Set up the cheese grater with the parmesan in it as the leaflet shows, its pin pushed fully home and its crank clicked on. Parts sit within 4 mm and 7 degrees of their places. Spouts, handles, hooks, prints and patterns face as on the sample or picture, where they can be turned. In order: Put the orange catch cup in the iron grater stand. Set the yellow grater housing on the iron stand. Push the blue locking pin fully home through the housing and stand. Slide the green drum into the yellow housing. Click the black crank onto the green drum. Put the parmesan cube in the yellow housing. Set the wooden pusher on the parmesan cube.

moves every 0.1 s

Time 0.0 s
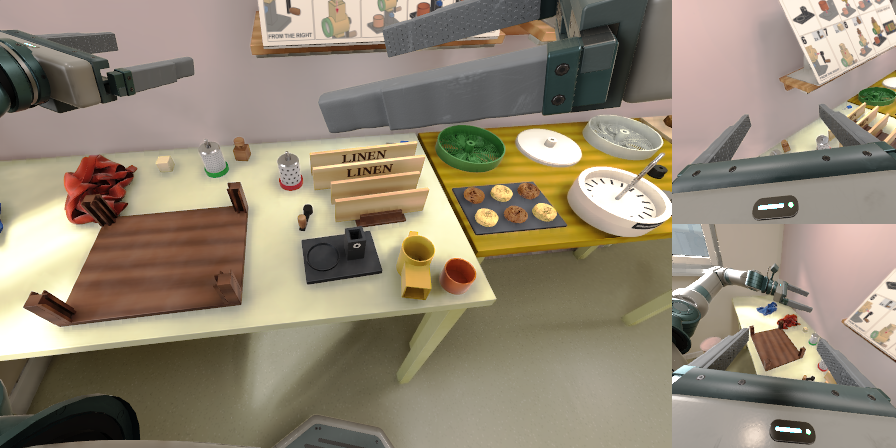C550 R503528314414537535539501592128e625554310 L427549378530524592593513466128e336549272

R501499498 L501499498
R501498498 L501497499
R501494498e500496500 L501493499e500496502
R501488499e500490500 L501487499e500489502
R501480499e500483500 L501480498e500481501
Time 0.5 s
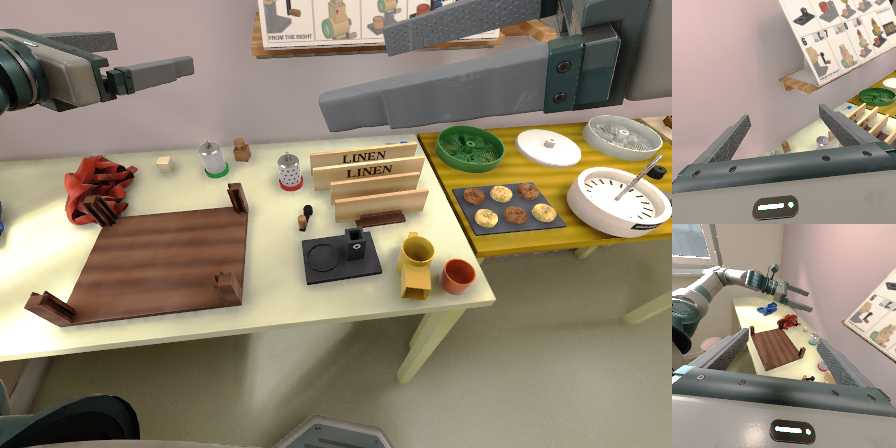C550 R503528314414537535539501592128e625554310 L427549378530524592593512466128e336550272

R501474498e500477500 L501473498e500476502
R501467498e500471500 L501467498e501474503
R501465498e500468500 L501464499e501473504
R501465498e500468500 L501464499e501473504
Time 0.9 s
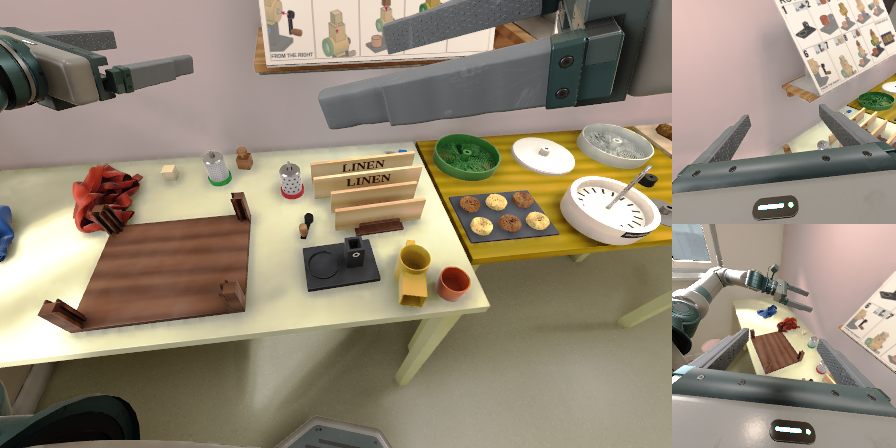C550 R503527314414537535539501592128e625553311 L427548378530524592593512466128e336550272

R501467499e500470500 L501467499e501473503
R501468499e500472500 L501468498e501473503
R501471499e500474500 L501470498e500473502
R501471498e500474500 L501470498e500473502
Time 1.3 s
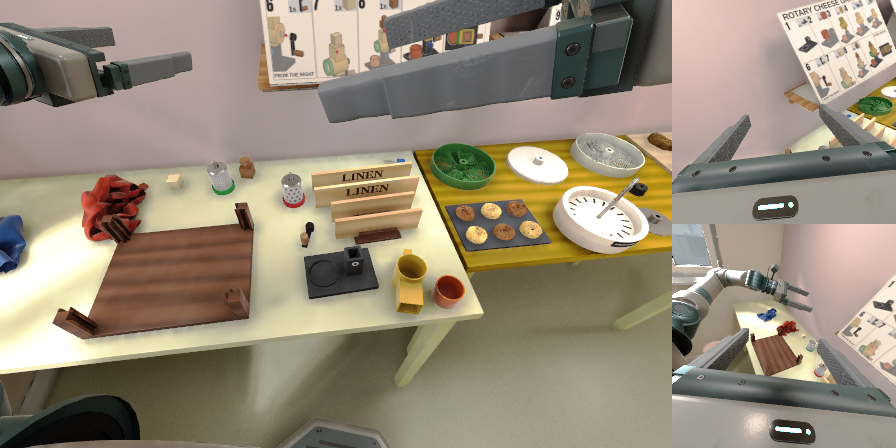C550 R503527314414537535539501592128e625553311 L427547378530524592593512466128e336550272

R501472498e500475500 L501472498e500473502
R501471498e500474500 L501471498e500473502
R501471498e500474500 L501470498e501473502
R501470498e500473500 L501470499e501473503
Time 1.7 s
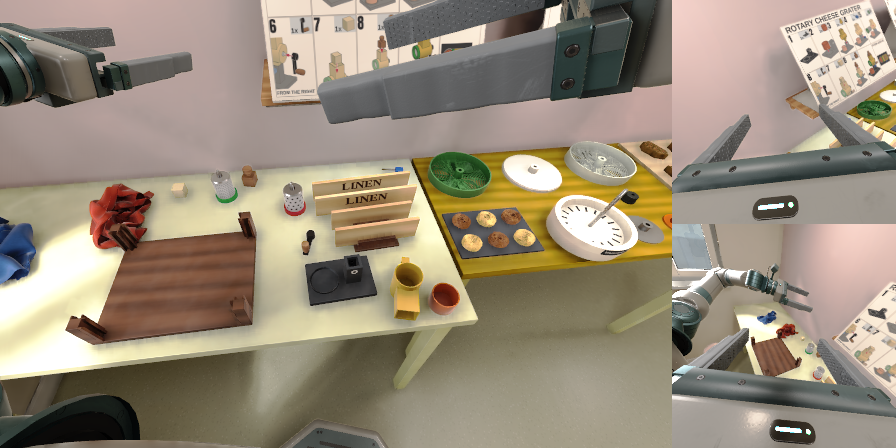C550 R503527314414537535539501592128e625553311 L427547378530524592593512466128e336550272

R501470498e501474500 L501470499e501473502
R501471498e501474499 L501471499e500473502
R501472498e501475499 L501471498e500473502
R502472499e501475499 L501472498e500473502
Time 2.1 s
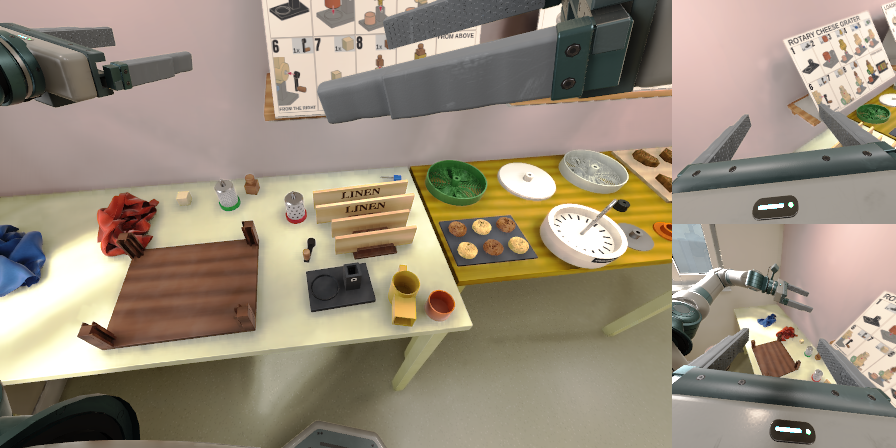C550 R503527314414537535539501592128e625553310 L427547378530524592593512466128e336550272

R502471499e500475500 L501471498e500473502
R502471498e500475500 L501471498e500473502
R501474498e500476500 L501473498e500473501
R501480498e501481499 L501479498e500474500
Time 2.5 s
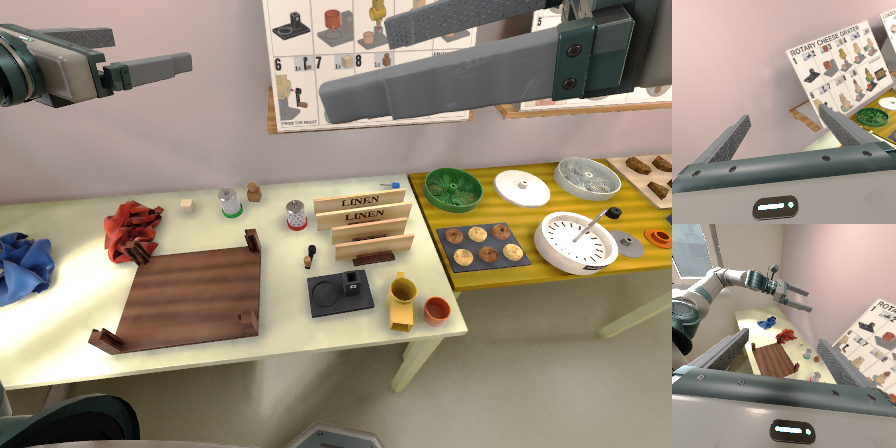C550 R503527314414537535539501592128e625553310 L427547378530524592593512466128e336550272

R501487498e501488499 L501486498e500482501
R501493498
hold
L501497499
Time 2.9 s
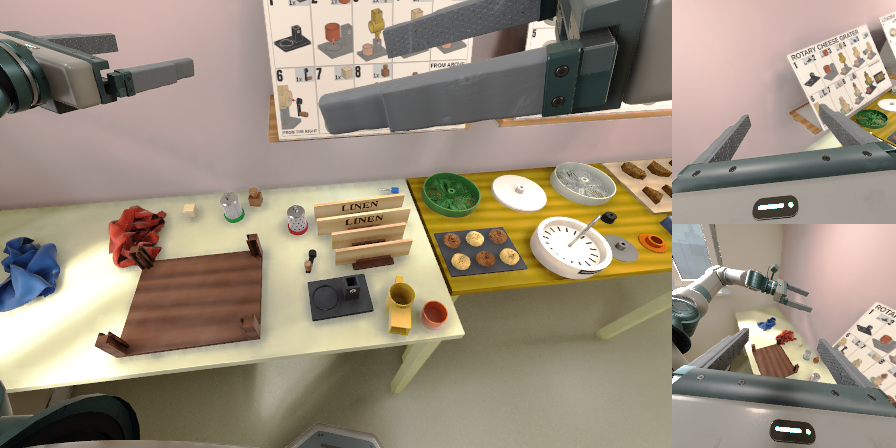C550 R503529314414537535539501592128e625554310 L427549378530524592593512466128e336549271

hold
hold
hold
hold
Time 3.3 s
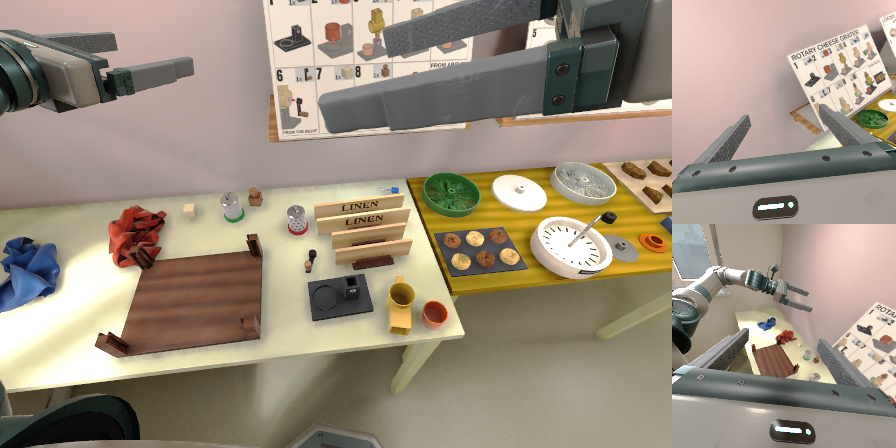C550 R503528314414537535539501592128e625554310 L427549378530524592593512466128e336549271

B499496505
B498489513
B497480523
B497471532
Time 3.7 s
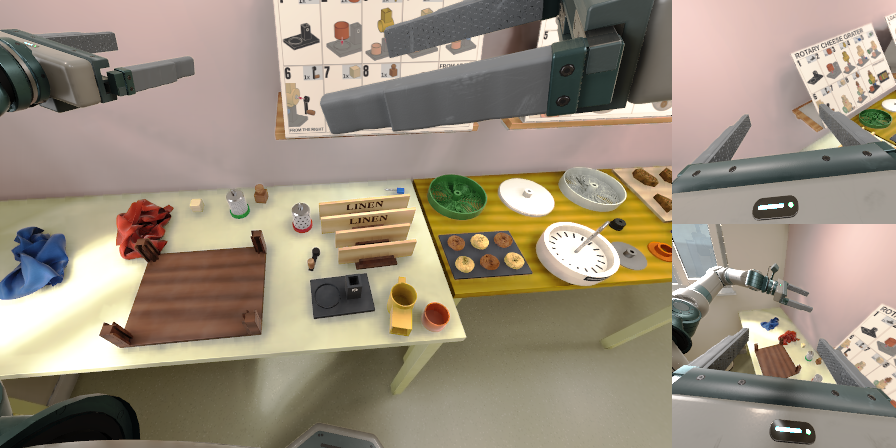C550 R504528314414537535539501592128e627554308 L427549378530524592593512466128e337550274

B496463542
B495456550
B494450558
B494444565
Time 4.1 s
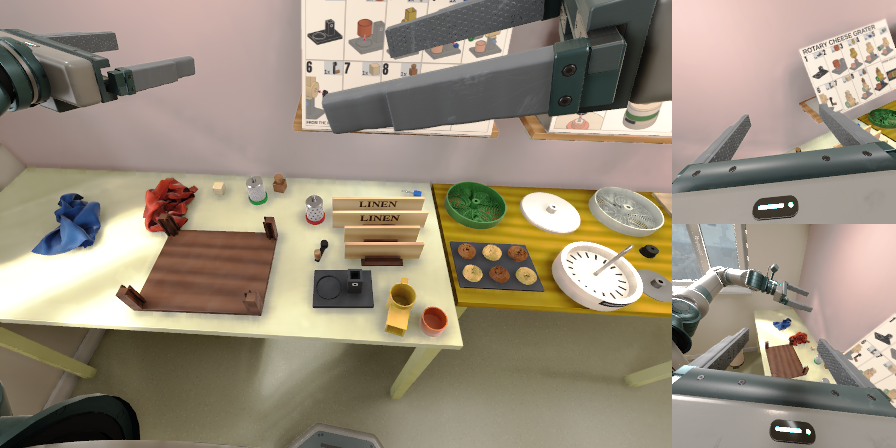C550 R504528314414537535539501592128e626554308 L427549378530524592593512466128e335550277

B494438571
B494434576
B494431580
B494428582
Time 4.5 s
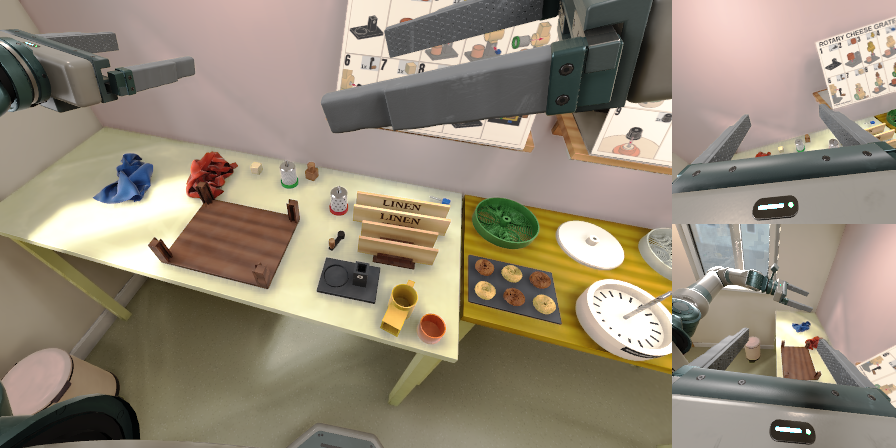C550 R504528314414537535539501592128e625555308 L427549378530524592593512466128e334550279

B494426584
B494426585
B494427585
B493428582
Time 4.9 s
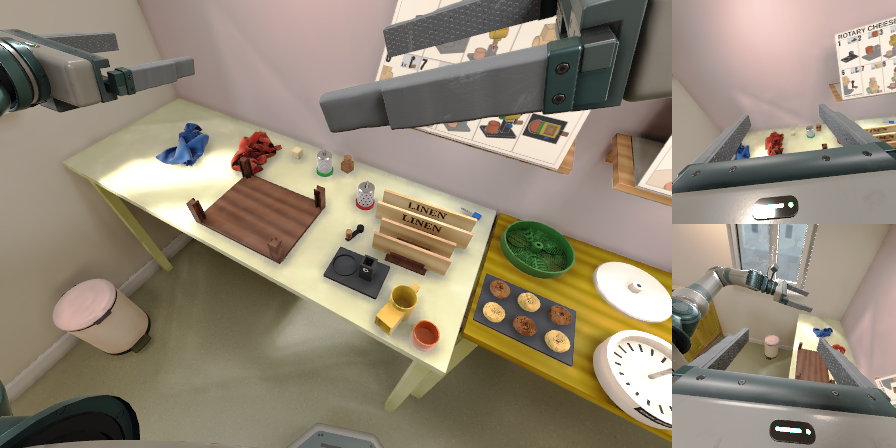C550 R503528314414537535539501592128e625555308 L427549378530524592593512466128e334550279

B494431579
B494435575
B494439571
B494444565
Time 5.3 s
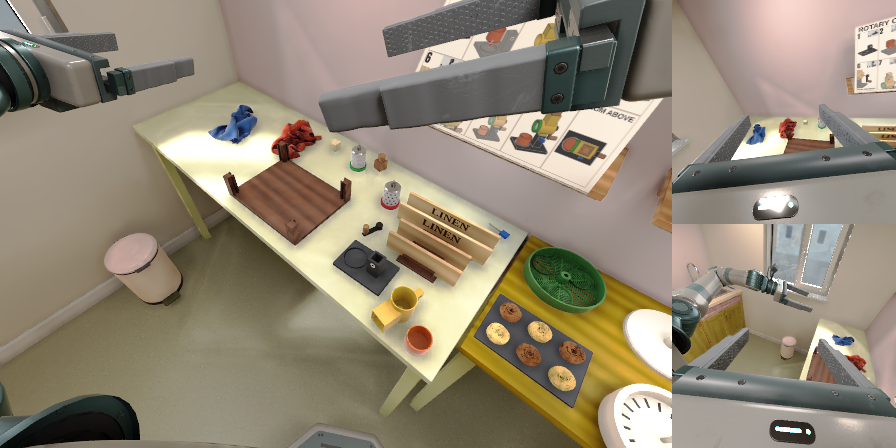C550 R503528314414537535539501592128e624554309 L427549378530524592593513466128e334550277

B495450557
B496458549
B496465541
B496473532
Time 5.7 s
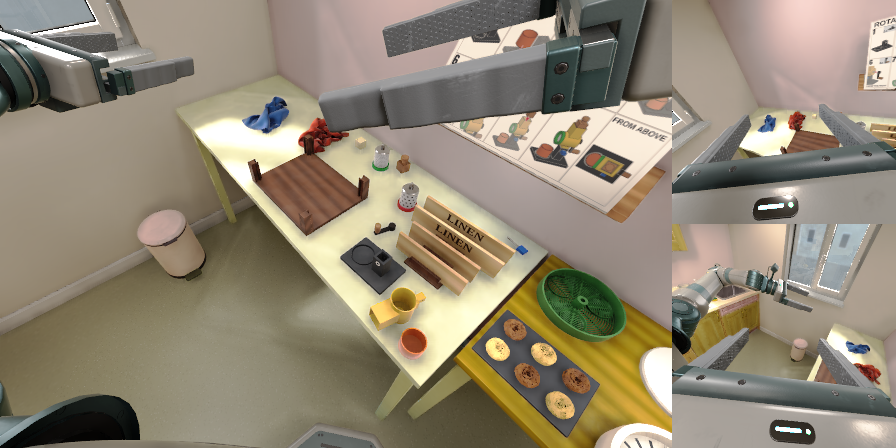C550 R503528314414537535539502592128e624554310 L427549378530524592593513466128e334550275

B497481522
B498489513
hold
hold
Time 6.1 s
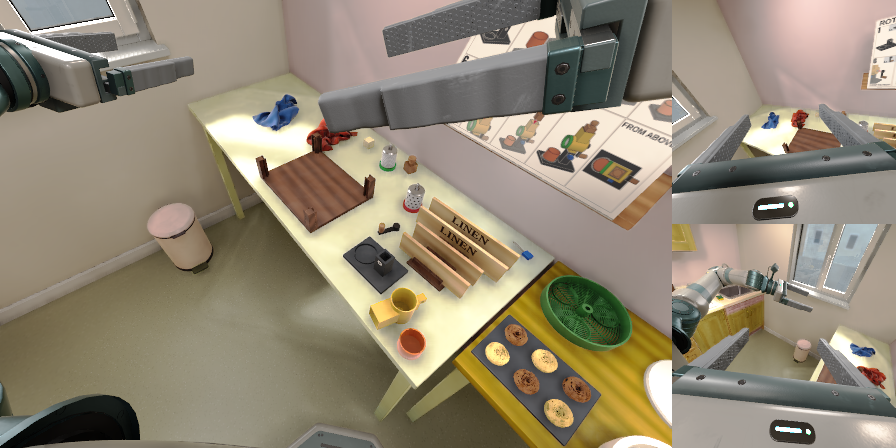C550 R503528314414537535539501592128e625554311 L427549378530524592593513466128e335549272

hold
hold
hold
hold
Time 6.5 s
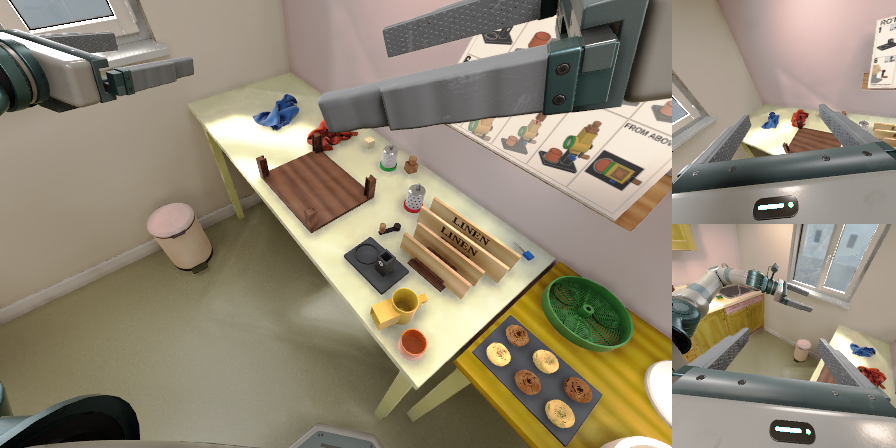C550 R503528314414537535539501592128e626554310 L427549378530524592593512466128e336549271

hold
hold
hold
hold
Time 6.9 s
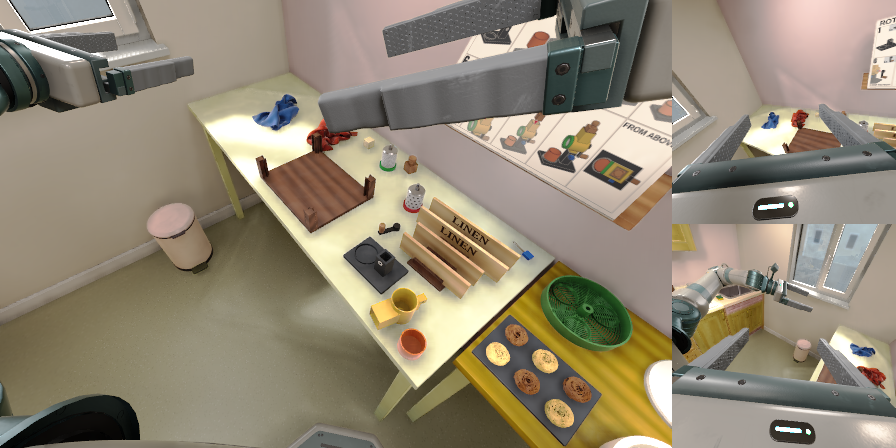C550 R503528314414537535539501592128e625554310 L427549378530524592593512466128e336549272

hold
hold
hold
R507508498499499499500
R513518498498498498500
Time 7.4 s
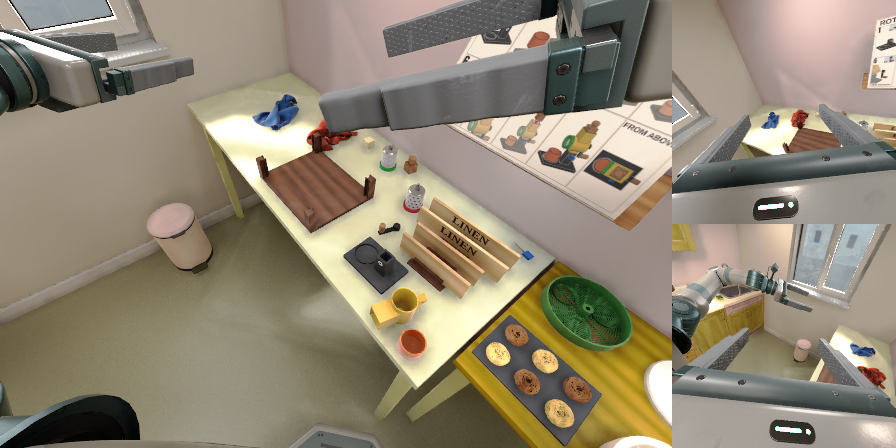C550 R503529314414537535538502592128e626555310 L427549378530524592593512466128e336549272

R524534499497497496500
R532546499496495495500
R539557498494494494500
R541562498494494494464
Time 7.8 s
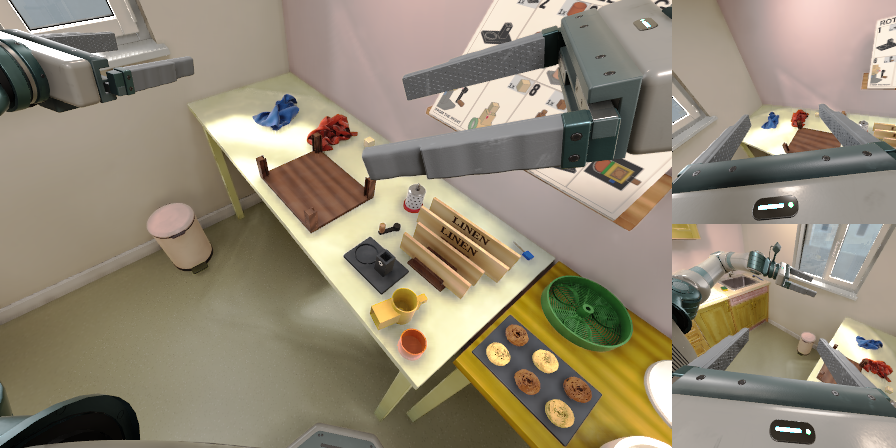C550 R512541314415543530534504594128e634567301 L427549378530524592593512466128e336549272

R542564497494494493500
R540565497494494493500
R538566496494495493500
R536568496494495493500
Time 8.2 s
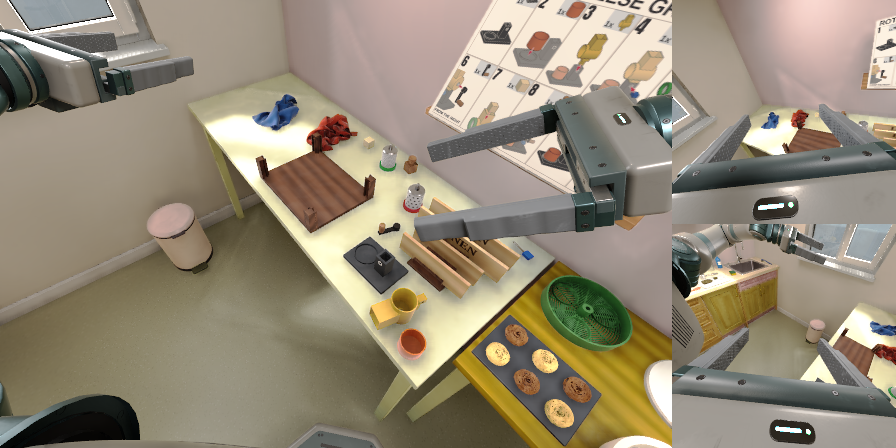C550 R524562314416550521529508596118e643583284 L427549378530524592593512466128e335549272

R533570495495496492500
R531571494495497492500
R529572494496498493500
R527572493496498493500
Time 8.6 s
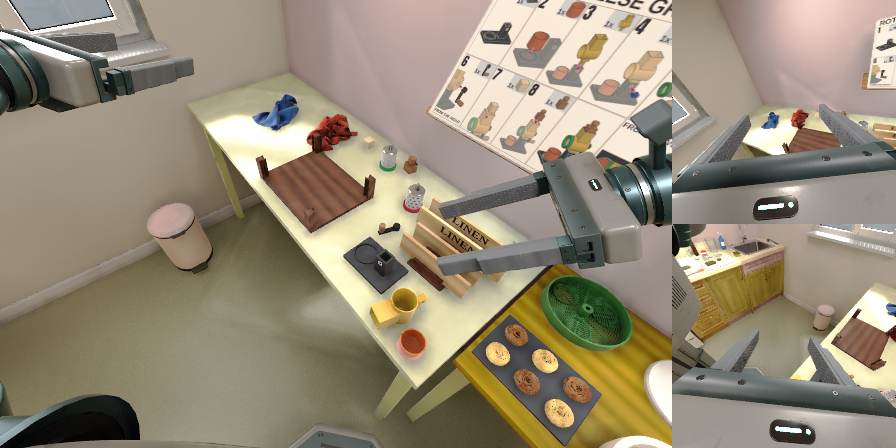C550 R534584313419557515526511596092e649593267 L427549378530524592593512466128e336549272

R524573492497499494500
R522573492497500494500
R520574492498501494500
R519574492499501494500
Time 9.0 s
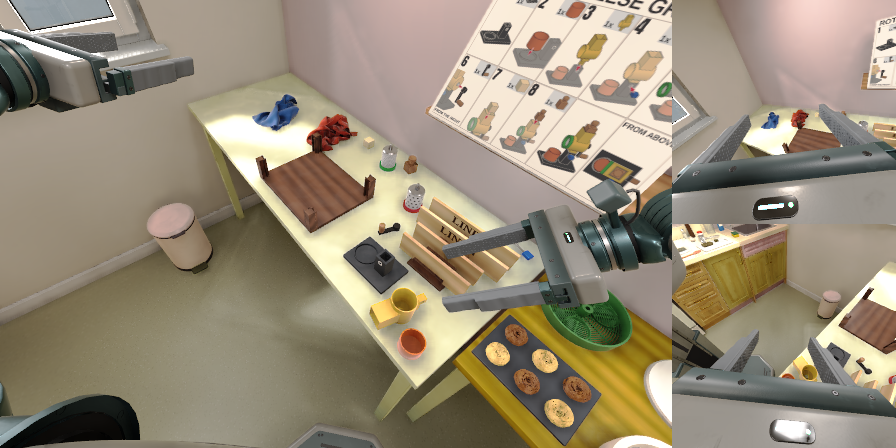C550 R541607311422562512525513596092e652599251 L427549378530524592593512466128e336549272

R518574491499501495500
R517574491500502495500
R517574491501503496500e502507460
R518573491502505496500
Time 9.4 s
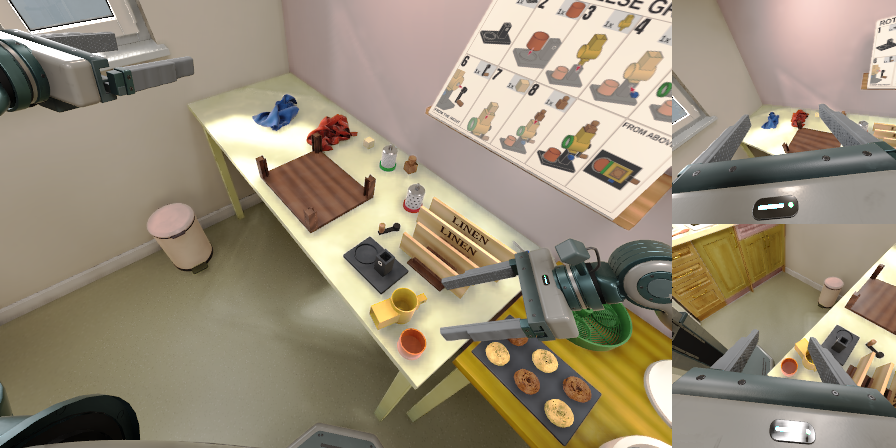C550 R546631309426566513528512595092e652603238 L427549378530524592593512466128e336550272

R519572492503506497500
R520572493505507498500
R521572493506507499500
R522571494507508499500
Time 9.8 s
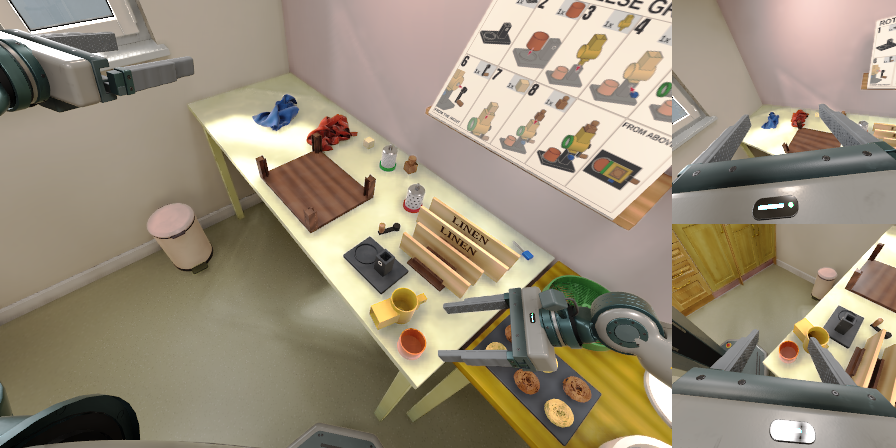C550 R552654307428566521534507594092e652605225 L427549378530524592593512466128e336550272

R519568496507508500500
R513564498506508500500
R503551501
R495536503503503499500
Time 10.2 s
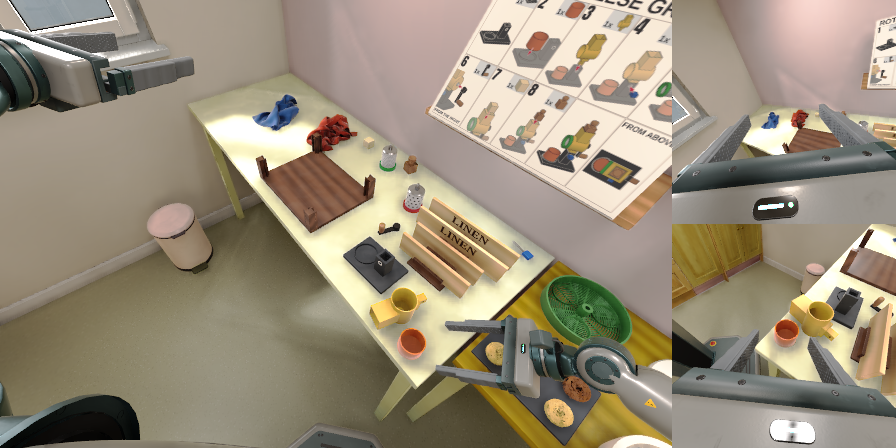C550 R557674307430564531541502591092e649610217 L427549378530524592593513466128e335550272

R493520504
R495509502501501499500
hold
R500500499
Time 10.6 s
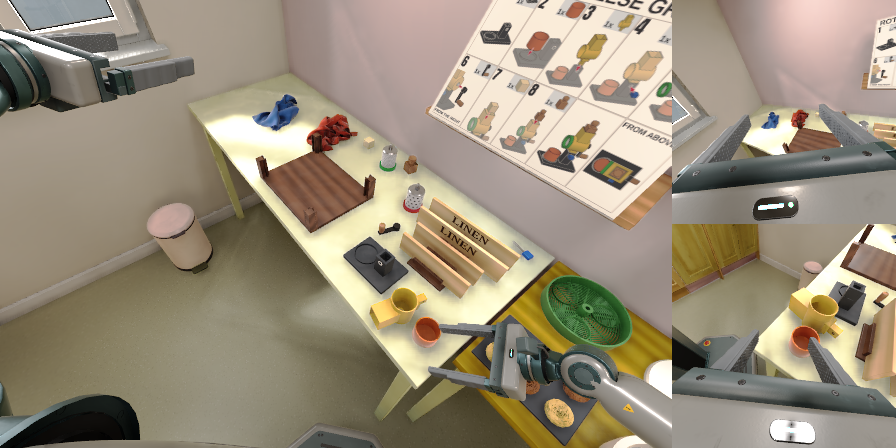C550 R555679308431564533542500591092e646614216 L427549378530524592593512466128e336550272

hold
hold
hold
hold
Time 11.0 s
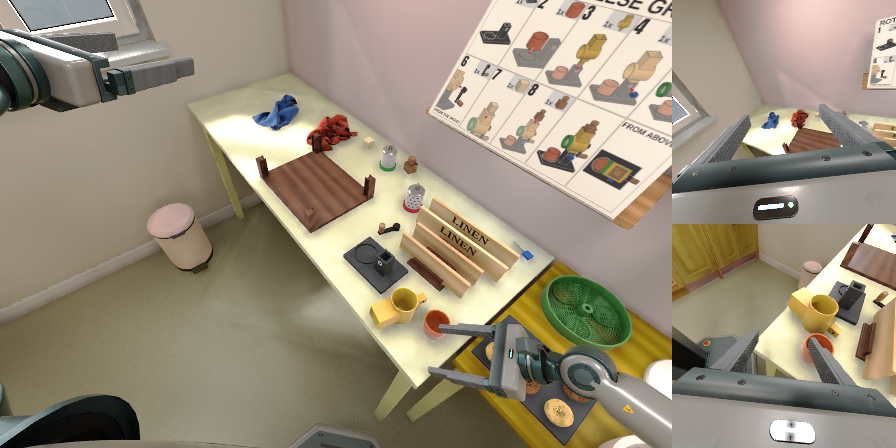C550 R555679308431564533543500590092e646614216 L427549378530524592593513466128e336550272

R500499499
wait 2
R504498501500503500500 L507508497498502499500
R508497504501507501500 L514518496495504499500
R513497508501512501500 L525533493491508498500
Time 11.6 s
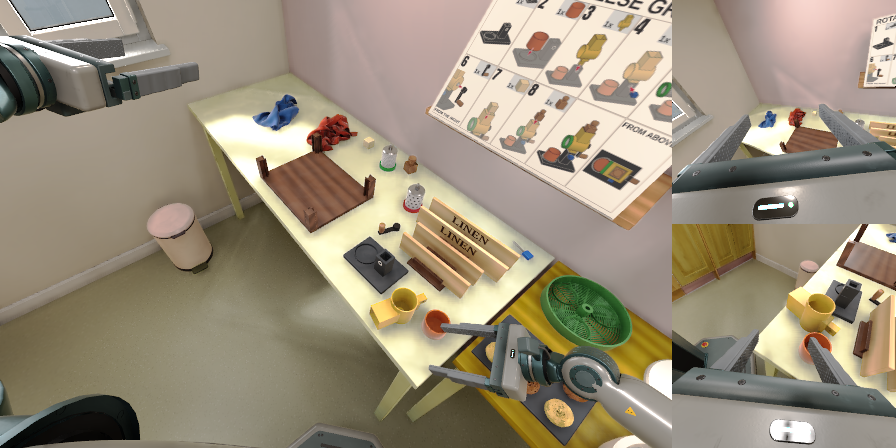C550 R556679309432564536546500589092e646613216 L429552378533527591592511464128e336550273

R517497511501517501500 L534545491488511498500
R519497513501520501500 L541555488487513497500
R519497514500523501500 L544560486486514497460
R519497514500524500500 L545562483487514498460
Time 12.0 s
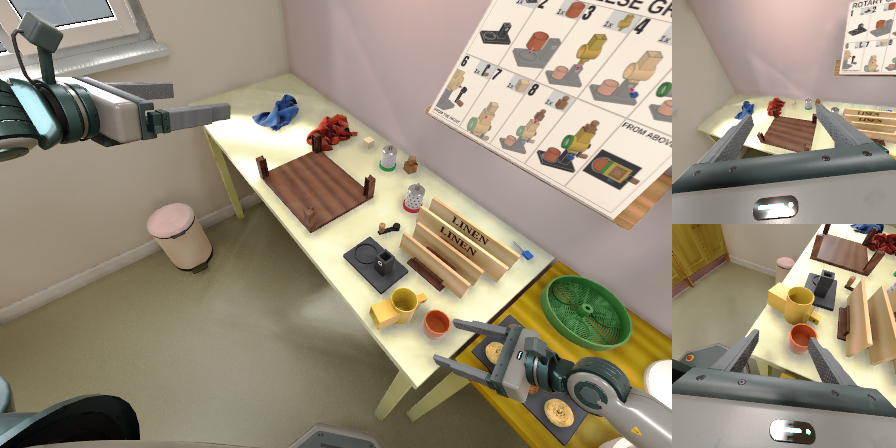C550 R562678313440563550564500577092e645614209 L441569375545537581587502450102e337555278

R518498514499524499500 L545562481488514498460
R513505517499522499500 L544562479490513499489
R506512521499519499500 L544561478491513499500
R495520525 L543561477492513500500
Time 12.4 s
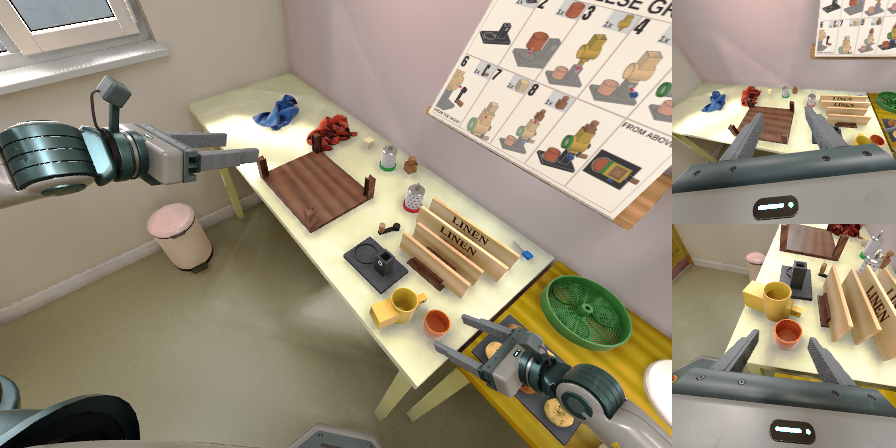C550 R566680319453564561580500560092e635624202 L455588369557545569579495439077e340564286

R488525527500507499500 L543560476493513501500
R485523525 L542560475494513501500
R487520520 L542560473495512501500
R491513513 L541559471496512502500
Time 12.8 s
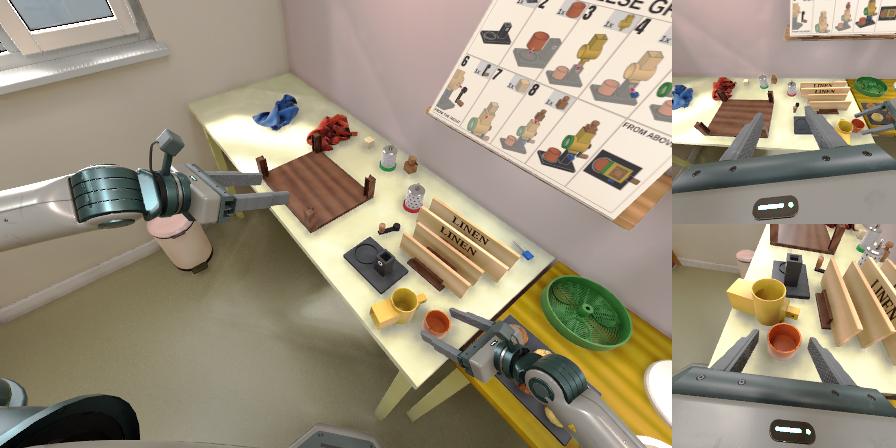C550 R561687326456565563582500557092e625635205 L469608361565550558570491429077e345576291

R495508507500500500460 L540558470496512503500
R497503502500500500460 L540557469497511503500
R499501500500500500460 L540558469497511503500
R500500499500500500460 L540558468498511503500
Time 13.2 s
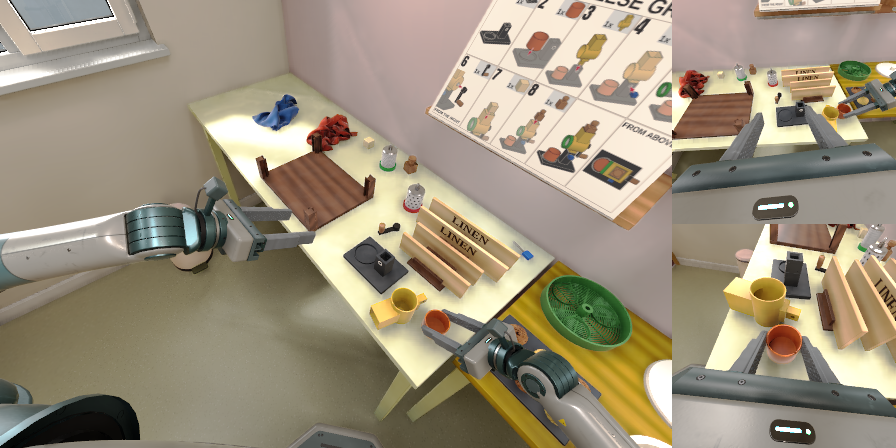C550 R560689328456565563582500557062e622637207 L481626352570554548561491421077e352590296

R500500499500500500490 L539558467499511504500
R500500499500500500490 L539557466499510505500
R500499499500500500490 L538556465500510505500
R500490499 L538555465500510506500
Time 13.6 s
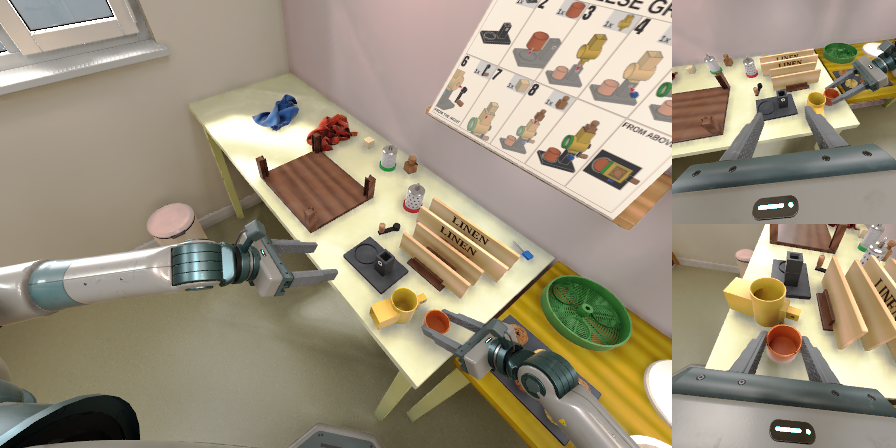C550 R560689328456565563582500557062e622637207 L493645342572557539552493415077e361604299

R500479500e507495503 L538555463501510506500
R501460502501501500500e509494504 L537555463502509506500
R503446504502502499500e510493507 L537555463502509506500
R504435507502503499500 L537553467501508506500
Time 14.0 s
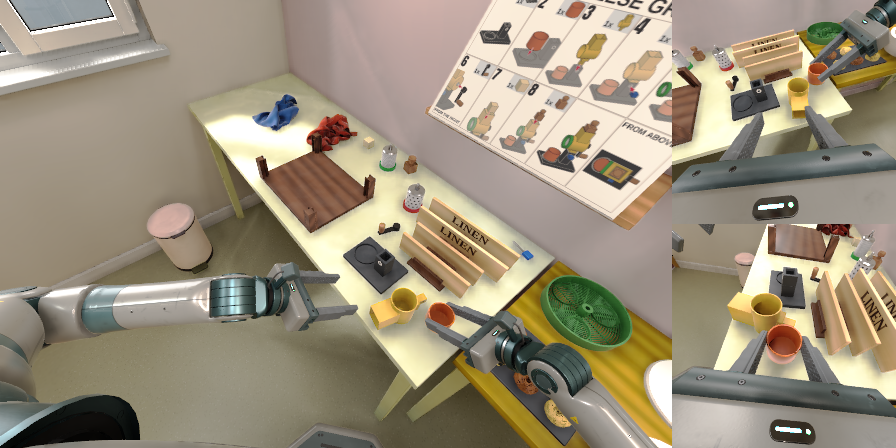C550 R561677329458564564583499556062e624635208 L505662331572561533543498410077e371618298

R505429510503504498500 L536549473501507506500
R506427513503504498500 L531540484501505504500
R505427516503505498500 L524529493
R499431524501505500500 L515516498
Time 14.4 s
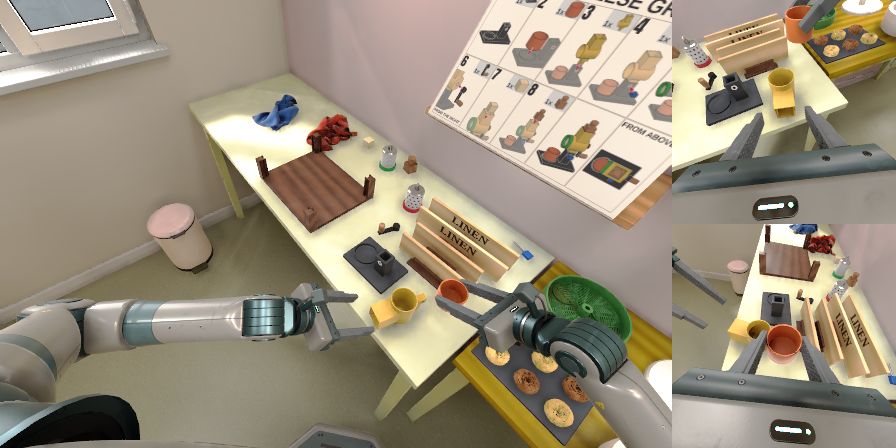C550 R562655333462563567585496552062e627634214 L515675326571564530538500408077e382628298

R492437532499505502500 L507507500
R482450543497505504500
R473464552494505506500
R466478558493504508500
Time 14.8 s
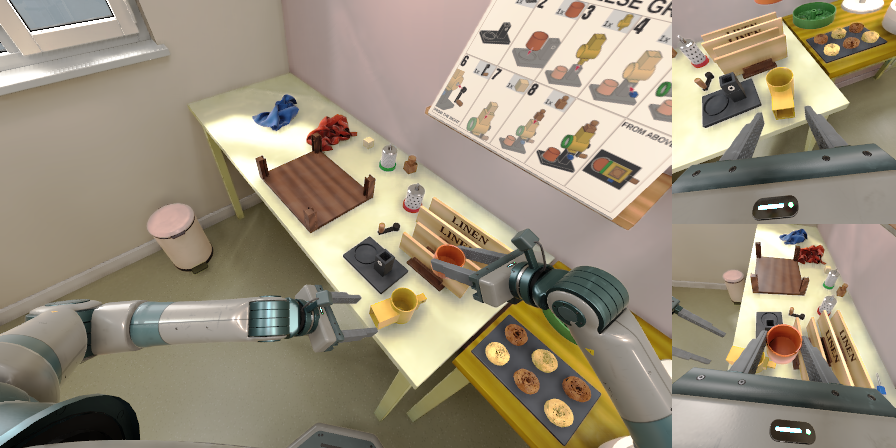C550 R557640347463564567588502547062e623638236 L516676327571564530538500408077e384629298

R462487561493503508500
R460494561493502506500
R459498560494501504500
R458502559495500501500
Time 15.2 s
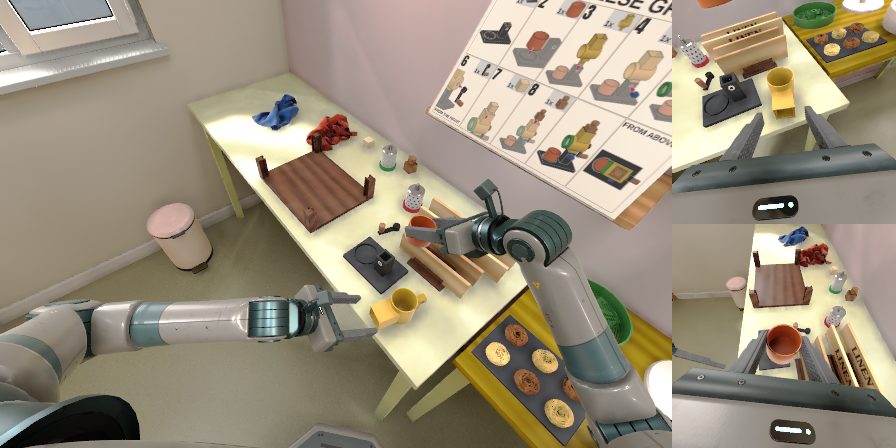C550 R545638366460567562589511545062e610640261 L516676326571564530538500408077e384629298

R457506558496499499500
R456512555498497497500
R456520551499495496500
R459534539502493496500
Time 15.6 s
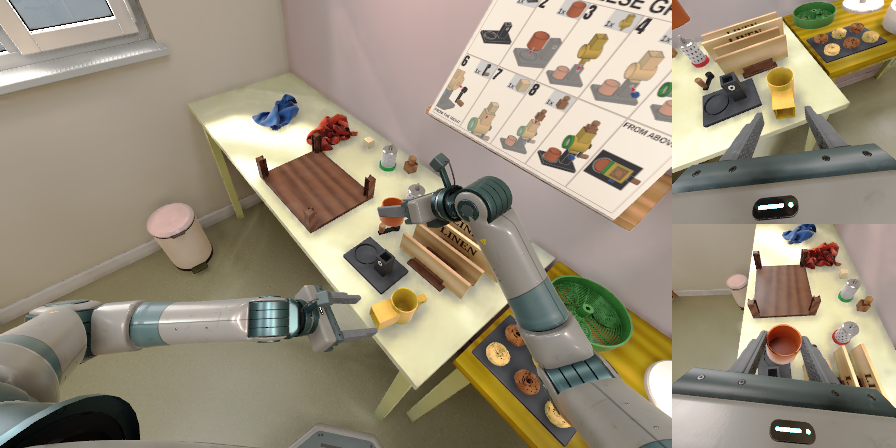C550 R532642384460570559587511547062e598638279 L516676326571564530538500408077e384629298

R464547525505491496500
R472559507507490497500
R479565494509489498500
R486567486509489499500
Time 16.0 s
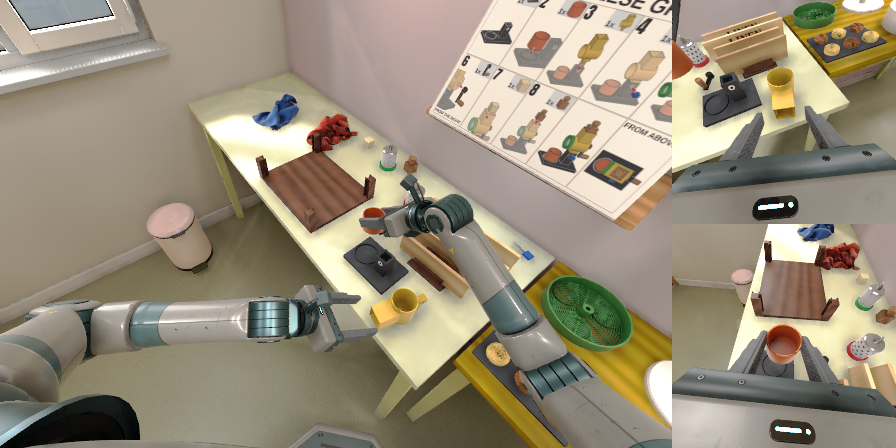C550 R522660387456568559582504557062e592640279 L516676326571564530538500408077e384629298

R490565484508490499500
R494554487
R496540491503496500500
R499524495
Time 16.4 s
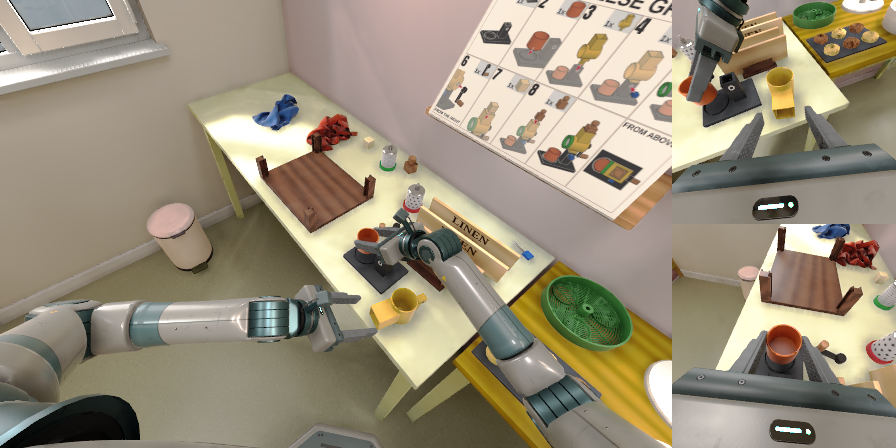C550 R520677384451565559577500563062e592645270 L516676326571564530538500408077e384629298

hold
hold
hold
hold
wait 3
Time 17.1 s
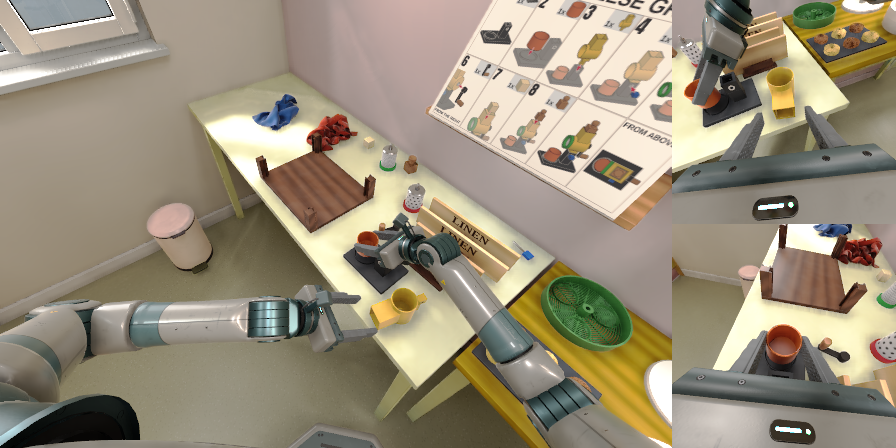C550 R520679384451564559577500564062e592645269 L516676326571564530538500408077e384629298

L501499498
hold
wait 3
R501505498 L505503501
R501511498 L510509504
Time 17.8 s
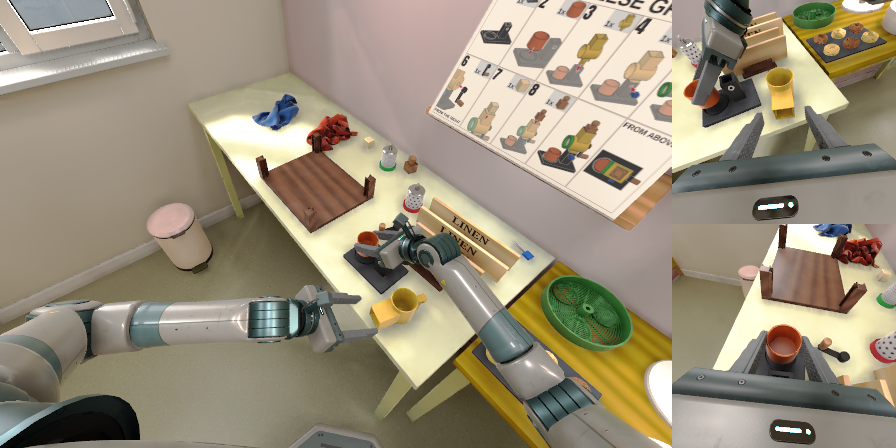C550 R520679384451564559577500564062e592645269 L516676326571564530538500408077e384629298

R501517498 L518516507e519510504
R501518498 L524522510e525513505
R501514498 L527524510e529514506
R501508499500500499515 L527524510e529513506
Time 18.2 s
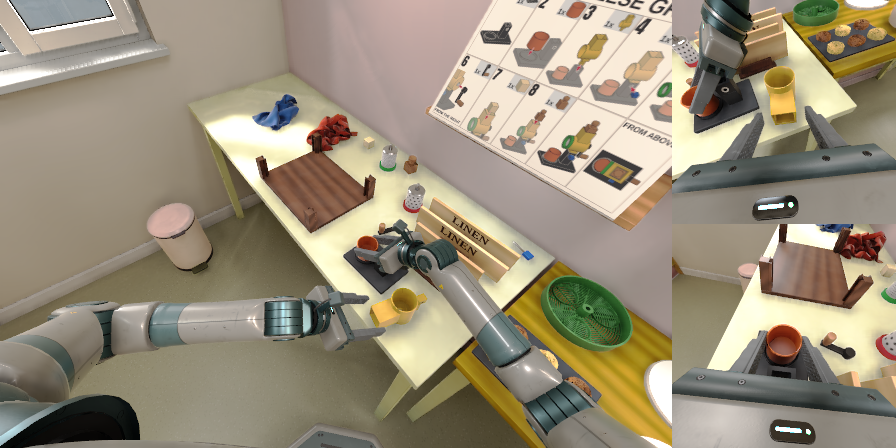C550 R520685383451564559577500564062e591646268 L523682329571564529538500408077e391633299

R500503499 L523520508
L518515506
L512510504e514500511
R501498498 L507506502500500501460
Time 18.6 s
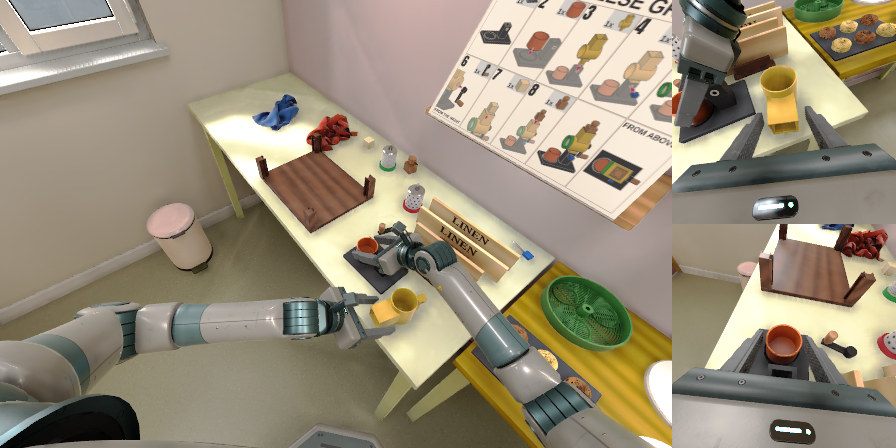C550 R520686383452565559577500564077e591646268 L529688332571564529538500408077e398636301

R505493493 L504503501500501500460
R510485487 L502500500500501500460
R517475478 L501500499499500500490
R523467471499500498500 L500500499499500500490
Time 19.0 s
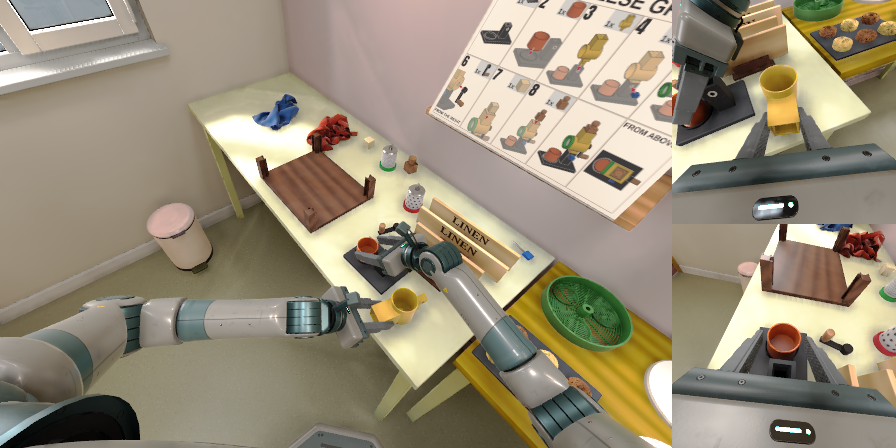C550 R523682380452565559577500563077e594646265 L530689332571564529538500407048e399635303

R527458467497498494500 L500500499500500500490
R529452465494497489500 L500498499500500500500
R530447465491495485500 L500490499
R530445463489495482500 L500479500498499501500
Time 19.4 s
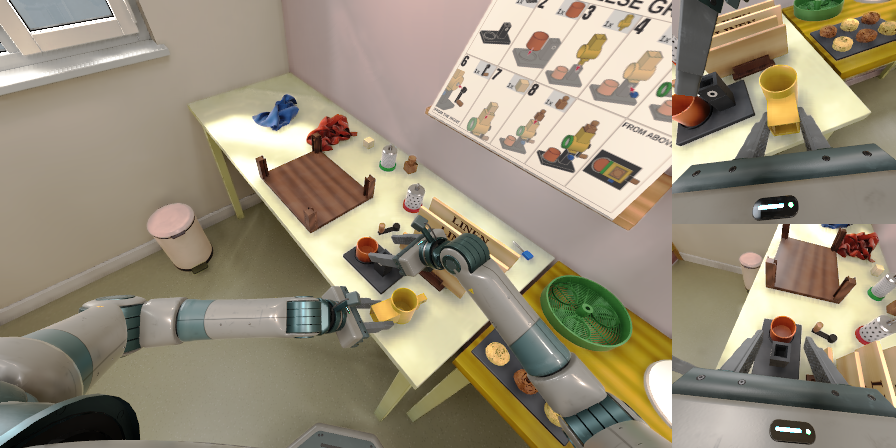C550 R531669370457572555576496565077e604642264 L530689332571565529538500407048e398635303

R530445460488493482500 L501465505494495501500
R530447455488493484500 L501456509490491502500
R530453449488491487500 L501455511486488503500
R529458444488491491500e531472509 L500459512483486503500
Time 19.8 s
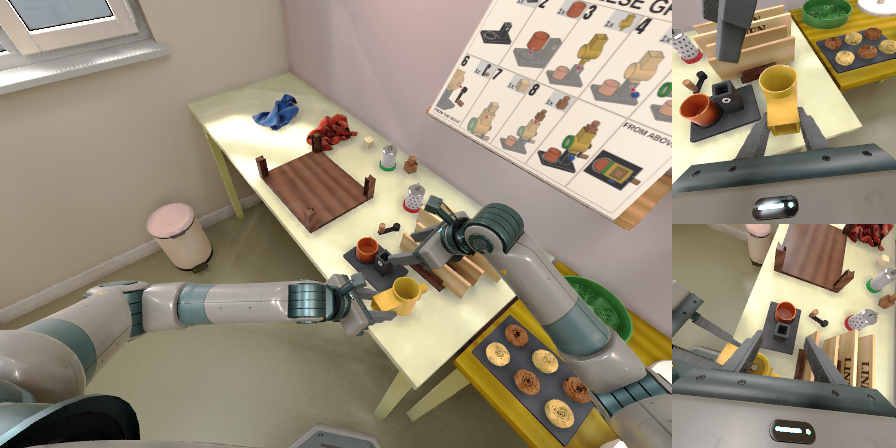C550 R540652357467584543570491571077e614632272 L530678334566569528545493411048e401631309

R530464440490490496500e534476494 L500463513482485504500
R531470438492491500500 L500467514481484504500
R536478440496492505500 L501467514481484504500e524490523
R541488446501495509500 L501469515481483504500e524489522
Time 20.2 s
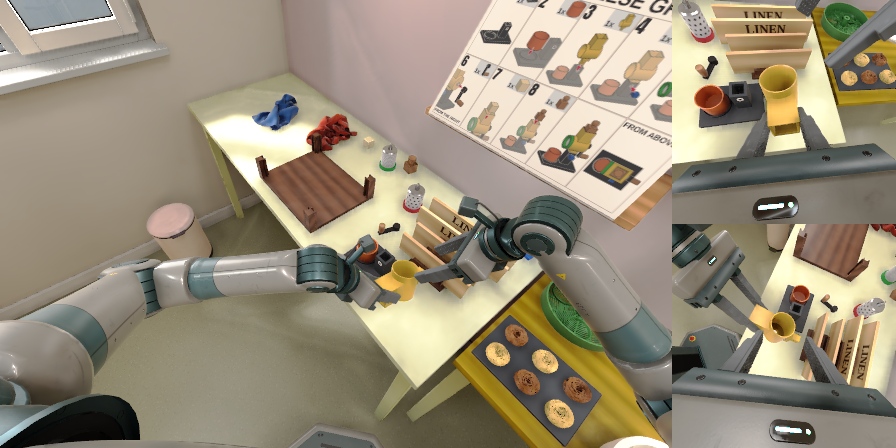C550 R550642339465588532562496578077e626625266 L530667339558578523560478423048e407626318

R547502466506500513500 L501470515482483504500e525489521
R551515487509505514500 L501471515482483504500
R553525509511509514500 L501472515482484504500
R553531523512512513500 L501474517481484504500
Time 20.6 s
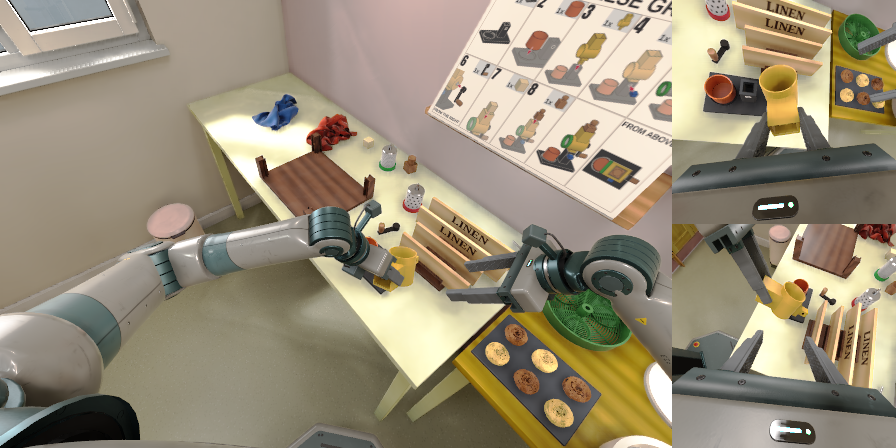C550 R565645332454580539565500576077e639621239 L530658344550585516574467441048e414623325

R551533530512513512500 L501475517481484504500
R548532530511513510500 L501476517481484504500
R540526525509512508500 L501476515482484505500
R529519518507509506500 L501478514482484505500
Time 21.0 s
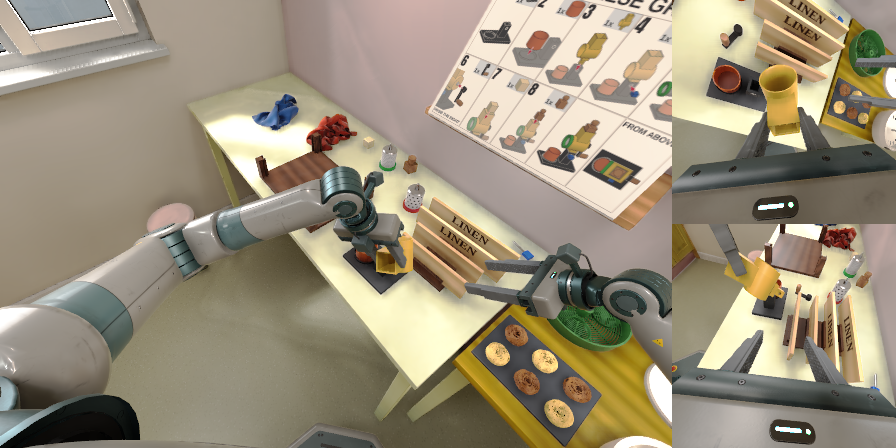C550 R581655341451568554574500567077e639623224 L531651349543590505584461463048e422617331

R517511510 L500479513482483505500
L500481512481483504500
L499483512481483504500
L499484511481484504500
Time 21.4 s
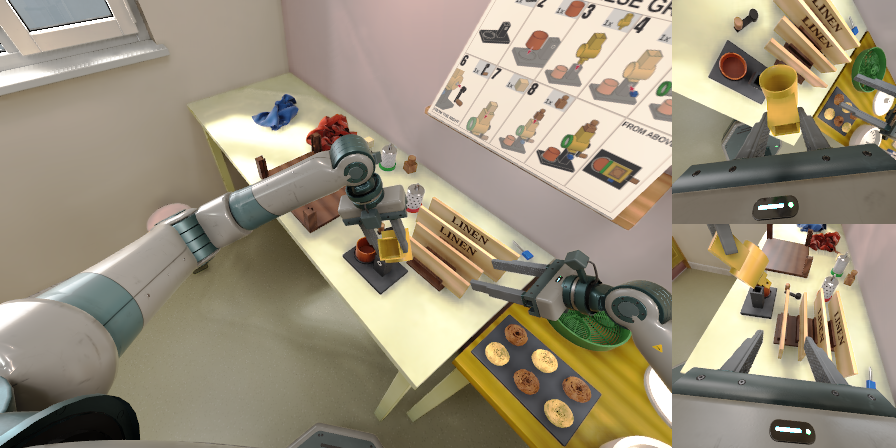C550 R585658344451565559577500564077e637624222 L531646354538592493591461488048e428613335

L499486510482484504500
L499487509482484504500
L500489509482484504500
L500489510482484504500
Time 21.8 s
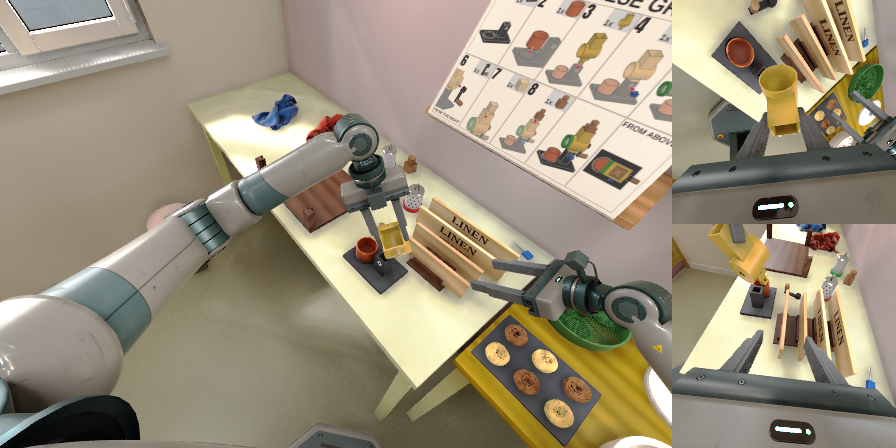C550 R585658344452565559577500564077e637624222 L531642357536591480593466512048e434610338

L500491510482484505500
L500491511482483505500
L500492512481483505500
L501493512481483505500e516489506
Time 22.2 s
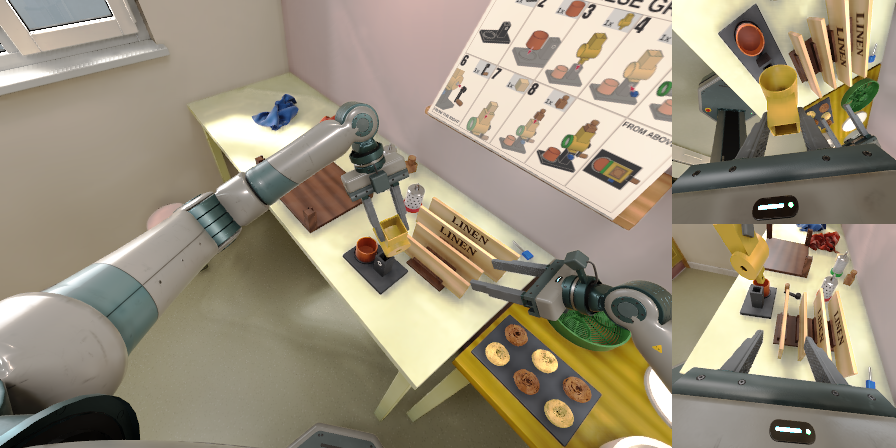C550 R585658344452565559577500564077e637624222 L532640361536588468591476535048e438607339

L501494512481484504500e512484509
L501495512481484504500
L502497512482484504500
L502501511483485504500
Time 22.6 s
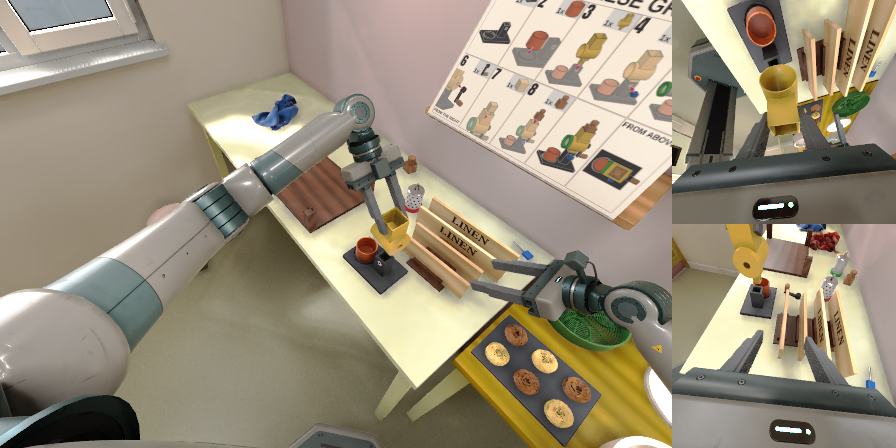C550 R585658344452565559577500564077e637624222 L532639365538581456584490554048e442604341

L501507509487489504500
L500513506492492503500
L499512502496496501500
L499507500
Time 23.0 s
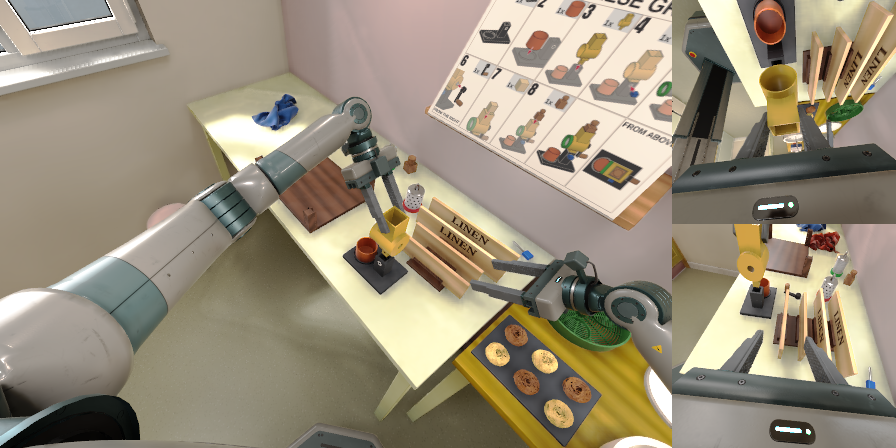C550 R585658344452565559577500564077e637624221 L533643367540577451578500563048e445603341

hold
hold
hold
L499498499499500500500
hold
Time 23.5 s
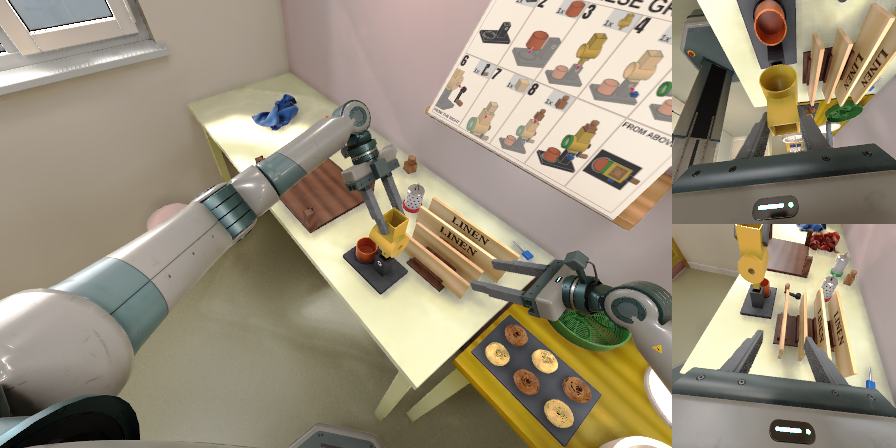C550 R585658344451565559577500564077e637624221 L533643367541577451577500563048e445604341

R498499499
R497498499 L498498499
hold
hold
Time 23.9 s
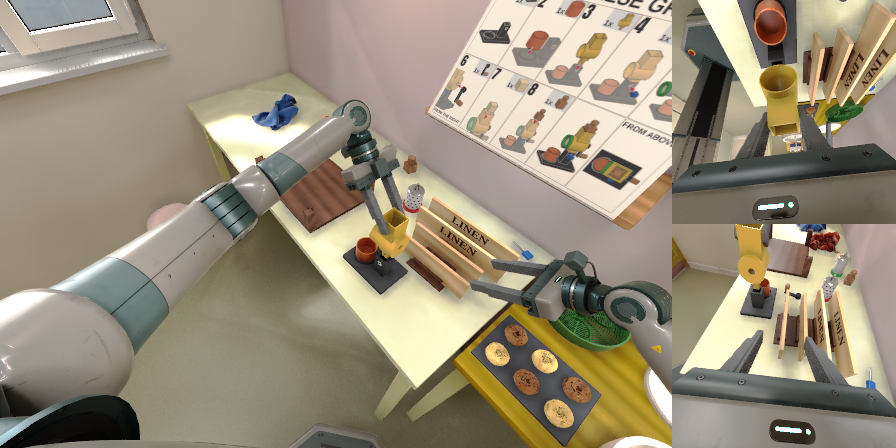C550 R585658344452565559577500564077e637624222 L533643367541577450577500563048e446604341

hold
hold
R505504494 L497502499
R513510488501500501500e500499485 L495506499501500499500
R525520481502501502500e502495474 L495509499
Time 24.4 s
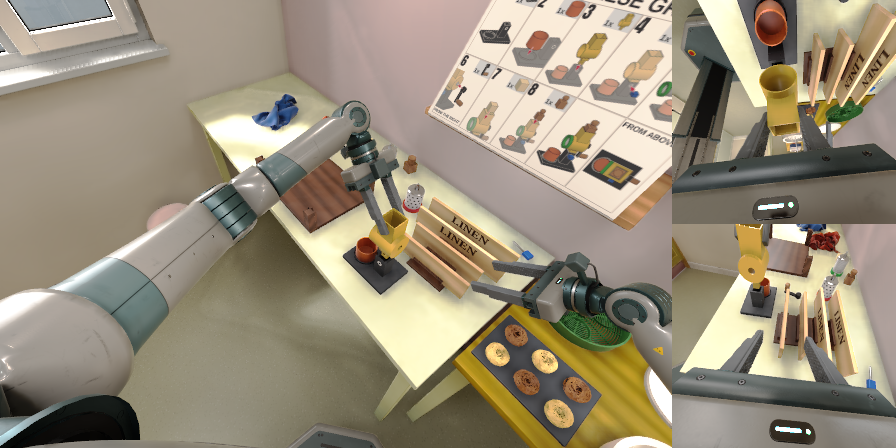C550 R586659343451564559577500564077e638624220 L533644367541577450577500563048e445604341

R536527476e503492468 L496510499
R547532480502502502500 L498511498
R554534488502502501460 L499513498
R558533503501503501500 L499515499
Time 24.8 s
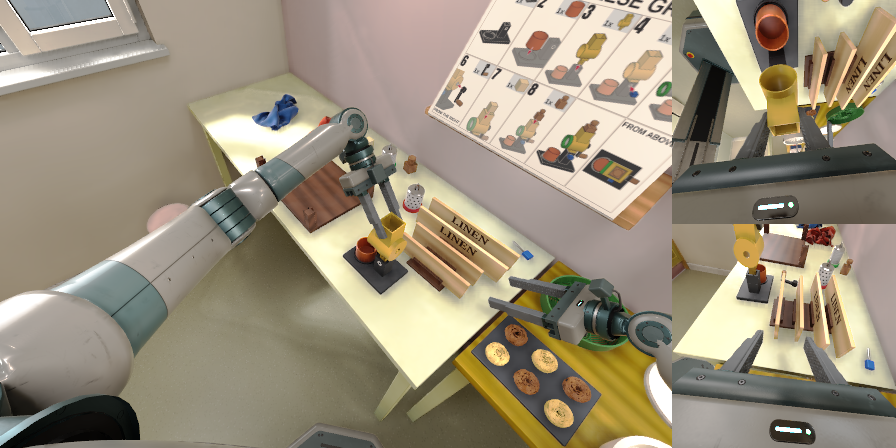C550 R599669337450562561578501563076e639621211 L532648368541577451577499563048e445606340

R559531516501504500500 L499516500
R558526530499505499500 L498512500
R555523539498506498500
R553519545497507497500 L498502499
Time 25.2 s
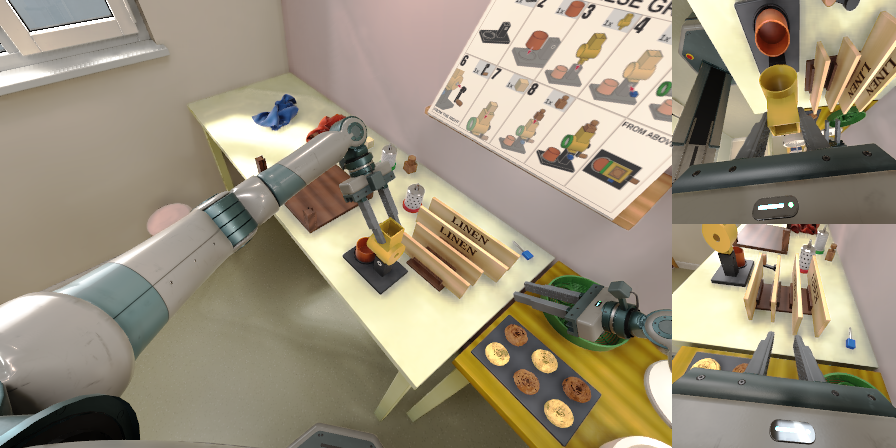C550 R618678344453562563581501559037e638623218 L532653368541577451577499563048e445607339

R551518548497508497500
R549517551496510496500
R547516553495511496500
R543514553494512496500e489500566
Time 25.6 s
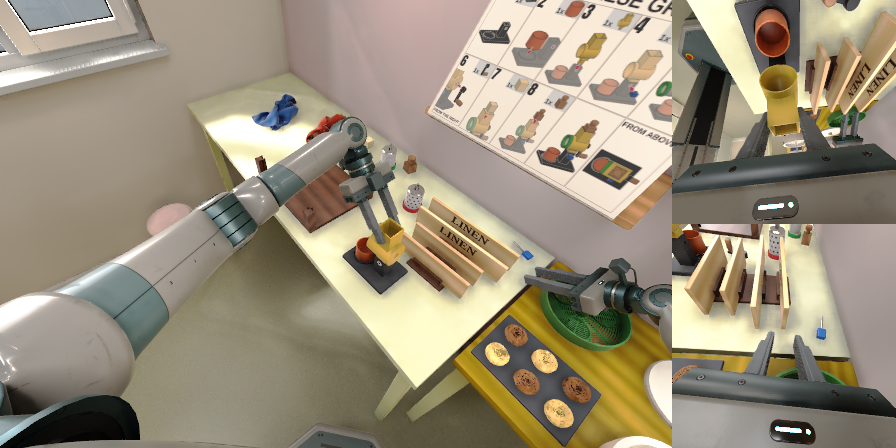C550 R634684360460565565586501552037e636625236 L532653368541577451577499563048e445607339

R539513550493513496500
R531510542494511496500
R522507531495509496500
R513503519
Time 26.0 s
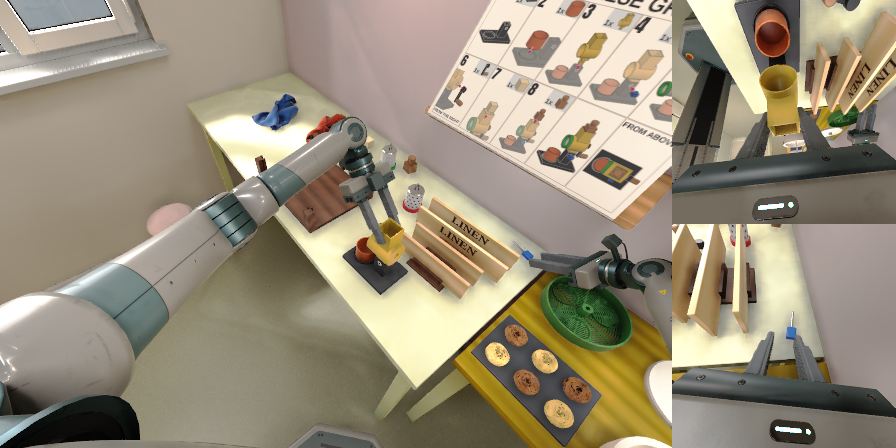C550 R645688374470571564591501542037e633624253 L532653367541577450577499563048e445607339

hold
R502498503500502499500
hold
hold
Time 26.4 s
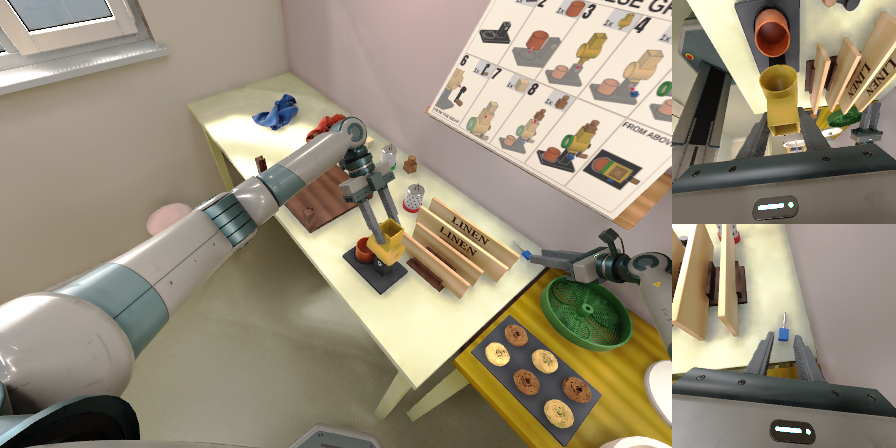C550 R647689377473572564592500539037e633623256 L532653367541577451577499563048e445608339

hold
R496504503
R494509508
R492512512
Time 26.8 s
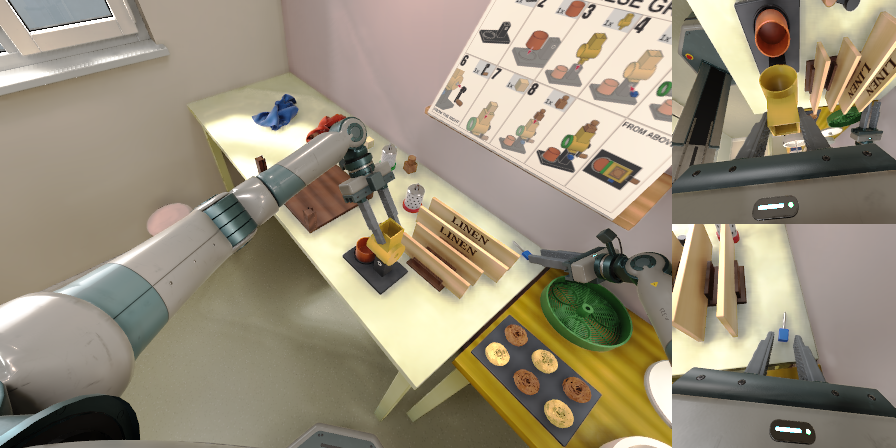C550 R646690378473572564592500539037e632623257 L532653367541577451577499563048e445608339

R493512512
R495508509
R496506505
R498501503500500499500
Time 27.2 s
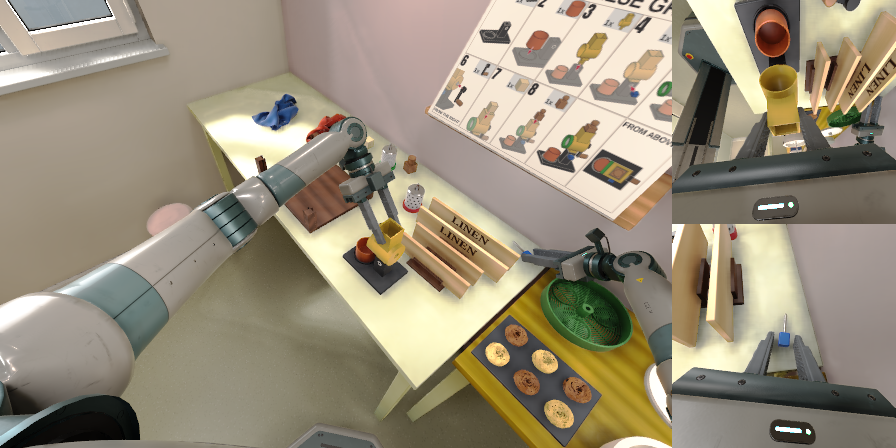C550 R644694381473572564592500539037e629624262 L532653367541577451577499563048e445608339

hold
hold
R499499499500500500463
hold
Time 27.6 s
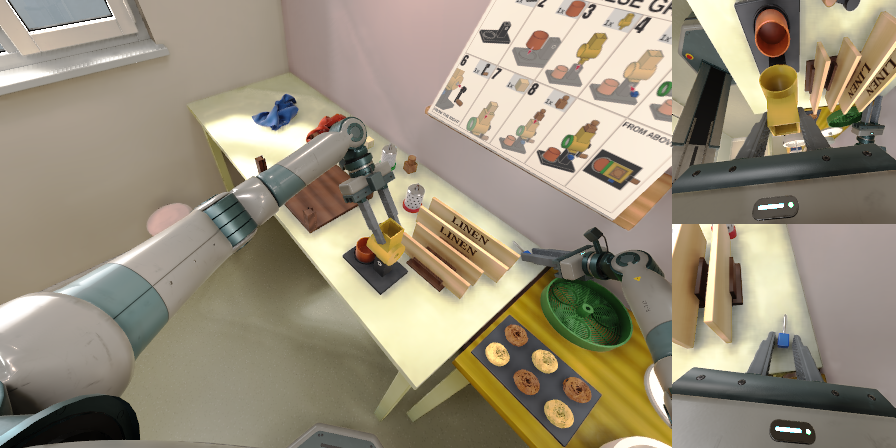C550 R644694382473572564592500539021e629624262 L532653367541577451577499563048e445608339

hold
hold
R498497498
R498489498
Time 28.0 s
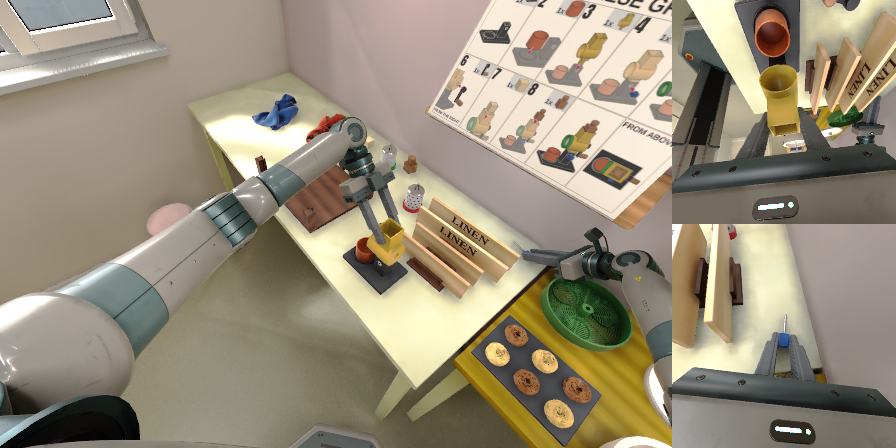C550 R644694382473572564592500539020e629624263 L532653367541577451577499563048e445608339

R498479495
R496470482503502501500
R492467466506505502500
R488470449508507503500e516508422
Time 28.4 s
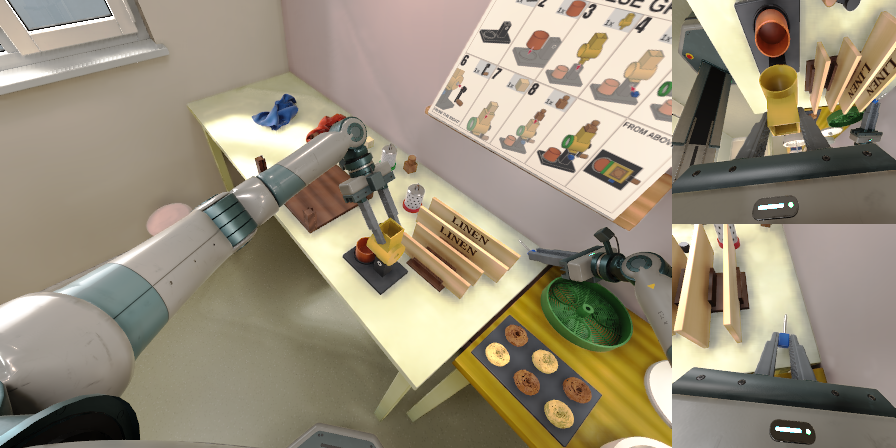C550 R643686376475570567593499536020e633624253 L532653367541576450577499563048e445608338

R485474439508509503500e513506413
R484477433507511503500e510501411
R483477432505512502500e507495414
R479477432502512501500e502494420
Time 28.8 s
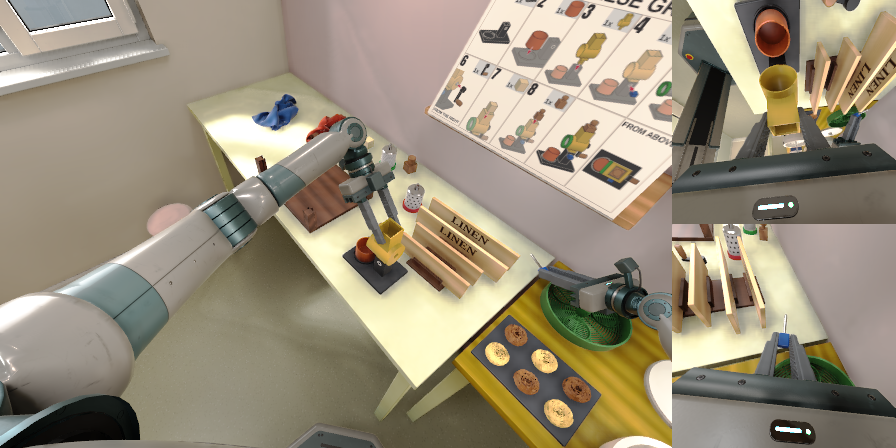C550 R639679356482565574597499524020e637625226 L532653368541577451577499563048e445608339

R472478435499512501500
R460481443495512500500
R450483452490511500500
R441487463486510500500
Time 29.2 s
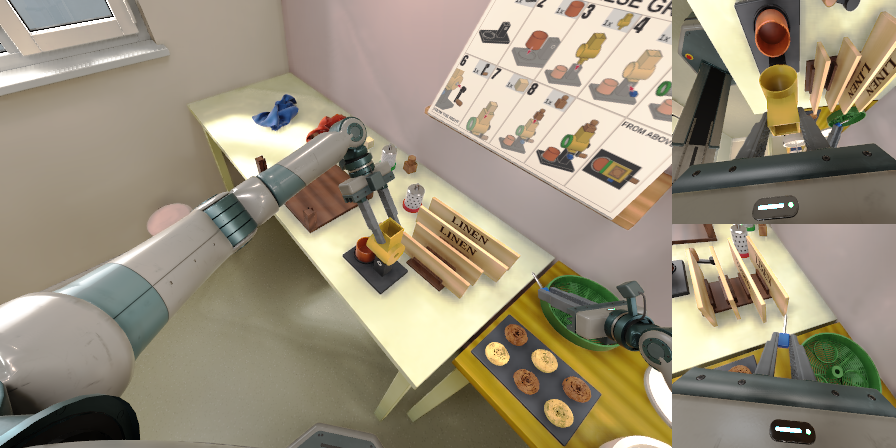C550 R627674339491569572599501512020e634625206 L532653368541577451577499563048e445608339

R435489471483508499500
R432491477481508499500
R430492479480507499500 L499499499
R429491480479507500500
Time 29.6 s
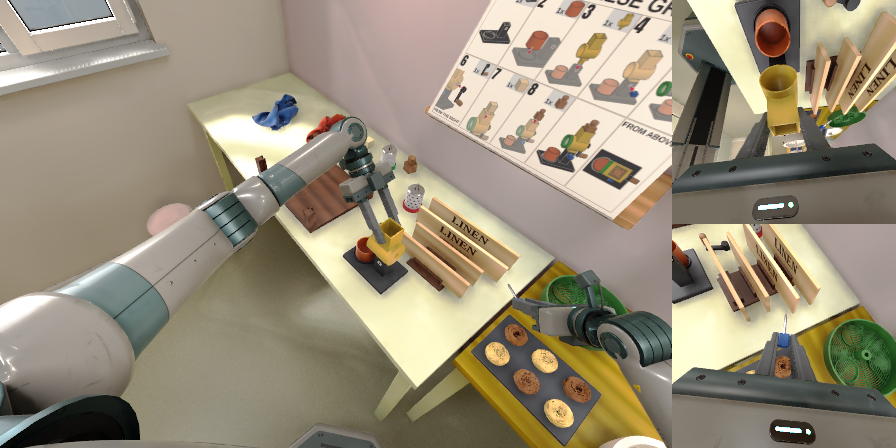C550 R606671331497582557600501504020e627633210 L532653368541577451577499563048e446607339

R428491480479507500500
R427491481480507500500e474523565
R427492482481508500500e480514571
R427493486483512500500e483507576
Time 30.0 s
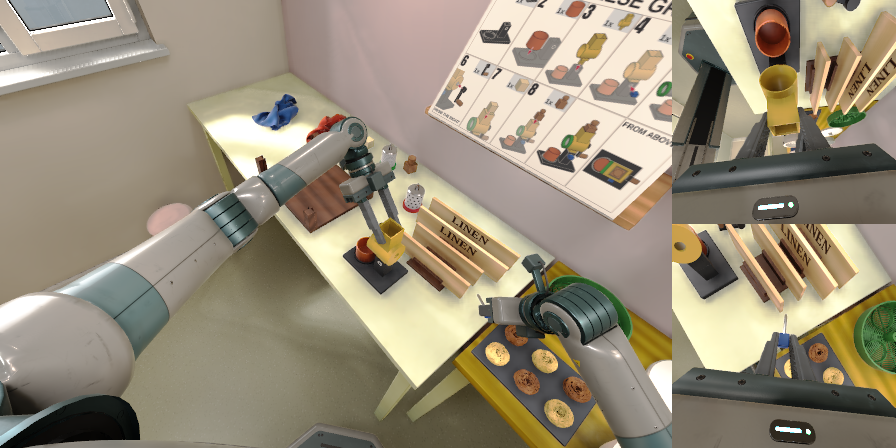C550 R584669325501592539600501495020e619641227 L532653368541577451577499563048e446607339

R427494490486515500500e480504578
R429496496490519500500e474503577
R432497500494522500500e473497577
R438499505497524499500e483485579
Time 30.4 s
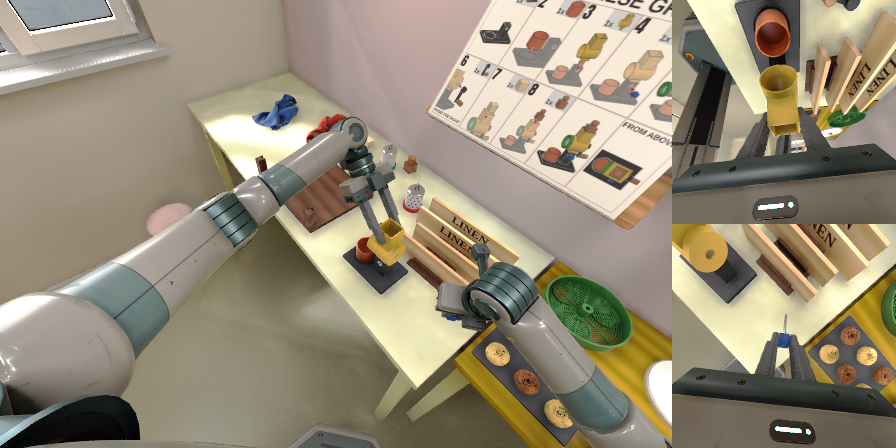C550 R562668324508596528597500474020e613642250 L532653367541577451577499563048e446607339

R443500508500525499500e492471584
R448502510502525499500e494462587
R451503512504525498500e487458587
R451505515505525497500e474458585
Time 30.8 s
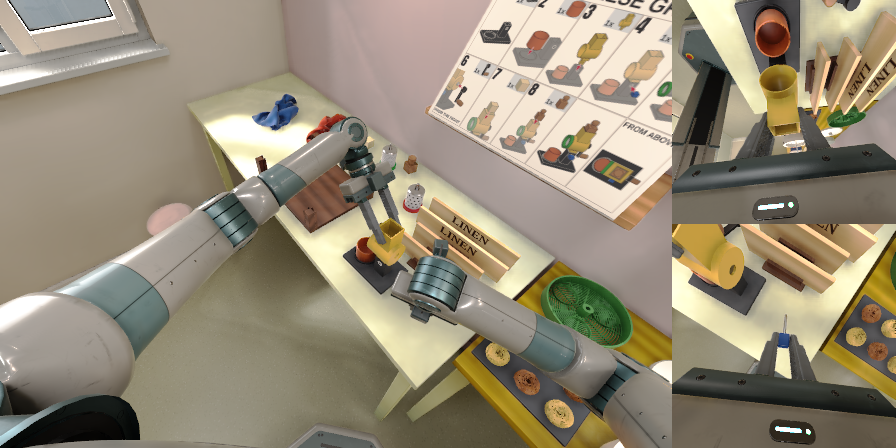C550 R545669327518595527586499449020e609633276 L532653367541577451577499563048e446607339

R450507519507524495500e460458583
R448509525510521493500e446460578
R447512531513519490500e433463571
R448514536515515488500e422467561
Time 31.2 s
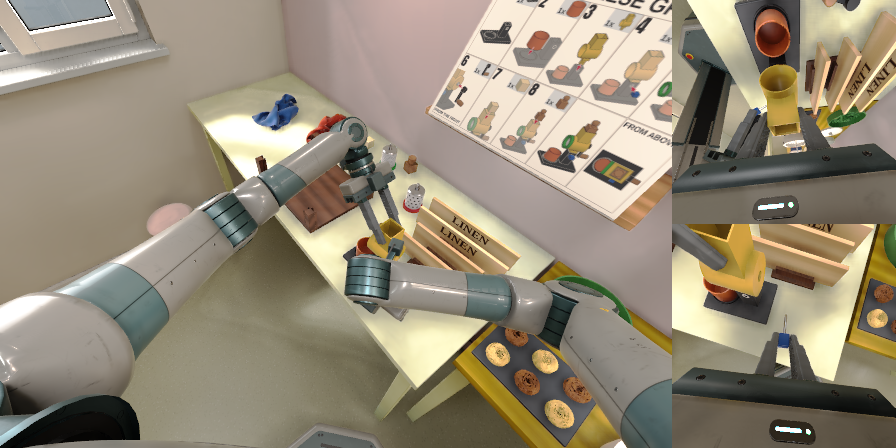C550 R529673335532589531572498430020e594621301 L533653367541577451577499563048e446607339

R449516539516511486500e415467552
R454516540516508485500e414465544
R461514540515506485500e417464536
R478510535512504489500e440465527
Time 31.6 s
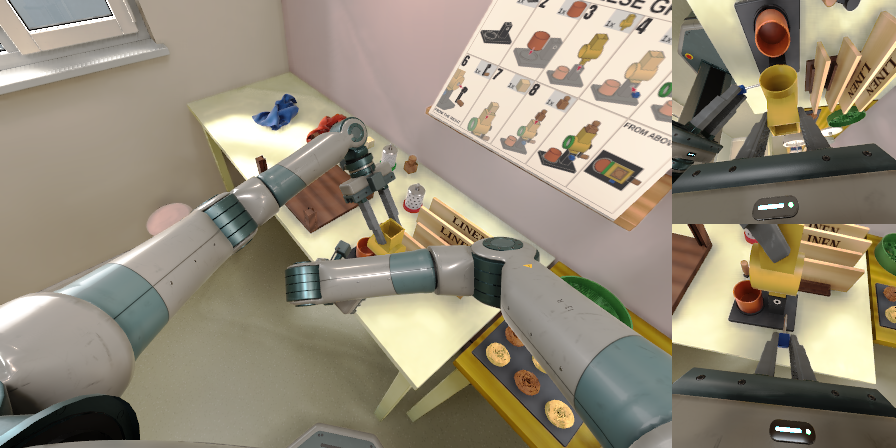C550 R515678348550576541564499424020e567610316 L533653367541576451577499563048e446608338

R494505528508502493500e466470519
R503502518e487479512
R505500509
hold
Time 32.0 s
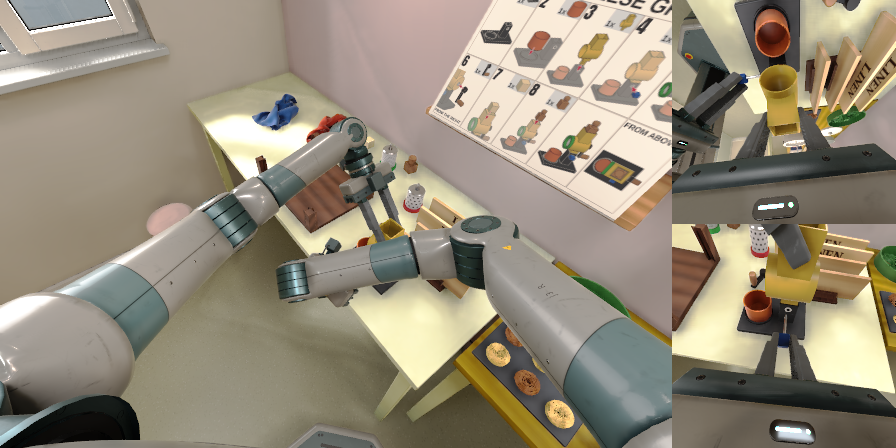C550 R515680354554572544564500423020e558603321 L533653367541576450577499563048e446608338

hold
hold
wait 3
R501499498
hold
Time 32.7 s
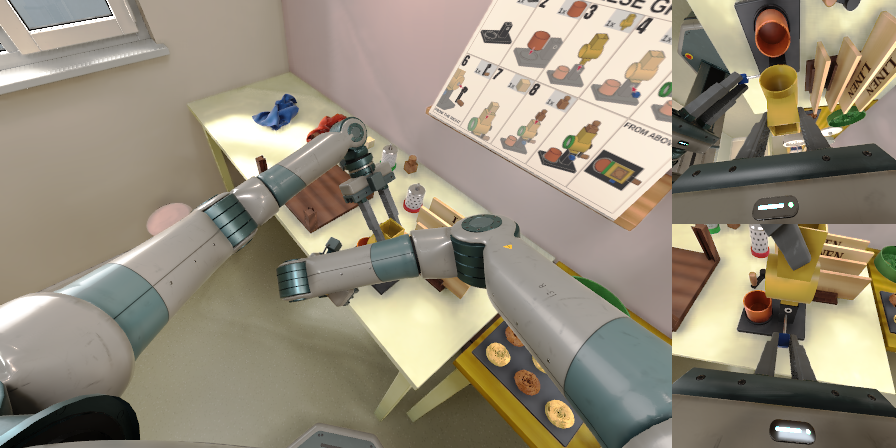C550 R515679354554572544564500423020e559602321 L533653367541576450577499563048e446608339

hold
R501499499
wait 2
R505499502500501500500 L499501498
R510499505e502491505 L499503498
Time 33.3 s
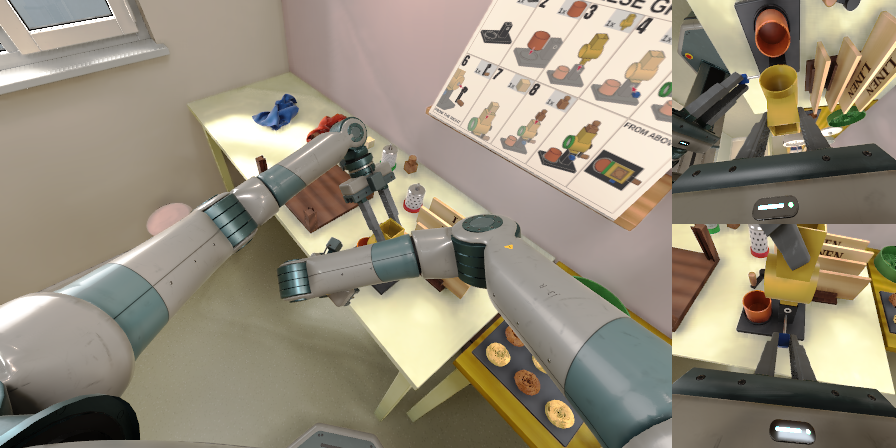C550 R516679354554572544564500423020e559602321 L533653367542576450577499563048e446608339

R513499508500502500500e505487506 L499505498
R513499509e503484508 L498506498
R512500508e504486507
R512500508e504487506
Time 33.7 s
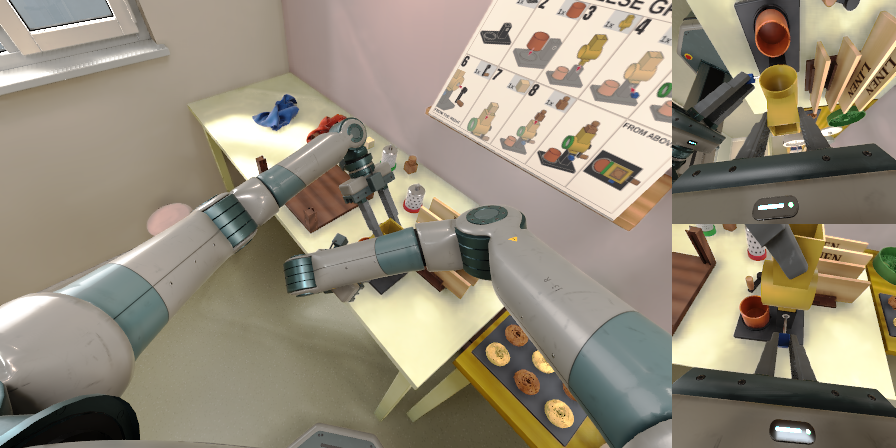C550 R519679357554572543562500422020e560598324 L533653368542576451577498563048e446608339

R510500507 L499507498
L499507498
hold
hold
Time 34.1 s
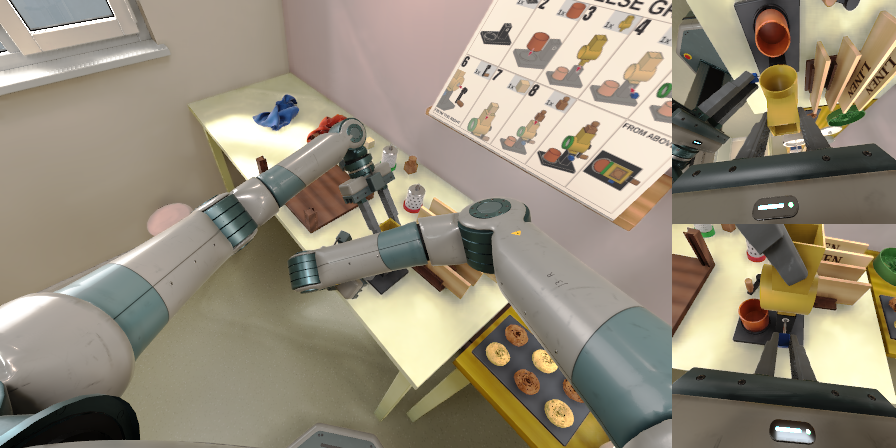C550 R521680359554572543562500422020e561596325 L533653368542576451577498563048e446608339

R504500502
hold
R505500502
R508500505
R513500509
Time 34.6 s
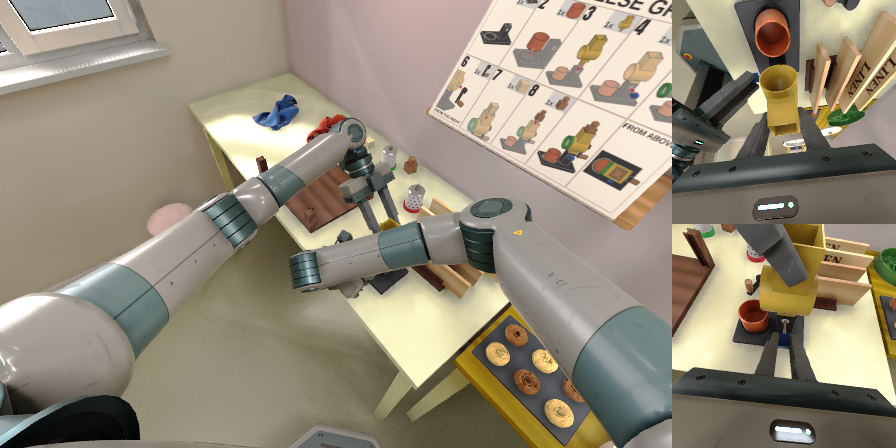C550 R521679359554572543562500422020e562596325 L533653368542576451577498563048e446608339

R517500512
R519500514
R520500514500500500500
R518500513
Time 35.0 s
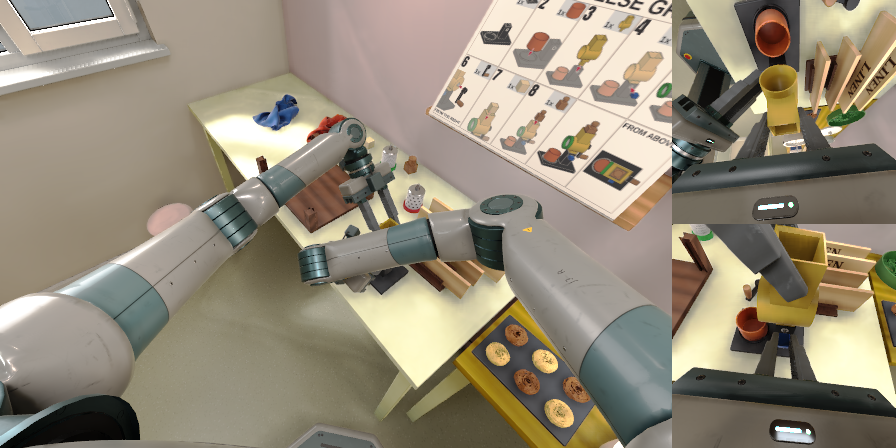C550 R526679363554572543563500422020e565595325 L533653368542576451577498563048e446608339

R514500509
R510500506
hold
hold
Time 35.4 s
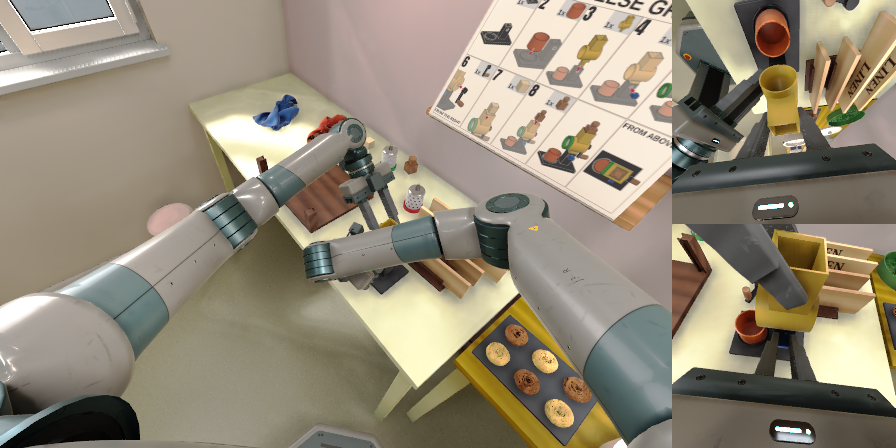C550 R527679364553573543563500422020e567594326 L533653368542576451577498563048e447608339

R504500502500500499500 L499502498500500501500
R501499500500500500515 L499499498500500500514
R501499499 L499498499
L499498498
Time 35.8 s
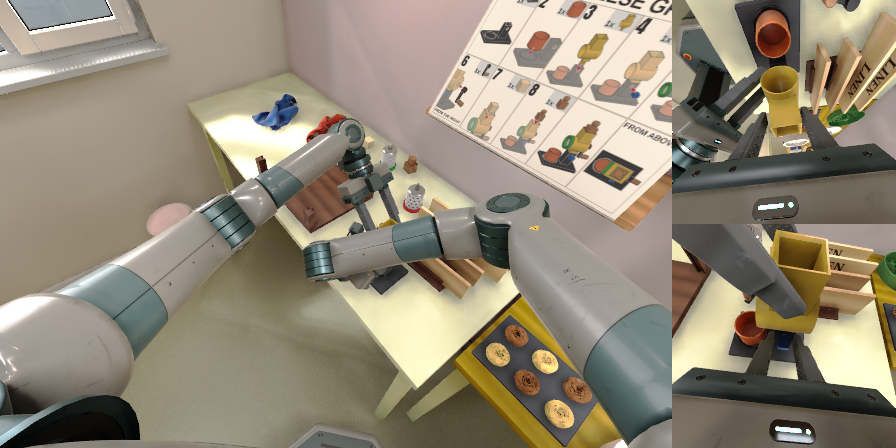C550 R527679363553573543563500422035e567594325 L532653367543576451577498563062e445608338

hold
hold
hold
R499498498 L500498500
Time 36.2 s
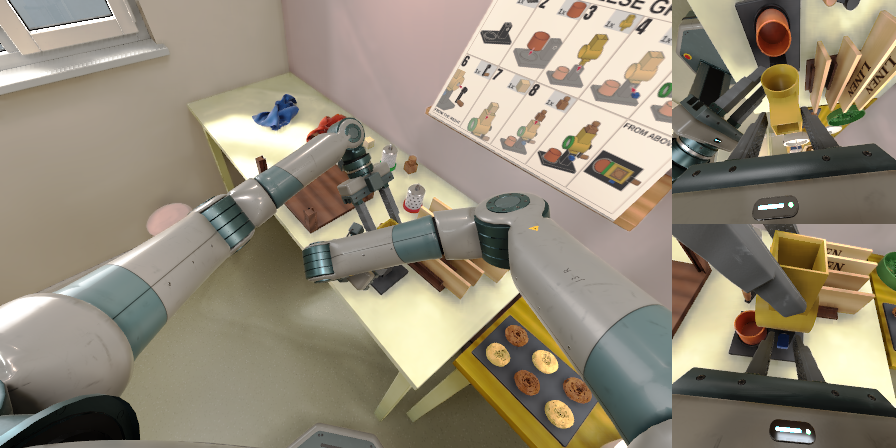C550 R527679363553573543563500422035e567594325 L532653367542576451577498563062e445608338

R495493494 L496492504
R492487488499499501500 L491483510
R492481475495497505500 L481473517502501500500
R496479462492495509500 L471467522504501501500
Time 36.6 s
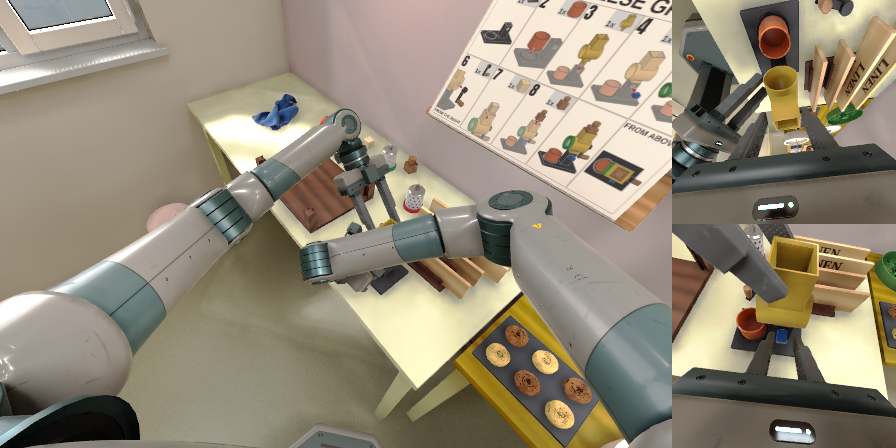C550 R525675358551575542564500423035e567593325 L529648370542576451578497563062e444606339

R504481454488492512500e546486499 L456472523509503502500
R513484450486490514500e557485495 L442482521515505503500
R524484453486486513500e566481491 L432493519520507504500
R533482457487483511500e573477486 L426498518523508504500
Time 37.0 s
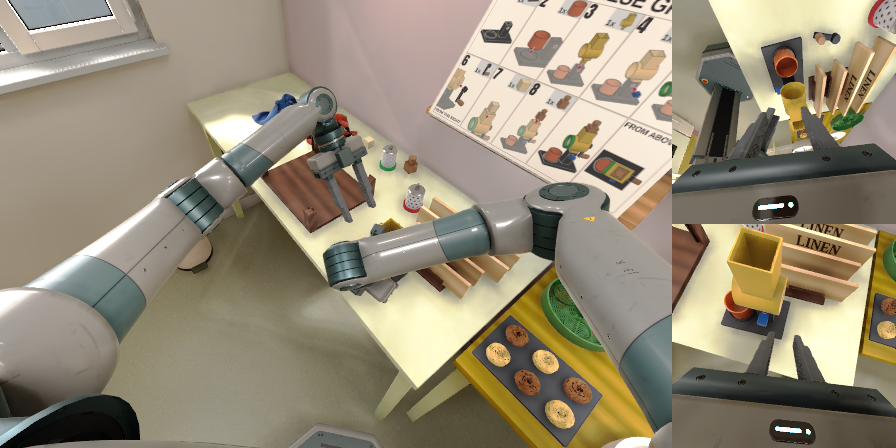C550 R528670344534587536573499432035e583588324 L511642378537585462581490558062e431601342

R543480463489480508500e577471481 L424501517523508505500
R551478469491478505500e579466476 L424501517524508505500
R556477473492477503500e579462470 L424501517524508505500
R558476476493477502500e579459464 L424501517524508505500
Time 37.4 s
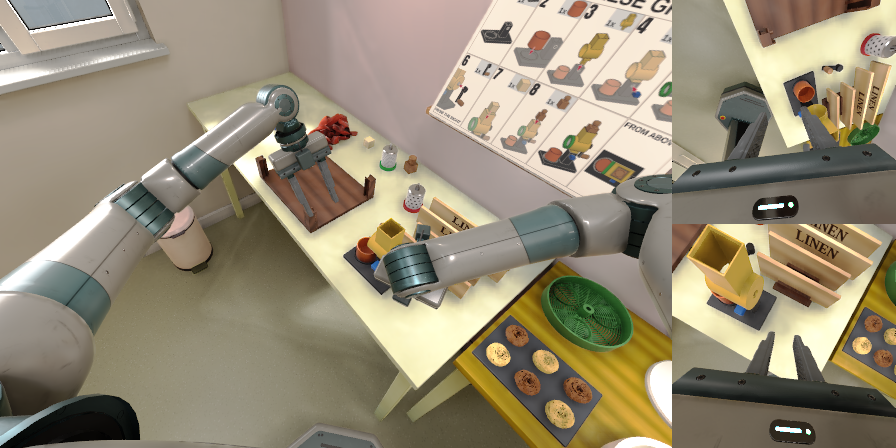C550 R544663335521592534587498451035e607578318 L487643384531594483586480547062e410600338

R558476476493477502500e579458456 L424501517524508505500
R557476476493477502500e576458449 L424500517524508505500
R558476476494476502500e574457440 L424500517524508505500
R557476476494476502500 L425499517524508505500
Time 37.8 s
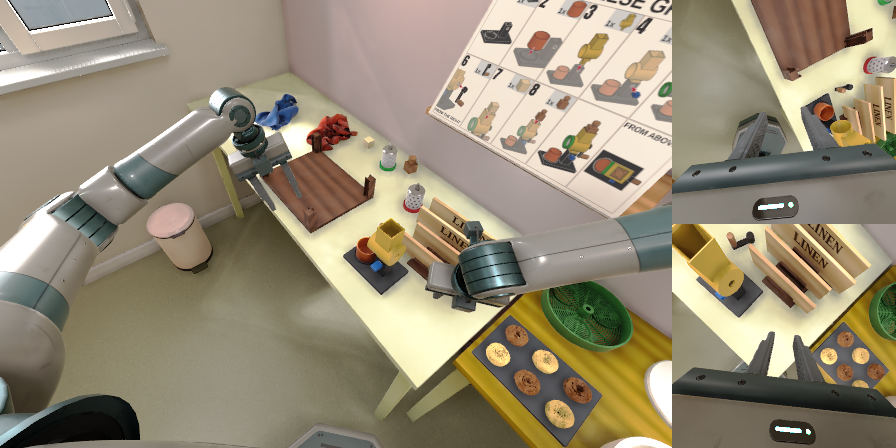C550 R562656328510594531597498475035e632565303 L463643390525597506591474533062e389598329

R555477477494477502500 L427498517523508505500
R551479478494479502500 L432498516521507504500
R541482483495483502500e540474440 L444498513518506504500
R530487486496487502500e526481454 L458498510513504503500
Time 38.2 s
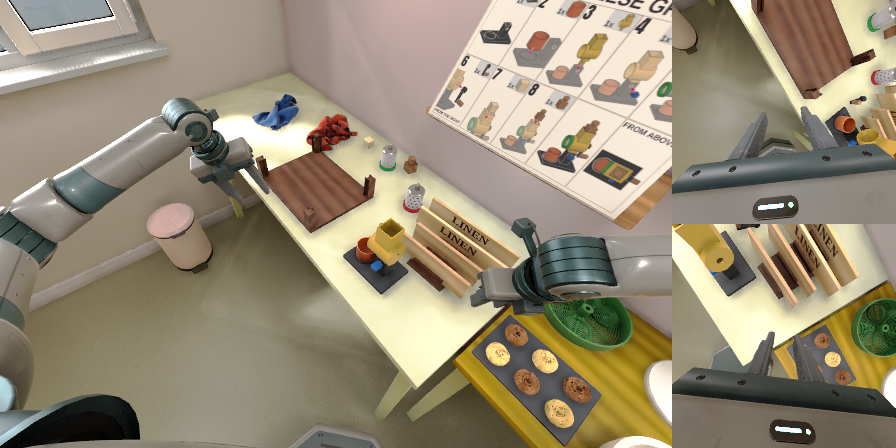C550 R578650322501596527600499497035e650555281 L442643395522594526594472520062e371595318

R518492492e515487473 L475498506508503502500
hold
hold
hold
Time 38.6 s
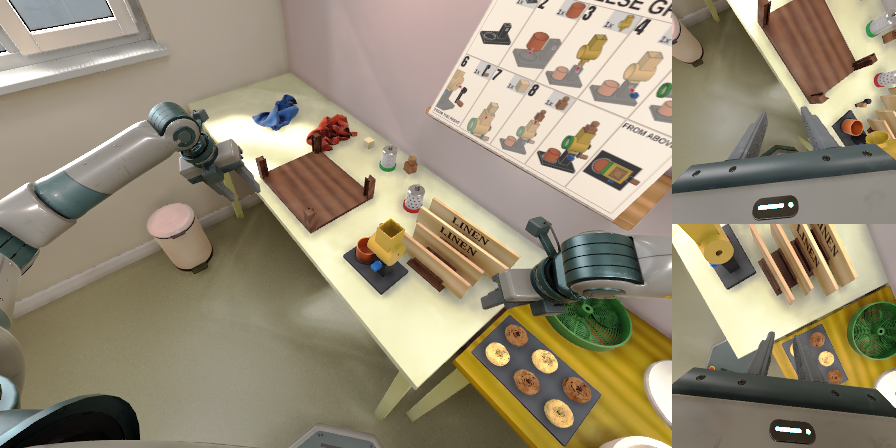C550 R581649321499597525600500502035e654552274 L438643397522593530595473517062e367594314

hold
L500499498
hold
hold
B501502498
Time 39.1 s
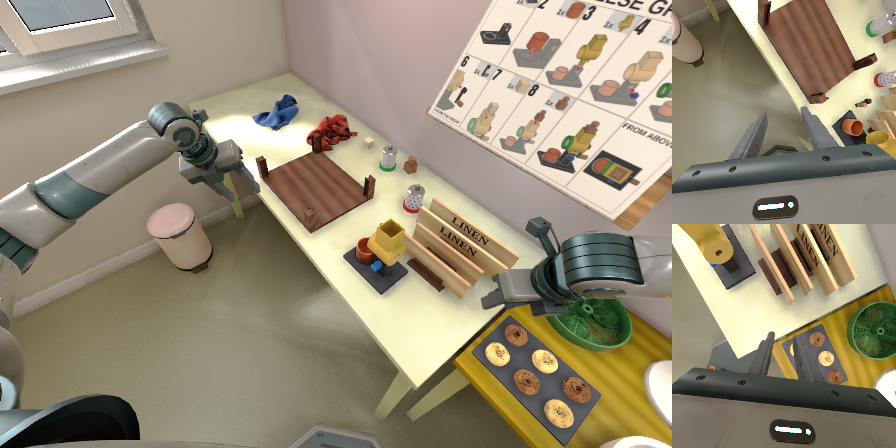C550 R581649321499597525600500502035e654552274 L438643396521593530595473517062e367594314

B502507493
B505515485
B507523476
B510531468
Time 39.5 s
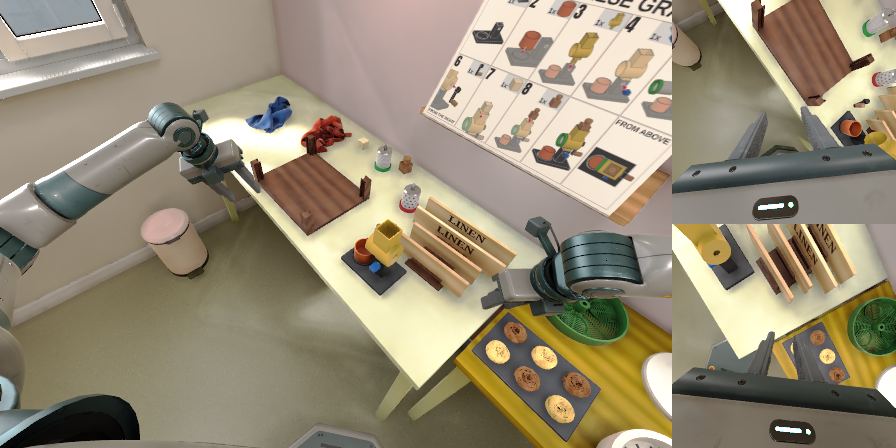C550 R580649321499597526600500502035e653552274 L437643397521593530595473517062e365594315

B513538461
B516545455
B518550448
B520555442
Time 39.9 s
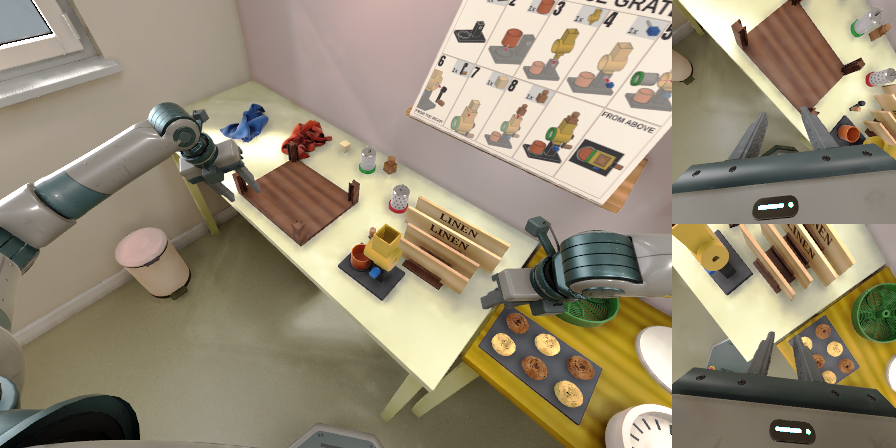C550 R581649321499597525600500502035e654552274 L438643397521593530595473517062e367594314

B522560437
B523564433
B524566430
B525568429
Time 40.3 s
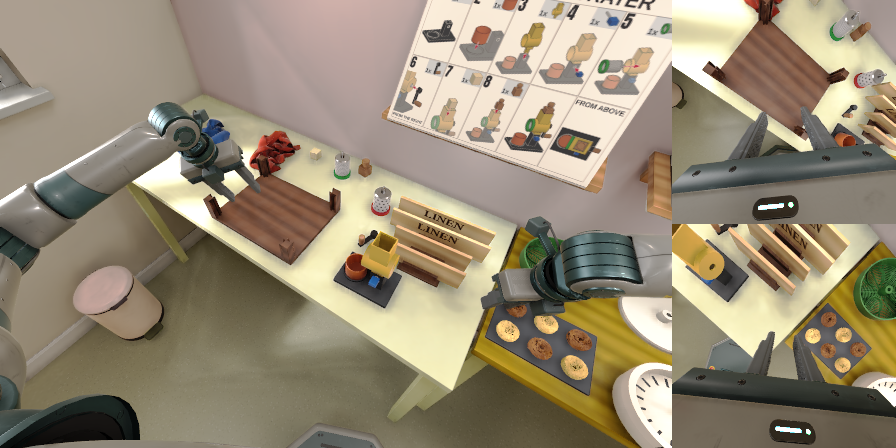C550 R581649321499597526600500502035e654552274 L438643397521593530595473517062e367594314

B526569428
B526569427
B526568428
B525567430
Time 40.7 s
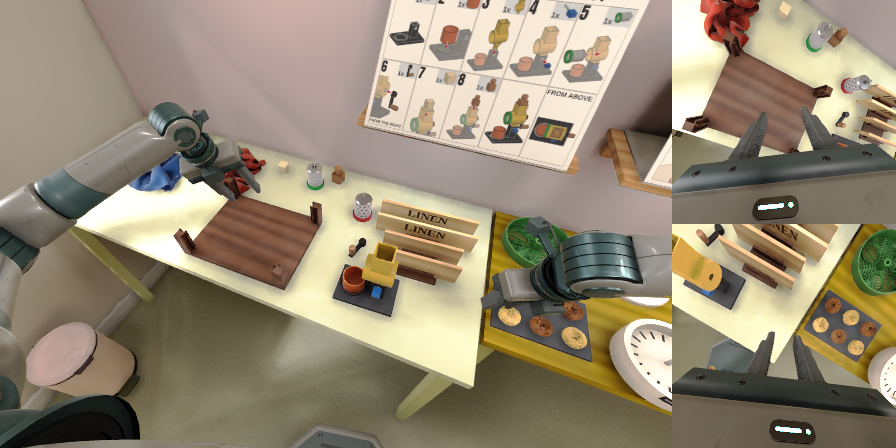C550 R581649321500597525600500502035e655552274 L438643397522593530595473517062e367594314

B523564433
B522560437
B520556442
B518551447
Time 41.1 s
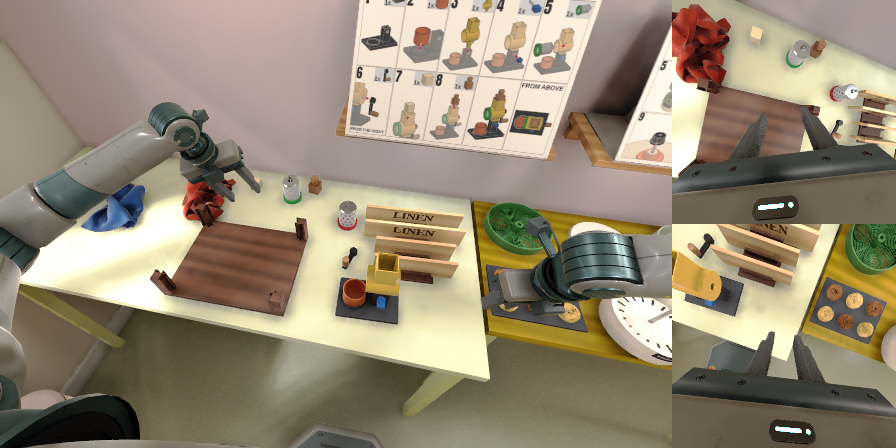C550 R581649321500597525600500502035e655552274 L438643397522593530595473517062e367594314

B515545453
B513538460
L502498498501500500500 B511531468
B508524475
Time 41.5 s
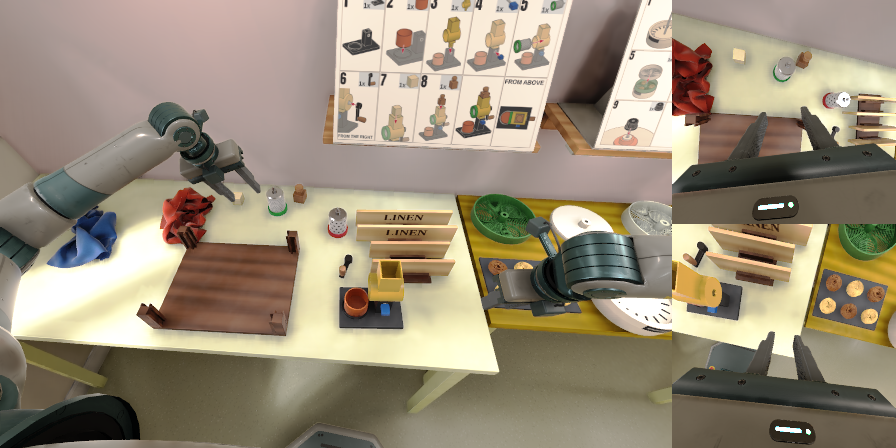C550 R581649321500597525600500502035e655552273 L438643396522593530595473517062e368594314

B505516483
B502508492
hold
hold
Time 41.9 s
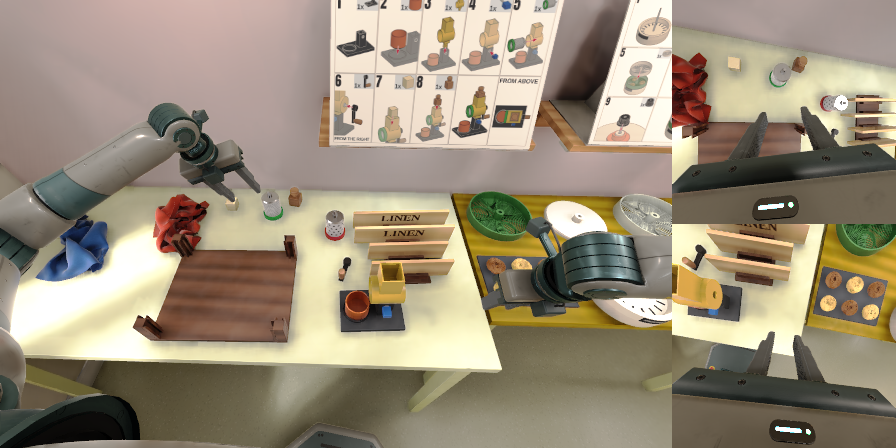C550 R581649320500597525600500502035e655552273 L438643396522593530595472517062e367594313

hold
hold
hold
hold
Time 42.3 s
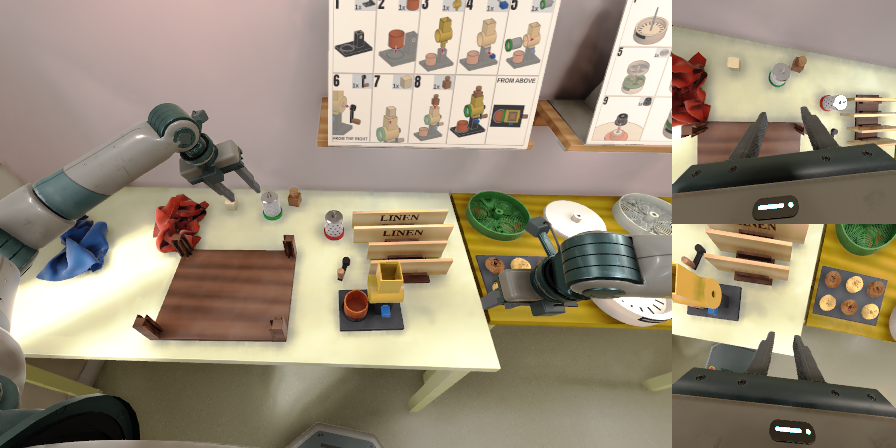C550 R581649321499597525600500502035e654552274 L438643396522593530595473517062e366594314

hold
hold
hold
hold
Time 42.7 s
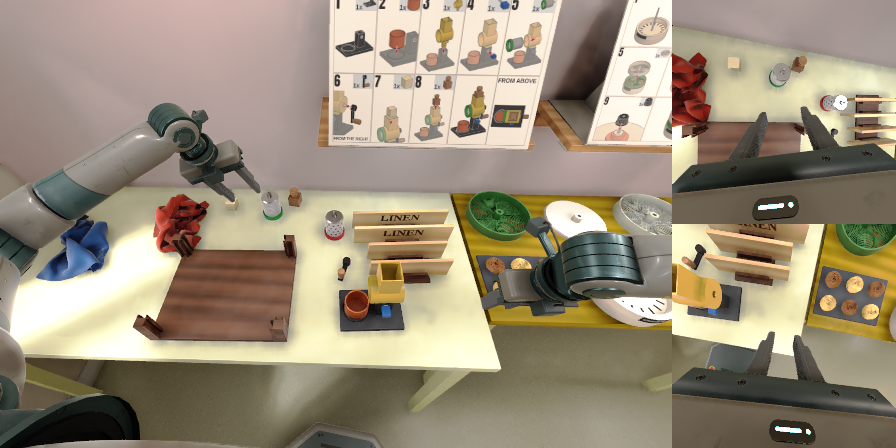C550 R581649321499597525600500502035e654552274 L438643396522593530595473517062e366594314

hold
L499504500503501501500
L499510502507502501500
L499520504513504502500
L499526506518506503500
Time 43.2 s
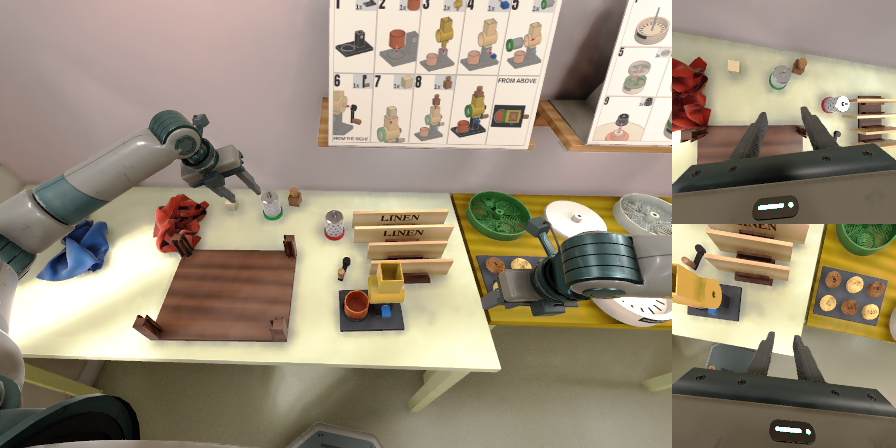C550 R581649321499597525600500502035e654552274 L438646397521591535595473514062e365595312

L499531507521507504500
L499533508523508505532
L499535508524508505500
L499535508525508505500
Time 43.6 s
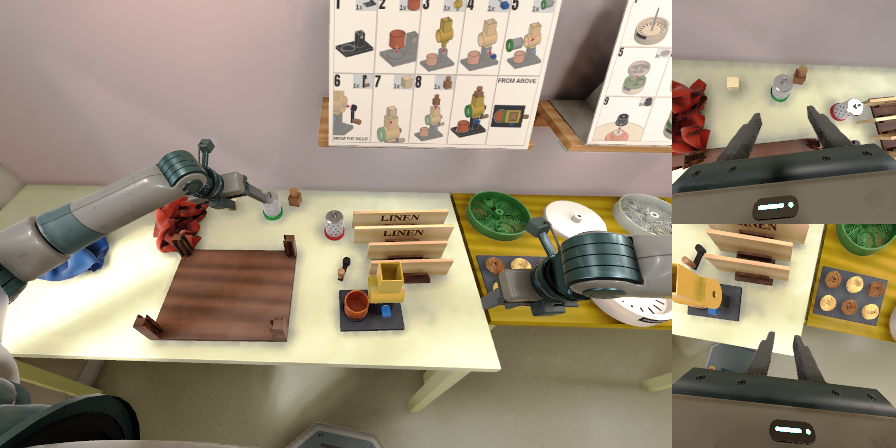C550 R581649321499597525600500502035e654552274 L437656400520582554597476500095e363601304

L499535507525508504500
L500534506525508504500
L500534506525508504500
L500534506525508505500
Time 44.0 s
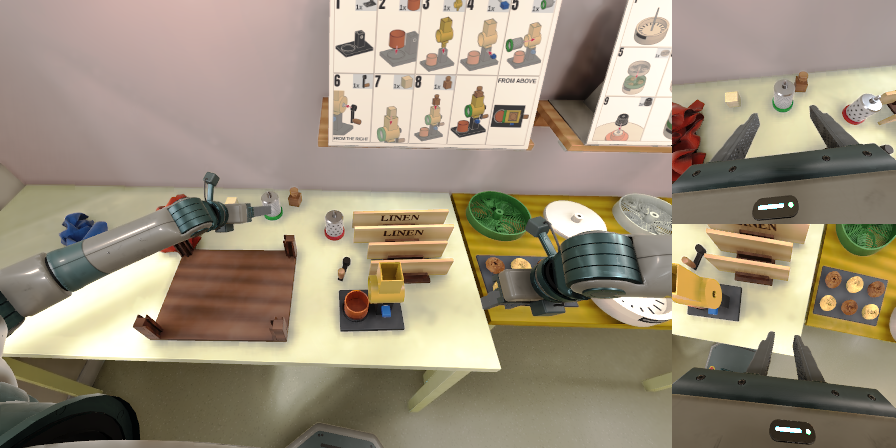C550 R581649321499597525600500502035e654552274 L437668403522566572597482486094e362610295

L500533505525508505500
L500533506525508505500
L501533509524508505500
L503533512522507504500
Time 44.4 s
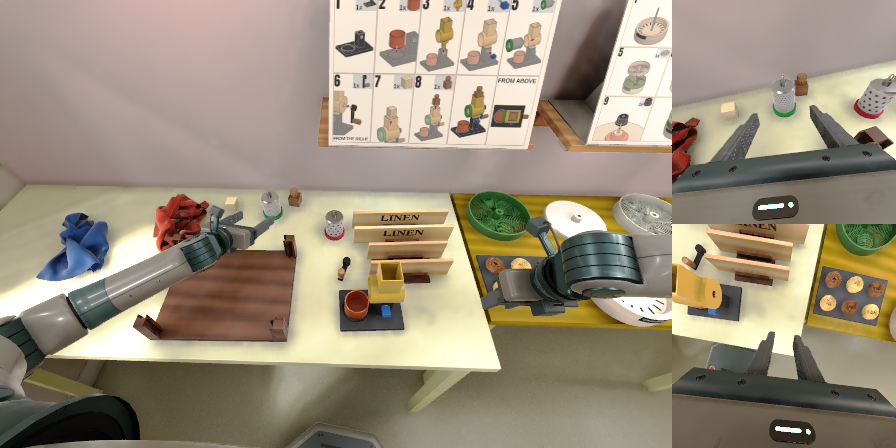C550 R581649321499597525600500502035e654552274 L437678406527546585596493474094e368624284

L504529515516505503500
L505522516510502502500
L504512512
L503505507502500501500
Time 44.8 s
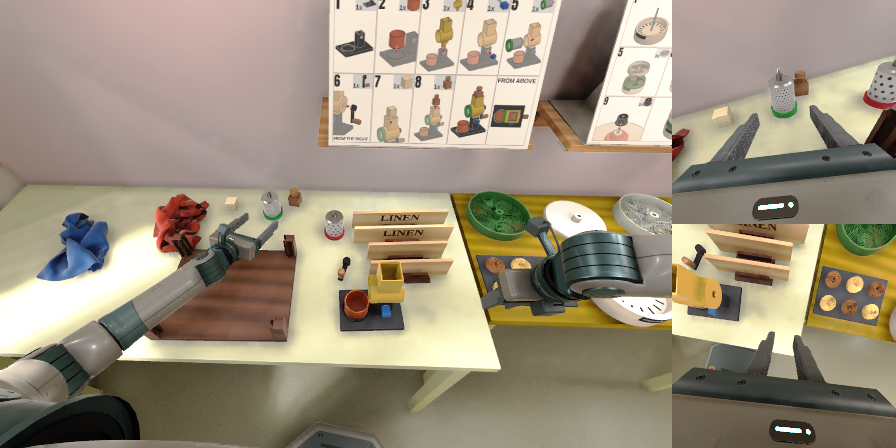C550 R581649321499597525600500502035e654552274 L438686411529534589595499469094e380636279

hold
hold
hold
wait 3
L499499500
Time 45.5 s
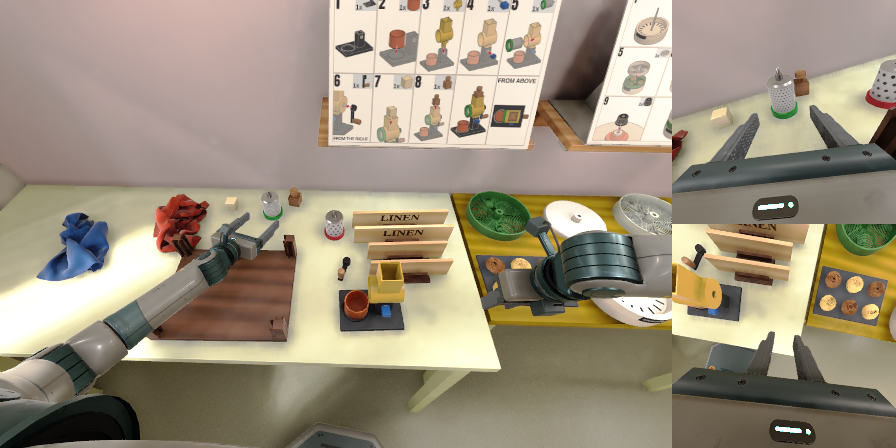C550 R581649321499597525600500502035e654552274 L439687412529534589595500469094e381637280

L499498500
hold
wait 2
L502501505
L504504512
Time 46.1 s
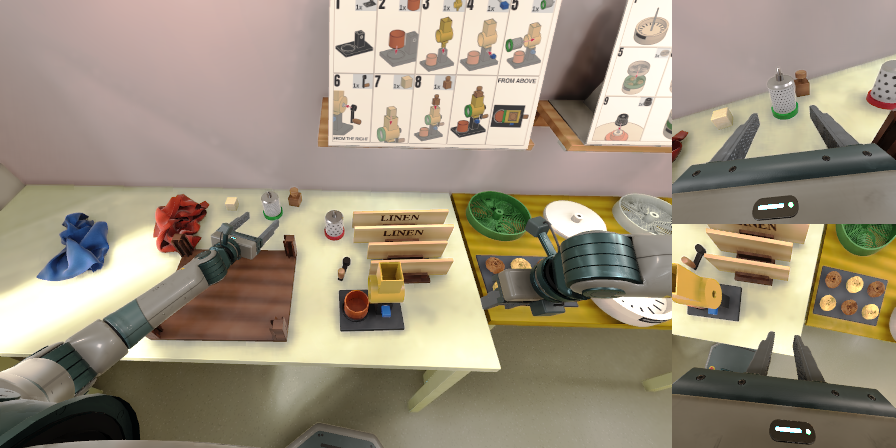C550 R581649321499597525600500502035e654552274 L439687413529534589595500469094e381637280

L508508522
L510511529
L512512533
L511512532
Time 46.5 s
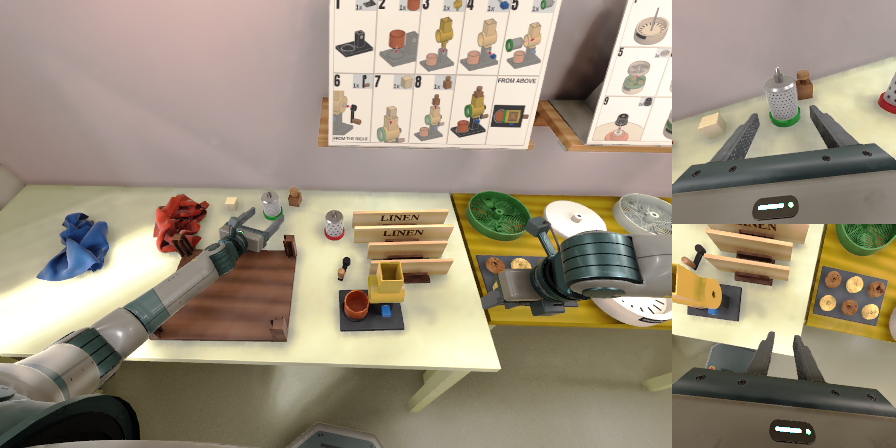C550 R581649321499597525600500502035e654552274 L442691422530534589595500469094e388638287

L510510527
L508507521
L504504514
L502503508
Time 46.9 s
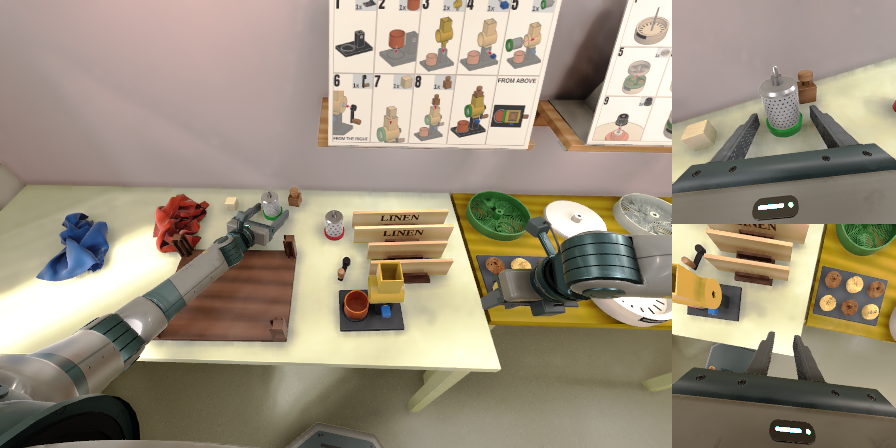C550 R581649321499597525600500502035e654552274 L444693429529534589595500469094e395639294

hold
hold
L500499500
L500499499500500500460
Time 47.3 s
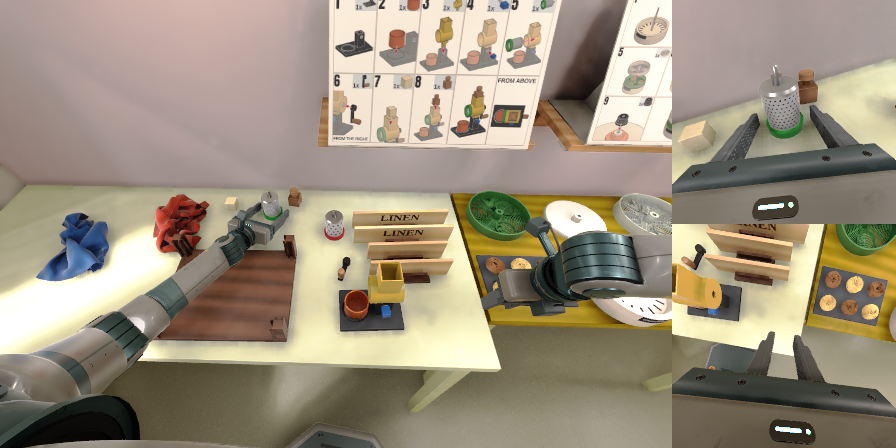C550 R581649321499597525600500502035e654552274 L444694429529534589595500469092e397639295

L500499499500500500460
L500499499500500500460
L500499499500500500490
L500497499500500500490
L499488499500500500490
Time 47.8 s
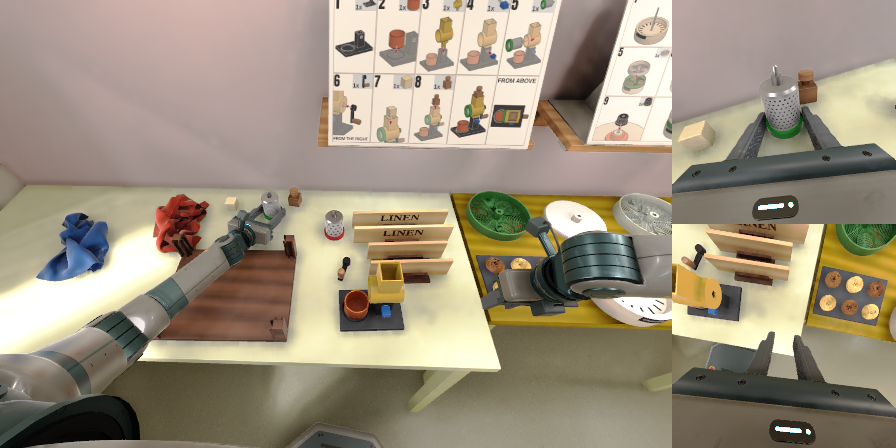C550 R581649321499597525600500502035e654552274 L444694429529534589595500469065e397639295

L500477498
L501462492497503504500e459467514
L501452484494506508500e441445523
L501449474490509513500
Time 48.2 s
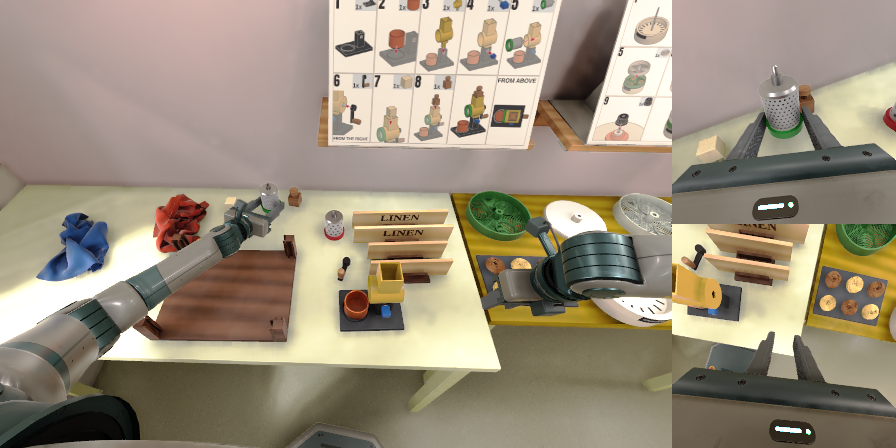C550 R581649321499597525600500502035e654552274 L445682427530538587594504466065e386631297

L500453466488511515500
L500459461486512517500
L501464458485513518500
L505470458484513518500
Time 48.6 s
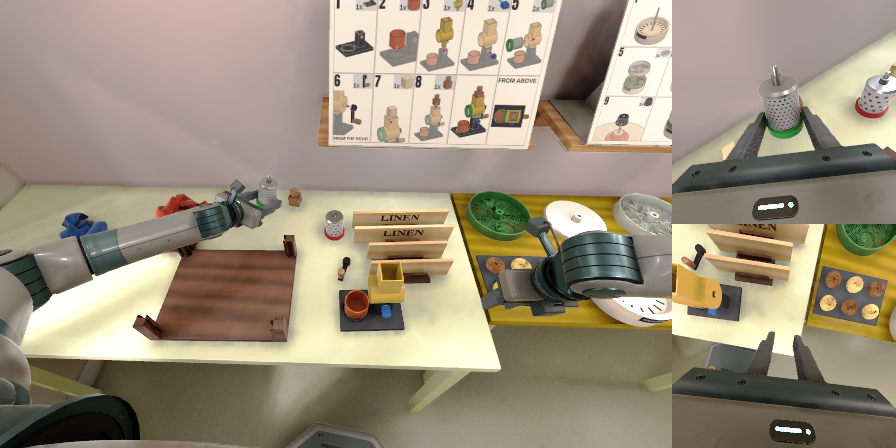C550 R581649321500597525600500502035e654551274 L446668417532555577587515454065e369606307

L508476457484513518500
L513482457484514518500
L517486457484514518500
L519491457484514518500
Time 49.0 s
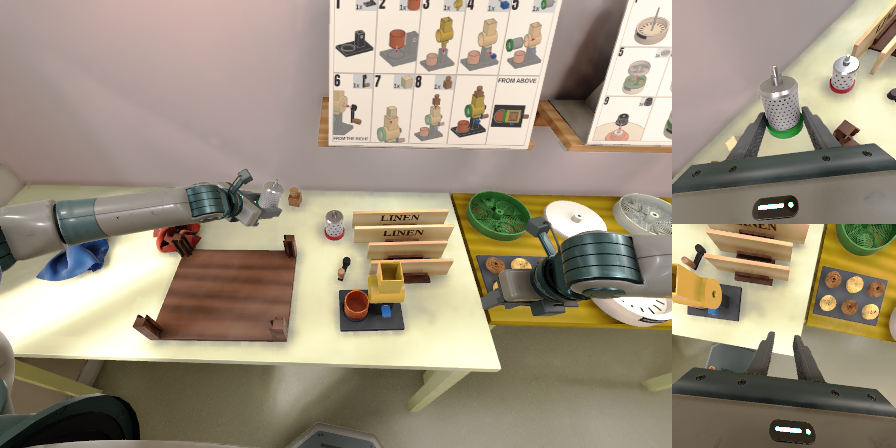C550 R581649321500597525600500502035e654551274 L450663404529572562576522439065e364589314

L522493457484514517500
L524495457485514517500
L525496456485514517500
L525497456486514518500
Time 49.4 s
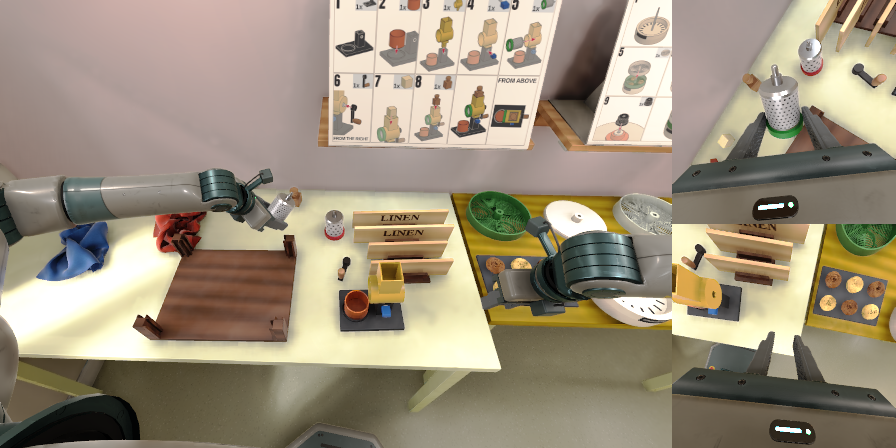C550 R581649321500597525600500502035e654551274 L457662391522586546562524425065e368581321

L526498456486514518500
L527499456486514518500
L527500455486514518500
L528500454487514518500
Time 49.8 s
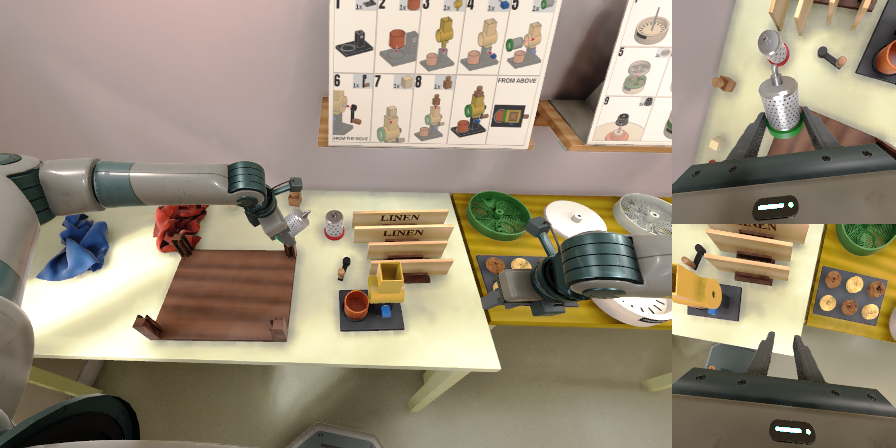C550 R581649321500597525600500502035e654551274 L465662377510595530546522414065e377579330

L528501453487515518500
L528503453487514518500
L528505452487514518500
L529506451487514518500
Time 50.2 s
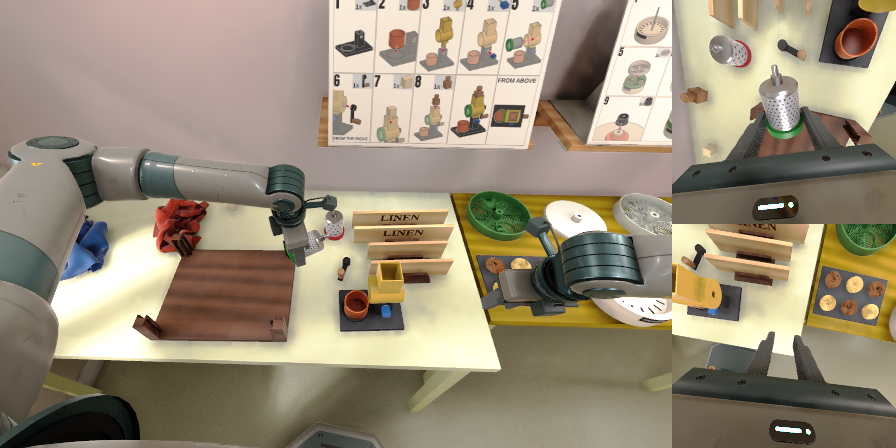C550 R581649321499597525600500502035e654551274 L474664362495599516528517405065e393578340

L530508449488514518500
L530509449488514518500
L531509449488513518500
L534507453489512517500
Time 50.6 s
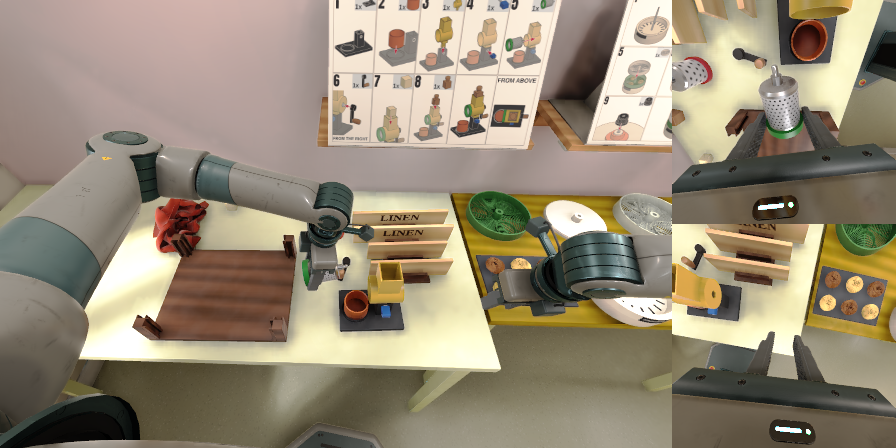C550 R581649321499597525600500502035e654551274 L484667347477597505511507401065e414581347

L538506459490510515500e577508510
L536504471493507510500e567498508
L531502483496504506500e550495505
L520500493498502502500e529494503
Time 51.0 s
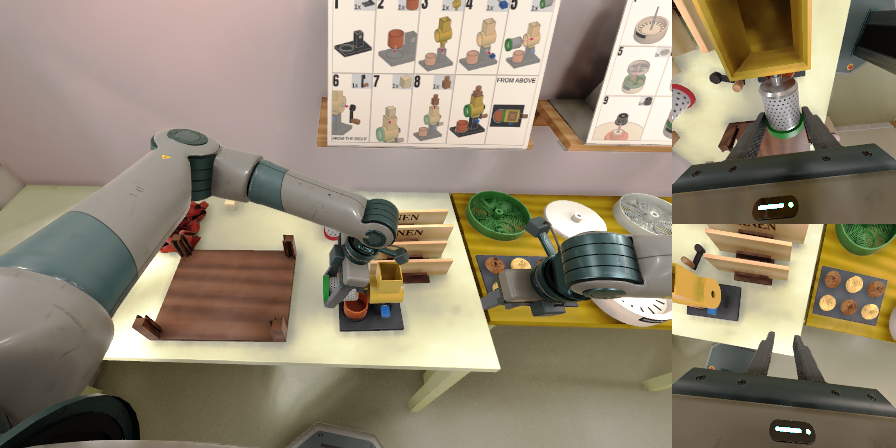C550 R581649321499597525600500502035e653551274 L494668338466594500502501400065e435582350

hold
hold
hold
hold
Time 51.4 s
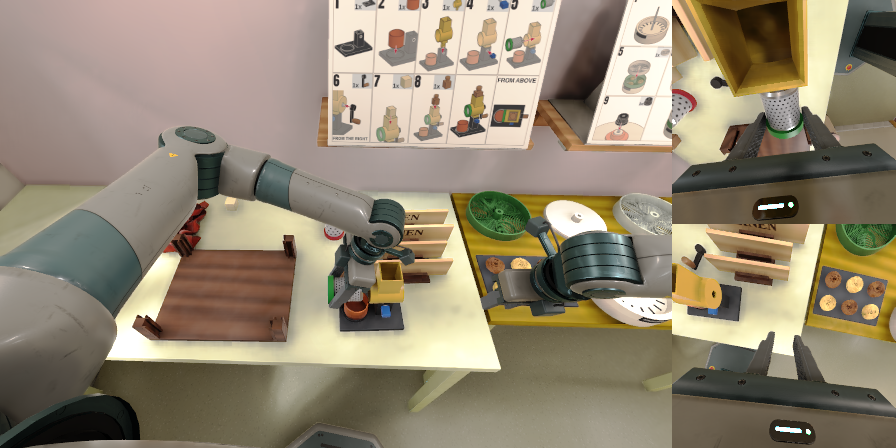C550 R581649321499597525600500502035e654551274 L496668338466594499502500400065e439581350

hold
L507499499
L514500498
L522500498
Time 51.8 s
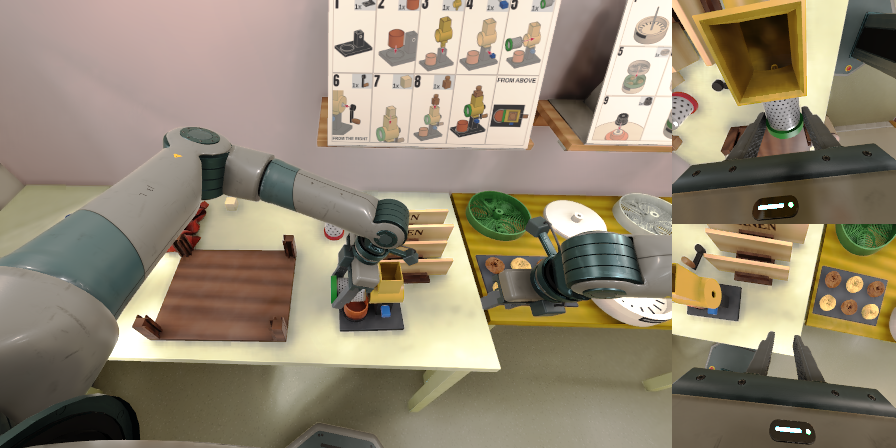C550 R581649321499597525600500502035e654551274 L499668338466594499502500400065e440581350

L526500499
L529499499501500499500
L529499500
L525499500
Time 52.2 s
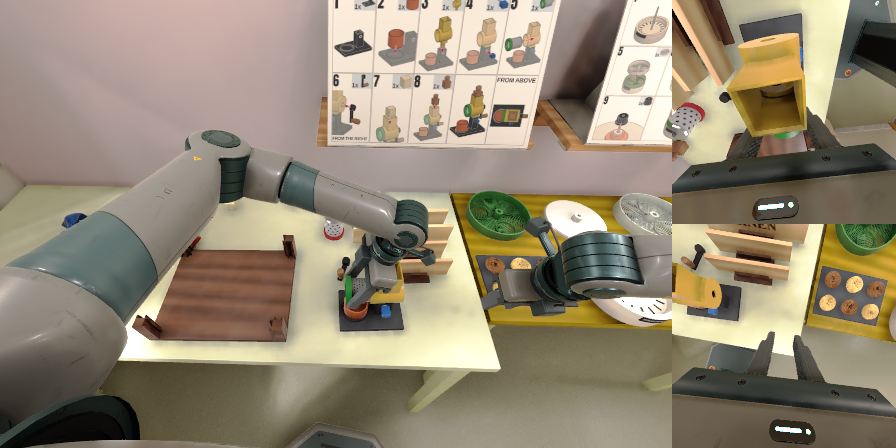C550 R581649321499597525600500502035e653551274 L507668338465594500502500400066e449582350

L521499500
L516500499
L510500499500499499515
hold
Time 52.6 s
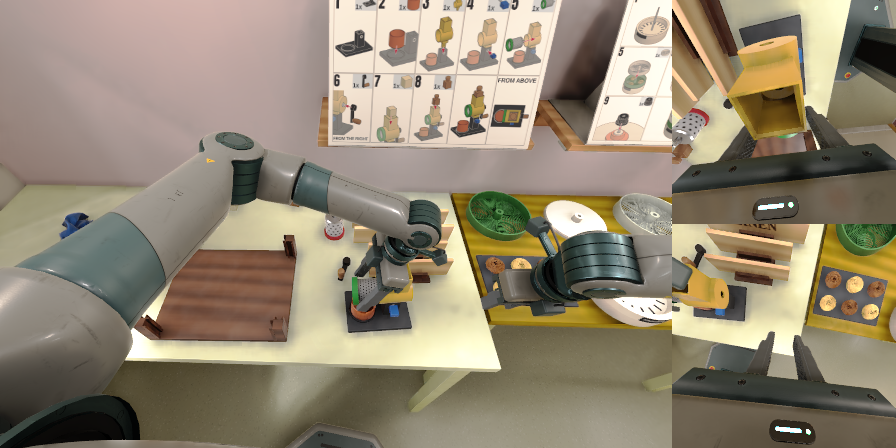C550 R581649321499597525600500502035e654551274 L513669338466594500502500400080e454582349

hold
hold
L498499499
hold
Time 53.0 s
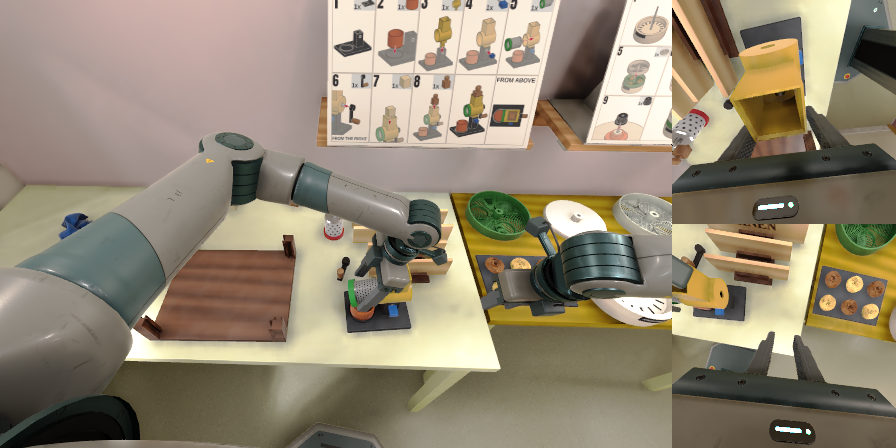C550 R580649321499597525600500502035e653551274 L512669338466594499503500400080e454583349

hold
L498500500503501499500
L497501501506502498500
L495502503511502496500
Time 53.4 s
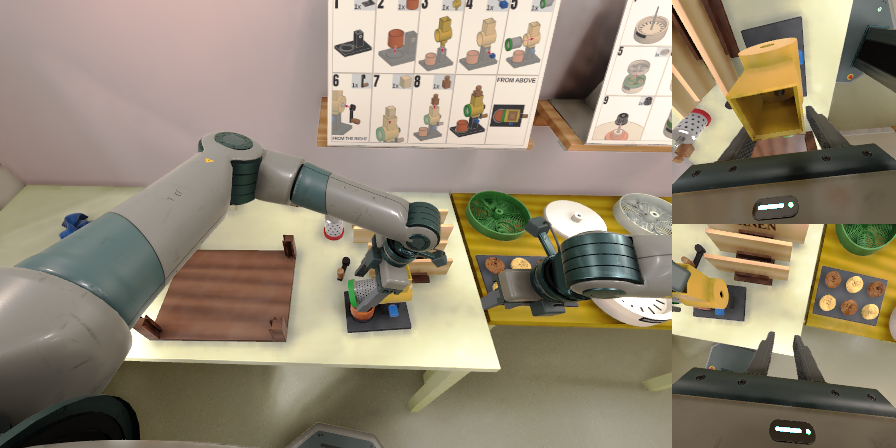C550 R581649321499597525600500502035e653551274 L512669338467594503502504400080e453582349

L493503504516503494500
L492504505519503492500
R497498500 L491504505521504491500
R491496504499498499500 L491503505521504491500
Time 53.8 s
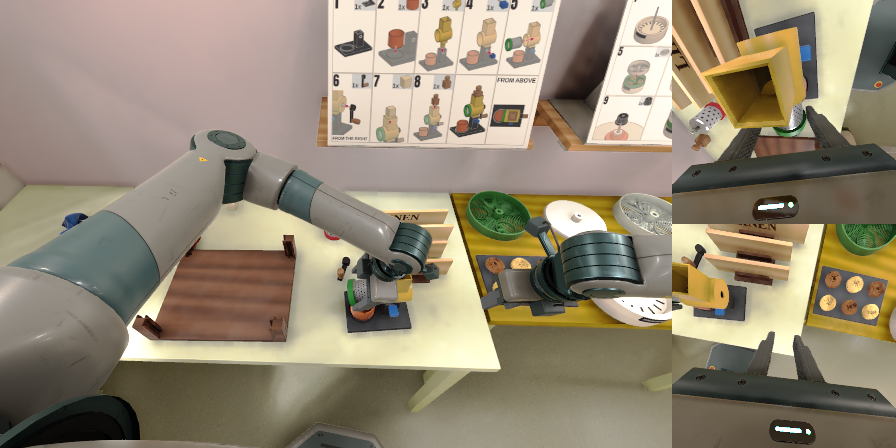C550 R580649321499597525600500502035e653551274 L510670340475594523499524403080e450582350

R482492510498497498500 L492503505522504491500
R468487519497494497500 L492502505522504491500
R455483526496492495500e461483561 L491502505522504491500
R445480530495490495500e448479569 L491503505522504491500
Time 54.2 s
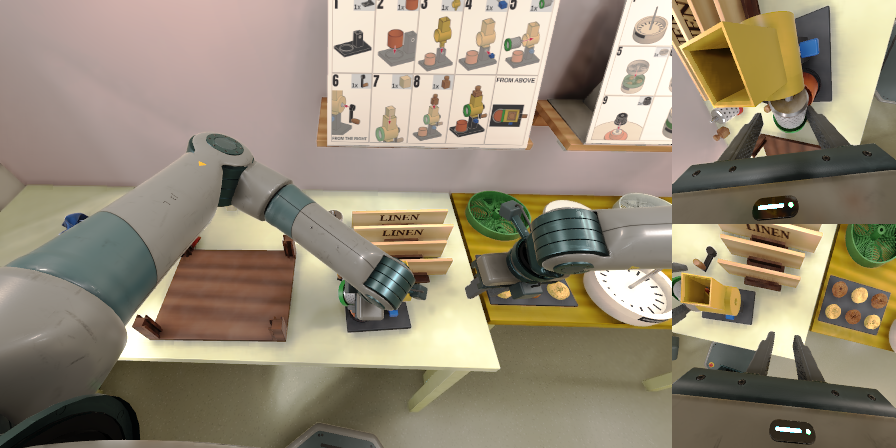C550 R571645327501598522600497508035e647549285 L508671342485588546498546411080e447584350

R438479531495489495518e442477569 L491502504522504491500
R434479528497488496500e441479562 L492501503521504492500
R431481526498488498500e438484556 L492500503519503492500
R431485525498489498500e437488551 L494500502516502494500
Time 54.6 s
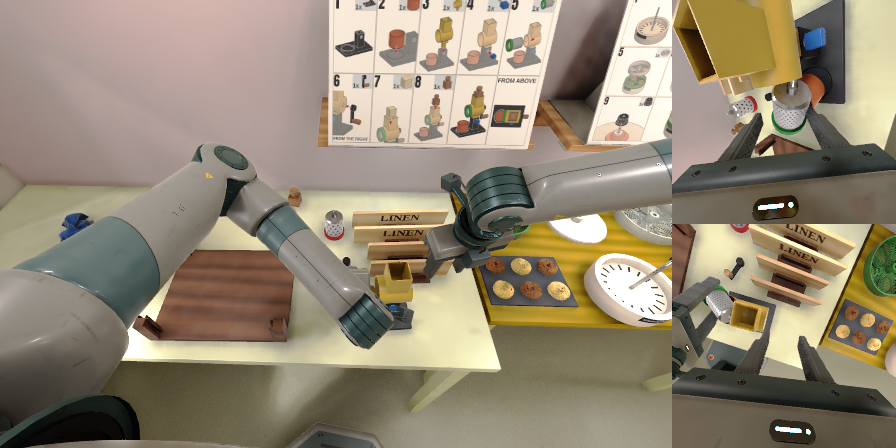C550 R551639336503598519598493521053e629542306 L506672343495576565500565424080e448588348

R430489527498491498500e433493548 L496499501512502495460
R432495530498493497500e429498545 L498499500507501497460
R434501533498496496500e428503541 L498499500503501499460
R440513536497500497500e432513535 L499500499501500500470
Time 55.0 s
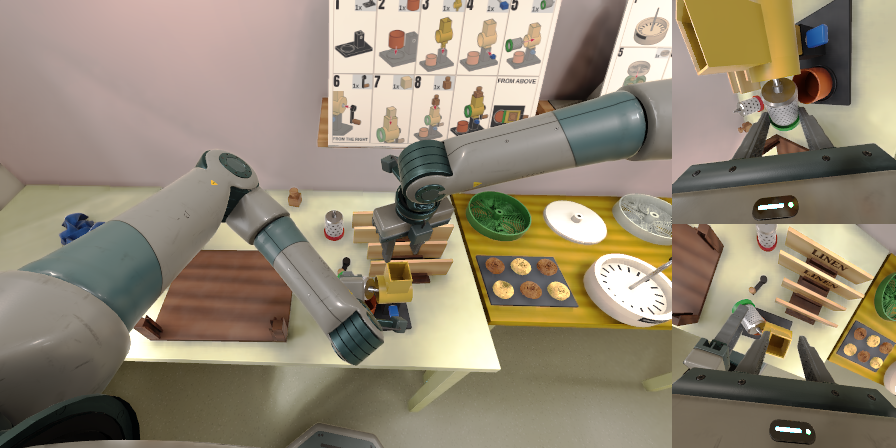C550 R530638346505599516595490528053e607540320 L505672343498571571502571429054e448591347

R447524538496504498500e437522529
R457538539495508500500
R466549538495512502500
R474556536496514504500 L504499499
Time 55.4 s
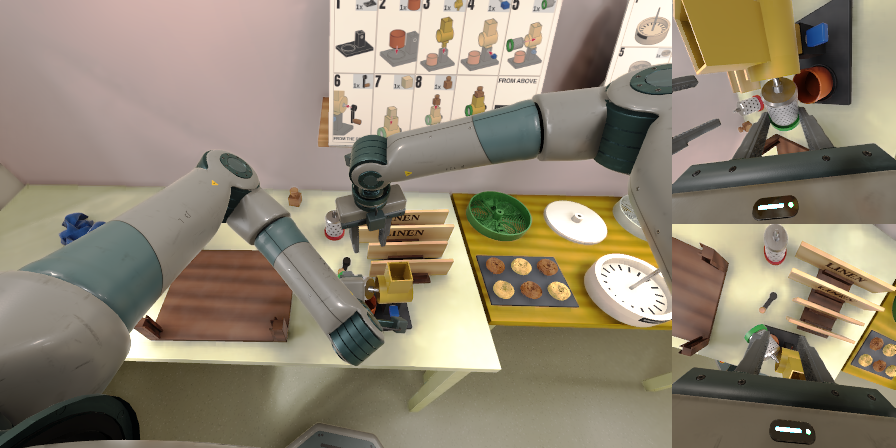C550 R517650358507599509598491520053e589549329 L505672343498571571502571429054e449591346

R478560535496515505500 L508499499
R480562535496516505500 L512499499
R481562534496516505500 L514499499
R483561532497515504500 L516499499
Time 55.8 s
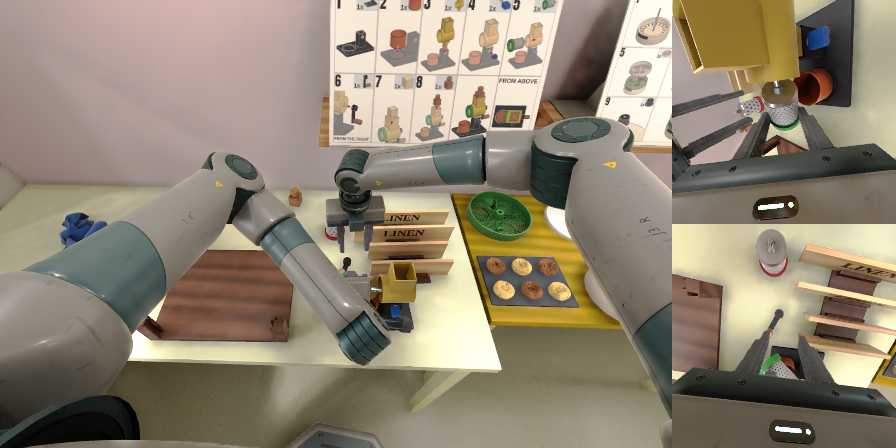C550 R510669369503600502600497504053e578566331 L508672344497570571502571430054e452591346

R486559527497513504500 L515499499
R491550519 L512498499500501499500
R496539511500505502500 L509498498
R500523504
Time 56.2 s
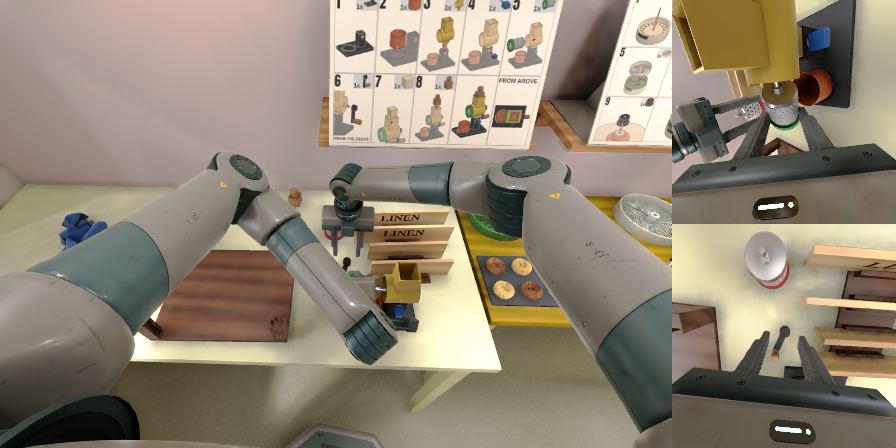C550 R506684376500600499600500495053e568580329 L510672344497571571502571429054e454591346

hold
hold
R502501499
hold
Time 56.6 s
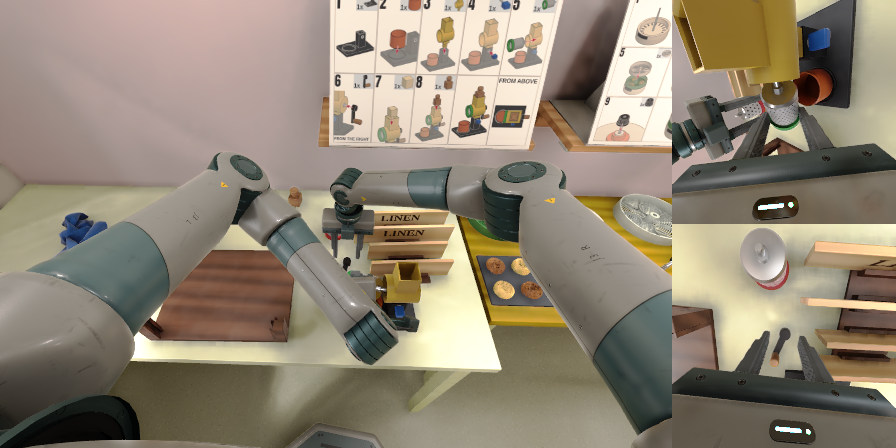C550 R506686376500600500600500494053e567582329 L511672344497570571502571430054e454591346

hold
hold
hold
R502499498
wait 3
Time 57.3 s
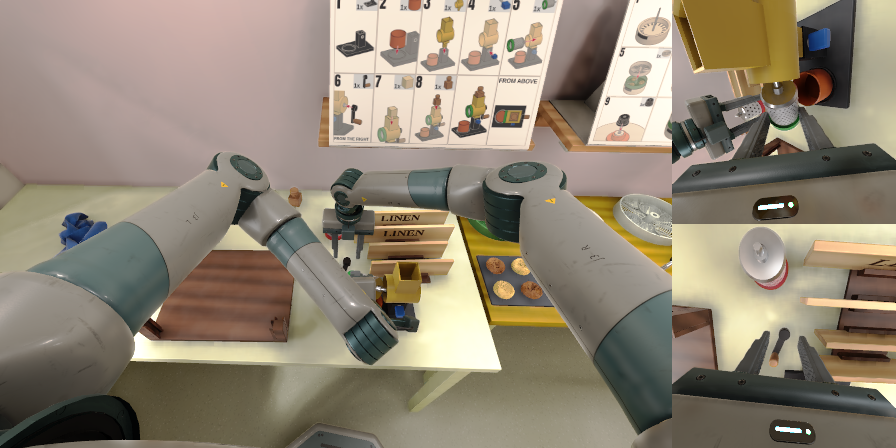C550 R506686376500600500600500494053e568582329 L511672344497570571502571430054e454591346

hold
R502508498 L502498498
R502518498 L500498498
R502525498 L498498498
R501525499 L496499498
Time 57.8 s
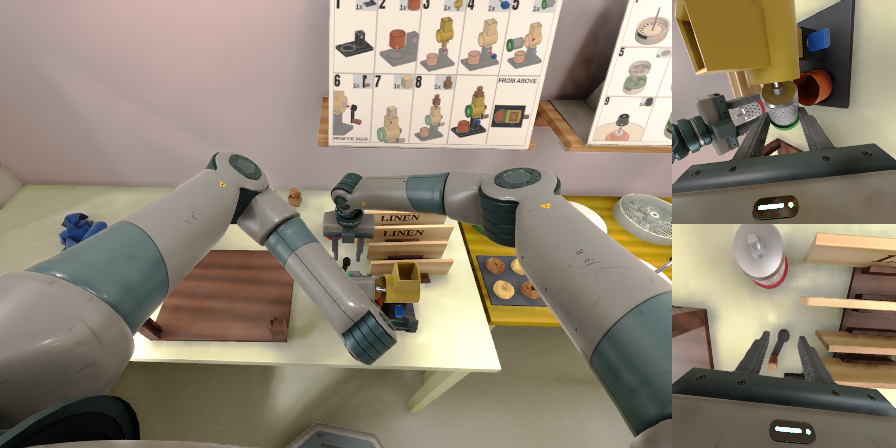C550 R506691376500600500600500494053e566585328 L510672344498571571502571429054e453591346

R501519499 L495499499
R500512499500500500500
R500505499
hold
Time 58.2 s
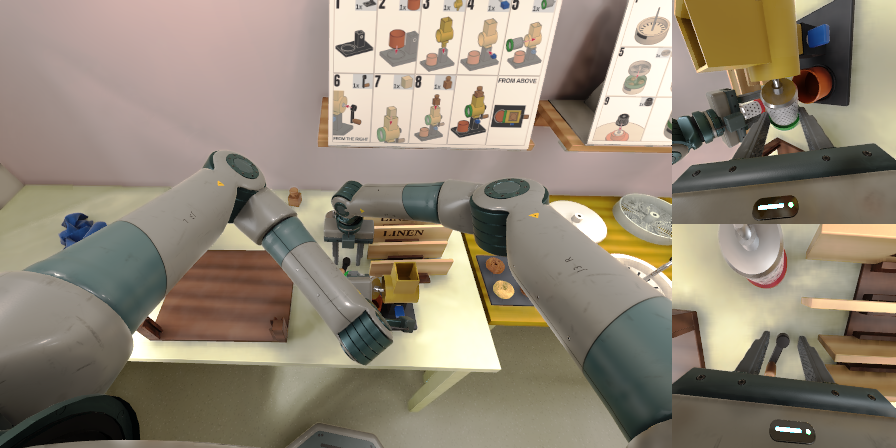C550 R507696376500600500600500494053e564588327 L509672344498571571502571429054e452591346

R500500498
R500499498500500500460
R500499498500500500460
R500499499500500500460
R500499499
hold
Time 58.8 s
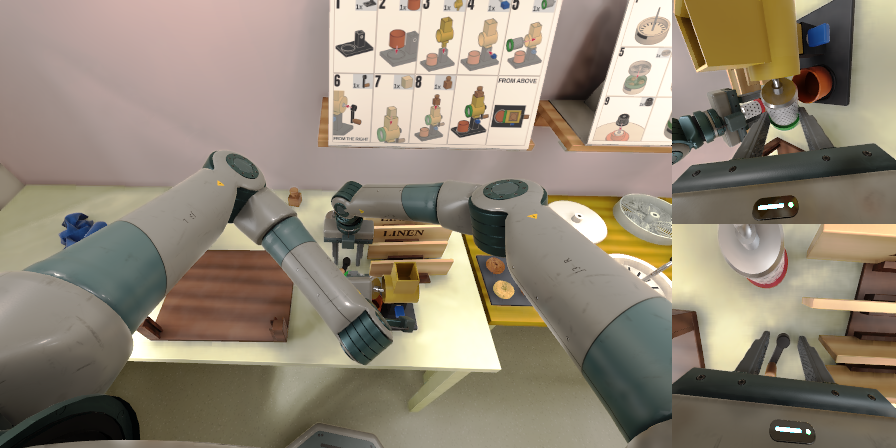C550 R506696376500600500600500494040e564589327 L509672344498571571502571429054e452591346

hold
R500499498500500500475
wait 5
R501497499
R501489499
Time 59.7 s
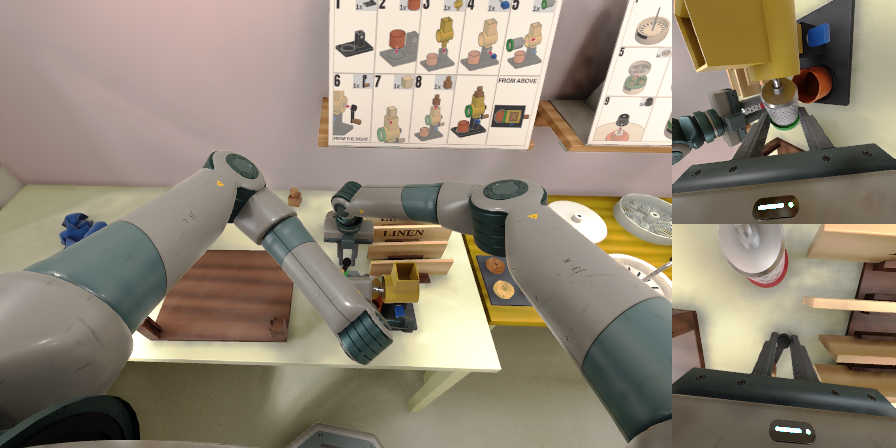C550 R506696376500600500600500494025e564589327 L509672344498571571502571429054e452591346

R500478500502500501500
R499462501505498503500
R500451502510496505500e534463507
R501445503514494508500
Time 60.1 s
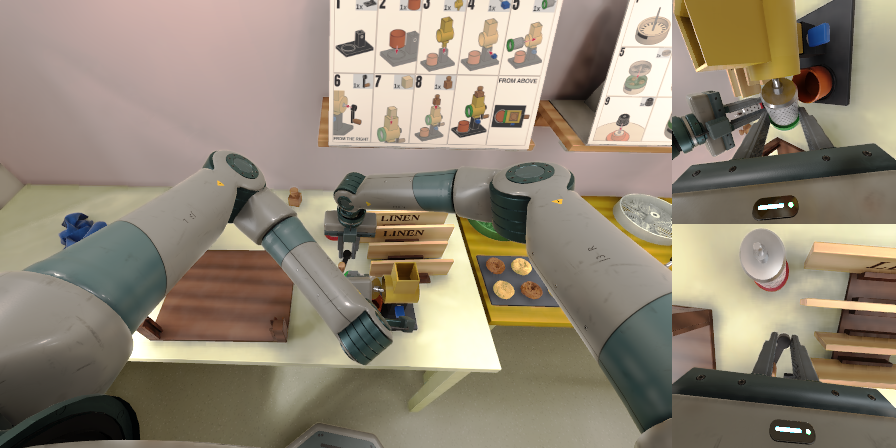C550 R506685376497600506600503497025e570582328 L509672344498571571502571429054e452591346

R502446503516492510500
R507452501516489512500
R514458500515487513500
R523467497513484513500
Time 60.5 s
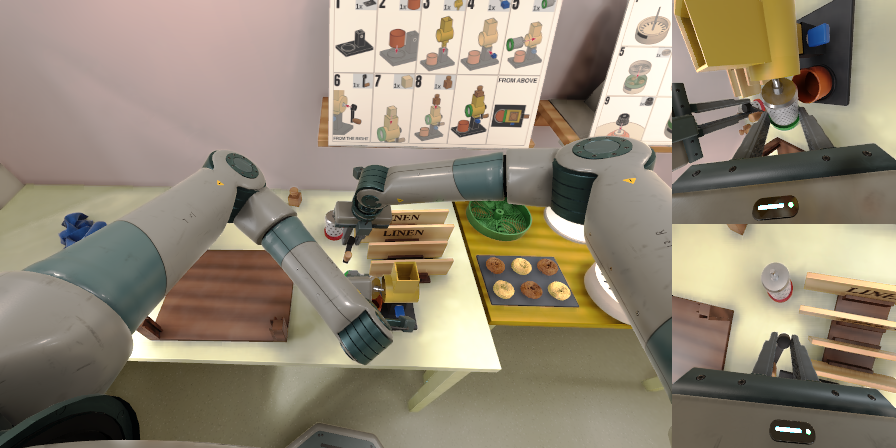C550 R509670378483596522598515510025e587571328 L509672344498571571502571429054e452591346

R530474495511482513500e566489477
R536480493509480512500
R540483492508479512500
R541484491507478511500
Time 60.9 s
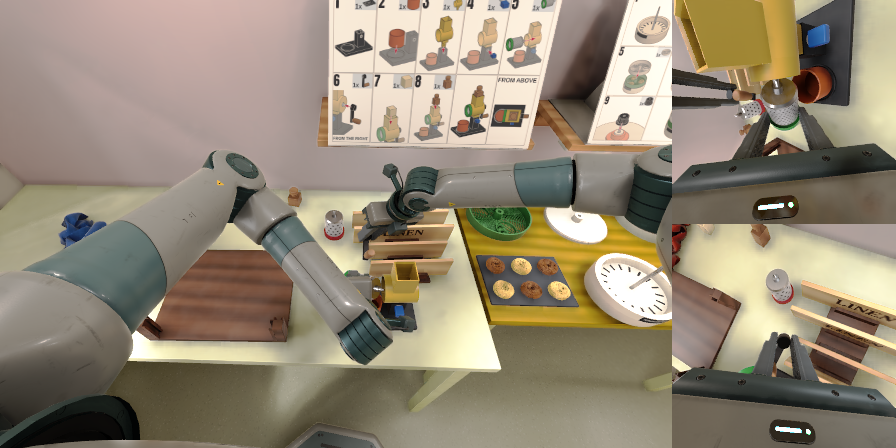C550 R520664376465590526591525532025e607567320 L509672344498571571502571429054e451591346

R541485491507478511500
R541486490508479511500
R541487488509479511500
R542489486510480512500
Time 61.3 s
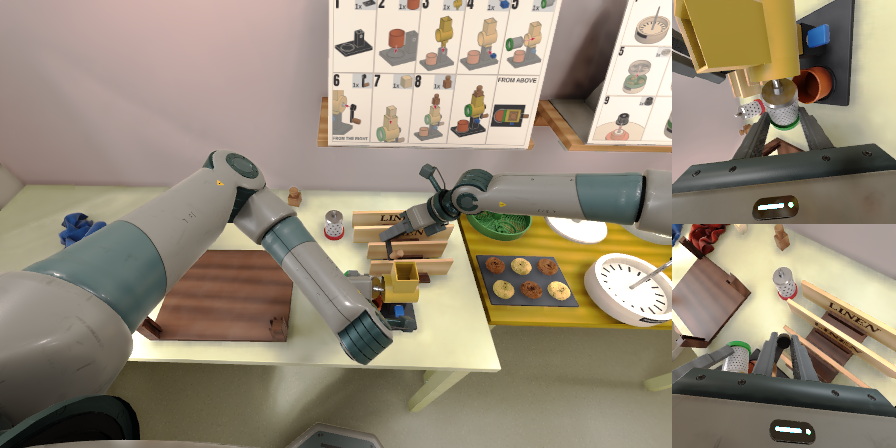C550 R533660373449583524578532555025e624568309 L509672344498571571502571429054e451591346

R542491484512481512500
R542493481513482512500 L499498498498499502500
R541496479515483512500 L498497497495498505500
R540498476516484513500 L497496496491497508500
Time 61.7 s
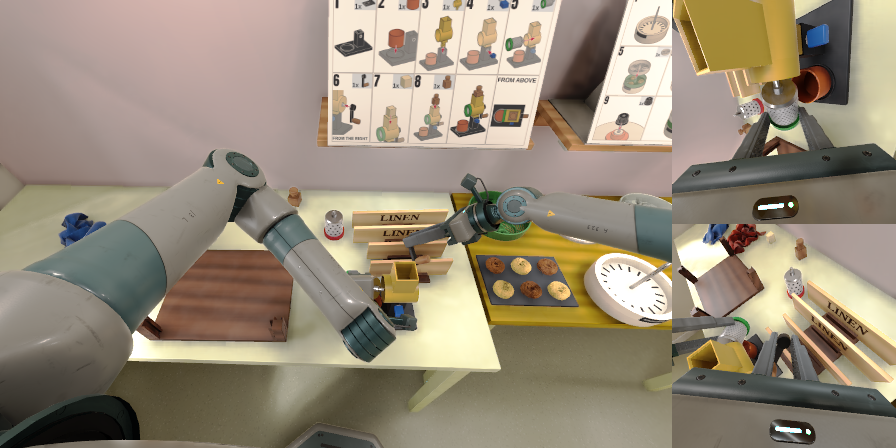C550 R546658367434572523561532572025e638576292 L509672343495573569500569427054e451590347

R539501474517486513500 L496495495487496511500
R538502473518487514500 L496494494484495514500
R538503471518487514500 L496493493483494515500e513479505
R537504470518487514500 L497492493482494516500e521472505
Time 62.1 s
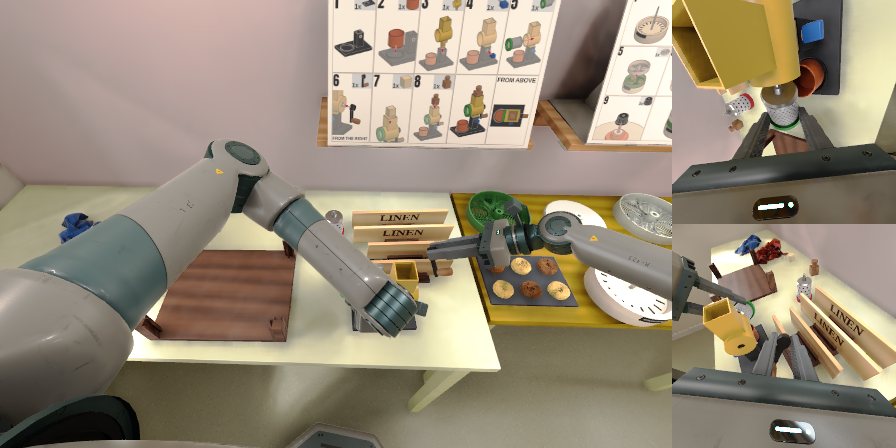C550 R559659359421557524545526585025e647589274 L507670342481581555495556417054e454586348

R537505469517486514500 L497491493482494516500e525467505
R537506469516485514500 L497490493481494516500e526466504
R537506468516485514500 L498490493481493516500e522474502
R536505468515484514500 L498490494482493516500e521483499
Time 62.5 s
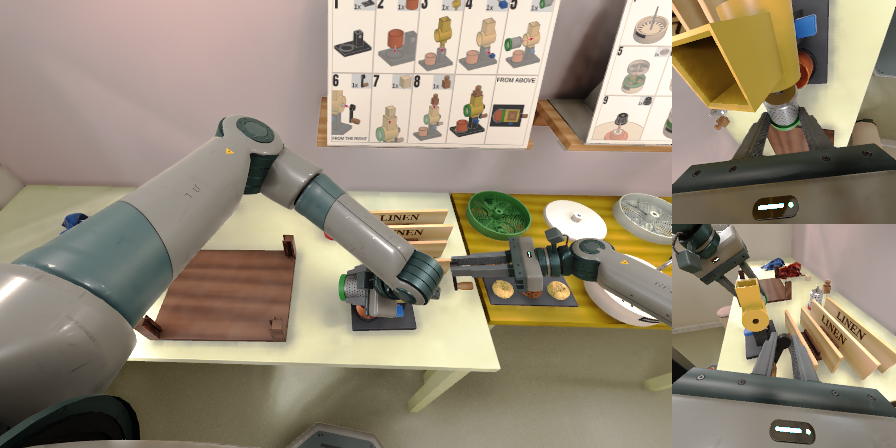C550 R570661350410540519528516595025e648599261 L507668340462585536493536407054e461576349

R535506467514484513500 L499490494482493515500e524486497
R533506468513483512500 L498489495482494515500e526486496
R531507469512484511500 L500489496482494515500e526489495
R525505475510486509500 L500489496482494515500e525498493
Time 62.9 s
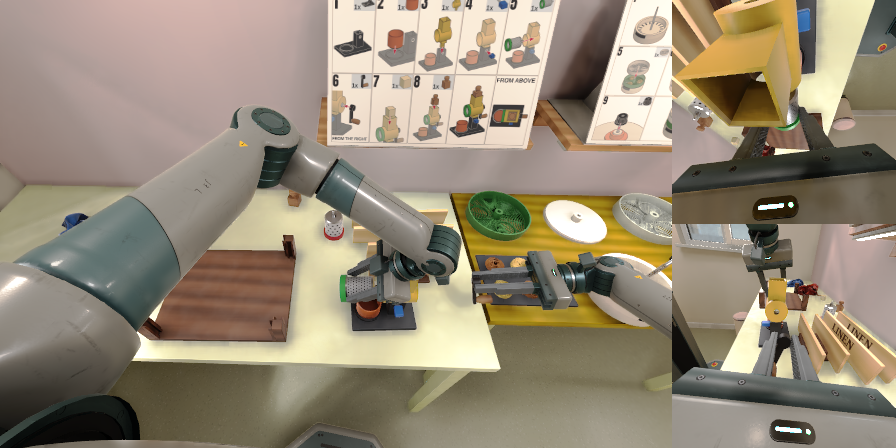C550 R582664340404526508509505599025e645605259 L507665339446583516495516401054e468572348

R519504480507490507500 L500490496484494514500e522504492
R510502488504493504500 L500491497487496511500
L500493497490497508500
R500499497
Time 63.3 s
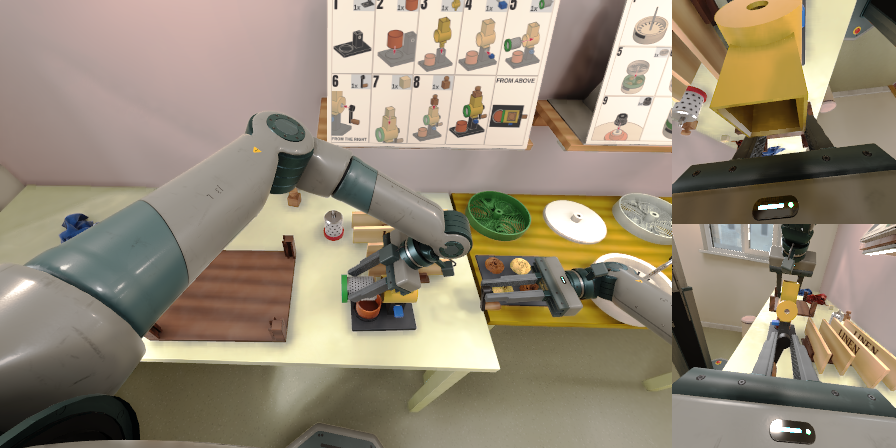C550 R585665336402521502502500600025e642608261 L507663338436577502499501400054e474573346

L499497498
hold
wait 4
R496498499 L498500499
L497500499
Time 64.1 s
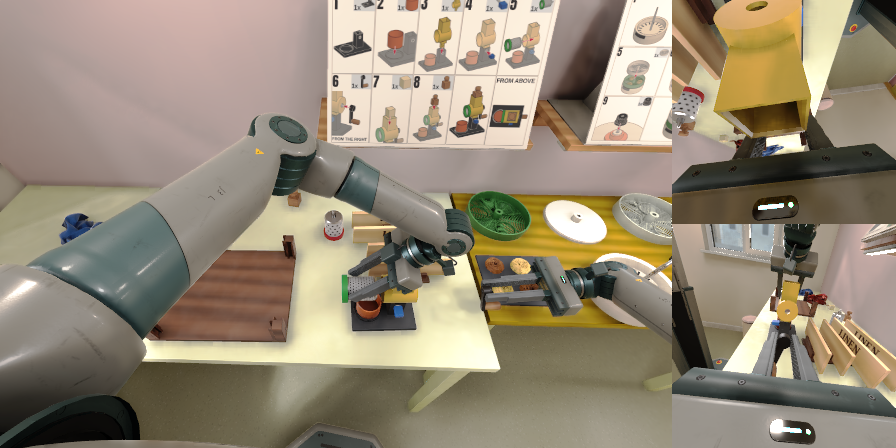C550 R585665336402521501501500600025e642608262 L507662338435576500499500400054e475573346

hold
hold
R498499499
L499499499500500501500
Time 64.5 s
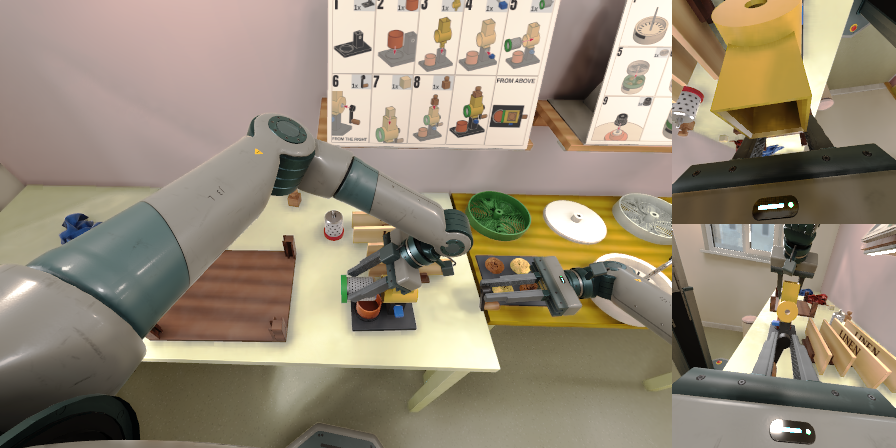C550 R585665336402521501501500600025e642608262 L507663338435576500499500400054e474574346

hold
hold
L502499499
L506499499
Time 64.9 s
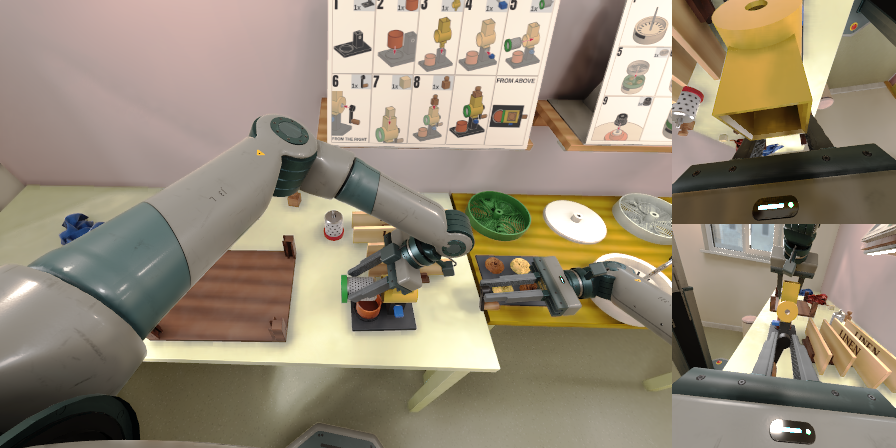C550 R585665336402521501501500600025e642608262 L507663338434575500499500400054e475574346

L509499499
L511499499
L512499499501501500500
L513499499
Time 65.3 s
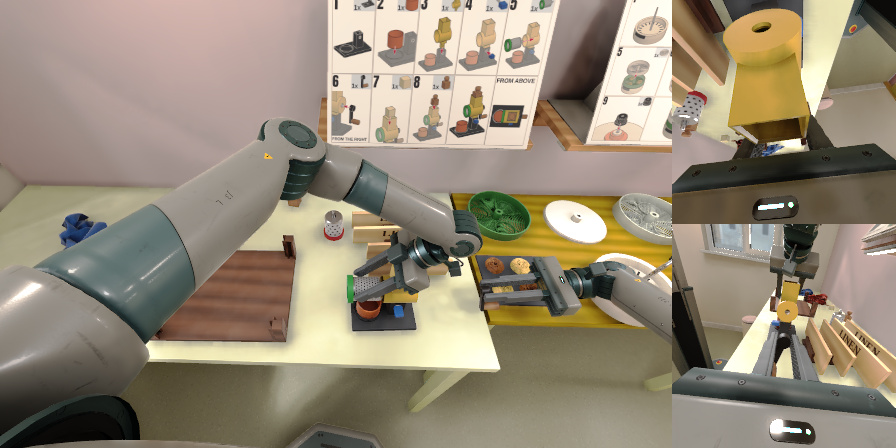C550 R585665336402521501501500600025e642608262 L511663338434575501499500400054e478574344

L512500499
L511500499
L508499499
hold
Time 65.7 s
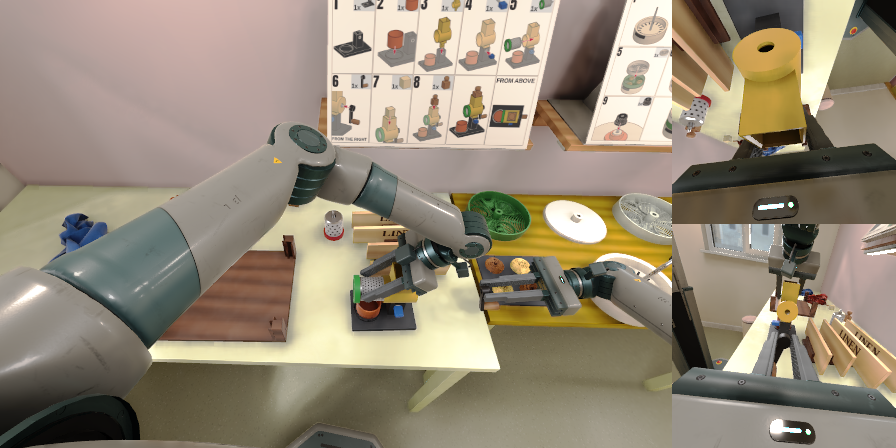C550 R585665336402521501501500600025e642608262 L514663338434575501499501400054e482575343

L501499499
hold
hold
L499499499e504497499
Le507490499
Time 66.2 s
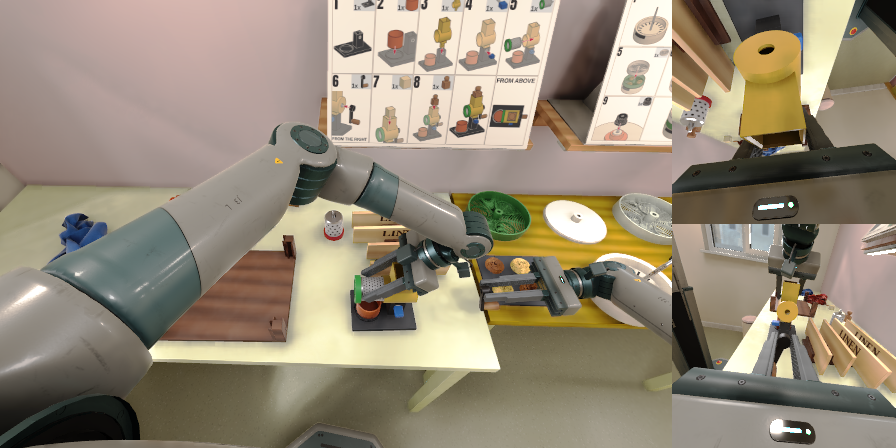C550 R585665336402521501501500600025e642608262 L515663338434575501499501400054e482575342

Le512485498
Le512482498
L501499500499499500500
L503499500499497500500
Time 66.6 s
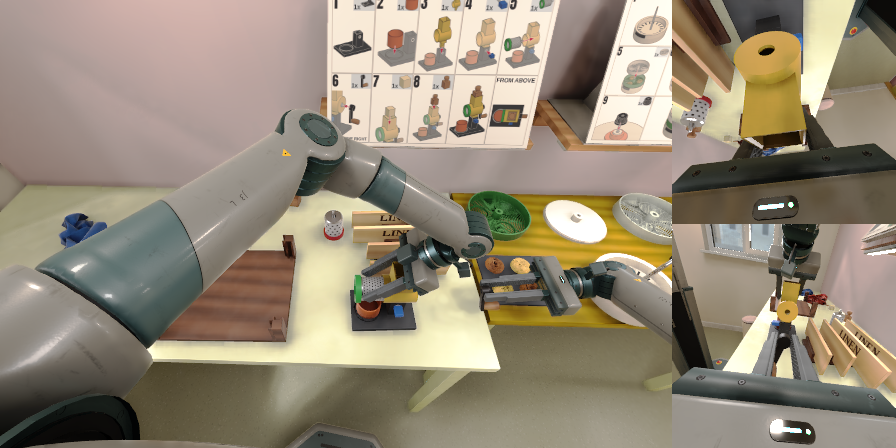C550 R585665336402521501501500600025e642608262 L515663338434575501499500400054e485570342

L507499500e503511496
L508500499e502518495
L508501499
L506501498501499500500
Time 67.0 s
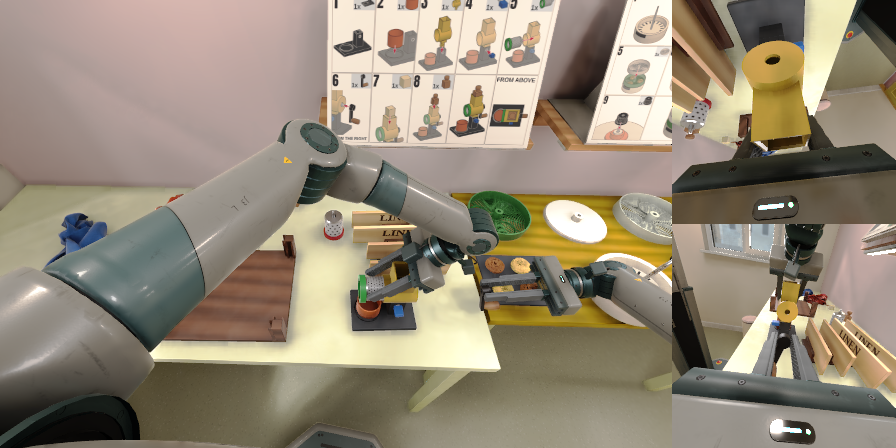C550 R585665336402521501501500600025e642608262 L518663338434575499501499400054e486573341

L505500498
L503500498501499500540
L501500499500500500540
L500500499500500500540
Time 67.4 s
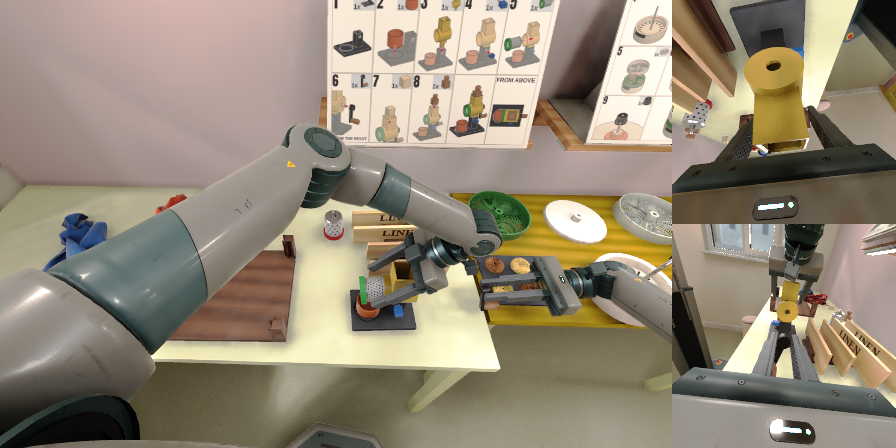C550 R585665336402521501501500600025e642608262 L519663338434575499502500400094e487574340

L499499499500500499512
hold
L497500499500500497500
L495502500500501494500
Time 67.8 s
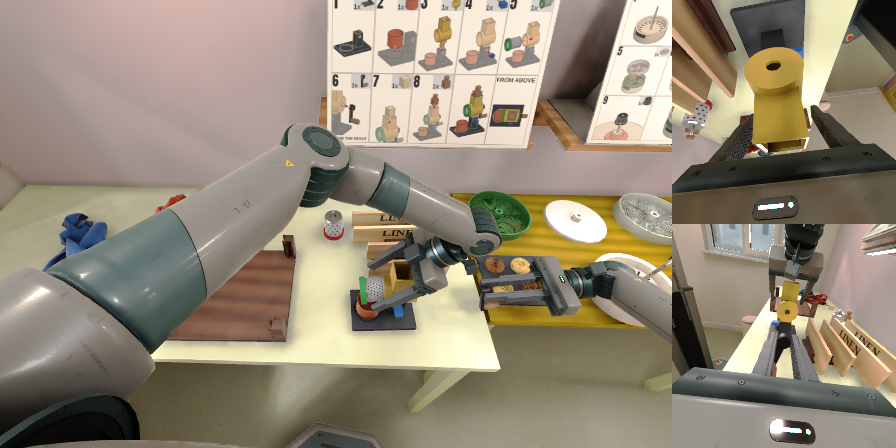C550 R585665336402521501501500600025e642608262 L519663338435576499502500400098e486574341

L490505500500501489500
L485506500500500484500
L481507500500500479500
L479508499500500477500
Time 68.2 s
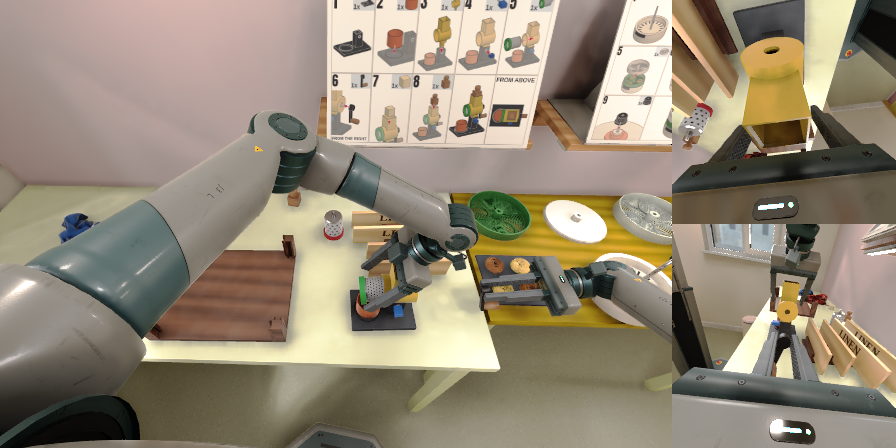C550 R585665336402521501501500600025e642608262 L515666339449586500501500400098e475572346

L479508498500500475500
L480508498500500475500
L480507498500499475500
L481506498500500476500
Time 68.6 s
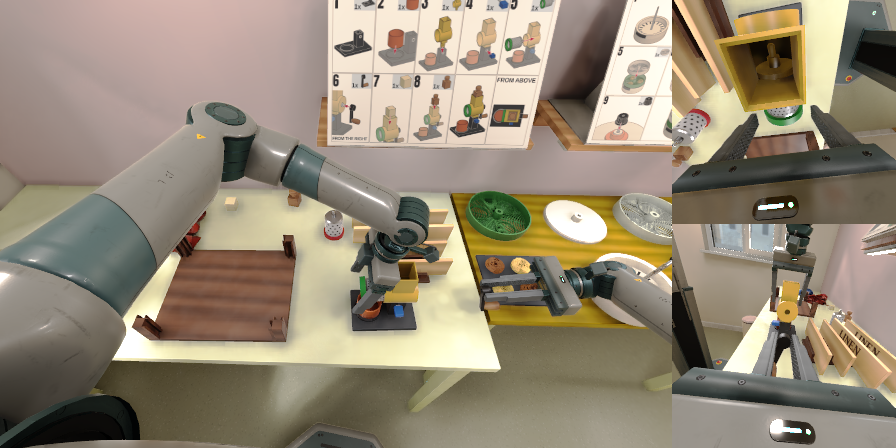C550 R585665336402521501501500600025e642608262 L509668339474597500501501400098e452572352

L483508500505500478500
L487509502511501482460
L492510503516501486460
L496510503518501489460
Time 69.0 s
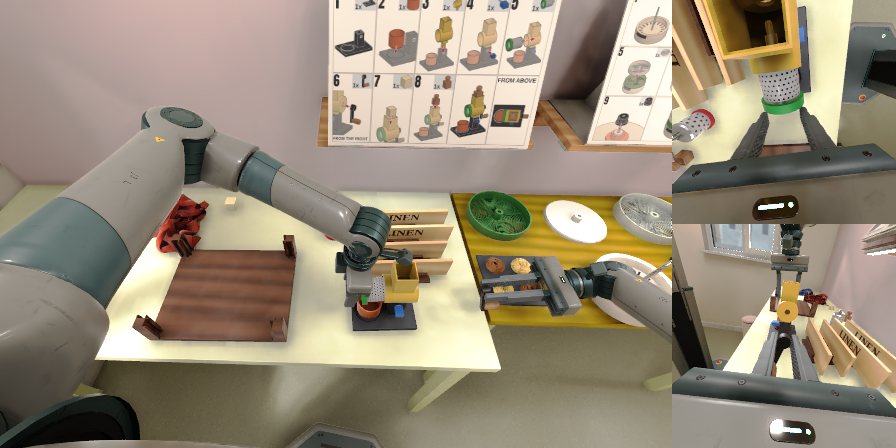C550 R585665336402521501501500600025e643608262 L506672339493599512501512401058e435574352

L498508503516501492467
L499506502513501494500
hold
hold
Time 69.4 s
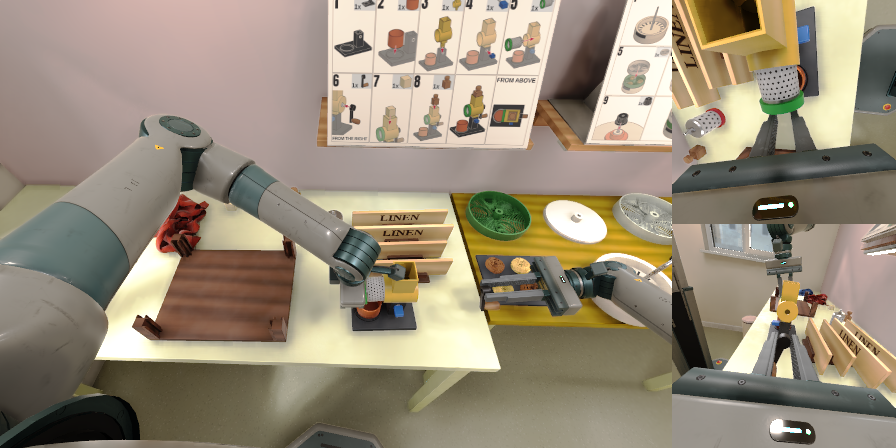C550 R585665336402521501501500600025e642608262 L505674340499597525501525403024e432577351

L498500500
hold
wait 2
L503501499501500500500
L507502500
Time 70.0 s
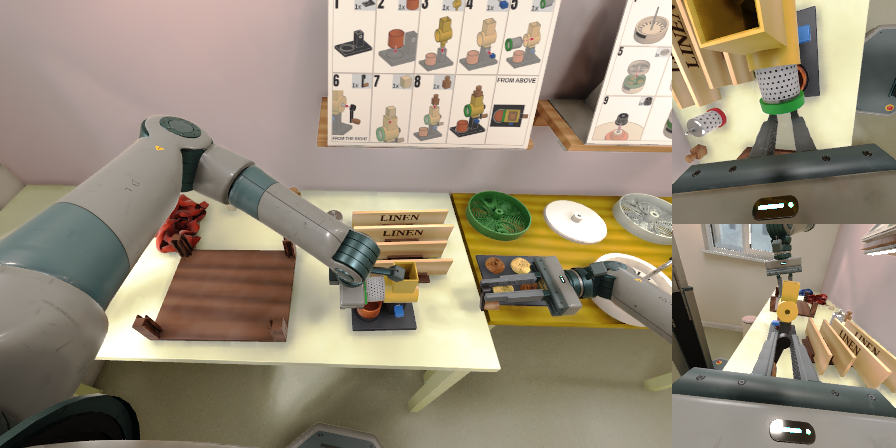C550 R585665336402521501501500600025e642608262 L506674340500597526501526403024e432577351

L510502499
L509500500
L509498499
L508497499
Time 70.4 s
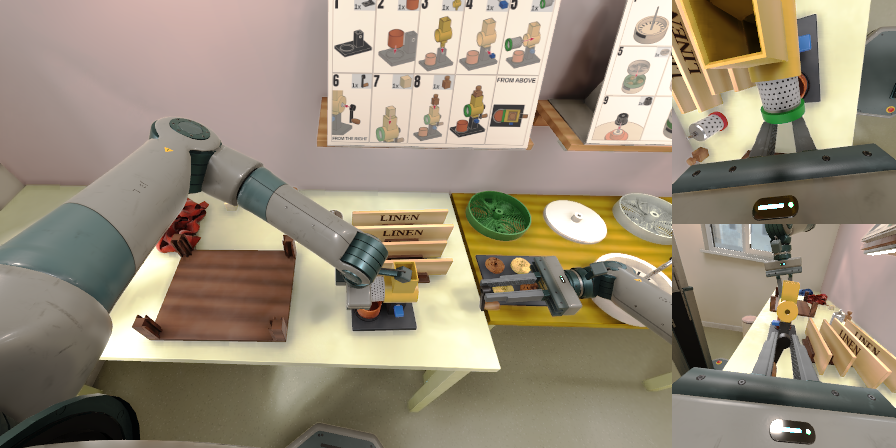C550 R585665336402521501501500600025e642608262 L509674341499597526501526403024e435578351

L508496499
L508497499
L508497499
L508498499
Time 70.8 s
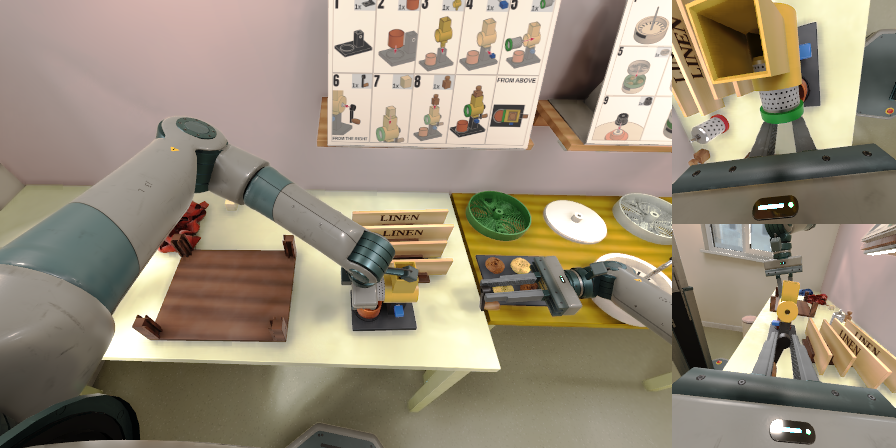C550 R585665336402521501501500600025e642608262 L512674340499597526501526403024e438578351

hold
L503499500
hold
hold
L499499499
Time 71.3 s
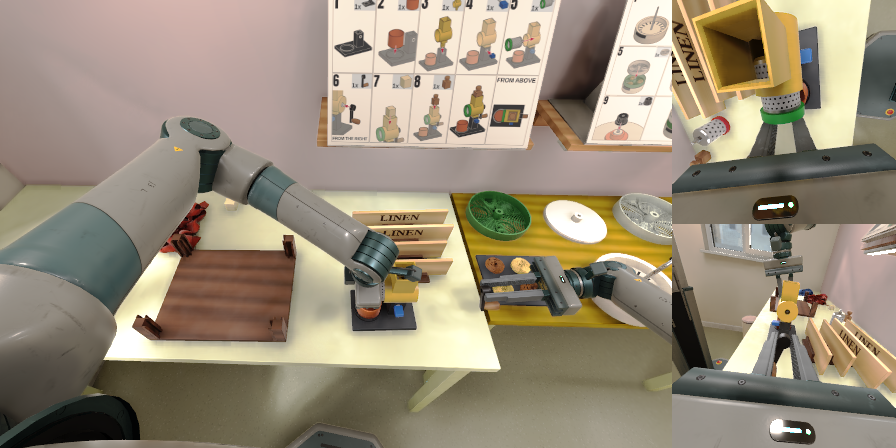C550 R585665336402521501501500600025e642608262 L513674341500597526501526403024e440578351

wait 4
L499499498
hold
hold
hold
R491499500502500502500 L502499499
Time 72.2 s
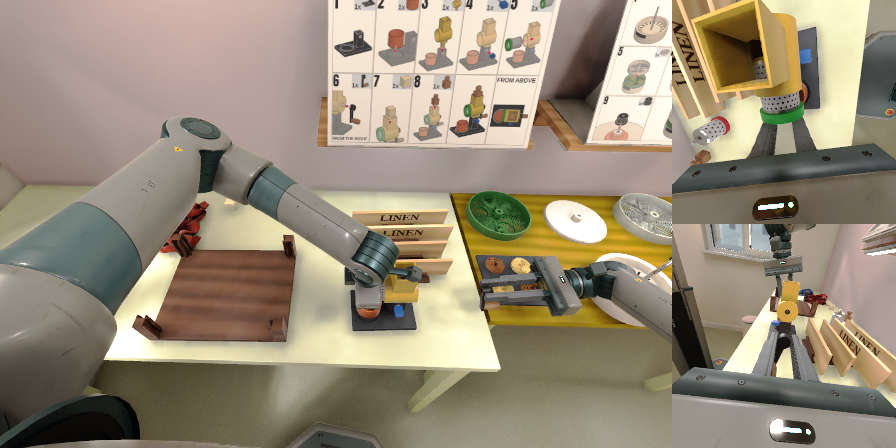C550 R585665336402521501501500600025e642608262 L513673340500597526501526403024e440578351

R483499501505500503500 L505499499
R469500502509499506500 L507499499
R458500503512498508500 L508500499
R449501503515498511500 L508500499500501500500
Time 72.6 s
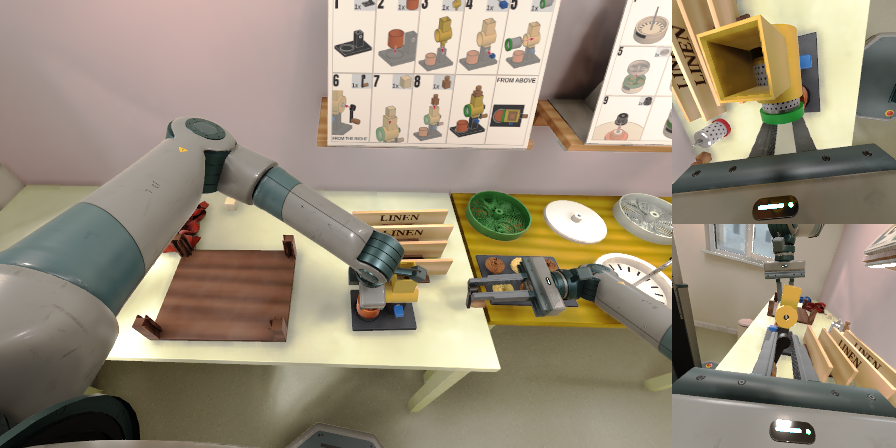C550 R576665337401514502500491600025e640611262 L516674340499597526501526403024e442578351

R443501503516497512500e473527511 L508500500
R443500503515498511500 L508500500
R447500502513498509500 L507499500
R457499501509499506500 L505499499
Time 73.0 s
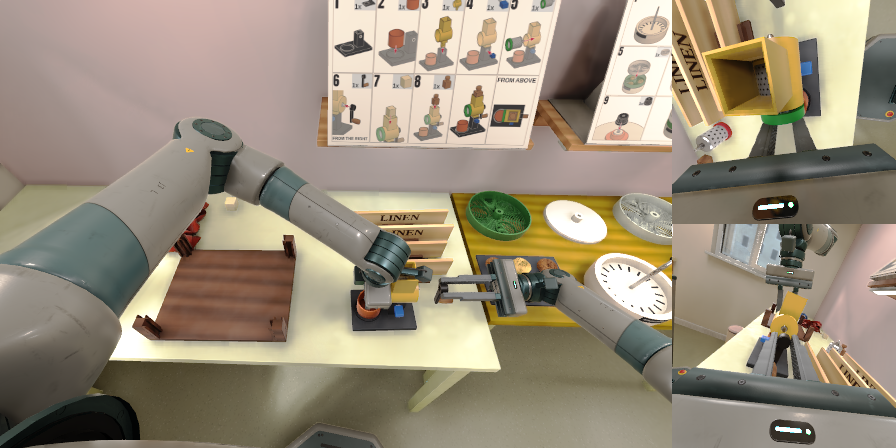C550 R559666338400502500500475597025e632619264 L519674341500597526500526403024e444578351

R468499500
R481499499
R489499499
hold
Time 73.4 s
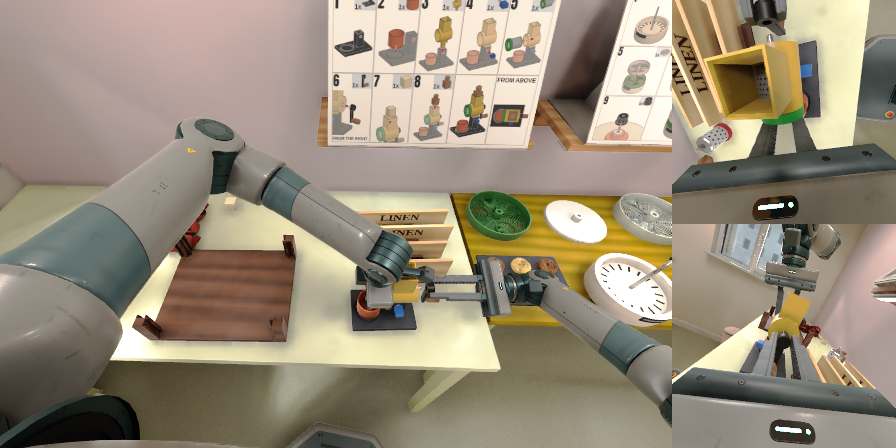C550 R553666339400500500500472596025e629622265 L519674341500597526500526403024e445578351

hold
hold
R495499499 L500499499
R491499499499499500500
R489499498
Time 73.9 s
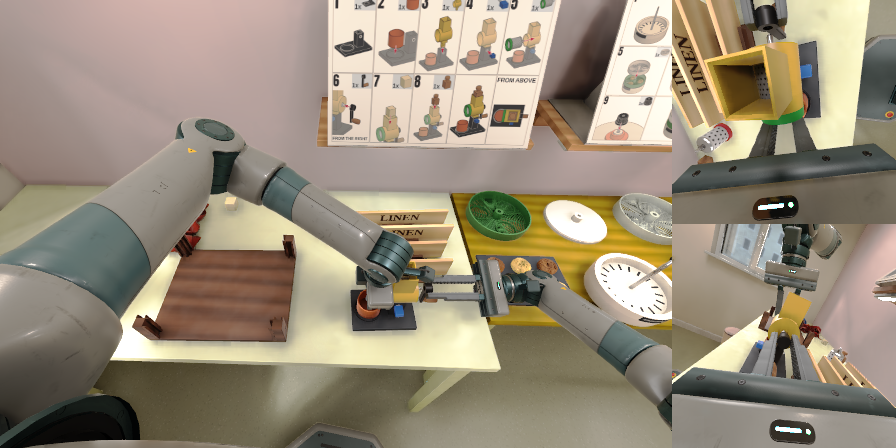C550 R551666339400500500500473596025e629623265 L519674340500597526500526403024e445578351

R488499499
R489499499
R489499499
R490499498
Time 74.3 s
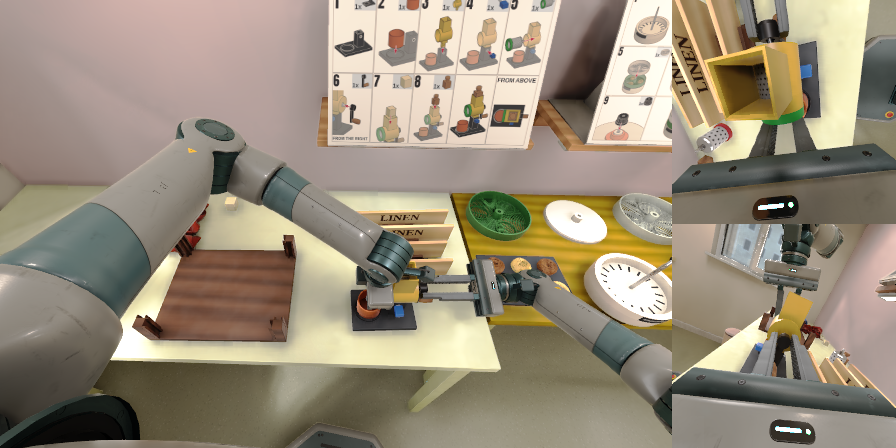C550 R548666339400500499499473596025e628623266 L519674341500597526500526403024e446578351

R492499499500500499510
hold
hold
hold
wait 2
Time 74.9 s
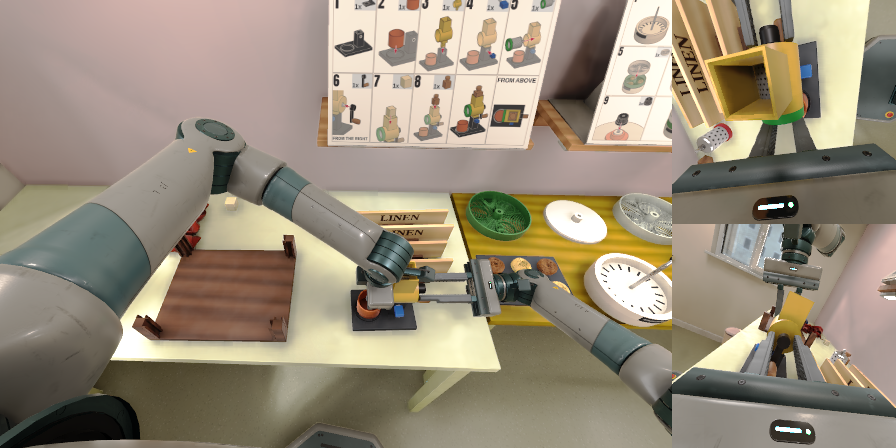C550 R547666339400501499499473596035e628624265 L519674340500597526500526403024e446578351

hold
R504499499
R508499499
R511499499
R511499499
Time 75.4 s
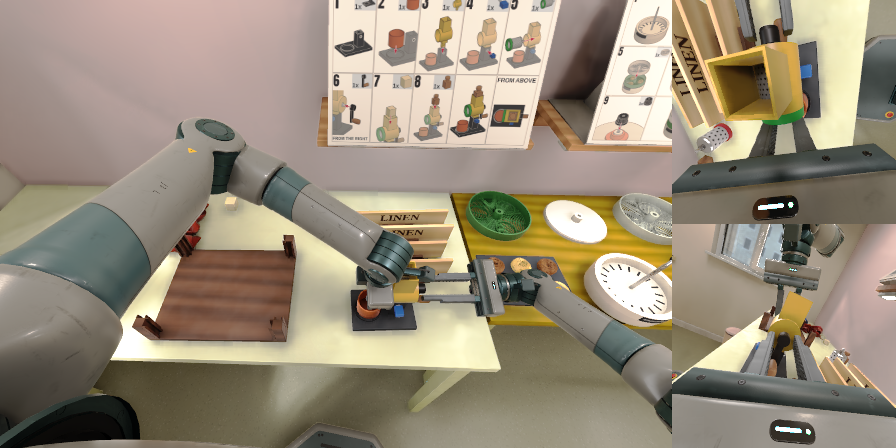C550 R550666339400501499499474596035e628623265 L519674340500597526500526403024e446578351

R508499499
hold
hold
R499499500501500500472
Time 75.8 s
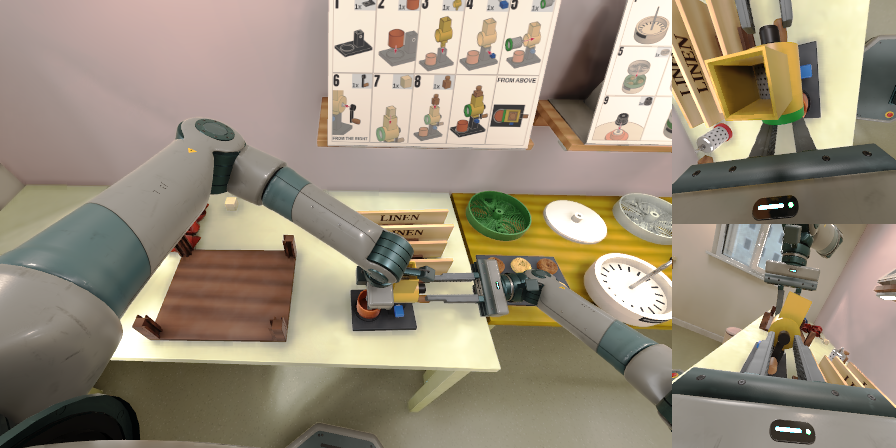C550 R551666338400501499499473596031e629623265 L519674340500597526500526403024e446578351

R499499499
hold
R499499499500500500500
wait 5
R497499499
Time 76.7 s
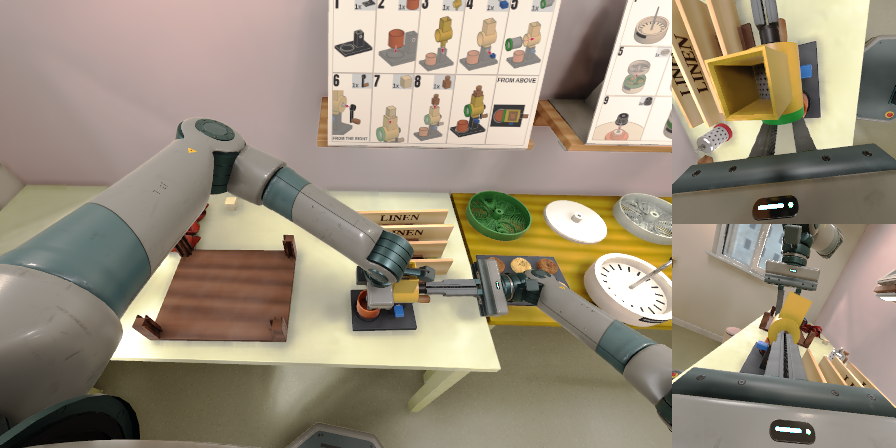C550 R551666339400501499499473596003e629623265 L519674340500597526500526403024e446578351

R495499499 L500500499
R491499499 L504499499500500499500
R488499499 L508499499500500498500
R484499499 L512499499
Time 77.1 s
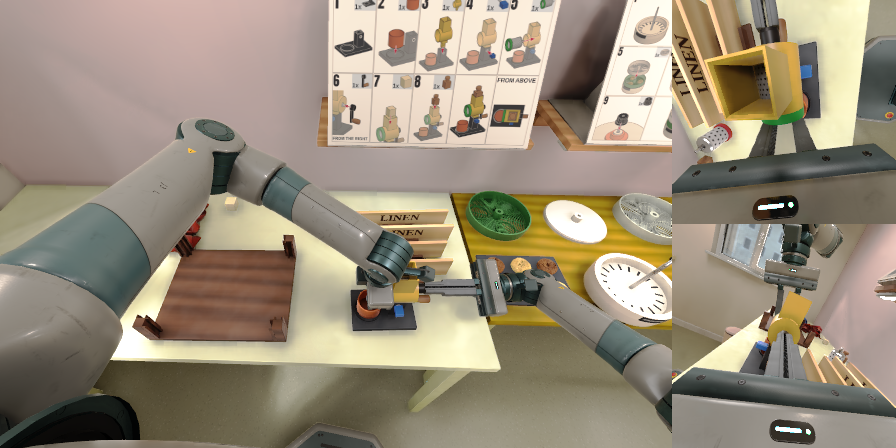C550 R551666339400501500499473596003e629623265 L520674341500597526501526403024e445578351

R480499498 L516499499500501497500
R478499498 L518499499
R477499498 L519499500
R481499498 L514499499
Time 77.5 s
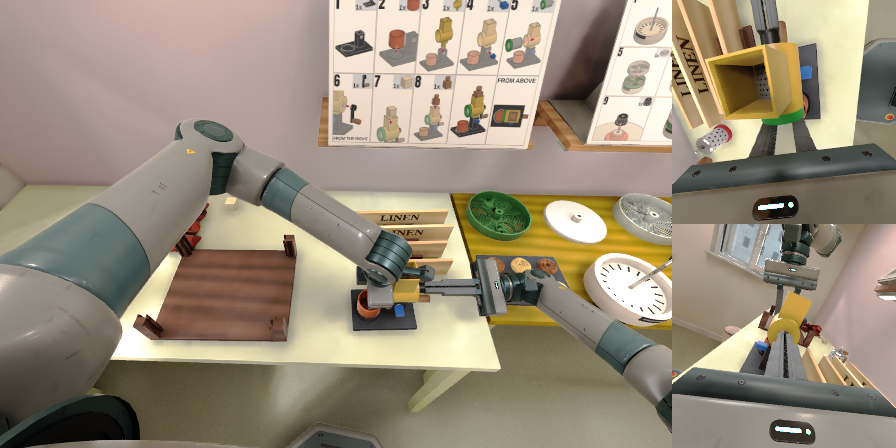C550 R551666339400501500500473596003e629623266 L520674341501597526501526403024e445578351

R487499498 L509499499500500500500
R492499498 L503499499500500501500
R497499498 L498499499
R499499498 L497499499500500502500
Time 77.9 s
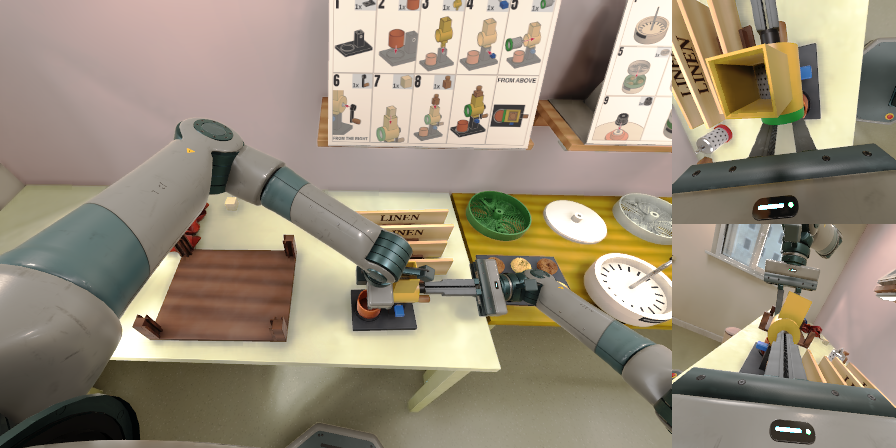C550 R551666339400500499499473596003e628623265 L520673341501597526501526403024e445578351

R501499498500500500534 L496500499
R502499499
hold
L498499499
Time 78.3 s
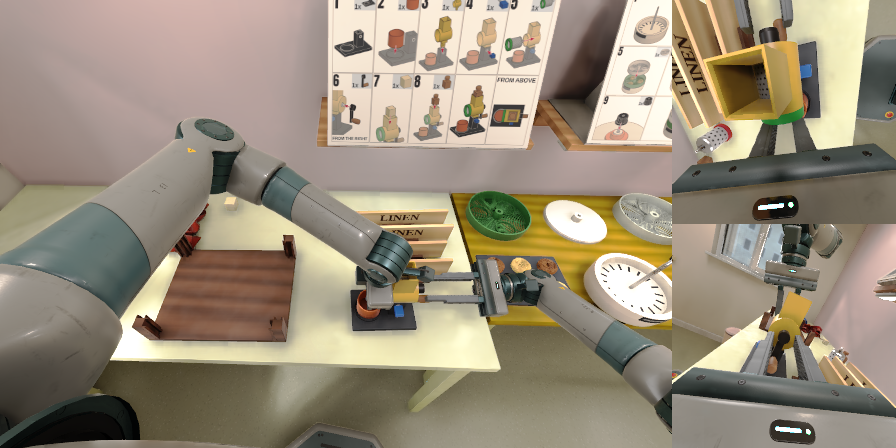C550 R551666339400500500499473596037e628623265 L519674340500597526500526403024e445578351

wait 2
R498499499
R494499499
R490499499e497499505
R487499498
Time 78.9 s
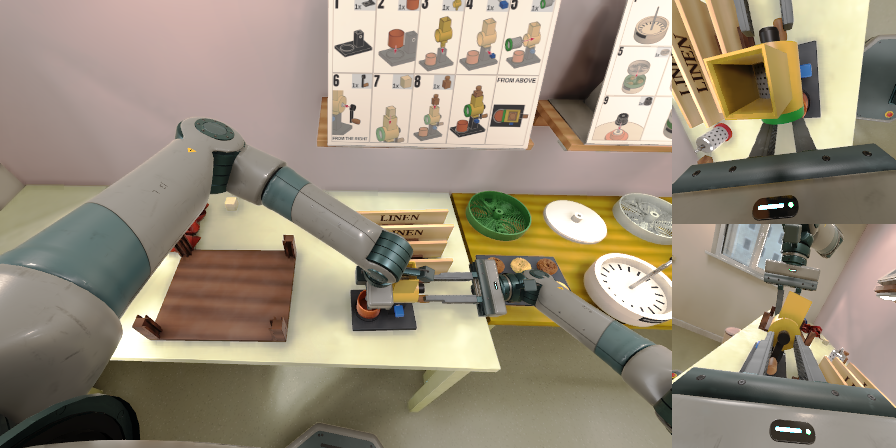C550 R550666339400500500499473596037e628623265 L519674340500597526500526403024e445578351

R487499499499500500500
R489499498
R492499499
R495499499
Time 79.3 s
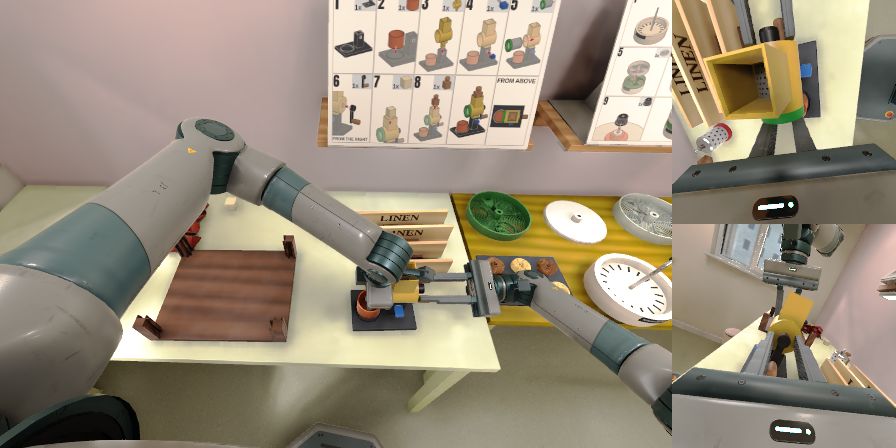C550 R547666339400500500499474597037e628624266 L519674340500597526500526403024e445578351

hold
hold
R499499499500500500463
hold
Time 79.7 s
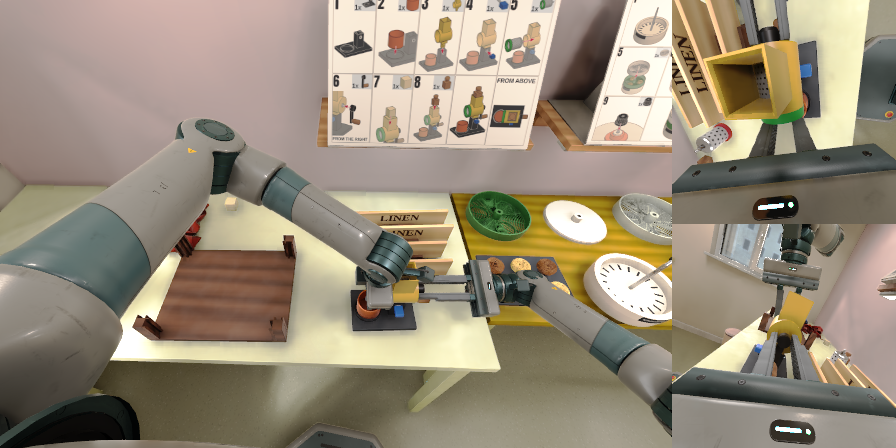C550 R547666339400500500499474597025e628624266 L519674340500597526500526403024e445578351

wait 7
R501499499
R502499499
hold
hold
R502499499
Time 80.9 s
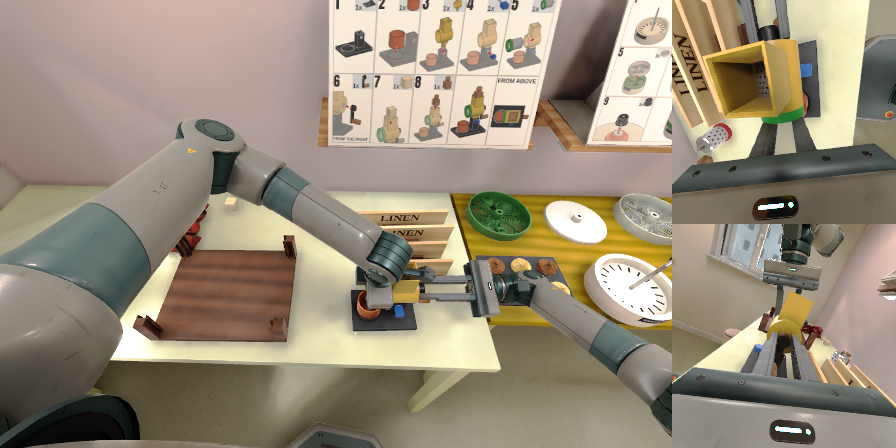C550 R547666338400500499499474597025e628624266 L519674340500597526500526403024e446578351

hold
hold
R501499499 L492493498
R500499499501500499514 L482488498501499499500
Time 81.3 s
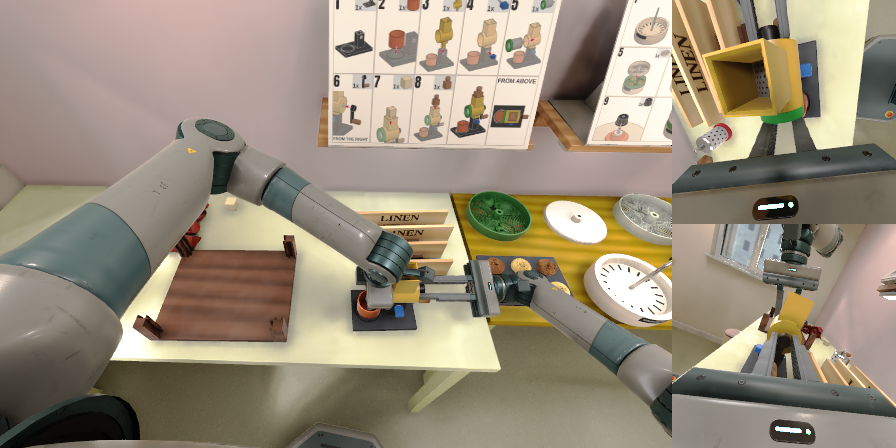C550 R547666338400500499500474597025e628624266 L519674340500597526500526403024e445578351

L467484506502495497500
L455484517503490494500
L446487529504485491500
R501499500500500500500 L442490538505481489538
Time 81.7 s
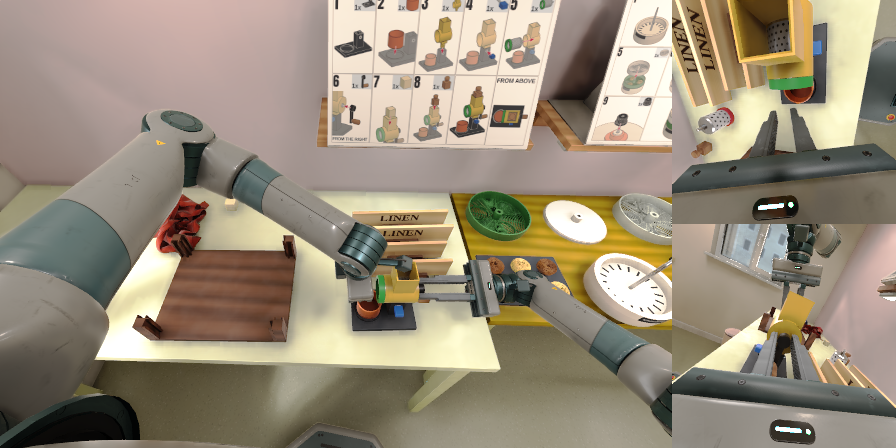C550 R547666338400500499499474596038e628624266 L507669345502596529510528405024e431575352

R509499500 L440493542506479488500
R518499500 L440494544507479487500
R532498499499500499500 L439494545507479487500
R542498498498501497500 L440493545507479487500
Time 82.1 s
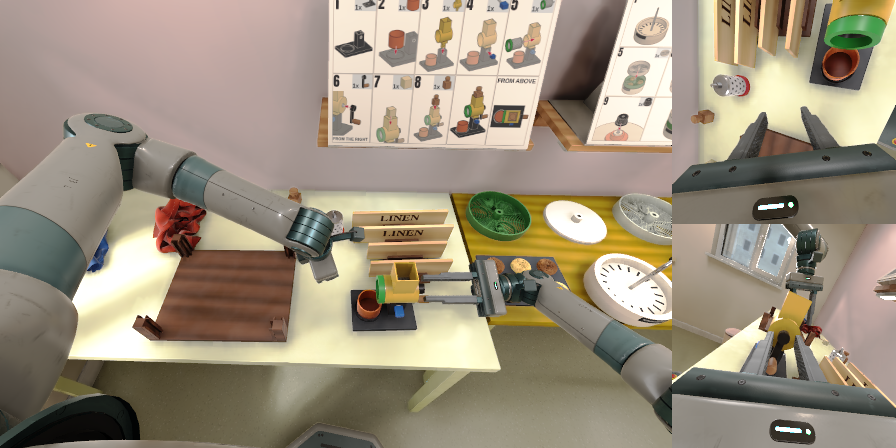C550 R552666339400500499499474597039e629623266 L489667358508593536535531412062e406574346

R544496497494503493500 L440493546508479487500
R541494496491506489500 L440493546508479487500
R534492495487508486500 L439494546508479487500
R528491494486509485500 L439495545508479487500
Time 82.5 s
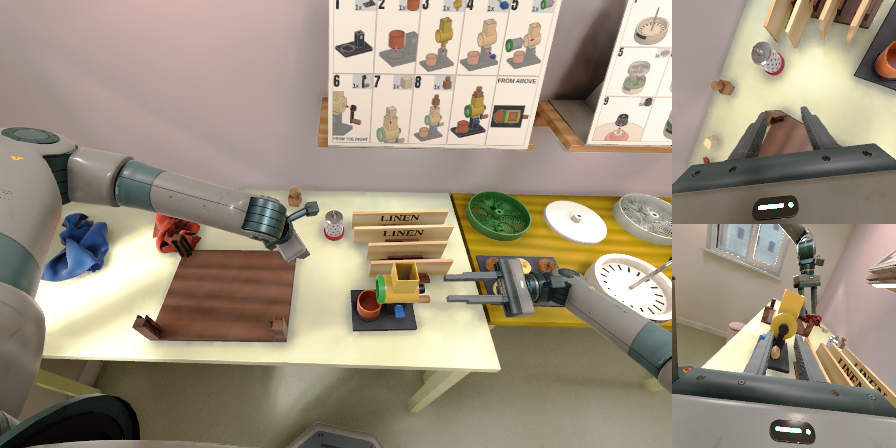C550 R565665338401510504502482598039e637616261 L470665373512588545558531425062e384573336

R524491494486509485500 L439497545508479487500
R521492494487508486500 L439498545509479487500
R517493496489506489500 L439501545509479487500
R512495497492505491500 L439502545509479487500
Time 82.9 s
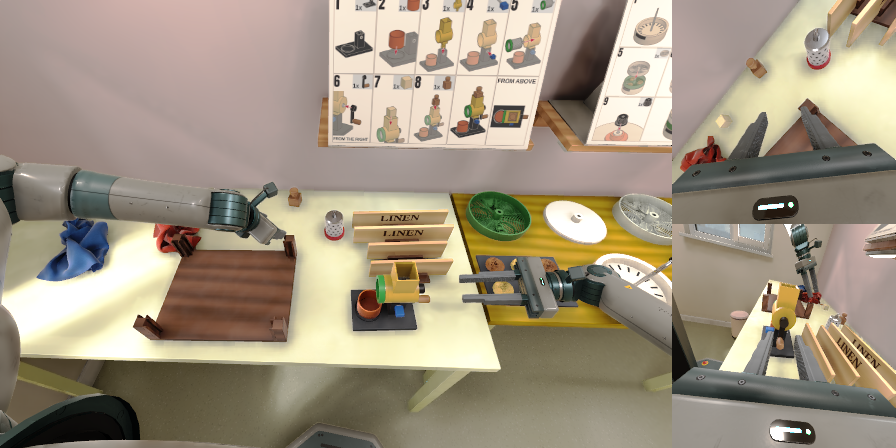C550 R572663337404526510509496599039e647606255 L452665388512582555578527443062e370574326

R507496498495503495500e509486499 L439505545509480487500
L440508544509480487500
L440511543509480486500
L441514543509480486500
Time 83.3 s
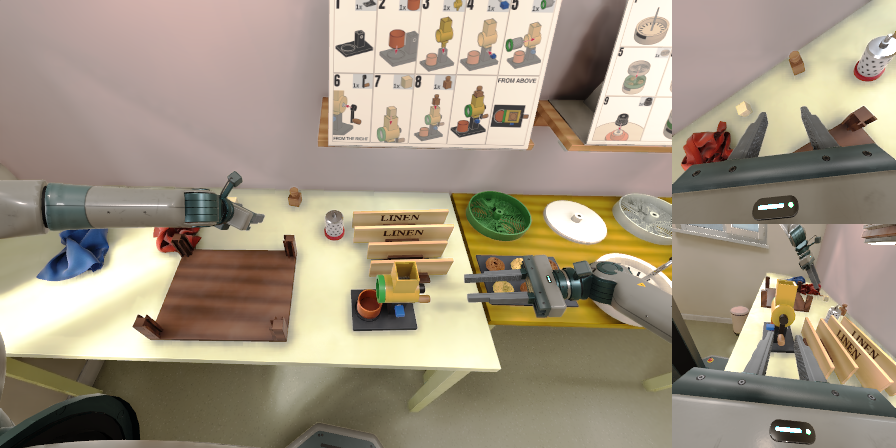C550 R574662337406531511512500599039e649602254 L433667402510575565591519464062e362577317

L441517542509480486500
L442520542509480487500
L447522542508482487500
L454523541507484489500
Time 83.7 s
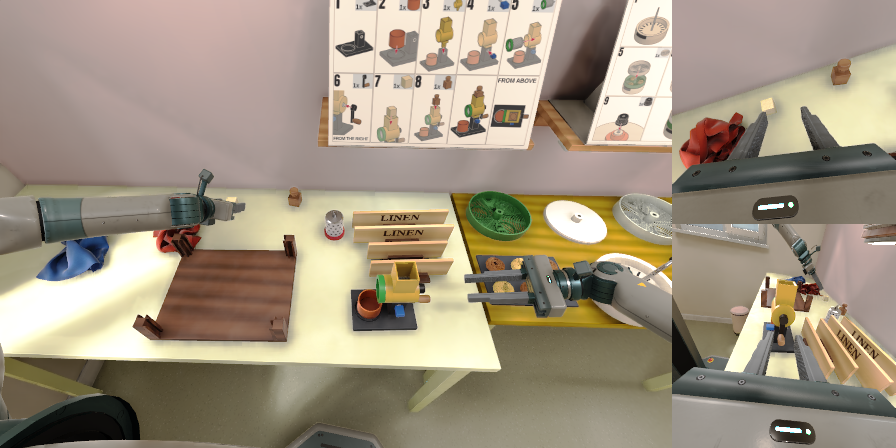C550 R574662336406531511512500599039e650602254 L415673416506568573599506486062e361583313

L468522535505489492500
L482518527
L493512516502497498500
hold
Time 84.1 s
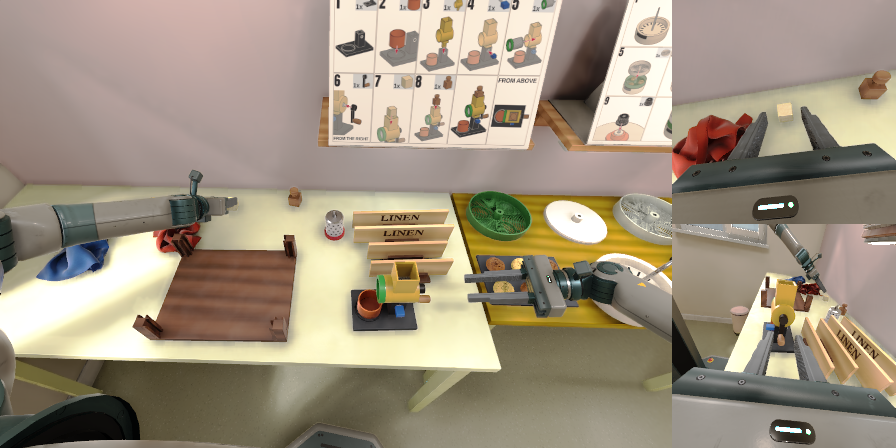C550 R574662336406531511512500599039e650602253 L407680426504565576600500495062e365589314

hold
hold
hold
hold
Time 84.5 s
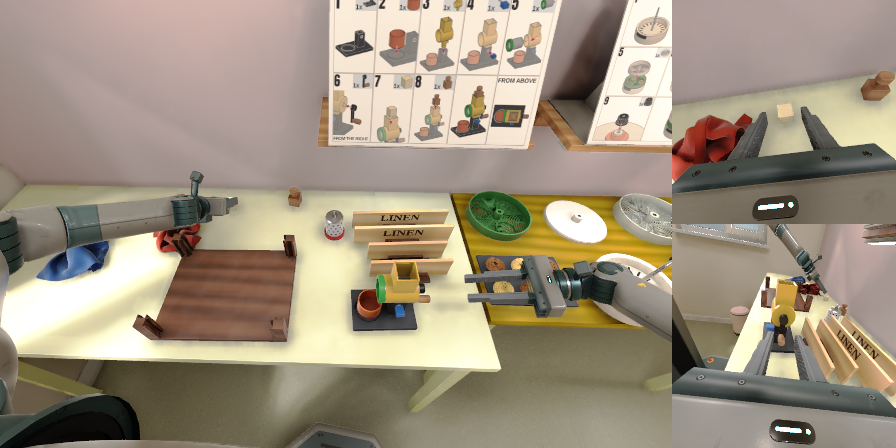C550 R574662336406531511512500599039e650602253 L407680427504564577600499496062e365590315

hold
hold
R500500499 L501499499
R501500499 L502498500
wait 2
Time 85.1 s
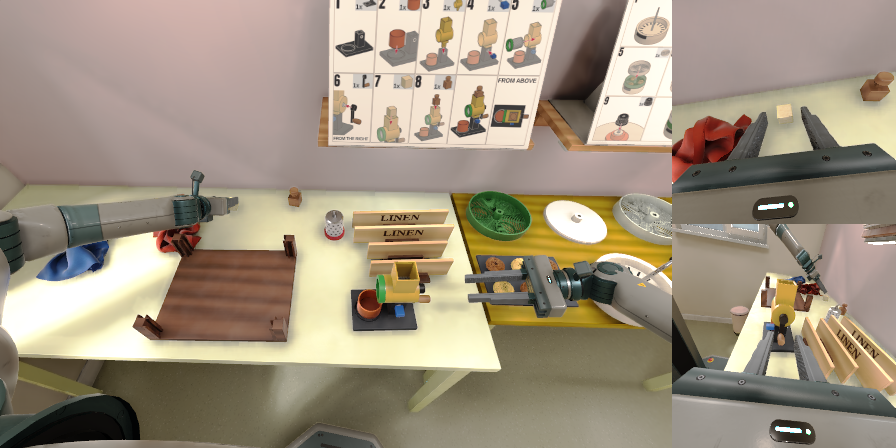C550 R575662336406531511512500599039e649602254 L407680427504564577600499496062e366590315

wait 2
L500503503
L501508509
L501514516500499501500
L501518521
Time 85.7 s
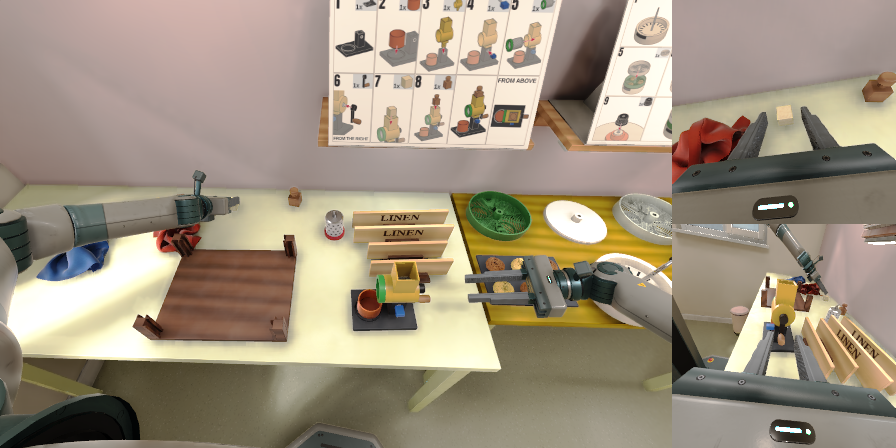C550 R575662337406531511512500599039e649602254 L407682429504564577600500496062e368592317

L501517520
L501513516500500500500
L500508510
L499505506
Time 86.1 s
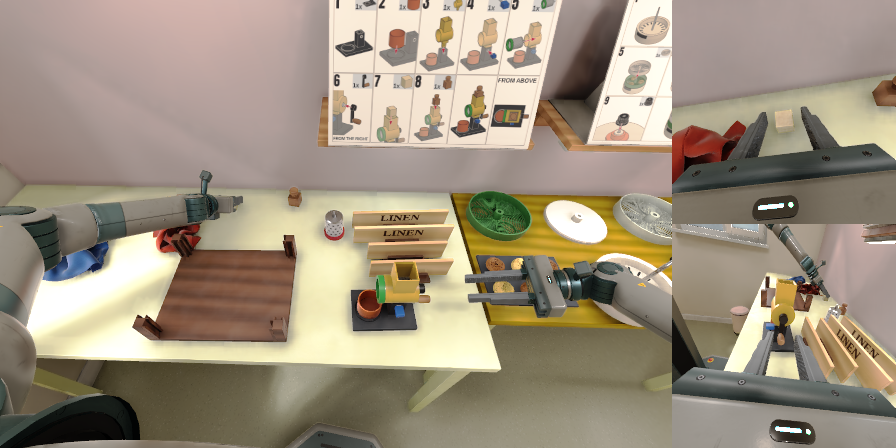C550 R575662336406531511512500599039e649602253 L407687435503564577600500496062e374595320

hold
hold
hold
L500499499500500500495
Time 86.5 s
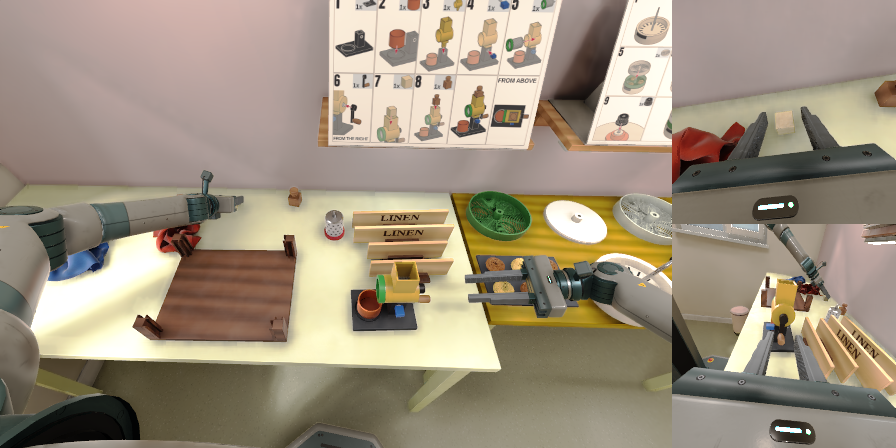C550 R575662336406531511512500599039e649602253 L407688436503564577600500496062e375596321

hold
L500499499500500500495
hold
L499499499500500500495
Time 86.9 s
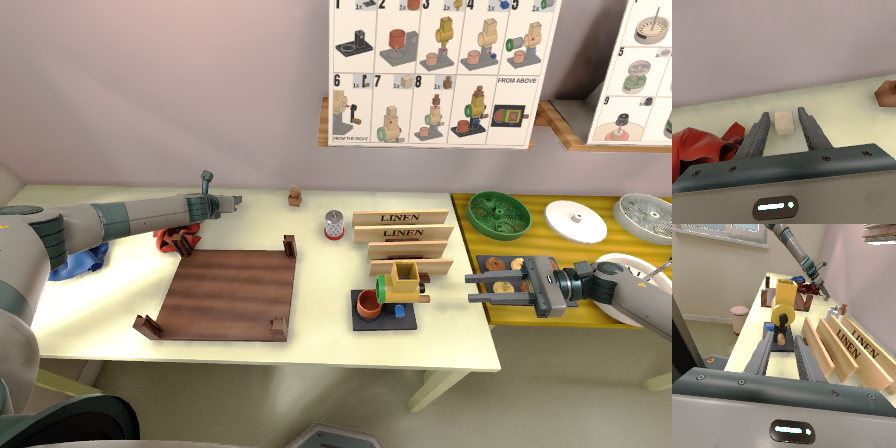C550 R575662336406531511512500599039e649602253 L408688436503564576600500496052e375596321

hold
L499498499500500500495
hold
L500499499500500500495
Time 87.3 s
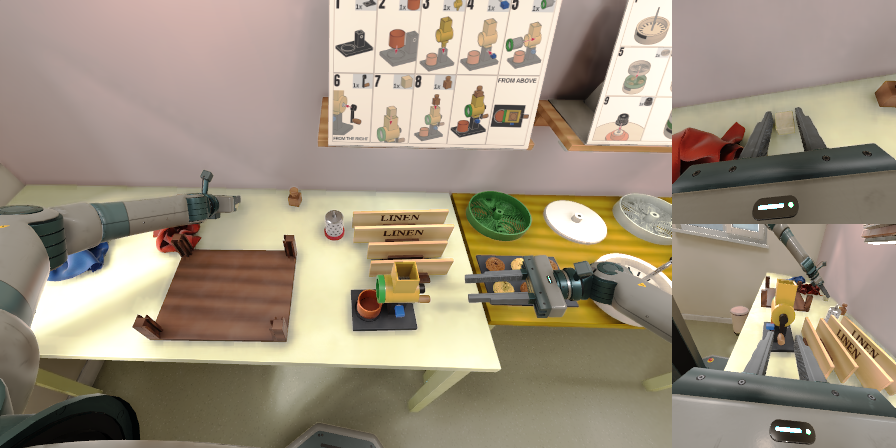C550 R575662336406531511512500599039e649602253 L407688436503564576600500496042e375596321

hold
L500499499500500500495
hold
L500499498500500500495
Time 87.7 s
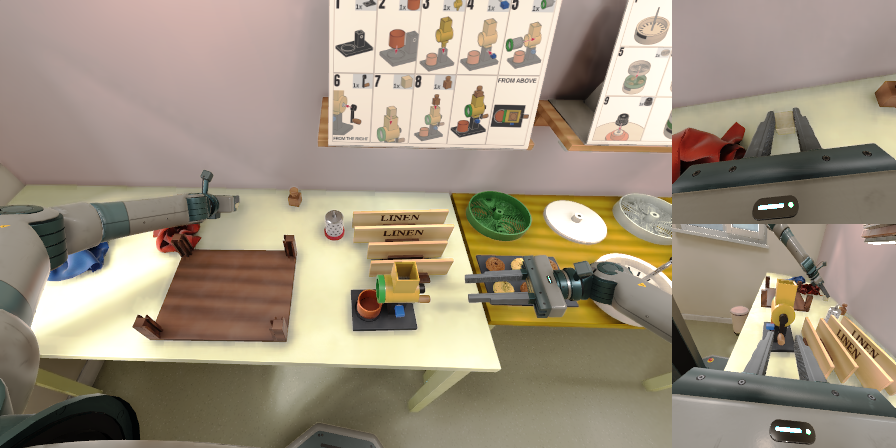C550 R575662336406531511512500599039e649602253 L407688436503564576600500496034e375596321

hold
L500497499500500500495
L500489498500500500504
L503478497
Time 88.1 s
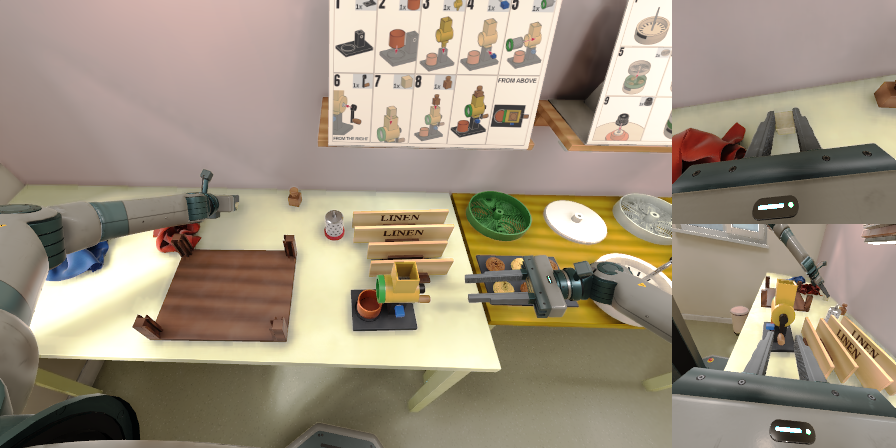C550 R575662336406531511512500599039e649602253 L407687436503565576600500496033e375595321

L514467489500504500500
L528460481500509500500
L542459471500514500500
L552462463500517500500
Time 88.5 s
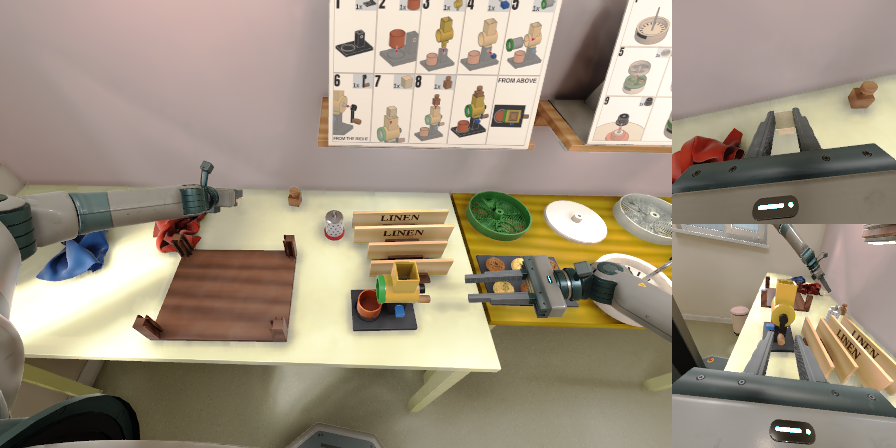C550 R575662336406531511512500599039e649602253 L416675430509565576599500487033e369588320

L557465459500519500500
L560467458500520500500
L561469457500520499500
L562469456500520499500
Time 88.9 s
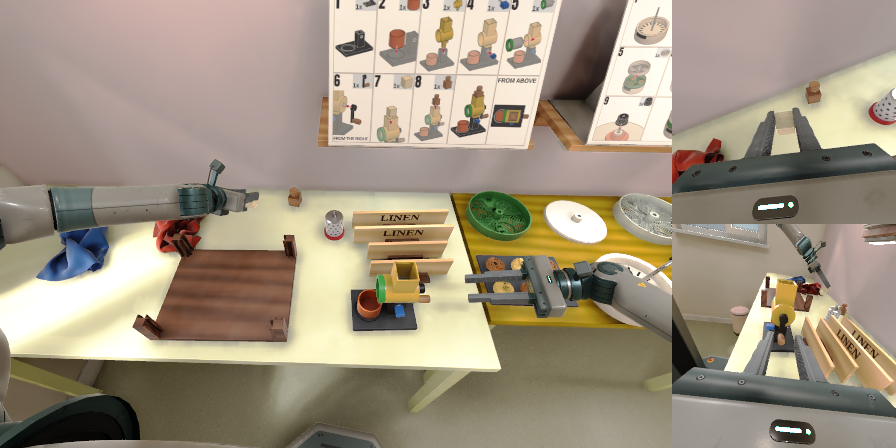C550 R575662336406531511512500599039e649602254 L435665418525564572594501467033e364581317

L562470456500520499500
L561471455500521500500
L561472455500521500500
L562473454500521500500
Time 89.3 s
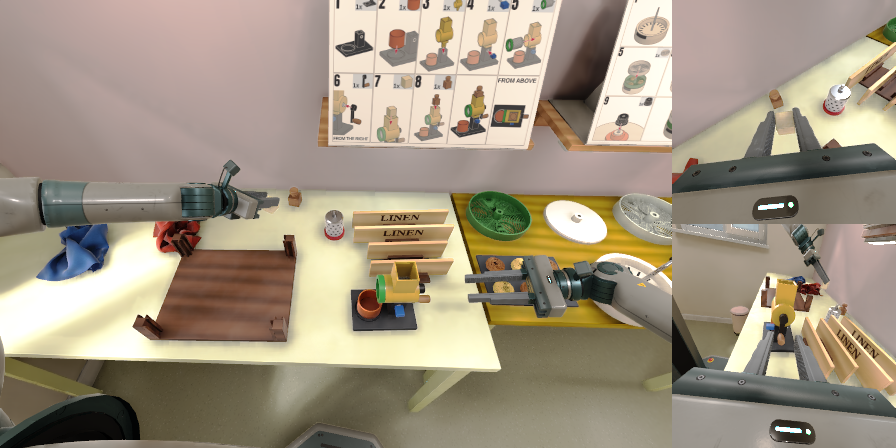C550 R575662336406531511512500599039e649602254 L454656404540564565585501447033e362576318

L562473454499521499500
L562474454499520499500
L562474454500520499500
L562475453500521500500
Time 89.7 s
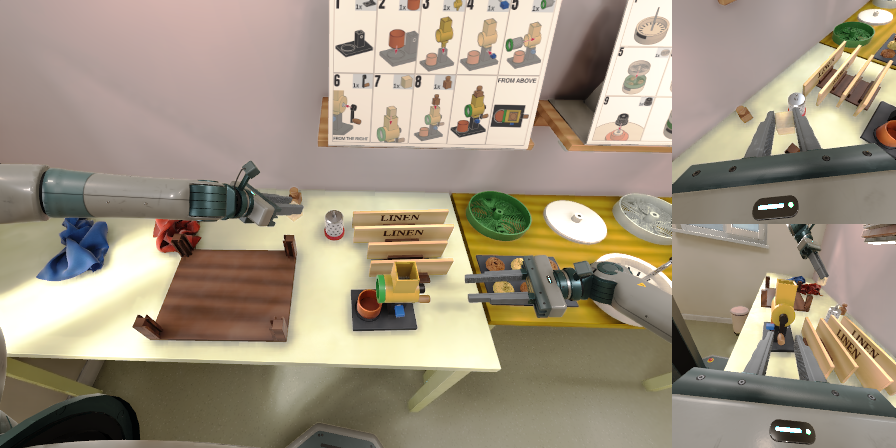C550 R575662336406531511512500599039e649602254 L473649390553564555572500430033e365571321

L562476453500521500500
L561476453500521500500
L561477452500521500500
L561477452500521500500
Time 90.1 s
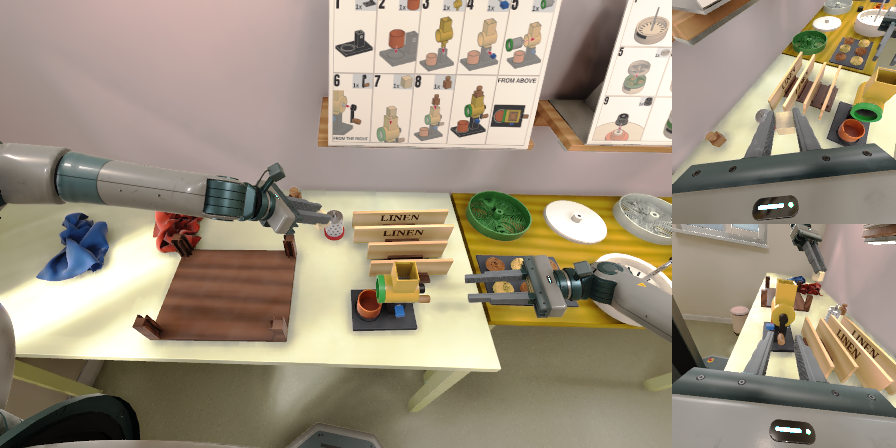C550 R575662336406531511512500599039e649602254 L493641376564564542554501416033e371567328

L561479452499521500500
L560480452499521500500
L560481451499521500500
L560481450500521500500
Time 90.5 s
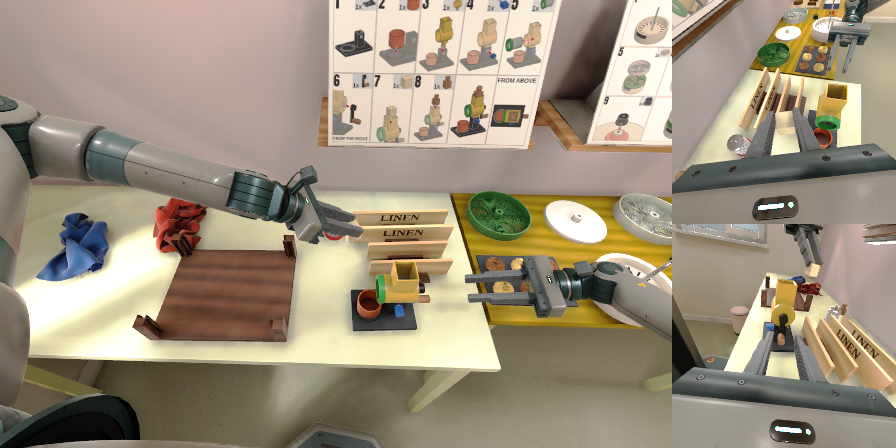C550 R575662336406531511512500599039e649602254 L512635361572565526534500406033e383560338

L560482450500521500500
L560483451500521500500
L558486452500520499500
L553490456500519499500
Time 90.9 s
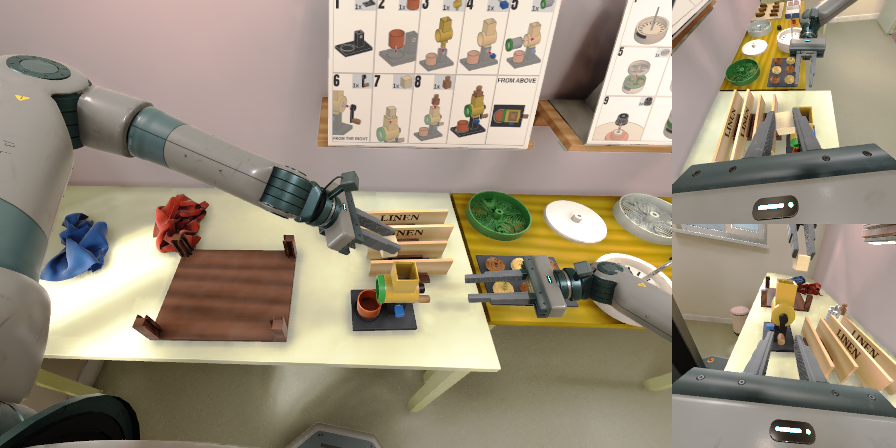C550 R574662336406531511512500599039e649602253 L531630346576564509512500401033e400553347

L539500466500514500500
L523509478500509500500
L510511489
hold
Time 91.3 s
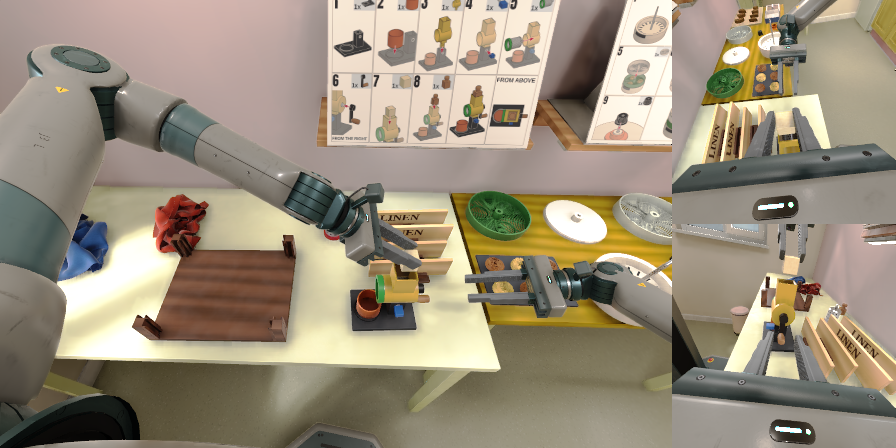C550 R574662336406531511512500599039e649602253 L539633339576565502502500400033e411552350

hold
hold
hold
hold
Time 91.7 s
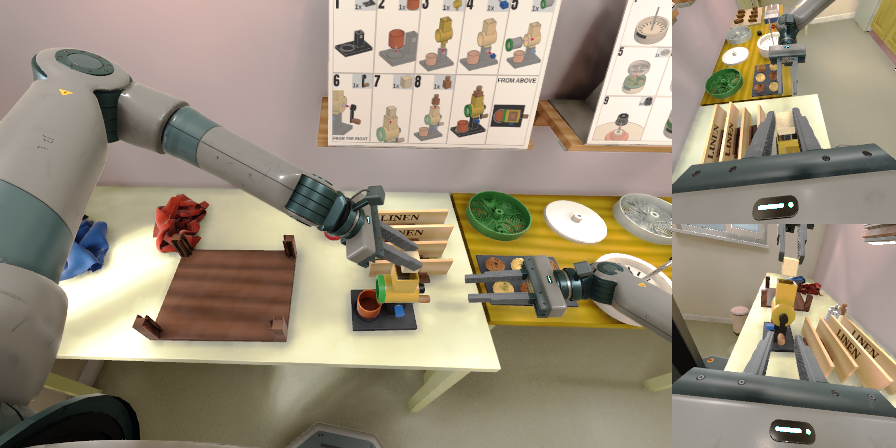C550 R575662336406531511512500599039e649602253 L539633339576564501502500400033e412553351

hold
L497500499
hold
hold
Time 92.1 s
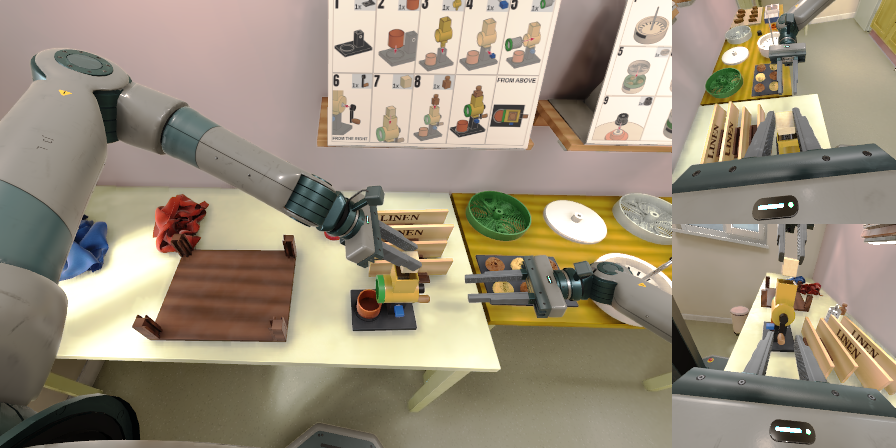C550 R574662336406531511512500599039e649602253 L539633339576564501502500400033e412553351

hold
hold
L498505498
L498511498
L498516498
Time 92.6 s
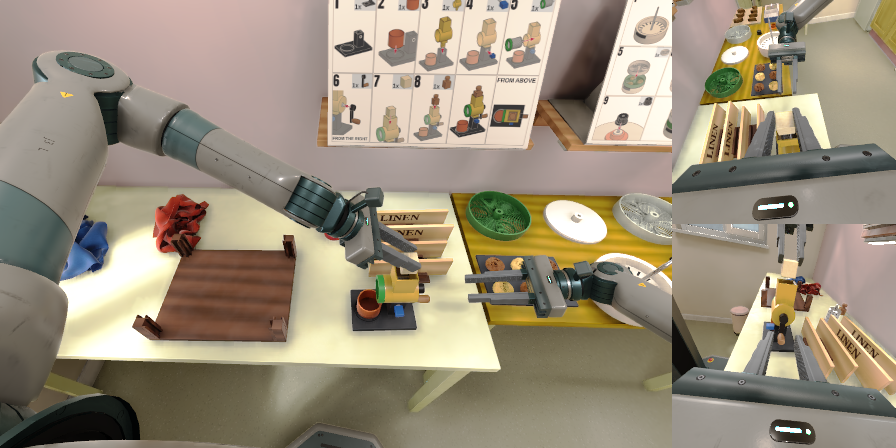C550 R574662336406531511512500599039e649602253 L539635339576565501502500400033e411554351

L498518499
L499518499e501520499
L499517499
L499513499
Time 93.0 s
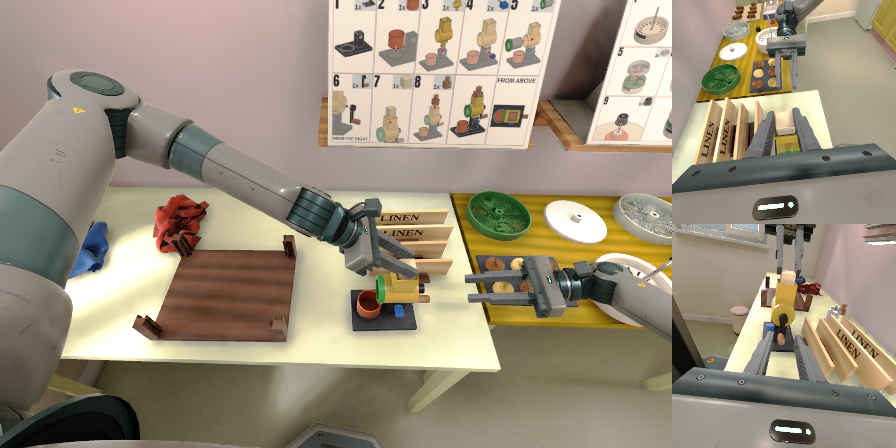C550 R574662336406531511512500599039e649602253 L539641339576565501502500400033e411561350

hold
hold
L499501499500501500515
hold
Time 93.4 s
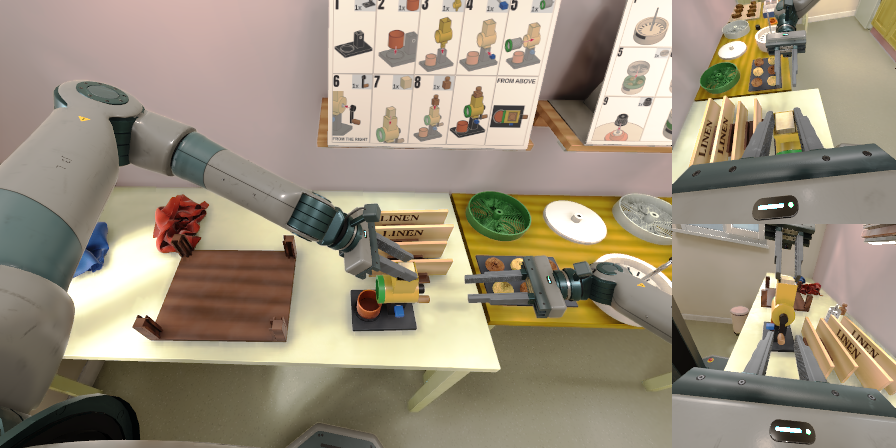C550 R574662336406531511512500599039e649602254 L539643339576564501502500400048e411563350

hold
hold
L497498498
L491493498
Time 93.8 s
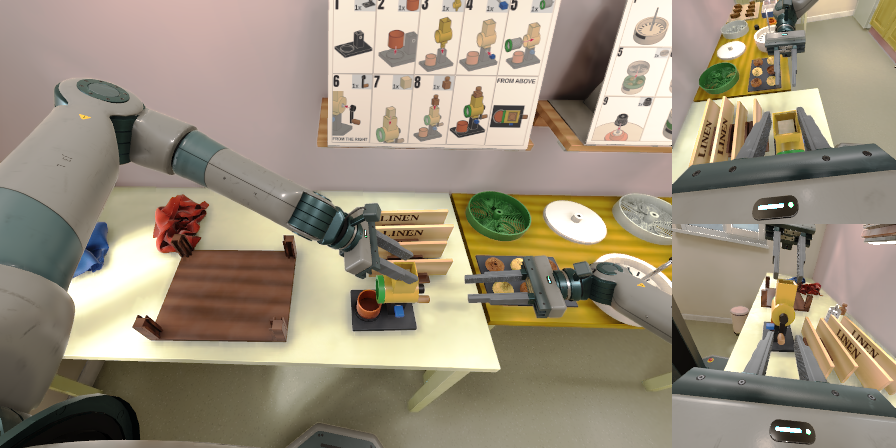C550 R574662336406531511512500599039e649602253 L539643339576565501501500400048e412562350

L482488500500499499500
L470486510500494499500
L461489520501489499500
L458498532501483499500
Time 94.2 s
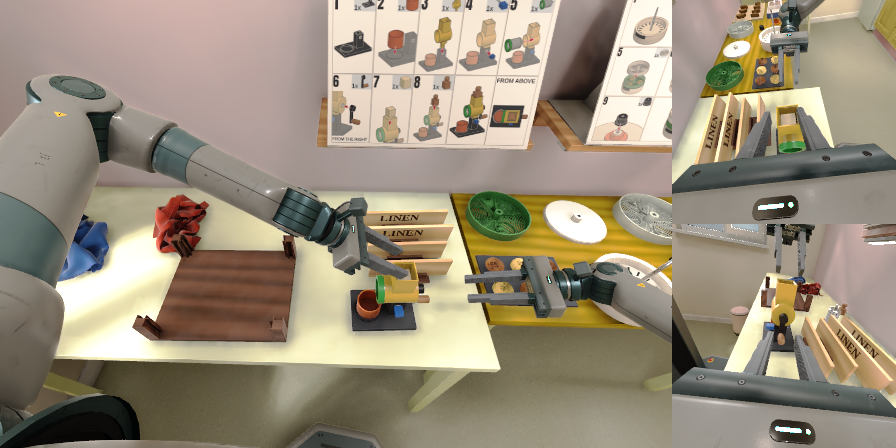C550 R574662336406531511512500599039e649602253 L532640341577564504506500400048e403560348

L460508540501479499510
L461515546501476499500
L462518548502475499500
L462519549502474499500
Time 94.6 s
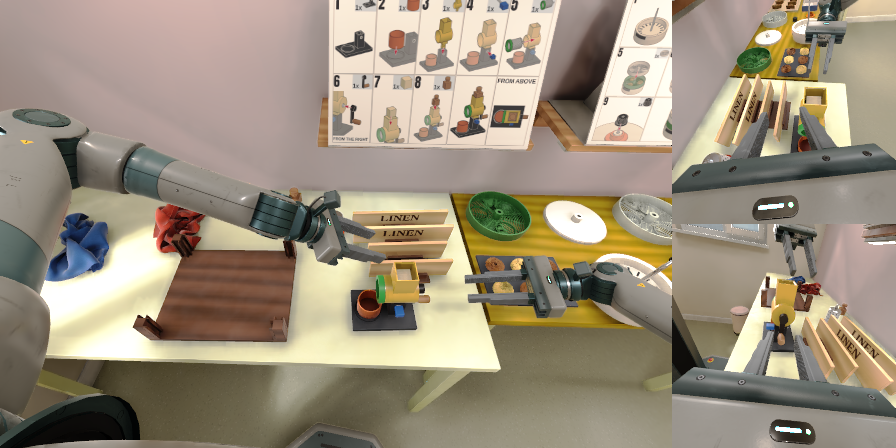C550 R575662336406531511512500599039e649602254 L520643355574563523529501404058e391570341

L462519548502474498500e475541476
L462518548502475498500e479538477
L461519548502475498500
L460519548502475499500
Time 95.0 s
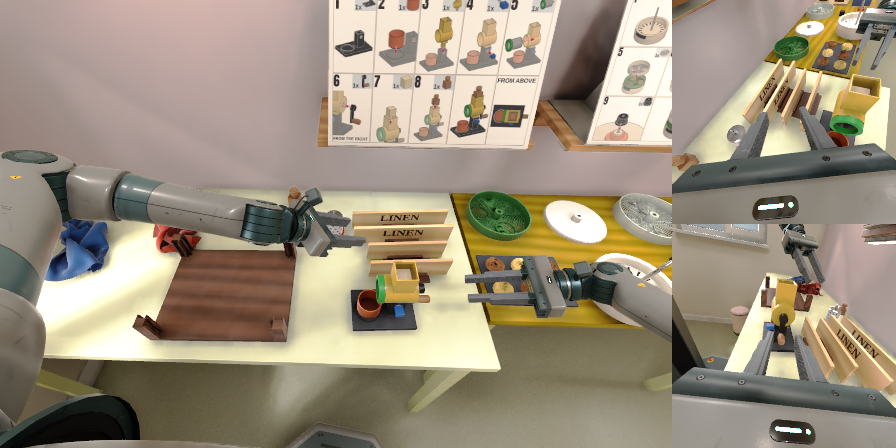C550 R575662336406531511512500599039e649602254 L508649370566562543554502416058e383581334

L460519547502474499500
L460518547502474499500
L460518547502474499500
L460518546502474499500
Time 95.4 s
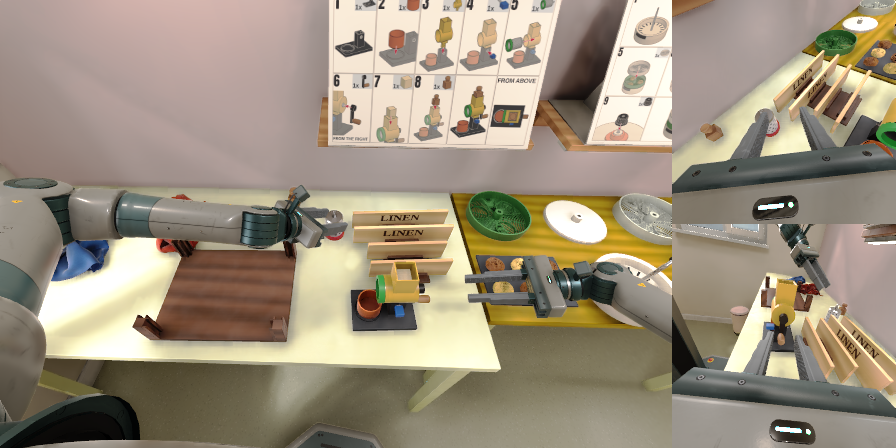C550 R575662336406531511512500599039e649602254 L496655385552560560575502434058e381590329

L460519546502475498500
L460519545502475498500
L460519545502475499500
L459518545502474499500
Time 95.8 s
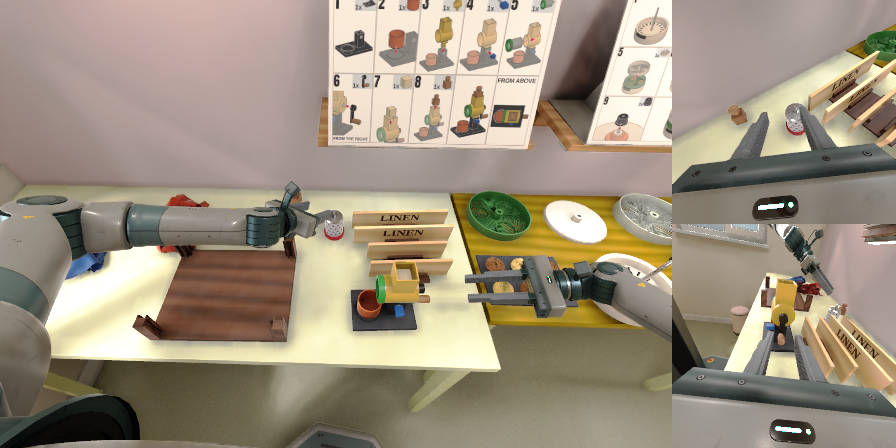C550 R575662336406531511512500599039e649602254 L484662400535558573590501456058e382597327

L459519544502474499500
L459518544502474499500
L460519543502475499500
L462519544502477499500
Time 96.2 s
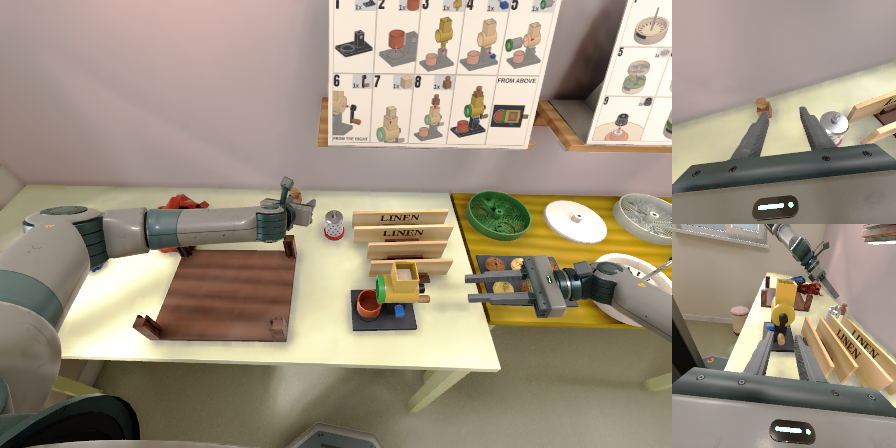C550 R575662336406531511512500599039e649602254 L471668414514557581598501483058e388602327

L467520543501480499500
L476519537501485499500
L486515528
L493510517
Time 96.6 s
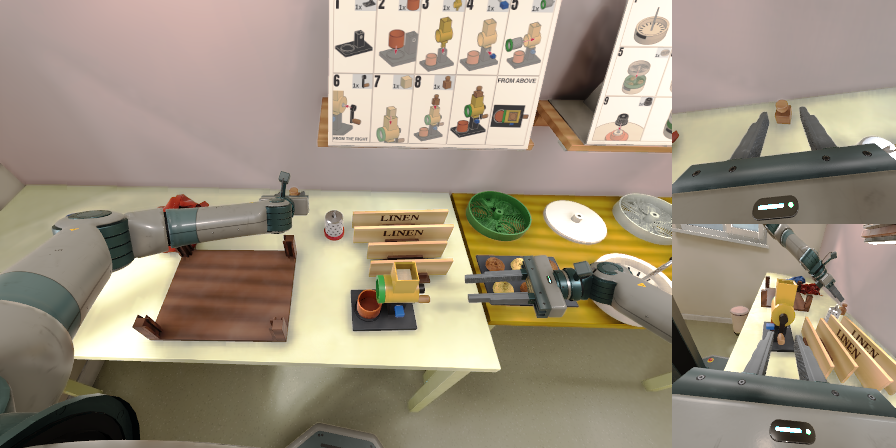C550 R575662336406531511512500599039e649602253 L463674427500556583600500501058e395607328

hold
hold
L500499499500500500500
L500499499
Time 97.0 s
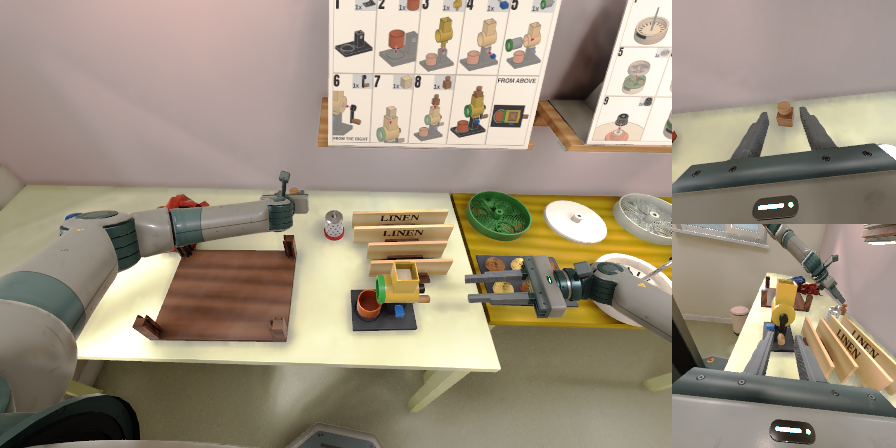C550 R575662336406531511512500599039e649602253 L462675429498556583600500502058e396607329

hold
hold
hold
L499504505
L499509513
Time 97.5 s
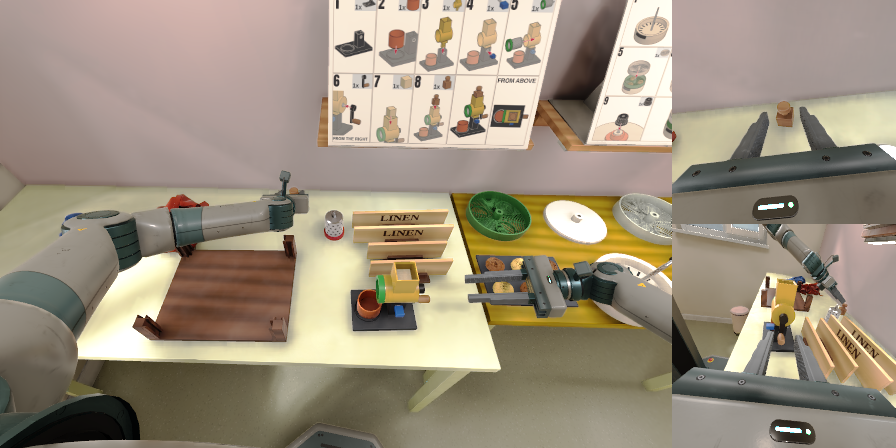C550 R575662336406531511512500599039e649602253 L462676430499556583600500502058e397607329

L499515522
L498518528
L499517527
L498514522
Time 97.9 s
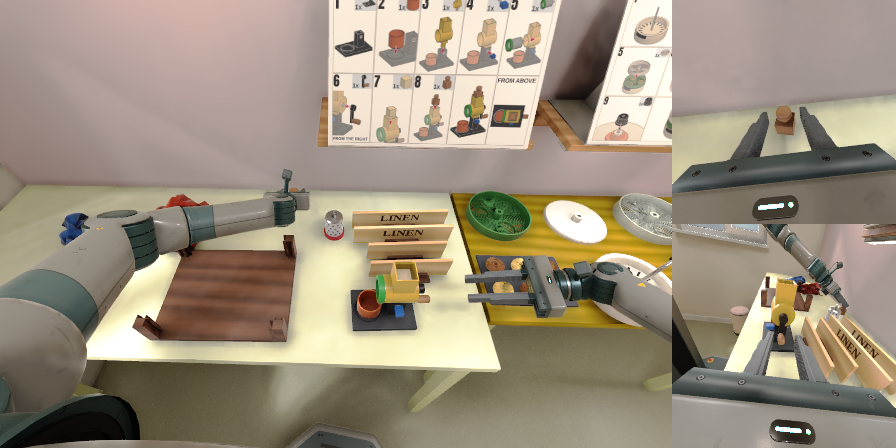C550 R575662336406531511512500599039e649602253 L462682438498556583600500502058e403609331

L499509514
L498505508
hold
hold
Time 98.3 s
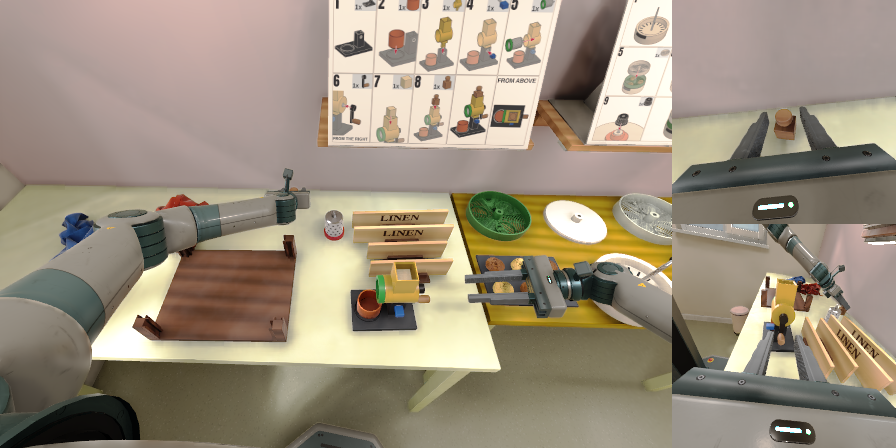C550 R575662336406531511512500599039e649602253 L462684441498556583600500502058e407610332

hold
L499499499500500500495
hold
L499499499500500500495
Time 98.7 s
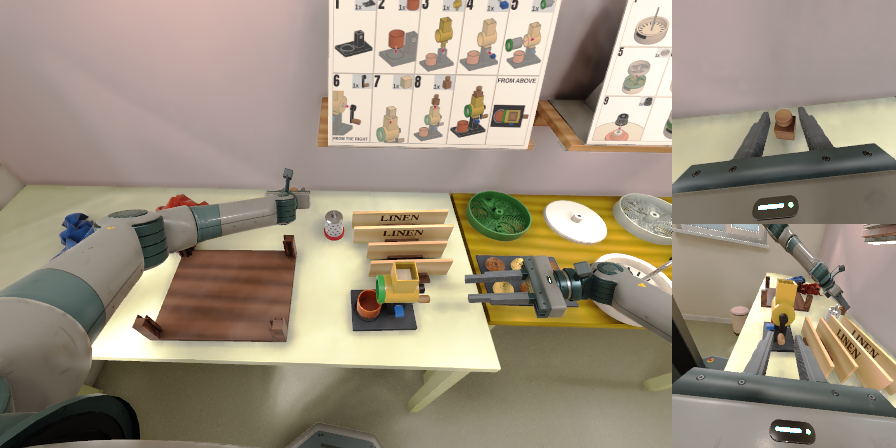C550 R575662336406531511512500599039e649602253 L462684441498556583600500502047e407610332

hold
L499499499500500500495
hold
L499499499500500500495
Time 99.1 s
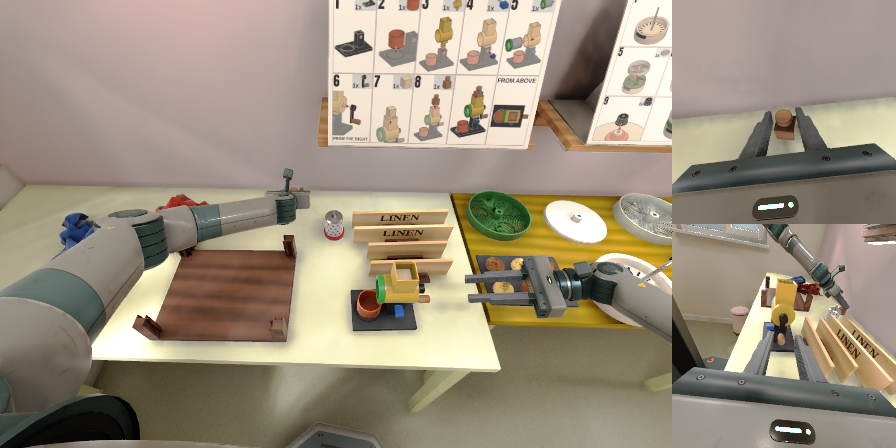C550 R575662336406531511512500599039e649602253 L462684441498556583600500502037e407610332

hold
L499499499500500500495
hold
L499499499500500500495
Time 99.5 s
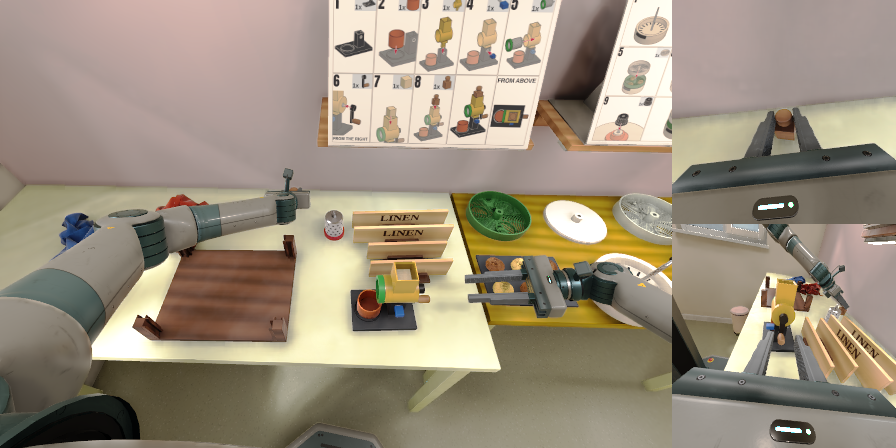C550 R575662336406531511512500599039e649602253 L462684441498556583600500502029e407610332

hold
L499499499500500500495
hold
L499497499500500500495
L500488499500500500504
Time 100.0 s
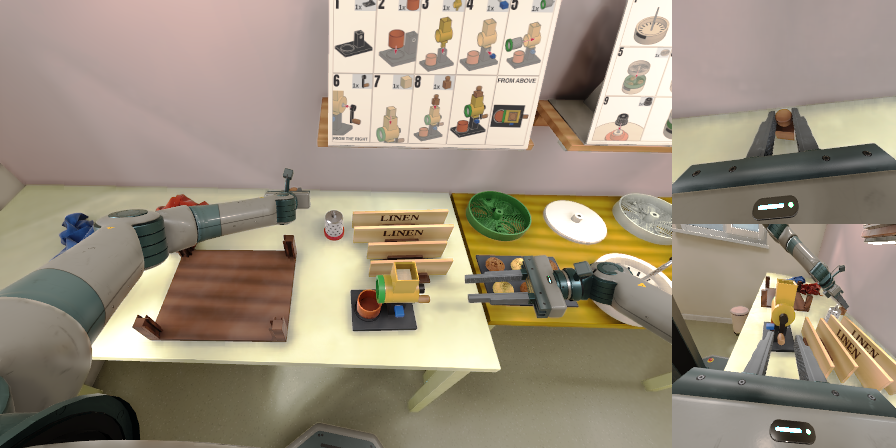C550 R575662336406531511512500599039e649602253 L462684441498556583600500502029e407610332

L502477496500501500500
L510464487501505500500
L519456474501509500500
L529455461500514500500
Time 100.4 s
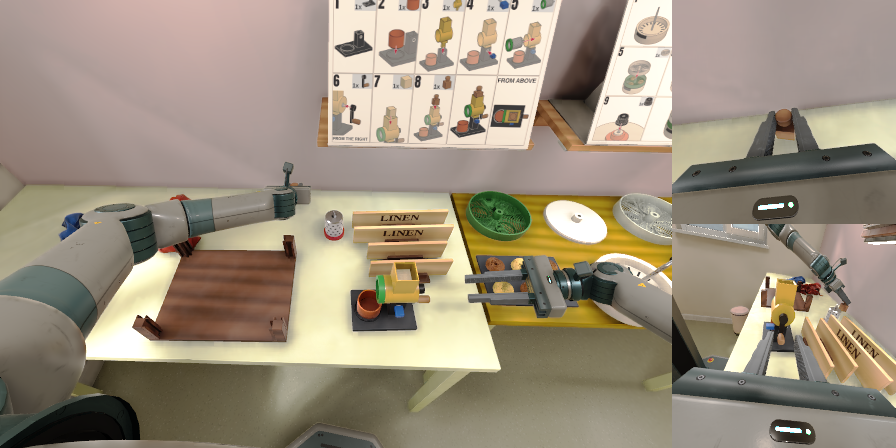C550 R574662336406531511512500599039e649602253 L464675438501556583600500498029e402606332

L537456452500518500500
L541459447500521500500
L543461444500522499500
L544461443500522499500
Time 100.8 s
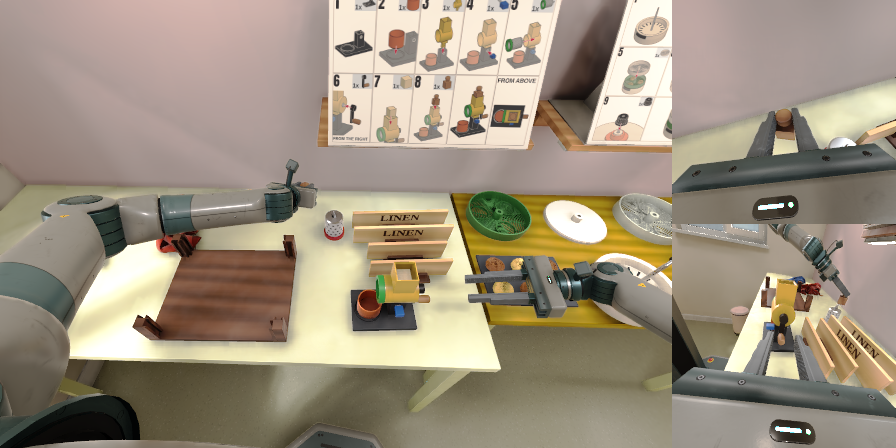C550 R575662336406531511512500599039e649602253 L476662424518556581598501478029e392599331

L545463441500522500500e482478501
L546464440500522500500
L546465440500522500500
L546466439499523500500
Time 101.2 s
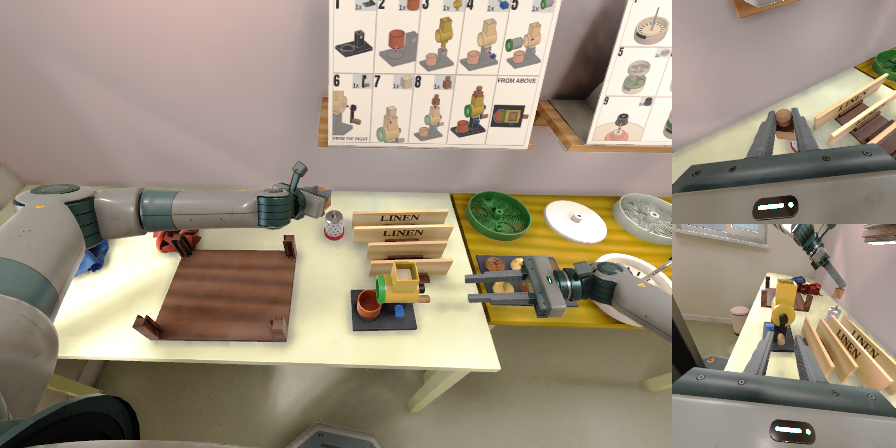C550 R575662336406531511512500599039e649602253 L490651405536556575590501456029e387593331

L546467438499523500500
L546468437500523500500
L546470436500524499500
L546471436500524499500
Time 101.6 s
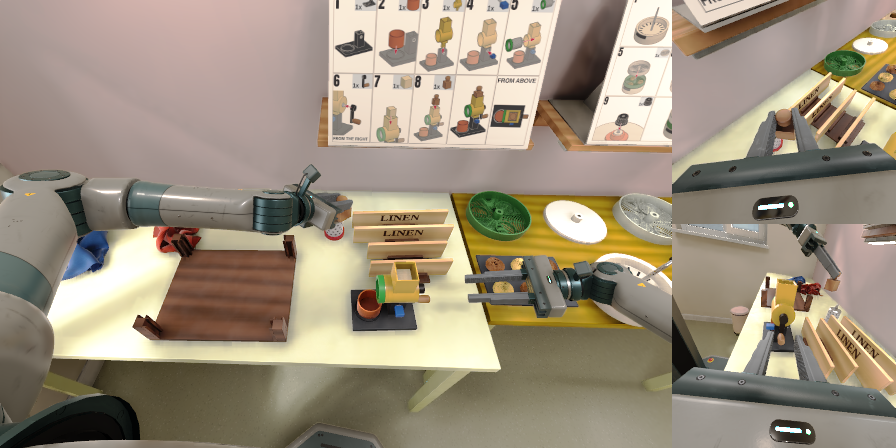C550 R575662336406531511512500599039e649602254 L505641386553556564577501436029e386588333

L546471436500524499500
L546473435500524500500
L546474435500524500500
L546476434500524500500
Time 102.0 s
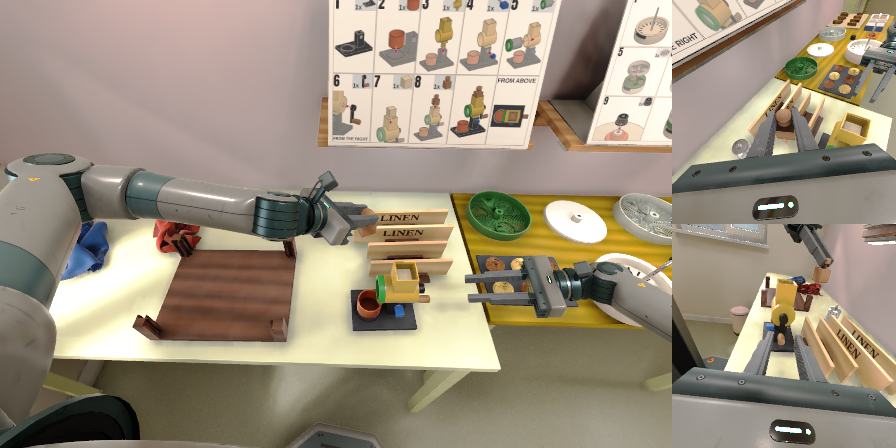C550 R575662336406531511512500599039e649602254 L520633367567556548558501418029e390583337

L546477434499524500500
L544480435499523500500
L540485439499521500500
L530496453500516500500
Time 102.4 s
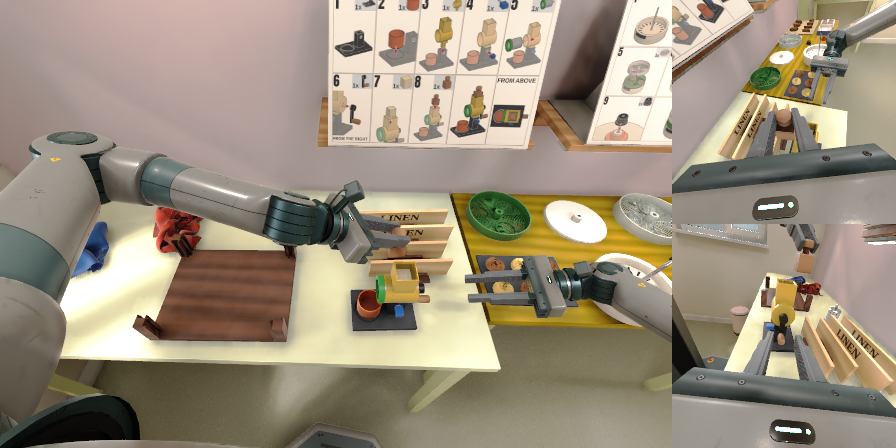C550 R575662336406531511512500599039e649602254 L534626347577556530536500407029e399577343

L518507470500511500500
L508510484
hold
L499503497
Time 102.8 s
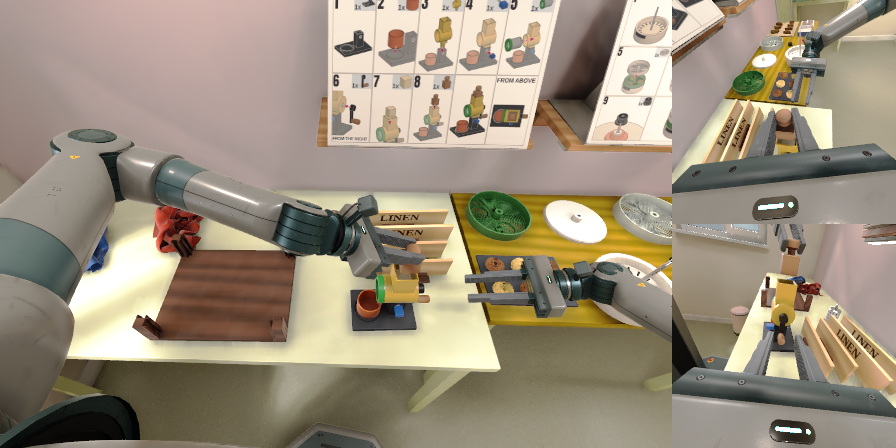C550 R574662336406531511512500599039e649602254 L539628339580556522527500404029e404578345

hold
hold
hold
L498504500
L498509500501500500500
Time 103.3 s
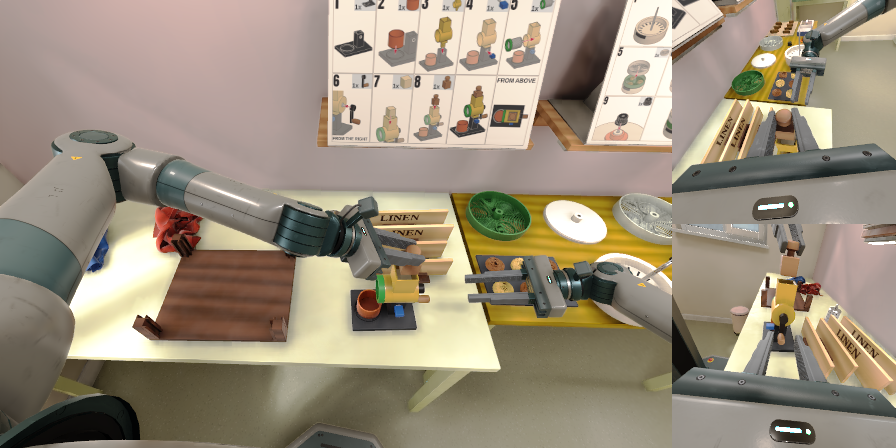C550 R574662336406531511512500599039e649602254 L539629339580556522527500404029e404579345

L498515500
L498517499
L499518499
L499516499
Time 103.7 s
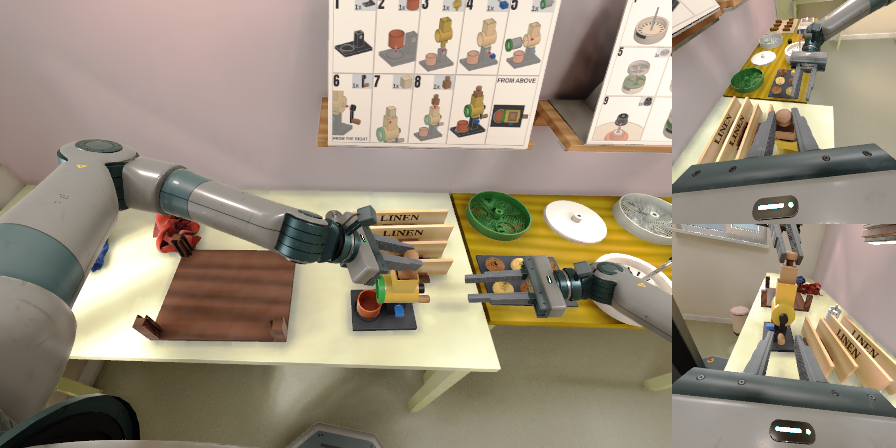C550 R575662336406531511512500599039e649602254 L539634339580556523527501404029e404583344

L499512499
L498508499500500500515
hold
hold
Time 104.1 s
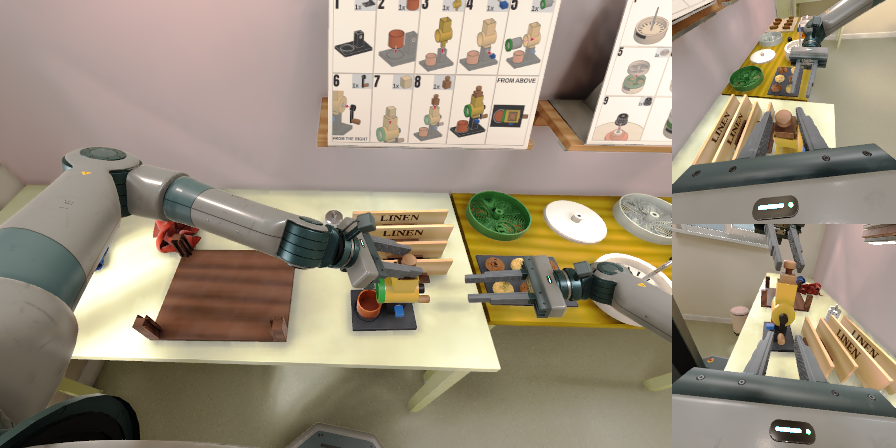C550 R574662336406531511512500599039e649602254 L539638339580556523527501404044e403585343

hold
L498499498
L493495497
L486490495
L476483493
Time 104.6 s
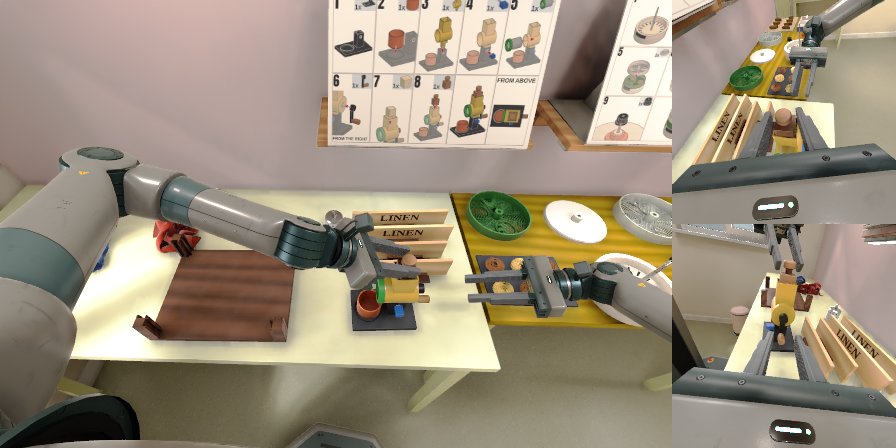C550 R574662336406531511512500599039e649602254 L537637339579556522527501404044e402584342

L468478491
L463473489
L460472487
L460472487
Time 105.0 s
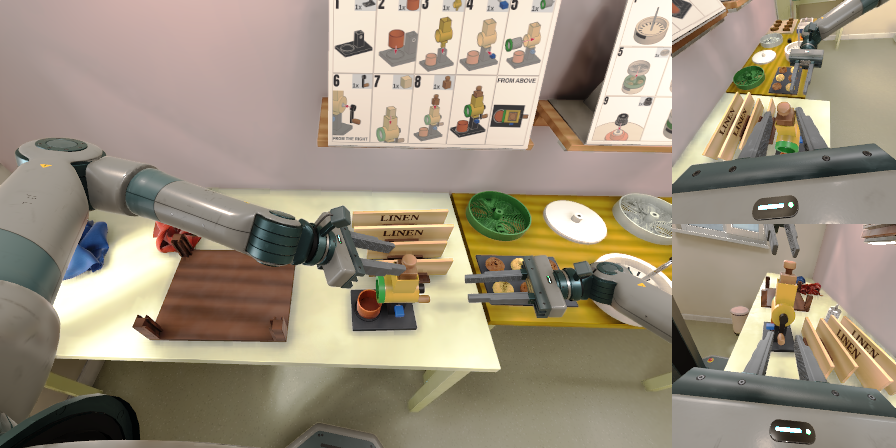C550 R575662336406531511512500599039e649602254 L527630336580556523527501404044e392578340

L462474488
L469477490
L476483492
L486489495
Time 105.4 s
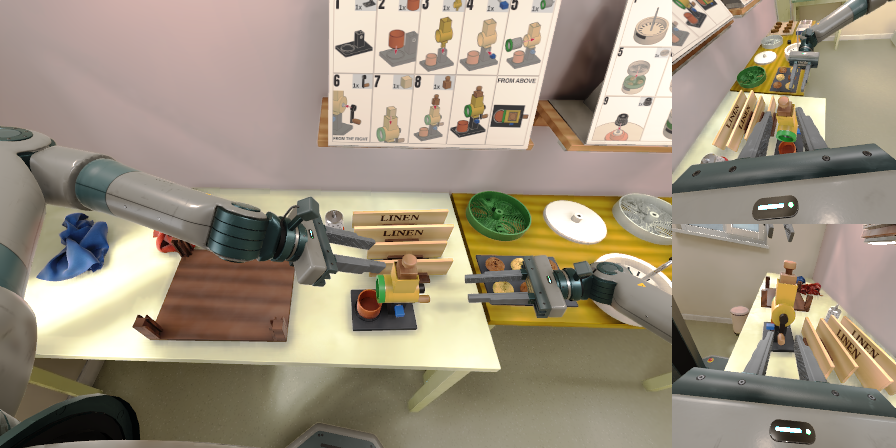C550 R575662337406531511512500599039e649602254 L517622333579556523527501404044e381571335

L492494497
hold
hold
hold
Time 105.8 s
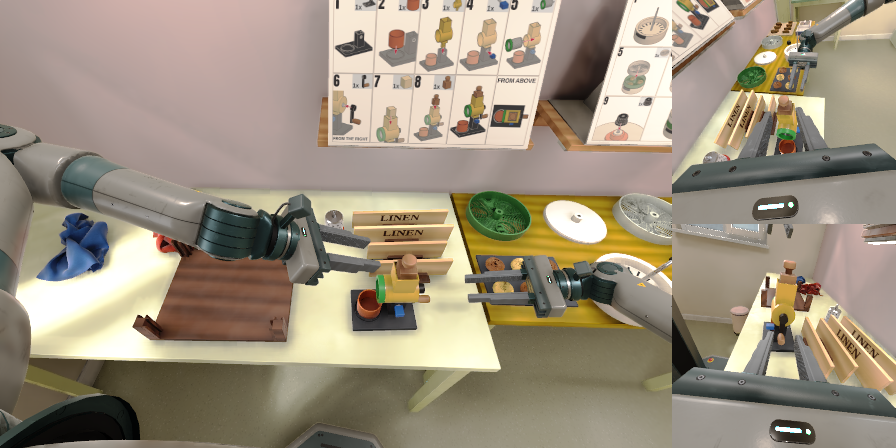C550 R575662337406531511512500599039e649602254 L515621333580556522527501404044e379569334

hold
hold
hold
hold
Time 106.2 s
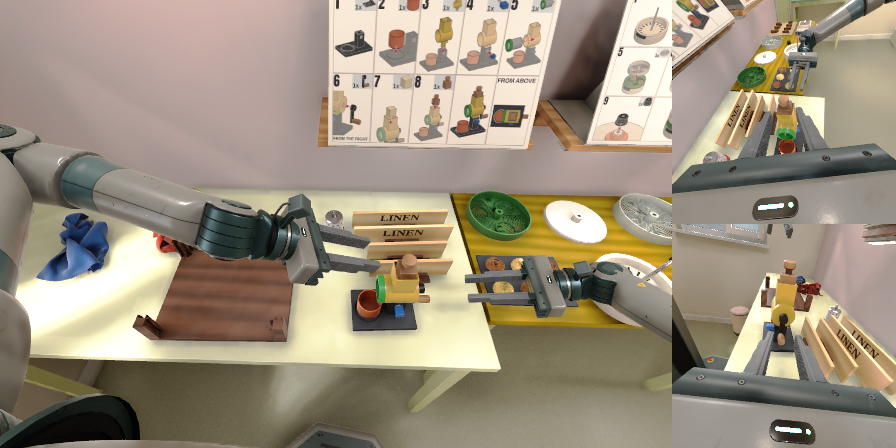C550 R575662337406531511512500599039e649602254 L515621333580556522527501404044e379569334

hold
hold
hold
hold
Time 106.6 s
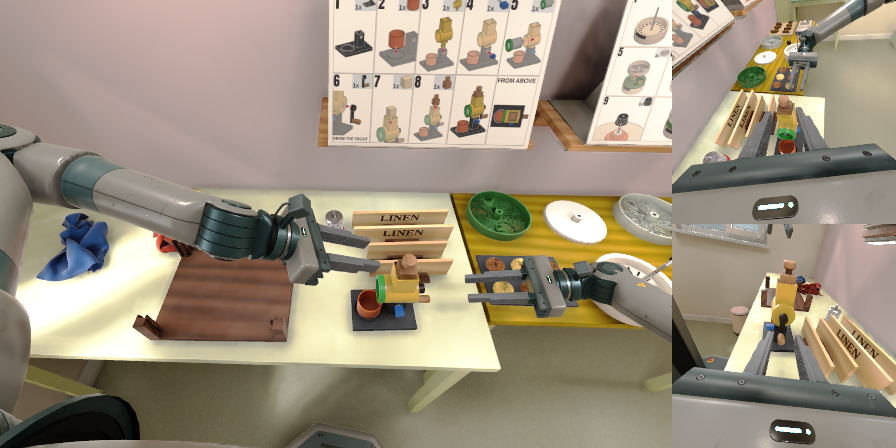C550 R575662337406531511512500599039e649602254 L515621333579556522527501404044e379569334

done
